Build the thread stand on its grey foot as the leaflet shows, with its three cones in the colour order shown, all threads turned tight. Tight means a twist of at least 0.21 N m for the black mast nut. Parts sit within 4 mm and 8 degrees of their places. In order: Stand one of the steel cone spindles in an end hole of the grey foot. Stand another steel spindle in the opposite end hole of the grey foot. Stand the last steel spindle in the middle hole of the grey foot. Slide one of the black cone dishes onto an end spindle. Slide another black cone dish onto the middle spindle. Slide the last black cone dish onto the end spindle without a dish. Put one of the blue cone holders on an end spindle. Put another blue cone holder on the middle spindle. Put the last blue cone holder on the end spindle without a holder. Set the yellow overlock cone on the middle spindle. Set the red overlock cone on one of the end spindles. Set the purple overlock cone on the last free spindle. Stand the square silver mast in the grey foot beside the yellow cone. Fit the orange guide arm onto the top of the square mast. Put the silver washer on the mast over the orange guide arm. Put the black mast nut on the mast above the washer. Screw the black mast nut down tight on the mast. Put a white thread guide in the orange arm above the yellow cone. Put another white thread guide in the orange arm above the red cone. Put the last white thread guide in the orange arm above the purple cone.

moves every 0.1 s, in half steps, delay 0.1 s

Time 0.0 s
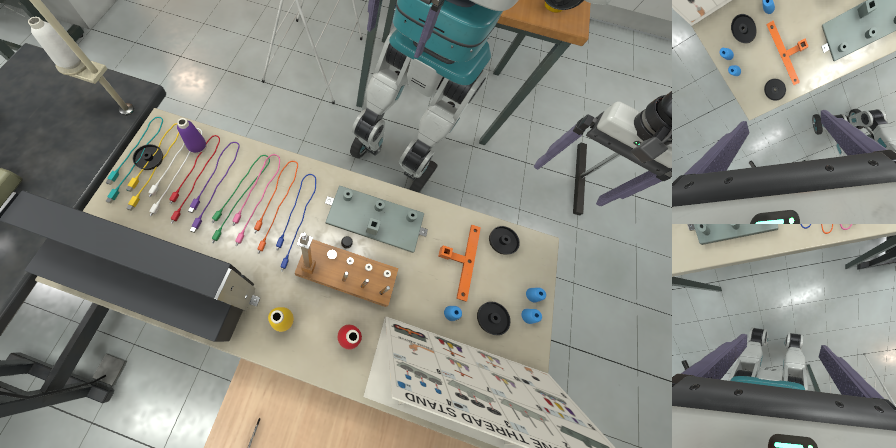C570 R541639424500600500419500559128e477582461 L627639328500600500419500559128e677567384

hold
E490500
E464500
E432500
E405500
E394500
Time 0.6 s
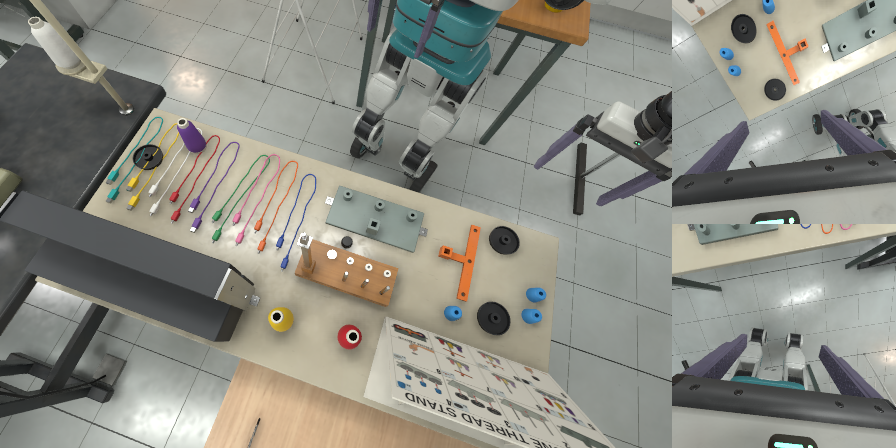C570 R541639424500600500419500559128e477582461 L627639328500600500419500559128e677567384

E404500
E433500
hold
hold
hold
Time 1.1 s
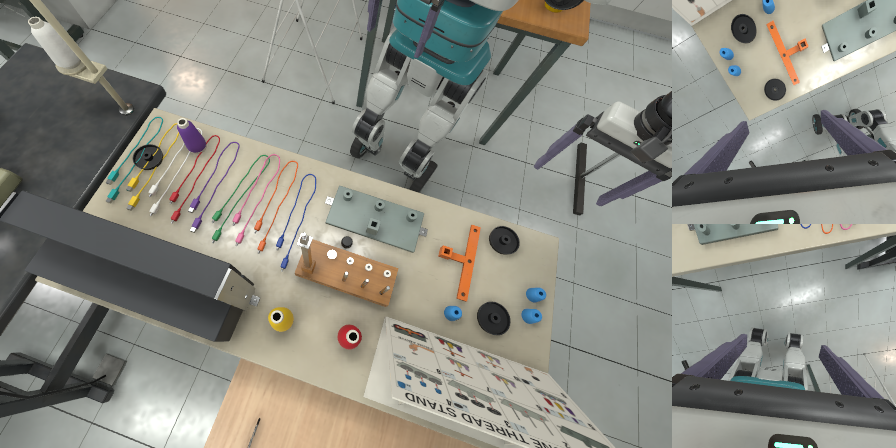C570 R541639424500600500419500559128e477582461 L627639328500600500419500559128e677567384

hold
hold
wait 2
B504500503
B514500509
B526500517
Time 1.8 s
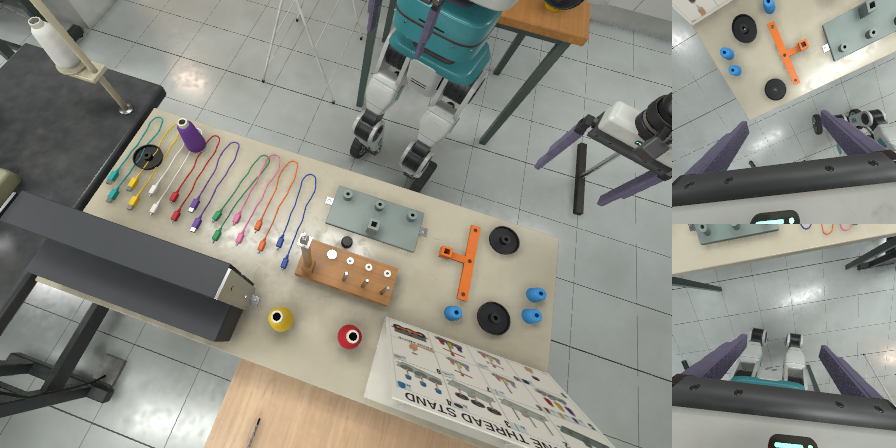C570 R541639423500600500419500558128e477582461 L627638327500600500419500558128e677567384

B538501525
L501502497 B548502531
B556502537
B561502540
B563502542
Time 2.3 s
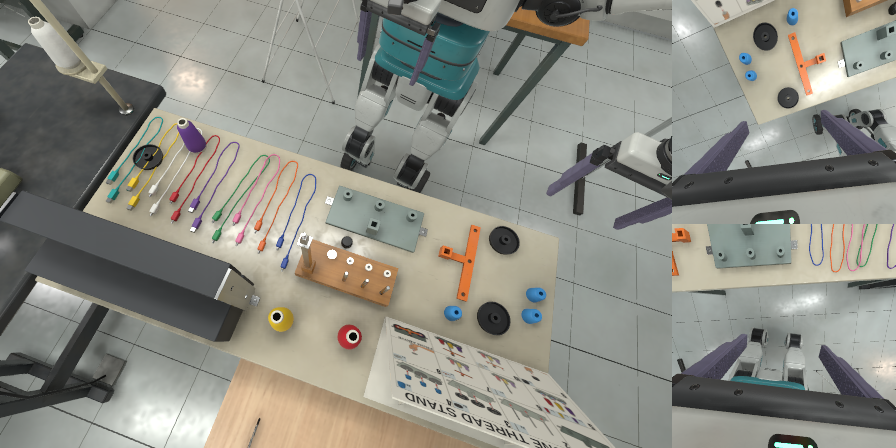C570 R535639397500600500413500549128e467582431 L631639311500600500413500549128e674567375

R502500499 B563502542
B562503541
B557503538
R500500500 B550502534
B541501528
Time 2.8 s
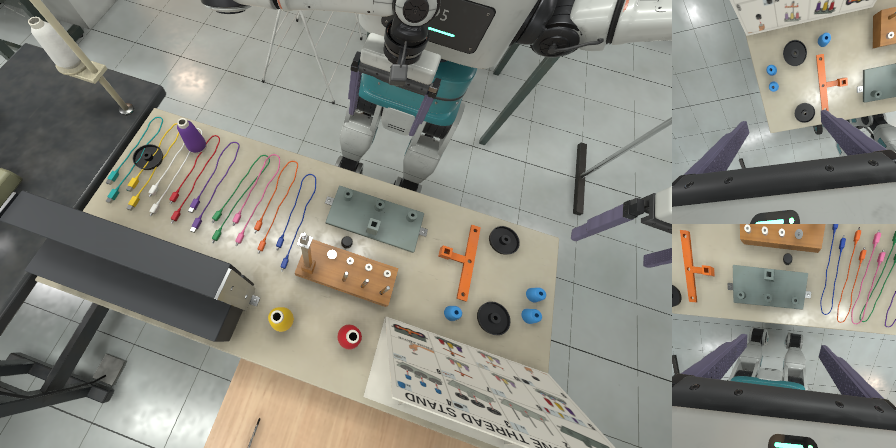C570 R531639360500600500406500535128e459582383 L639639291500600500406500535128e672567360

B530500520
B518500512
L499498503
hold
hold
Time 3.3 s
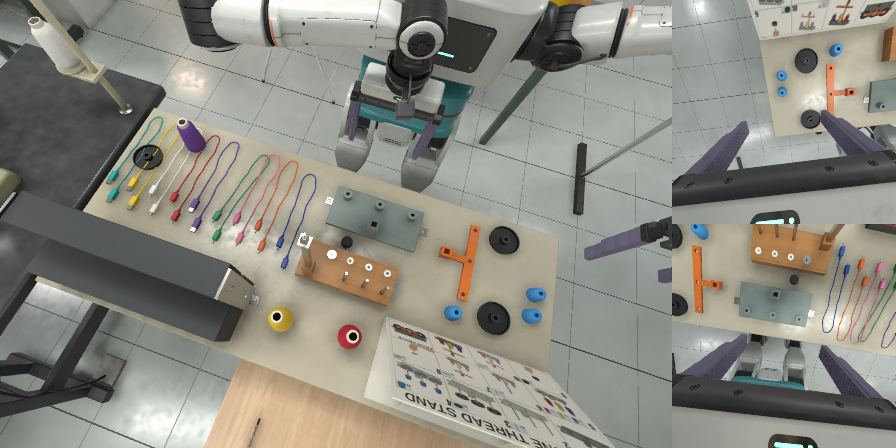C570 R531639348500600500405500530128e458582362 L643639284500600500405500530128e672567353

hold
hold
hold
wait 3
L505500503500498500500
L510502505501494502500
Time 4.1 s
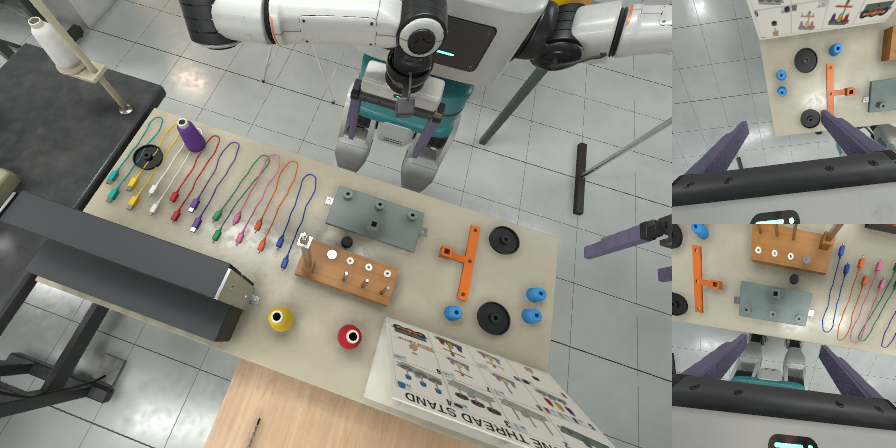C570 R531639348500600500405500530128e458582363 L643639284500600500405500530128e672567354

L513504507499492504500
L517506507499490504500
L518508511499488504500e516510518
L519510513500488506500e517512522
L519512515500486508500e519518521
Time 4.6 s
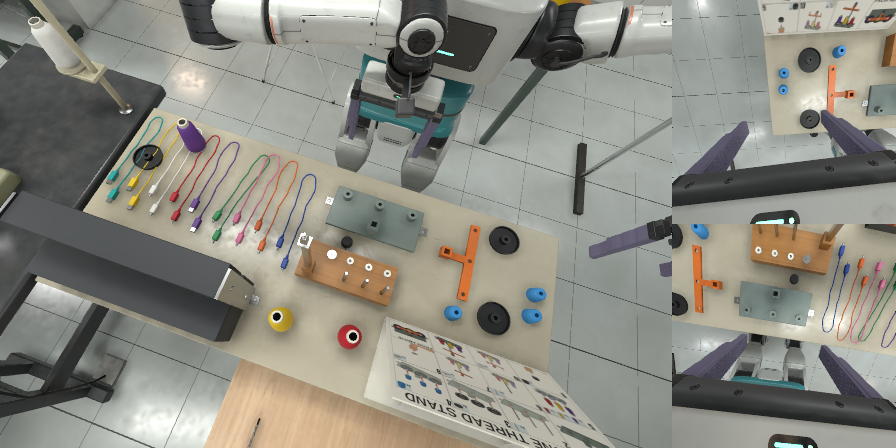C570 R531639348500600500405500530128e458582363 L646640286497600499402497522128e676570357

L517518515501484510500e524526522
L514522517502484512500e524530522
L510526518504484511500e523536520
L504528518504484513500
L495532518505484515500
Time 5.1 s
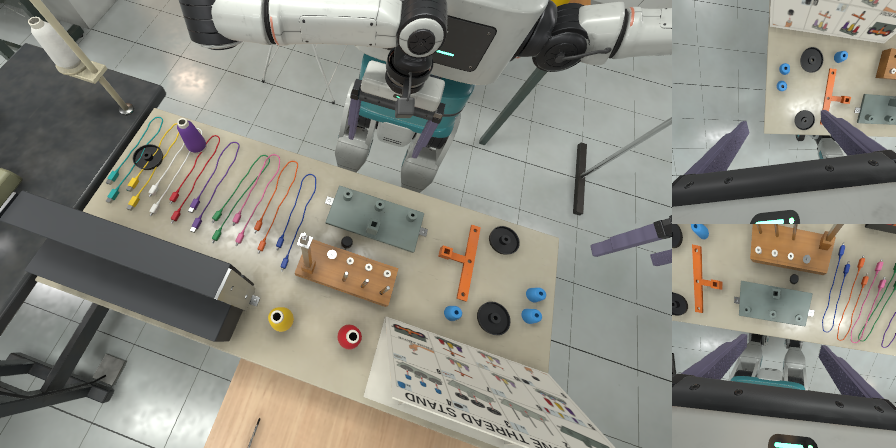C570 R531639348500600500405500530128e458582363 L651645291486599499401487508128e682578363

L485536517505486517500e521552512
L473538515505488517500e519560507
L462538512507490517500e513556500
L451538511507492517500e508558493
L440536509507496517500e504560486
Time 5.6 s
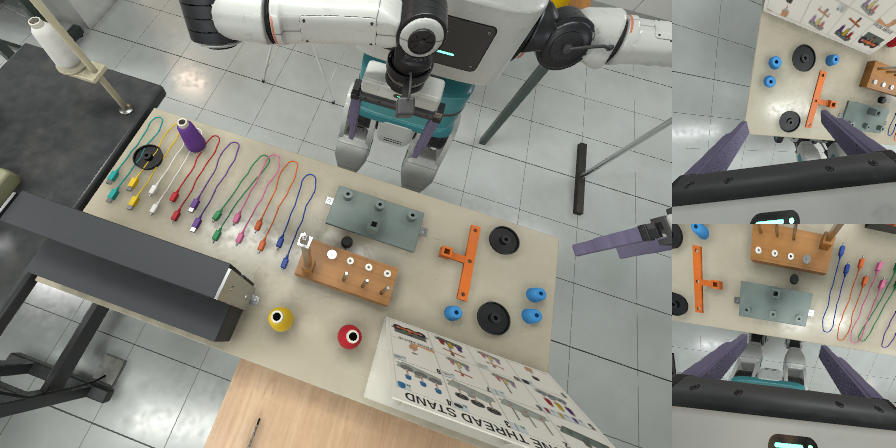C570 R531639348500600500405500530128e458582363 L645655295471596501405471494128e687592366

L428530506507500517500e499554477
L422526506509502514500
L416518506508504512500
L411514505506508511500e482546457
L408508506505512509500e479528452
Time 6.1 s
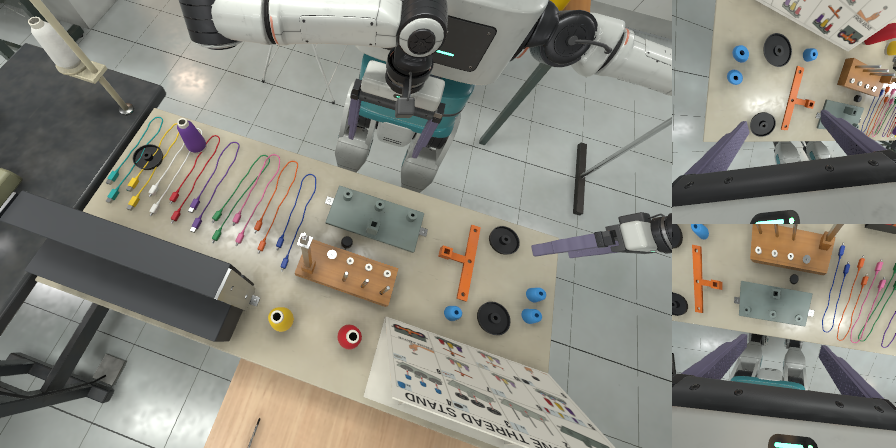C570 R531639348500600500405500530128e458582363 L628662297459591508409459491128e686607359

L408502508504514505500e474518450
L409496510503516501500e471512448
L415492510500516500500e466502446
L422490512499516496500e465498448
L428488512498516492500e463488449
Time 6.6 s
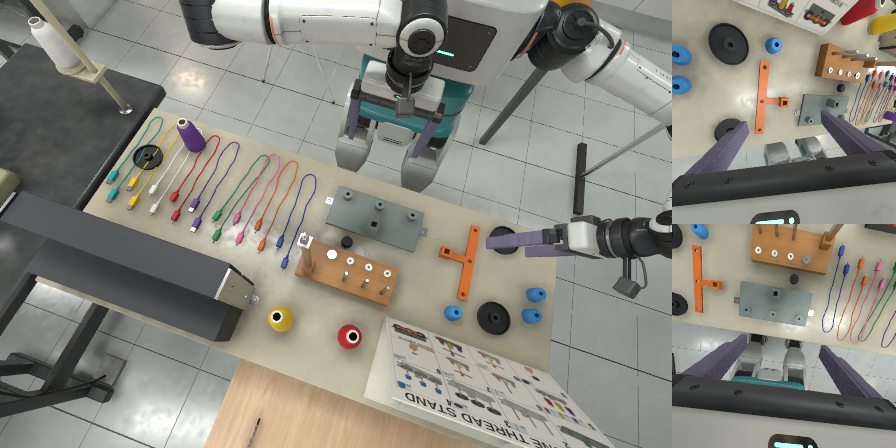C570 R531639348500600500405500530128e458582363 L601663299457588517410456502128e678612345

L437486512495516491500e462480451
L447484511494514489500e466470458
L457486511493514485500e465466461
Re500500500 L465486509491512484500e464460465
L471486507489510485500e463458470
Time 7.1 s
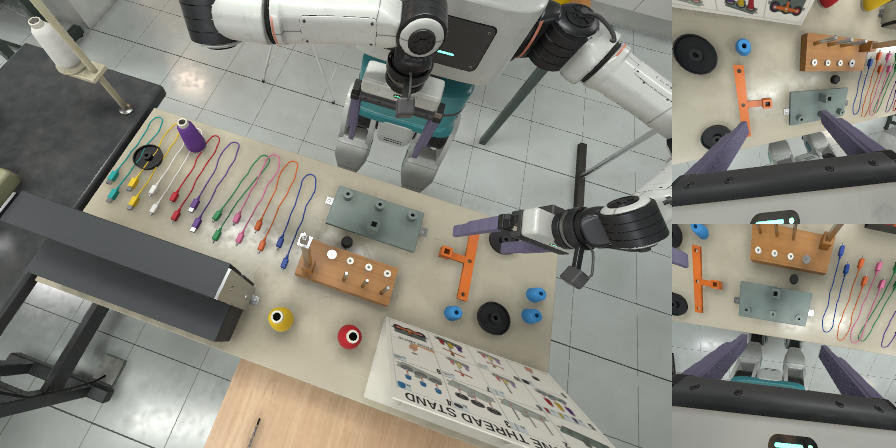C570 R531639348500600500405500530128e458581363 L585659302469593519408466517128e667606332

L480486504489510485500e467458477
L486486502489508485500e469458481
L492488500491506484500e472456486
L497488499489504485500e474456489
L499488496489502487500e479460494
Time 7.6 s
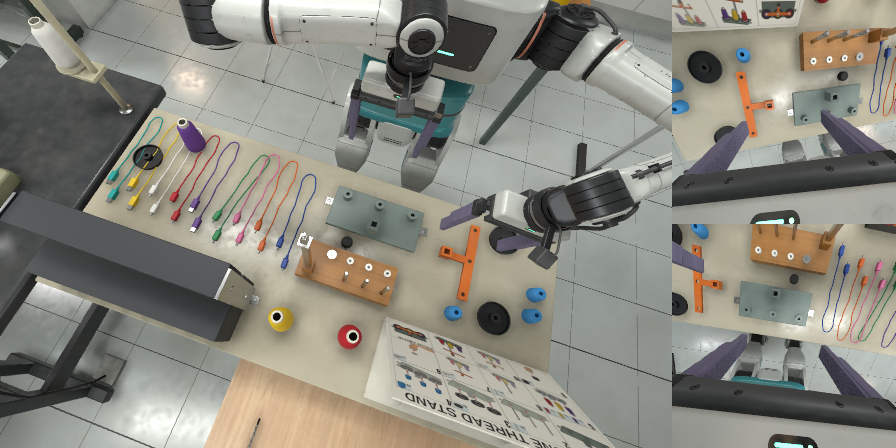C570 R531639348500600500405500530128e458582363 L580656303485598511405483527128e658594326

L503488495490502488500e480464496
L505490494492502488500e482468497
L505492496493502490500e485474498
L503494497493500492500e489482499
L503496497496500495500
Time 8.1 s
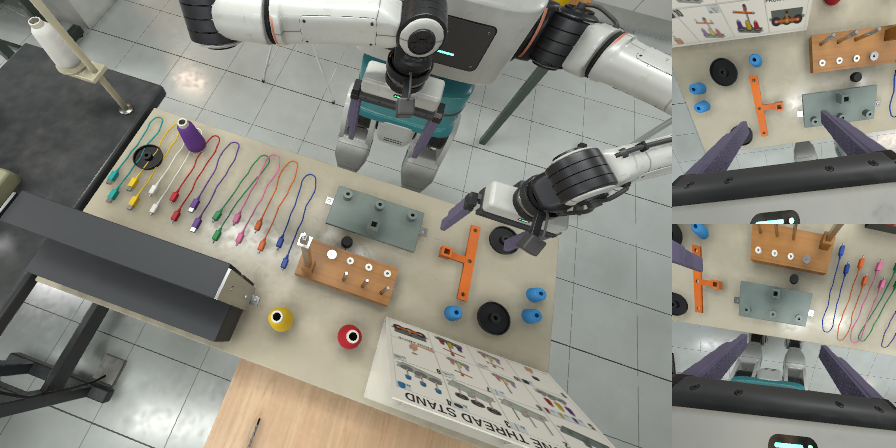C570 R531639348500600500405500530128e458582363 L580653302496600503405496530128e653585325

L501496497499500496500
hold
hold
R499500496500502500460
R493500477500510500460
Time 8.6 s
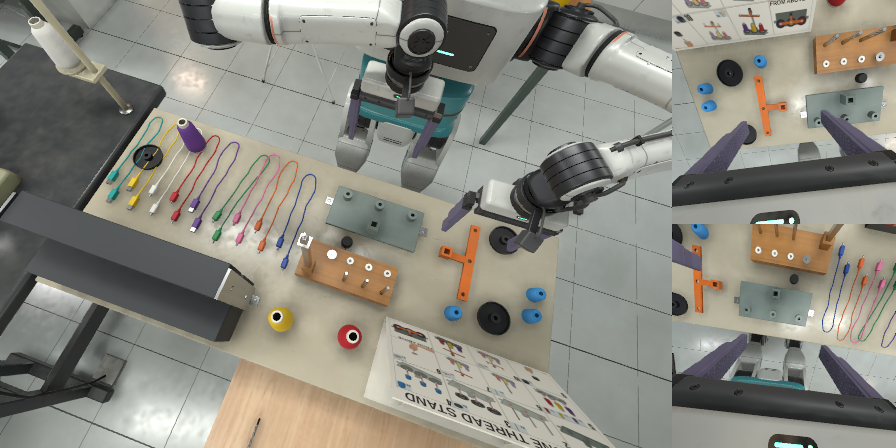C570 R531639348500600500405500530128e458582363 L581652302500600500405500530128e652583324

R487500452500522500460
R481504435500530500500
R479512427500532500460
R478518425498534501460
R478520423498534501460
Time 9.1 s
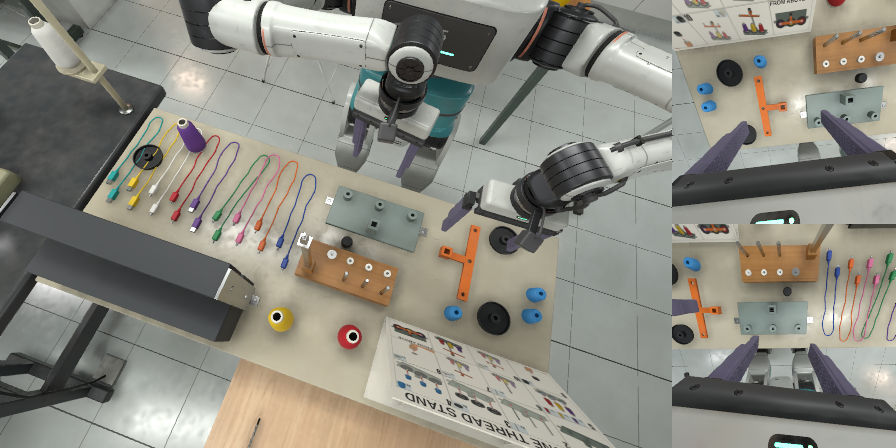C570 R527640335500600501413500549088e458583362 L581652302500600500405500530128e652583324

R480522423498534501460
R480524424498534501500
R481528426498534501465
R479530427498534501500
R479532427498534501500
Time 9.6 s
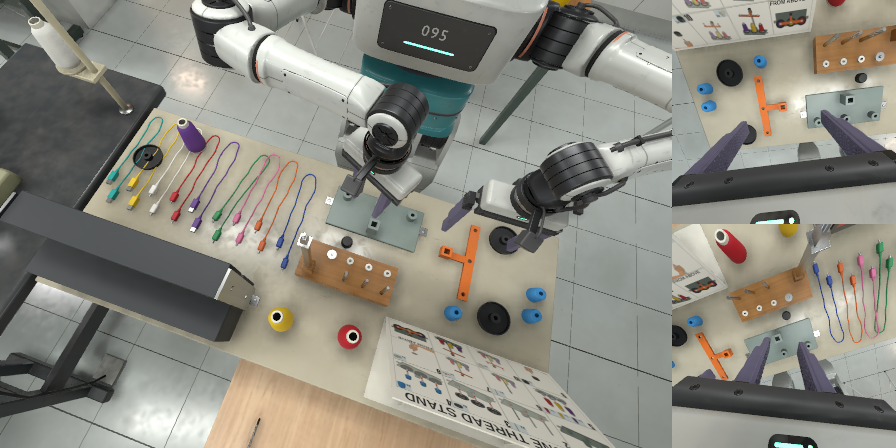C570 R522646316500600501431499572048e462588359 L581652302500600500405500530128e652583324

R482536430498534501500
R483538432498534501500
R483544434497534499500
R483550438497534499500
R485558446498532501500
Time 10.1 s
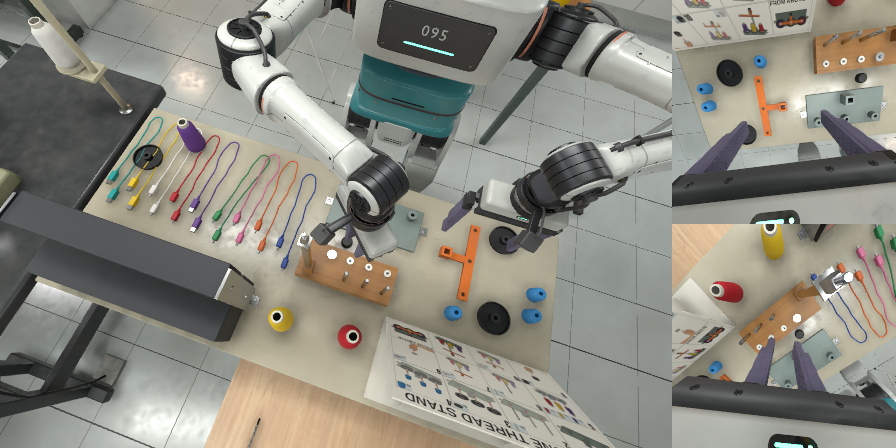C570 R516657295500600501461499592032e469593354 L581652302500600500405500530128e652583324

R492560461498524501500
R495558477498516501500
R496536489498508501500
hold
R502500499
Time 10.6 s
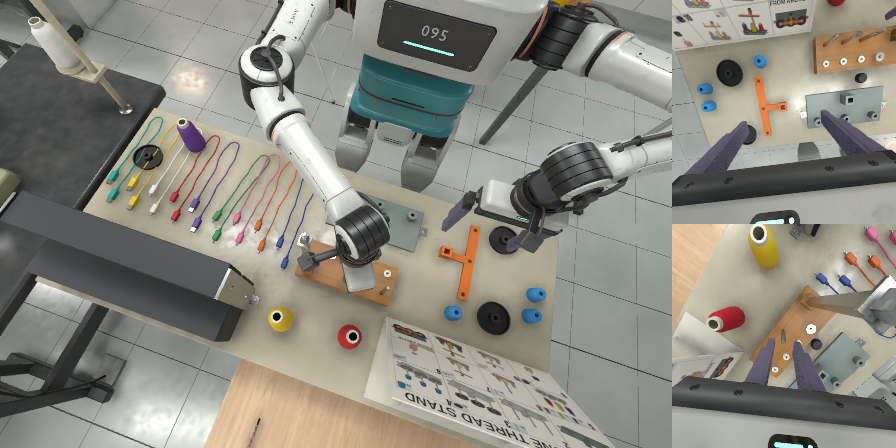C570 R513671286500600500480500598032e476601351 L581652302500600500405500530128e652583324

hold
R500504500
R501524502
R501546502
R502552499
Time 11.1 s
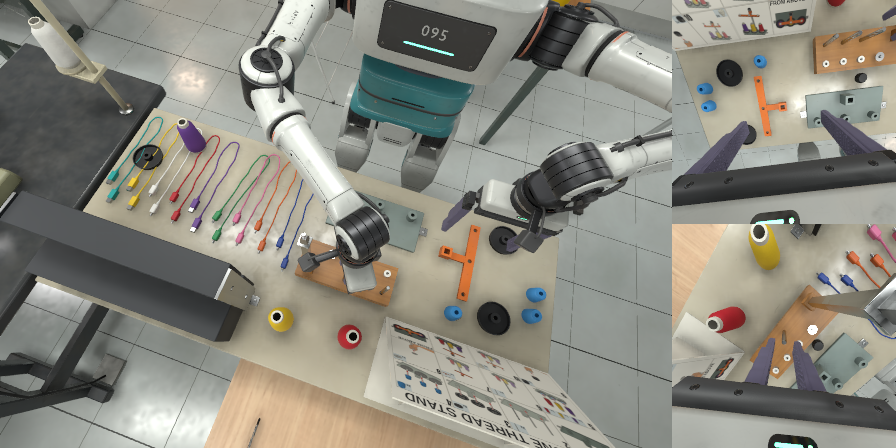C570 R514672286500600500480500598032e475602351 L581652302500600500405500530128e652583324

R500548500
R500532500
R500516500
hold
hold
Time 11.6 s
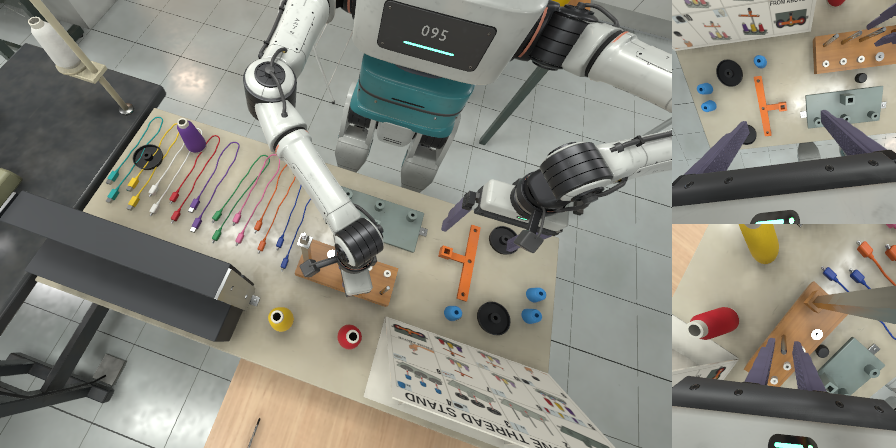C570 R514684286500600500480500598032e476608351 L581652302500600500405500530128e652583324

R500500500500500500468
hold
hold
hold
hold
hold
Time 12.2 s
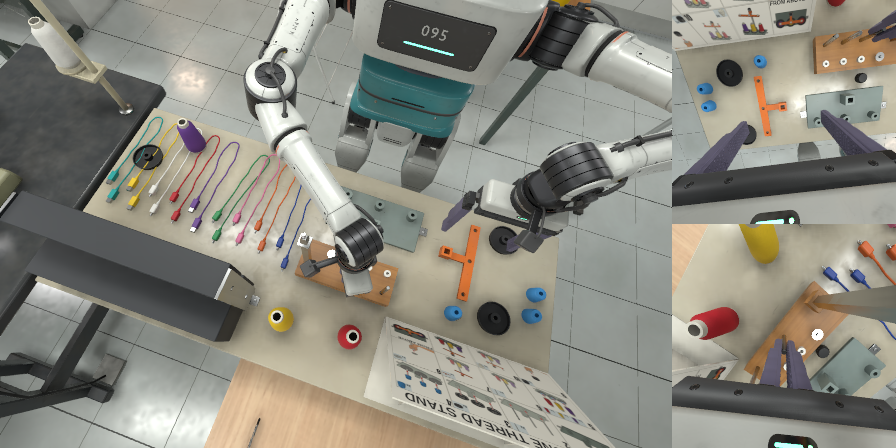C570 R514684286500600500480500598009e476608351 L581652302500600500405500530128e652583324

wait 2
R500480500
R500460500
R500446500
R502442506e493464504
R502442527e476462510
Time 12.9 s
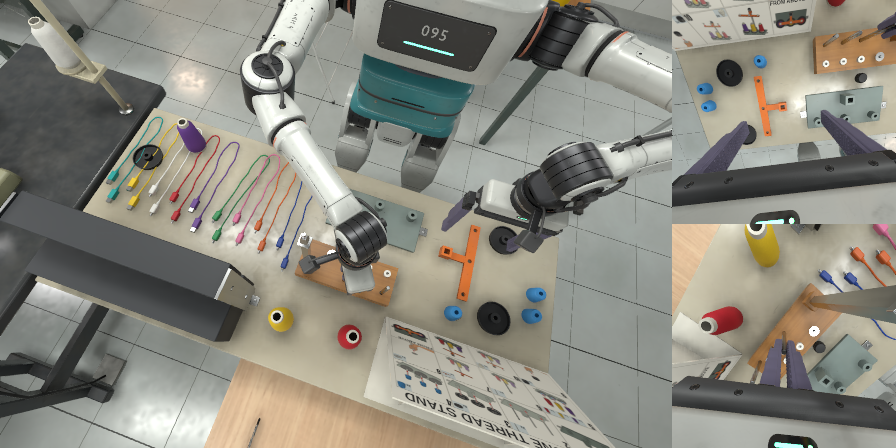C570 R514675286500600500480500598009e475604351 L581652302500600500405500530128e652583324

R502446554e454462521 L497500499498500501460e499492503
R502458581 L480494490498500501460
R505472601 L457492478500502500460
R505486610 L434498464500502500460
R504494612 L421506456500500500460
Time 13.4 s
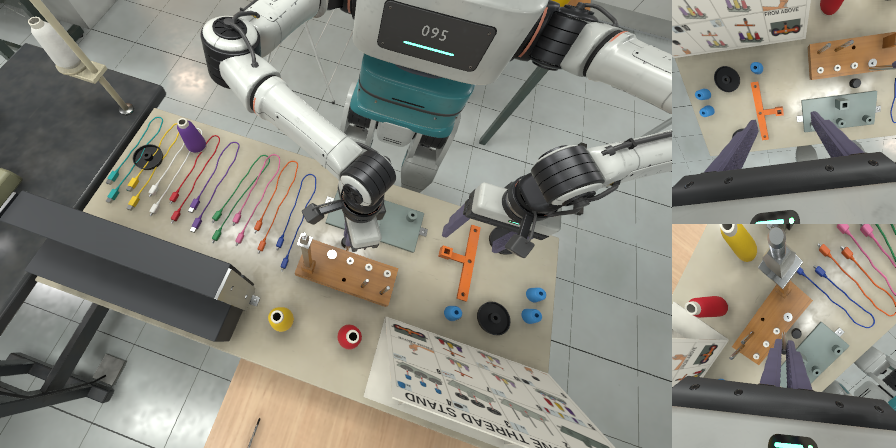C570 R515664306500600499480501598009e462595357 L574651298500600500405500530083e647582323

R504502612 L414512454500500500460
R506508611 L414520454498502501477
R508518611 L416526453e410510480
R508526604 L419532454e409516485
R504540587 L422542458e412528488
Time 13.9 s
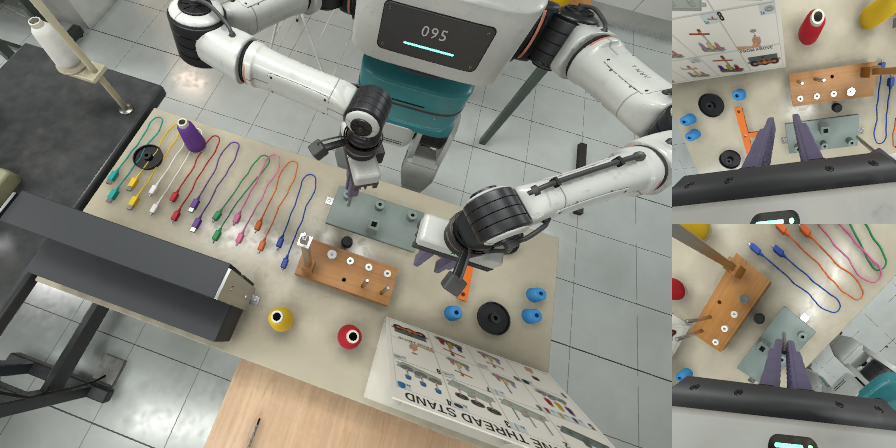C570 R516666336500600499480501598009e449593367 L551656286500600500405500531032e623583315

R505548561 L429554462499502503500e420536492
R504532532 L449562470
R501510510 L471560480
L488536489
L497512497
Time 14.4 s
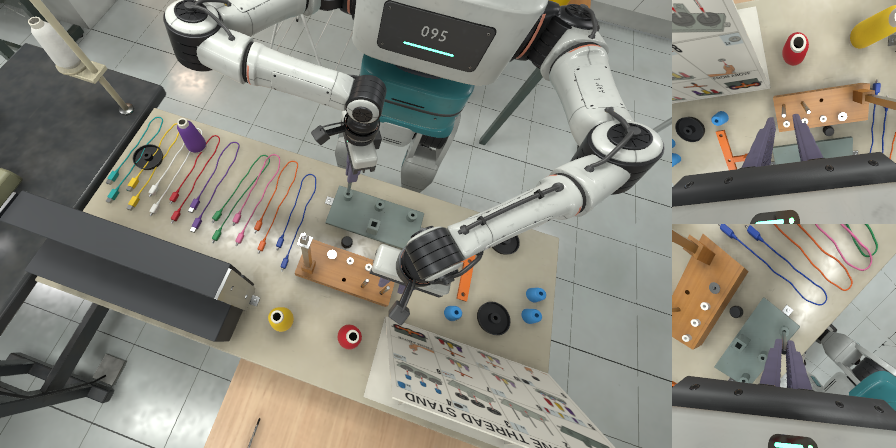C570 R517673347500600500480500598009e446597369 L537669278500600500405500532032e604593313

hold
hold
R502510499 L502524499
R502520499 L502548499
R500524500e501506497 L502556499499500498500
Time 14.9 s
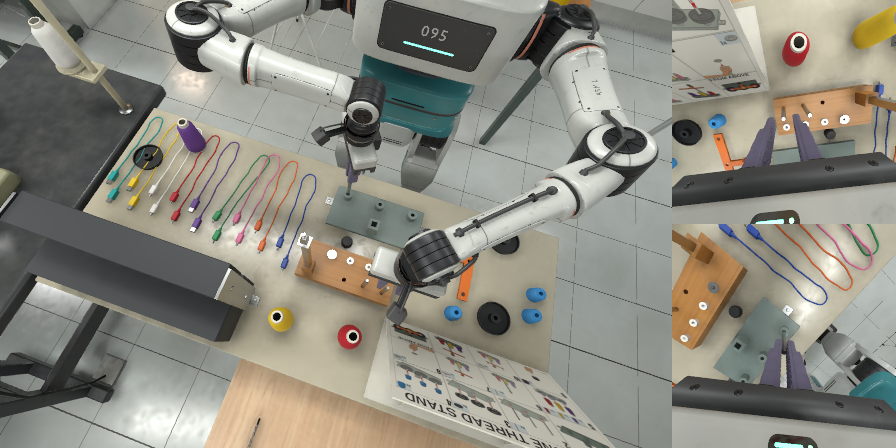C570 R517675347500600500480500598009e446597369 L537674278499600500405500532032e604594312

R500524500 L500548500
R500526500 L501532502
R500526500 L500516500500500500468
R500520500
R500514500
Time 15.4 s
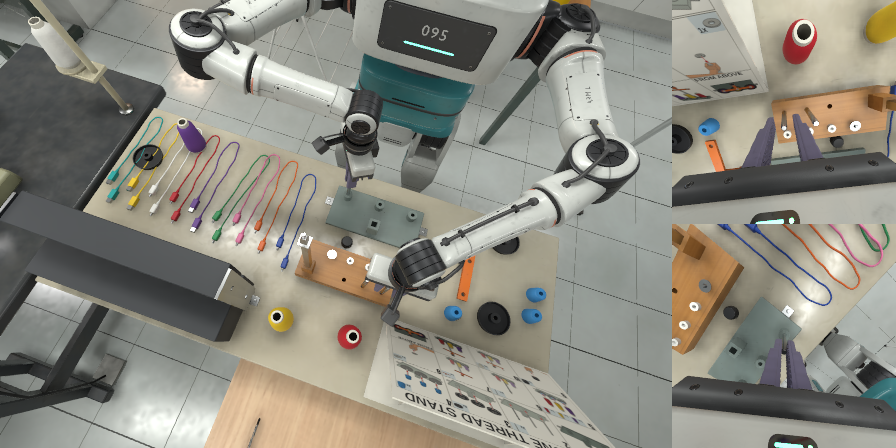C570 R517682347500600500480500598009e446601368 L537684278500600500405500532032e603600312

L500500500
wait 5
R500502500500500500517
hold
hold
hold
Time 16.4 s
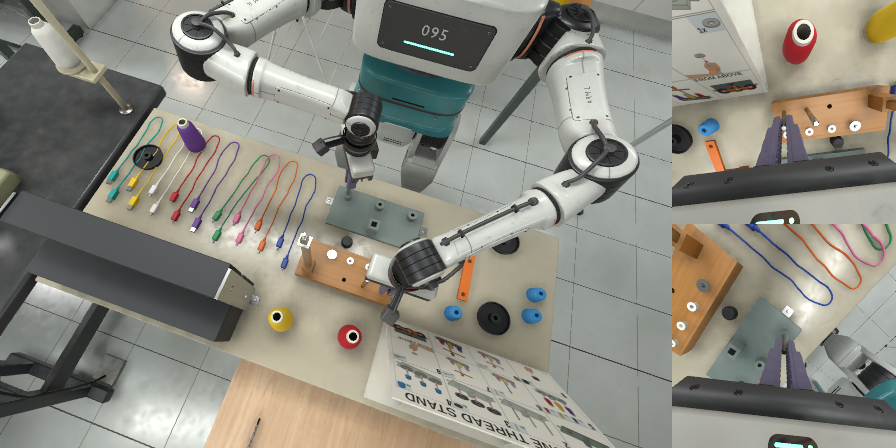C570 R517683347500600500480500598009e446601368 L537683278500600500405500532009e602600312

hold
hold
R500492500 L500490500
R500476500 L500472500
R500462500 L500454500e508470504
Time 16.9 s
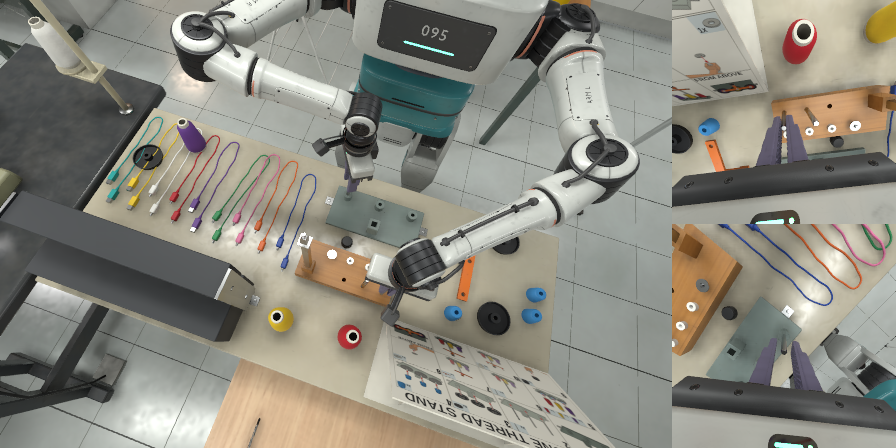C570 R517682347500600500480500598026e446601368 L537683278500600500405500532009e603600312

R500456500 L500444500
R493454492500498500506 L506440513
R478454476500492500500 L515442535
R463458455500486500500 L527452559
R456464432500482500500 L536466581e563464505
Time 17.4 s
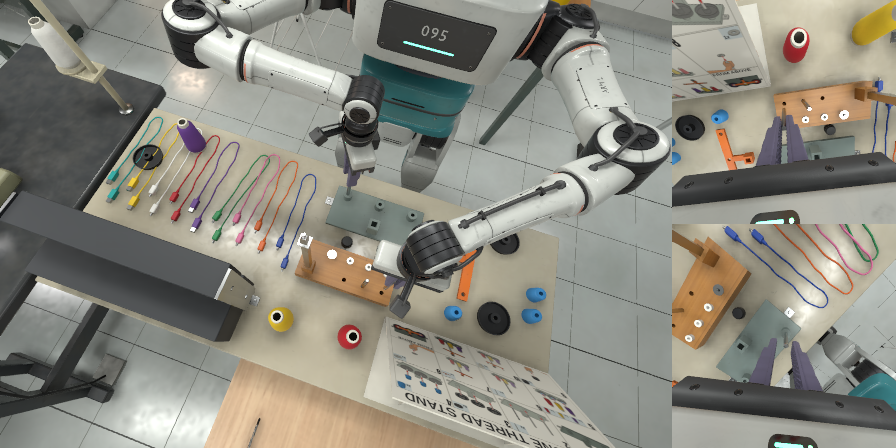C570 R515671344500600500477500597026e444596370 L539668281500600499405501532009e607591312

R455472418500480500500 L543480596e566466509
R461480410500480500500 L546490601e562474510
R472486406500480500500 L546498601e558482511
R488490401498480501500 L546506599e552486511
R502494401499482503500 L546514599e543492510
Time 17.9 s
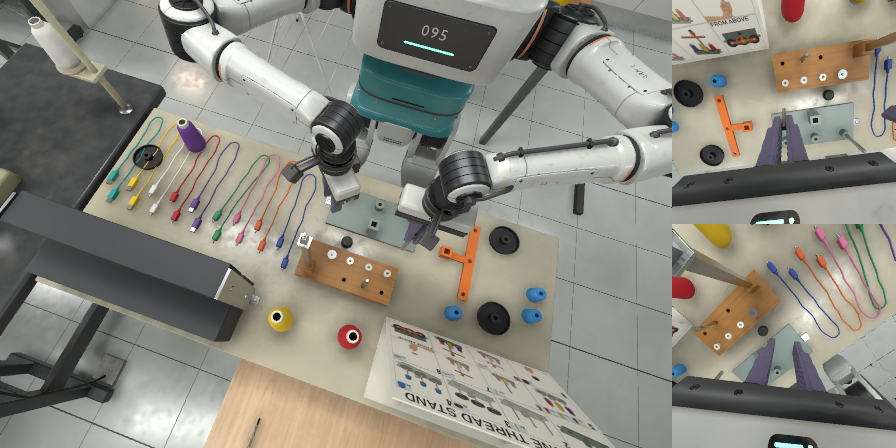C570 R504664322501600501460500592032e445594369 L550663306500600498405500532009e624583315

R519500400499482503500 L546522599e536498508
R533506404498480501500 L540534586e526504504
R547508410496480501500 L529546564
R558514417496480501500 L517540541
R568522424498480501500 L507520517
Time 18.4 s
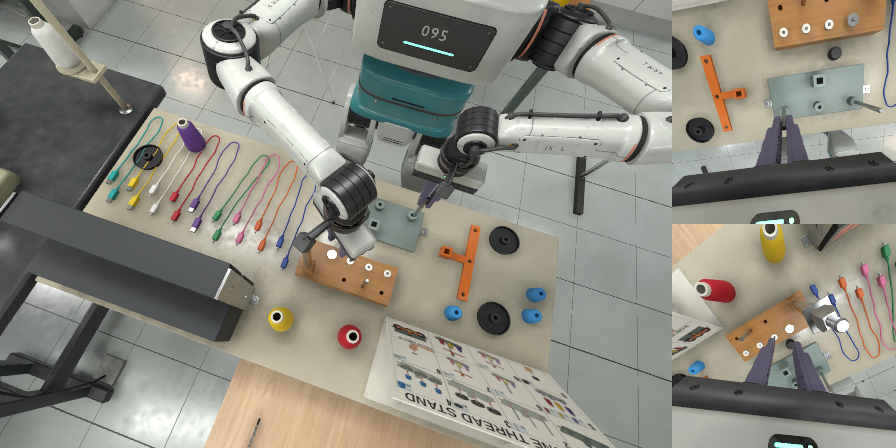C570 R508663299501600501446499584032e464596356 L560669328500600499405500532009e632583316

R566528437498484501500
R558536457496488501500 L500500500
R538532473
R517518488
hold
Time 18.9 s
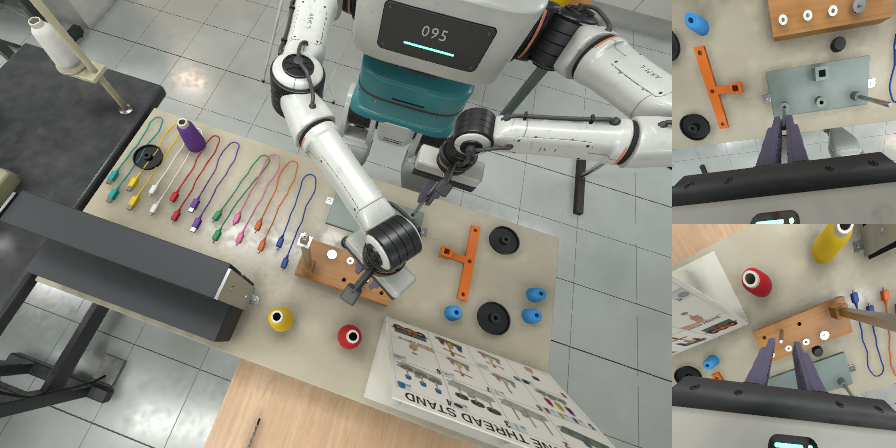C570 R525671282500600501434499575032e489602348 L562673332500600500405500532009e632584316

R502500499
hold
hold
R500524500500498500500 L500510500
R501548502 L500520500
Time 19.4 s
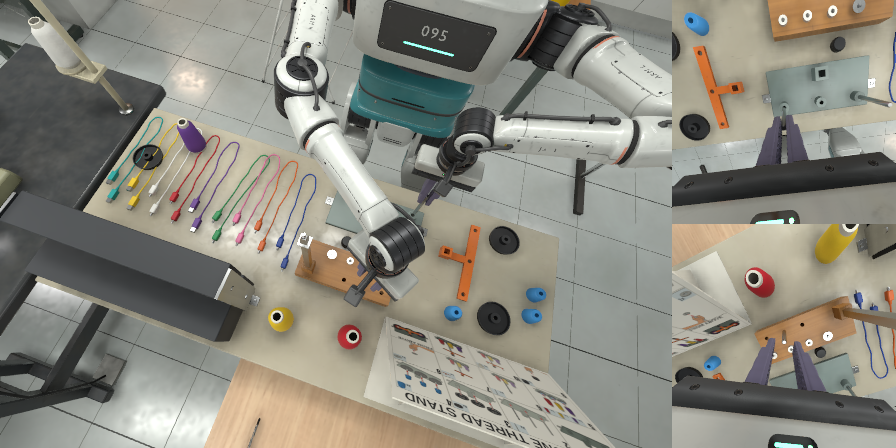C570 R525671282500600500434500575032e489602348 L562673332500600500405500532009e632584316

R503556501 L499524498
R500548500 L499522498
R500532500 L501524502
R500516500500500500468 L500528500
L500522500
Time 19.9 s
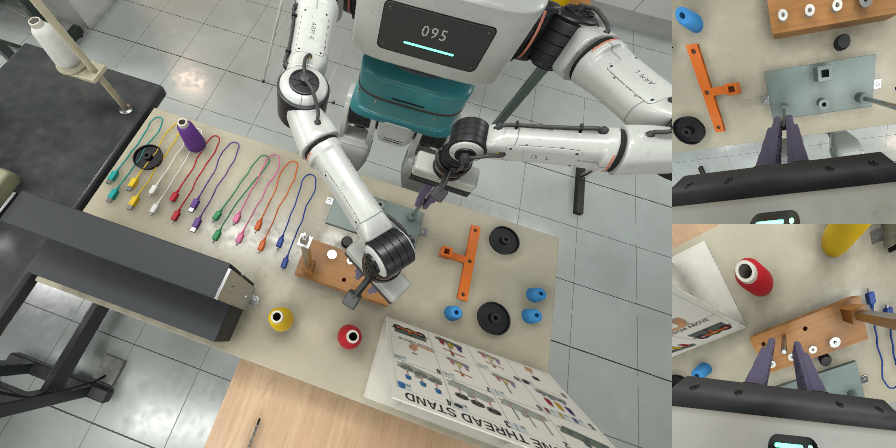C570 R525683282500600500434500575032e490608348 L562679332500600500405500532009e631588315

L500514500
hold
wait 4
L500502500500500500517
hold
hold
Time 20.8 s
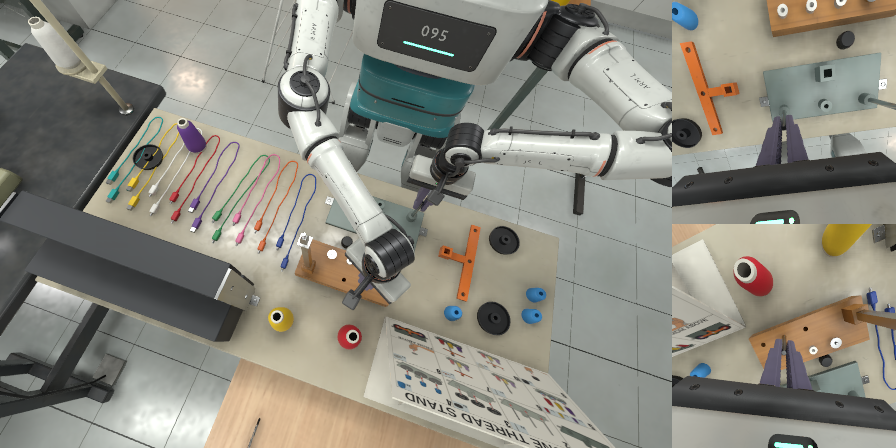C570 R525684282500600500434500575009e490609348 L562682332500600500405500532009e630589314

hold
hold
hold
L500492500
L500476500
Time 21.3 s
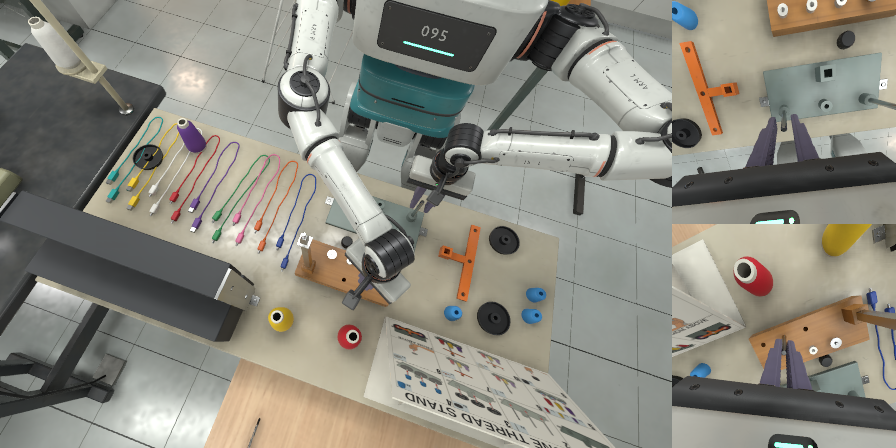C570 R525684282500600500434500575009e490609348 L562683332500600500405500532026e630590314

R500490500 L500464500
R500472500 L500458500
R500454500 L508456491500500500518e518474511
R500444500 L519460475e534480514
R504440513 L534472454e552492517
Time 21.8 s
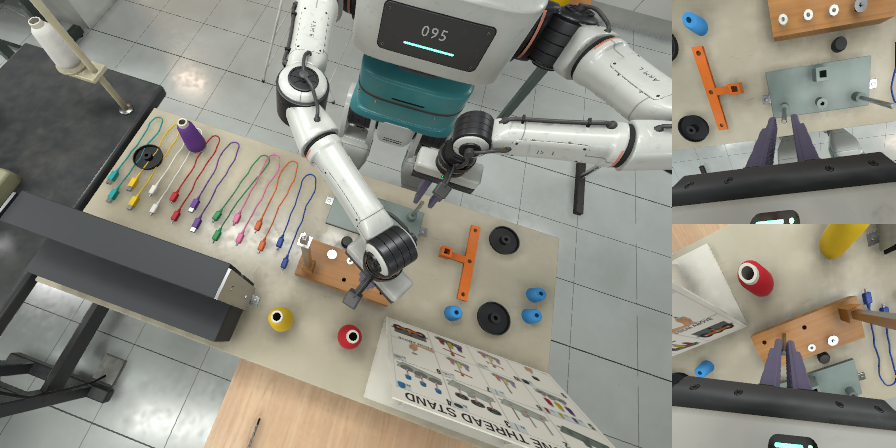C570 R525680282500600500434500575009e489606348 L562675331500600499405500532026e633585316

R510444537 L548486432e563506520
R514452563 L559496421e568514523
R521466586 L560504416e559518521
R524480602 L560512418e550520520
R525490607 L560516418e539518517
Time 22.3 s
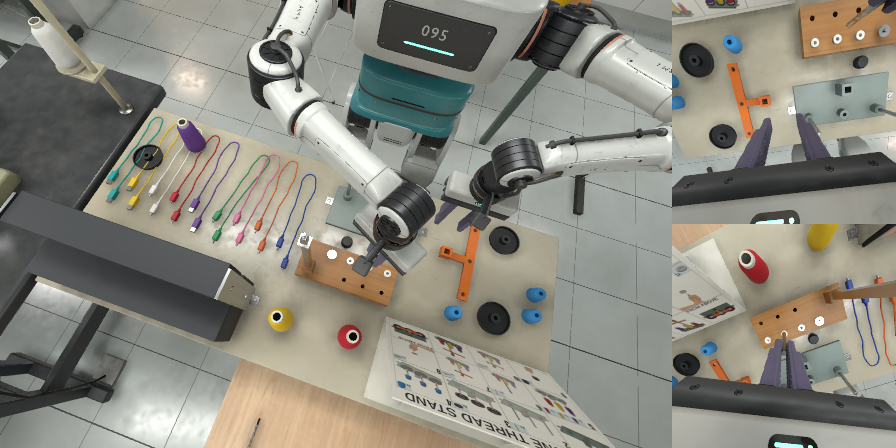C570 R529665294500600499433501575009e478597350 L575670313500600500405500532044e649586322

R525498607 L560520418e532516515
R525504607e471490513 L558522419
R527514607e476492512 L556526419
R527522605 L556528419
R523534591 L557532421498498501500
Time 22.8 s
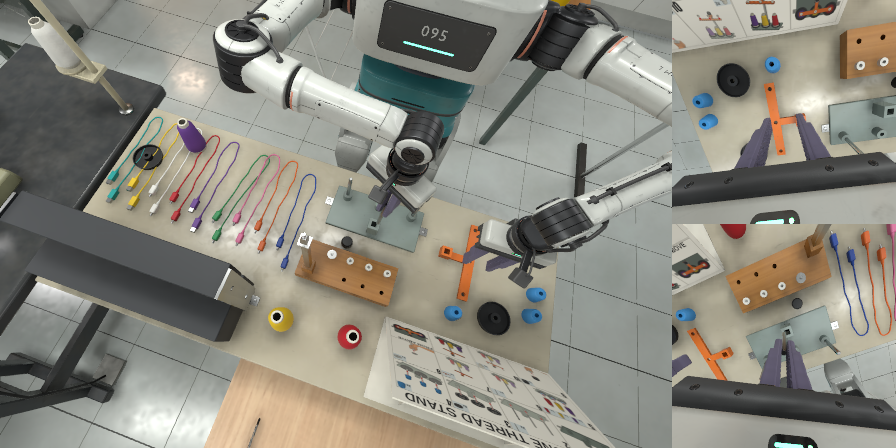C570 R535665323500600499433501575009e467594355 L592675291500600500405500532044e656592325

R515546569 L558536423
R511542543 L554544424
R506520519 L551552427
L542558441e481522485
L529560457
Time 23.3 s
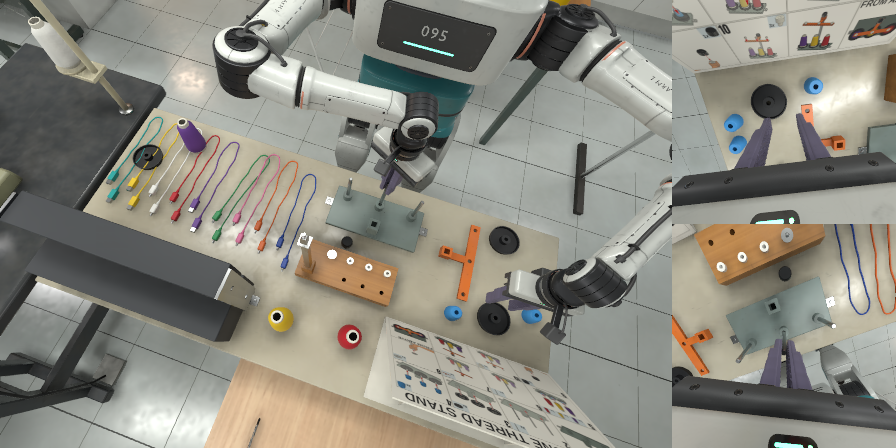C570 R539673339500600500434500575009e466597355 L607687270499600500405499531044e656599323

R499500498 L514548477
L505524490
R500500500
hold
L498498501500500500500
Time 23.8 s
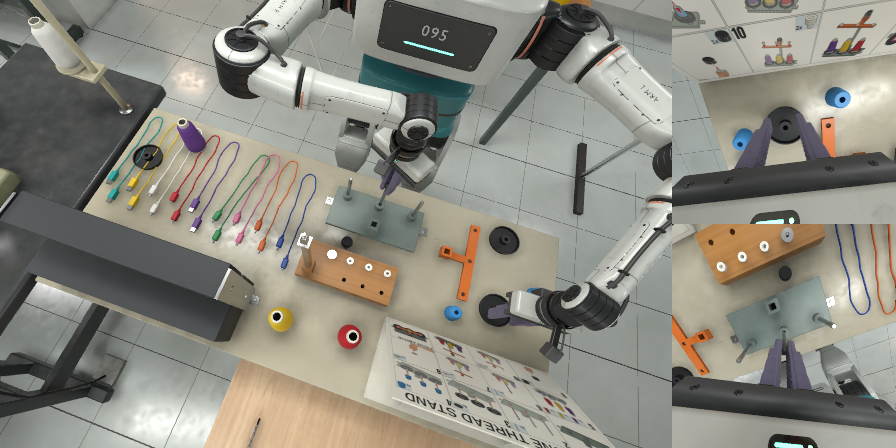C570 R539673339500600500434500575009e466597355 L611696264500600500405500531044e653603321

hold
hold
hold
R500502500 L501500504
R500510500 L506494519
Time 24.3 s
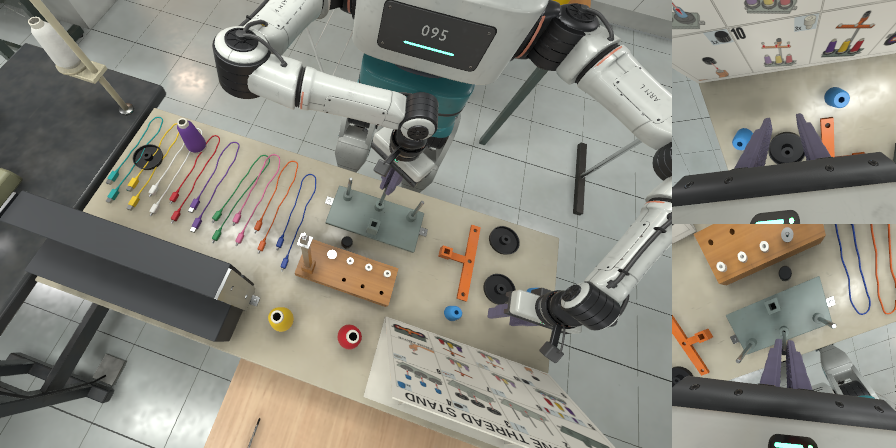C570 R539673339500600500434500575009e466597355 L611696264500600500405500531044e653603321

R501520502 L513488536
R503522501 L523490554
R500524500 L526496563
R500526500 L521506554
R500526500 L514514538
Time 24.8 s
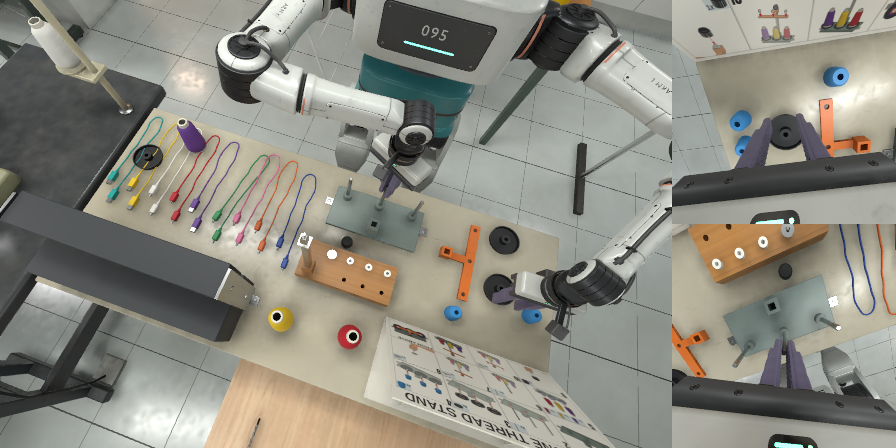C570 R539678339500600500433500575009e467600354 L615694275499600499405500531044e662601328

R500520500 L508510518502500499500e506494506
R500514500 L504504505e497496497
R500506500
hold
hold
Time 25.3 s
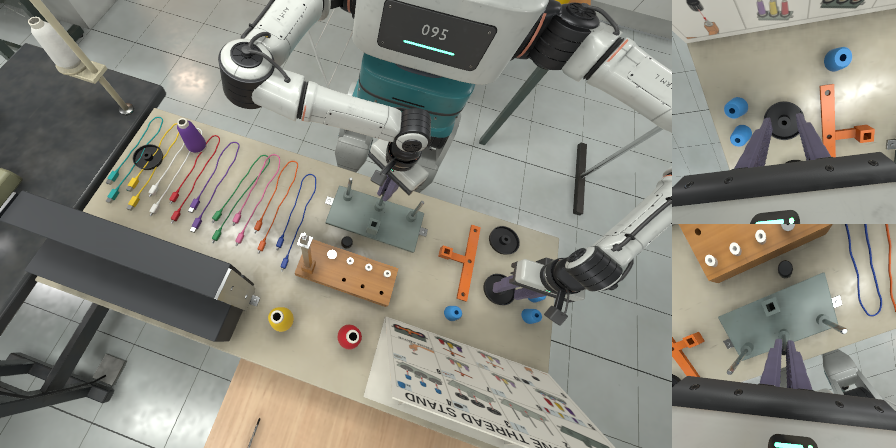C570 R539683339500600500434500575009e467602354 L617696280500600500405500531044e665601331

L500500500
R500502500500500500517
hold
hold
hold
R500498500 L501502502
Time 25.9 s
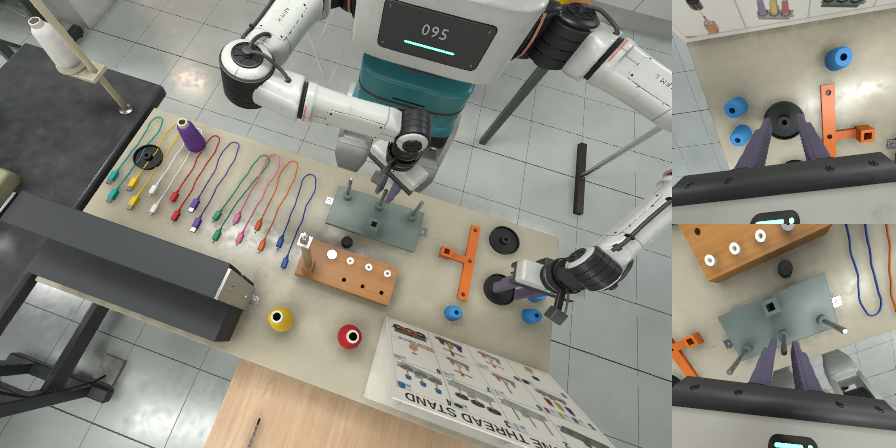C570 R539683339500600500434500575026e467602354 L617696280500600500405500531044e666601331

R500484500 L503510510
R500468500 L507518517499502498500
R500458500 L506524513
R496456501500500500518 L502526506
R477458505 L498524501
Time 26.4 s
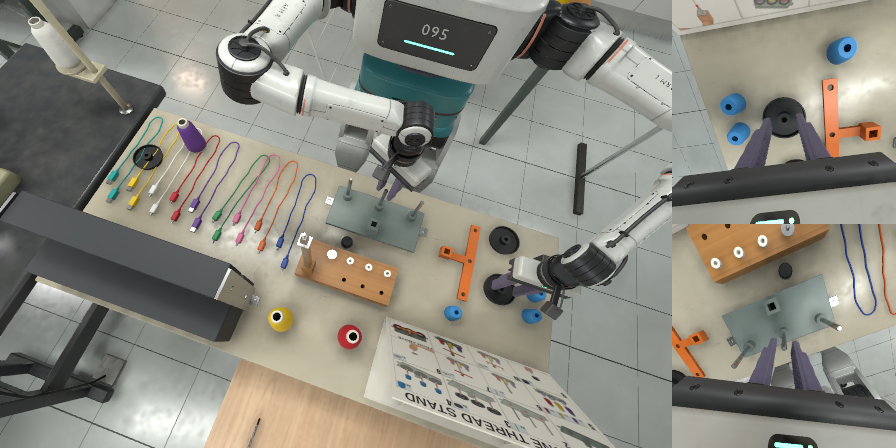C570 R539677339500600500434500575026e466599354 L618699282501600500405501532044e666602331

R449466512500502500500 L499520498
R421476516500504500500 L500514500
R402484521500506500500 L500510500500500500460
R394488523 L500504500500500500460
R394492523503504501500 L500500500500500500460
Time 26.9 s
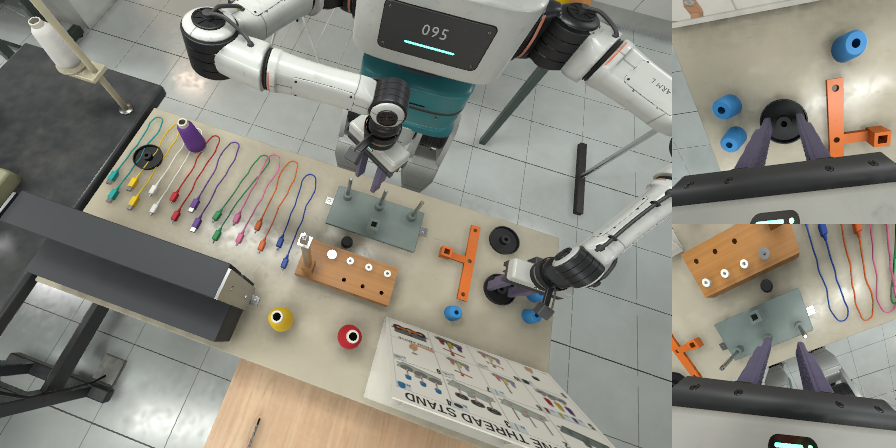C570 R523669343500600499436501577044e451595364 L618705282501600500405501532044e665604330

R396496522503506501500e423496587
R394498523 L500500500e497498499
R394500523501504502500 L500500500500500500476e497492499
R394502523501506502500 Le497498497
R394504523501506502500
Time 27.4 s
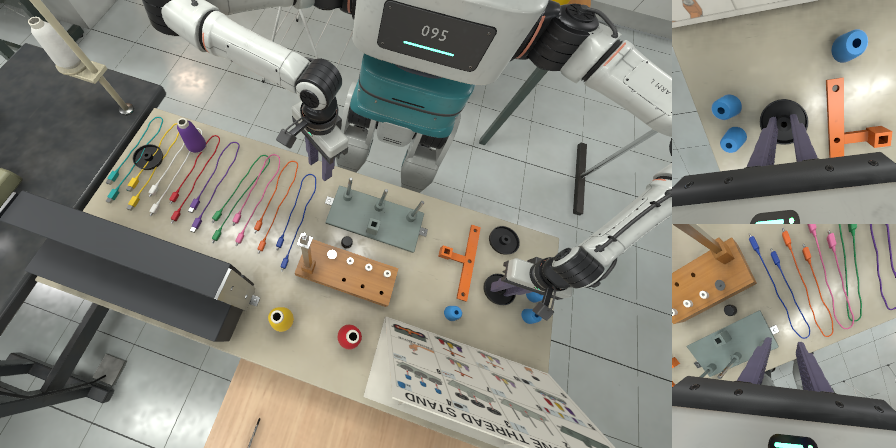C570 R494668349501600500439501579044e430596389 L618705282500600500405501532023e665604330

R394504523501504502500
R394504523501504502500
R394506523501506502500
R394508523
R396508522500504500500
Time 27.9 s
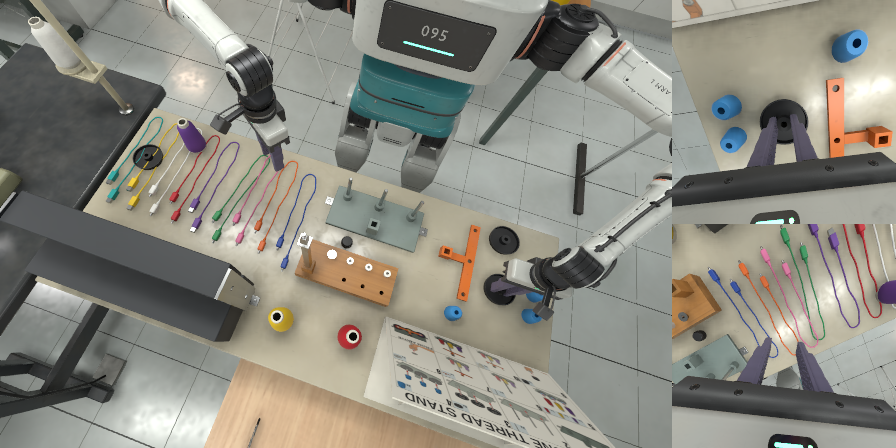C570 R468669355501600500442501582044e422601417 L618705282500600500405500532023e665604330

R396508522500506500500
R394510523501506502500
R394512523501504502500
R396514522501504502500
R396514522501504502500
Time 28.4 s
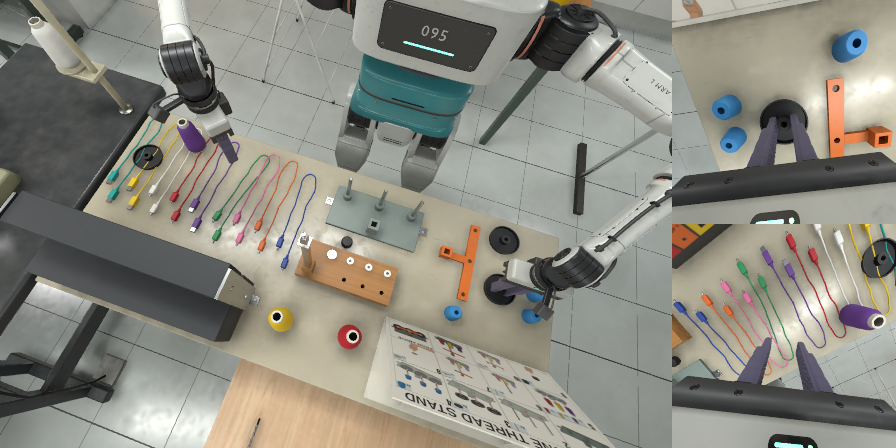C570 R436672362501600500446501584044e422604436 L618705282500600500405501532023e665604330

R395516520501506502500
R395518520
R396520522499504503500
R396522522499506503500
R398526522501506502500
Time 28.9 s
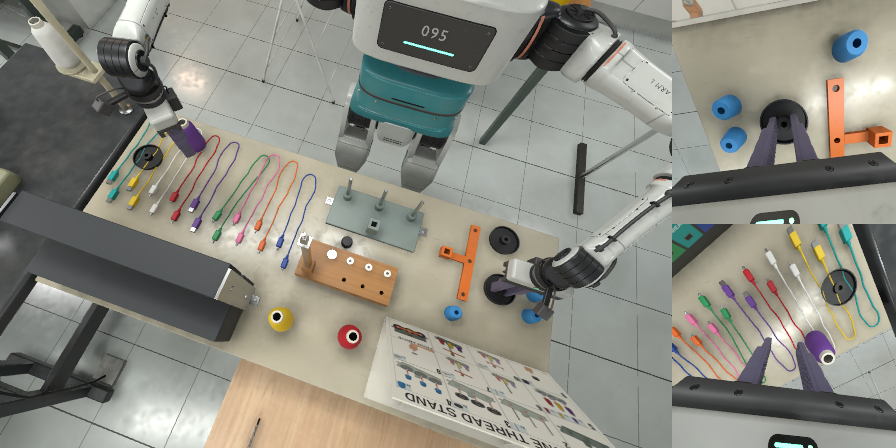C570 R408676368501600500450501587044e423605441 L618705282501600500405501532023e665604330

R399530519501504502500
R401536519501504502500
R404544520499504503500
R411550518499504503500
R431560513
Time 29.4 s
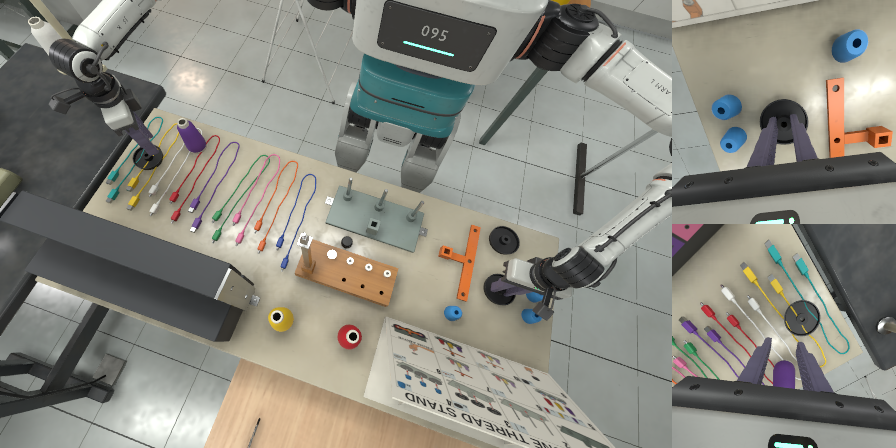C570 R380685374501600500454501589044e422607435 L618705282500600500405501532023e665604330

R454562506e496506453
R475540501e496498468
R491512499
hold
hold
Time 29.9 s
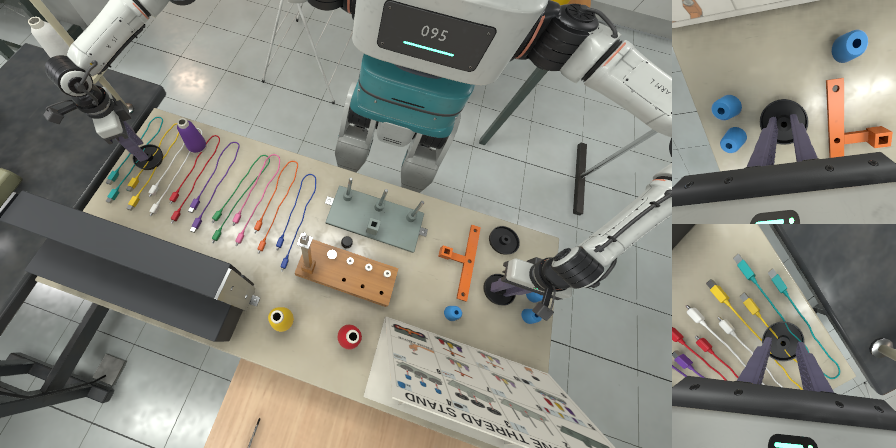C570 R369697376501600500455501589044e421608425 L618705282501600500405501532023e665604330

L500492500
L499480503
L488448510
L475420520
L457416537
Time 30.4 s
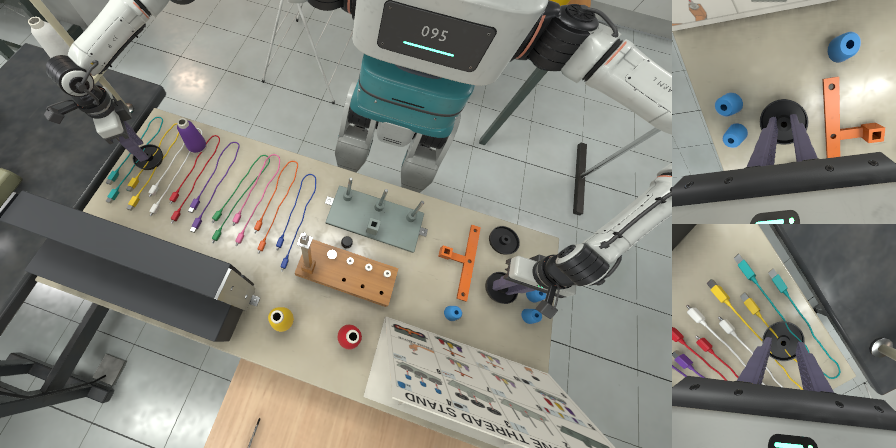C570 R369697376500600500455500589044e421608426 L617699283500600499405500532023e667602332

L444424549e501470504
L436434556e492470496
L431442562e484476488
L428452565e476476483
L426456565e468472479
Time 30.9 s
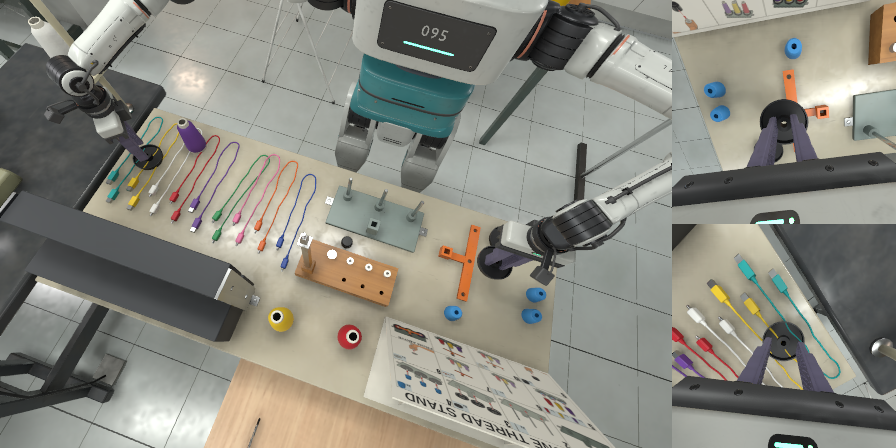C570 R369697376500600500455500589044e421608426 L602679296501600499405501532023e666595332

L423462568e461470475
L423466568
L421470569
L419476570
L420484571
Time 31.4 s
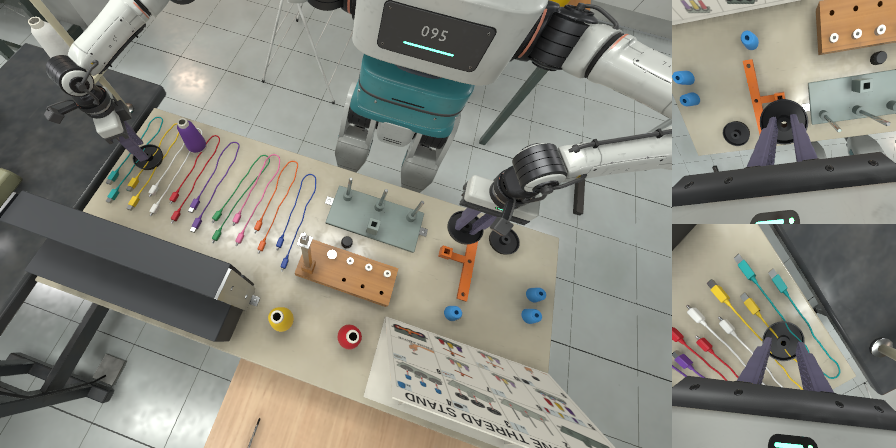C570 R369697376500600500455500589044e421608426 L581669315501600499405501532023e654587324

L422494571e417476470
L435512558e427484475
L453524542
L475520520
hold
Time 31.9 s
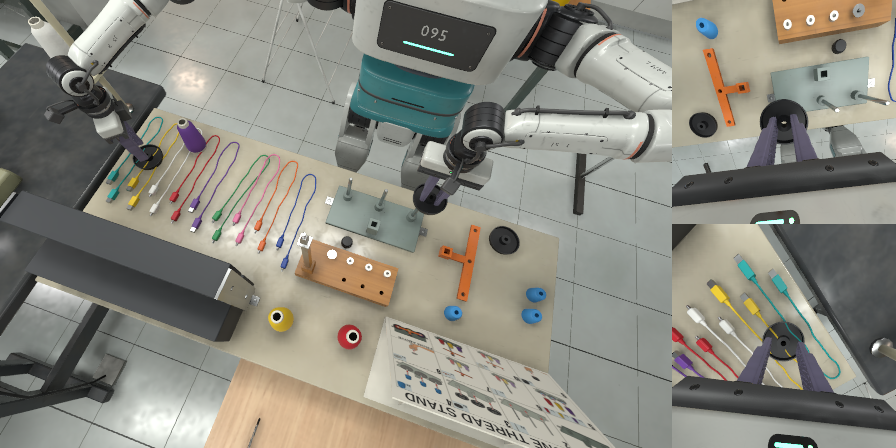C570 R369697376500600500455500589044e421608426 L563669331501600499405501532023e633583317

L500500500
hold
L502502499
L501510497
L501520497
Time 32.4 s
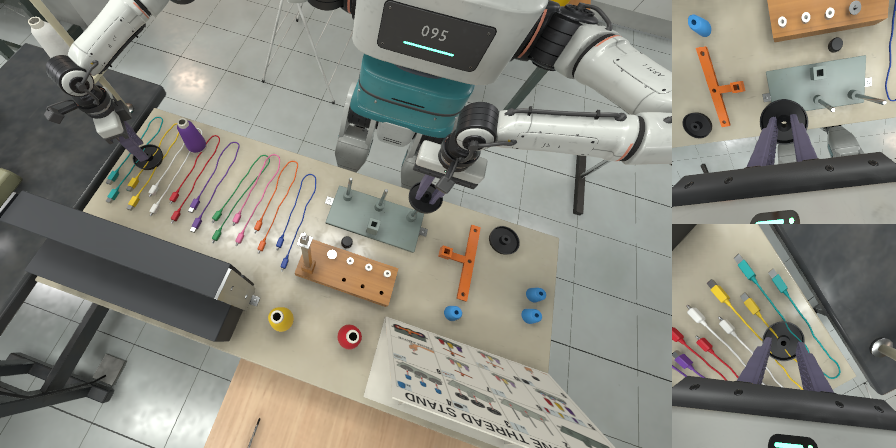C570 R369697376500600500455500589044e421608426 L562670332500600500405501532023e632583316

L499524498
L500526500
L500538500
L500552500
L500562500
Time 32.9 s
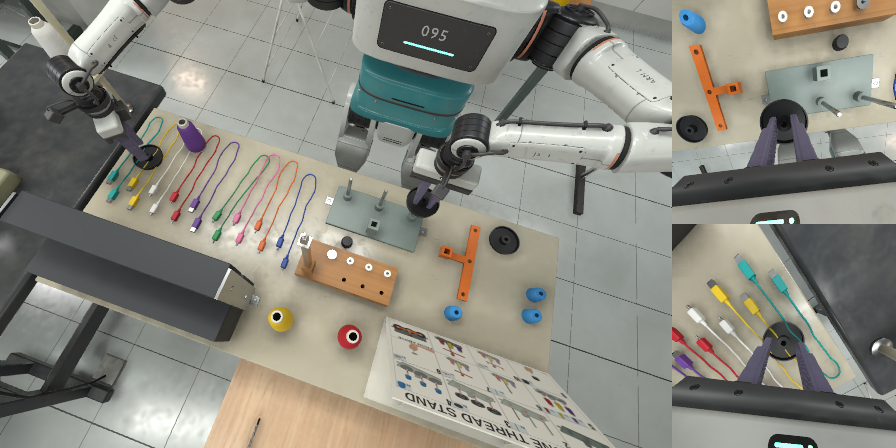C570 R369697376500600500455500589044e421608426 L562676332501600500405501532023e631587315

L500564500e489530491
L500560500e485528492
L500552500e487528493
L500534500
L500516500
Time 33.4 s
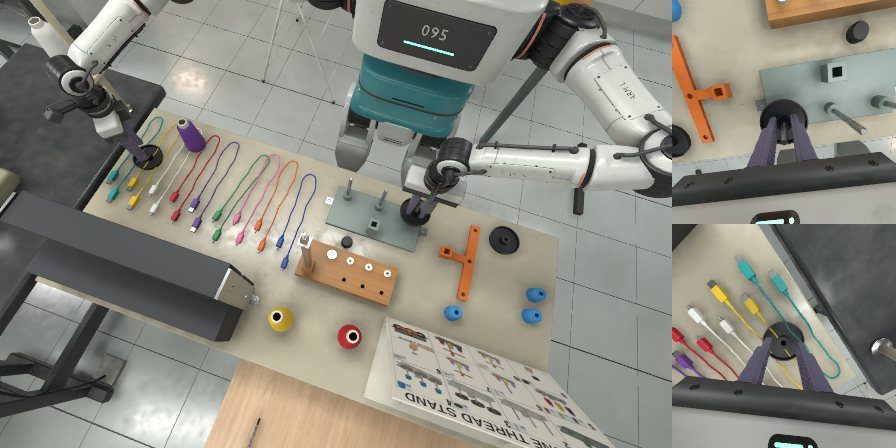C570 R369697376500600500455501589044e421608426 L562694332501600500405501532023e627596313

L500506500
hold
hold
hold
L500502500500500500515
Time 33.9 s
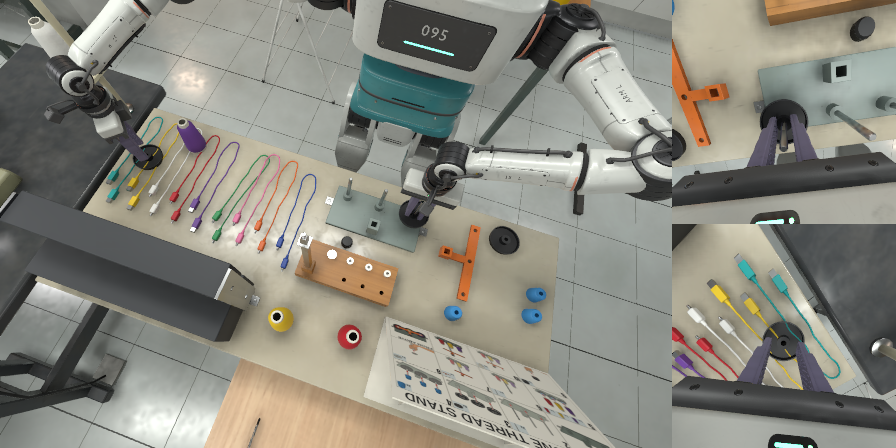C570 R369697376500600500455500589044e421608426 L562696332501600500405501532023e627597312

hold
hold
hold
hold
hold
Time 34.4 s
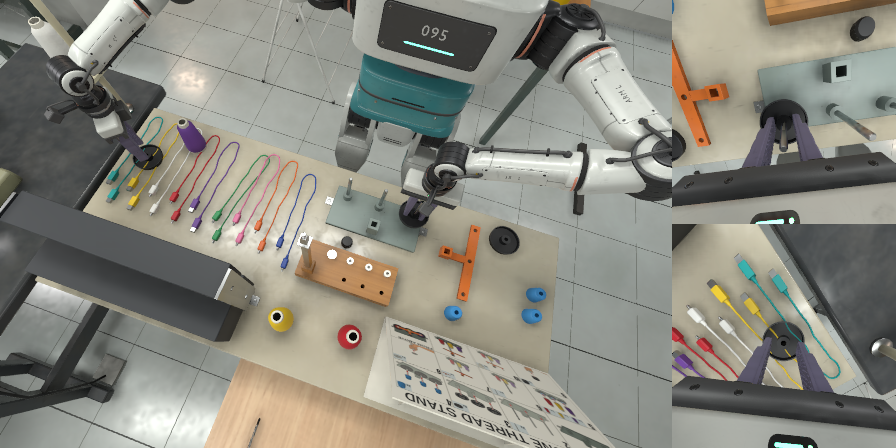C570 R369697376500600500455500589044e421608426 L562696332501600500405501532038e627597312

R502508499 L500488500
R504522499 L500466500
R504532501502502499500 L500444500
R503532501 L500430500
R500526500 L500424500e516454512
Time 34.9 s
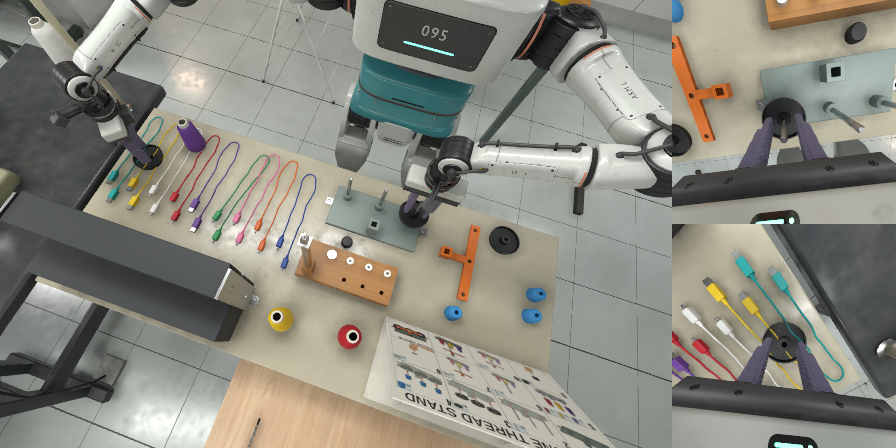C570 R370701376500600500456500590044e421609424 L562690332500600500405500532038e629594313

R500516500 L500426500e514456512
R500508500498500501460 L508436498500500500506e521466514
R500504500498500501460 L527450493
R500500500500500500460 L551468488
L574486483
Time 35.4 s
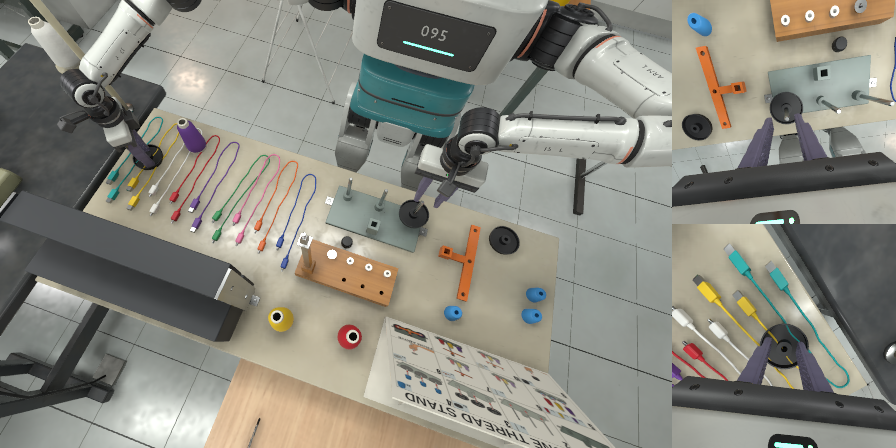C570 R370705376500600500456500590044e421610423 L565671331500600499405500532038e636584317

L592500479
R500500500500500500471 L596508480
L594516479e596526558
R500500500 L594522479
L592526479501498497500
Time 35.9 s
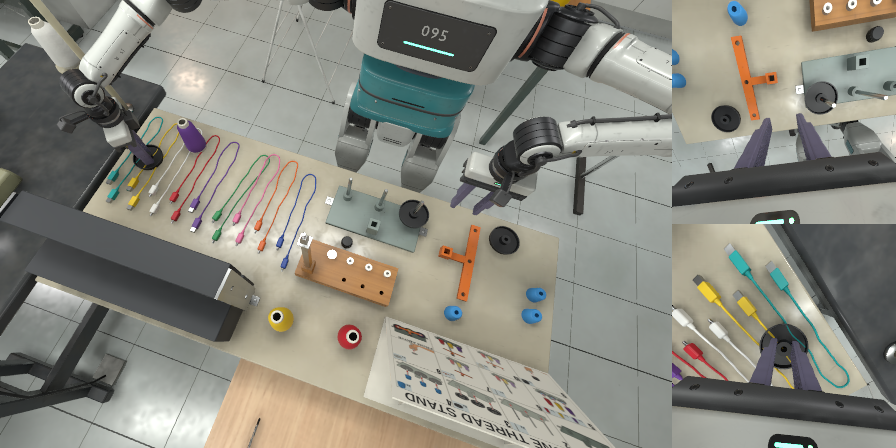C570 R370705376501600500456500590025e421611423 L588671326499600500405499532044e662589330

L593530481
L590536480
L588540479
L584546480
L578554482
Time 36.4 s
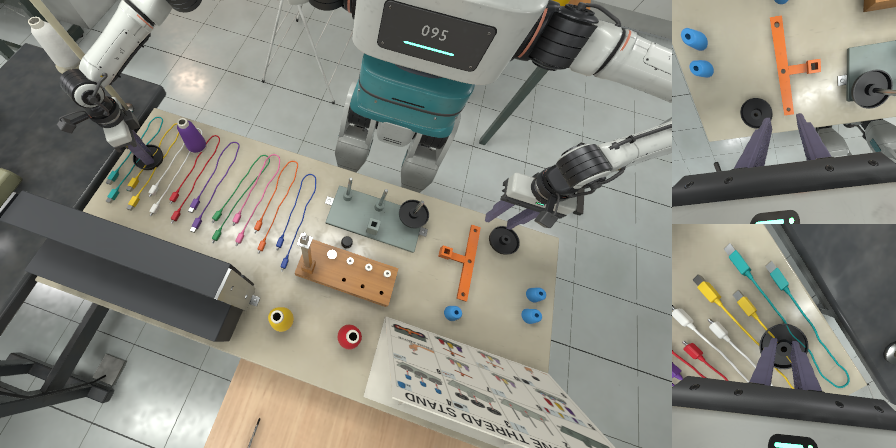C570 R370705376501600500456500590025e421610423 L610679321500600501405499532044e681601350

L565560486
L545562490
L525550494
L510524497
hold
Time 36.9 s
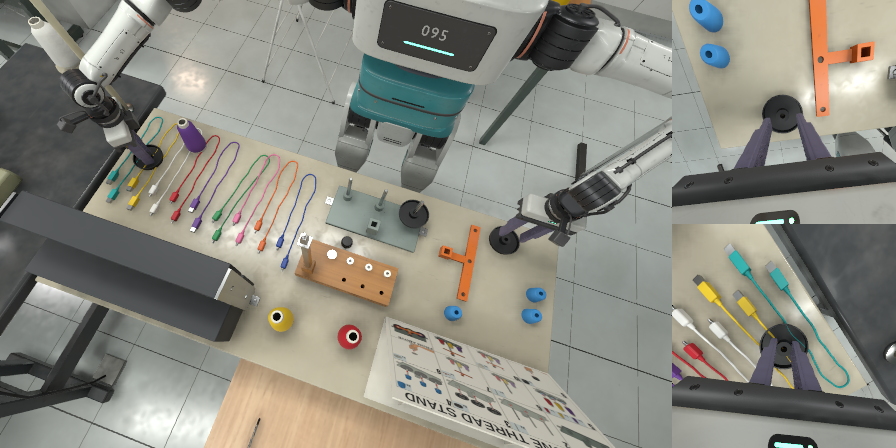C570 R370705376500600500456500590025e421610423 L628696317500600501405500532044e686607359

L500500500
L500500500
L500508500
L497522499498500501500
L497532499
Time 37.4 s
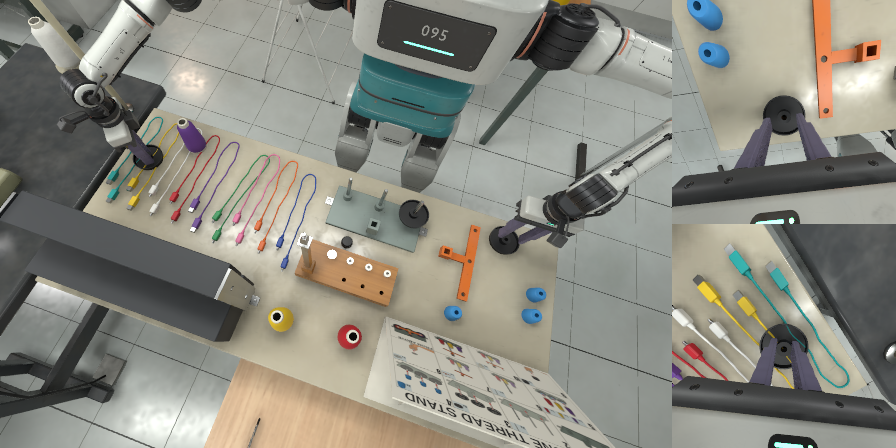C570 R370705376500600500456500590025e421610423 L628697317500600500405500532044e686607359

L499532498
L499526498
L500516500
L500510500
hold
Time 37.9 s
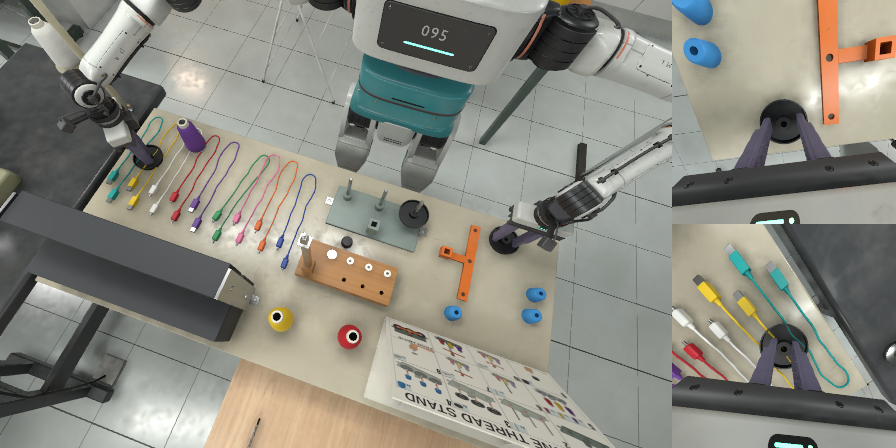C570 R370705376501600500456500590025e421610423 L628704317500600500405500532044e684607356

L500500500
L500498500500500500460
L500500500500500500460
L500500500500500500460
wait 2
L500500500500500500475
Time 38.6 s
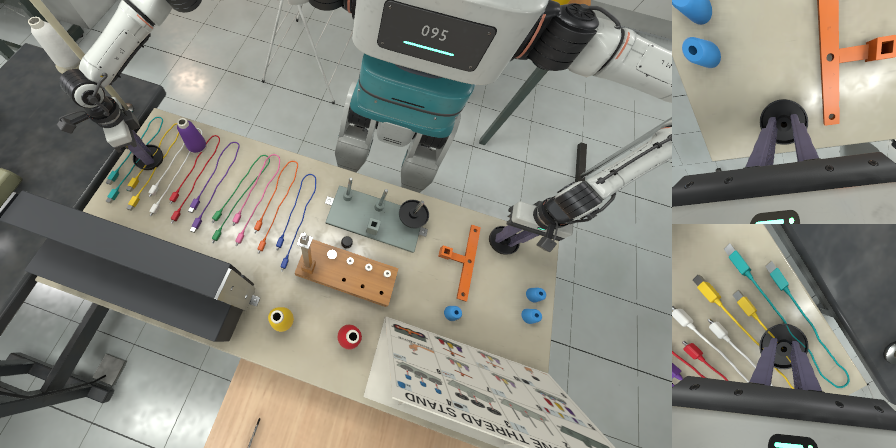C570 R370705376501600500456500590025e421610423 L628705317500600500405500532025e684607356

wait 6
L500492500
L496480501
L483450505
L463422510
L440418517
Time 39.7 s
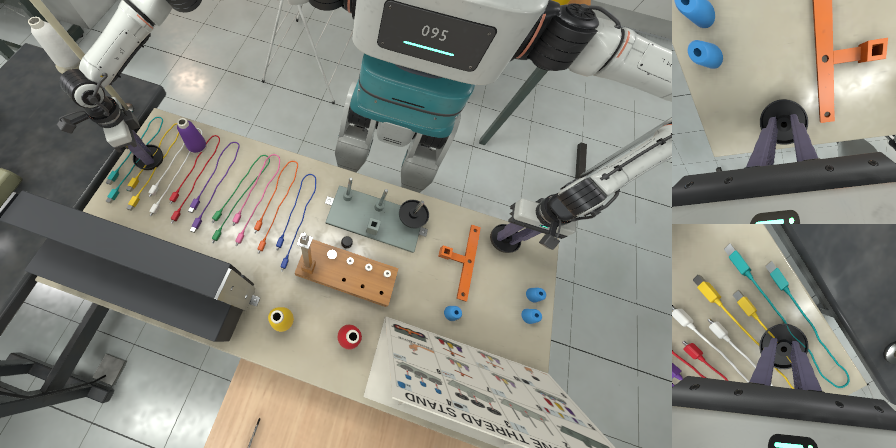C570 R370705376500600500456500590025e421610423 L626699317500600499405500532024e685606357

L421428521
L410440522
L405448524
L402454527
L400458527
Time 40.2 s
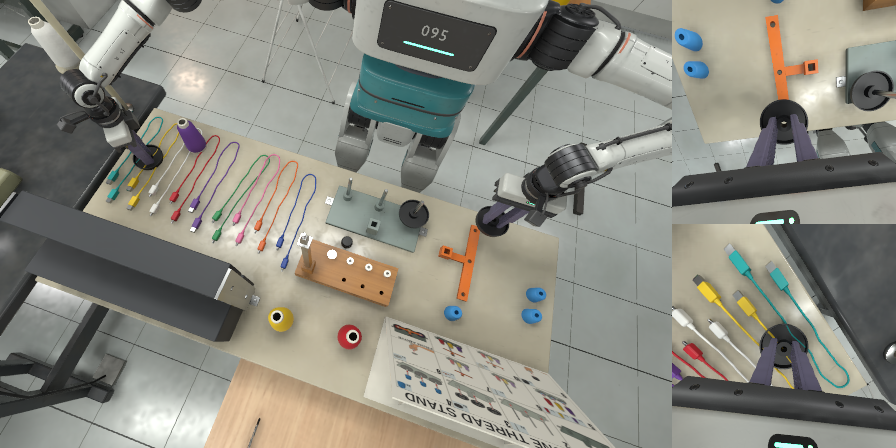C570 R370705376500600500456500590025e421610423 L605680322501600499405501532024e676600342

L397464526
L397468524e404460429
L395472527e392462438
L393474527e389470447
L393478527e386474458
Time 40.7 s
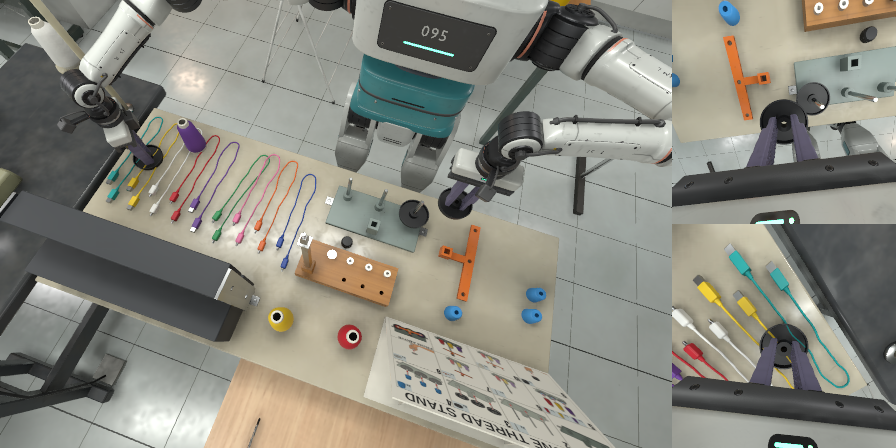C570 R370705376500600500456500590025e421610423 L577670330501600499405501531024e650590322

L393482527e385478469
L393488527e384486478
L395498527e389492487
L412514521
L434524517
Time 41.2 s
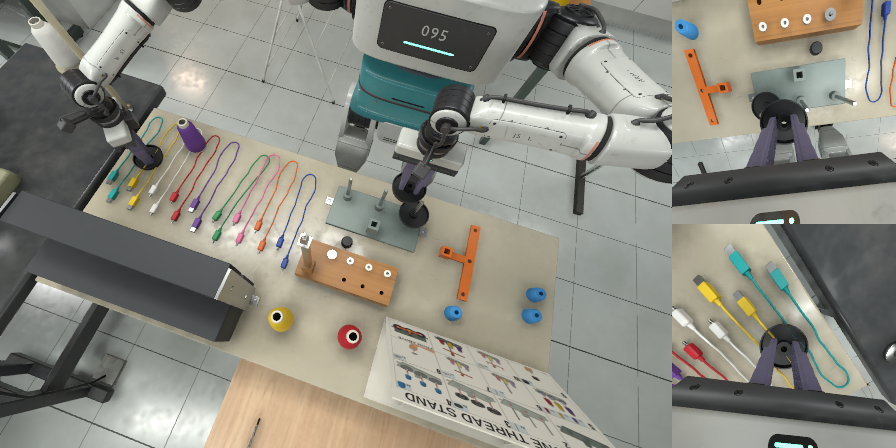C570 R370705376500600500456500590025e421610423 L548666337501600500405501531024e617585314

L465520509
hold
hold
hold
L501510497
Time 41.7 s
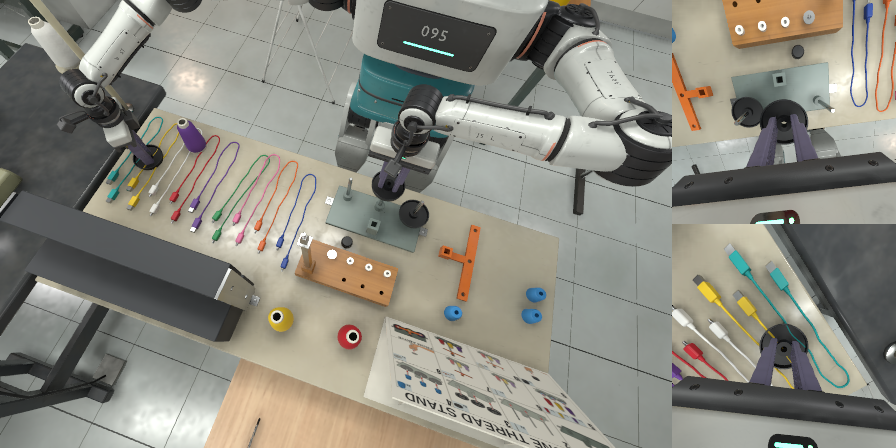C570 R370705376501600500456500590025e421611423 L539670340500600500405500532024e608587313

L501520497
L501524497
L500526500
L500538500
L500552500
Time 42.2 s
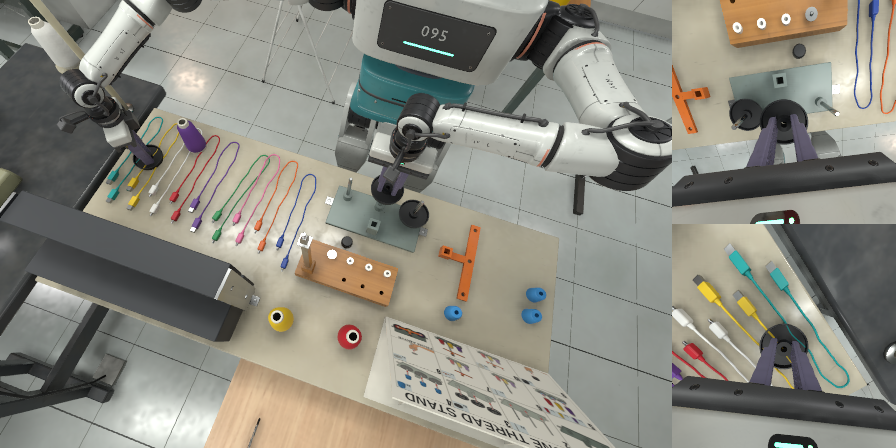C570 R370705376500600500456500590025e421611423 L539675339500600500405500532024e607590313

L500562500
L500564500e491530497
L500560500
L500552500
L500534500
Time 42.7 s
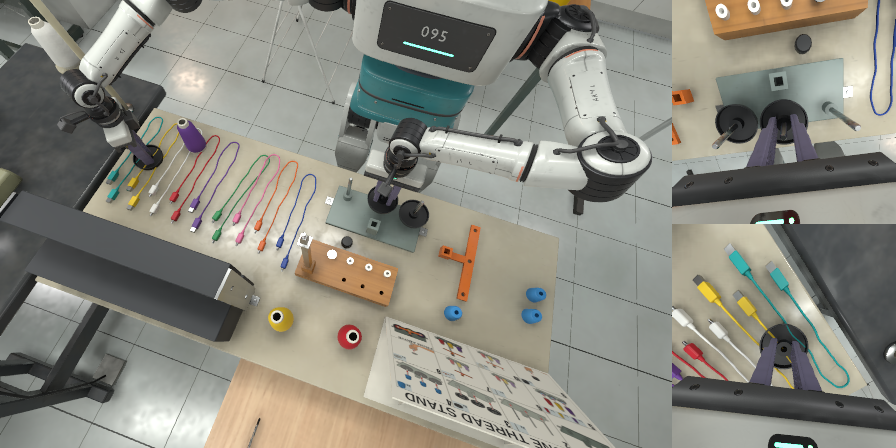C570 R370705376500600500456500590025e421611423 L539691339500600500405500532024e604599312

L500518500
L500506500
hold
hold
R500492500 L500500500500500500514
R502478499
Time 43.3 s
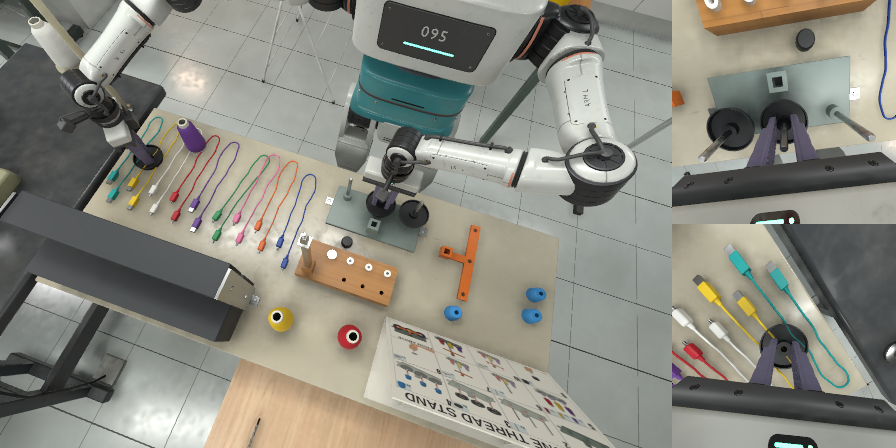C570 R370705376500600500456500590025e421611423 L539696339500600500405500532024e604602312

R510448499
R522420495
R541412491
R562420489
R575432485
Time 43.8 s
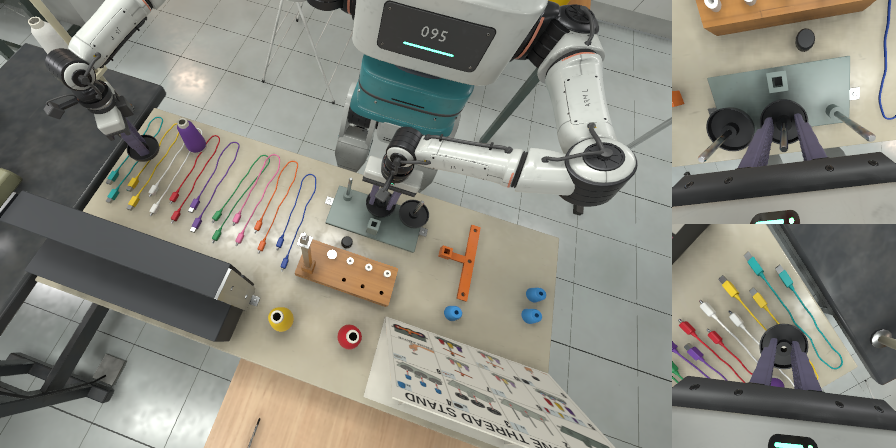C570 R373692375500600500456500590025e422606432 L539696339500600500405500532038e604602312

R583442482 L500496500
R591450482 L500476500
R595458481 L500454500
R599466481 L500434500
R600470479 L500426500e514452504
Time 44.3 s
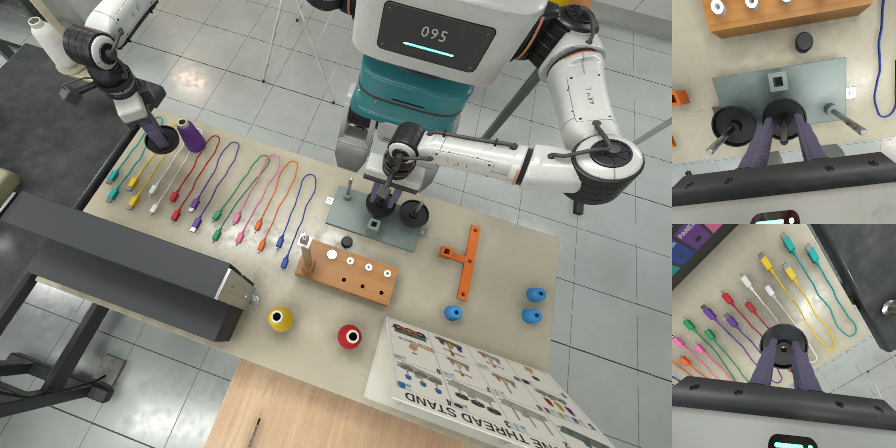C570 R397674370499600500456500590025e423605441 L539691339500600500405500532038e605599312

R600474479 L500426500
R603478480 L504430499500500500520
R602480478 L517434486
R602484478 L535440472
R602486478e497486465 L559458454
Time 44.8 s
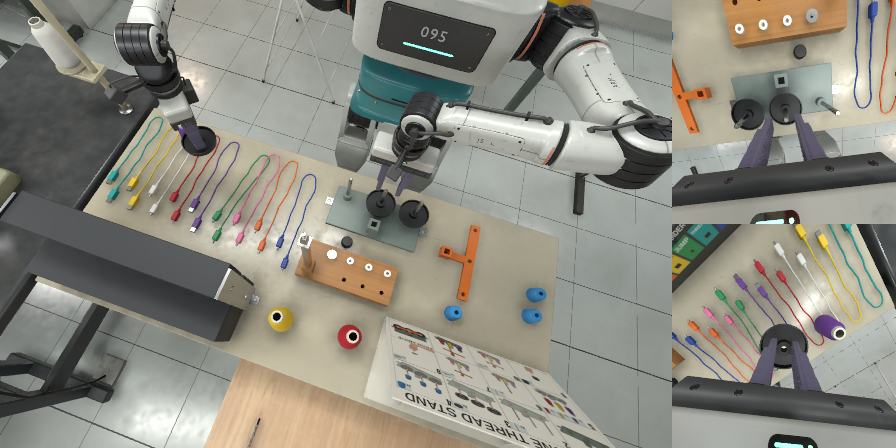C570 R424667365499600500456500590025e423605440 L541671338500600499405500532038e610588313

R603488480e497482457 L574474443
R602490478e496480449 L581488439
R602492478e497484442 L583496438
R602492478 L583502436
R603496480 L583506436
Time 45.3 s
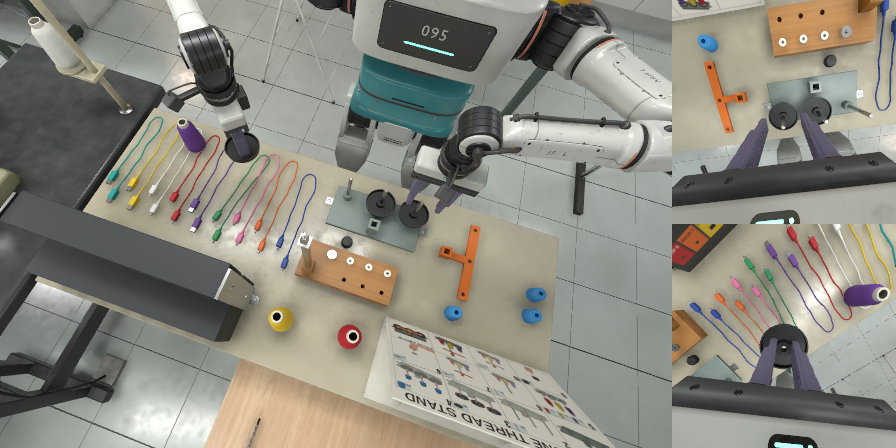C570 R452663359500600500456500590025e421601427 L560664323499600500405500532058e635587316

R603498480 L585510436
R602500478 L583512436
R602500478e522478405 L583514436e559514534
R602504478e532478402 L583516436e553512534
R602506478e540482401 L581518437e546514532
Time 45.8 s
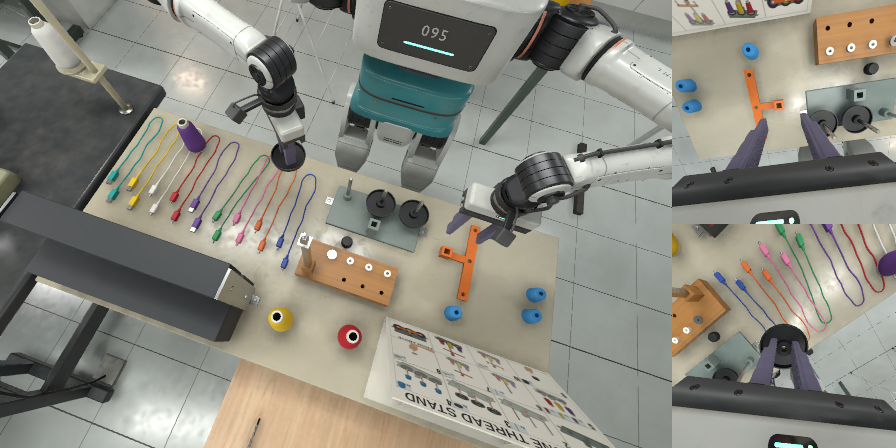C570 R481663353500600500456500590025e425596403 L583667306499600500405500532058e656592325

R603508480 L581520439
R600514479 L581522437
R596520480 L581524437
R581526483 L579528439
R563530486 L579530439
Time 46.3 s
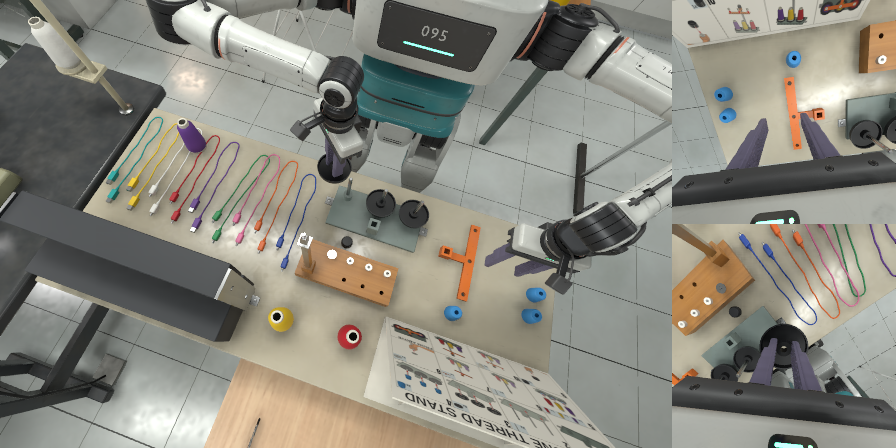C570 R508666348500600500456500590025e439593377 L606673288499600500405499532058e667597332

R534522494 L578532440
R510508499 L576536441e499508498
L574542443500500500500e496510495
L570546444e490514488
L555554455
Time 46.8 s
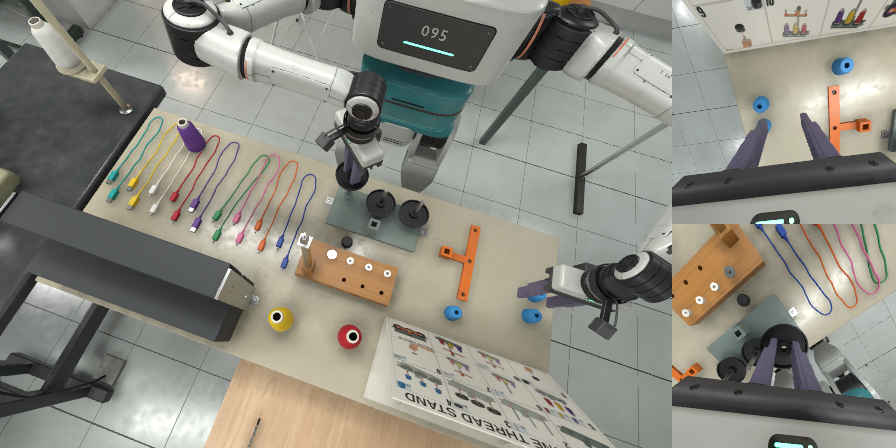C570 R517671346500600500456500590025e445595369 L625681274499600500405499532058e668601333

L537554470
L518534484
hold
hold
L500498500
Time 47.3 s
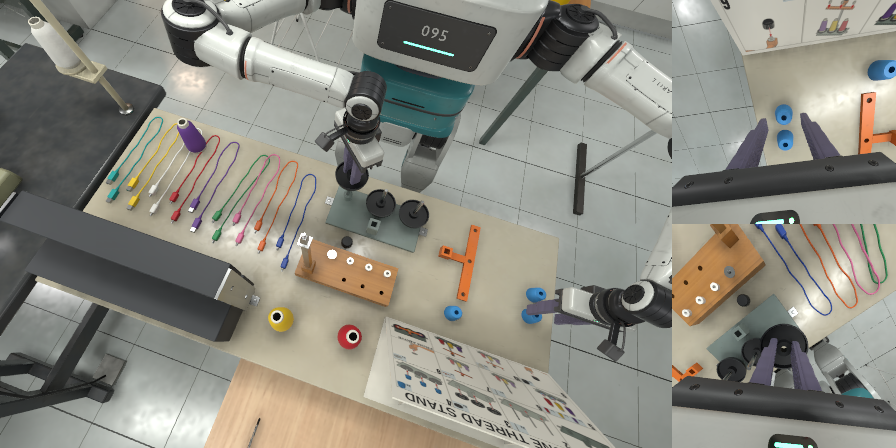C570 R517671346501600500456500590025e445595369 L636693265499600500405499532058e666605331

R500502500 L500502500
R501510502 L500518500499500498500
R501520504 L498534501
R501524502 L500538500
R498526501 L500532500
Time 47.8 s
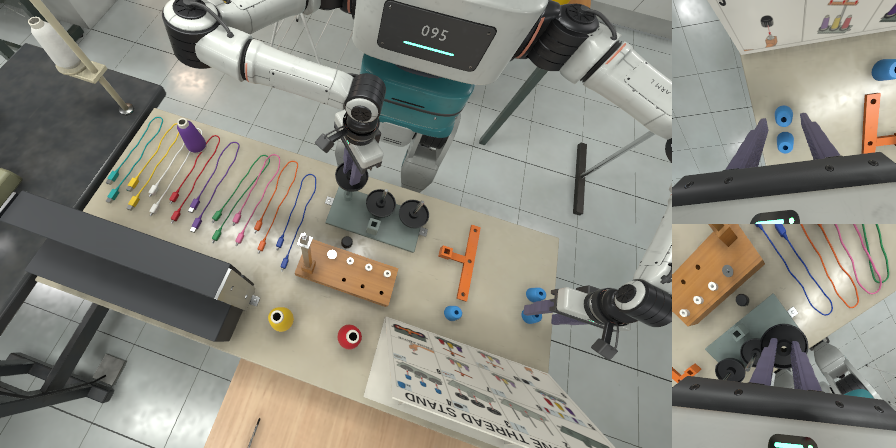C570 R517673346501600500456500590025e445596369 L636696265500600500405500532058e665606330

R498538501e501512497 L500522500
R500554500 L499512498500500500460
R500562500 L500506500500500500460
R500564500 L500502500500500500460
R500560500 L500500500500500500460
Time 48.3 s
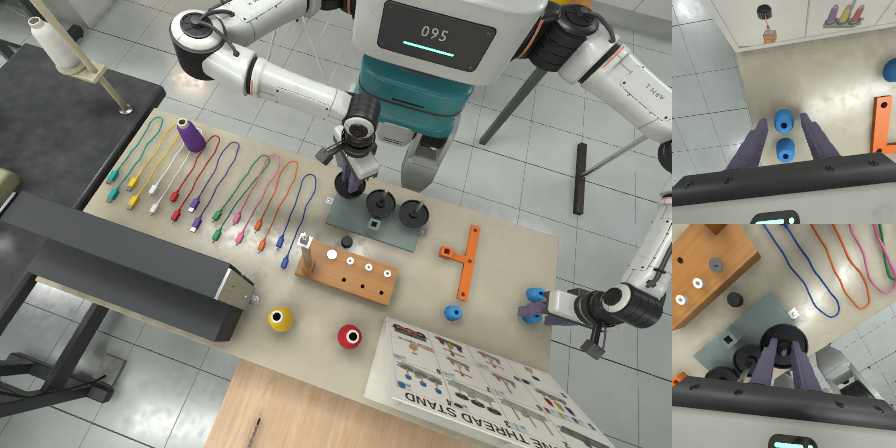C570 R517685347500600500456500590025e446602368 L636702265500600500405500532055e664608329

R500552500 L500500500500502500465
R500534500
R500516500
R500506500
R500502500
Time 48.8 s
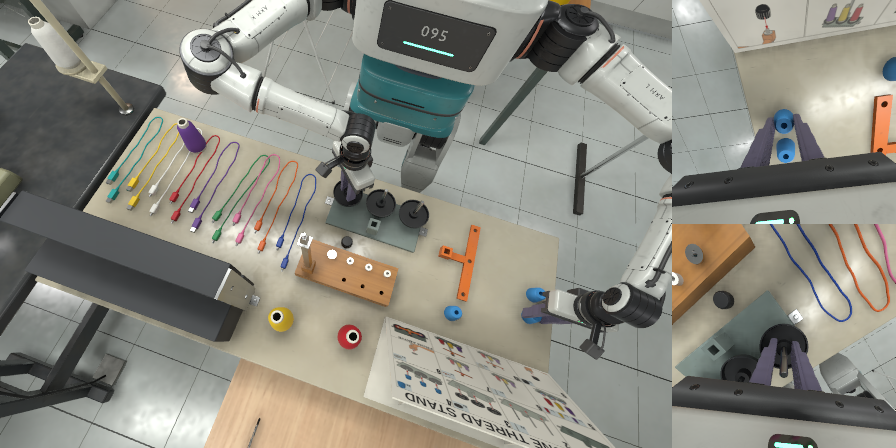C570 R517697347500600500456500590025e447609367 L636702265500600500405500532034e664608329

hold
hold
hold
hold
R500502500500500500513
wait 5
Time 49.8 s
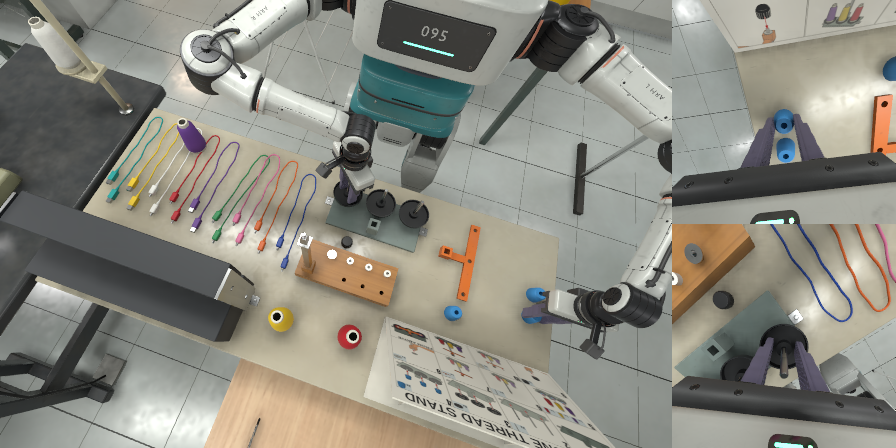C570 R517697347500600500456500590038e447609367 L636702265500600500405500532034e664608329

R500486500 L500496500
R500464500 L500488500
R500442500 L492466507
R500428500e497482503 L479436519e517470514
R500424500e497452505 L463422535e511476507
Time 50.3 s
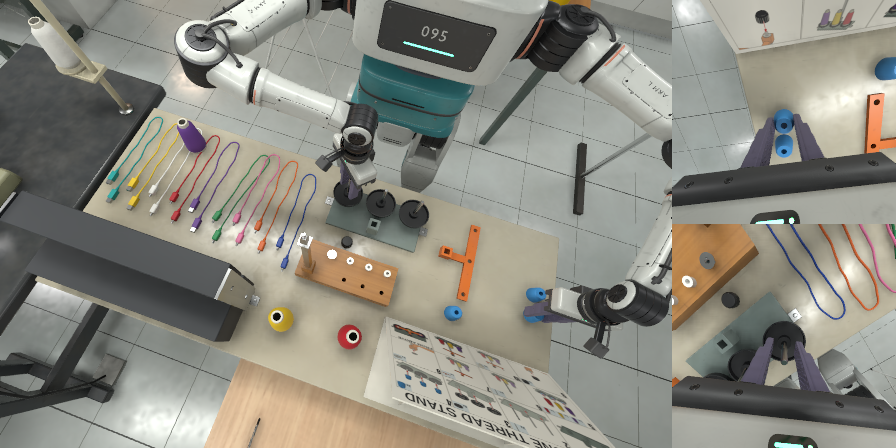C570 R517688347500600500456500590038e446605368 L634697266500600500405500532034e665607330

R498426501 L448428548e516472518
R496424493501496502524 L438440557
R492416482499488503500 L432446563
R483414466497482503500 L429454567
R476416451495480504500 L427460567
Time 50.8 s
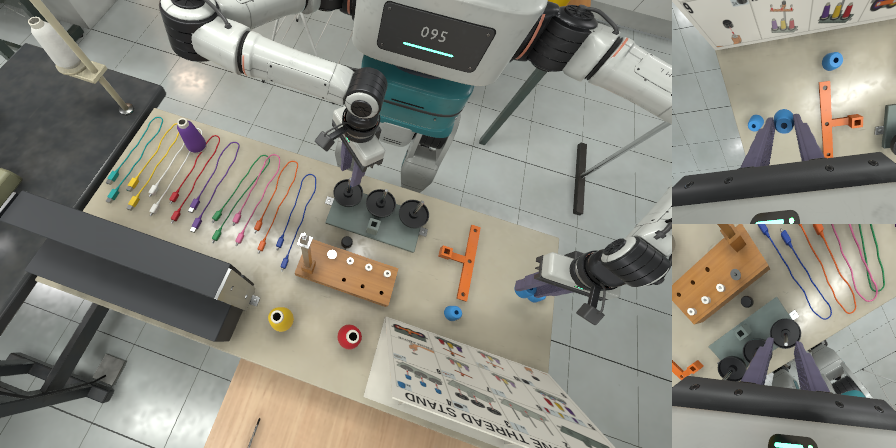C570 R515665344499600499450501587038e445593370 L619679280501600499405501532034e670600335

R471420442495480504500 L425464568
R469424436495482504500 L423466568e483482485
R466430431495482506500 L423470568e477480480
R464434427495480506500 L421474569e469476476
R463440423495480504500 L422478571
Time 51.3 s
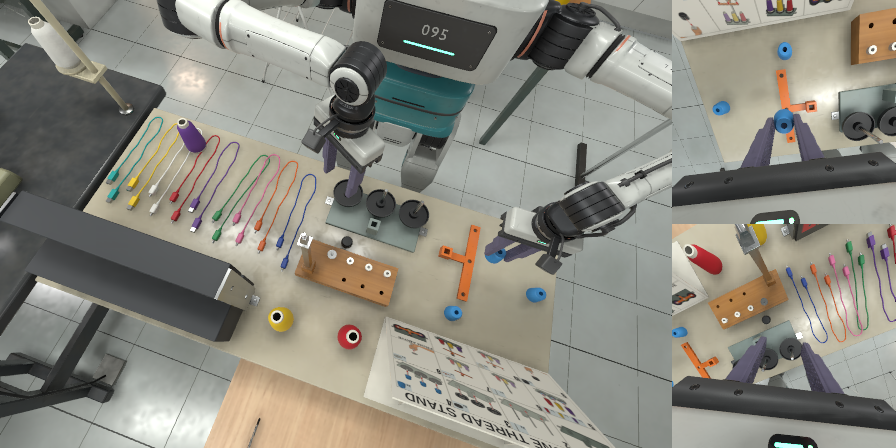C570 R507644327497600494435502576062e446584372 L598670299501600499405501532034e666596332

R463442422495480504500 L422478571
R460446418493480504500 L422482571
R458452415493480504500 L422486571
R458460413493480504500 L422490571
R457468411493480504500 L420496571e422476466
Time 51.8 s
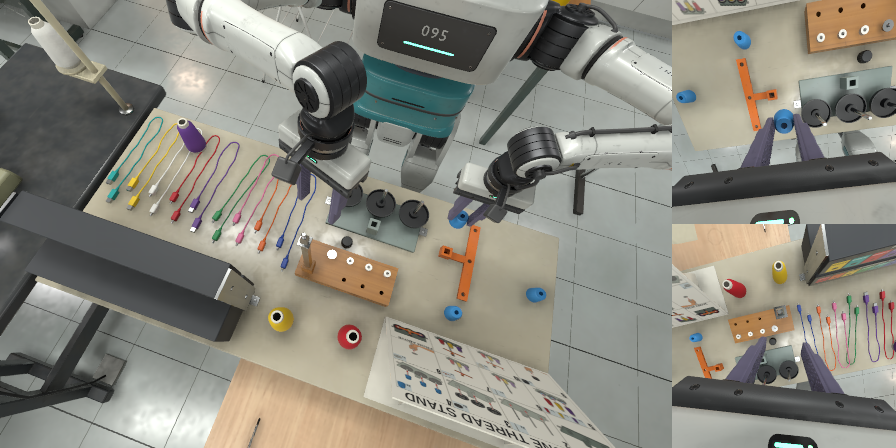C570 R496630305495599489422503563062e451581368 L577665319501600499405501532034e653590323

R456480407494480506500 L428508565e421480470
R453492406494480506500 L444522549
R455510405493480504500 L466524532
R458530408493480504500 L485512513
R461550418493482504500
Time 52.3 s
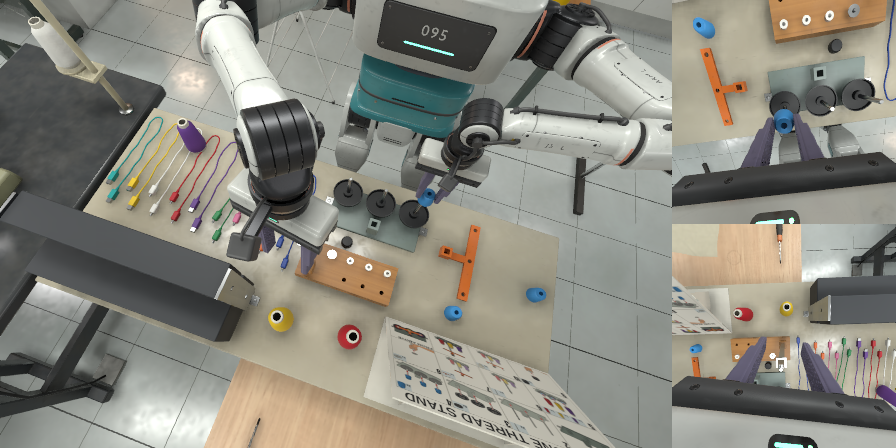C570 R484627280495599484412503546062e463581360 L562668332501600500405501532034e634587316

R467570429494482506500
R473584441492480507500
R479594454491480505500
R485600465493480504500
R490602476495480504500
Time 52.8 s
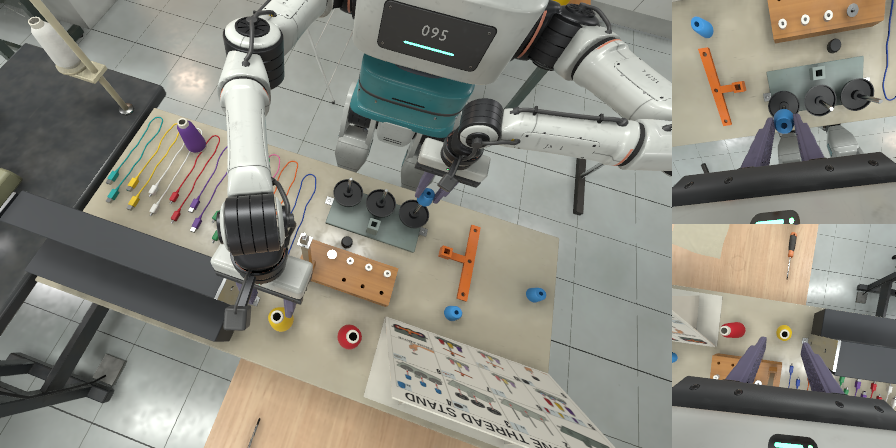C570 R476648264495597478404501530062e472591353 L562668332500600500405500532034e634588316

R495600483495484504500
R495596491497490503500
R499572496498494501500
R499534498498498501500
hold
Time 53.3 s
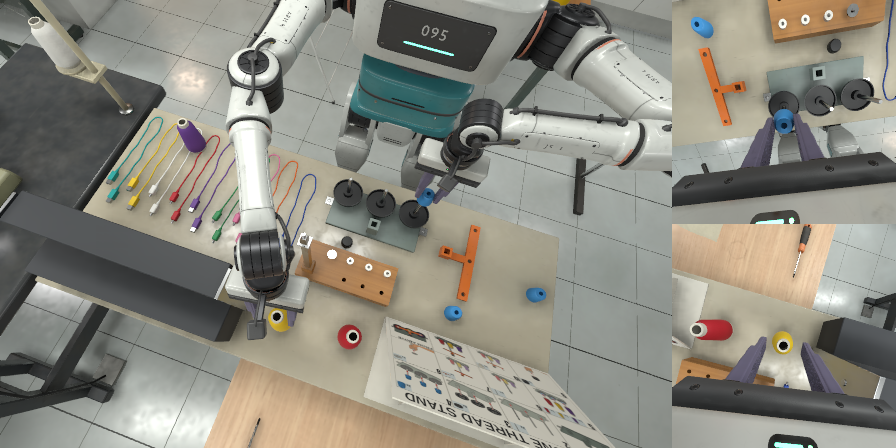C570 R475671261495597475402500519062e470604352 L562668332500600500405500532034e634588316

hold
hold
hold
L500510500
L499520498
L499524498
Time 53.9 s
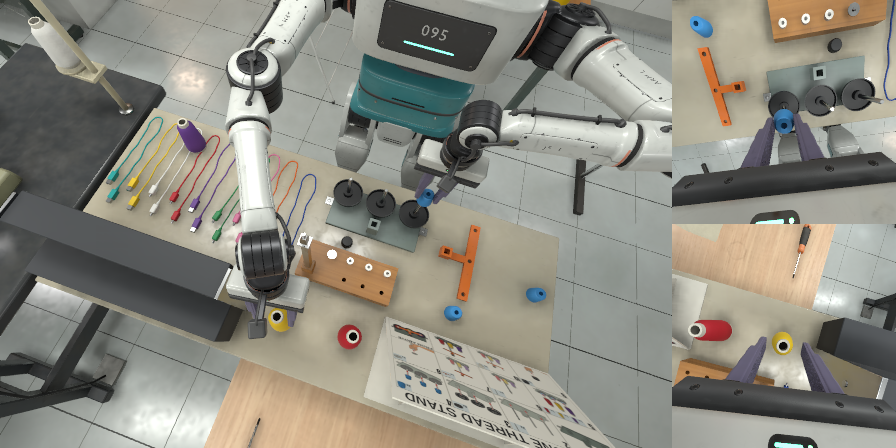C570 R475671261495597475402500519062e470605353 L562669332500600500405500532034e634588315

L499526498
L500544500
L500562500
L500568500
L500564500e486528494
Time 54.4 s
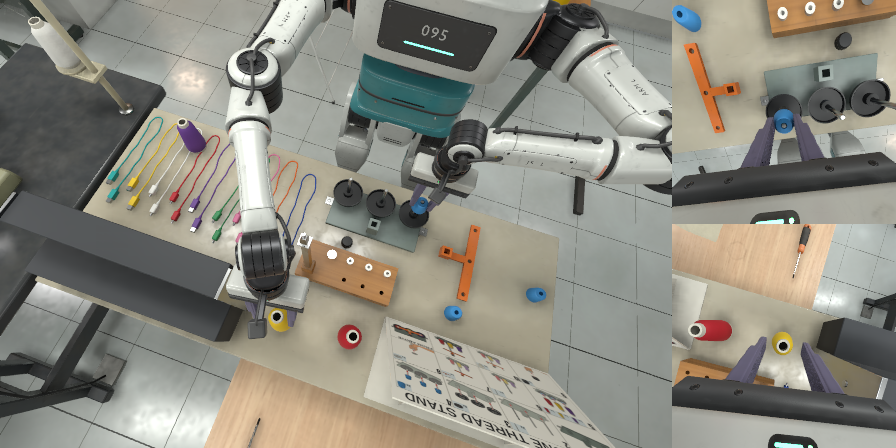C570 R475671261495597475402500519062e470605353 L562682332501600500405501532034e632594314

L500542500e491516497
L500520500
hold
L500504500
hold
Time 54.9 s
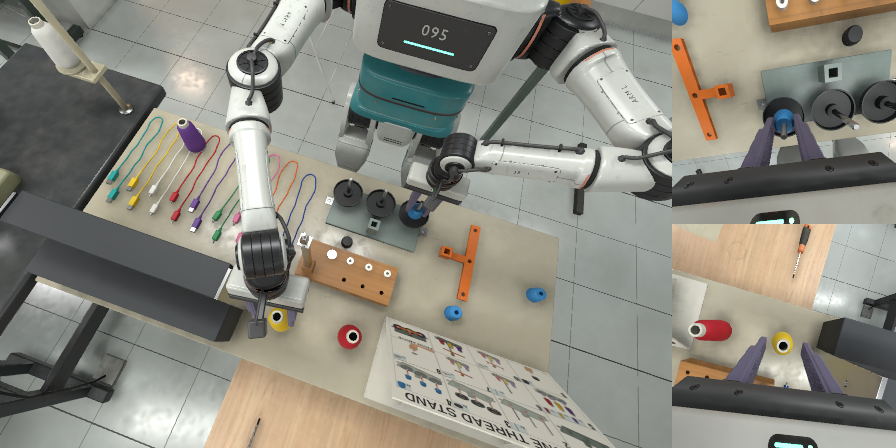C570 R475671261495597475402500519062e470605353 L562689332500600500405500532034e631598313

hold
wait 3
L500504500500498500518
hold
L500504500500500500500
hold
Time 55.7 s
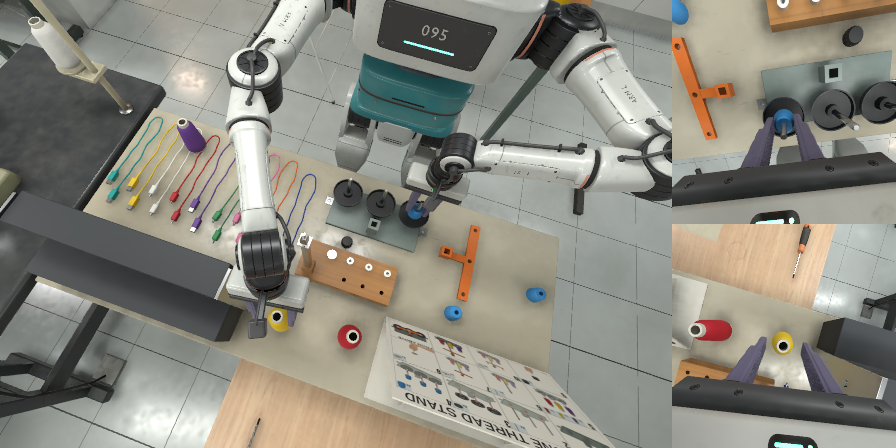C570 R475671261495597475402500519062e470605353 L562689332500600500405500532034e631598313

hold
hold
L500486500
L500462500
L500440500
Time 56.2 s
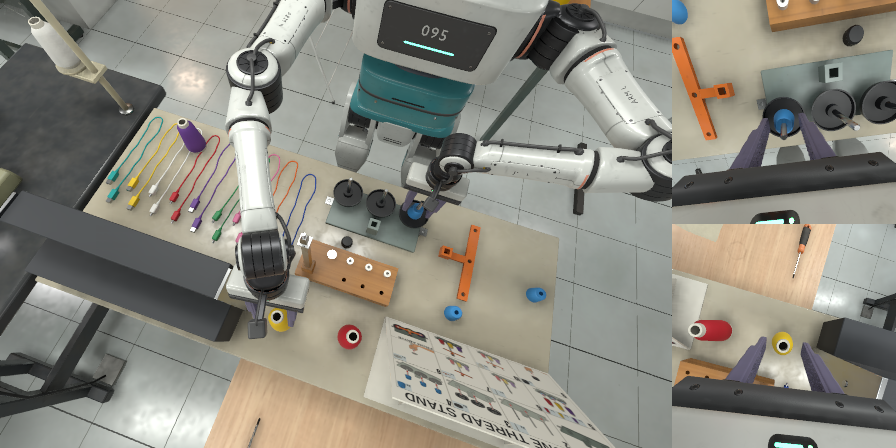C570 R475671261495597475402500519062e470605353 L562689332500600500405500532052e631598313

L500426500
L509430495500500500506
L524448484
L547466470
L568480456e579496532
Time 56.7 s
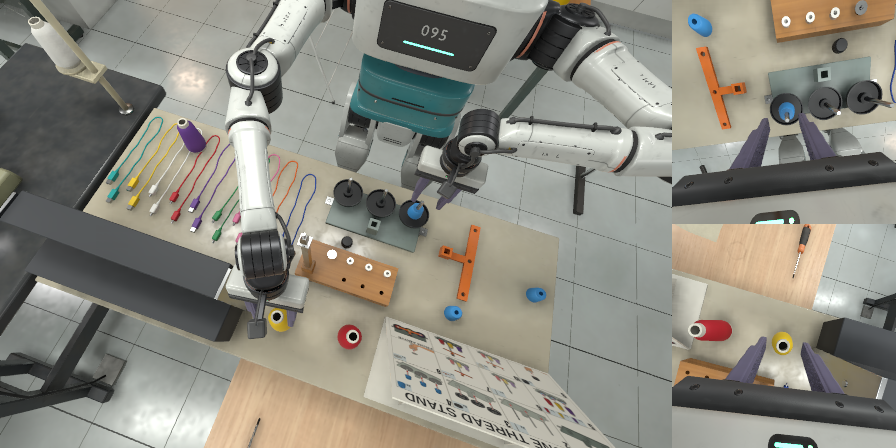C570 R475671261495597475402500519062e470605353 L564672330500600499405500532052e637590316

L580492448e586504540
L586500446e583510545
L585504444e575518546
L585506444
L586510446
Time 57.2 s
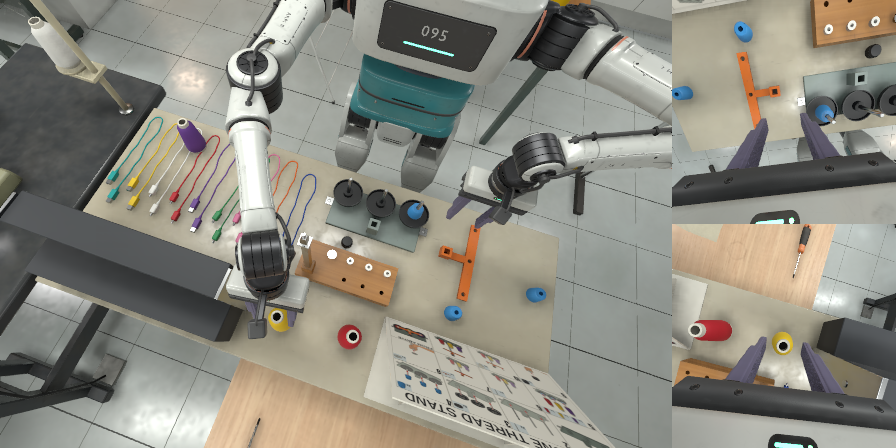C570 R475671261495597475402500519062e470605353 L585669316499600500405500532058e659592327

L585514444
L583516444
L584518446
L584522446
L583524444
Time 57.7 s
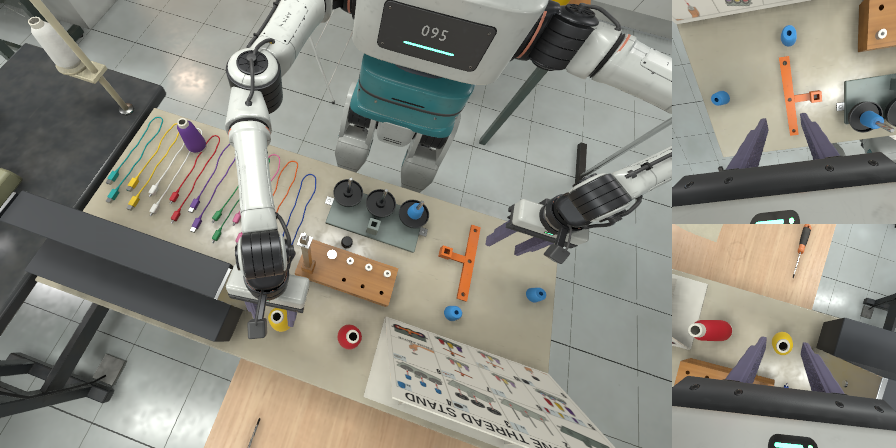C570 R475671261495597475402500519062e470605353 L608673301500600500405500532058e673599339

L581526445e515504520
L580530448
L578534448
L577542451
L566548456
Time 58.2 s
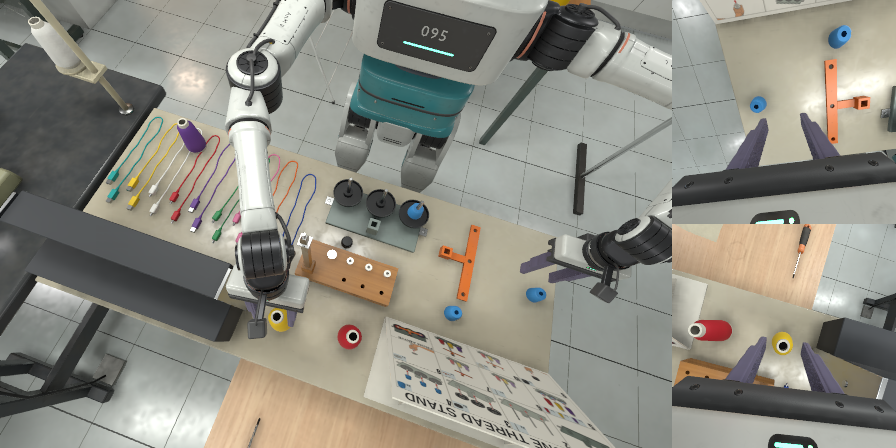C570 R475671261495597475402500519062e470605353 L631681287500600500405500532058e678602344

L546554467
L527546479
L512524492
hold
hold
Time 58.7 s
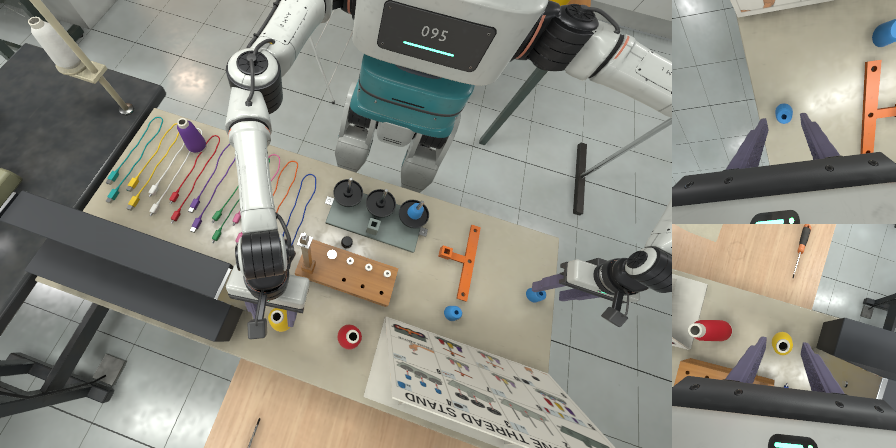C570 R475671261495597475402500519062e470605353 L642692279500600500405500532058e677604343

hold
hold
L497518499
L497536497
L499542498
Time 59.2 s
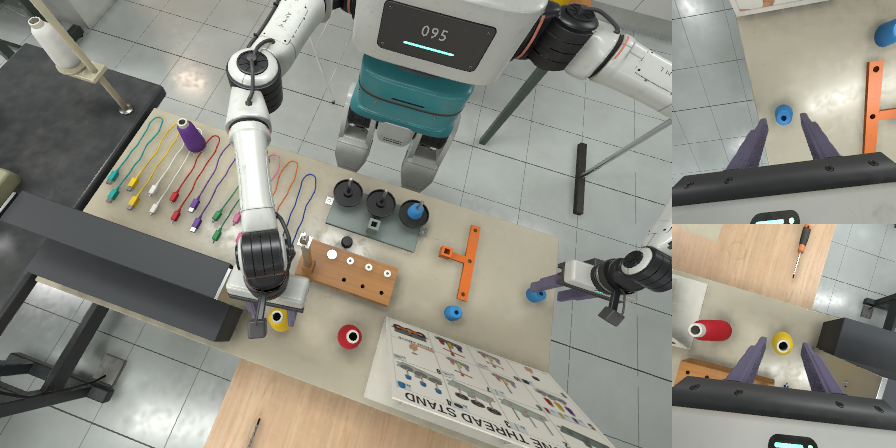C570 R475671261495597475402500519062e470605353 L642695279500600500405500532058e676604342

L500534500
L500522500
L500514500
hold
hold
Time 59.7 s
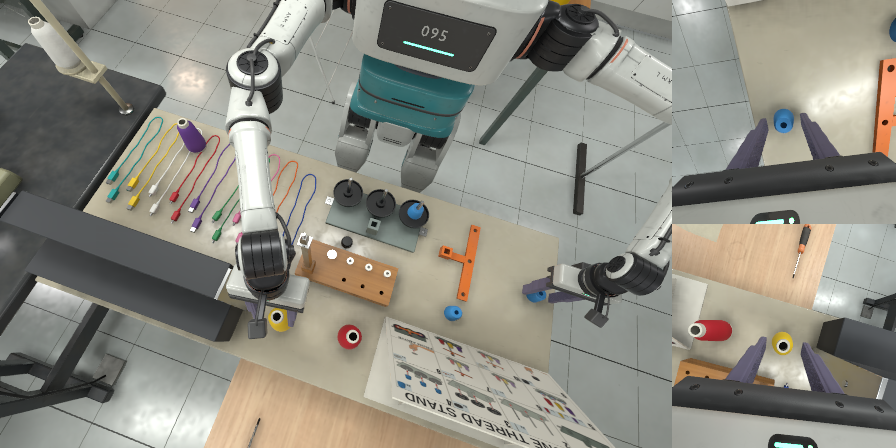C570 R475671261495597475402500519062e470605353 L642702279500600500405500532058e675606340

L500500500500500500460
L500500500500500500460
L500500500500500500460
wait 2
L500500500500500500461
hold
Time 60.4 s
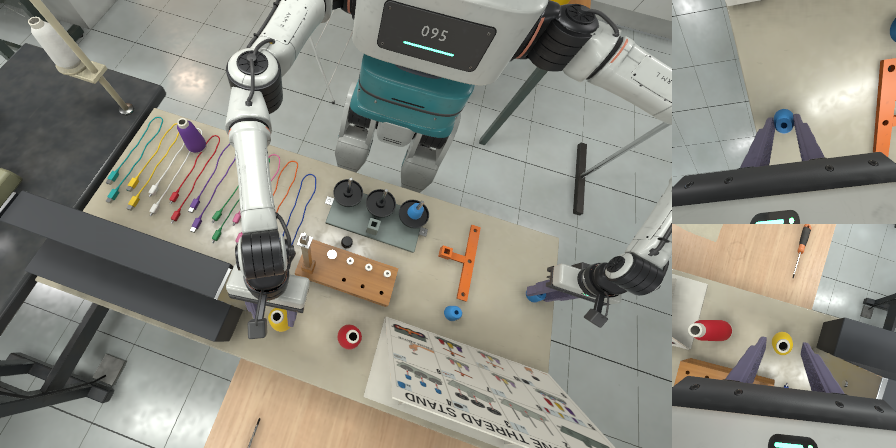C570 R475671261495597475402500519062e470605353 L642702279500600500405500532034e675606340

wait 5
L500492500
L498480501
L484454509
L466430519e509480514
L447428531e505478509
L431438541
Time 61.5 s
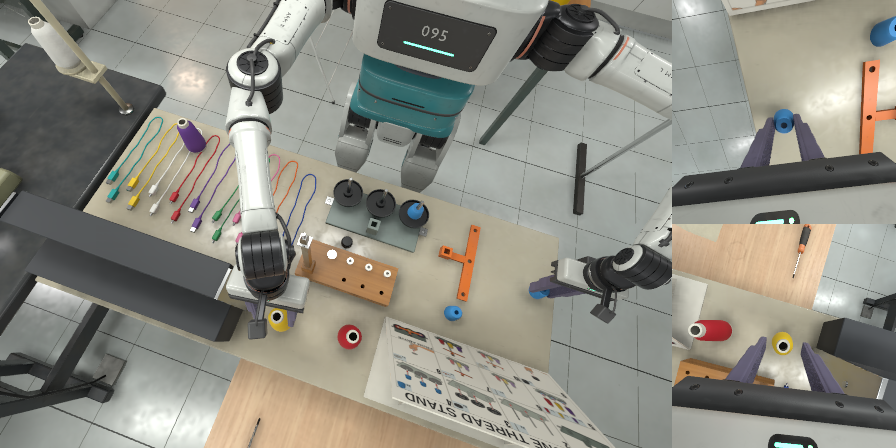C570 R475671261495597475402500519062e470605353 L638693281500600499405500532034e677604343

L425450547
L421456548
L417462549
L415466550
L414468548e474478470
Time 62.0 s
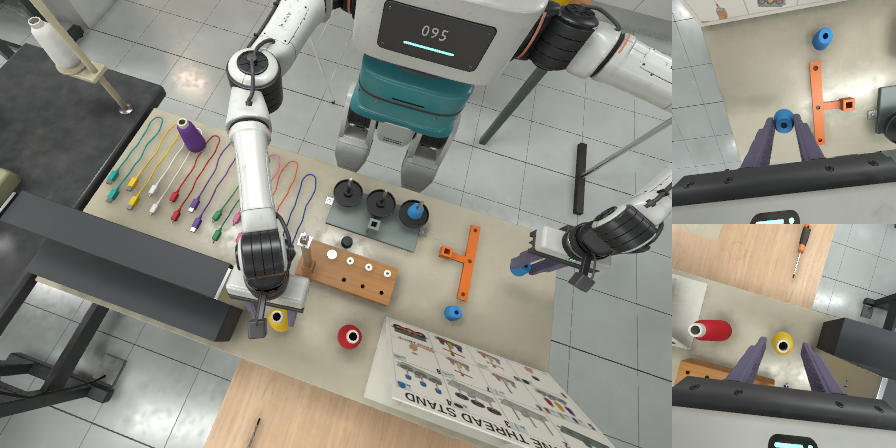C570 R475671261495597475402500519062e470605353 L620680292501600499405501532034e675601341

L414470548e466474465
L415472550e461478462
L414476552e454476460
L413478550
L413478550
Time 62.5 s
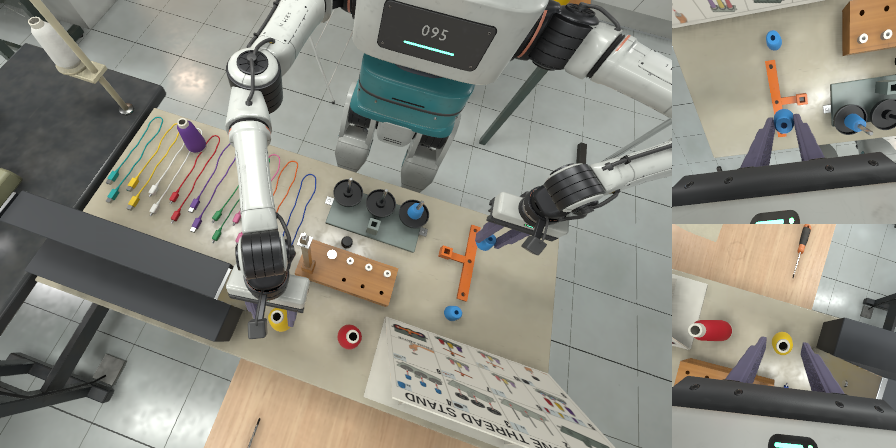C570 R475671261495597475402500519062e470605353 L594671307501600499405501532034e665594331

L411482551
L411484551
L411486551e417476463
L411486551e413474469
L414490552e410478474
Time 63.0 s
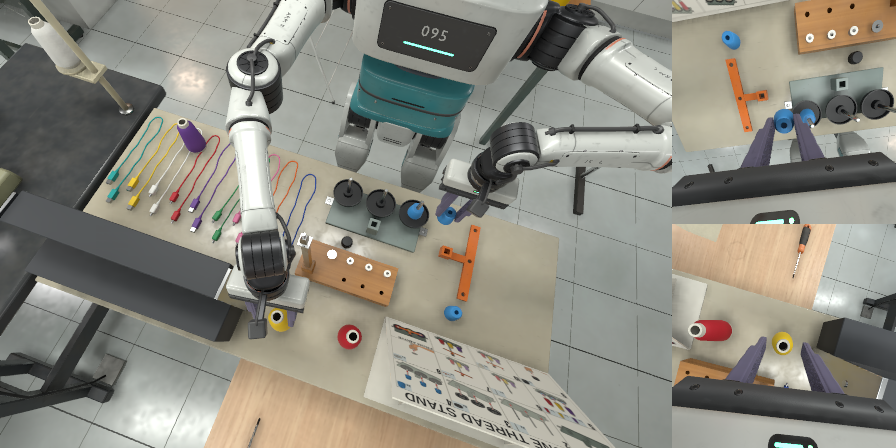C570 R475671261495597475402500519062e470605353 L570666321501600499405501532034e644588319

L412492553
L411498551
L414504548
L429516541
L447524531
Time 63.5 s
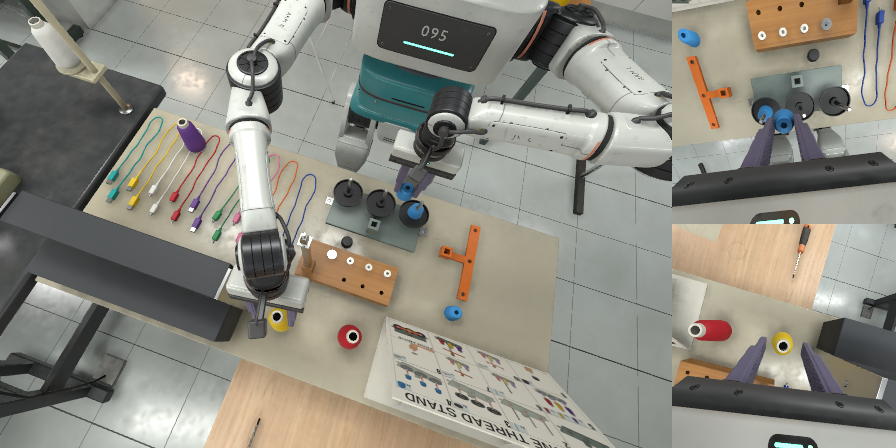C570 R475671261495597475402500519062e470605353 L546665335501600500405501532034e617584314

L472518517
L491506505
hold
hold
L502510499
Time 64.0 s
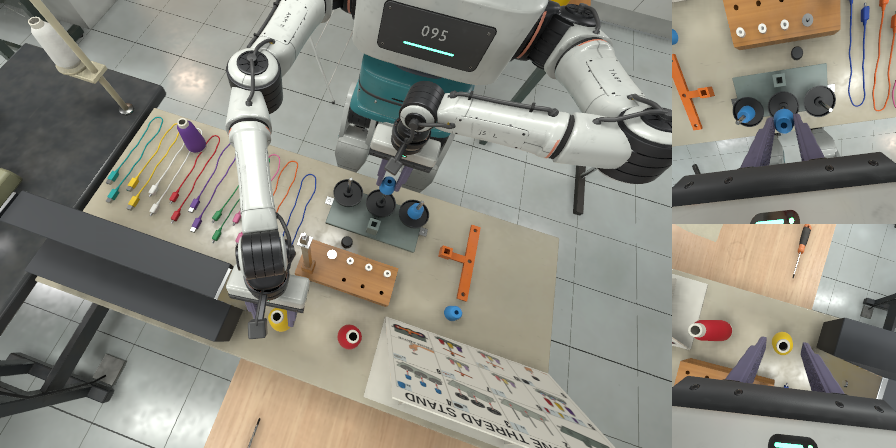C570 R475671261495597475402500519062e470605353 L539668339500600500405500532034e608586314

L504520499e500500500
L502524499e497504499
L500524500
L500544500
L500564500
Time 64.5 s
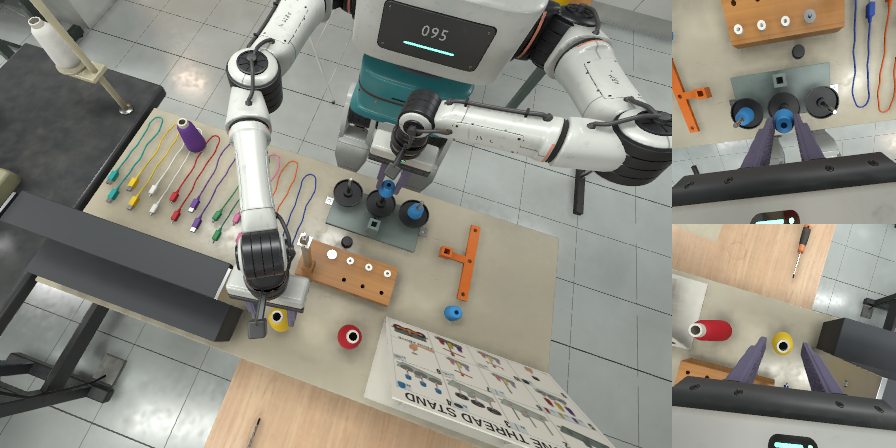C570 R475671261495597475402500519062e470605353 L539673339500600500405500532034e607587313

L500570500
L500562500
L500540500
L499520498
hold
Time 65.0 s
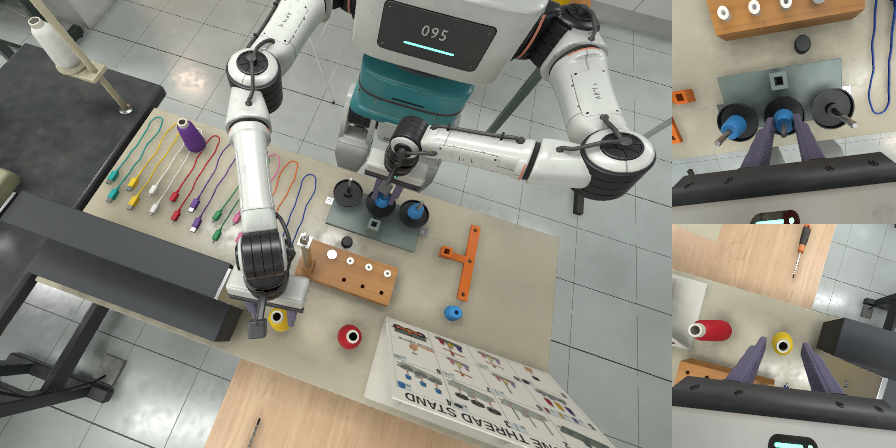C570 R475671261495597475402500519062e470605353 L539689339500600500405500532034e605597312

hold
hold
L500502500500500500518
hold
hold
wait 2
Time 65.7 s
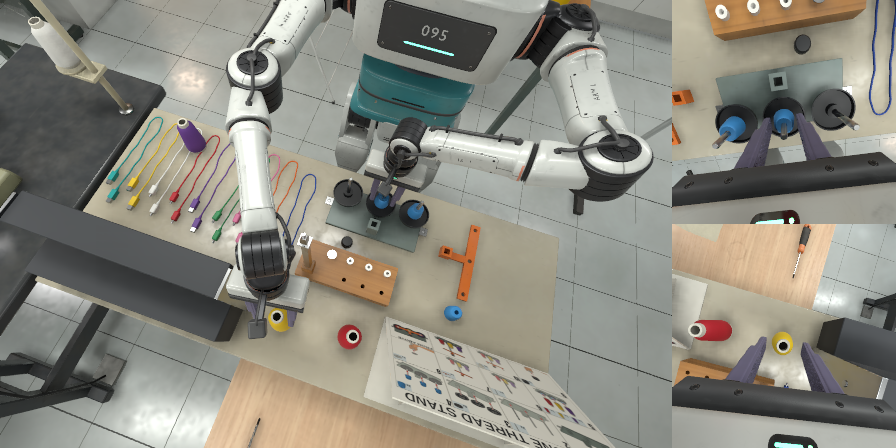C570 R475671261495597475402500519062e470605353 L539689339500600500405500532052e605597312

hold
R500518500 L500486500
R501552502 L500460500
R501574502 L500436500e510458505
R500576500 L500426500
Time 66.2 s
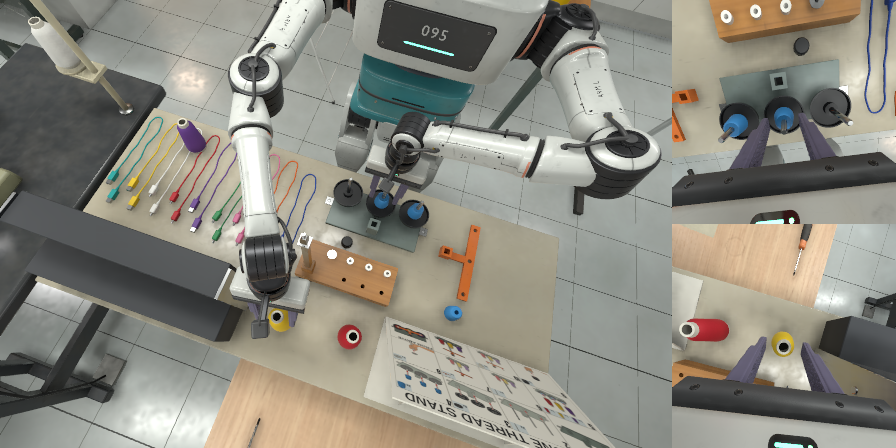C570 R475676261495597475402500519062e470607353 L539686339500600500405500532052e605595312

R500558500 L507432489500500500506
R500532500 L518448471
R500512500499500498480 L532466450
L545482429
L551494417
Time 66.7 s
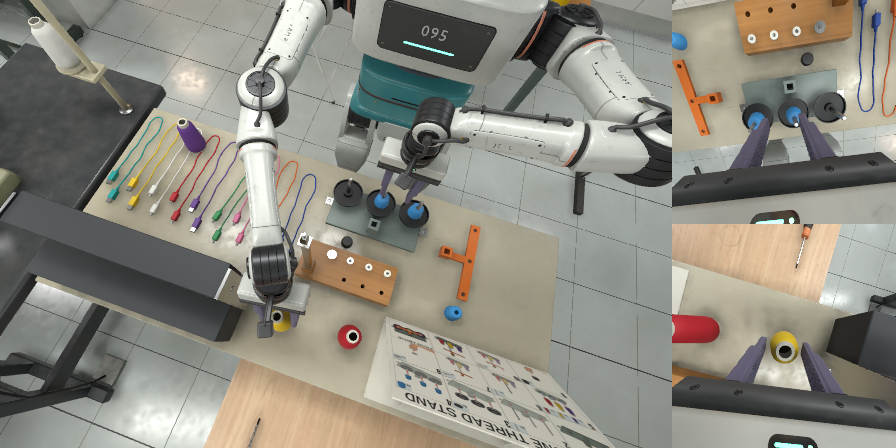C570 R475689261495597475402500519062e472614352 L543670333500600500405500532052e614587313

L555504414
L555508414e557508507
L555512414e551508509
L555514414e545512509
L553518414
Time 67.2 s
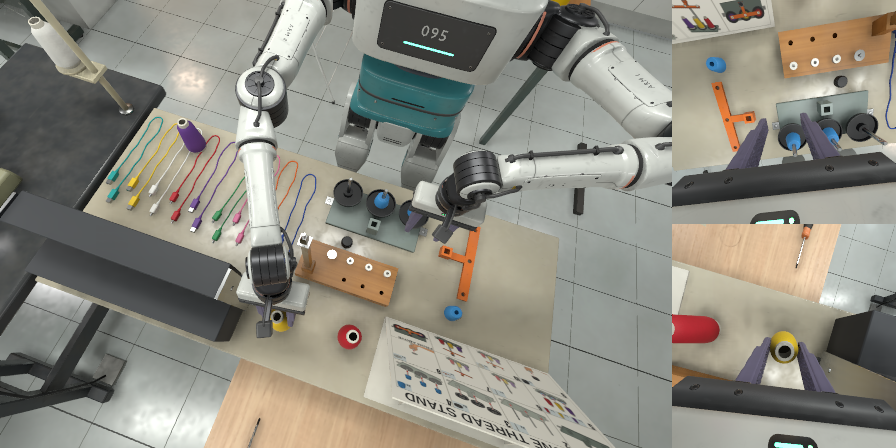C570 R475689261496597475402501519046e471614353 L558670310500600500405500532058e632590315

L553522414
L553524414
L553528416
L551532417
L549540422e504520499
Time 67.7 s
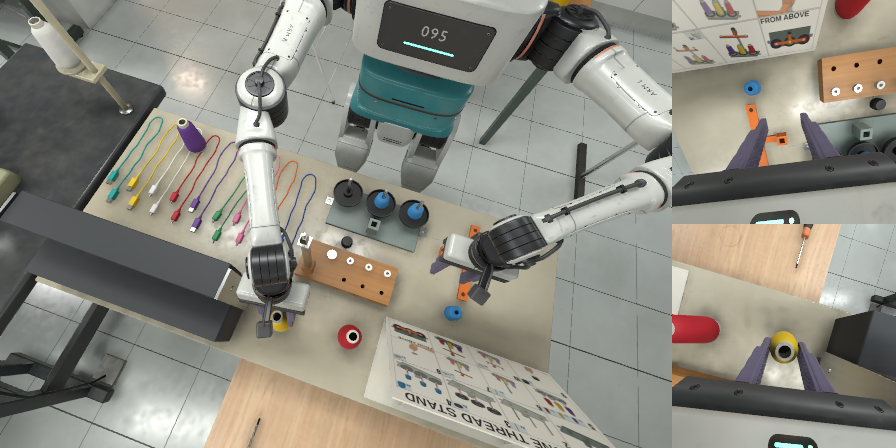C570 R475689261496597475402501519046e471614353 L574678284500600500405500532058e640596316

L547546424e494518495
L540552435
L529558453
L517546474
L505522490
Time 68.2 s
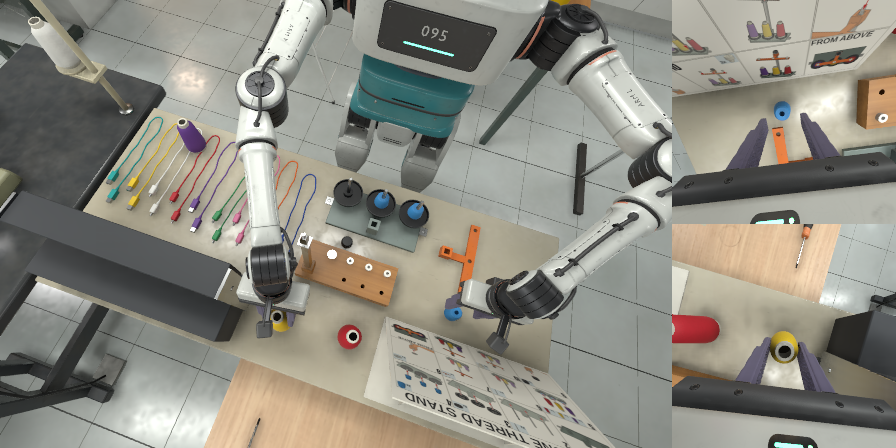C570 R475689261496597475402501519046e471614353 L585691267500600501405500532058e639603315

hold
hold
hold
L498518501
L497534499
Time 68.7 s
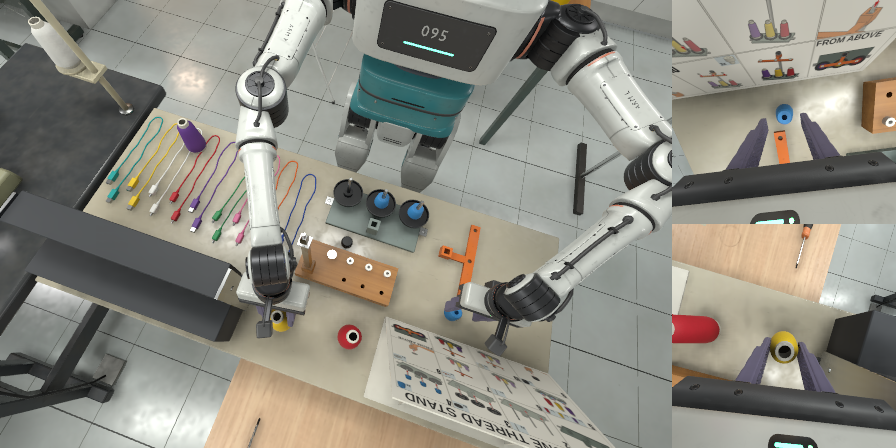C570 R475689261496597475402501519046e471614353 L585693267500600500405500532058e639604315

L498540501
L500532500
L501522502
L500512500
L500506500
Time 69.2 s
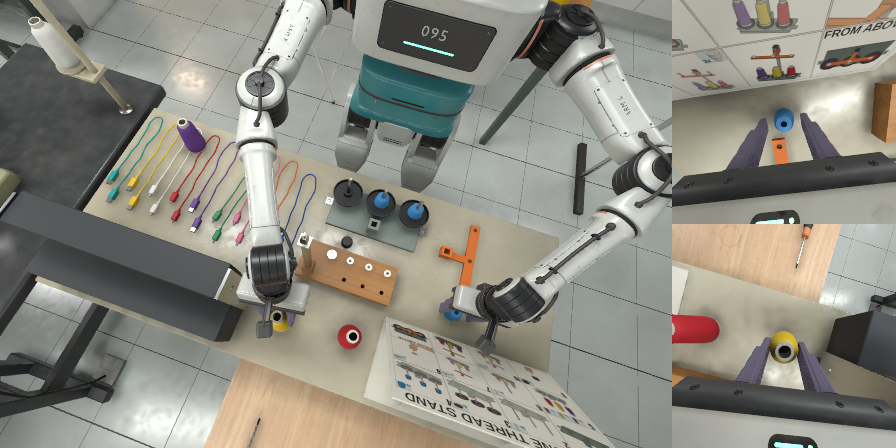C570 R475689261496597475402501519046e471614353 L584701267500600500405500532058e637608314

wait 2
L500500500500500500460
L500500500500500500460
L500500500500500500460
hold
L500500500500500500460
L500500500500500500490
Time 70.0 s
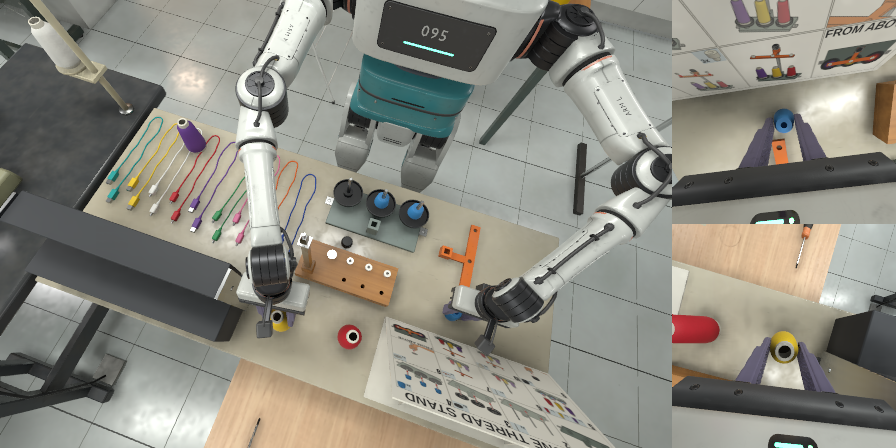C570 R475689261496597475402501519046e471614353 L584702267500600500405500532037e637609314

L500500500500500500490
L500500500500500500490
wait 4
L500492500
L497480503
L486450515
L474424531e507456502
L459420549
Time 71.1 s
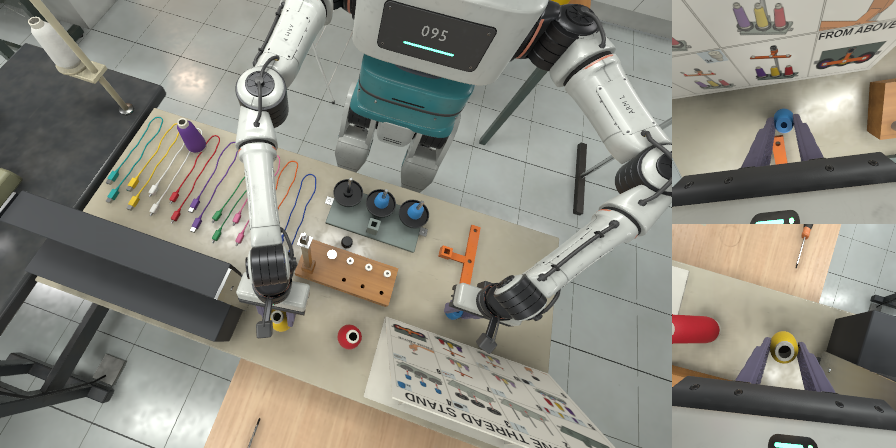C570 R475689261496597475402501519046e471614353 L584699267500600500405500532033e638606315

L445432566
L437444574502500499500
L436450577
L435456579e469470495
L431460580e460470494
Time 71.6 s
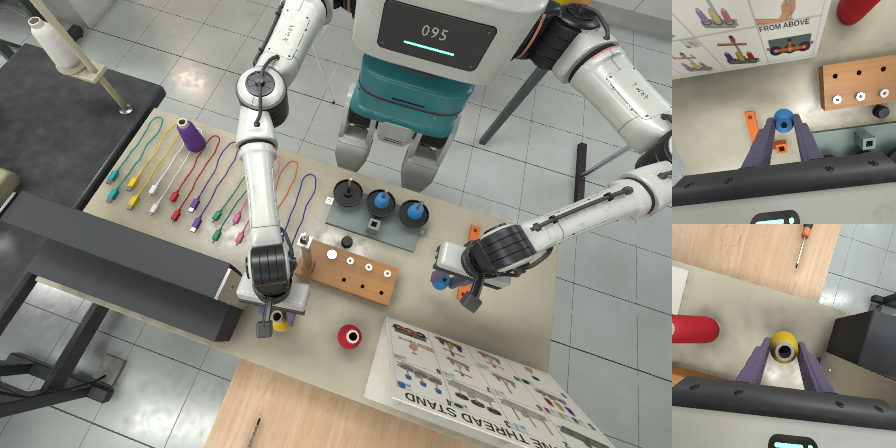C570 R475689261496597475402501519046e471614353 L570680283500600499405501532033e636596315

L431466580e454474494
L431470580
L432472582
L430474583
L430478583
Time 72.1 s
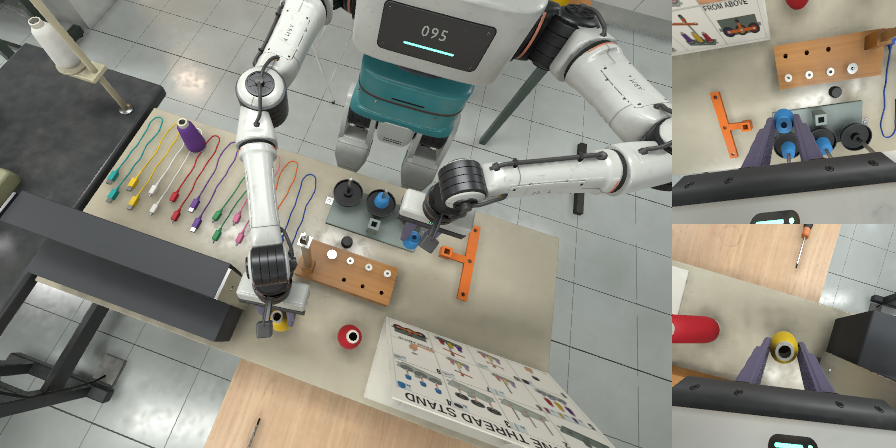C570 R475689261496597475402501519046e471614353 L550669308500600499405501531033e623589313

L428480584e422480504
L428484584e419478509
L428486584
L428492585
L432500582
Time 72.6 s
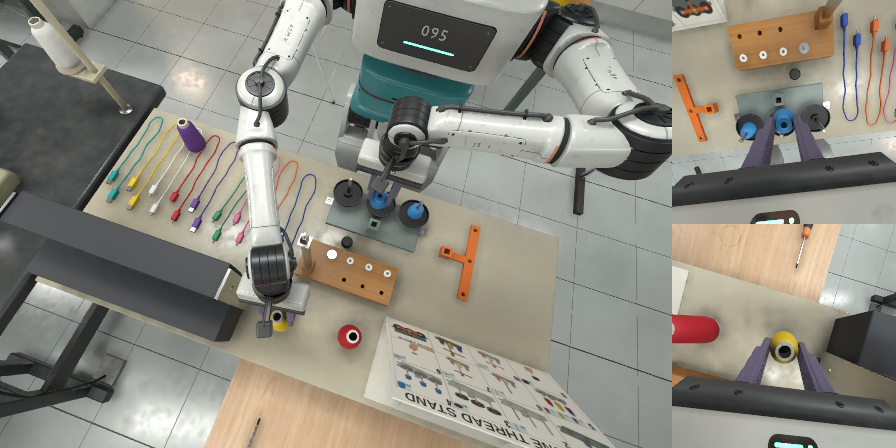C570 R475689261496597475402501519046e471614353 L530664331501600499405501532033e602584315

L442514569
L456526552
L475520529
hold
hold
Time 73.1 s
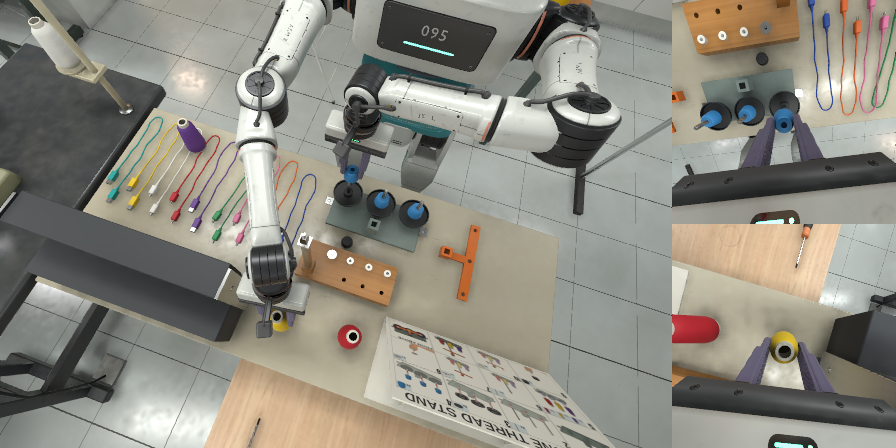C570 R475689261496597475402501519046e471614353 L516668347501600500405501531033e585586319

hold
L502510499e500500500
L504520499e498502501
L502524499
L500526500
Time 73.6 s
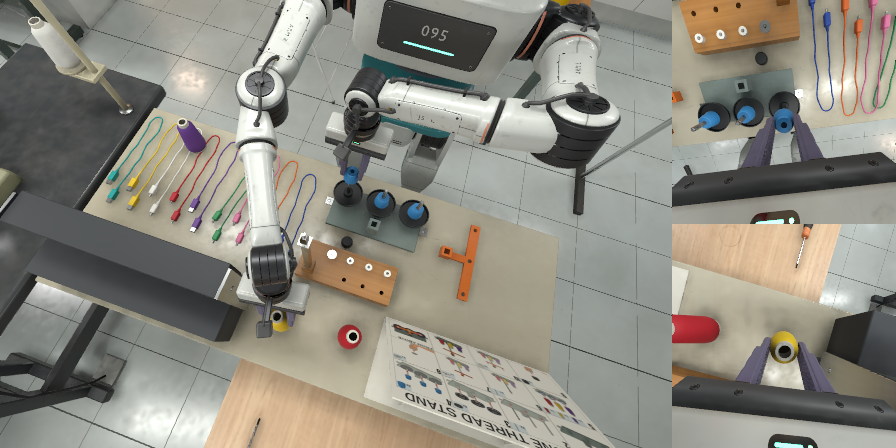C570 R475689261496597475402501519046e471614353 L517670347500600500405500532033e585586319

L500544500
L500562500
L500570500
L500562500
L500542500
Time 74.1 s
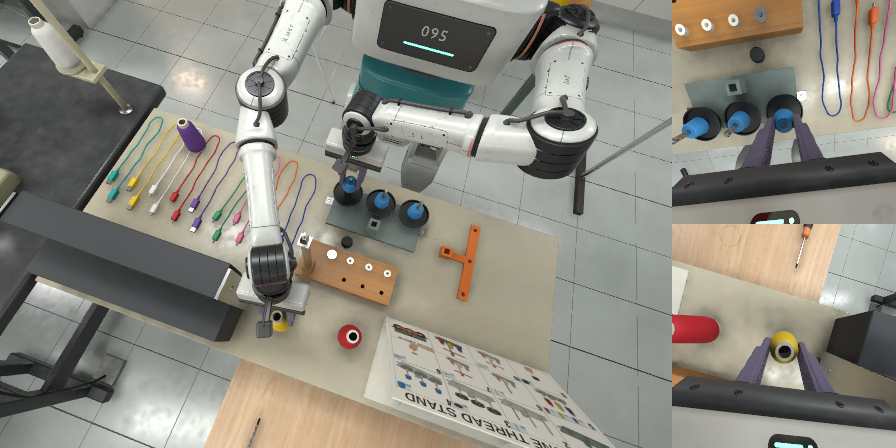C570 R475689261496597475402501519046e471614353 L517683347500600500405500532033e583594318

L500520500
hold
hold
R500492500 L502502499500500500519
R500478500
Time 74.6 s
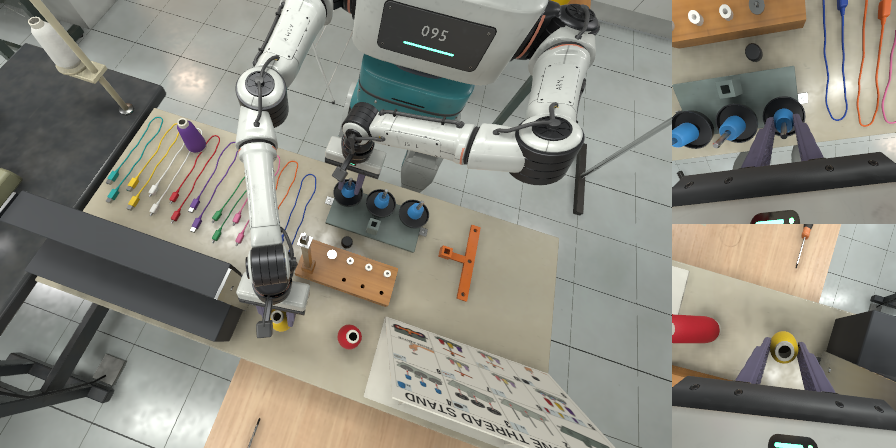C570 R475689261496597475402501519046e471614353 L517689347500600500405500532033e582597318

R500442500
R501408502500498500500
R500392506
R501394510500498500500
R502394514
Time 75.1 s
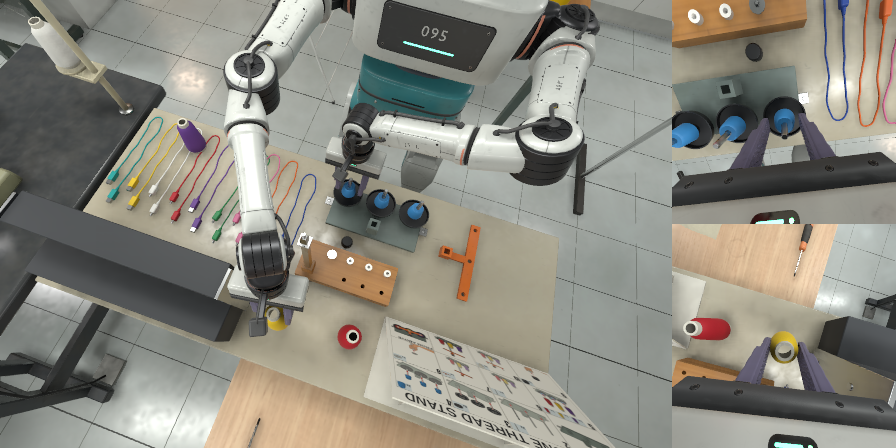C570 R475672262496597474402500518046e468605353 L517689347500600500405500532052e582597318

R501394516500498500500 L500496500
R502396520 L500472500e503480501
R504398526500498500500 L500448500e505466503
R506398532500496500500 L500432500e508460504
R507400536 L501426497500500500526
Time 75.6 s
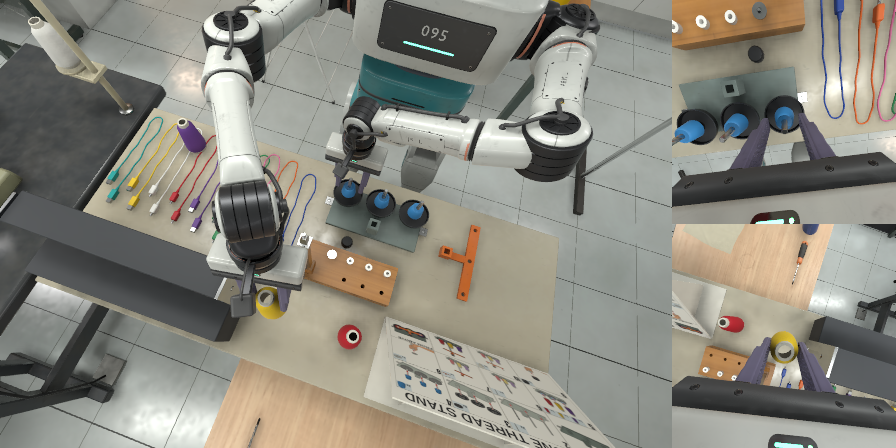C570 R476643267496596474401500516046e464590357 L517683347500600500405500532052e583593318

R511404541502498499500 L513436481496500501500
R513408546e489448526 L528452464492500502500
R517412553500498500500 L542464441490500503500
R522418562 L548470420487500504500
R527428571502498499500 L547478410486500502500
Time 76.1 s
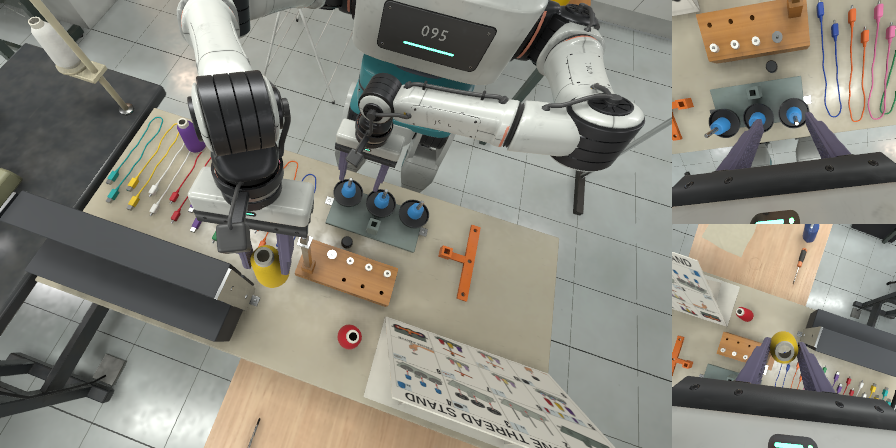C570 R479617279496596474401500514046e460577364 L522668339498600495405500532078e593584317

R532436576502498499500 L541484405486500502500
R540450582502498499500 L532488402487500504500e553492496
R550464585502496499500 L527490399487500504500e547494498
R557482587 L518492396485500505500e535502497
R564498583e484472536 L511494394485500505500e525504499
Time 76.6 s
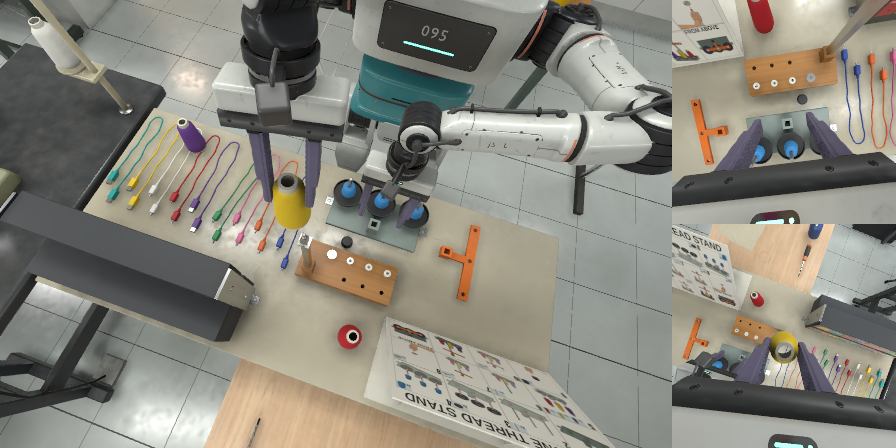C570 R487602298497596474401500512046e453569374 L532664315494598484405500532078e610582315

R567514580502498499500e491474530 L500496395487500504500
R572528576e495488516 L494498395485498505500
R574540567501498497500e499496504 L484502396485500505500
R573550559501498497500 L476504398485500505500
R573558552501496497500 L469506401485500505500
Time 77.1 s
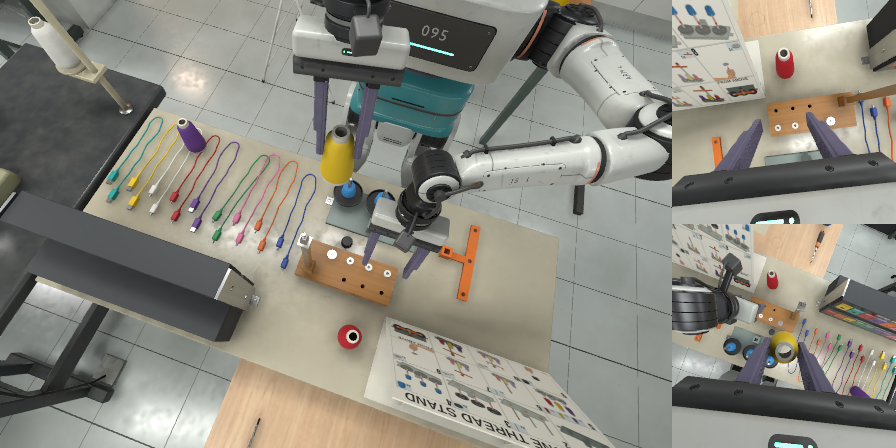C570 R507606321497596473401499510046e451564380 L533663284490595470405500532078e613584314

R574564548 L461510403485500505500
R570570541502498499500 L452514406485500505500e446528500
R566576536502498499500 L448520414485500505500e436530503
R562580529 L453528431489500504500e441534506
R558584524501496497500e532526456 L462532451
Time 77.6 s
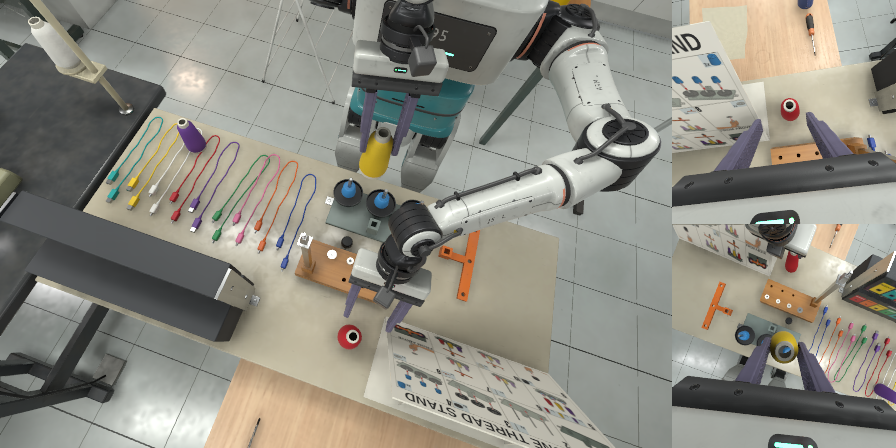C570 R526624333497596474400499508046e456565373 L522666258487590458405501532078e600592313

R550590520e532532456 L476522476497500503500
R541594516500498500500
R528590510
R518580505
R507548502
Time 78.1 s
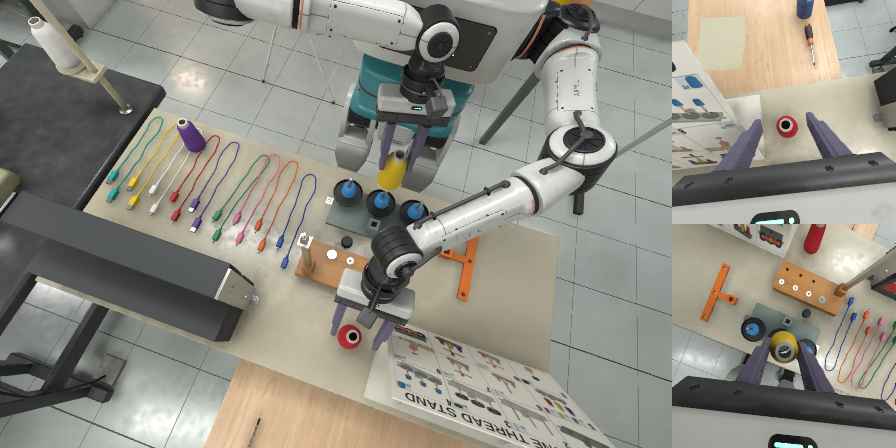C570 R538646338498597474400500507046e466573362 L517671251485589456405500532078e593597314

hold
R500498500
R500498500
R500500500 L500506500
R501508502499500498500 L497534499
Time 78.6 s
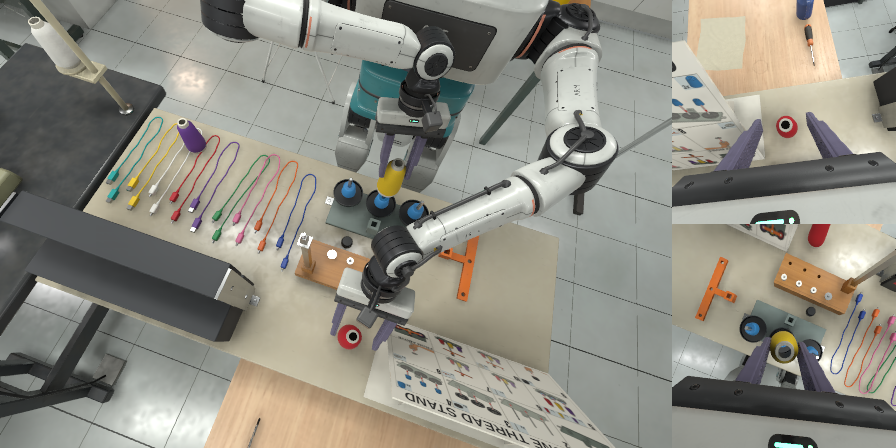C570 R539655339498597474400500507046e467576360 L517670251485588456405500532078e593597314

R501522502 L497566499
R500542500 L500578500
R500558500 L500570500
R500564500 L500544500
R500566500 L500518500498502501464
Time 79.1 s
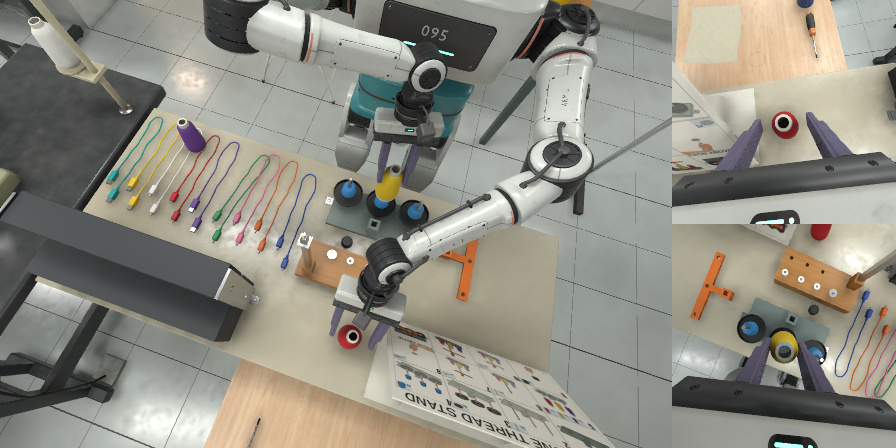C570 R539664339499597474400501507046e467580358 L517686251485588456405500531078e591606314

R501564502 L500504500
R501556502 L500502500500500500500
R500536500
R500518500e501504497
hold
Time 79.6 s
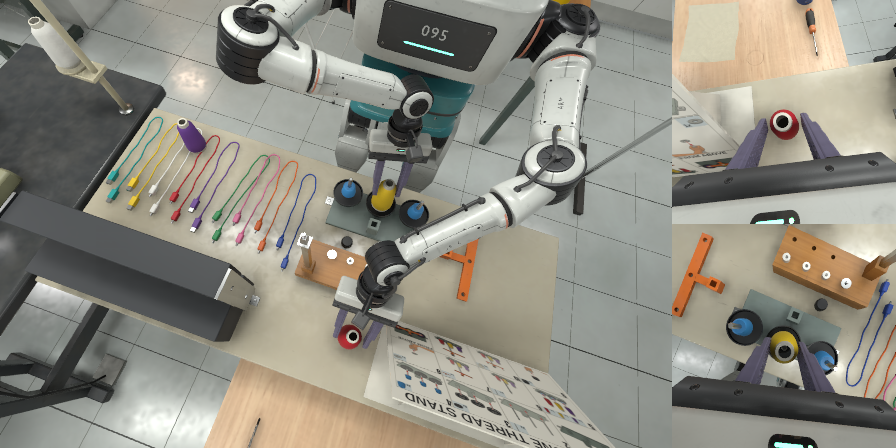C570 R539679339499597474400501507046e469589355 L517688251485588455405500532048e591608314

hold
L500498500500500500494
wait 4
R500500500500500500515
hold
hold
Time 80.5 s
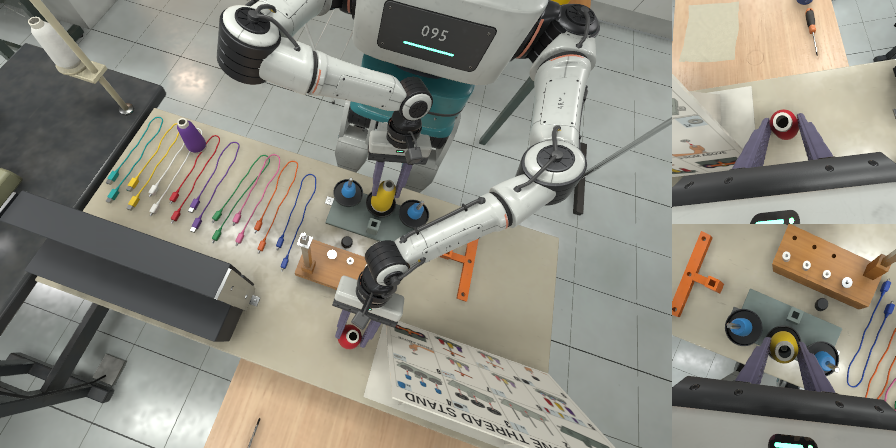C570 R539680339499596474400501507046e470589355 L517688251485588455405500532047e591608314

hold
R500496500
R500476500 L500492500
R500452500 L499480503500502500500
R500436500e497482509 L497452518500512500500e521462493
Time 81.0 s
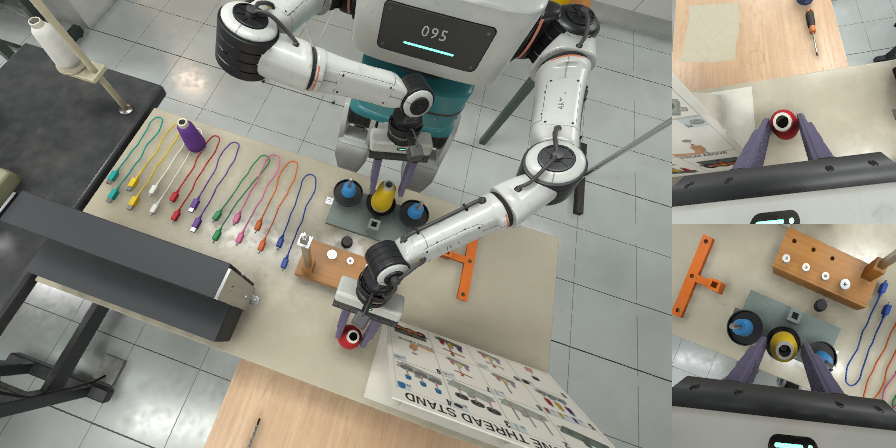C570 R540676339499596474400501506061e469588355 L517687251485588455405500532047e591607314

R496430501500500500516e485460519 L499428536500522500500e541444489
R473442508502502499500 L500422554500528500500e551444490
R449458518504506499500 L498432574502530499500e553448496
R424472526506510498500 L497442585501530497500
R406482534506512498500 L497450591501530497500
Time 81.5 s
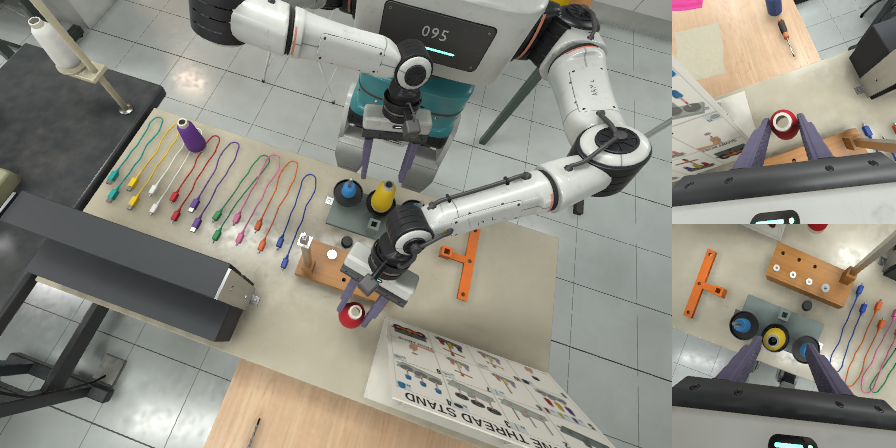C570 R534662341499597475400501509077e461579362 L516671262476588459413500550047e602595313

R398488536506512498500 L498454595502530499500
R396492537506512500500 L499460597500532500500e539468504
R394496538506512500500 L500464599500532500500e529470506
R394498537506512500500 L498468601502530499500e525474507
R394498537506512500500 L498472601502530499500e519478507
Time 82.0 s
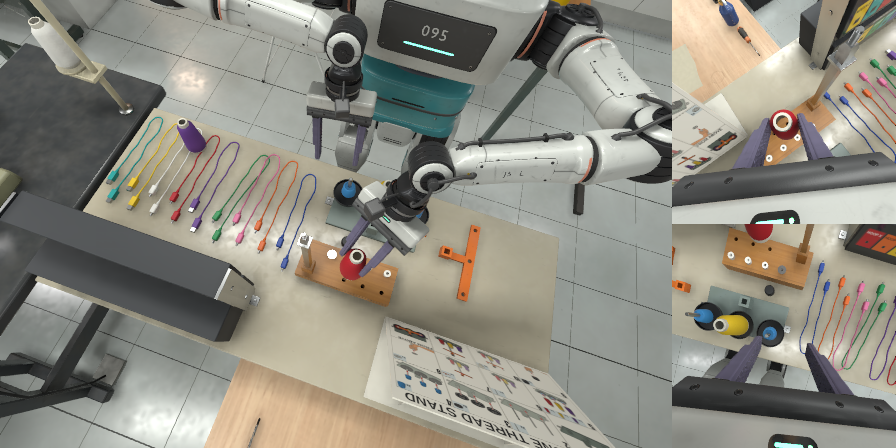C570 R504658351499598480402503520077e436582385 L516658291465588468433501575047e612585313

R396500537506512500500 L498474601502530499500e514480506
R396502537508512500500 L499476603502530499500e510482505
R394504536508512500500 L500480605502530499500e504486505
R394504536506512500500 L500484605502532499500e500484506
R394504537506512500500 L501488604500532500500
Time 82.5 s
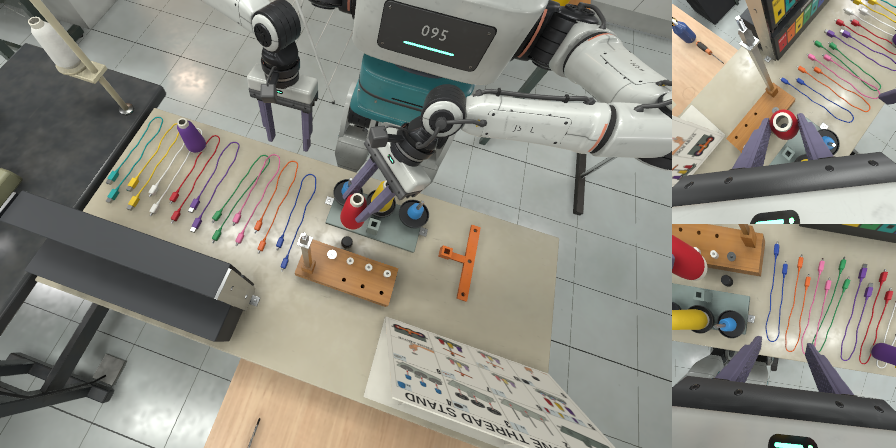C570 R476659361499599486405504531077e422593419 L516652319458588479457500590047e616580315

R394506537507512502500 L501494604500530500500
R394508536507512502500 L500500601502528499500
R394510536506512500500 L501514582502520499500
R394510536506512500500 L500524561502510499500
R394510536506512500500 L501518531
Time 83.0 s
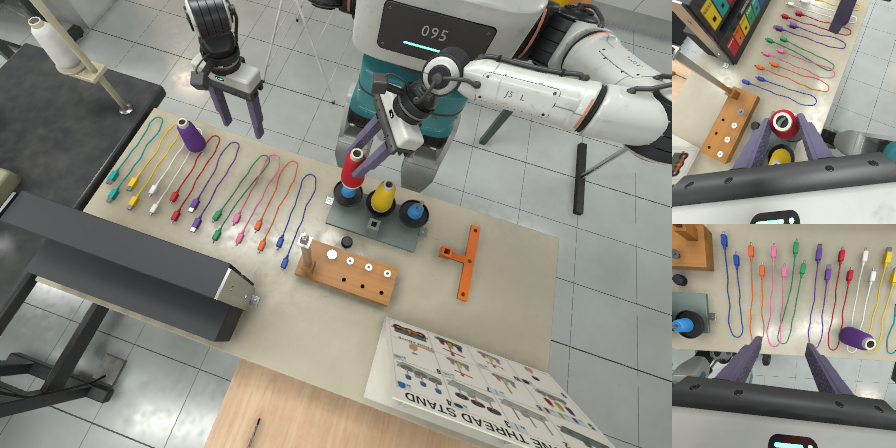C570 R447661372500600492409503541077e424605446 L516652344454588490479501598047e612578316

R394512536507512502500e516522537 L500506508
R394516536507512502500e512522526
R396518535506512500500e509510522
R396522535506512500500e506504513 L500500500
R400526534507510502500
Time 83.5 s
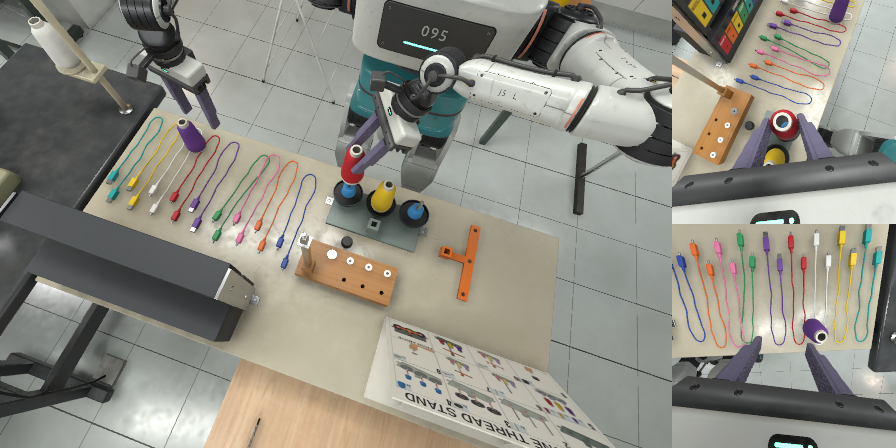C570 R419665382501600497414502551077e428611456 L516654347454589491480500598047e610578316

R417534528505508503500
R435540520
R463528510
hold
hold
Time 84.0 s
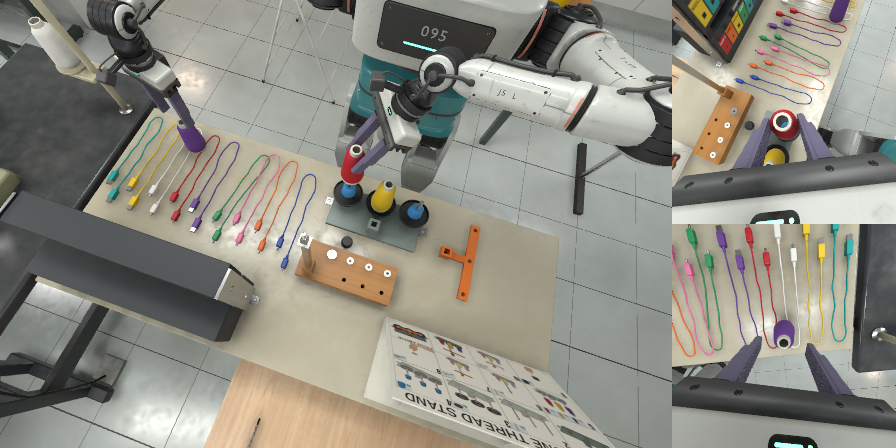C570 R403673387501600500417501555077e429611457 L516654347455589491480500598047e610578316

hold
R502532499 L500510500499500503500
R503566501 L500522500e497506497
R503576501e501506502 L500540500e490516495
R500568500 L500558500e485528492
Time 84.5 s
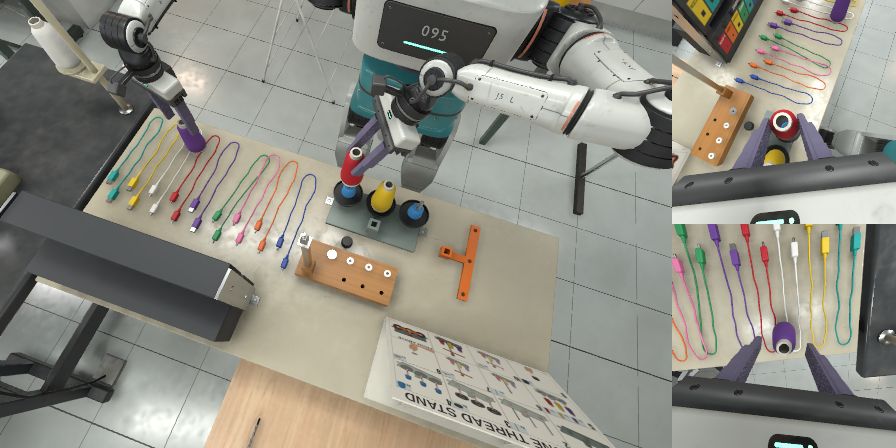C570 R403682387500600500417500555077e429611458 L516657347453588490480500598047e610579315

R500544500 L500568500
R500520500498500501464 L500568500
L503564501
R500500500 L503556501
L500536500
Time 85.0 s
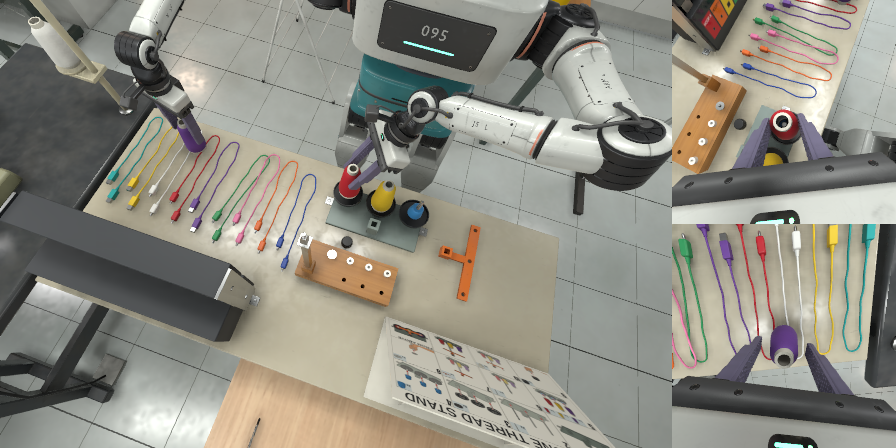C570 R403690387500600500417500555077e429611457 L516675347453588490480500598047e606590313

L499516498
L500506500
hold
R500500500502500499493
R500500500500500500504
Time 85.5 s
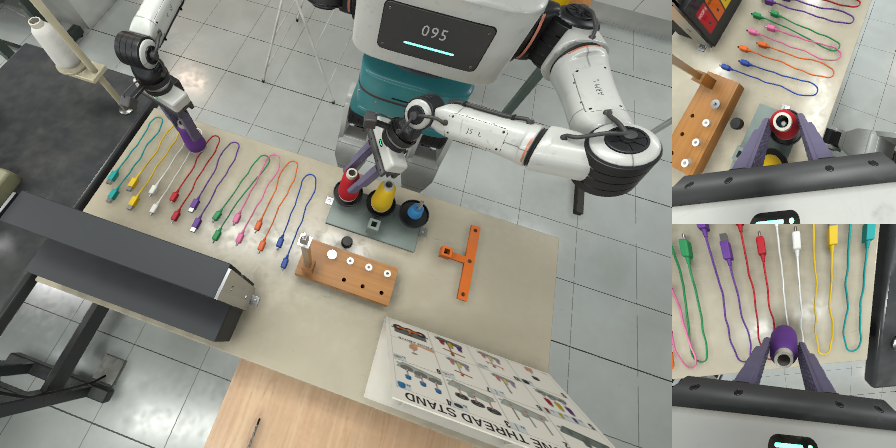C570 R403690387500600500417500555048e429611458 L516679347453588490480500598047e605594312

R500500500500500500500
hold
hold
R500492500 L500502500500500500525
R504480499
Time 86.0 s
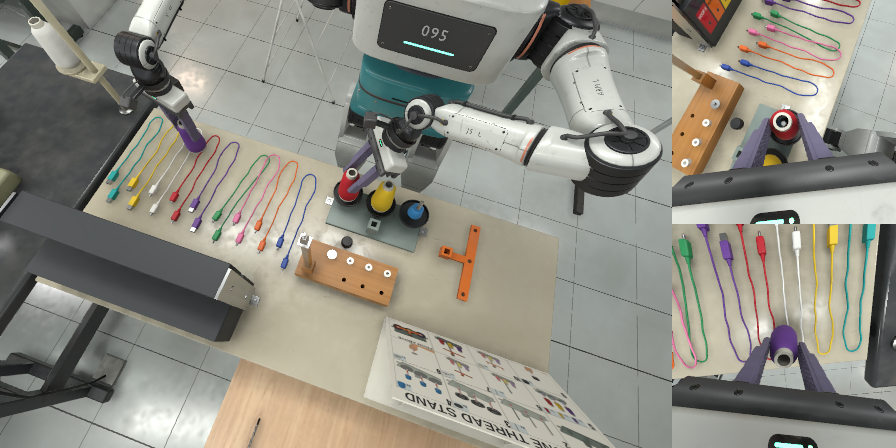C570 R403690387500600500417500555048e429611457 L516679347453588490480501598047e605594312

R517450495500502500500
R534422487500504500500
R557418480500504500500
R574430475502504499500
R583442472501504497500
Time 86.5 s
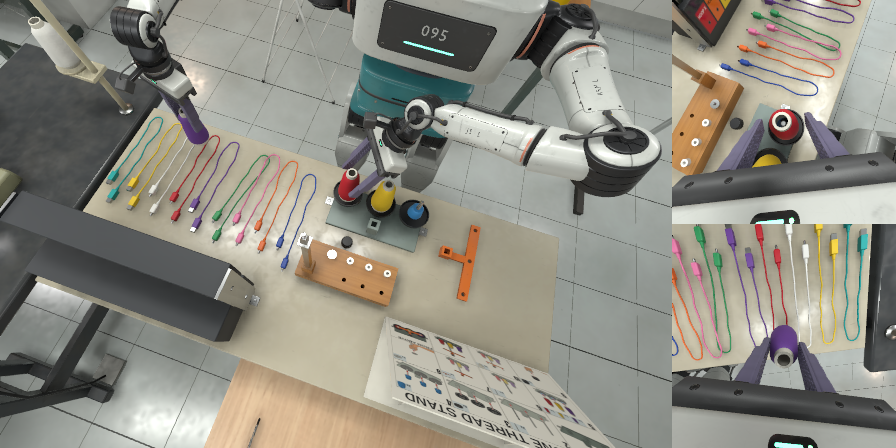C570 R412674384499600499418500557048e429611458 L516679347453588490480501598072e605594312

R588450468499504498500 L500496500
R592456467499504498500 L500474500
R594460466499506498500 L502450499e509458508
R596464466 L500434500
R598468465499504498500 L501432497501500497480
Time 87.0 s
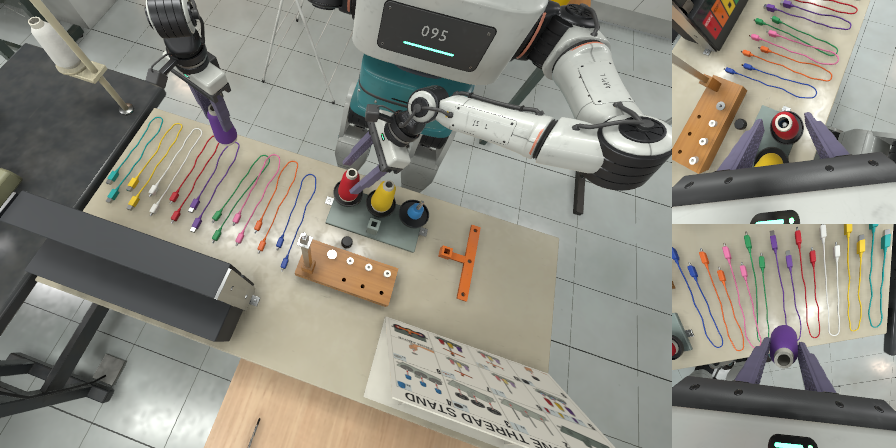C570 R437661375499600500421500561048e426607450 L516672347453588490480501598072e606590313

R598472465501504497500 L515442483503498495500
R598474465501504497500e488460422 L531458465504496492500
R600474464499506498500e493452418 L547476443505494488500
R600476464e503444409 L559488427503492484500
R602480464499504498500 L565498421505492484500
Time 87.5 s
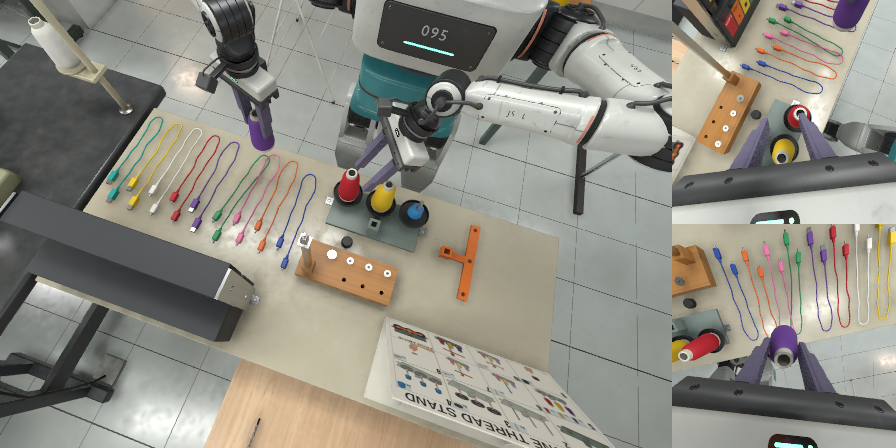C570 R464653366499600500424500564048e422597430 L524660337460591491476500597052e616580315

R601480462499504498500 L567504420506492486500
R602482464499504498500 L567510420505492484500
R602484464499506498500 L567514420505490484500e542506508
R601486462 L568516422503490484500
R603486461499504496500e558456404 L567518420503492484500
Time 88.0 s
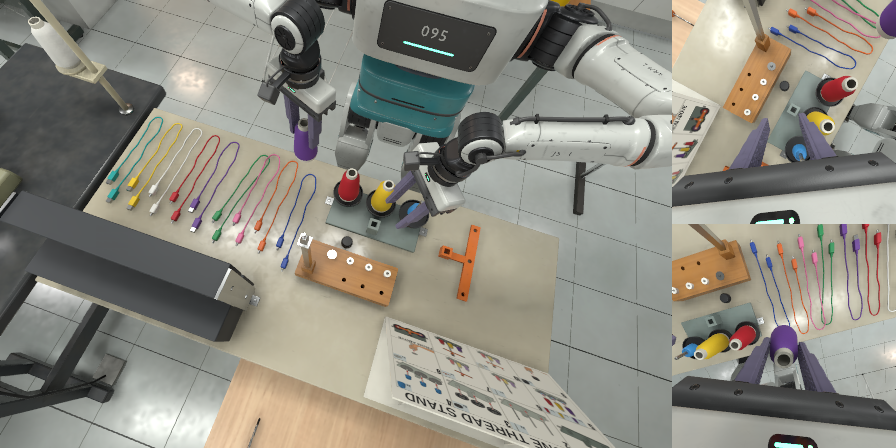C570 R491648357499600500426499568048e428583402 L542662315475597494468498595052e632583316

R603488461499506498500e566456410 L566522423505492484500
R601490462499506498500e574464414 L564524423505492484500
R601492462499504498500e578472421 L564528423503492484500
R601494462499504498500e582478428 L563532426503490484500
R602496464499504498500e586484435 L563540428503490484500
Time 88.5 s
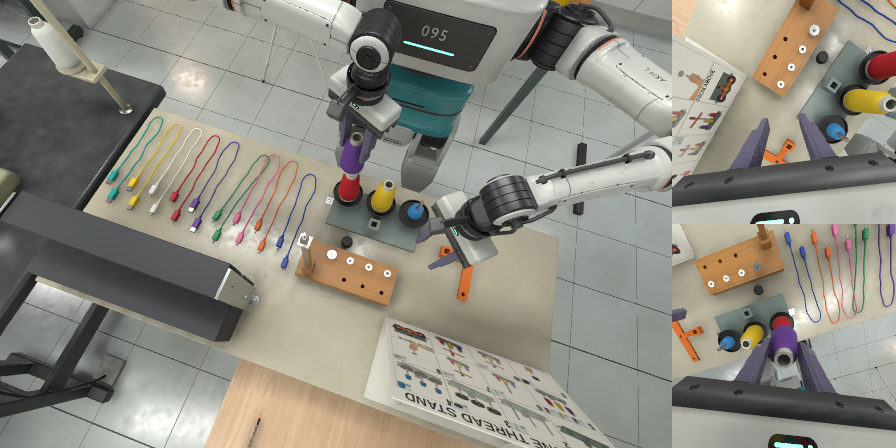C570 R518646347499600500429499571048e447572377 L560669294489599497461498592052e638587317

R602498464499504498500e588490441 L556546432503492484500
R601502462497504499500e590496446 L544554448503494489500
R601508462497504499500e592500454 L527554466500496494500
R599514462497504499500e594506460 L514534483
R595522464499504498500e590514465 L505510494497500499500
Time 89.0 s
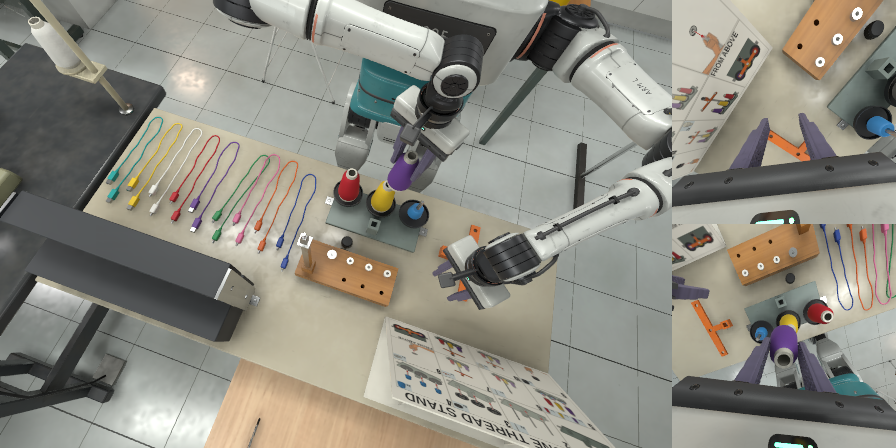C570 R546647337499600500432499574048e473570361 L572682280500600501455499590052e636593315

R577536472
R554544479
R527530487497500499500
R509510495
R499500498
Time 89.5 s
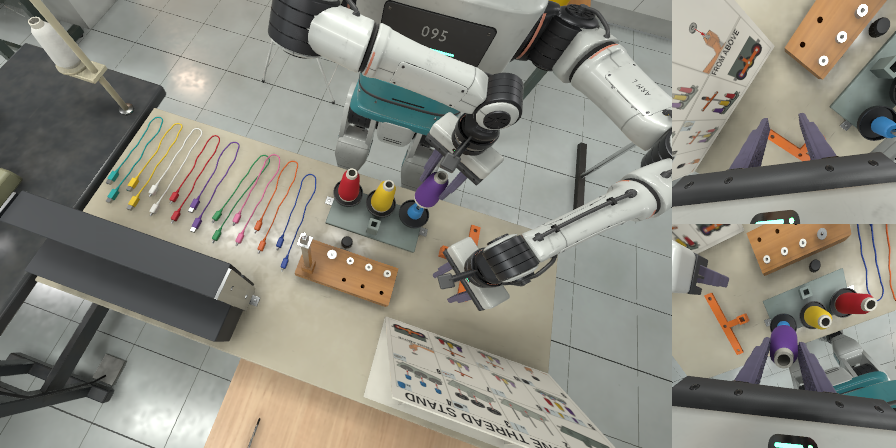C570 R562655331500600500434500575048e491575354 L572682280500600500456500590052e636594315

hold
hold
hold
R498510501
R498524501
R501544502
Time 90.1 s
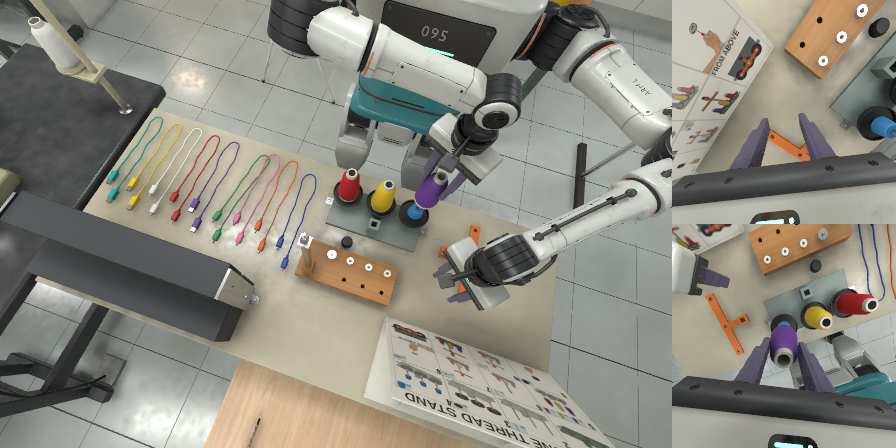C570 R562656331500600500433500575048e491576353 L572682280500600499456500590052e636594315

R501558502
R500566500
R500568500
R500564500
R500556500
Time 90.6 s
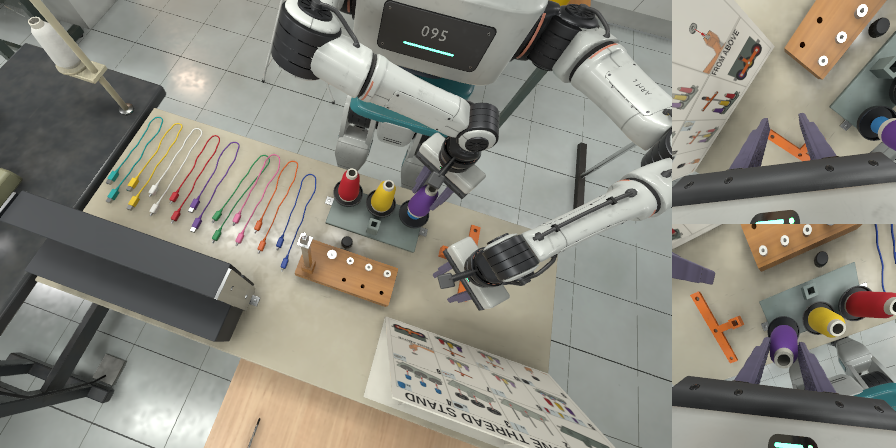C570 R562672332500600500433500575048e492583351 L572682280500600499456500590052e636594315

R500536500
R500518500
hold
hold
R500500500
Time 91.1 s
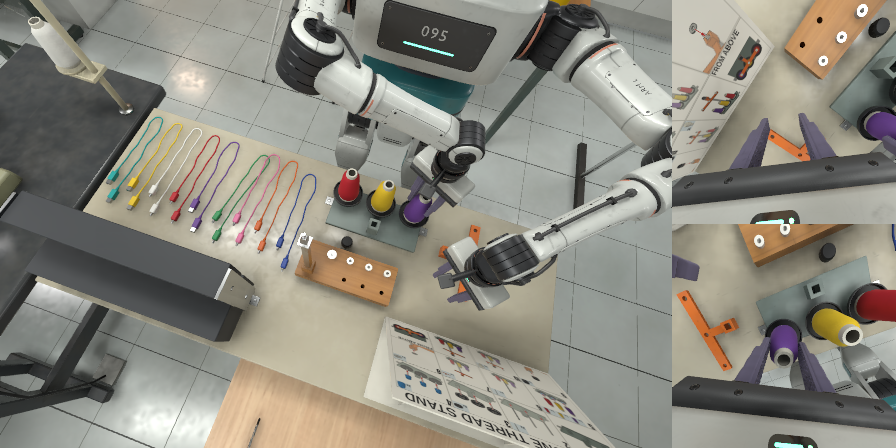C570 R562680332500600500433500575048e493588349 L572682280500600499456500590052e636594315

hold
R500500500500500500524
hold
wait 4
R500496500
R500476500
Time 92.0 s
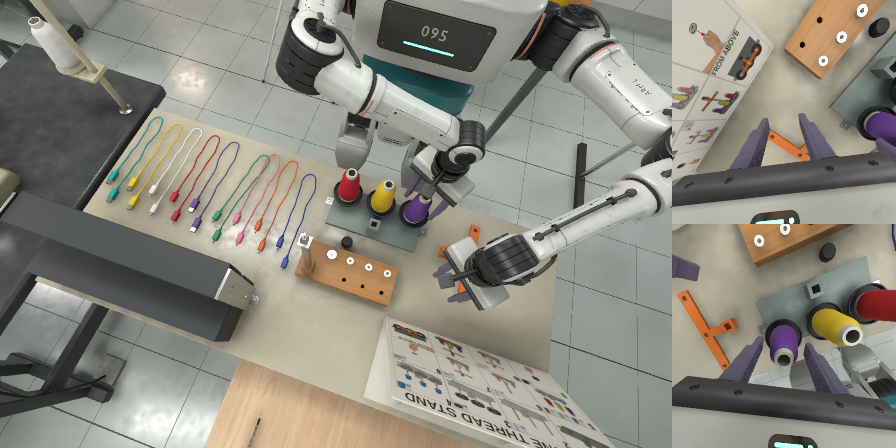C570 R562680332500600500433500575072e493588349 L572682280500600499456500590052e636594315

R500452500
R500434500e493462511
R497428499500500500468e492458513 L501500502500502500500
R489418493500494500500 L508498518500514500500
R477412486500488500500 L516498537500528500500
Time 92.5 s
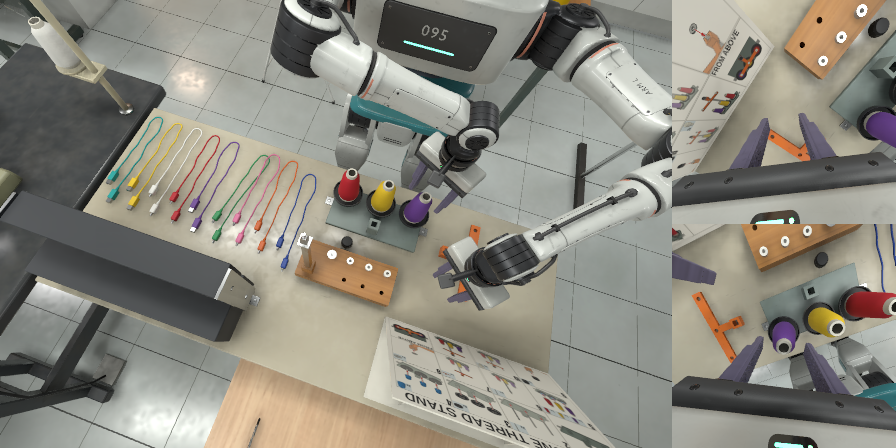C570 R562669332500600500433500575072e491580351 L572682280500600499456500590052e636594315

R460412479500484500500 L520500544500536500500
R445418471500482500500 L521506548500536500500
R432428465500484500500 L521512548502536499500
R427436460501484502500 L521514546502536499500
R422442458501484502500 L521516546500538500500
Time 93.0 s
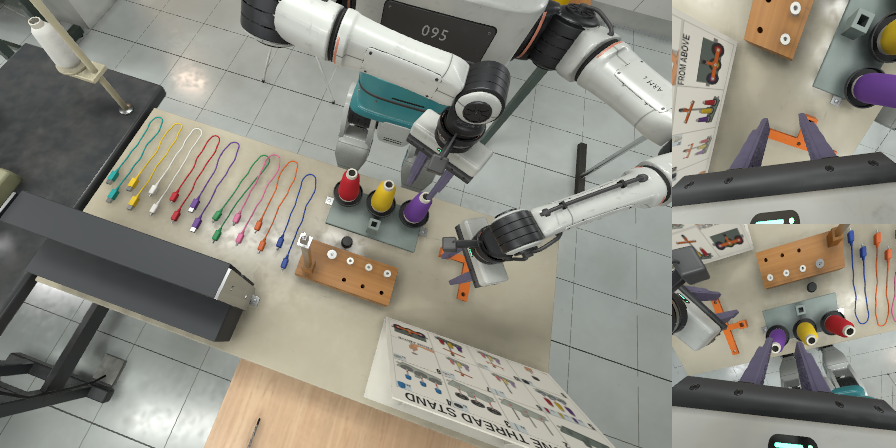C570 R549644325501600499424501564040e480573356 L577683292500600499486501599052e645594318

R422448458501484502500 L521520546500538500500e523502512
R417452457501482502500 L518526543502536499500
R414456454500482500500e469494516 L516528539502534499500
R413460452500484500500 L514536531500530500500
R414464454501484502500 L511540522500526500500
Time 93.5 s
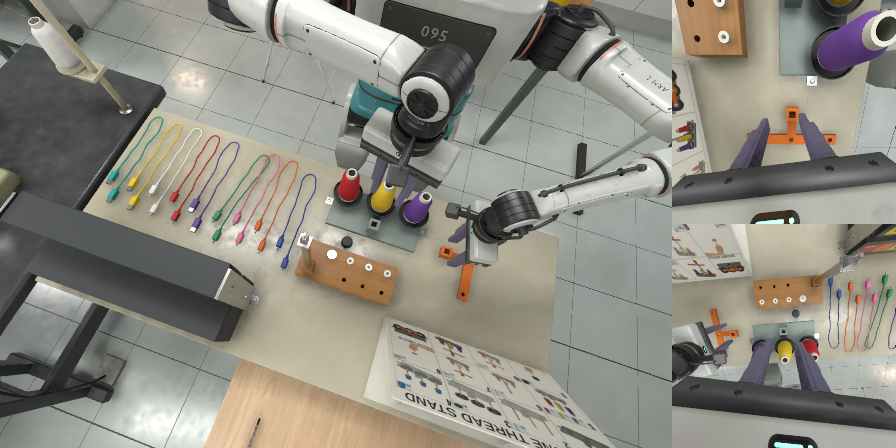C570 R527630313501600500414501551040e469572361 L583689304500600500520500598052e651596321

R412470452501484502500 L506528511500514500500
R411474450498484501500 L501510504500504500500
R409480451498482501500
R412490452499484503500
R427508460499488503500
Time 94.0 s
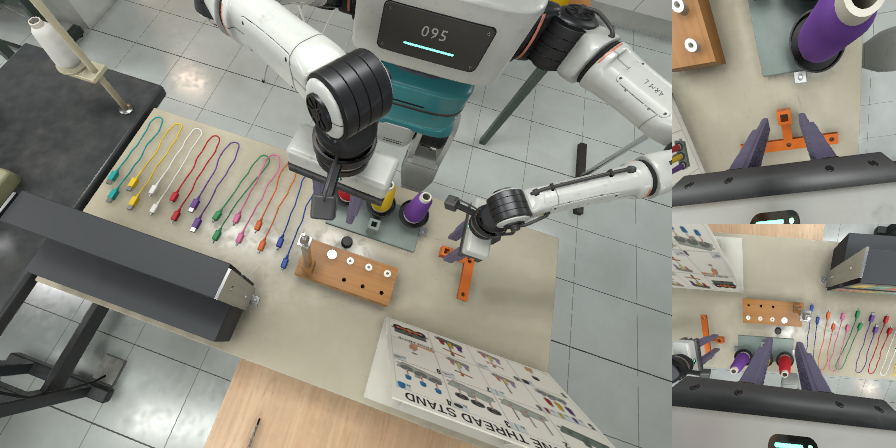C570 R503622300501600500407501537040e465573363 L584695307500600499532501595052e652598321

R449522470
R472518484
hold
hold
hold
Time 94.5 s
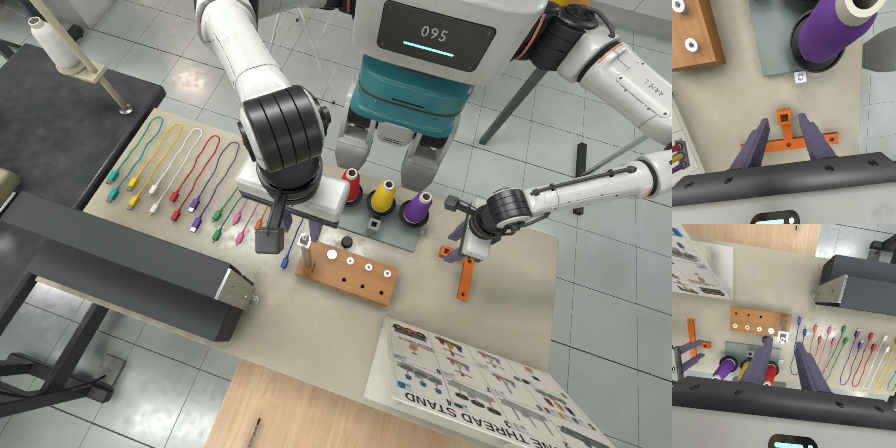C570 R490625293501600500405501532040e464576362 L584695307500600500532501595052e652598321

hold
hold
R503528501 L500520500
R503556501 L500540500
R500566500502500499500 L500546500502500499500
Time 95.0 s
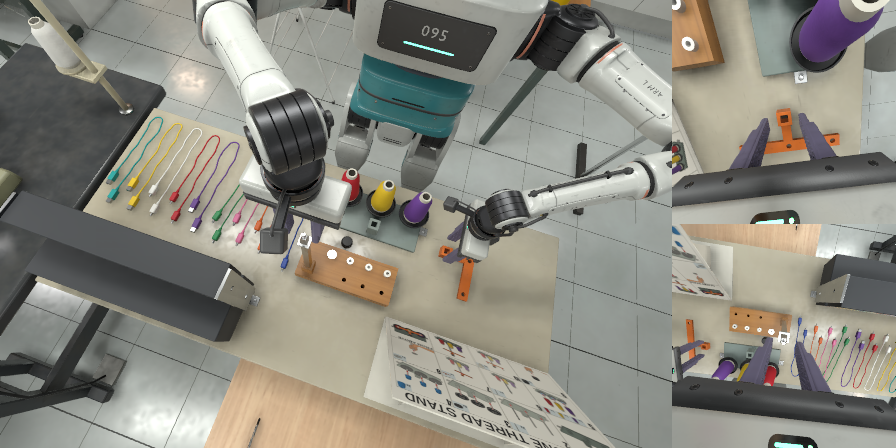C570 R491629294500600499405500532040e463577362 L584698307500600500532501595052e652599321

R500556500 L502538499
R502536499 L500526500
R500516500 L500514500
R500506500 L500506500
Re501494502
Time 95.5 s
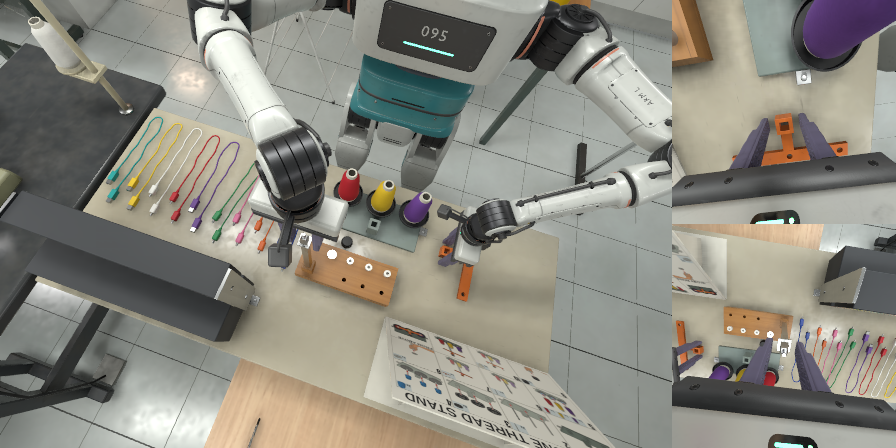C570 R491639294500600500405500532040e460582361 L584705307500600500532500595052e650603320

hold
R500498500500500500460 L500500500500500500460
R500500500 L500500500500500500460
L500500500500500500460
hold
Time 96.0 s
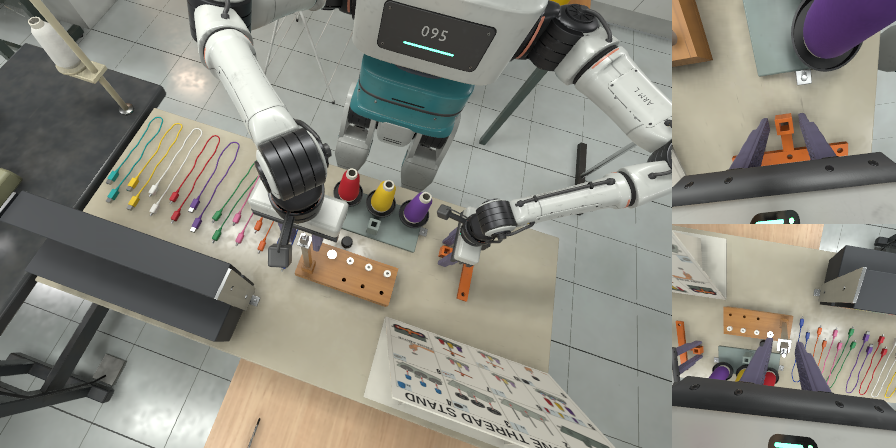C570 R491639294500600500405500532040e460582361 L584705307500600500532500595046e650603320

L500500500500500500464
hold
hold
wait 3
R500474500
R500450500
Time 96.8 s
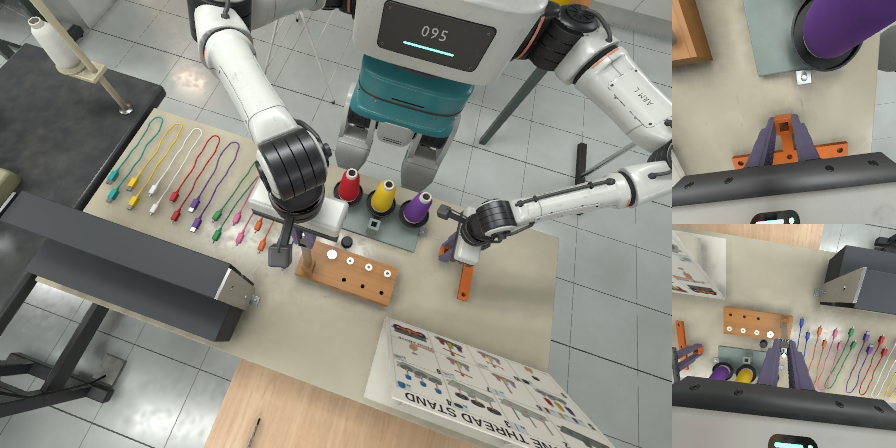C570 R491639294500600500405500532013e460582361 L584705307500600500532500595027e650603320

R500432500
R503428503
R518432511
R537444524
R556462539
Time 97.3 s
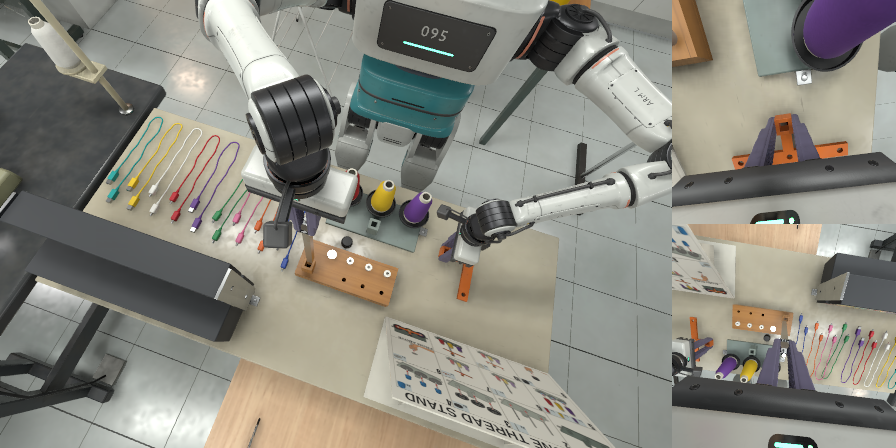C570 R494621295500600500405500532013e465575362 L584705307500600500532500595027e650603320

R573476551500498500500
R580488554
R583496558e506482506
R583508558e509484503
R581514556e513488500
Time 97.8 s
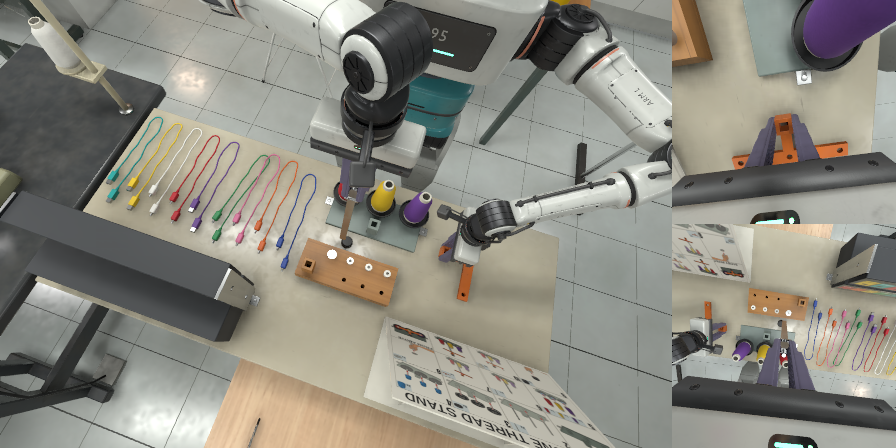C570 R514617309500600500405500531013e466569364 L584705307500600500532500595027e650603320

R578524553
R574534550
R556544539
R535548525
R516532512
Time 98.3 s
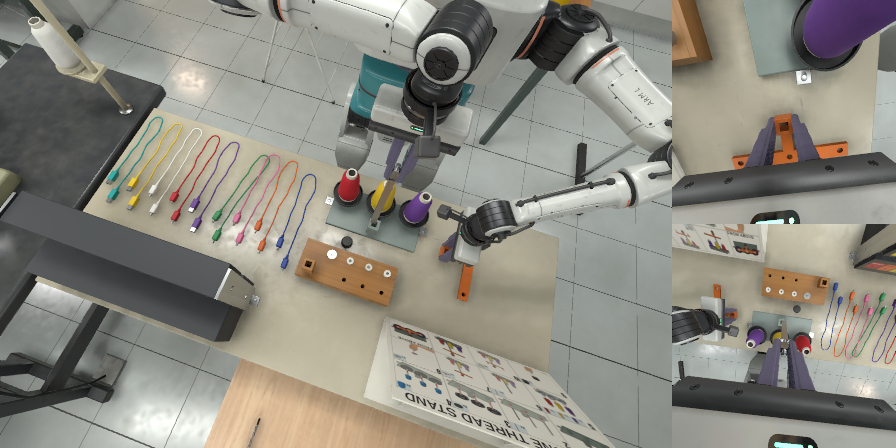C570 R533626322500600500405500531013e470568363 L584705307500600500532500595027e649603320

hold
hold
hold
R500518500
R503536501
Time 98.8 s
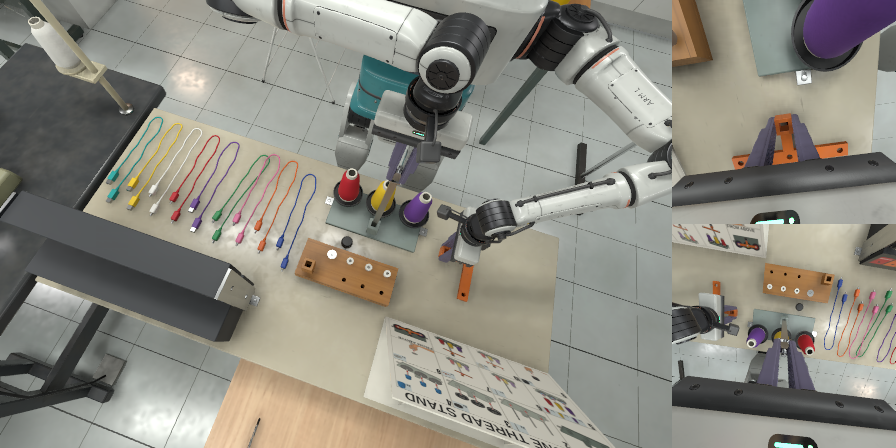C570 R534629323500600500405500531013e470570362 L584705307500600500532500595027e650603320

R503536501
R500526500
R500528500
R500534500
R500534500e497508497
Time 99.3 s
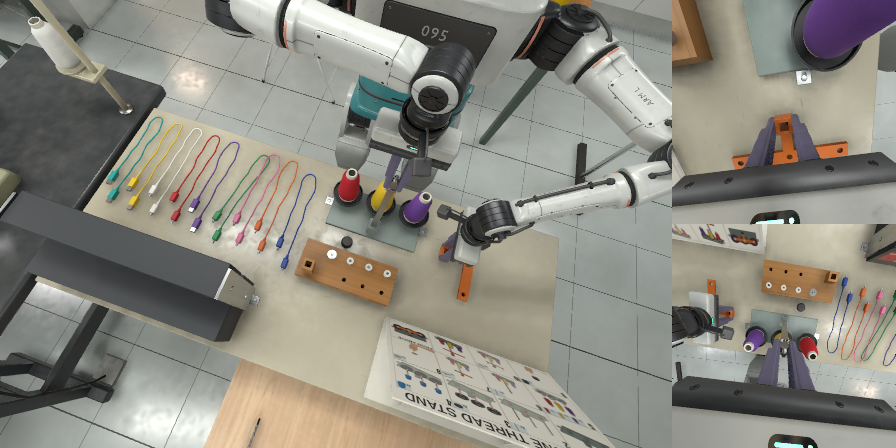C570 R534639323500600500405500531013e469574360 L584705307500600500532500595027e650603320

R500530500
R500522500
R500514500
hold
hold
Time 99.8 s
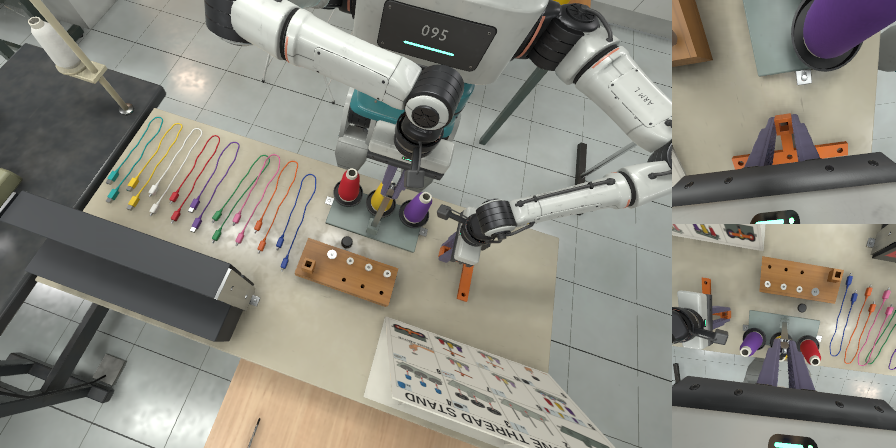C570 R534645323500600500405500532013e468576359 L584705307500600500532500595027e649603319

R500500500500500500521 L500492500
L499478498500498500500
L495450491500486500500e503472503
L490426482499470498500
L480418471499464498500
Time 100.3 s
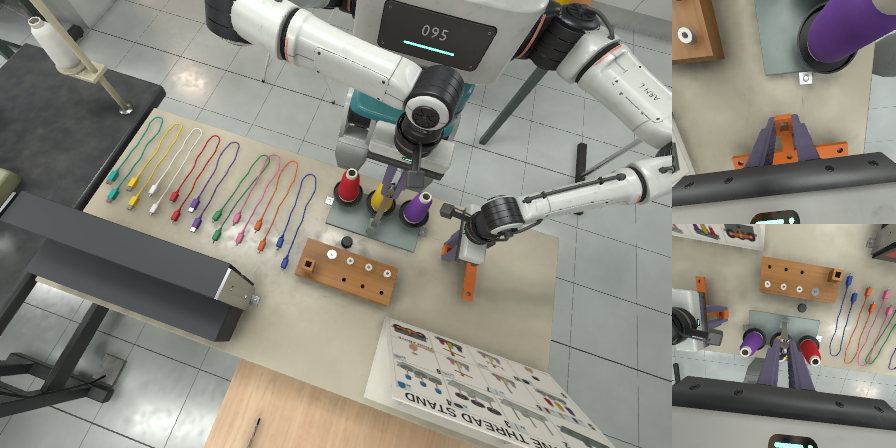C570 R534645323500600500405500532024e468576359 L583698305500600500525500597027e650600320

L474420464500464500500
L470424457500464500500
R500498500 L465426456500462500500e465466490
R500482500 L461428458500464500500e459464490
R498462501 L461430456500464500500
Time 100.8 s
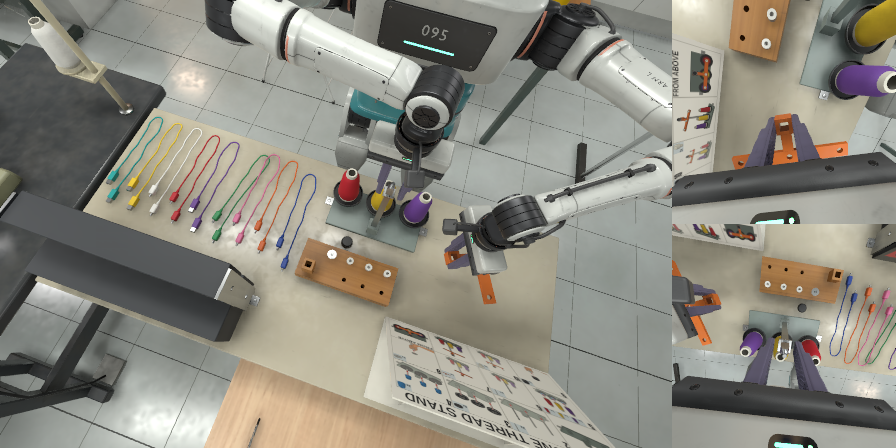C570 R534645323500600500405500532034e468576359 L575676295500600500489500599027e645592319

R500448500 L460430458500464500500
R499444503500500500508 L456428461497464499500
R483452514 L452428469497464499500
R465462528 L450426476500464500500e447464498
R442480543 L449426485500464500500e448462502
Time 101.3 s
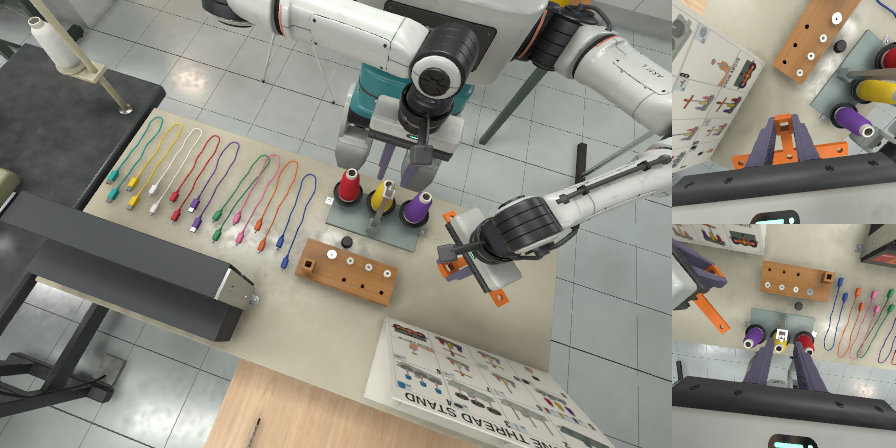C570 R532632325500600500405500531034e468571362 L563657285500600500456500590027e632584316

R424498553 L450424493498462501500e449464504
R416516554 L451426509498462501500e454464508
R416530545 L453430525500464500500e457462511
R418546532 L457436543500464500500e467460515
R423558516 L462442558500464500500e476460518
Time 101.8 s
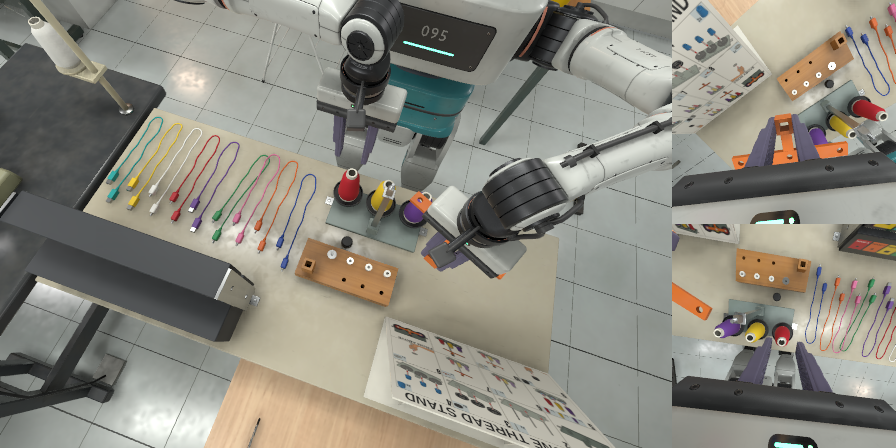C570 R511635338501600499405501531042e448573375 L550637287500600500428500569027e619573318

R437570495 L470454570500464500500e488462521
R454578473 L477464579502464499500e494464521
R472578452 L482478583502464499500e498468520
R489576438 L485492586502464499500e502472518
R501574430 L492514574502474499500e504484511
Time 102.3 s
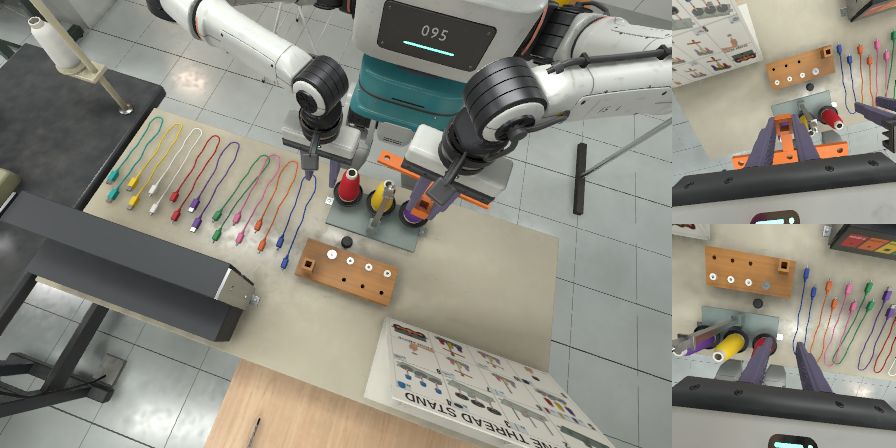C570 R498655331501600500405500531042e439585380 L543627308501600499409501541027e616563323

R511570427 L497530556503488501500e506494505
R518568425 L499524530503496501500e504500501
R523566426 Le502502499
R525568427
R527568433 L500500500
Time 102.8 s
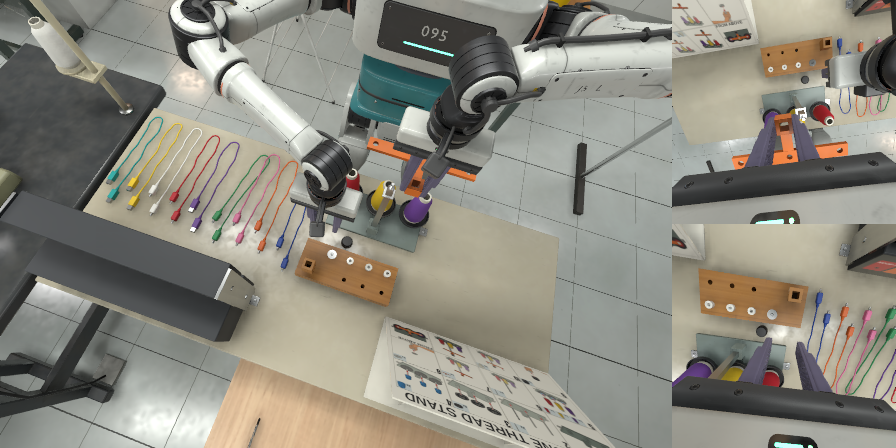C570 R501674312500600501405500531042e449595366 L542631318500600500405500532027e617560325

R523566447
R518560463
R510536480
R506512492
hold
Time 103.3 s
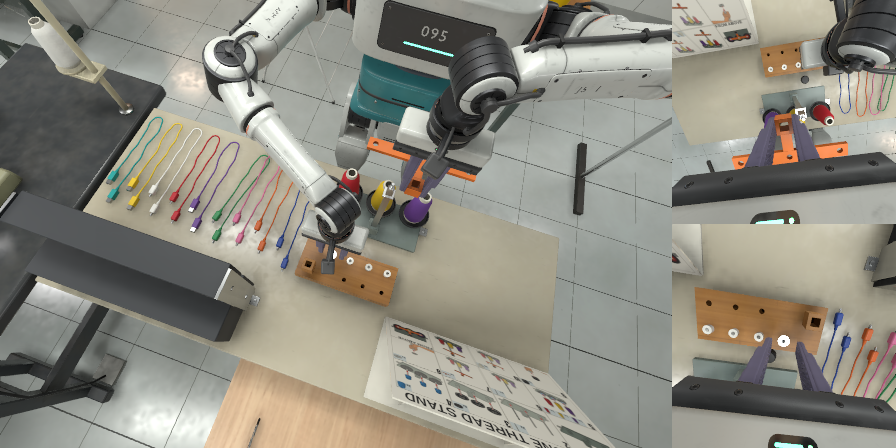C570 R506688302500600501405500531042e459604358 L542631318500600500405500532027e617561325

hold
R500514500 L484502509
R501528502e500508500 L466504519
R501530502500502500500e502506499 L461504523
R500524500 L464504520
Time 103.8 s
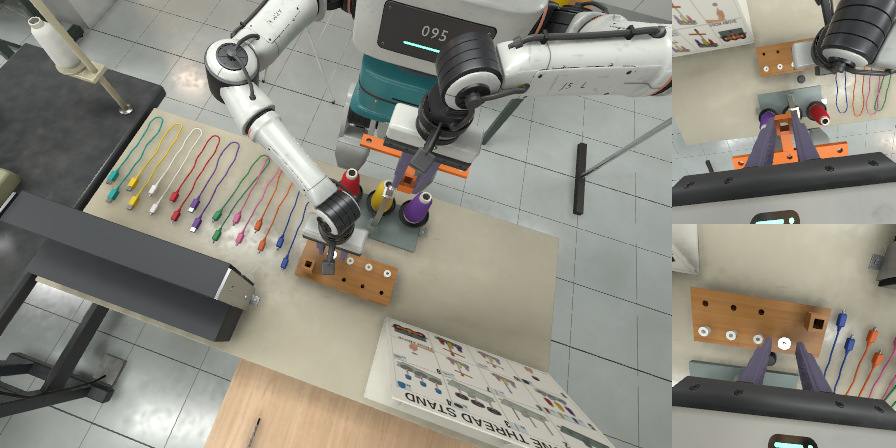C570 R506692302500600500405500532042e459605358 L537632320501600500405500532027e613560325

R502518499 L479508513
R500512500500500500460 L493514504
R500506500500500500460 L500522500
R500502500500500500460 L502528499
L500532500
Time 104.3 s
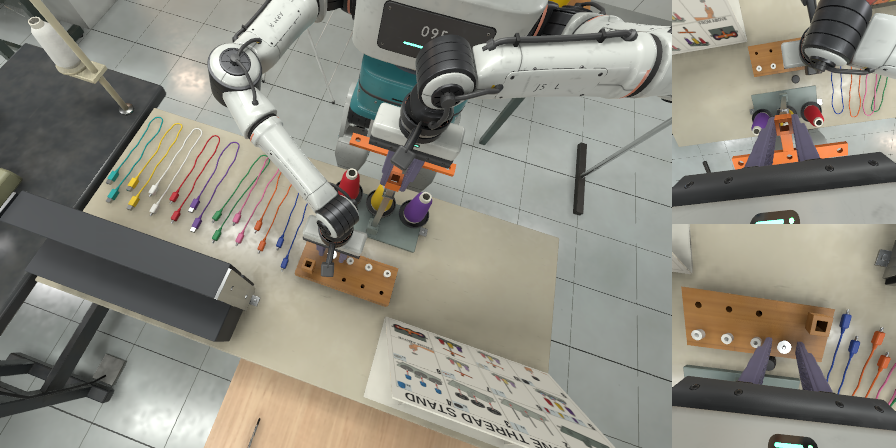C570 R506696302500600500405500532042e460607357 L534635323500600500405500532027e608561325

R500500500500500500474 L500530500
L500528500
L500526500
L500520500
L500514500
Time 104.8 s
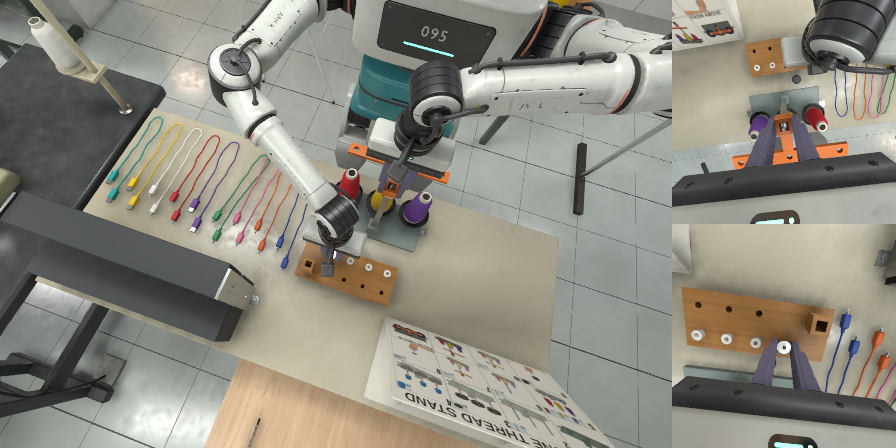C570 R506696302500600500405500532023e460607357 L534644323500600500405500532027e608565323

Le499494503
hold
hold
R500500500
L500502500500500500519
hold
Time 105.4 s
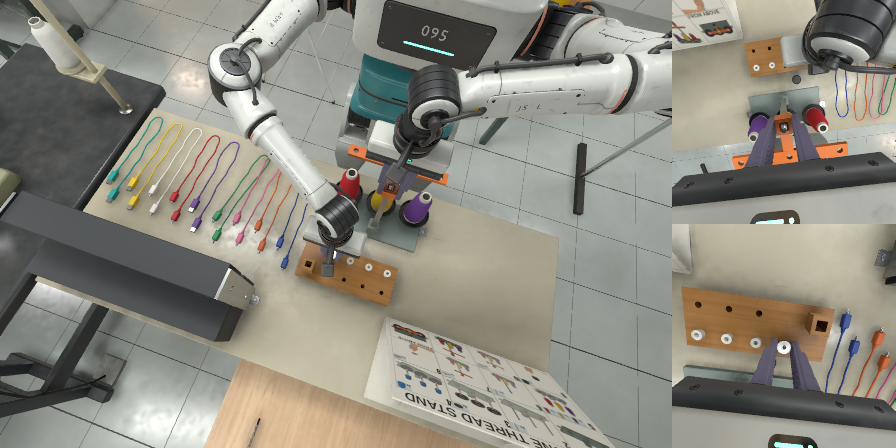C570 R506696302500600500405500532023e460607357 L534645323500600500405500532027e608564323

hold
hold
L500496500
L500480500
L500462500
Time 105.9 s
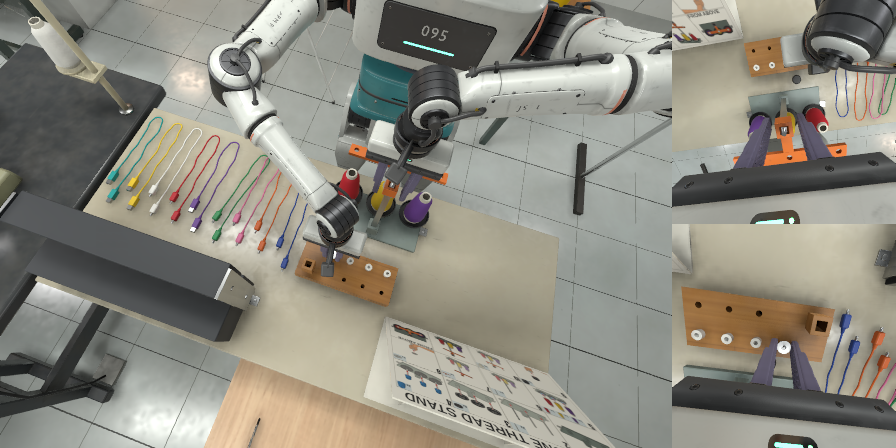C570 R506696302500600500405500532023e460607357 L534644323500600500405500532046e608564323

L500450500
R500496500 L503446497500500500490
R500476500 L518450490500508500500
R501452502 L536458482500520500500
R503424501 L561478468500528500500e558504498
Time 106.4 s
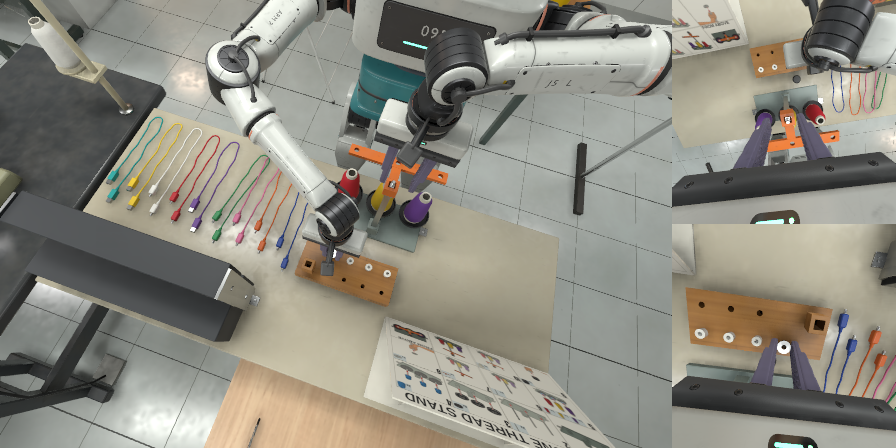C570 R506692302500600500405500532023e460606358 L536631321500600500407500536046e610561325

R505404503 L581498458499532498500e574514496
R509394508 L589516455499532498500e579526492
R514392510 L587530456500534500500e579534492
R519394515 L581542458500534500500
R525396519 L577548459499534498500
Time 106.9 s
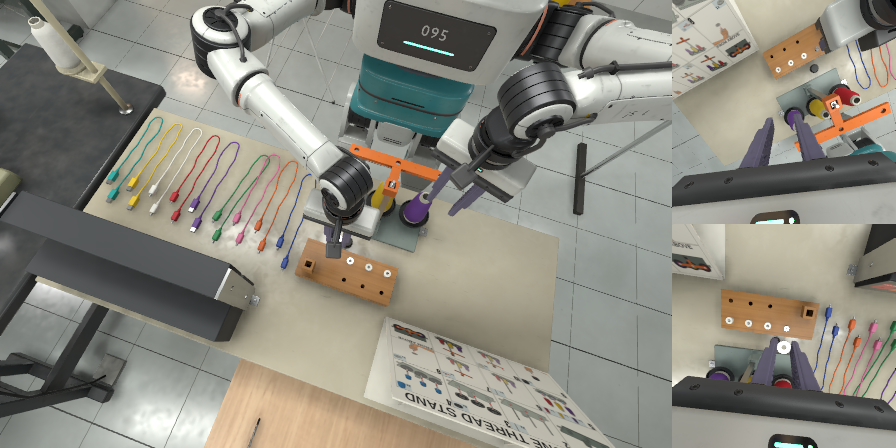C570 R508665304500600499405500532023e458593360 L558634310499600500422499563036e630566323

R533400525 L572558463499534498500
R539404532 L565568467499532498500
R547412537 L556578472499532498500e542542501
R556420543 L543584478500532500500e532538501
R566432550 L527582485500526500500
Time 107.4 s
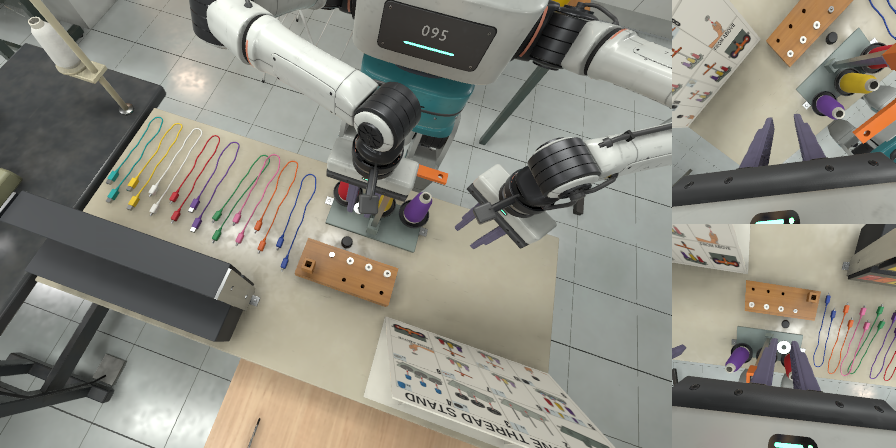C570 R519639312500600500405500532023e462580361 L576652301500600500446500584036e646579323

R569448554 L514572491500518500500
R559482546 L505542496
R542508533e516492497 L502514499497502499500
R522512518e506496500
L500498500500500500500
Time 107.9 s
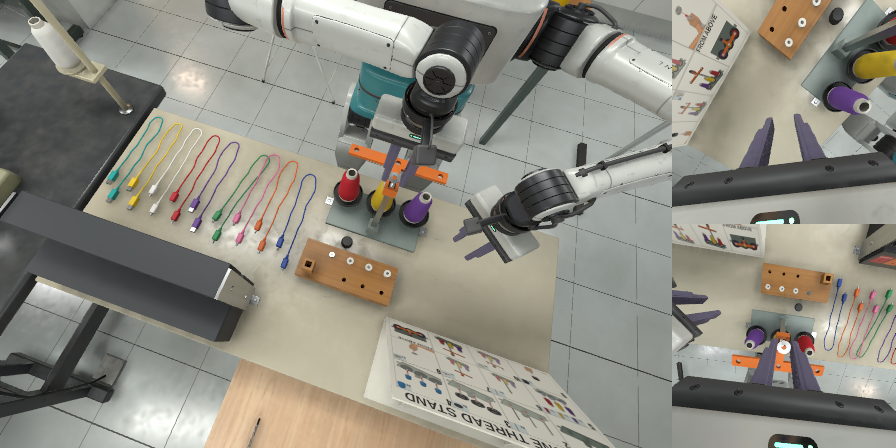C570 R534632324500600500405500532023e469572361 L579665299500600500456501590036e649586322

hold
hold
R499514498
R502528499
R500530500
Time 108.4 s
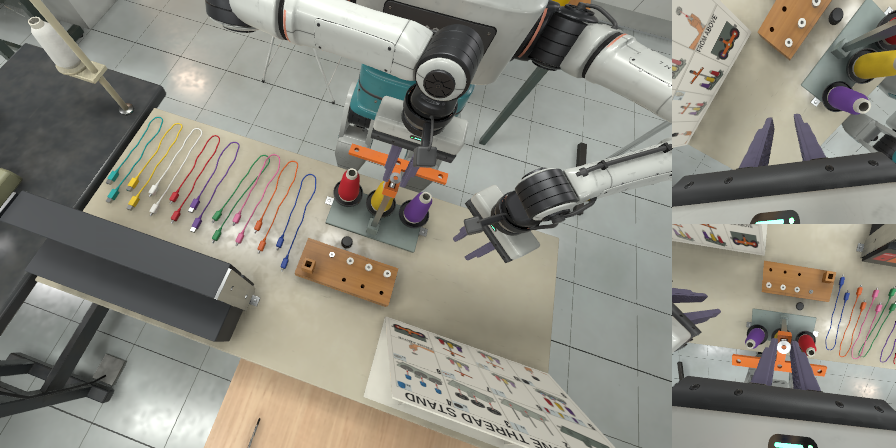C570 R534634324500600500405500532023e469572361 L579664299500600500456500590036e649586322

R500524500
R500518500
R500514500
R500508500
hold
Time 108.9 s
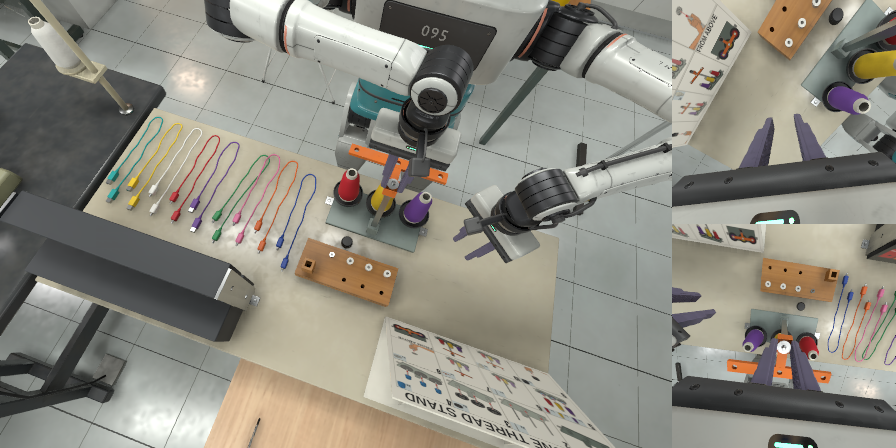C570 R534639324500600500405500532023e468575360 L579664299500600500455500590036e649586322

hold
R500502500500500500513
hold
hold
hold
hold
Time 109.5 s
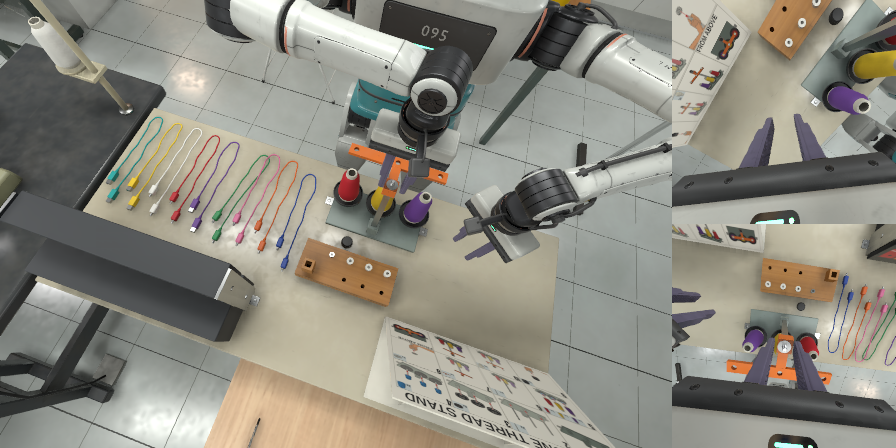C570 R534640324500600500405500532036e468575360 L579664299500600500455500590036e649586322

hold
R500488500
R500468500
R494448495500500500516
R484434490
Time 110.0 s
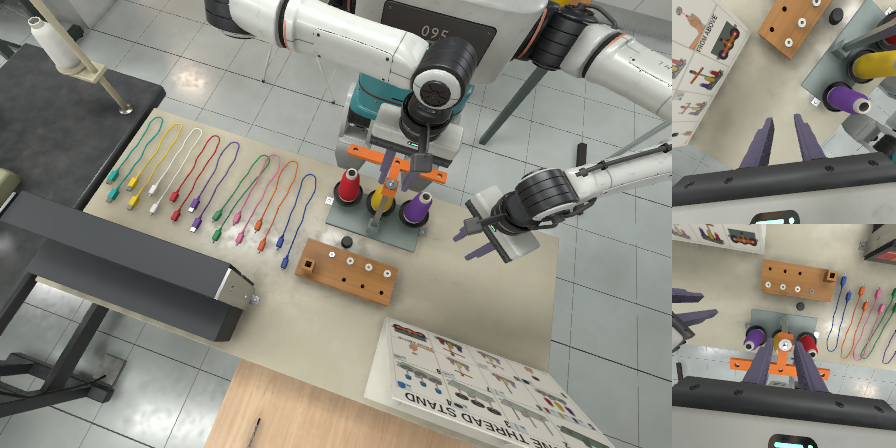C570 R534635324500600500405500532036e469574360 L579664299500600500455500590036e649586322

R469452481
R456492474
R451538469
R456574472500502500500e469532501
R464592478
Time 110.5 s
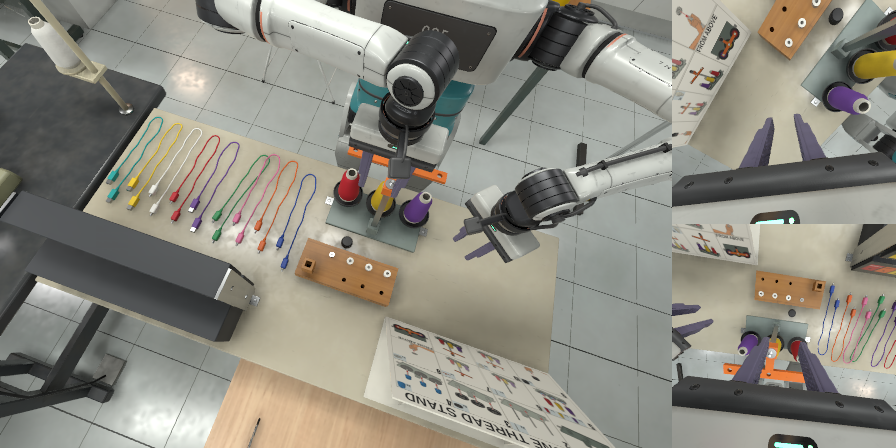C570 R524633317500600500405500533052e465574362 L579664299500600500455500590036e649586322

R472600484
R479602488
R486604490498502501500
R489604491
R492604494
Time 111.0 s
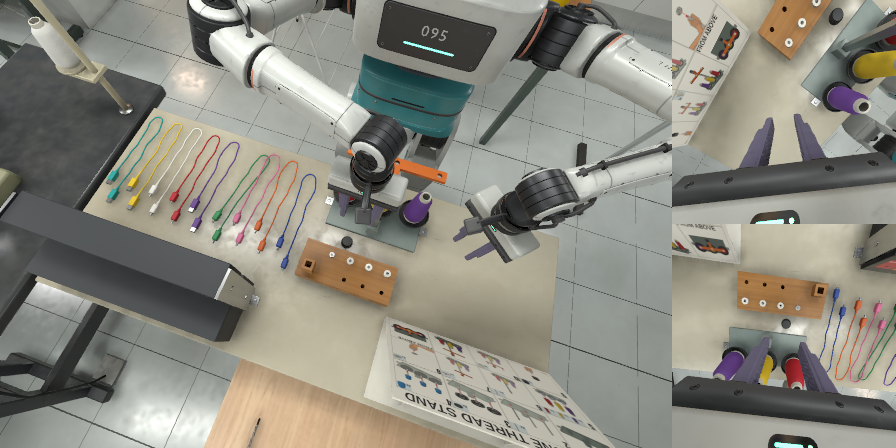C570 R518661314500600500406500534052e459587360 L579664299500600500455500590036e649586322

R492604496e498546492
R495604497500502500500e503548491
R497602497e504550492
R499596498e505548494
R499572498
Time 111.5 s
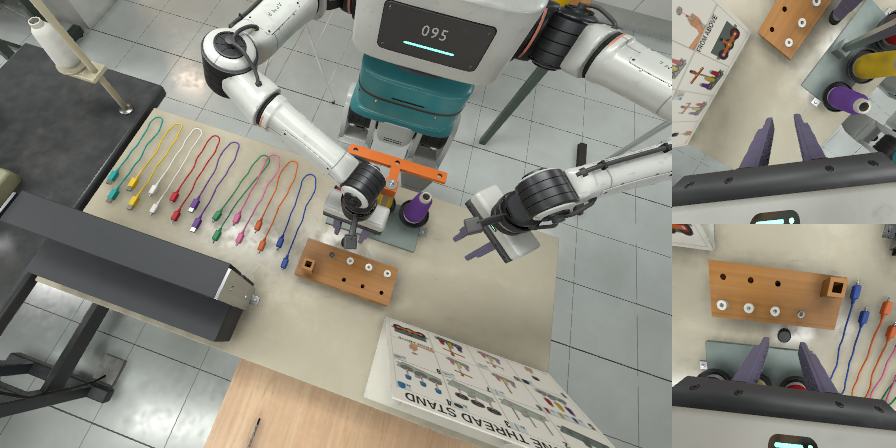C570 R516689313500600500406500535052e459601358 L579665299500600500455500590036e649586322

R500532500
R500506500
hold
hold
R500516500
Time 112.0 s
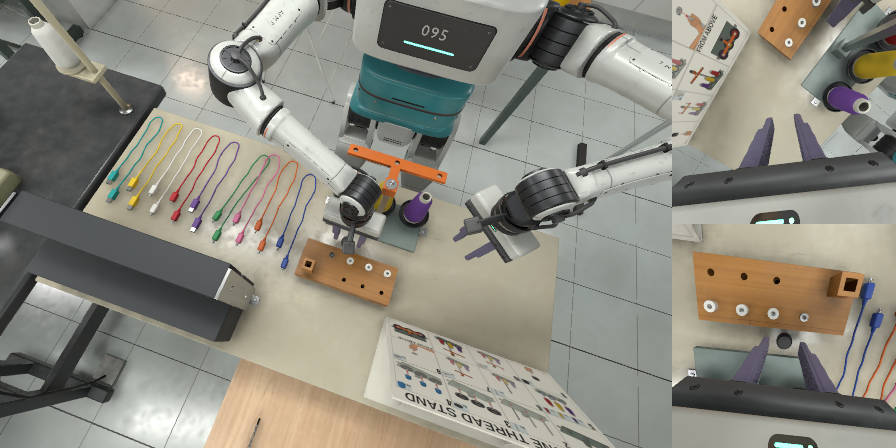C570 R516696313500600500406500535052e460606357 L579664299500600500455500590036e649586322

R501534502
R501540502
R500532500
R500522500
R500512500
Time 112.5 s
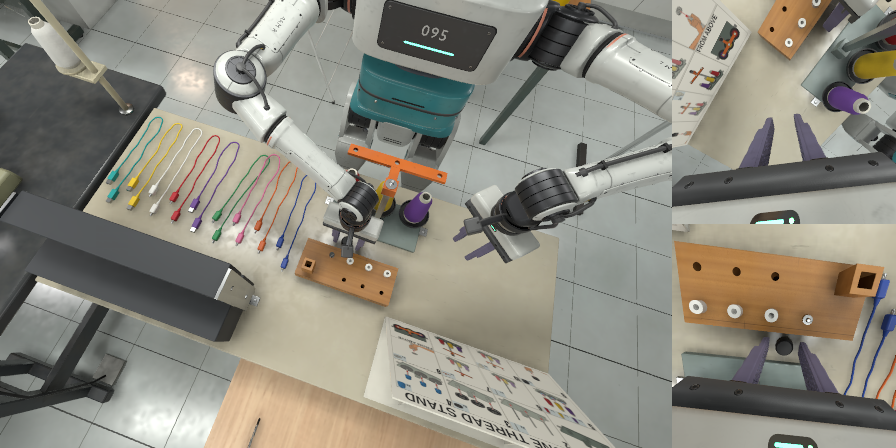C570 R516704313500600500406500535052e461610357 L579664299500600500455500590036e649586322

R500506500
hold
hold
R500498500500500500460
R500498500500500500460
R500500500499500498460
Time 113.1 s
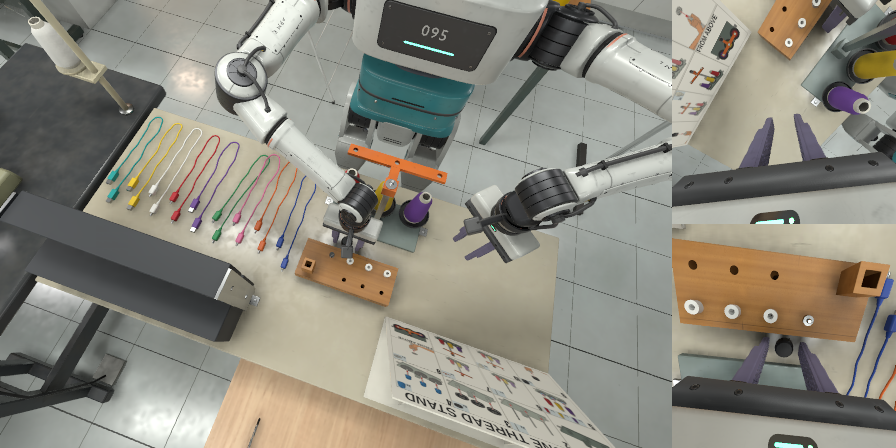C570 R516705313500600500406500535052e462611357 L579664299500600500455500590036e649586322

hold
R500500500500500500465
hold
hold
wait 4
R498472501
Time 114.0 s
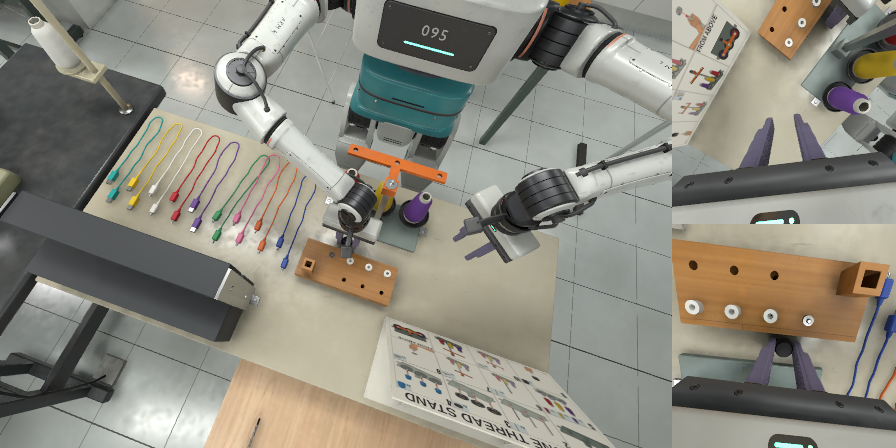C570 R516705313500600500406500535030e461611357 L579664299500600500455500590036e649586322

R496442501
R496416499500496500500
R498404501500490500500
R498400501500480500500
R500400500503470501500
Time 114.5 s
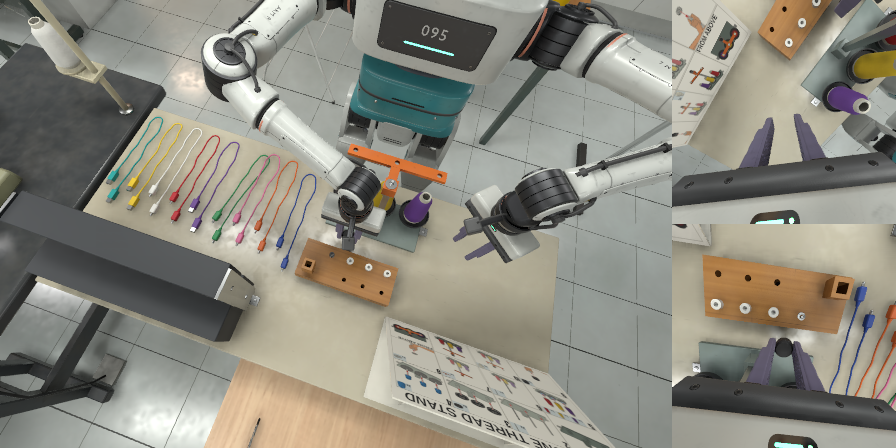C570 R516688313501600499405501531030e458602359 L579664299500600500455500590036e649586322

R502400499503464501500
R502400499500462500500e502448508
R501402502500464500500
R501400502500464500500
R500402500501464502500
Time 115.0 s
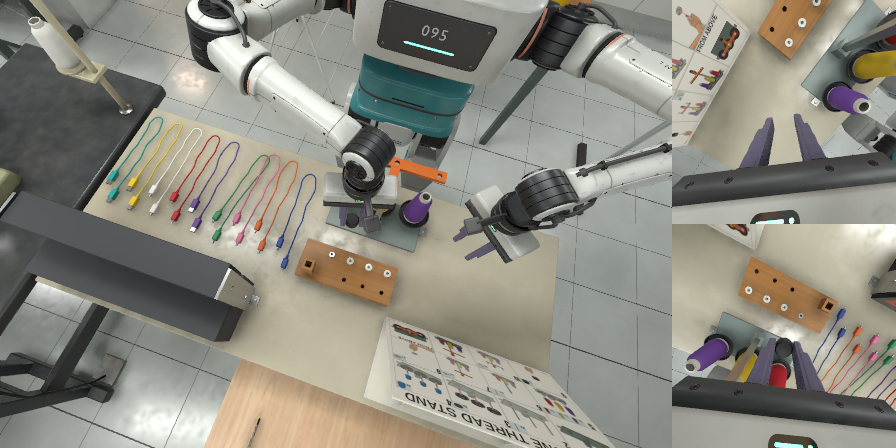C570 R516661313501600499400501500030e458589361 L579664299500600500455500590036e649586322

R500402500501464502500
R505408503500464500500
R513416507500464500500
R526438515500464500500
R539460523500466500500
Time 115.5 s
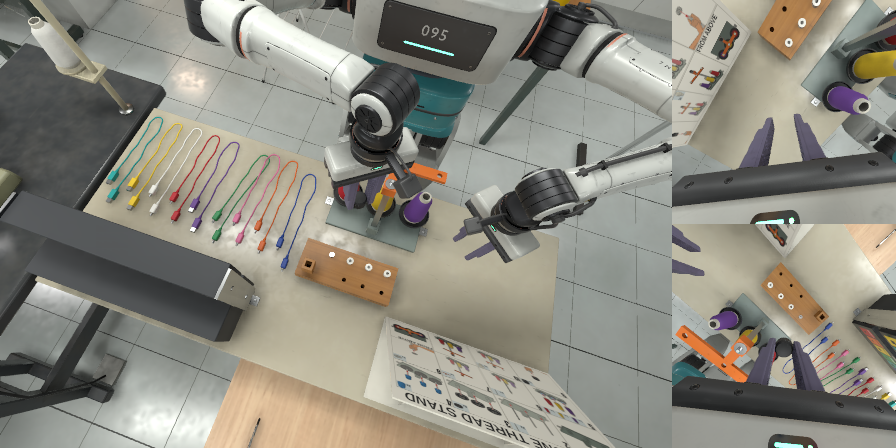C570 R517635314501600499406500466030e460579363 L579664299500600500455500590036e649586322

R549482529500466500500e523482495
R554496533501468502500
R554506533500472500500
R547508529500476500500
R526506517502486499500
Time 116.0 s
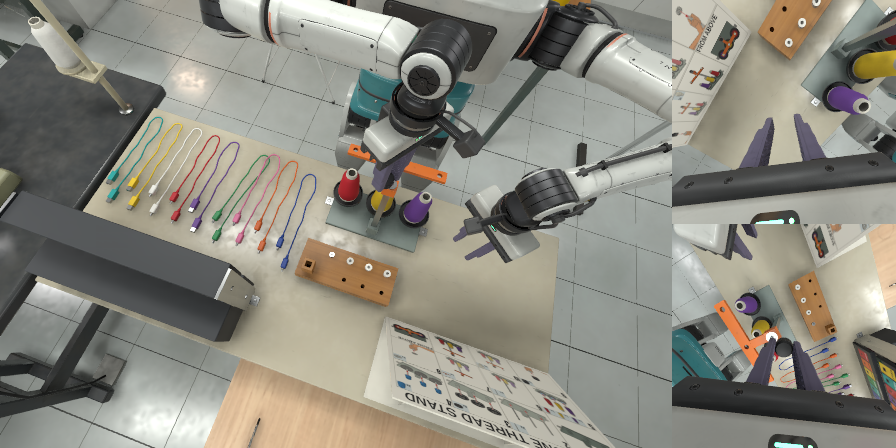C570 R530630322500600499421499438030e467575361 L579664299500600500455500590036e649586322

R510502505
hold
hold
R501510502
R503520501
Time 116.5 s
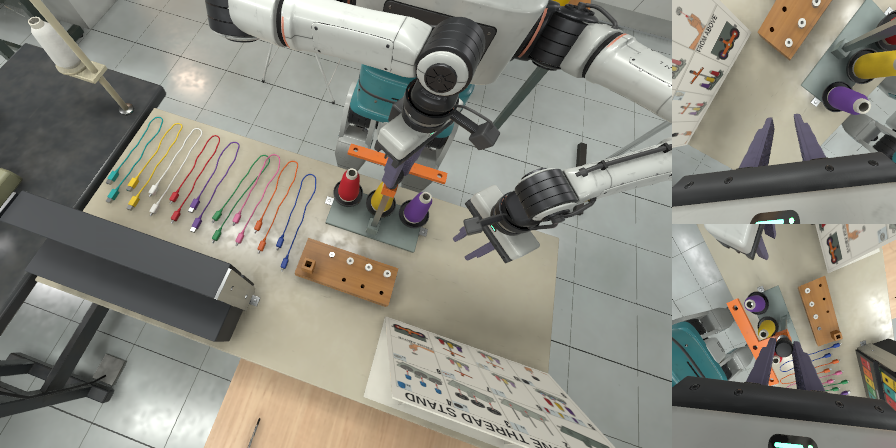C570 R534631324500600500425500434030e469575360 L579664299500600500455500590036e649586322

R502524499
R500522500
R500518500
R500512500
R500506500
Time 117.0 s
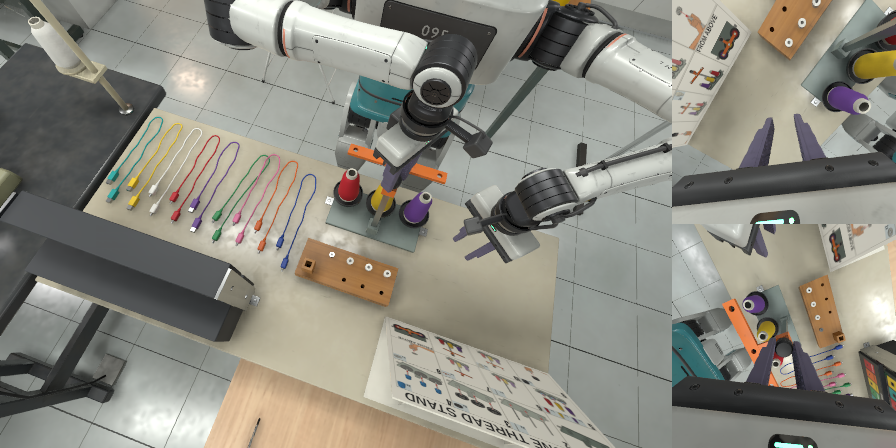C570 R534636324500600500425500434030e468578359 L579664299500600500455500590036e649586322

R501502502
hold
hold
R500502500499546498500
R499502498499592498500e500480508
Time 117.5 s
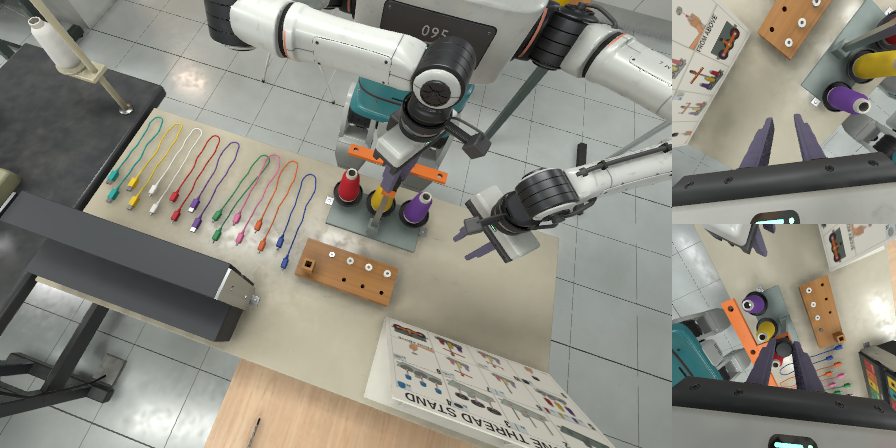C570 R534637324500600500425500434030e468578359 L579664299500600500455500590036e649586322

R499502498502610499500
R499502498502612499500
R499502498500610500500e506474511
R499502498500610500500
R499502498500610500500
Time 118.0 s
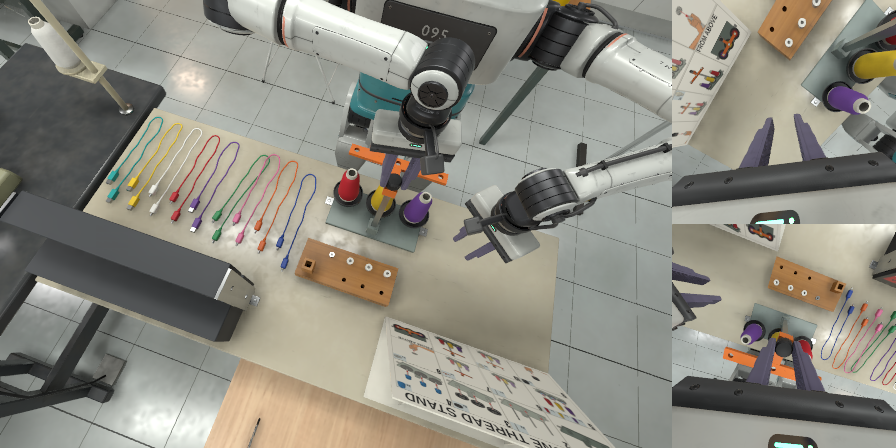C570 R534637324501600500403501523030e468572361 L579665299500600500455500590036e649586322

R499502498503610501500e512472511
R499502498503612501500
R499502498501612502500
R498502501501610502500
R497502499502610499500e515470514
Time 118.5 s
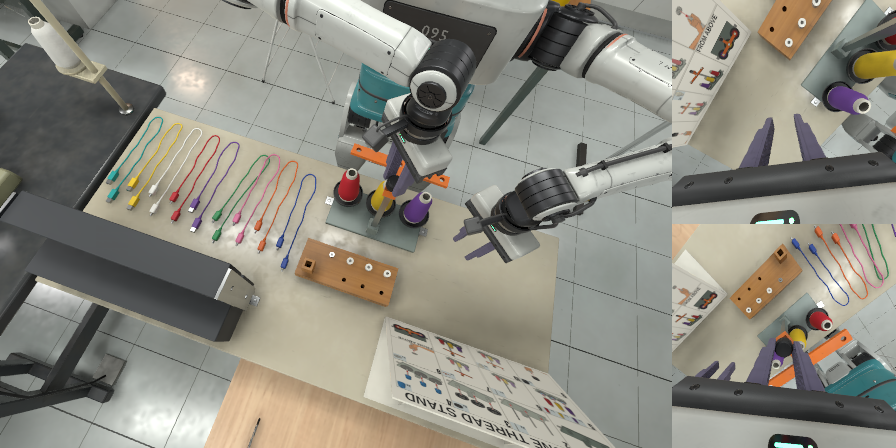C570 R534637323501600499472501596030e471565364 L579664299500600500455500590036e649586322

R500502500502610499500
R500502500502610499500
R501502502502610499500
R501502502502610499500e522470518
R503502501502610499500
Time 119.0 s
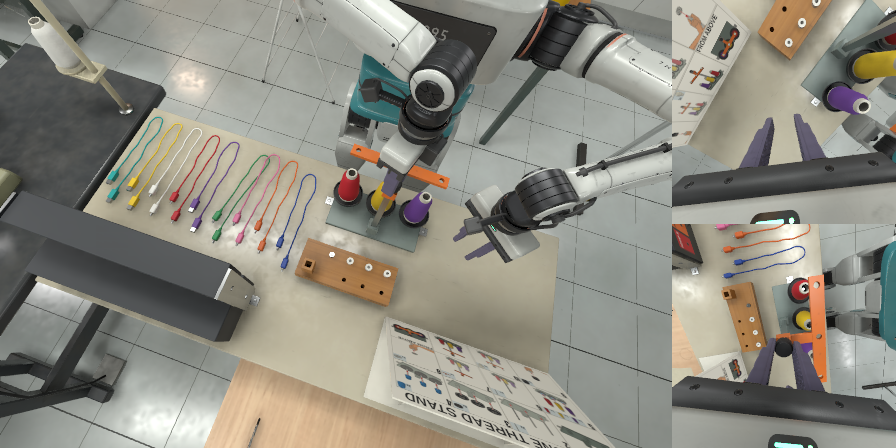C570 R534637323500600499568501573030e475557368 L579664299500600500455500590036e649586322

R502502499501610497500
R500502500501610497500e527470519
R502502499501610497500
R502502499499610498500
R502502499499610498500
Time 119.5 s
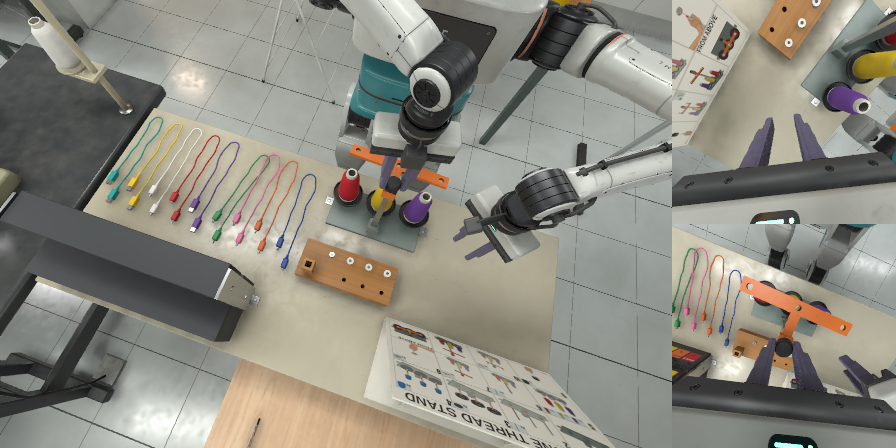C570 R534637323500600500598500478030e483549374 L579664299500600500455500590036e649586322

R502500499499610498500
R502500499499610498500e528482516
R501500497499610498500e511494507
R499500498499610498500e501498502
R499500498499610498500e508494506
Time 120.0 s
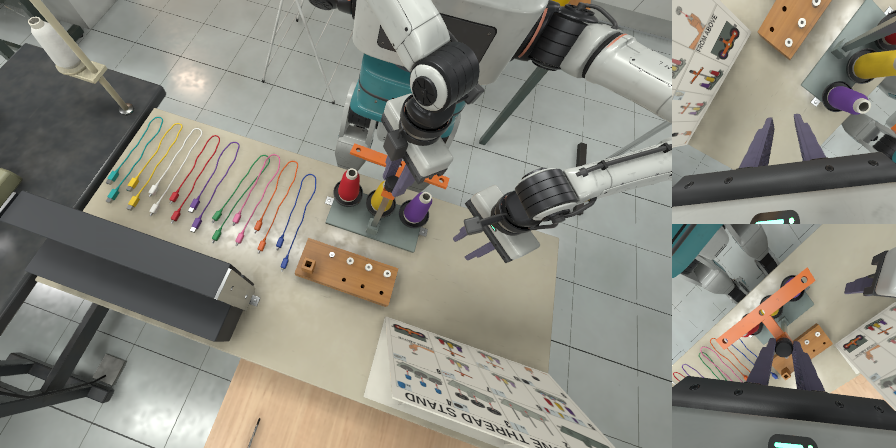C570 R534637323500600500530500405030e490544378 L579664299500600500455500590036e649586322

R500500500500610500500
R500500500500610500500
R500500500500602500500
R500500500500564500500
hold
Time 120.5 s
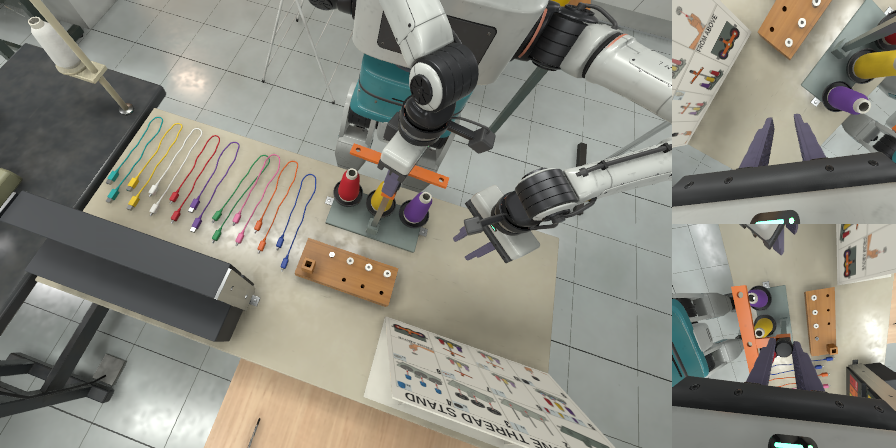C570 R534637323500600500435500424030e498540382 L579664299500600500455500590036e649586322

R500500500500504500500
hold
hold
R500500500500500500517
hold
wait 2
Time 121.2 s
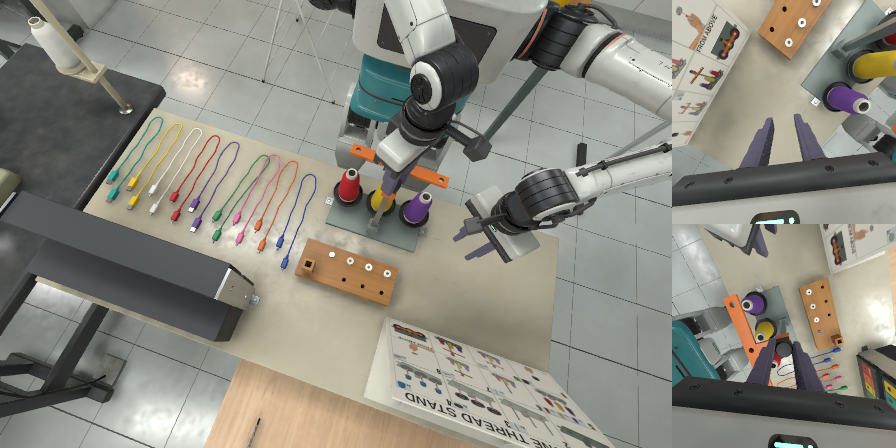C570 R534637323500600500427500431030e499540383 L579664299500600500455500590036e649586322

hold
hold
R500500500500492500500
R500500500500454500500
R500500500500412500500
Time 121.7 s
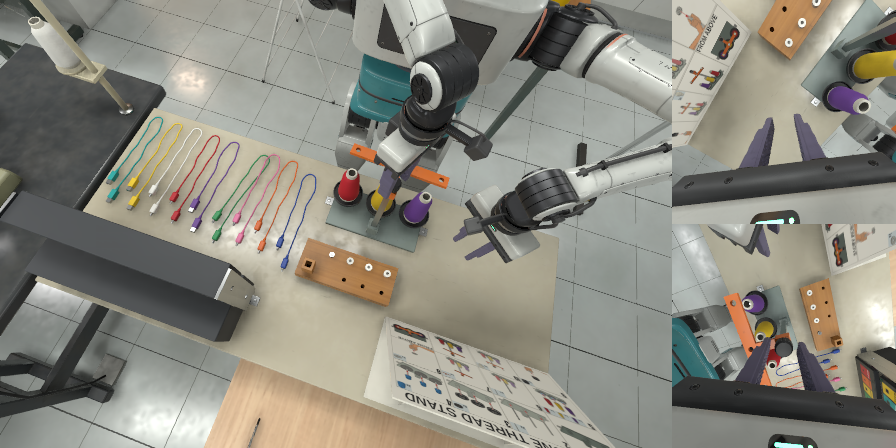C570 R534637323500600500432500427047e499540382 L579664299500600500455500590036e649586322

R500500500500394500500
R500500500500390500500
R500500500500390500500
R500500500500390500500
R500500500498390501500
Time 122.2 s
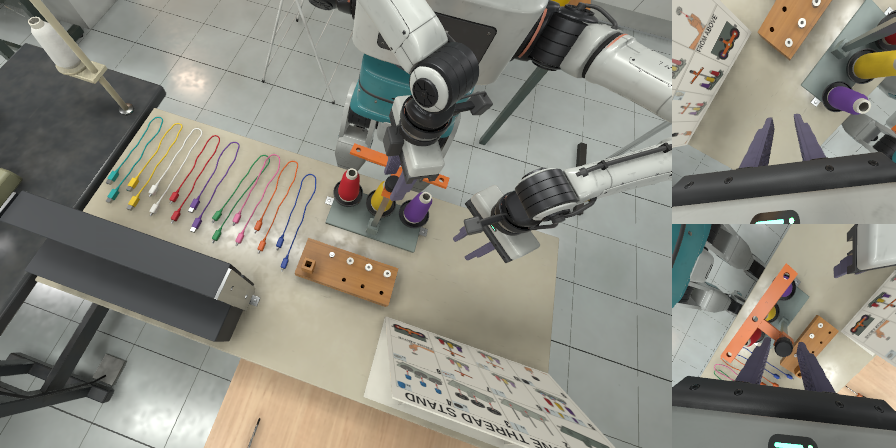C570 R534637323500600500525500403047e487545377 L579664299500600500455500590036e649586322

R500500500498390501500
R500500500500390500500
R500502500500390500500e473528481
R500502500500390500500
R500500500500390500500
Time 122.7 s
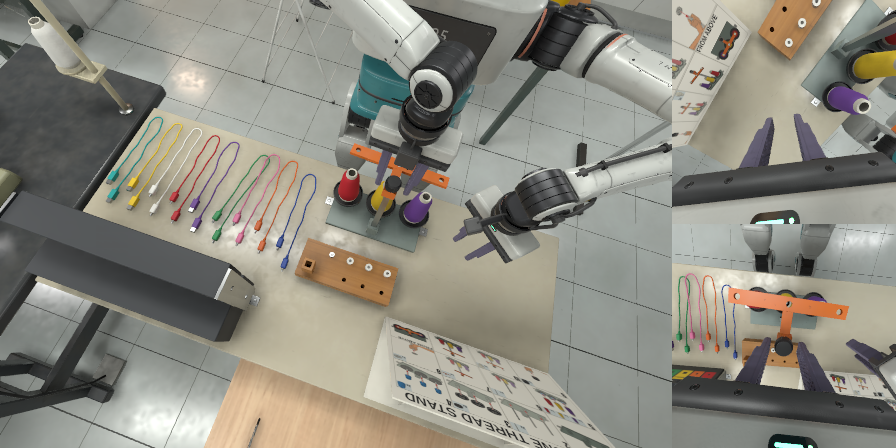C570 R534637323500600499596500473047e478553371 L579664299500600500455500590036e649586322

R500500500500392500500
R500500500500390500500e484528484
R500500500500390500500
R500500500500390500500
R500502500500390500500
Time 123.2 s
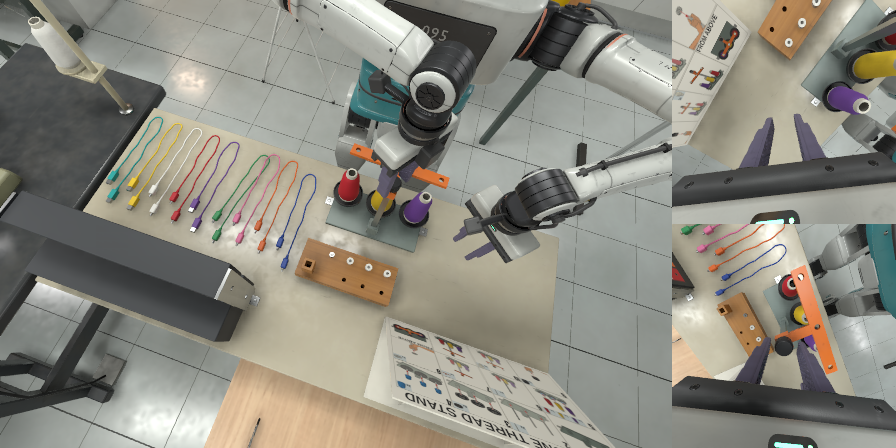C570 R534637323501600500572500569047e472562366 L579664299500600500455500590036e649586322

R500500500498390501500e490524488
R500500500498390501500
R500500500500390500500
R500500500501390502500
R500500500501390502500e497522490
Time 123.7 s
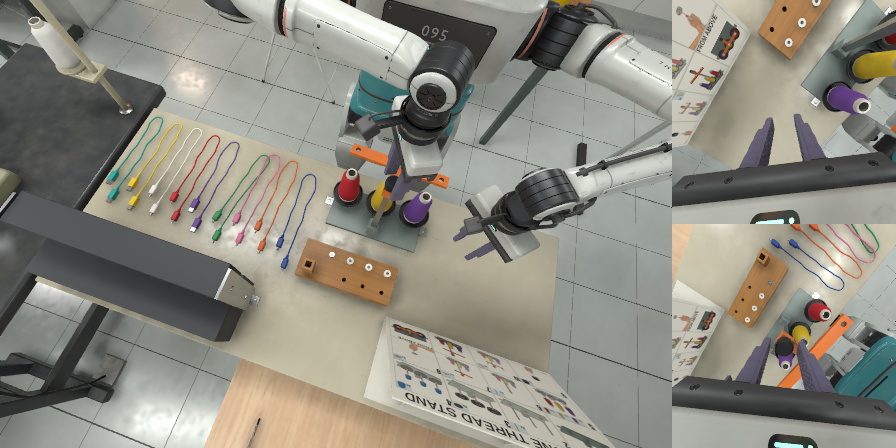C570 R534637323501600499487501599047e469570362 L579664299500600500455500590036e649586322

R500500500500390500500
R500500500500390500500
R500502500500390500500
R503502501500390500500e500518492
R500500500498390501500
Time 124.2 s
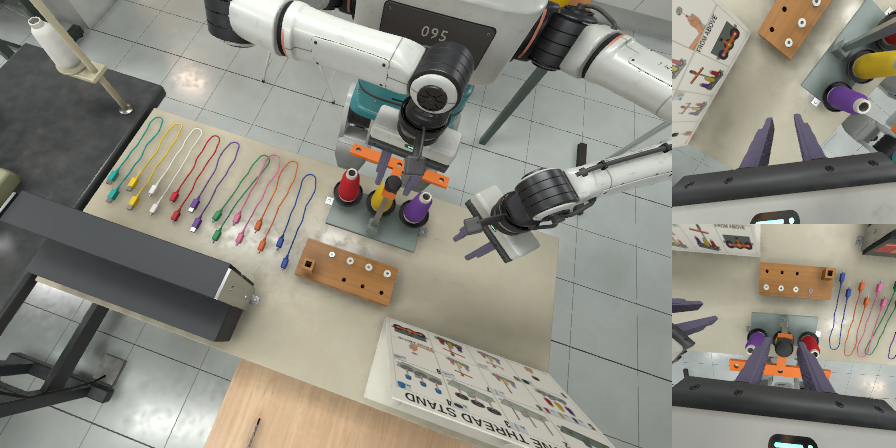C570 R534637323501600500404501529047e468577359 L579664299500600500455500590036e649586322

R500500500498390501500
R500500500501390502500
R500500500501396502500
R500500500500436500500
R500500500498478501500
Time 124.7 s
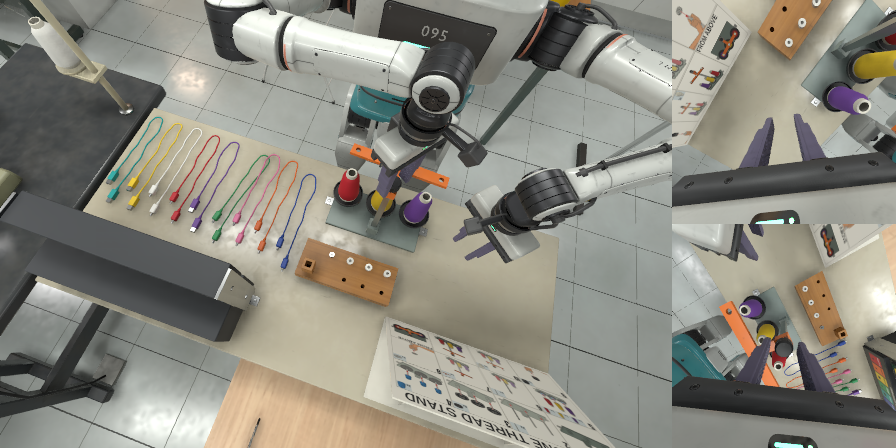C570 R534637323500600500423500437047e468582357 L579664299500600500455500590036e649586322

hold
R500500500500500500500
hold
hold
R500500500500500500460
R500500500500500500460
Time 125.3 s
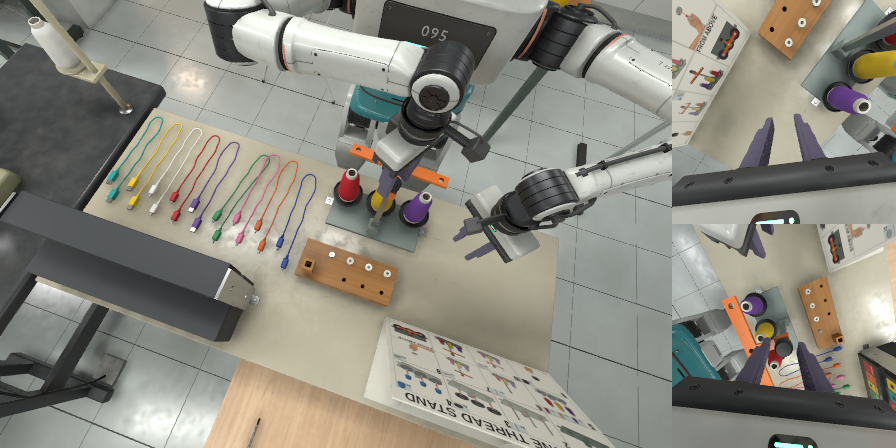C570 R534637323500600500425500434047e468583357 L579664299500600500455500590036e649586322

R500500500500500500460
hold
R500500500500500500470
hold
R500500500500508500500
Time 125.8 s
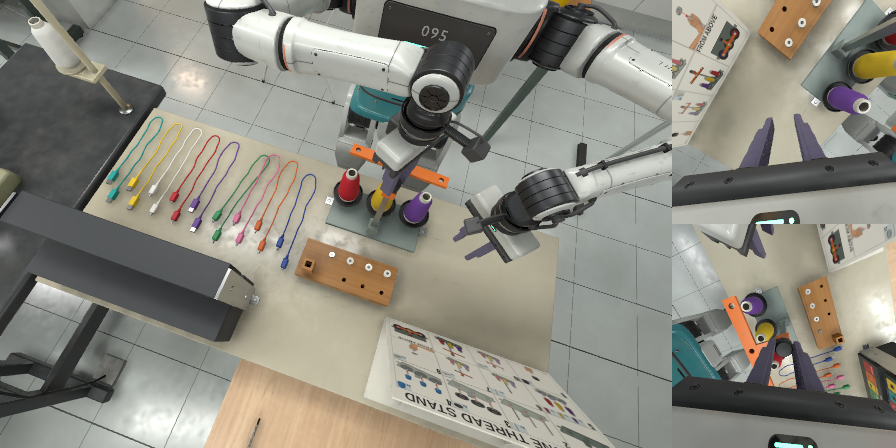C570 R534637323500600500425500434030e468583357 L579664299500600500455500590036e649586322

R500500500500546500500e499486504
R500500500500586500500
R500500500500604500500
R500500500502606499500
R500500500502606499500e501476510
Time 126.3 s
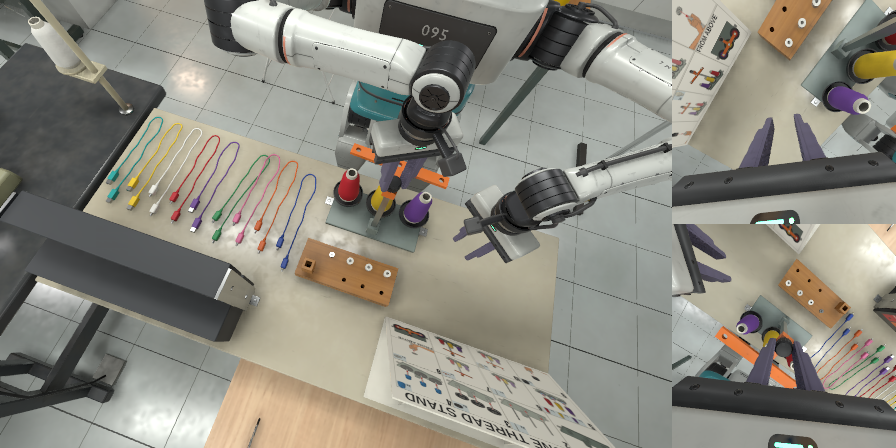C570 R534637323500600499400500491030e468580358 L579664299500600500455500590036e649585322

R501500502500608500500
R501500502500608500500
R500500500499606498500
R500500500501606497500e503476510
R502500499501608497500
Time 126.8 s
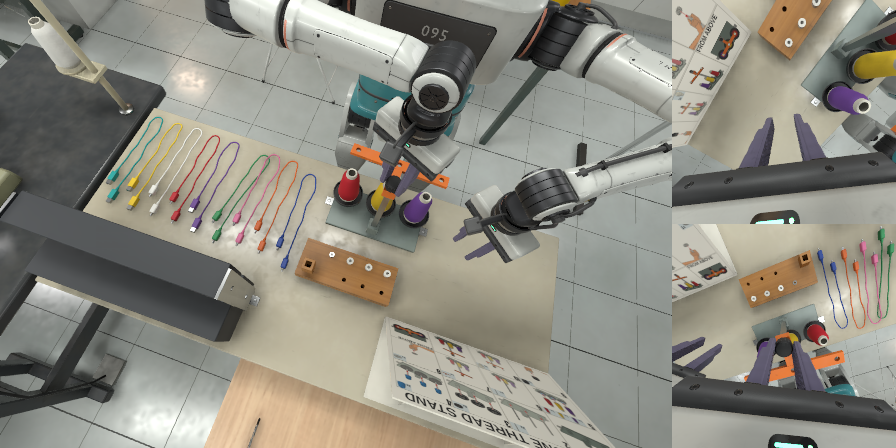C570 R534637323500600500439500579030e469574360 L579664299500600500455500590036e649586322

R502500499499608498500
R502500499499608498500
R502500499499608498500e507474515
R500500500499606498500
R500500500500606500500
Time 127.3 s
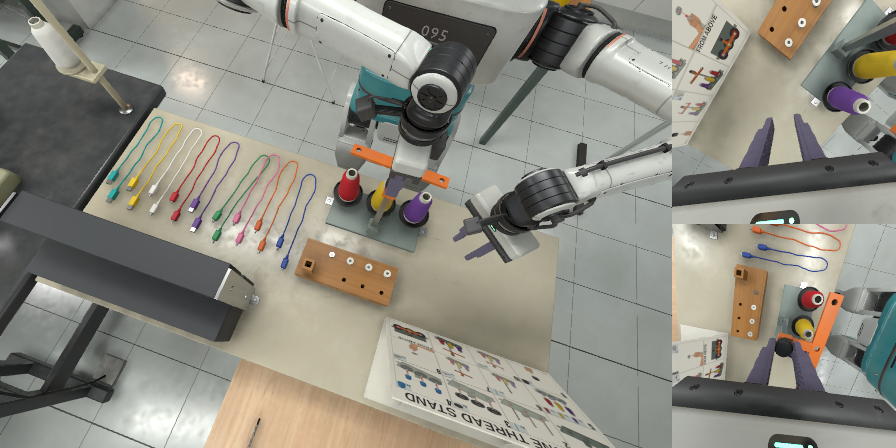C570 R534637323500600500536500593030e471567363 L579665299500600500455500590036e649586322

R500500500500608500500
R500500500499608498500e514468517
R500500500499608498500
R502500499500606500500
R502500499500606500500
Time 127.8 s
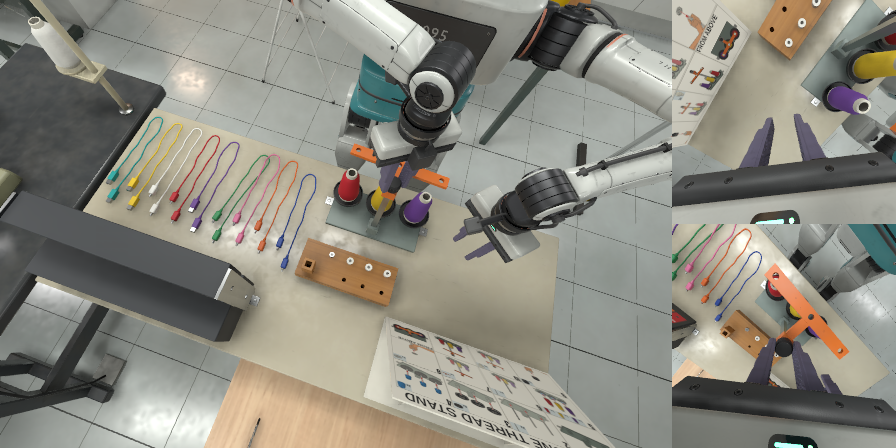C570 R534637323500600500598500519030e474559368 L579664299500600500455500590036e649586322

R500500500499608498500e521468519
R500500500499608498500
R500500500499606498500
R502500499499606498500
R502500499499608498500
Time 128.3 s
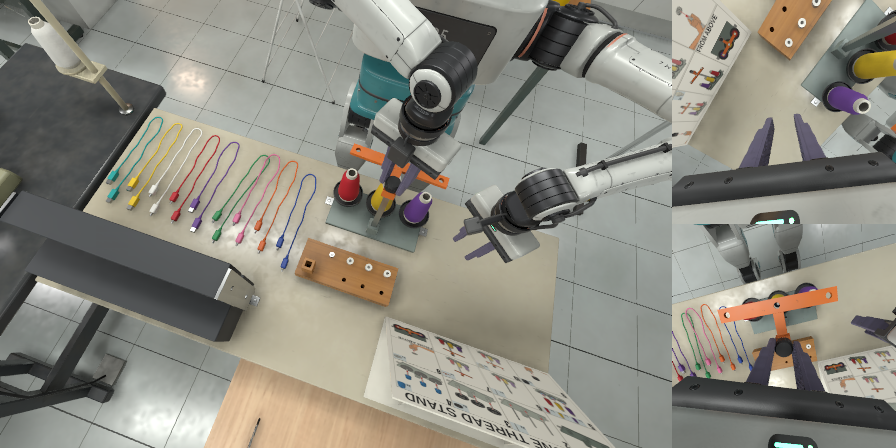C570 R534637323500600500576500435030e480551372 L579664299500600500455500590036e649586322

R501500497499608498500e536472522
R499500498499606498500
R500500500500606500500
R500500500500608500500
R500500500500600500500
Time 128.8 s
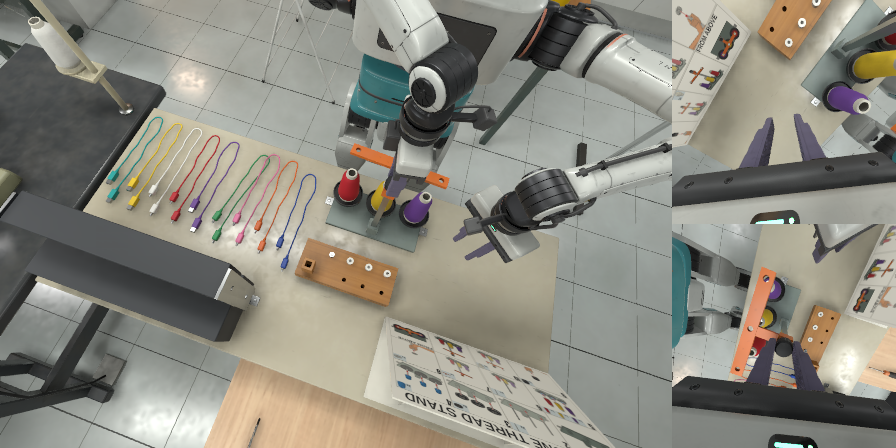C570 R534638323500600500475500403030e490544378 L579664299500600500455500590036e649586322

R500500500500562500500
R500500500500522500500
hold
hold
R500500500500498500517
hold
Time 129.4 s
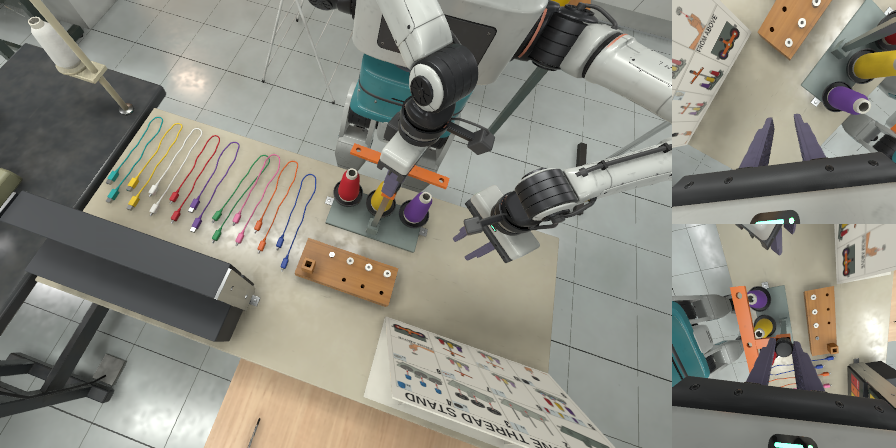C570 R534638323500600500440500420030e495541381 L579664299500600500455500590036e649586322

R500500500500500500500
hold
hold
hold
R500500500500476500500
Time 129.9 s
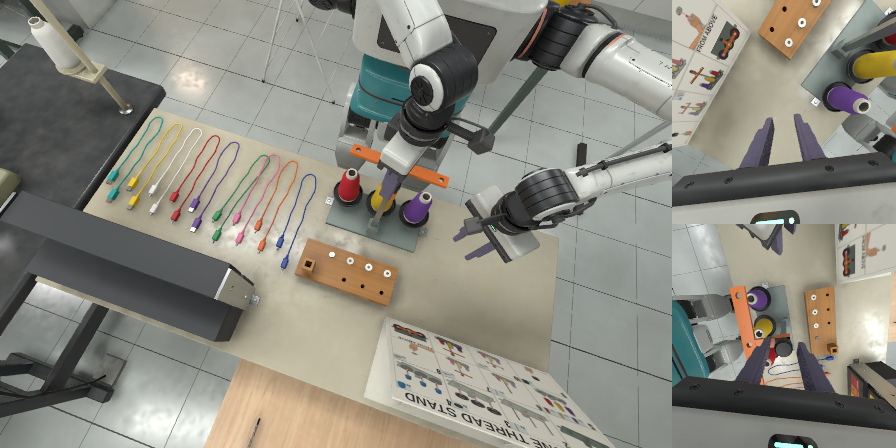C570 R534638323500600500440500420047e495541381 L579664299500600500455500590036e649586322

R500500500500430500500
R500500500500400500500
R500500500500392500500
R500500500500390500500
R500500500498390501500
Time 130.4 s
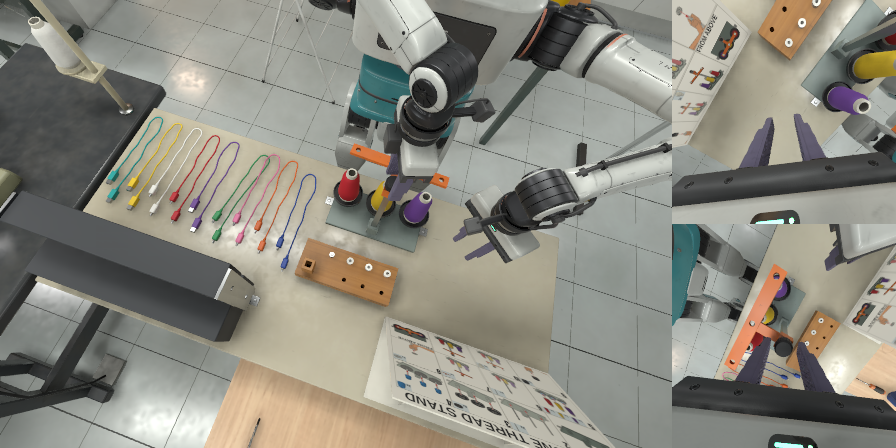C570 R534637323500600500501500400047e487545377 L579664299500600500455500590036e649586322

R498502501498390501500e469524482
R498502501500390500500
R502500499500390500500
R499500498500390500500
R500500500500390500500
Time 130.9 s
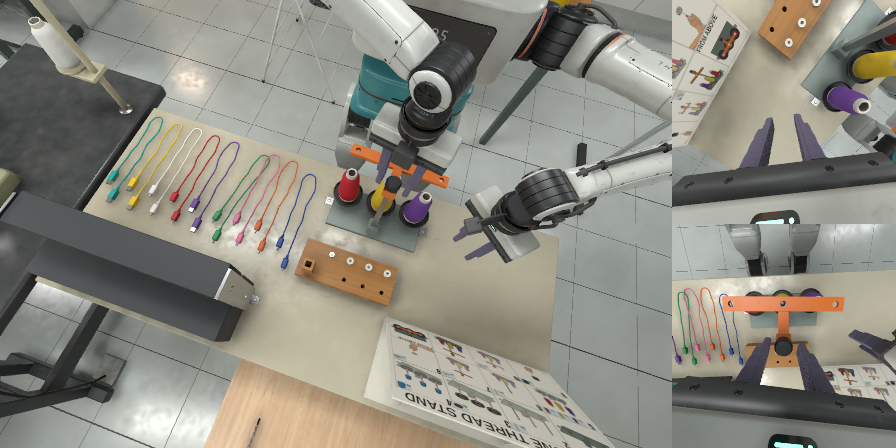C570 R534638323500600500592499460047e478553371 L579664299500600500455500590036e649586322

R500500500500390500500e483526485
R500500500498390501500
R500500500498390501500
R501502502500390500500
R500502500501390502500
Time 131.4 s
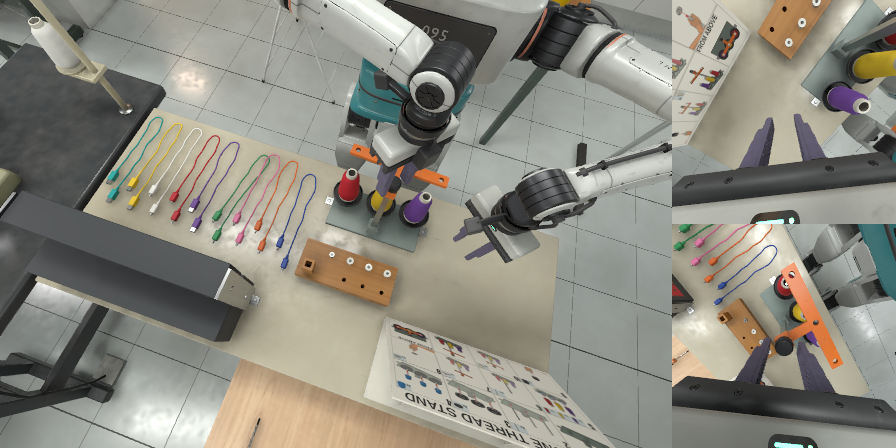C570 R534638323500600499581500559047e473561366 L579664299500600500455500590036e649586322

R500500500501390502500e492524488
R500500500500390500500
R500500500500390500500
R500500500500390500500
R500500500500390500500
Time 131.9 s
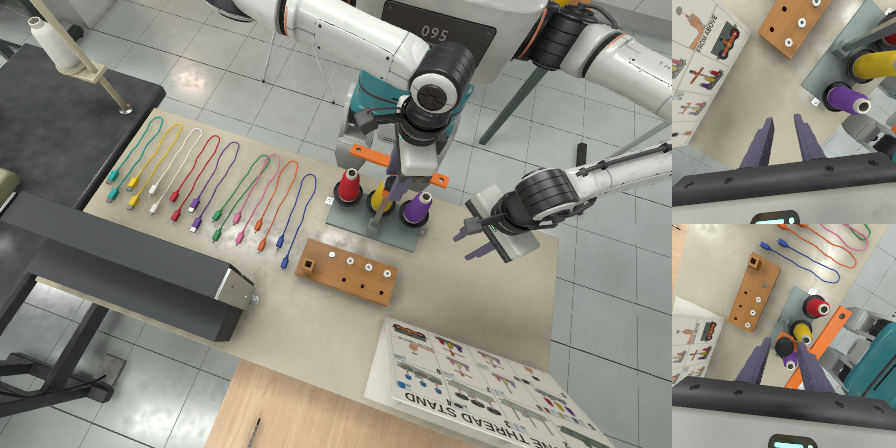C570 R534638323500600499490501599047e470569362 L579664299500600500455500590036e649586322

R500500500500390500500e495520491
R500500500500390500500
R500500500498390501500
R500502500499390503500
R500500500501390502500
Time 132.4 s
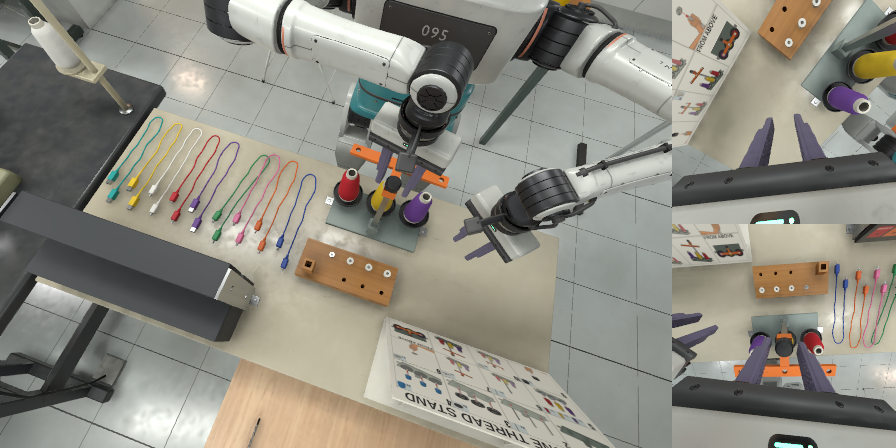C570 R534638323501600499409501542047e468576360 L579664299500600500455500590036e649586322

R500500500501390502500e500516494
R501500502500390500500
R500500500500390500500
R500500500500390500500
R500502500500414500500
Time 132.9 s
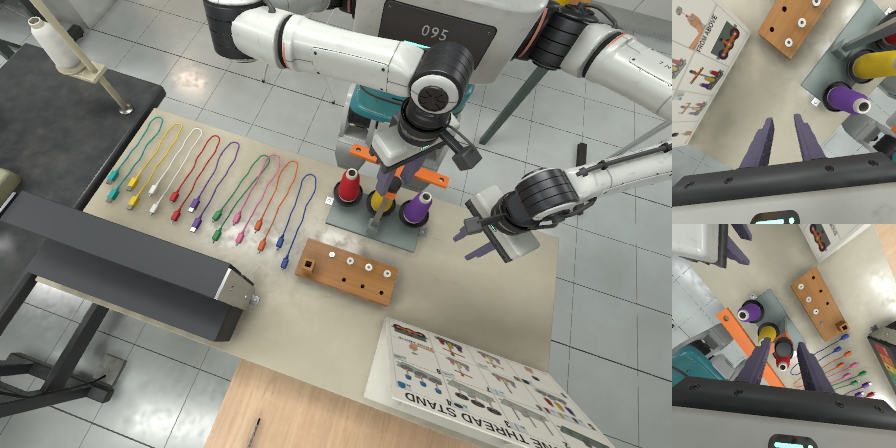C570 R534638323500600500418500443047e468582357 L579664299500600500455500590036e649586322

R500502500498458501500
hold
R500498500500500500500
hold
hold
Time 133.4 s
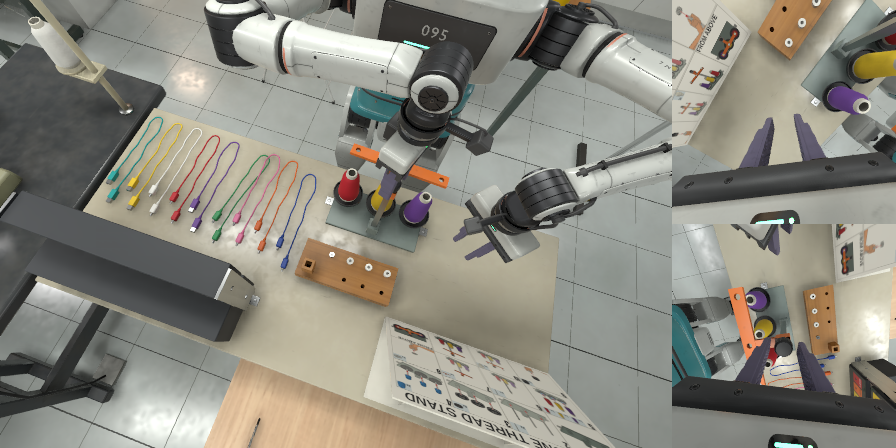C570 R534638323501600500438500422047e468584357 L579664299500600500455500590036e649586322

R500500500500500500460
R500500500500500500460
R500500500500500500460
hold
R500500500500500500468
hold
R500500500500526500500
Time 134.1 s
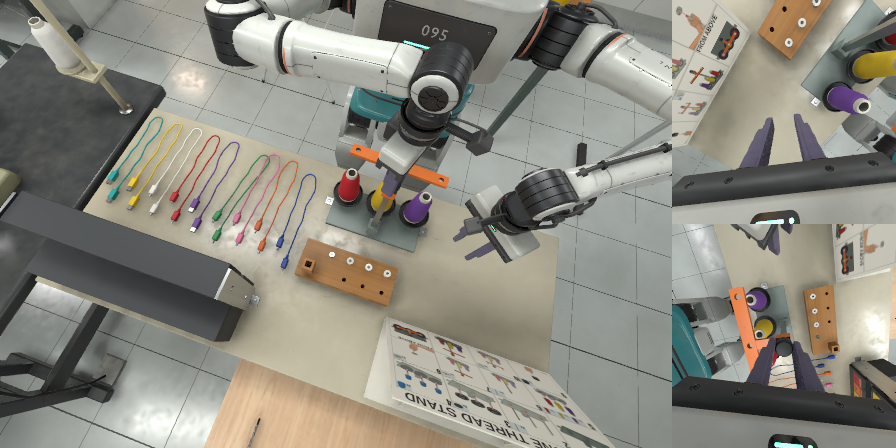C570 R534638323501600500438500422030e468584357 L579664299500600500455500590036e649586322

R500500500500570500500e502482506
R500500500500600500500
R500500500500608500500
R500500500500610500500
R500500500500610500500e500476508
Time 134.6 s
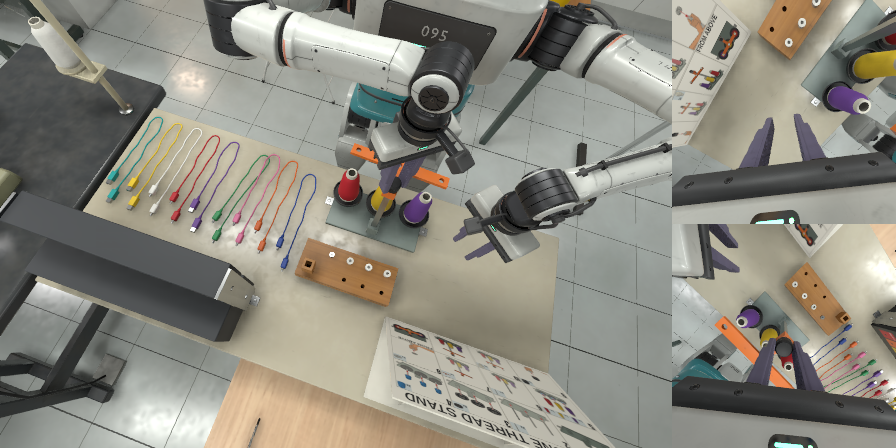C570 R534638323500600499403500475030e468580358 L579664299500600500455500590036e649586322

R500500500502610499500
R500500500501610497500
R500500500499612498500
R503500501500612500500e504474511
R502500499500610500500
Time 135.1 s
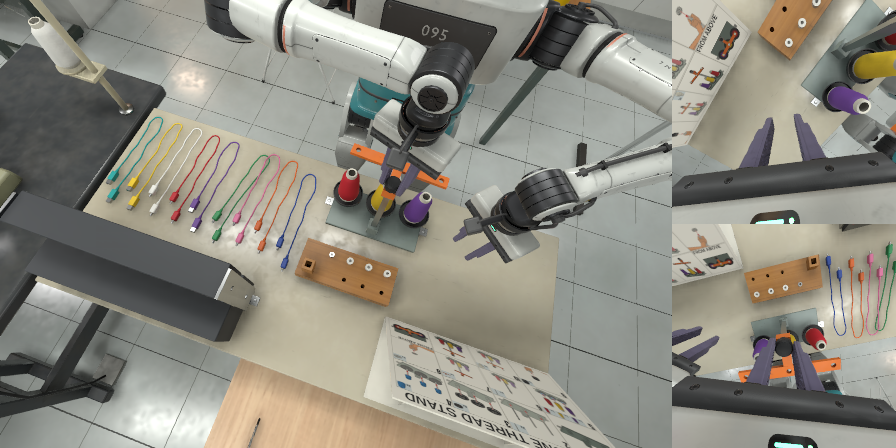C570 R534638323500600500430500571030e468575360 L579664299500600500455500590036e649585322

R502500499499610498500 L500500500
R500500500499610498500e504472513
R500500500499610498500
R500500500499610498500
R500500500499610498500
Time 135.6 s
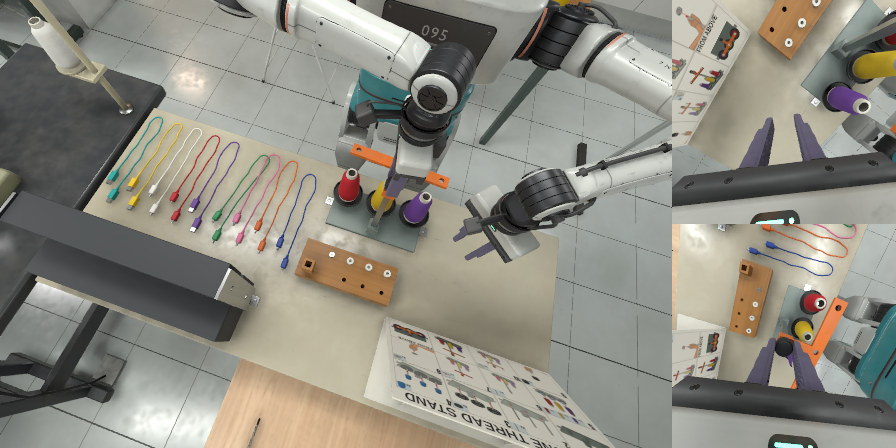C570 R534638323500600500526500597030e470567363 L579664299500600500455500590036e649585322

R502500499499610498500e514468517
R502500499500612500500
R500500500500612500500
R500500500499610498500
R500500500499610498500
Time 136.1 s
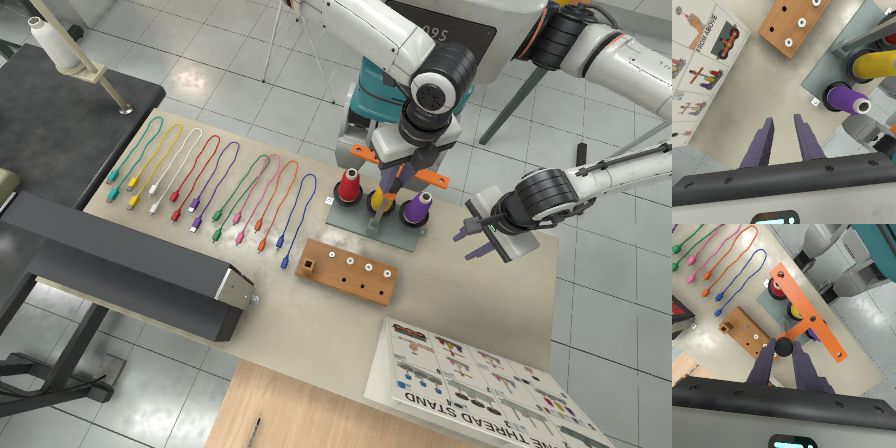C570 R534638323500600500597500526030e474560367 L579665299500600500455500590036e649586322

R502500499500610500500e525468519
R502500499502610499500
R500500500499610498500
R500500500499610498500
R502500499499610498500e534468523
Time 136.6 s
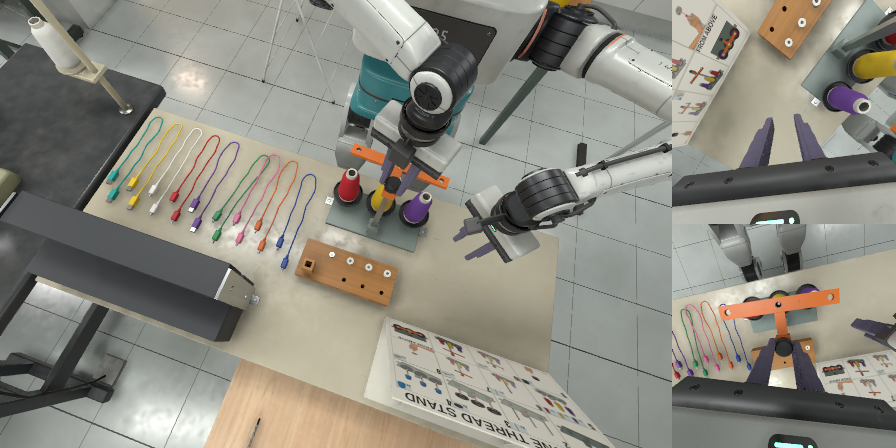C570 R534638323500600500571500430030e480552372 L579665299500600500455500590036e649586322

R502500499500610500500
R500500500500610500500
R500500500500610500500
R500500500500610500500
R500500500500586500500
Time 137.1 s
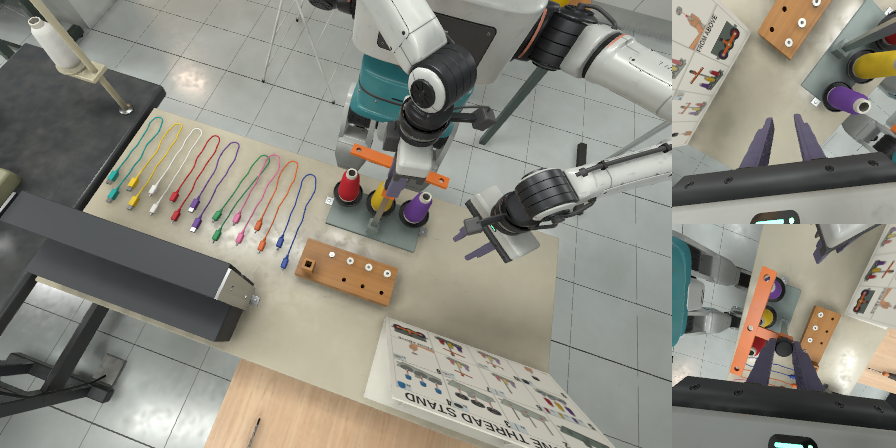C570 R534638323500600500475500403030e490544378 L579664299500600500455500590036e649586322

R500500500500540500500
R500500500500510500500
hold
hold
R500500500500498500517
hold
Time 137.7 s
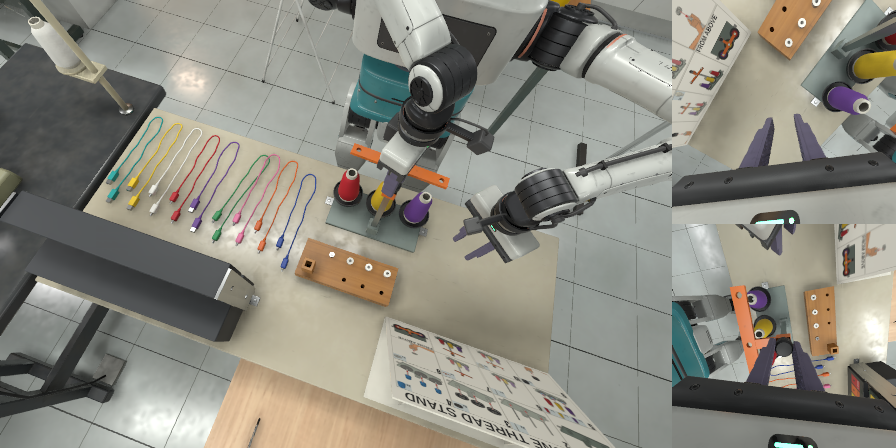C570 R534638323500600500440500420030e494542380 L579664299500600500455500590036e649586322

R500500500500500500500
hold
hold
hold
R500500500500476500500
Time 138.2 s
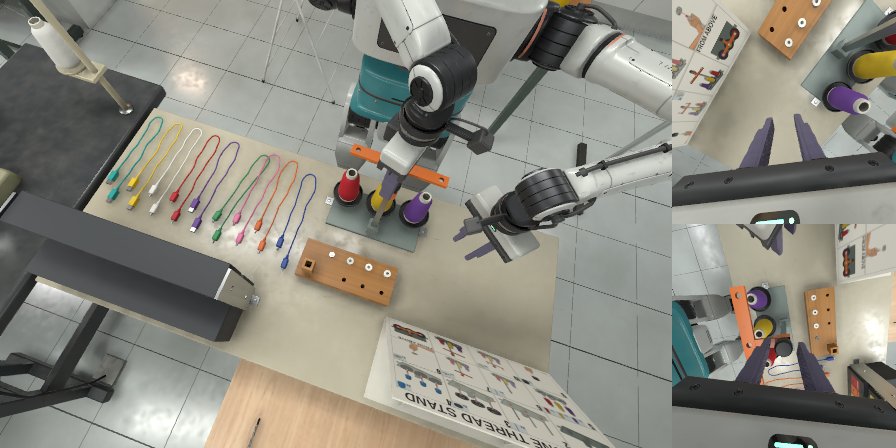C570 R534638323500600499440500420047e494542380 L579664299500600500455500590036e649586322

R500500500500430500500
R500500500500400500500
R498500501500392500500
R500500500500390500500
R500500500500390500500
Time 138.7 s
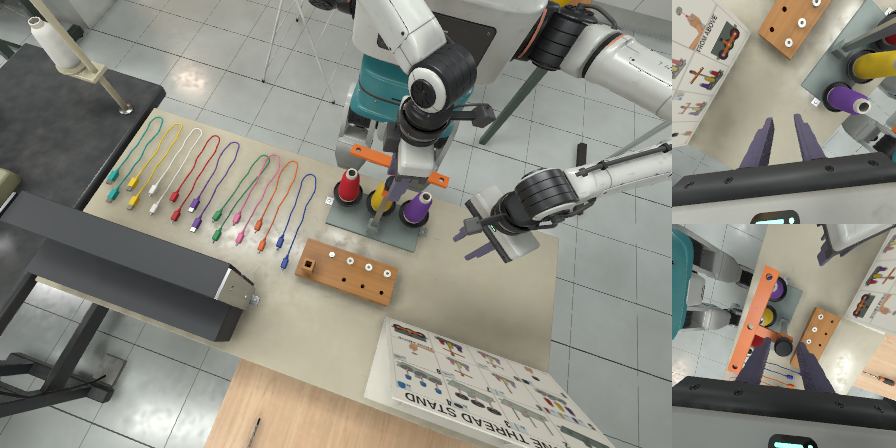C570 R534638323501600500501500400047e486546376 L579664299500600500455500590036e649586322

R500500500498390501500
R500500500498390501500e474524483
R500502500500390500500
R500502500500390500500
R500500500500390500500
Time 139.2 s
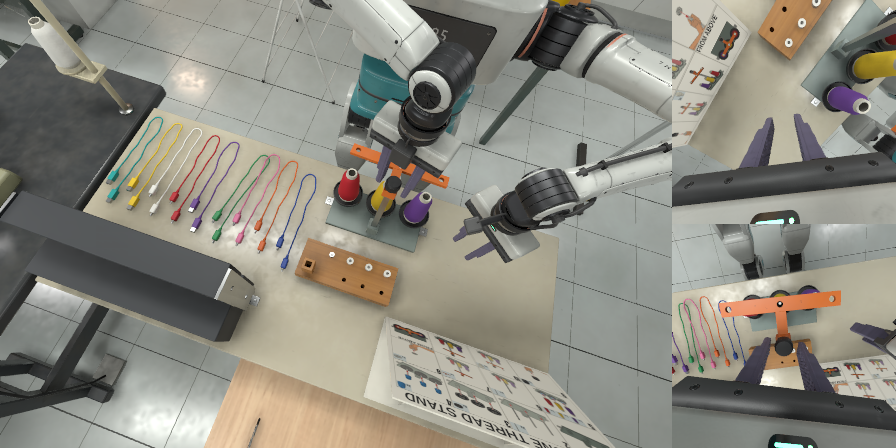C570 R534638323500600500587499451047e478554370 L579664299500600500455500590036e649586322

R500500500500390500500
R500500500498390501500e485526486
R500500500498390501500
R501500502500390500500
R500500500501390502500
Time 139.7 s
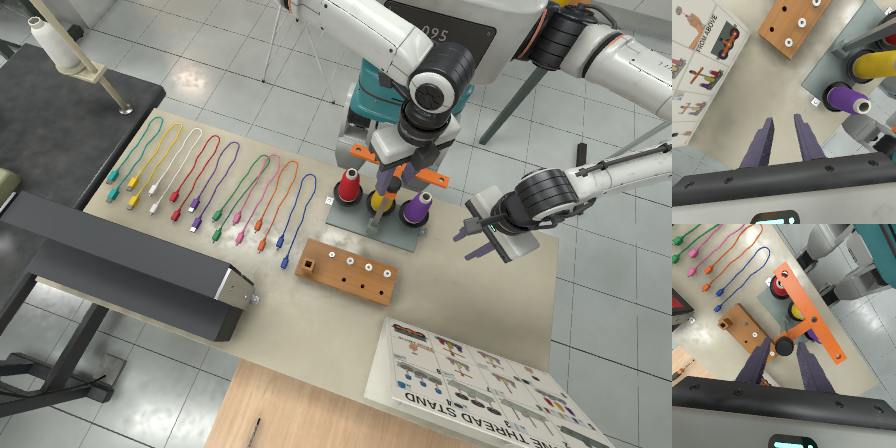C570 R534638323500600499586500550047e472562366 L579665299500600500455500590036e649586322

R499500498500390500500e492524488
R500500500500390500500
R500500500500390500500
R500502500500390500500
R500502500500390500500
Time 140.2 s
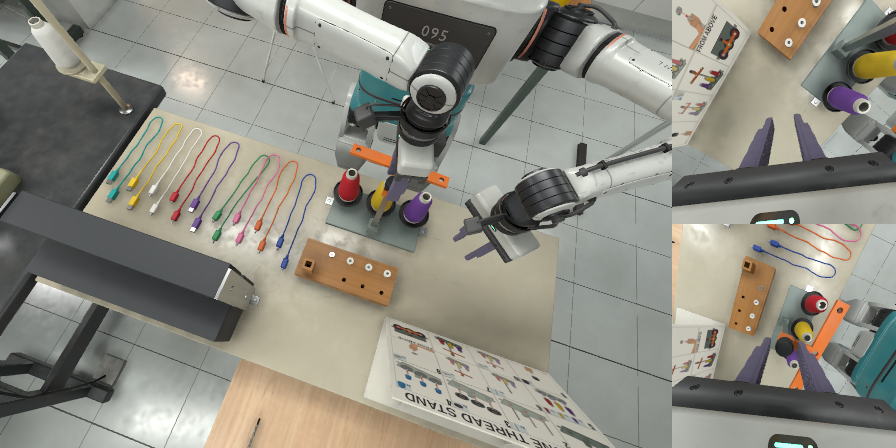C570 R534638323500600500510500599047e469570362 L579664299500600500455500590036e649586322

R500500500498390501500e497520490
R500500500498390501500
R501500502501390502500
R500500500501390502500
R500500500500390500500e498516494
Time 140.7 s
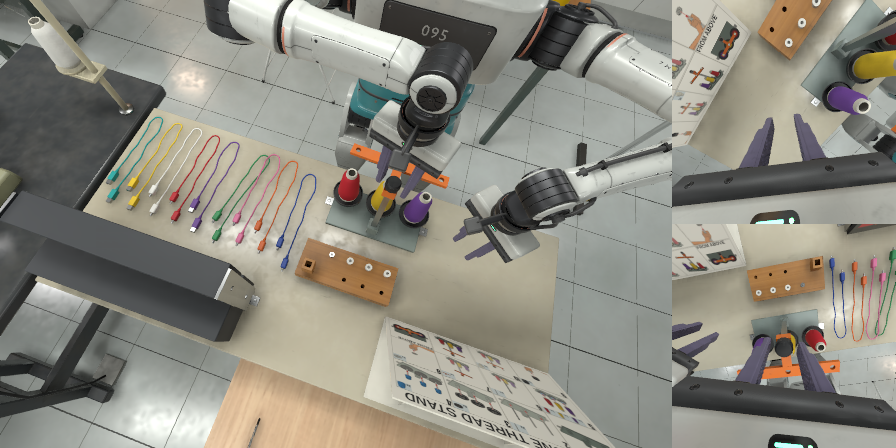C570 R534638323500600500414501551047e468577359 L579664299500600500455500590036e649586322

R500500500500390500500
R501500502500390500500
R500502500498390501500
R500502500498390501500
R500500500501414502500
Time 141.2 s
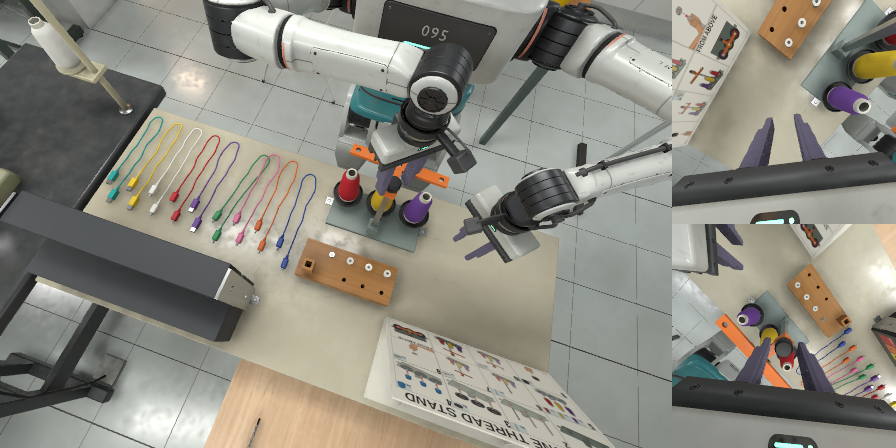C570 R534638323501600500413501451047e468582357 L579665299500600500455500590036e649586322

R500500500501458502500
hold
hold
R500500500500502500460
R500500500500500500460
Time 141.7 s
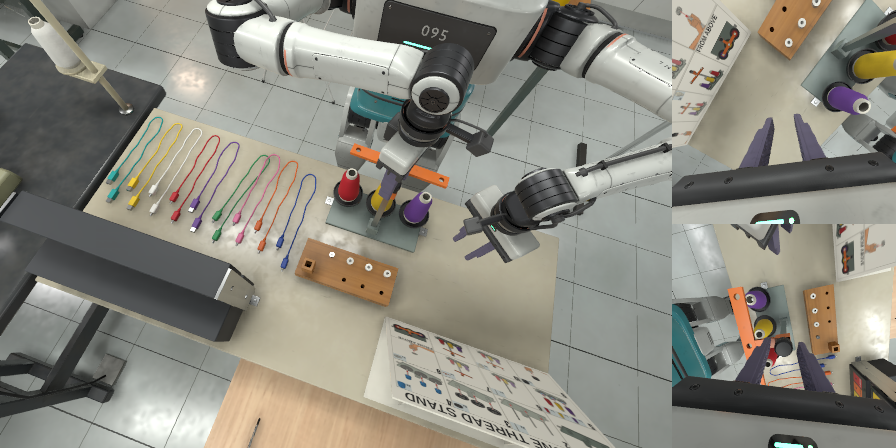C570 R534638323500600500438500422047e468585356 L579664299500600500455500590036e649586322

R500500500500500500460
R500500500500500500460
hold
hold
R500500500500508500500
R500500500500546500500e499486504
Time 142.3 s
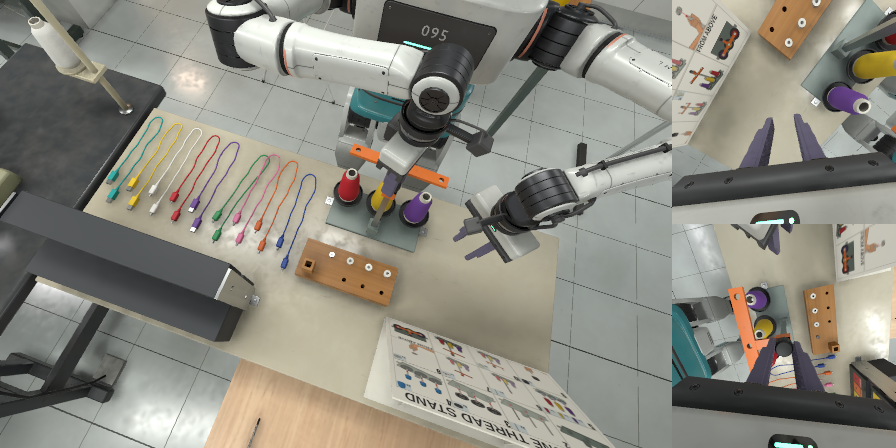C570 R534638323500600500438500422030e468585356 L579664299500600500455500590036e649586322

R500500500500588500500
R500500500500608500500
R500500500500610500500
R500500500500610500500
R500500500499610498500e501474510
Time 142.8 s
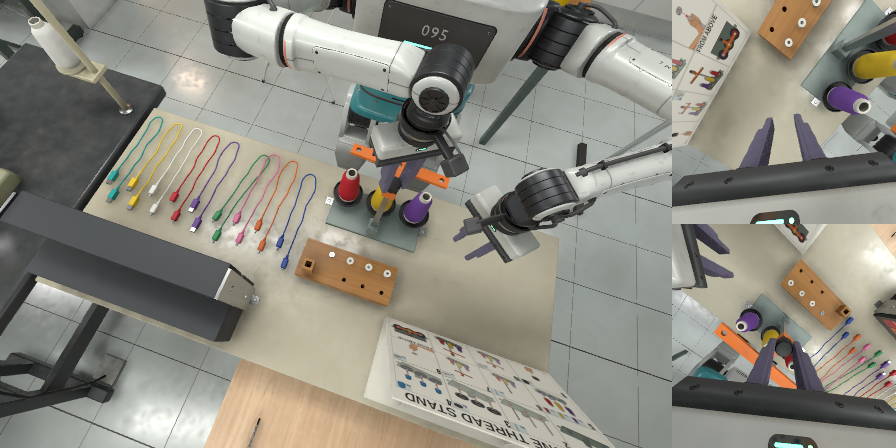C570 R534638323500600500401500486030e468581358 L579665299500600500455500590036e649586322

R500500500499610498500
R500500500500610500500
R502500499500610500500
R502500499500610500500
R500500500499612498500e504472511
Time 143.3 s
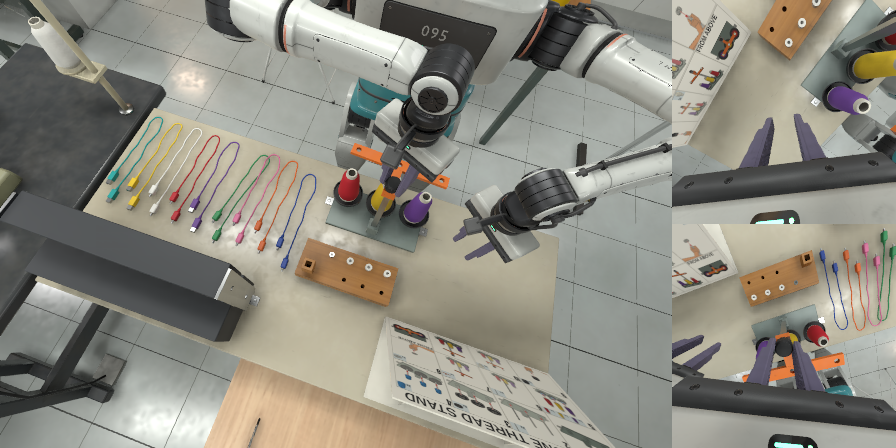C570 R534638323500600500437500578030e469575360 L579664299500600500455500590036e649586322

R500500500499612498500
R500500500499610498500
R502500499500610500500
R502500499500610500500e511472513
R500500500499610498500
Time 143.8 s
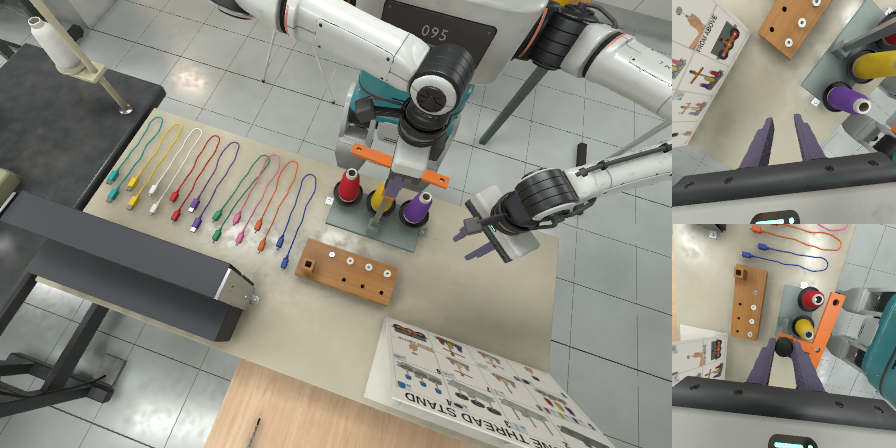C570 R534638323500600500536500593030e470568363 L579664299500600500455500590036e649586322

R500500500499610498500
R500500500499610498500e514468517
R502500499500610500500
R502500499500612500500
R500500500499612498500
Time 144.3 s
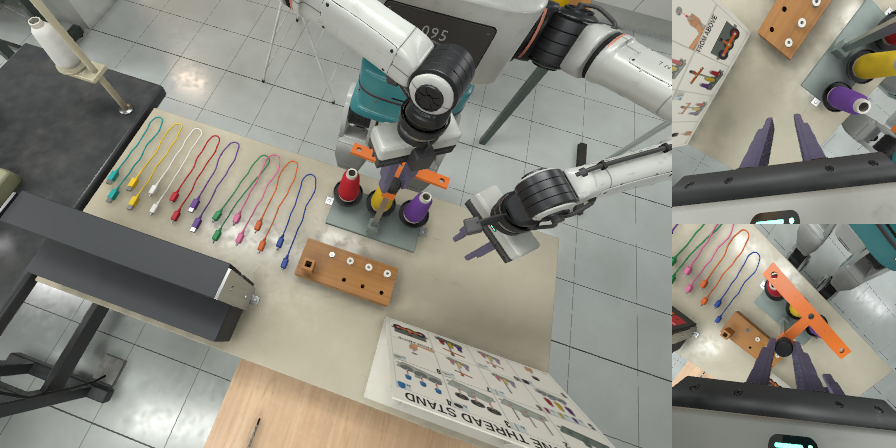C570 R534638323500600500599500516030e474560367 L579664299500600500455500590036e649586322

R500500500499610498500
R502500499499610498500e526468521
R502500499499610498500
R500500500499610498500
R500500500499610498500
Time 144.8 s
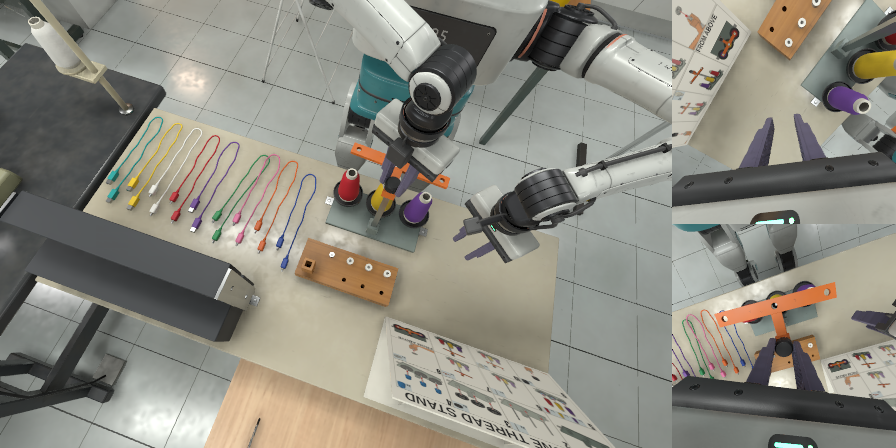C570 R534638323500600500564500423030e480551372 L579665299500600500455500590036e649586322

R502500499500610500500
R502500499500610500500
R500500500500610500500e543470524
R500500500500602500500
R500500500500564500500
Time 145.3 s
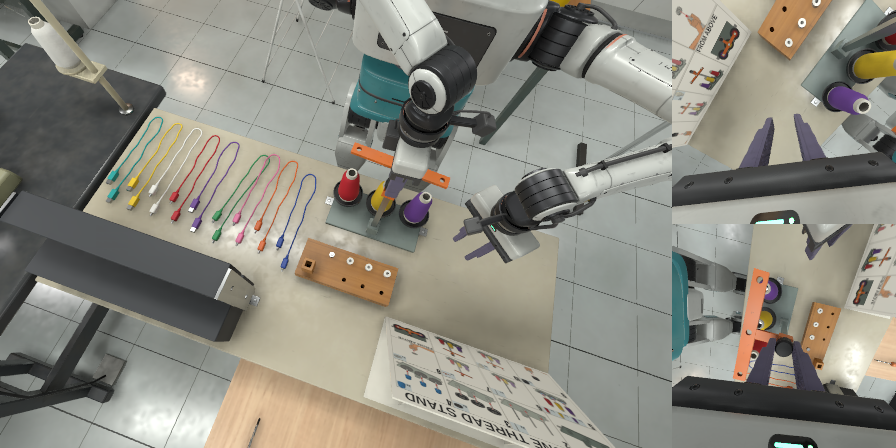C570 R534638323500600500466500406030e490544378 L579664299500600500455500590036e649586322

R500500500500522500500
hold
R500498500500500500500
R500498500500500500517
hold
hold
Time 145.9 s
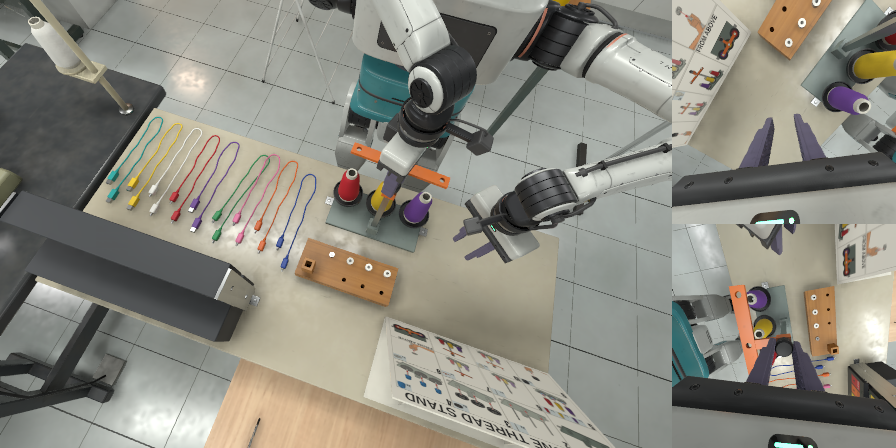C570 R534638323500600500440500420030e493542380 L579665299500600500455500590036e649586322

hold
R500500500500492500500
R500502500500454500500
R500502500500412500500
R498500501500394500500
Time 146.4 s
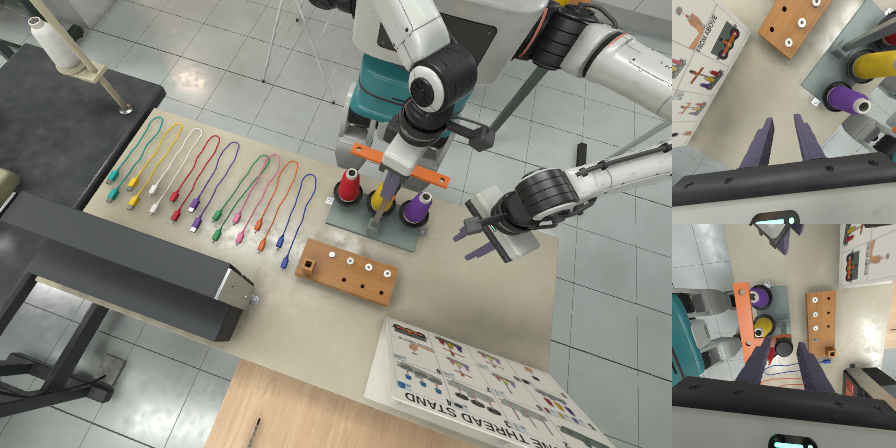C570 R534638323500600499453500412047e492543379 L579664299500600500455500590036e649586322

R500500500500390500500
R500500500500390500500
R500500500498390501500
R500500500498390501500
R500502500500390500500
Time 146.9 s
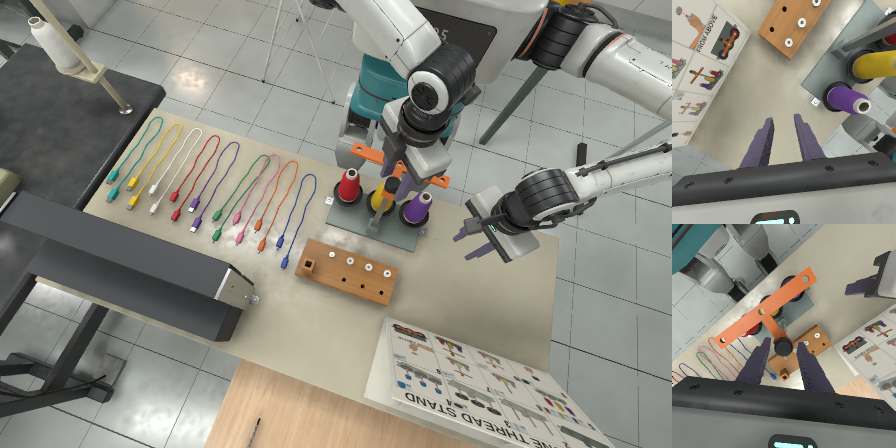C570 R534638323501600500551499414047e481551373 L579665299500600500455500590036e649586322

R500502500500390500500e480528483
R500500500500390500500
R500500500499390503500
R500500500498390501500
R500500500500390500500
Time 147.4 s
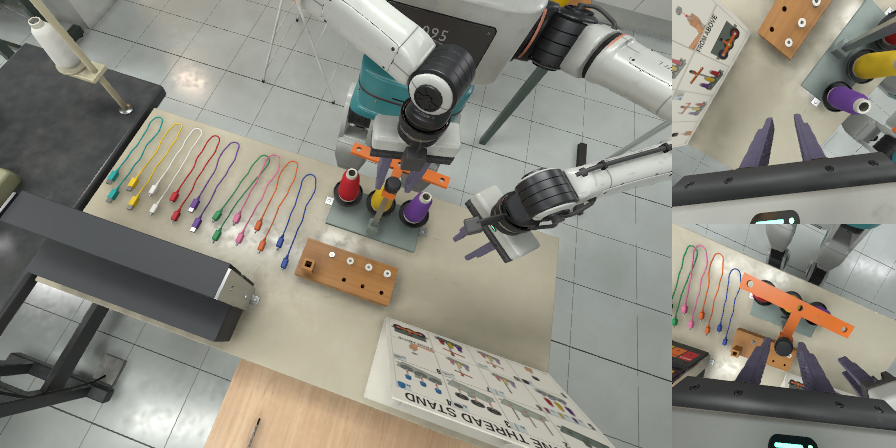C570 R534638323500600500600500501047e475559367 L579664299500600500455500590036e649586322

R500500500500390500500
R500500500500390500500e489524487
R500500500500390500500
R500500500500390500500
R500502500500390500500
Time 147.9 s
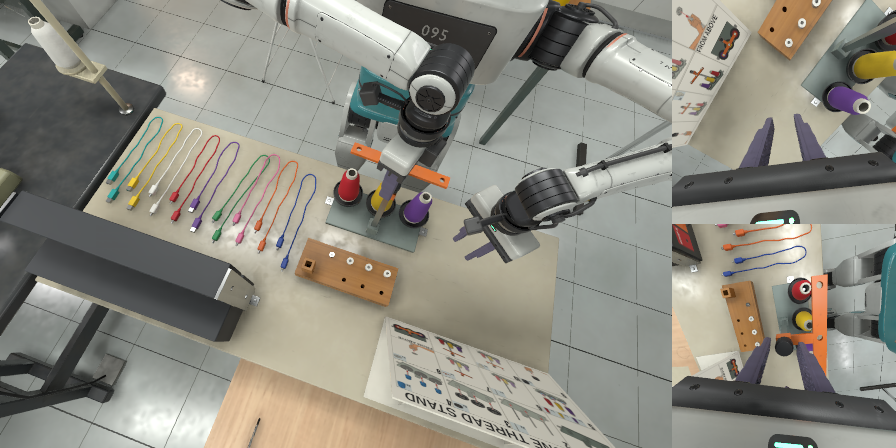C570 R534638323501600500550500587047e470567363 L579664299500600500455500590036e649585322

R500500500500390500500
R501500502500390500500e498518492
R500500500498390501500
R500500500498390501500
R500500500501390502500
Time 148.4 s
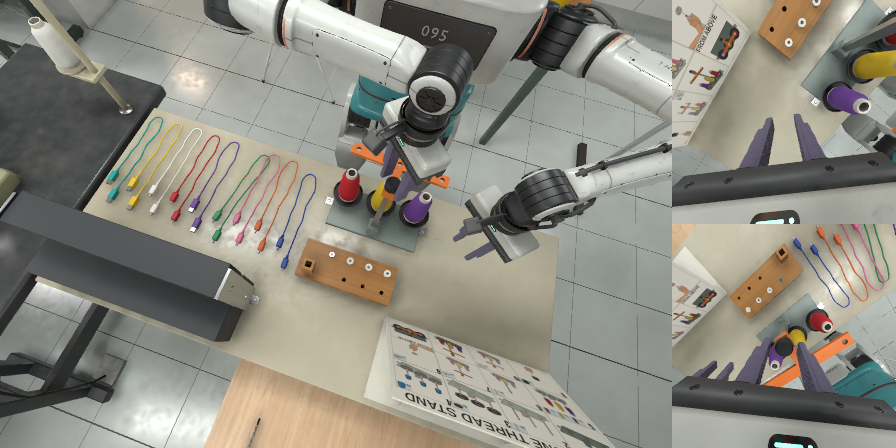C570 R534638323501600500460501592047e468574361 L579665299500600500455500590036e649586322

R500502500501390502500
R502502499500390500500
R500500500500390500500e498516494
R500500500498390501500
R500500500498390501500
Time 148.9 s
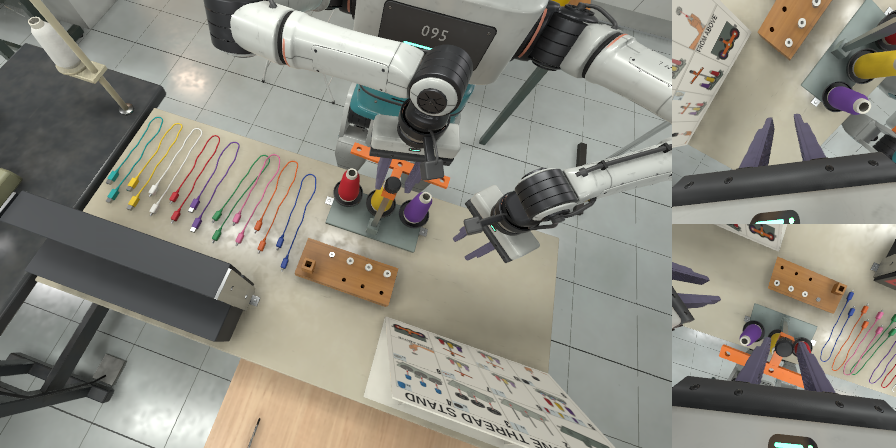C570 R534638323501600500400501501047e468580358 L579664299500600500455500590036e649586322

R500500500501390502500
R500500500501398502500
R501500502500436500500
R500500500500476500500
hold
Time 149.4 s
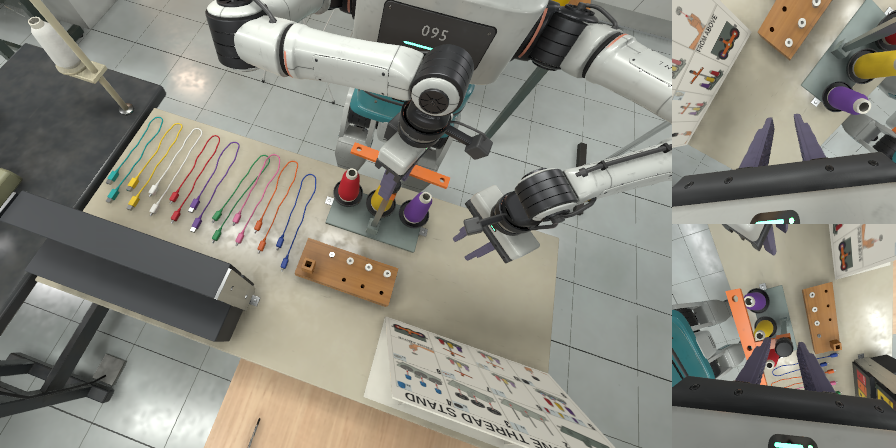C570 R534638323500600500436500423047e468585356 L579665299500600500455500590036e649586322

hold
R500500500500502500460
R500500500500502500460
R500500500500500500460
R500500500500500500466
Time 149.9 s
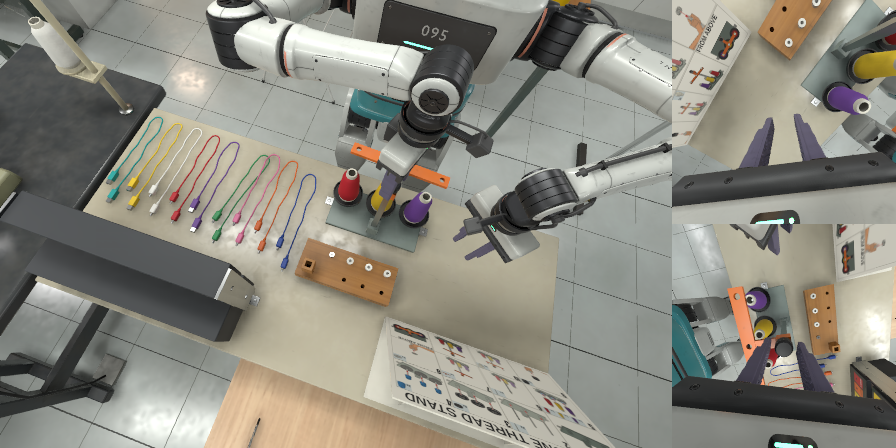C570 R534638323500600500438500422034e468585356 L579664299500600500455500590036e649586322

R500500500500506500500
R500500500500540500500
R500500500500574500500e498482507
R500500500500590500500
R500500500500594500500
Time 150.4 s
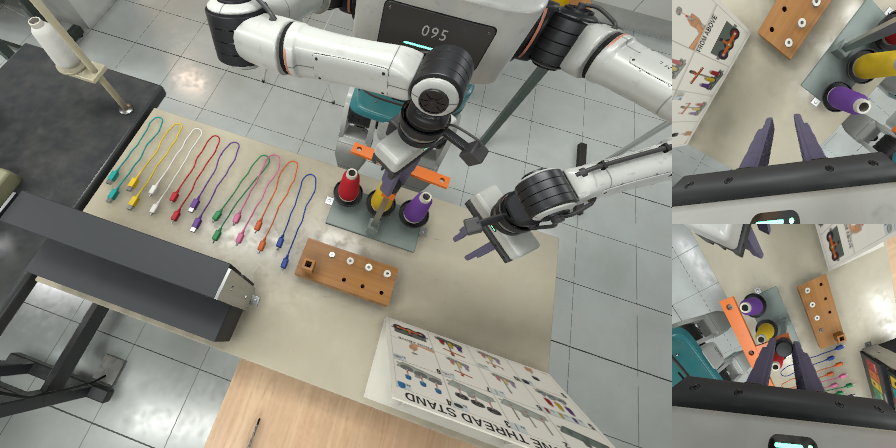C570 R534638323500600500418500442030e468583357 L579665299500600500455500590036e649586322

R500500500500596500500
R500500500500590500500
R501500502500558500500
hold
R500500500
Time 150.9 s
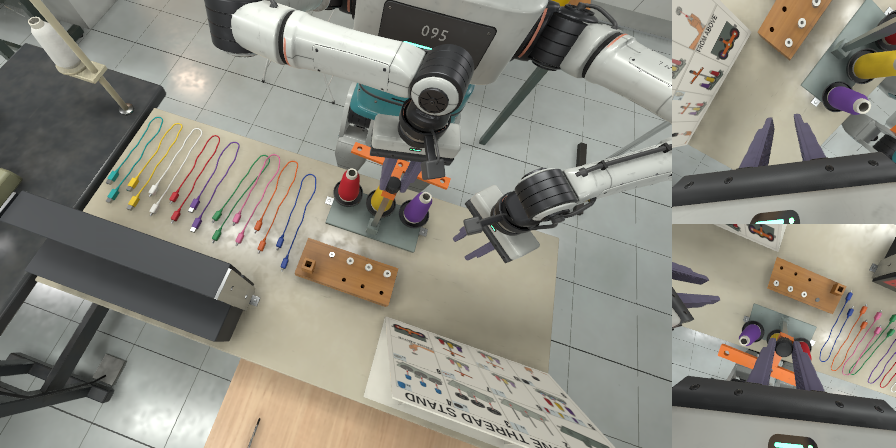C570 R534638323500600500401500514029e468580358 L579664299500600500455500590036e649586322

hold
R500500500500510500500
R500500500500536500500
R500500500499566498500e500482506
R500500500499580498500
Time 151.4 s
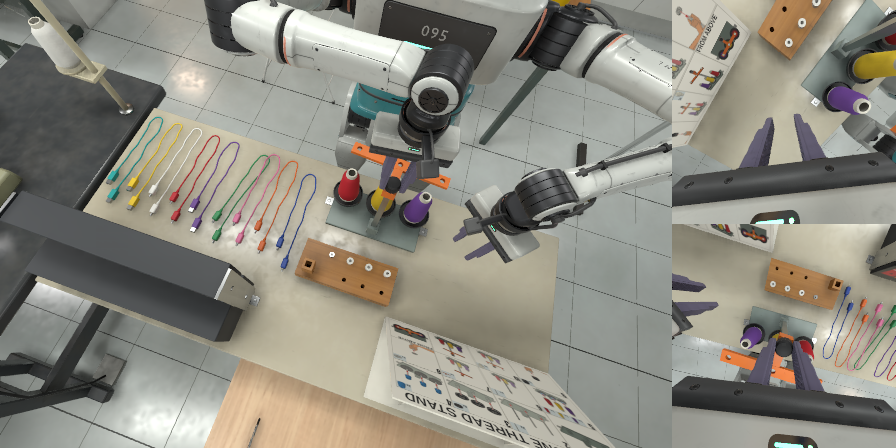C570 R534638323500600500403500525028e468579358 L579664299500600500455500590036e649586322

R500500500500578500500
R500500500502552499500
hold
hold
hold
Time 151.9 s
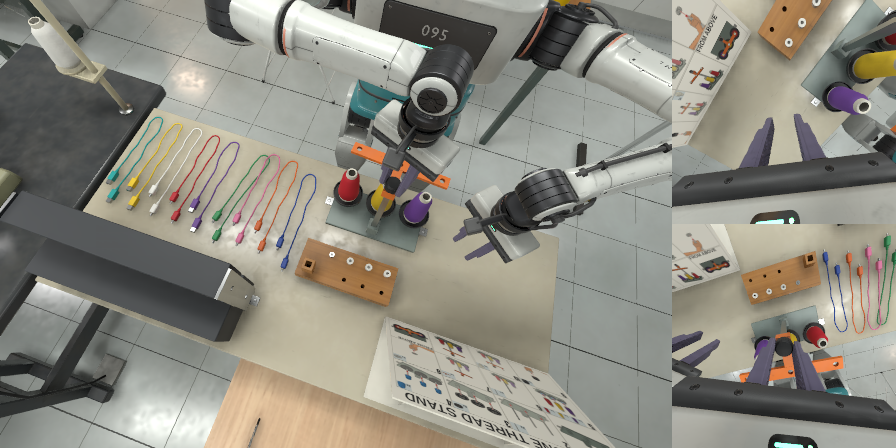C570 R534638323500600500427500568030e468576359 L579665299500600500455500590036e649586322

R500500500498494501500
R501500502498488501500
R501500504500490500500
R502500506
hold
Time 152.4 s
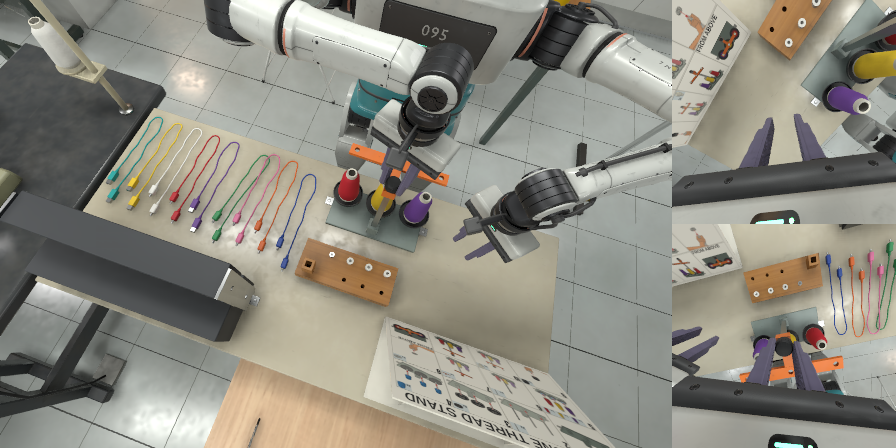C570 R534638323500600500423500564030e468576359 L579664299500600500455500590036e649585322

hold
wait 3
R501500504
hold
R501500502
hold
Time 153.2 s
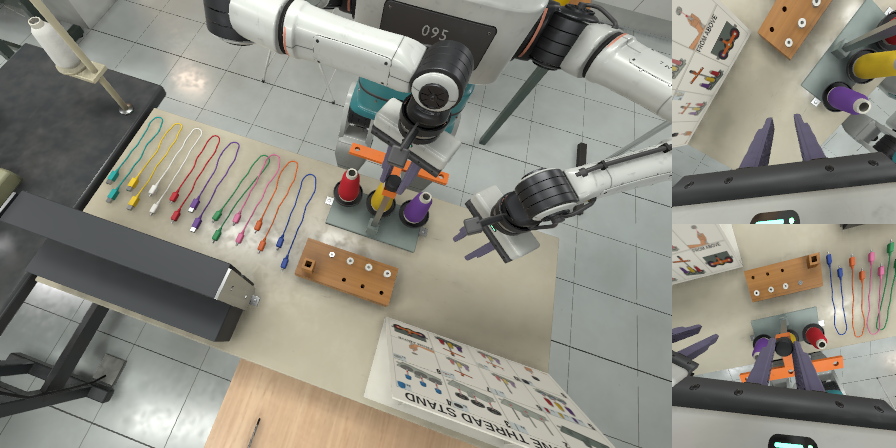C570 R534638324500600499423501563030e468576360 L579664299500600500455500590036e649585322

hold
R501500502500500500516
hold
R500500500
hold
hold
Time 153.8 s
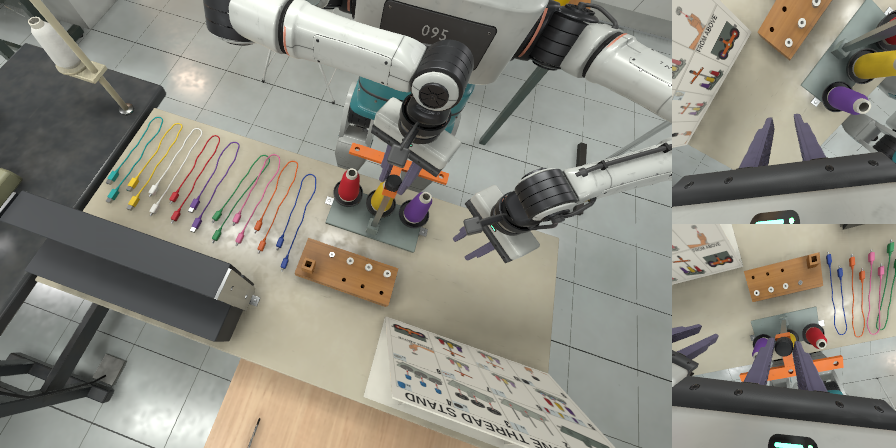C570 R534638324500600499423501563033e468576360 L579664299500600500455500590036e649585322

hold
R500488500
R500464500
R490452501500502500490 L487498498500502500500
R470454503500508500500 L463496495500504500500
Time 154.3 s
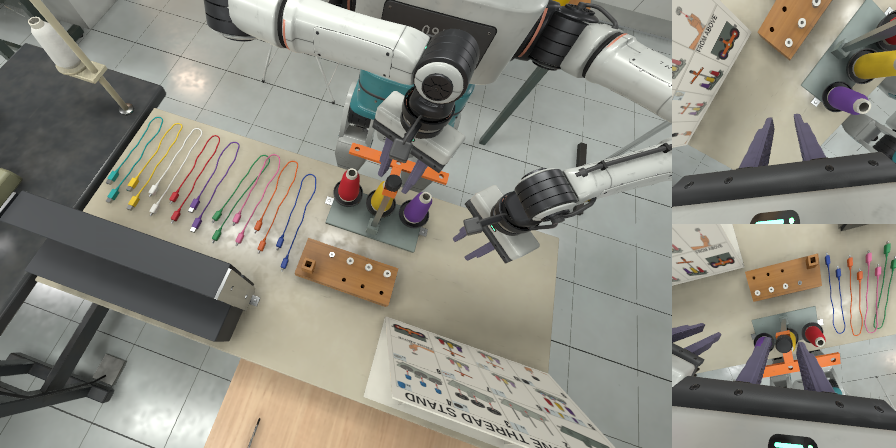C570 R534633324500600499423501563046e468575360 L578664299500600500456500590036e649585322

R442470508502514499500 L435500493500508500500
R416490512500516500500e437496541 L412510492500512500500e418496471
R402510514500518500500e427508546 L402520489500514500500e405502471
R402526514500518500500e427520546 L400528490498514501500e404512474
R406540513503518501500e432528544 L402534489498514501500e405520479
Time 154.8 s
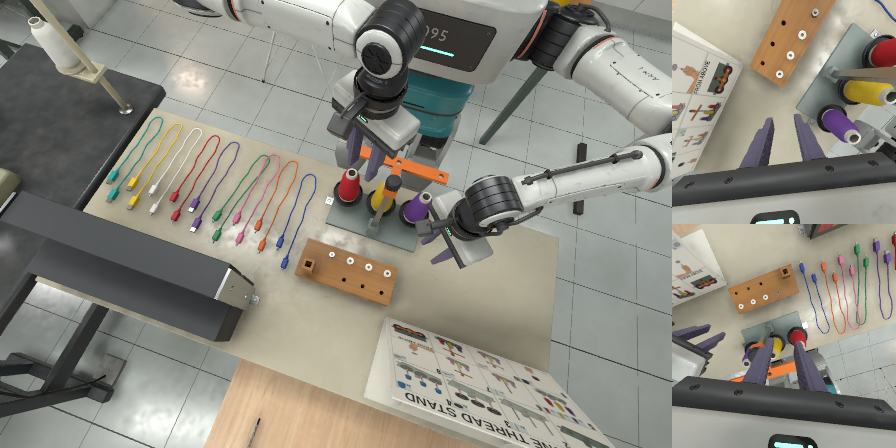C570 R515630327501600499432501574036e455573369 L558667297501600500465500594036e631585316

R411548511503518501500e439532545 L407540490500514500500e407526485
R417556509500518500500e443534545 L411548490501514502500e412534492
R423566509500518500500 L417560490499514503500e422540497
R432576509501518502500 L436568491499512503500e433544500
R444584507501518502500 L460568494498508501500
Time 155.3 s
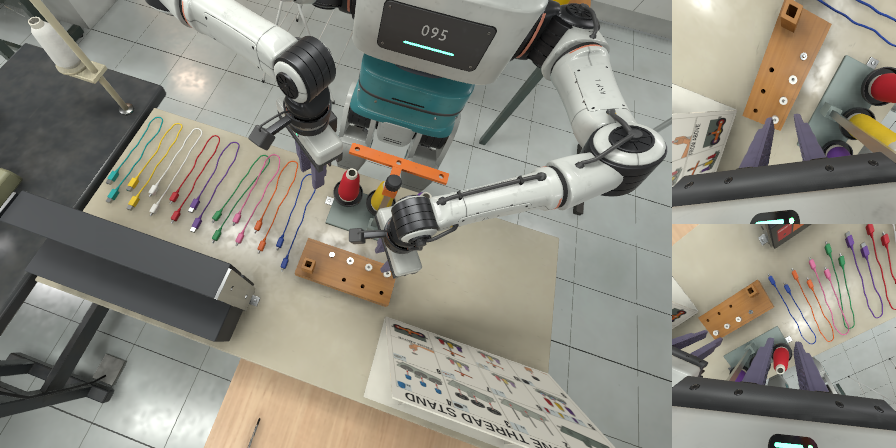C570 R492645330501600500446501584036e438582381 L533681295501600501477500597036e606593312

R462586506500516500500 L480552496498504501500
R478580503500512500500 L491526499
R490558501 L499506498
R498528501498502501500
hold
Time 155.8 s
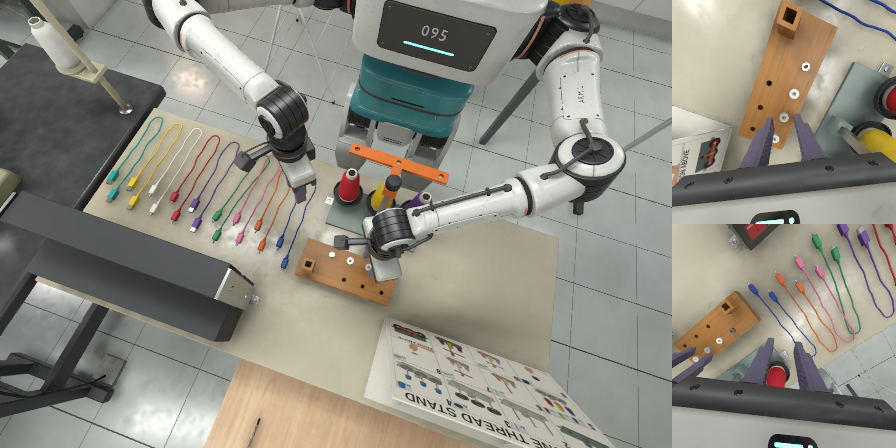C570 R484665331501600500455500589036e433593386 L529690294501600500480500598036e598600313

hold
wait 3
R499498498
hold
hold
hold
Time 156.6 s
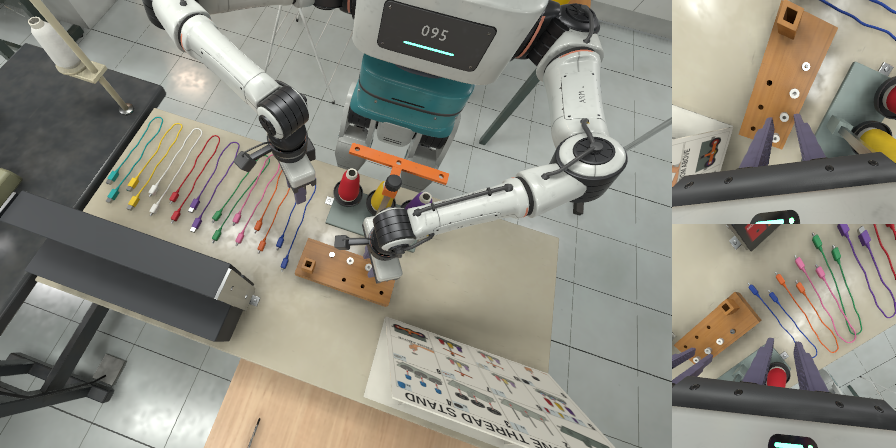C570 R484665331501600499455501589036e432593386 L529689294500600500480500598036e599600312

L500514500
L498528501
L498532501500502500500
L500526500
L501518502
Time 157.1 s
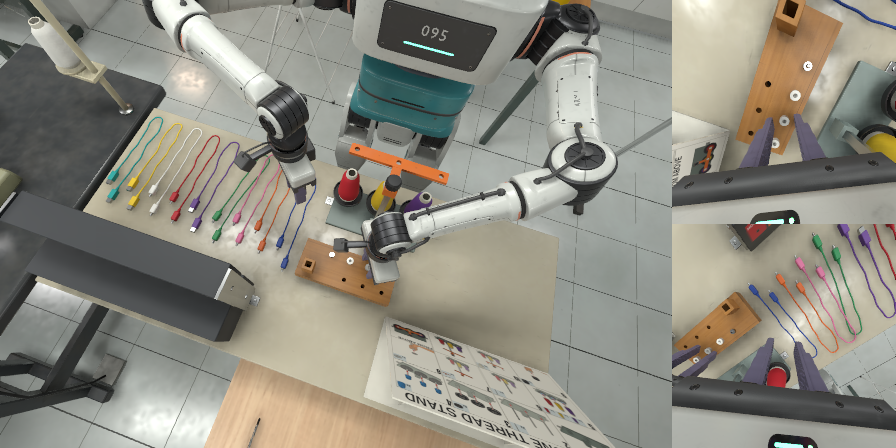C570 R484665331501600499455501589036e432593386 L529695294500600500480500598036e598603313

L501512502
hold
hold
L499500498500500500464
hold
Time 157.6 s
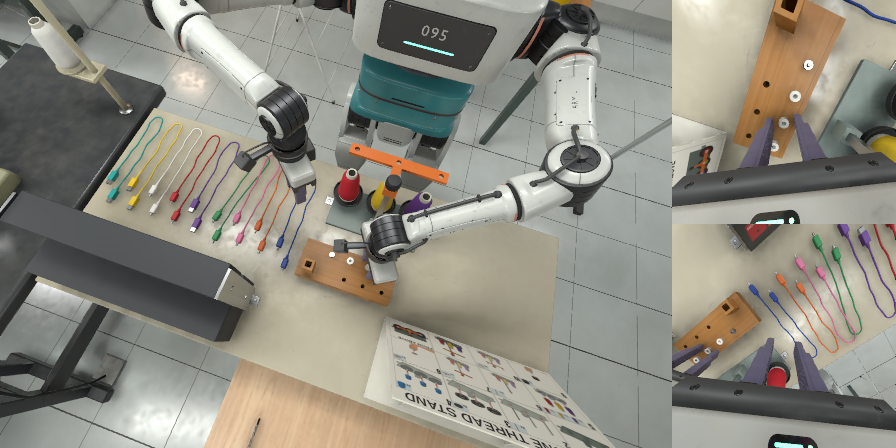C570 R484665331501600499455501589036e432593386 L529697294500600500481500598036e598605313

L500500500
hold
hold
hold
hold
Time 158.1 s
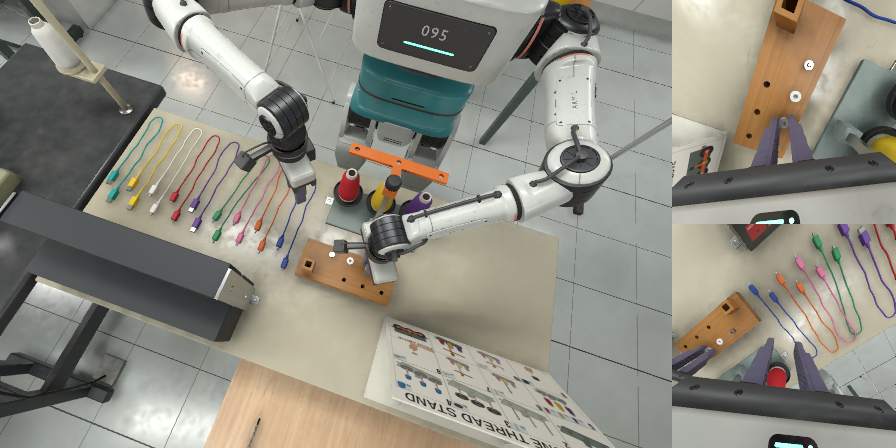C570 R484665331501600499455501589036e432593386 L529697294500600500481500598016e598605313

hold
L500474500
L503444501
L512420505e523450499
L522408510e536438501
L538406515e549442501
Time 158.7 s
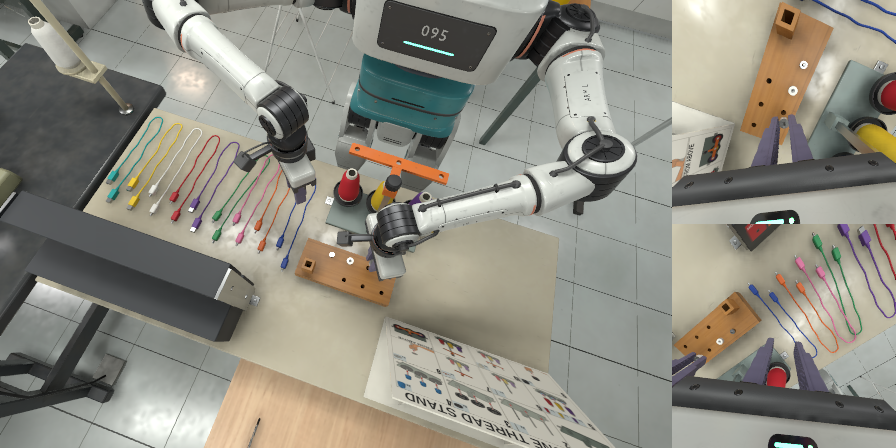C570 R484665331501600499455501589036e432593386 L531684294500600499481501598016e600598312

R503500497 L549410522e560446504
R517498482500504500500 L554412531e566446509
R535498466500508500500 L556416539e565450513
R553506448500510500500 L555418548502500499500e562454516
R564516438500512500500 L549420556e555456520
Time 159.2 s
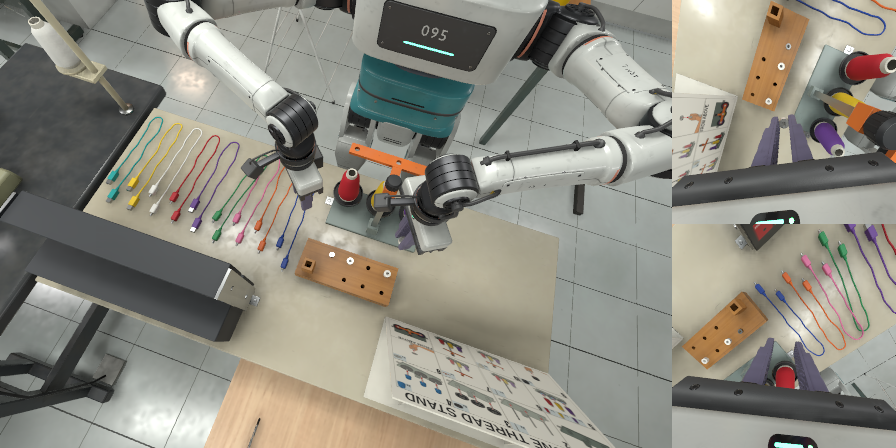C570 R489665325501600499459501591036e435593382 L545659303500600499480501598016e617583314

R569524434500514500500 L537422564
R567530433500514500500e569508432 L525426574
R565536433498514501500 L505432582
R564544438498514501500 L488442588
R558556444498514501500 L466454591
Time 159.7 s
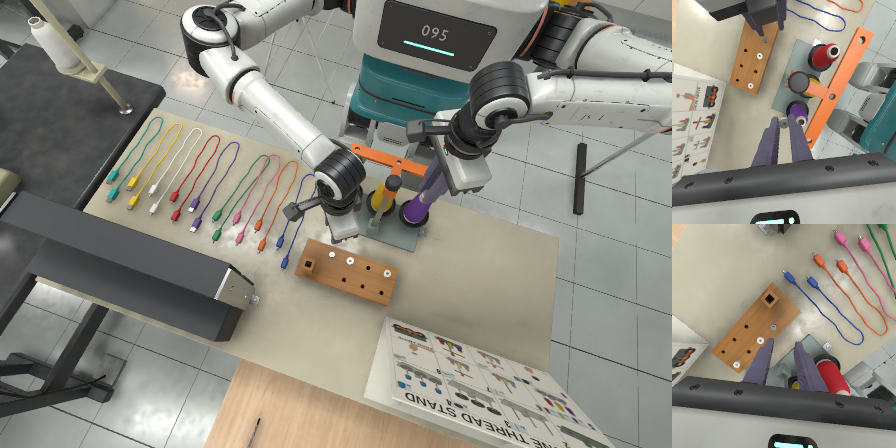C570 R508673308500600500471500596036e453595363 L551639322500600499480501598016e627571320

R550562446497512499500 L452468587e444462516
R534566462497510499500 L450492568
R521562479497508499500 L459512549
R509538489 L474514525
hold
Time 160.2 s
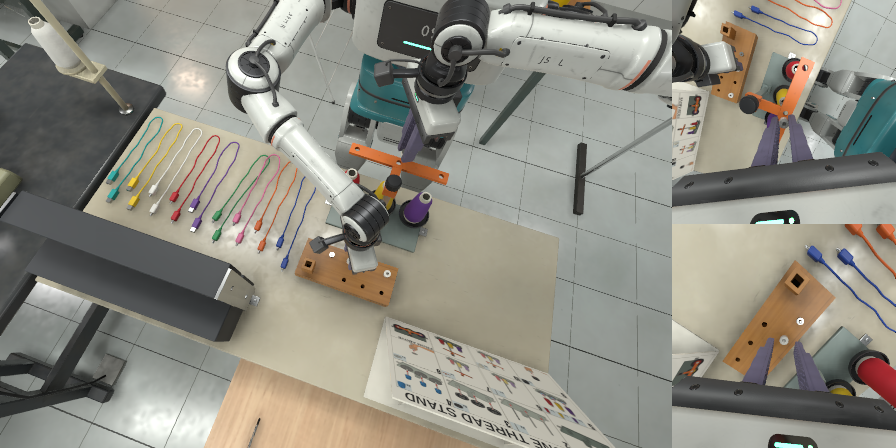C570 R518689298501600500480500598036e469605353 L540635340501600500480500598016e614564323

R500500500
hold
hold
L500500500
R498508501 L500508500
R497522503501500502500 L501524497
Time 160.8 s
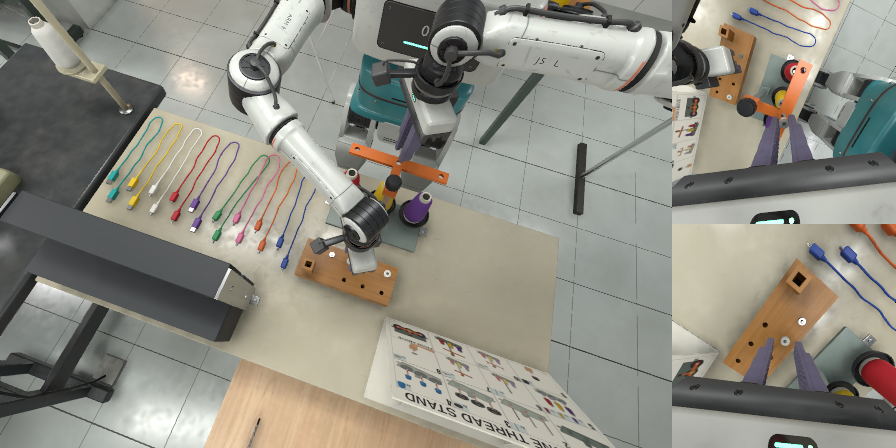C570 R518689297501600499480501598036e469606353 L540636340500600500480500598016e613564323

R497532503 L501532497
R500530500 L502528499
R500522500 L500520500
R501514502 L500514500
R500508500 L500510500
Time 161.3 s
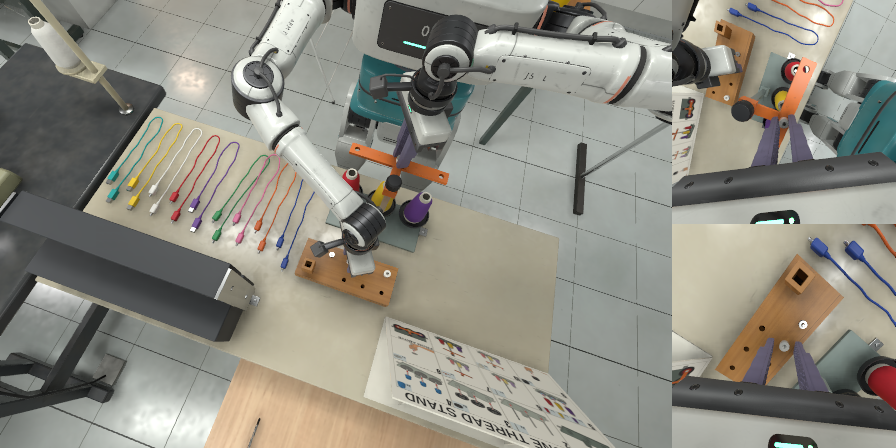C570 R517696298500600500480500598036e470609353 L540642340500600500480500598016e612567321

hold
hold
R500500500500500500464
hold
hold
hold
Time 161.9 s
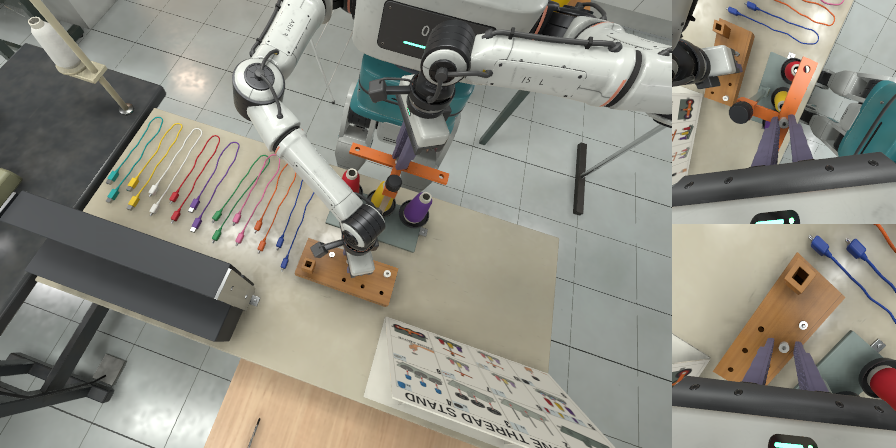C570 R517697298500600500480500598026e470610353 L540643340500600500480500598016e612567321

hold
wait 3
L500500500499500498514
hold
hold
hold
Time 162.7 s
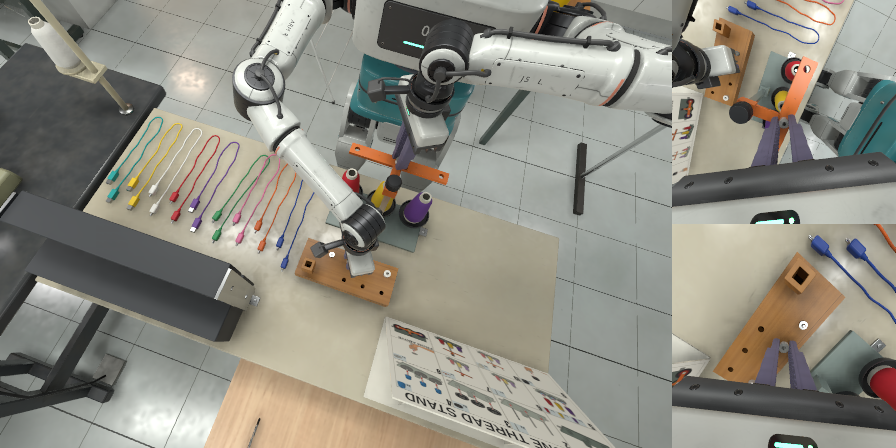C570 R517697298500600500480500598016e470610353 L540643340501600500480500598016e611567321

hold
hold
R500486500 L500492500
R500460500 L500476500e505484509
R495434504 L511466494500496500506
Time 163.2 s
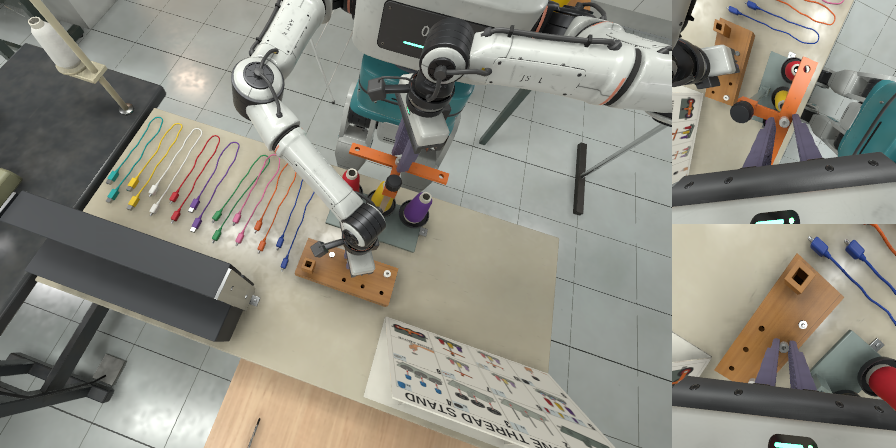C570 R517695298500600499480500598016e470609353 L540642340501600500480500598030e611567321

R487414511 L528464483500492500500
R479404519 L547472464501488502500
R467406529 L562484445500486500500
R460410540 L564502430500484500500
R459414549 L553520421500484500500e558524498
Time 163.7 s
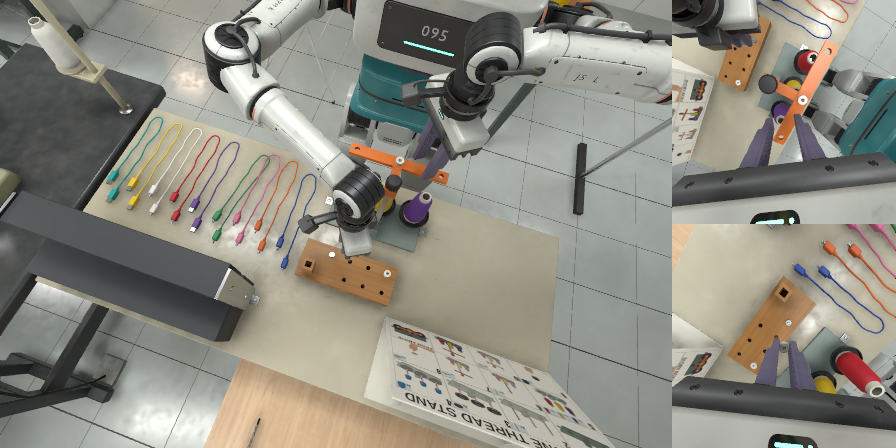C570 R512671303500600499480501598016e462597357 L551635331500600500471500596036e624566322

R461416556e454450542 L536534415499482498500
R467418563e458452545 L517546415499482498500
R475422569e460460546 L499556416497482499500
R484428576e466466544 L482564424498484501500
R501432582e473464542 L468570432498484501500
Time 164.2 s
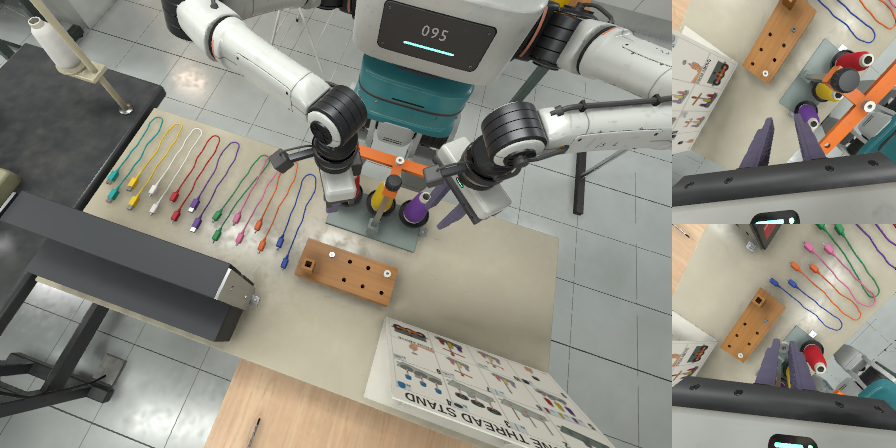C570 R503650317500600499480501598016e448585369 L557645310500600500457500590036e631574320

R516436585e484464535 L460574441498482501500
R533446586e495466525 L457578449498482501500
R552460584e507468510 L457582457498484501500
R558480570e516474497 L459588465498484501500
R552504553e518484490 L462592472498482501500
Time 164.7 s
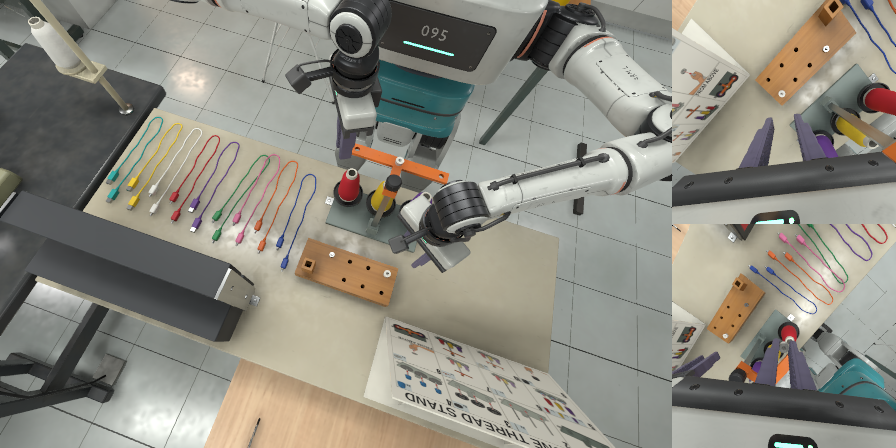C570 R511634342499600499480501598016e445575378 L547668294501600501442500581036e619584314

R537516532 L469592482499484503500
R517510514 L480588490499490503500
L488564495498494501500
L494530500498498501500
hold
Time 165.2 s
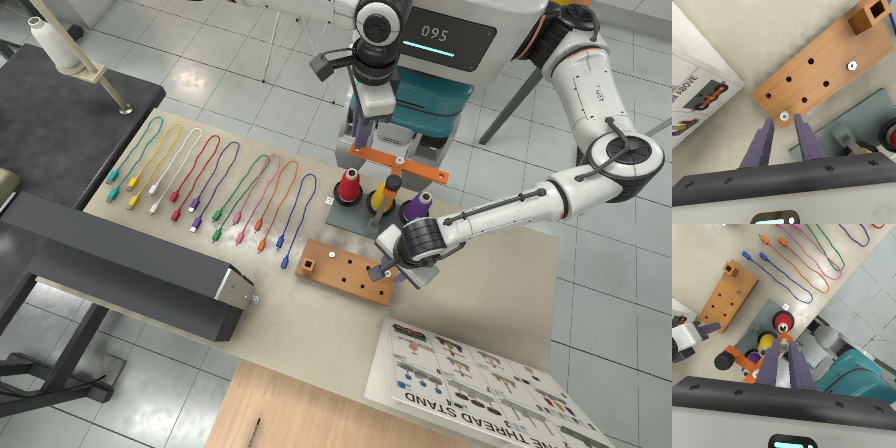C570 R517636348500600500480500598016e448573376 L541689290501600500434500575036e609597311

hold
hold
R502518499 L499514498
R503534501 L499528498
R501534502 L498530501
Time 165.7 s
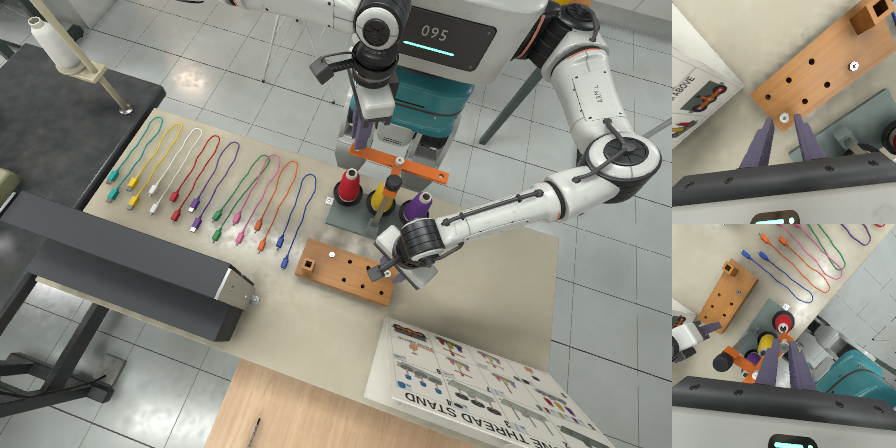C570 R517638348500600500480500598016e448573376 L541691290500600500434500575036e609598311

R501524502 L498524501
R501516502 L500518500
R500512500 L500512500e498500501
hold
hold
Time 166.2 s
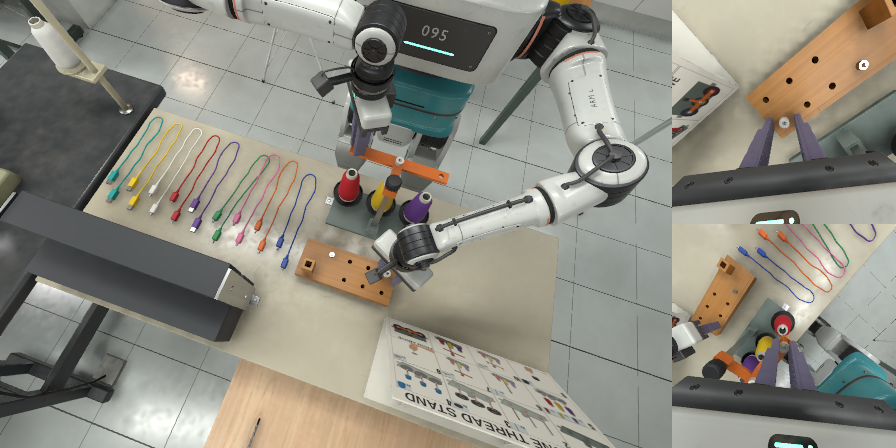C570 R517644348500600500480500598016e447576375 L541697290500600500434500575036e608601311

hold
L500500500500500500464
hold
hold
hold
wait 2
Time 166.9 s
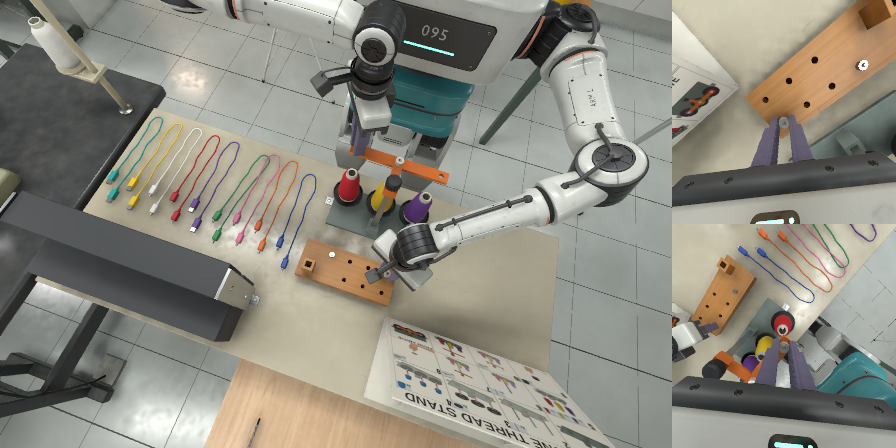C570 R517644348500600500480500598016e447576375 L541697290500600500434500575017e607601311

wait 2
R500500500500500500514 L500474500
L500446500
L503422503
L506412511e519448507
L511408522e524442509
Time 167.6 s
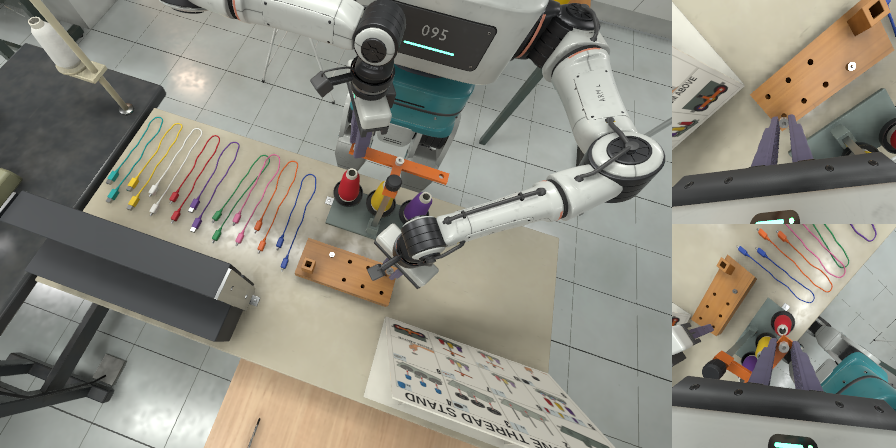C570 R517644348500600500480500598027e447576375 L541689290500600500434500575016e610596311

L514408531500500500500e531446511
L518410538e538450513
R500498500 L522416543e532452515
R500484500 L524420551e535452518
R497470499500498500520 L528422556
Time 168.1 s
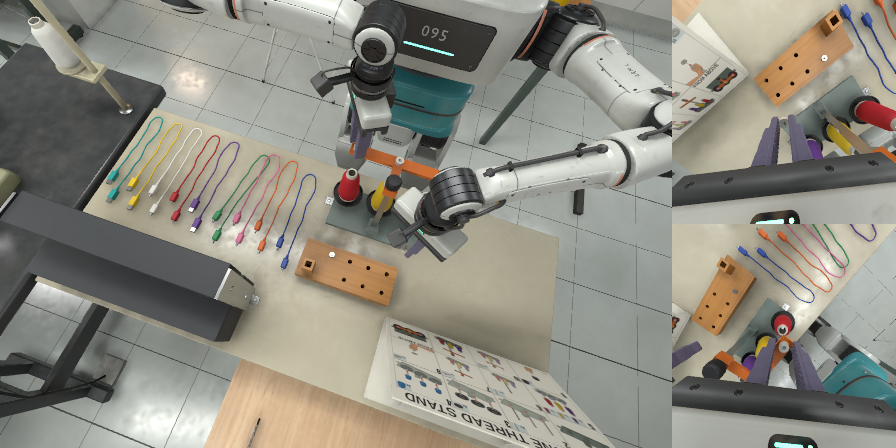C570 R517643348500600500480500598030e447576375 L546662299499600499434500575016e618581315

R485468500500488500500 L529426560
R467472502500478500500 L532432561
R451482503500472500500 L532436568
R442494503502470499500 L533440571e536464527
R439504505501470502500 L536450573e536466528
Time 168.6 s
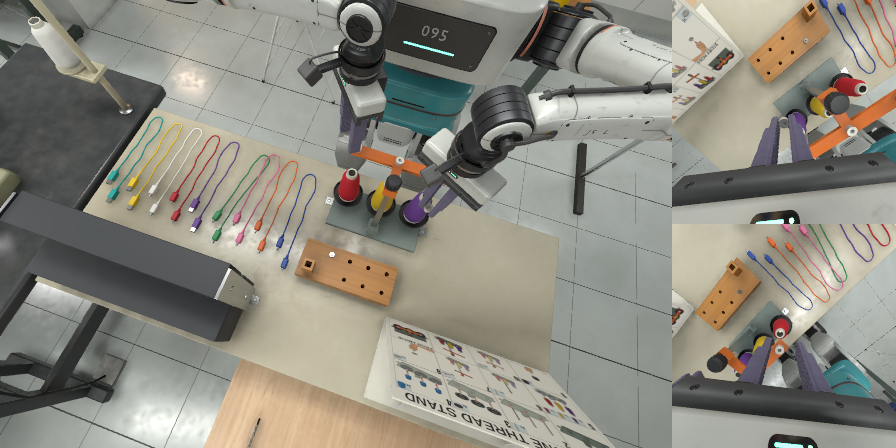C570 R511636348500600500467501594051e443576380 L554642315499600499434501575016e629571321

R438512503501470502500 L536462573
R440518504500468500500 L529486558
R444524503500470500500e468526539 L518508538
R454532502501474502500e475522533 L509512520
R467538502501480502500
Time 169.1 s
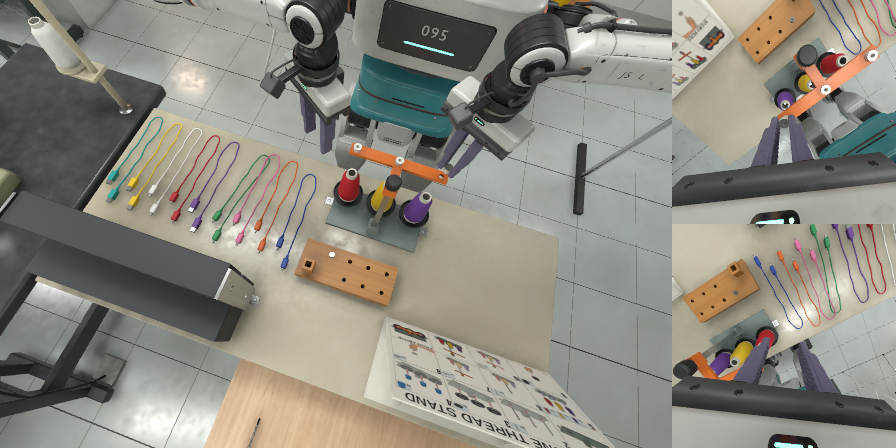C570 R495640349501600500441501581050e432584391 L562635332500600499434501575016e637565326

R484524501 L500502500
R496508499500498500500
hold
hold
L499516498
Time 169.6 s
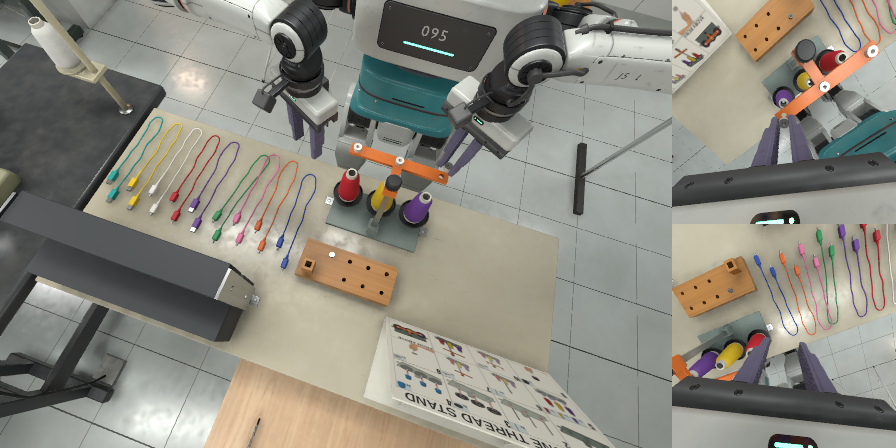C570 R490645349500600500434500575050e430588394 L562636333500600499434500575016e637566326

L499532498
L500534500
L500526500
L500516500
L500510500
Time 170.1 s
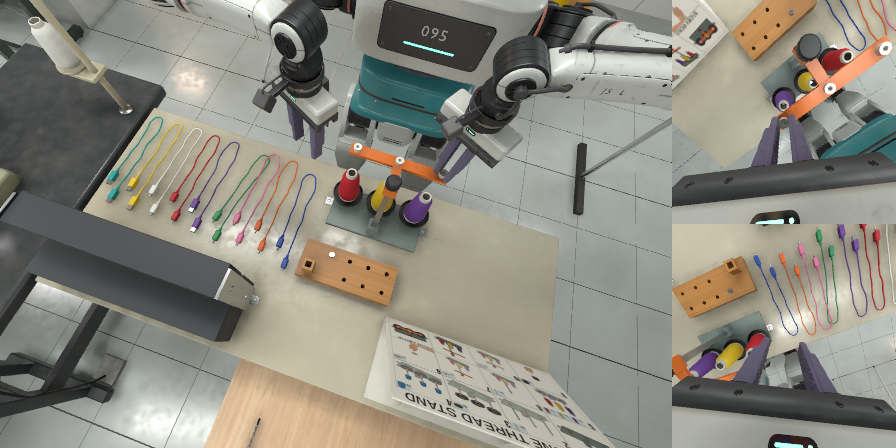C570 R490645349500600500434500575050e430588393 L562642332500600499434500575016e637568324

L500506500
hold
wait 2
L500500500500500500514
hold
hold
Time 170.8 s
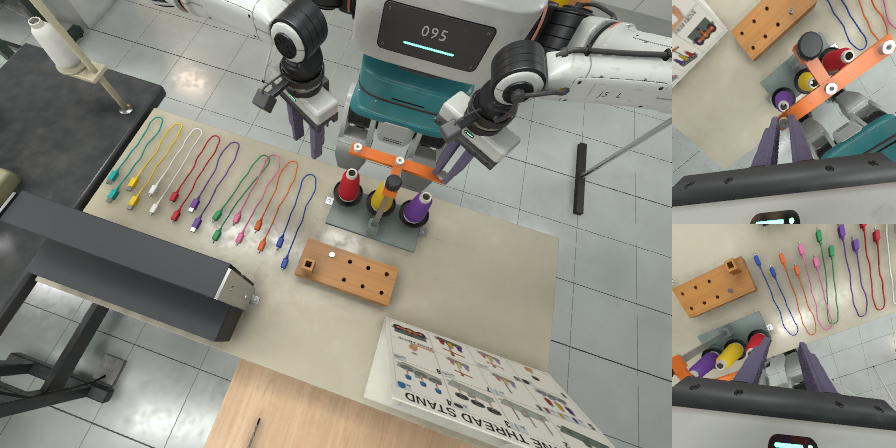C570 R490645349500600500434500575050e430588393 L562644333500600499434500575017e637569324

hold
L500490500
L500476500
L509458495500500500520e513484515
L527442485e532484521
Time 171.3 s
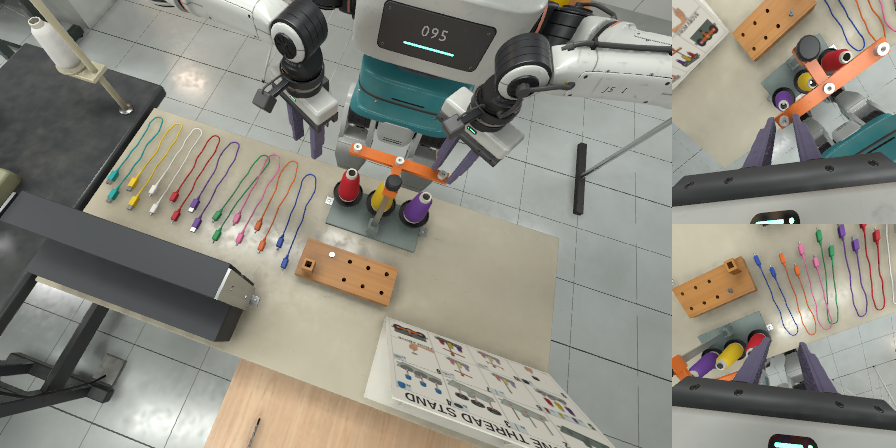C570 R490645349500600500434500575050e430588393 L562640332500600500434500575041e637568324

L548438472e550496524
L567450460e564512524
R500500500 L580466454e571524526
L585480450e569530526
L576498455
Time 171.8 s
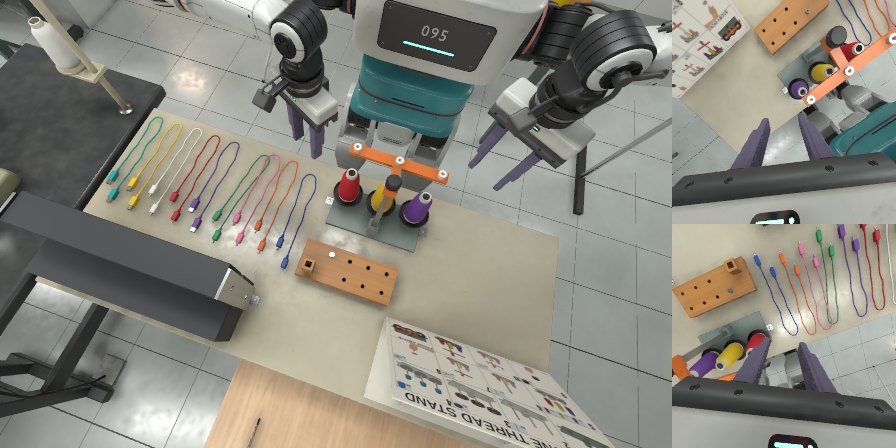C570 R490645349500600500434500575050e430588393 L579627323499600500434500575050e651569331

L559518467
L536524480
L514514491
hold
hold
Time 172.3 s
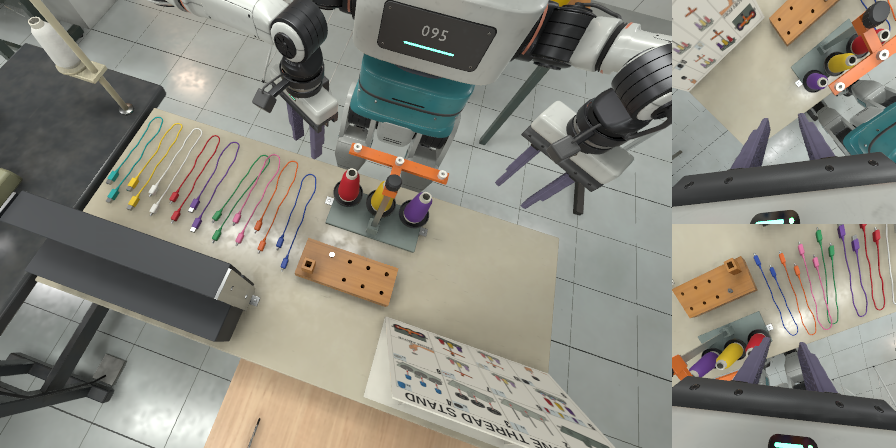C570 R490645349500600500434500575050e430588394 L590630317500600500434500575050e662576335

hold
hold
hold
hold
hold
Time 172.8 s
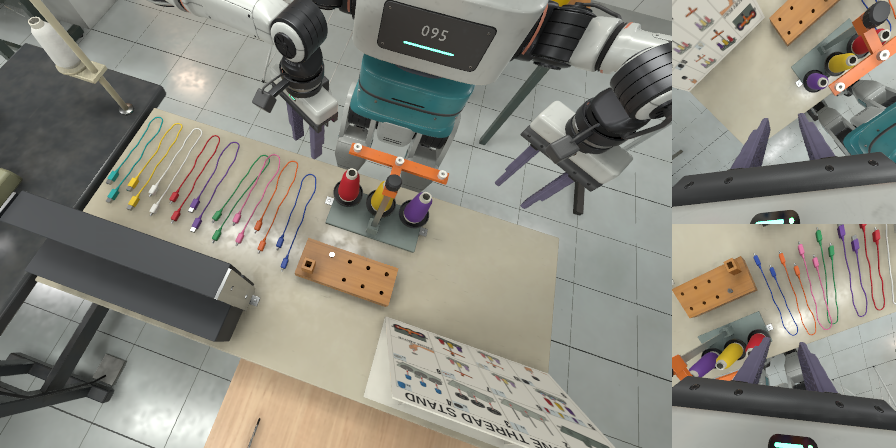C570 R490645349500600500434500575050e430588393 L590630317500600499434500575050e662576335

hold
hold
hold
hold
hold
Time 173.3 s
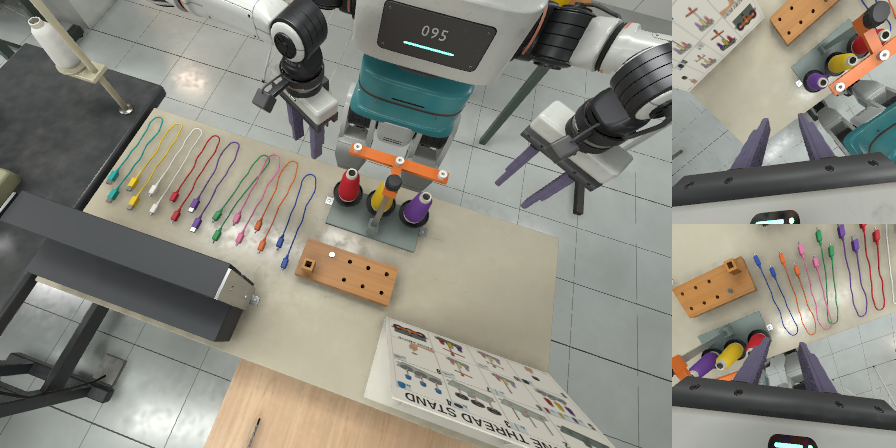C570 R490645349500600500434500575050e430588393 L590630317500600499434500575050e662576335

done
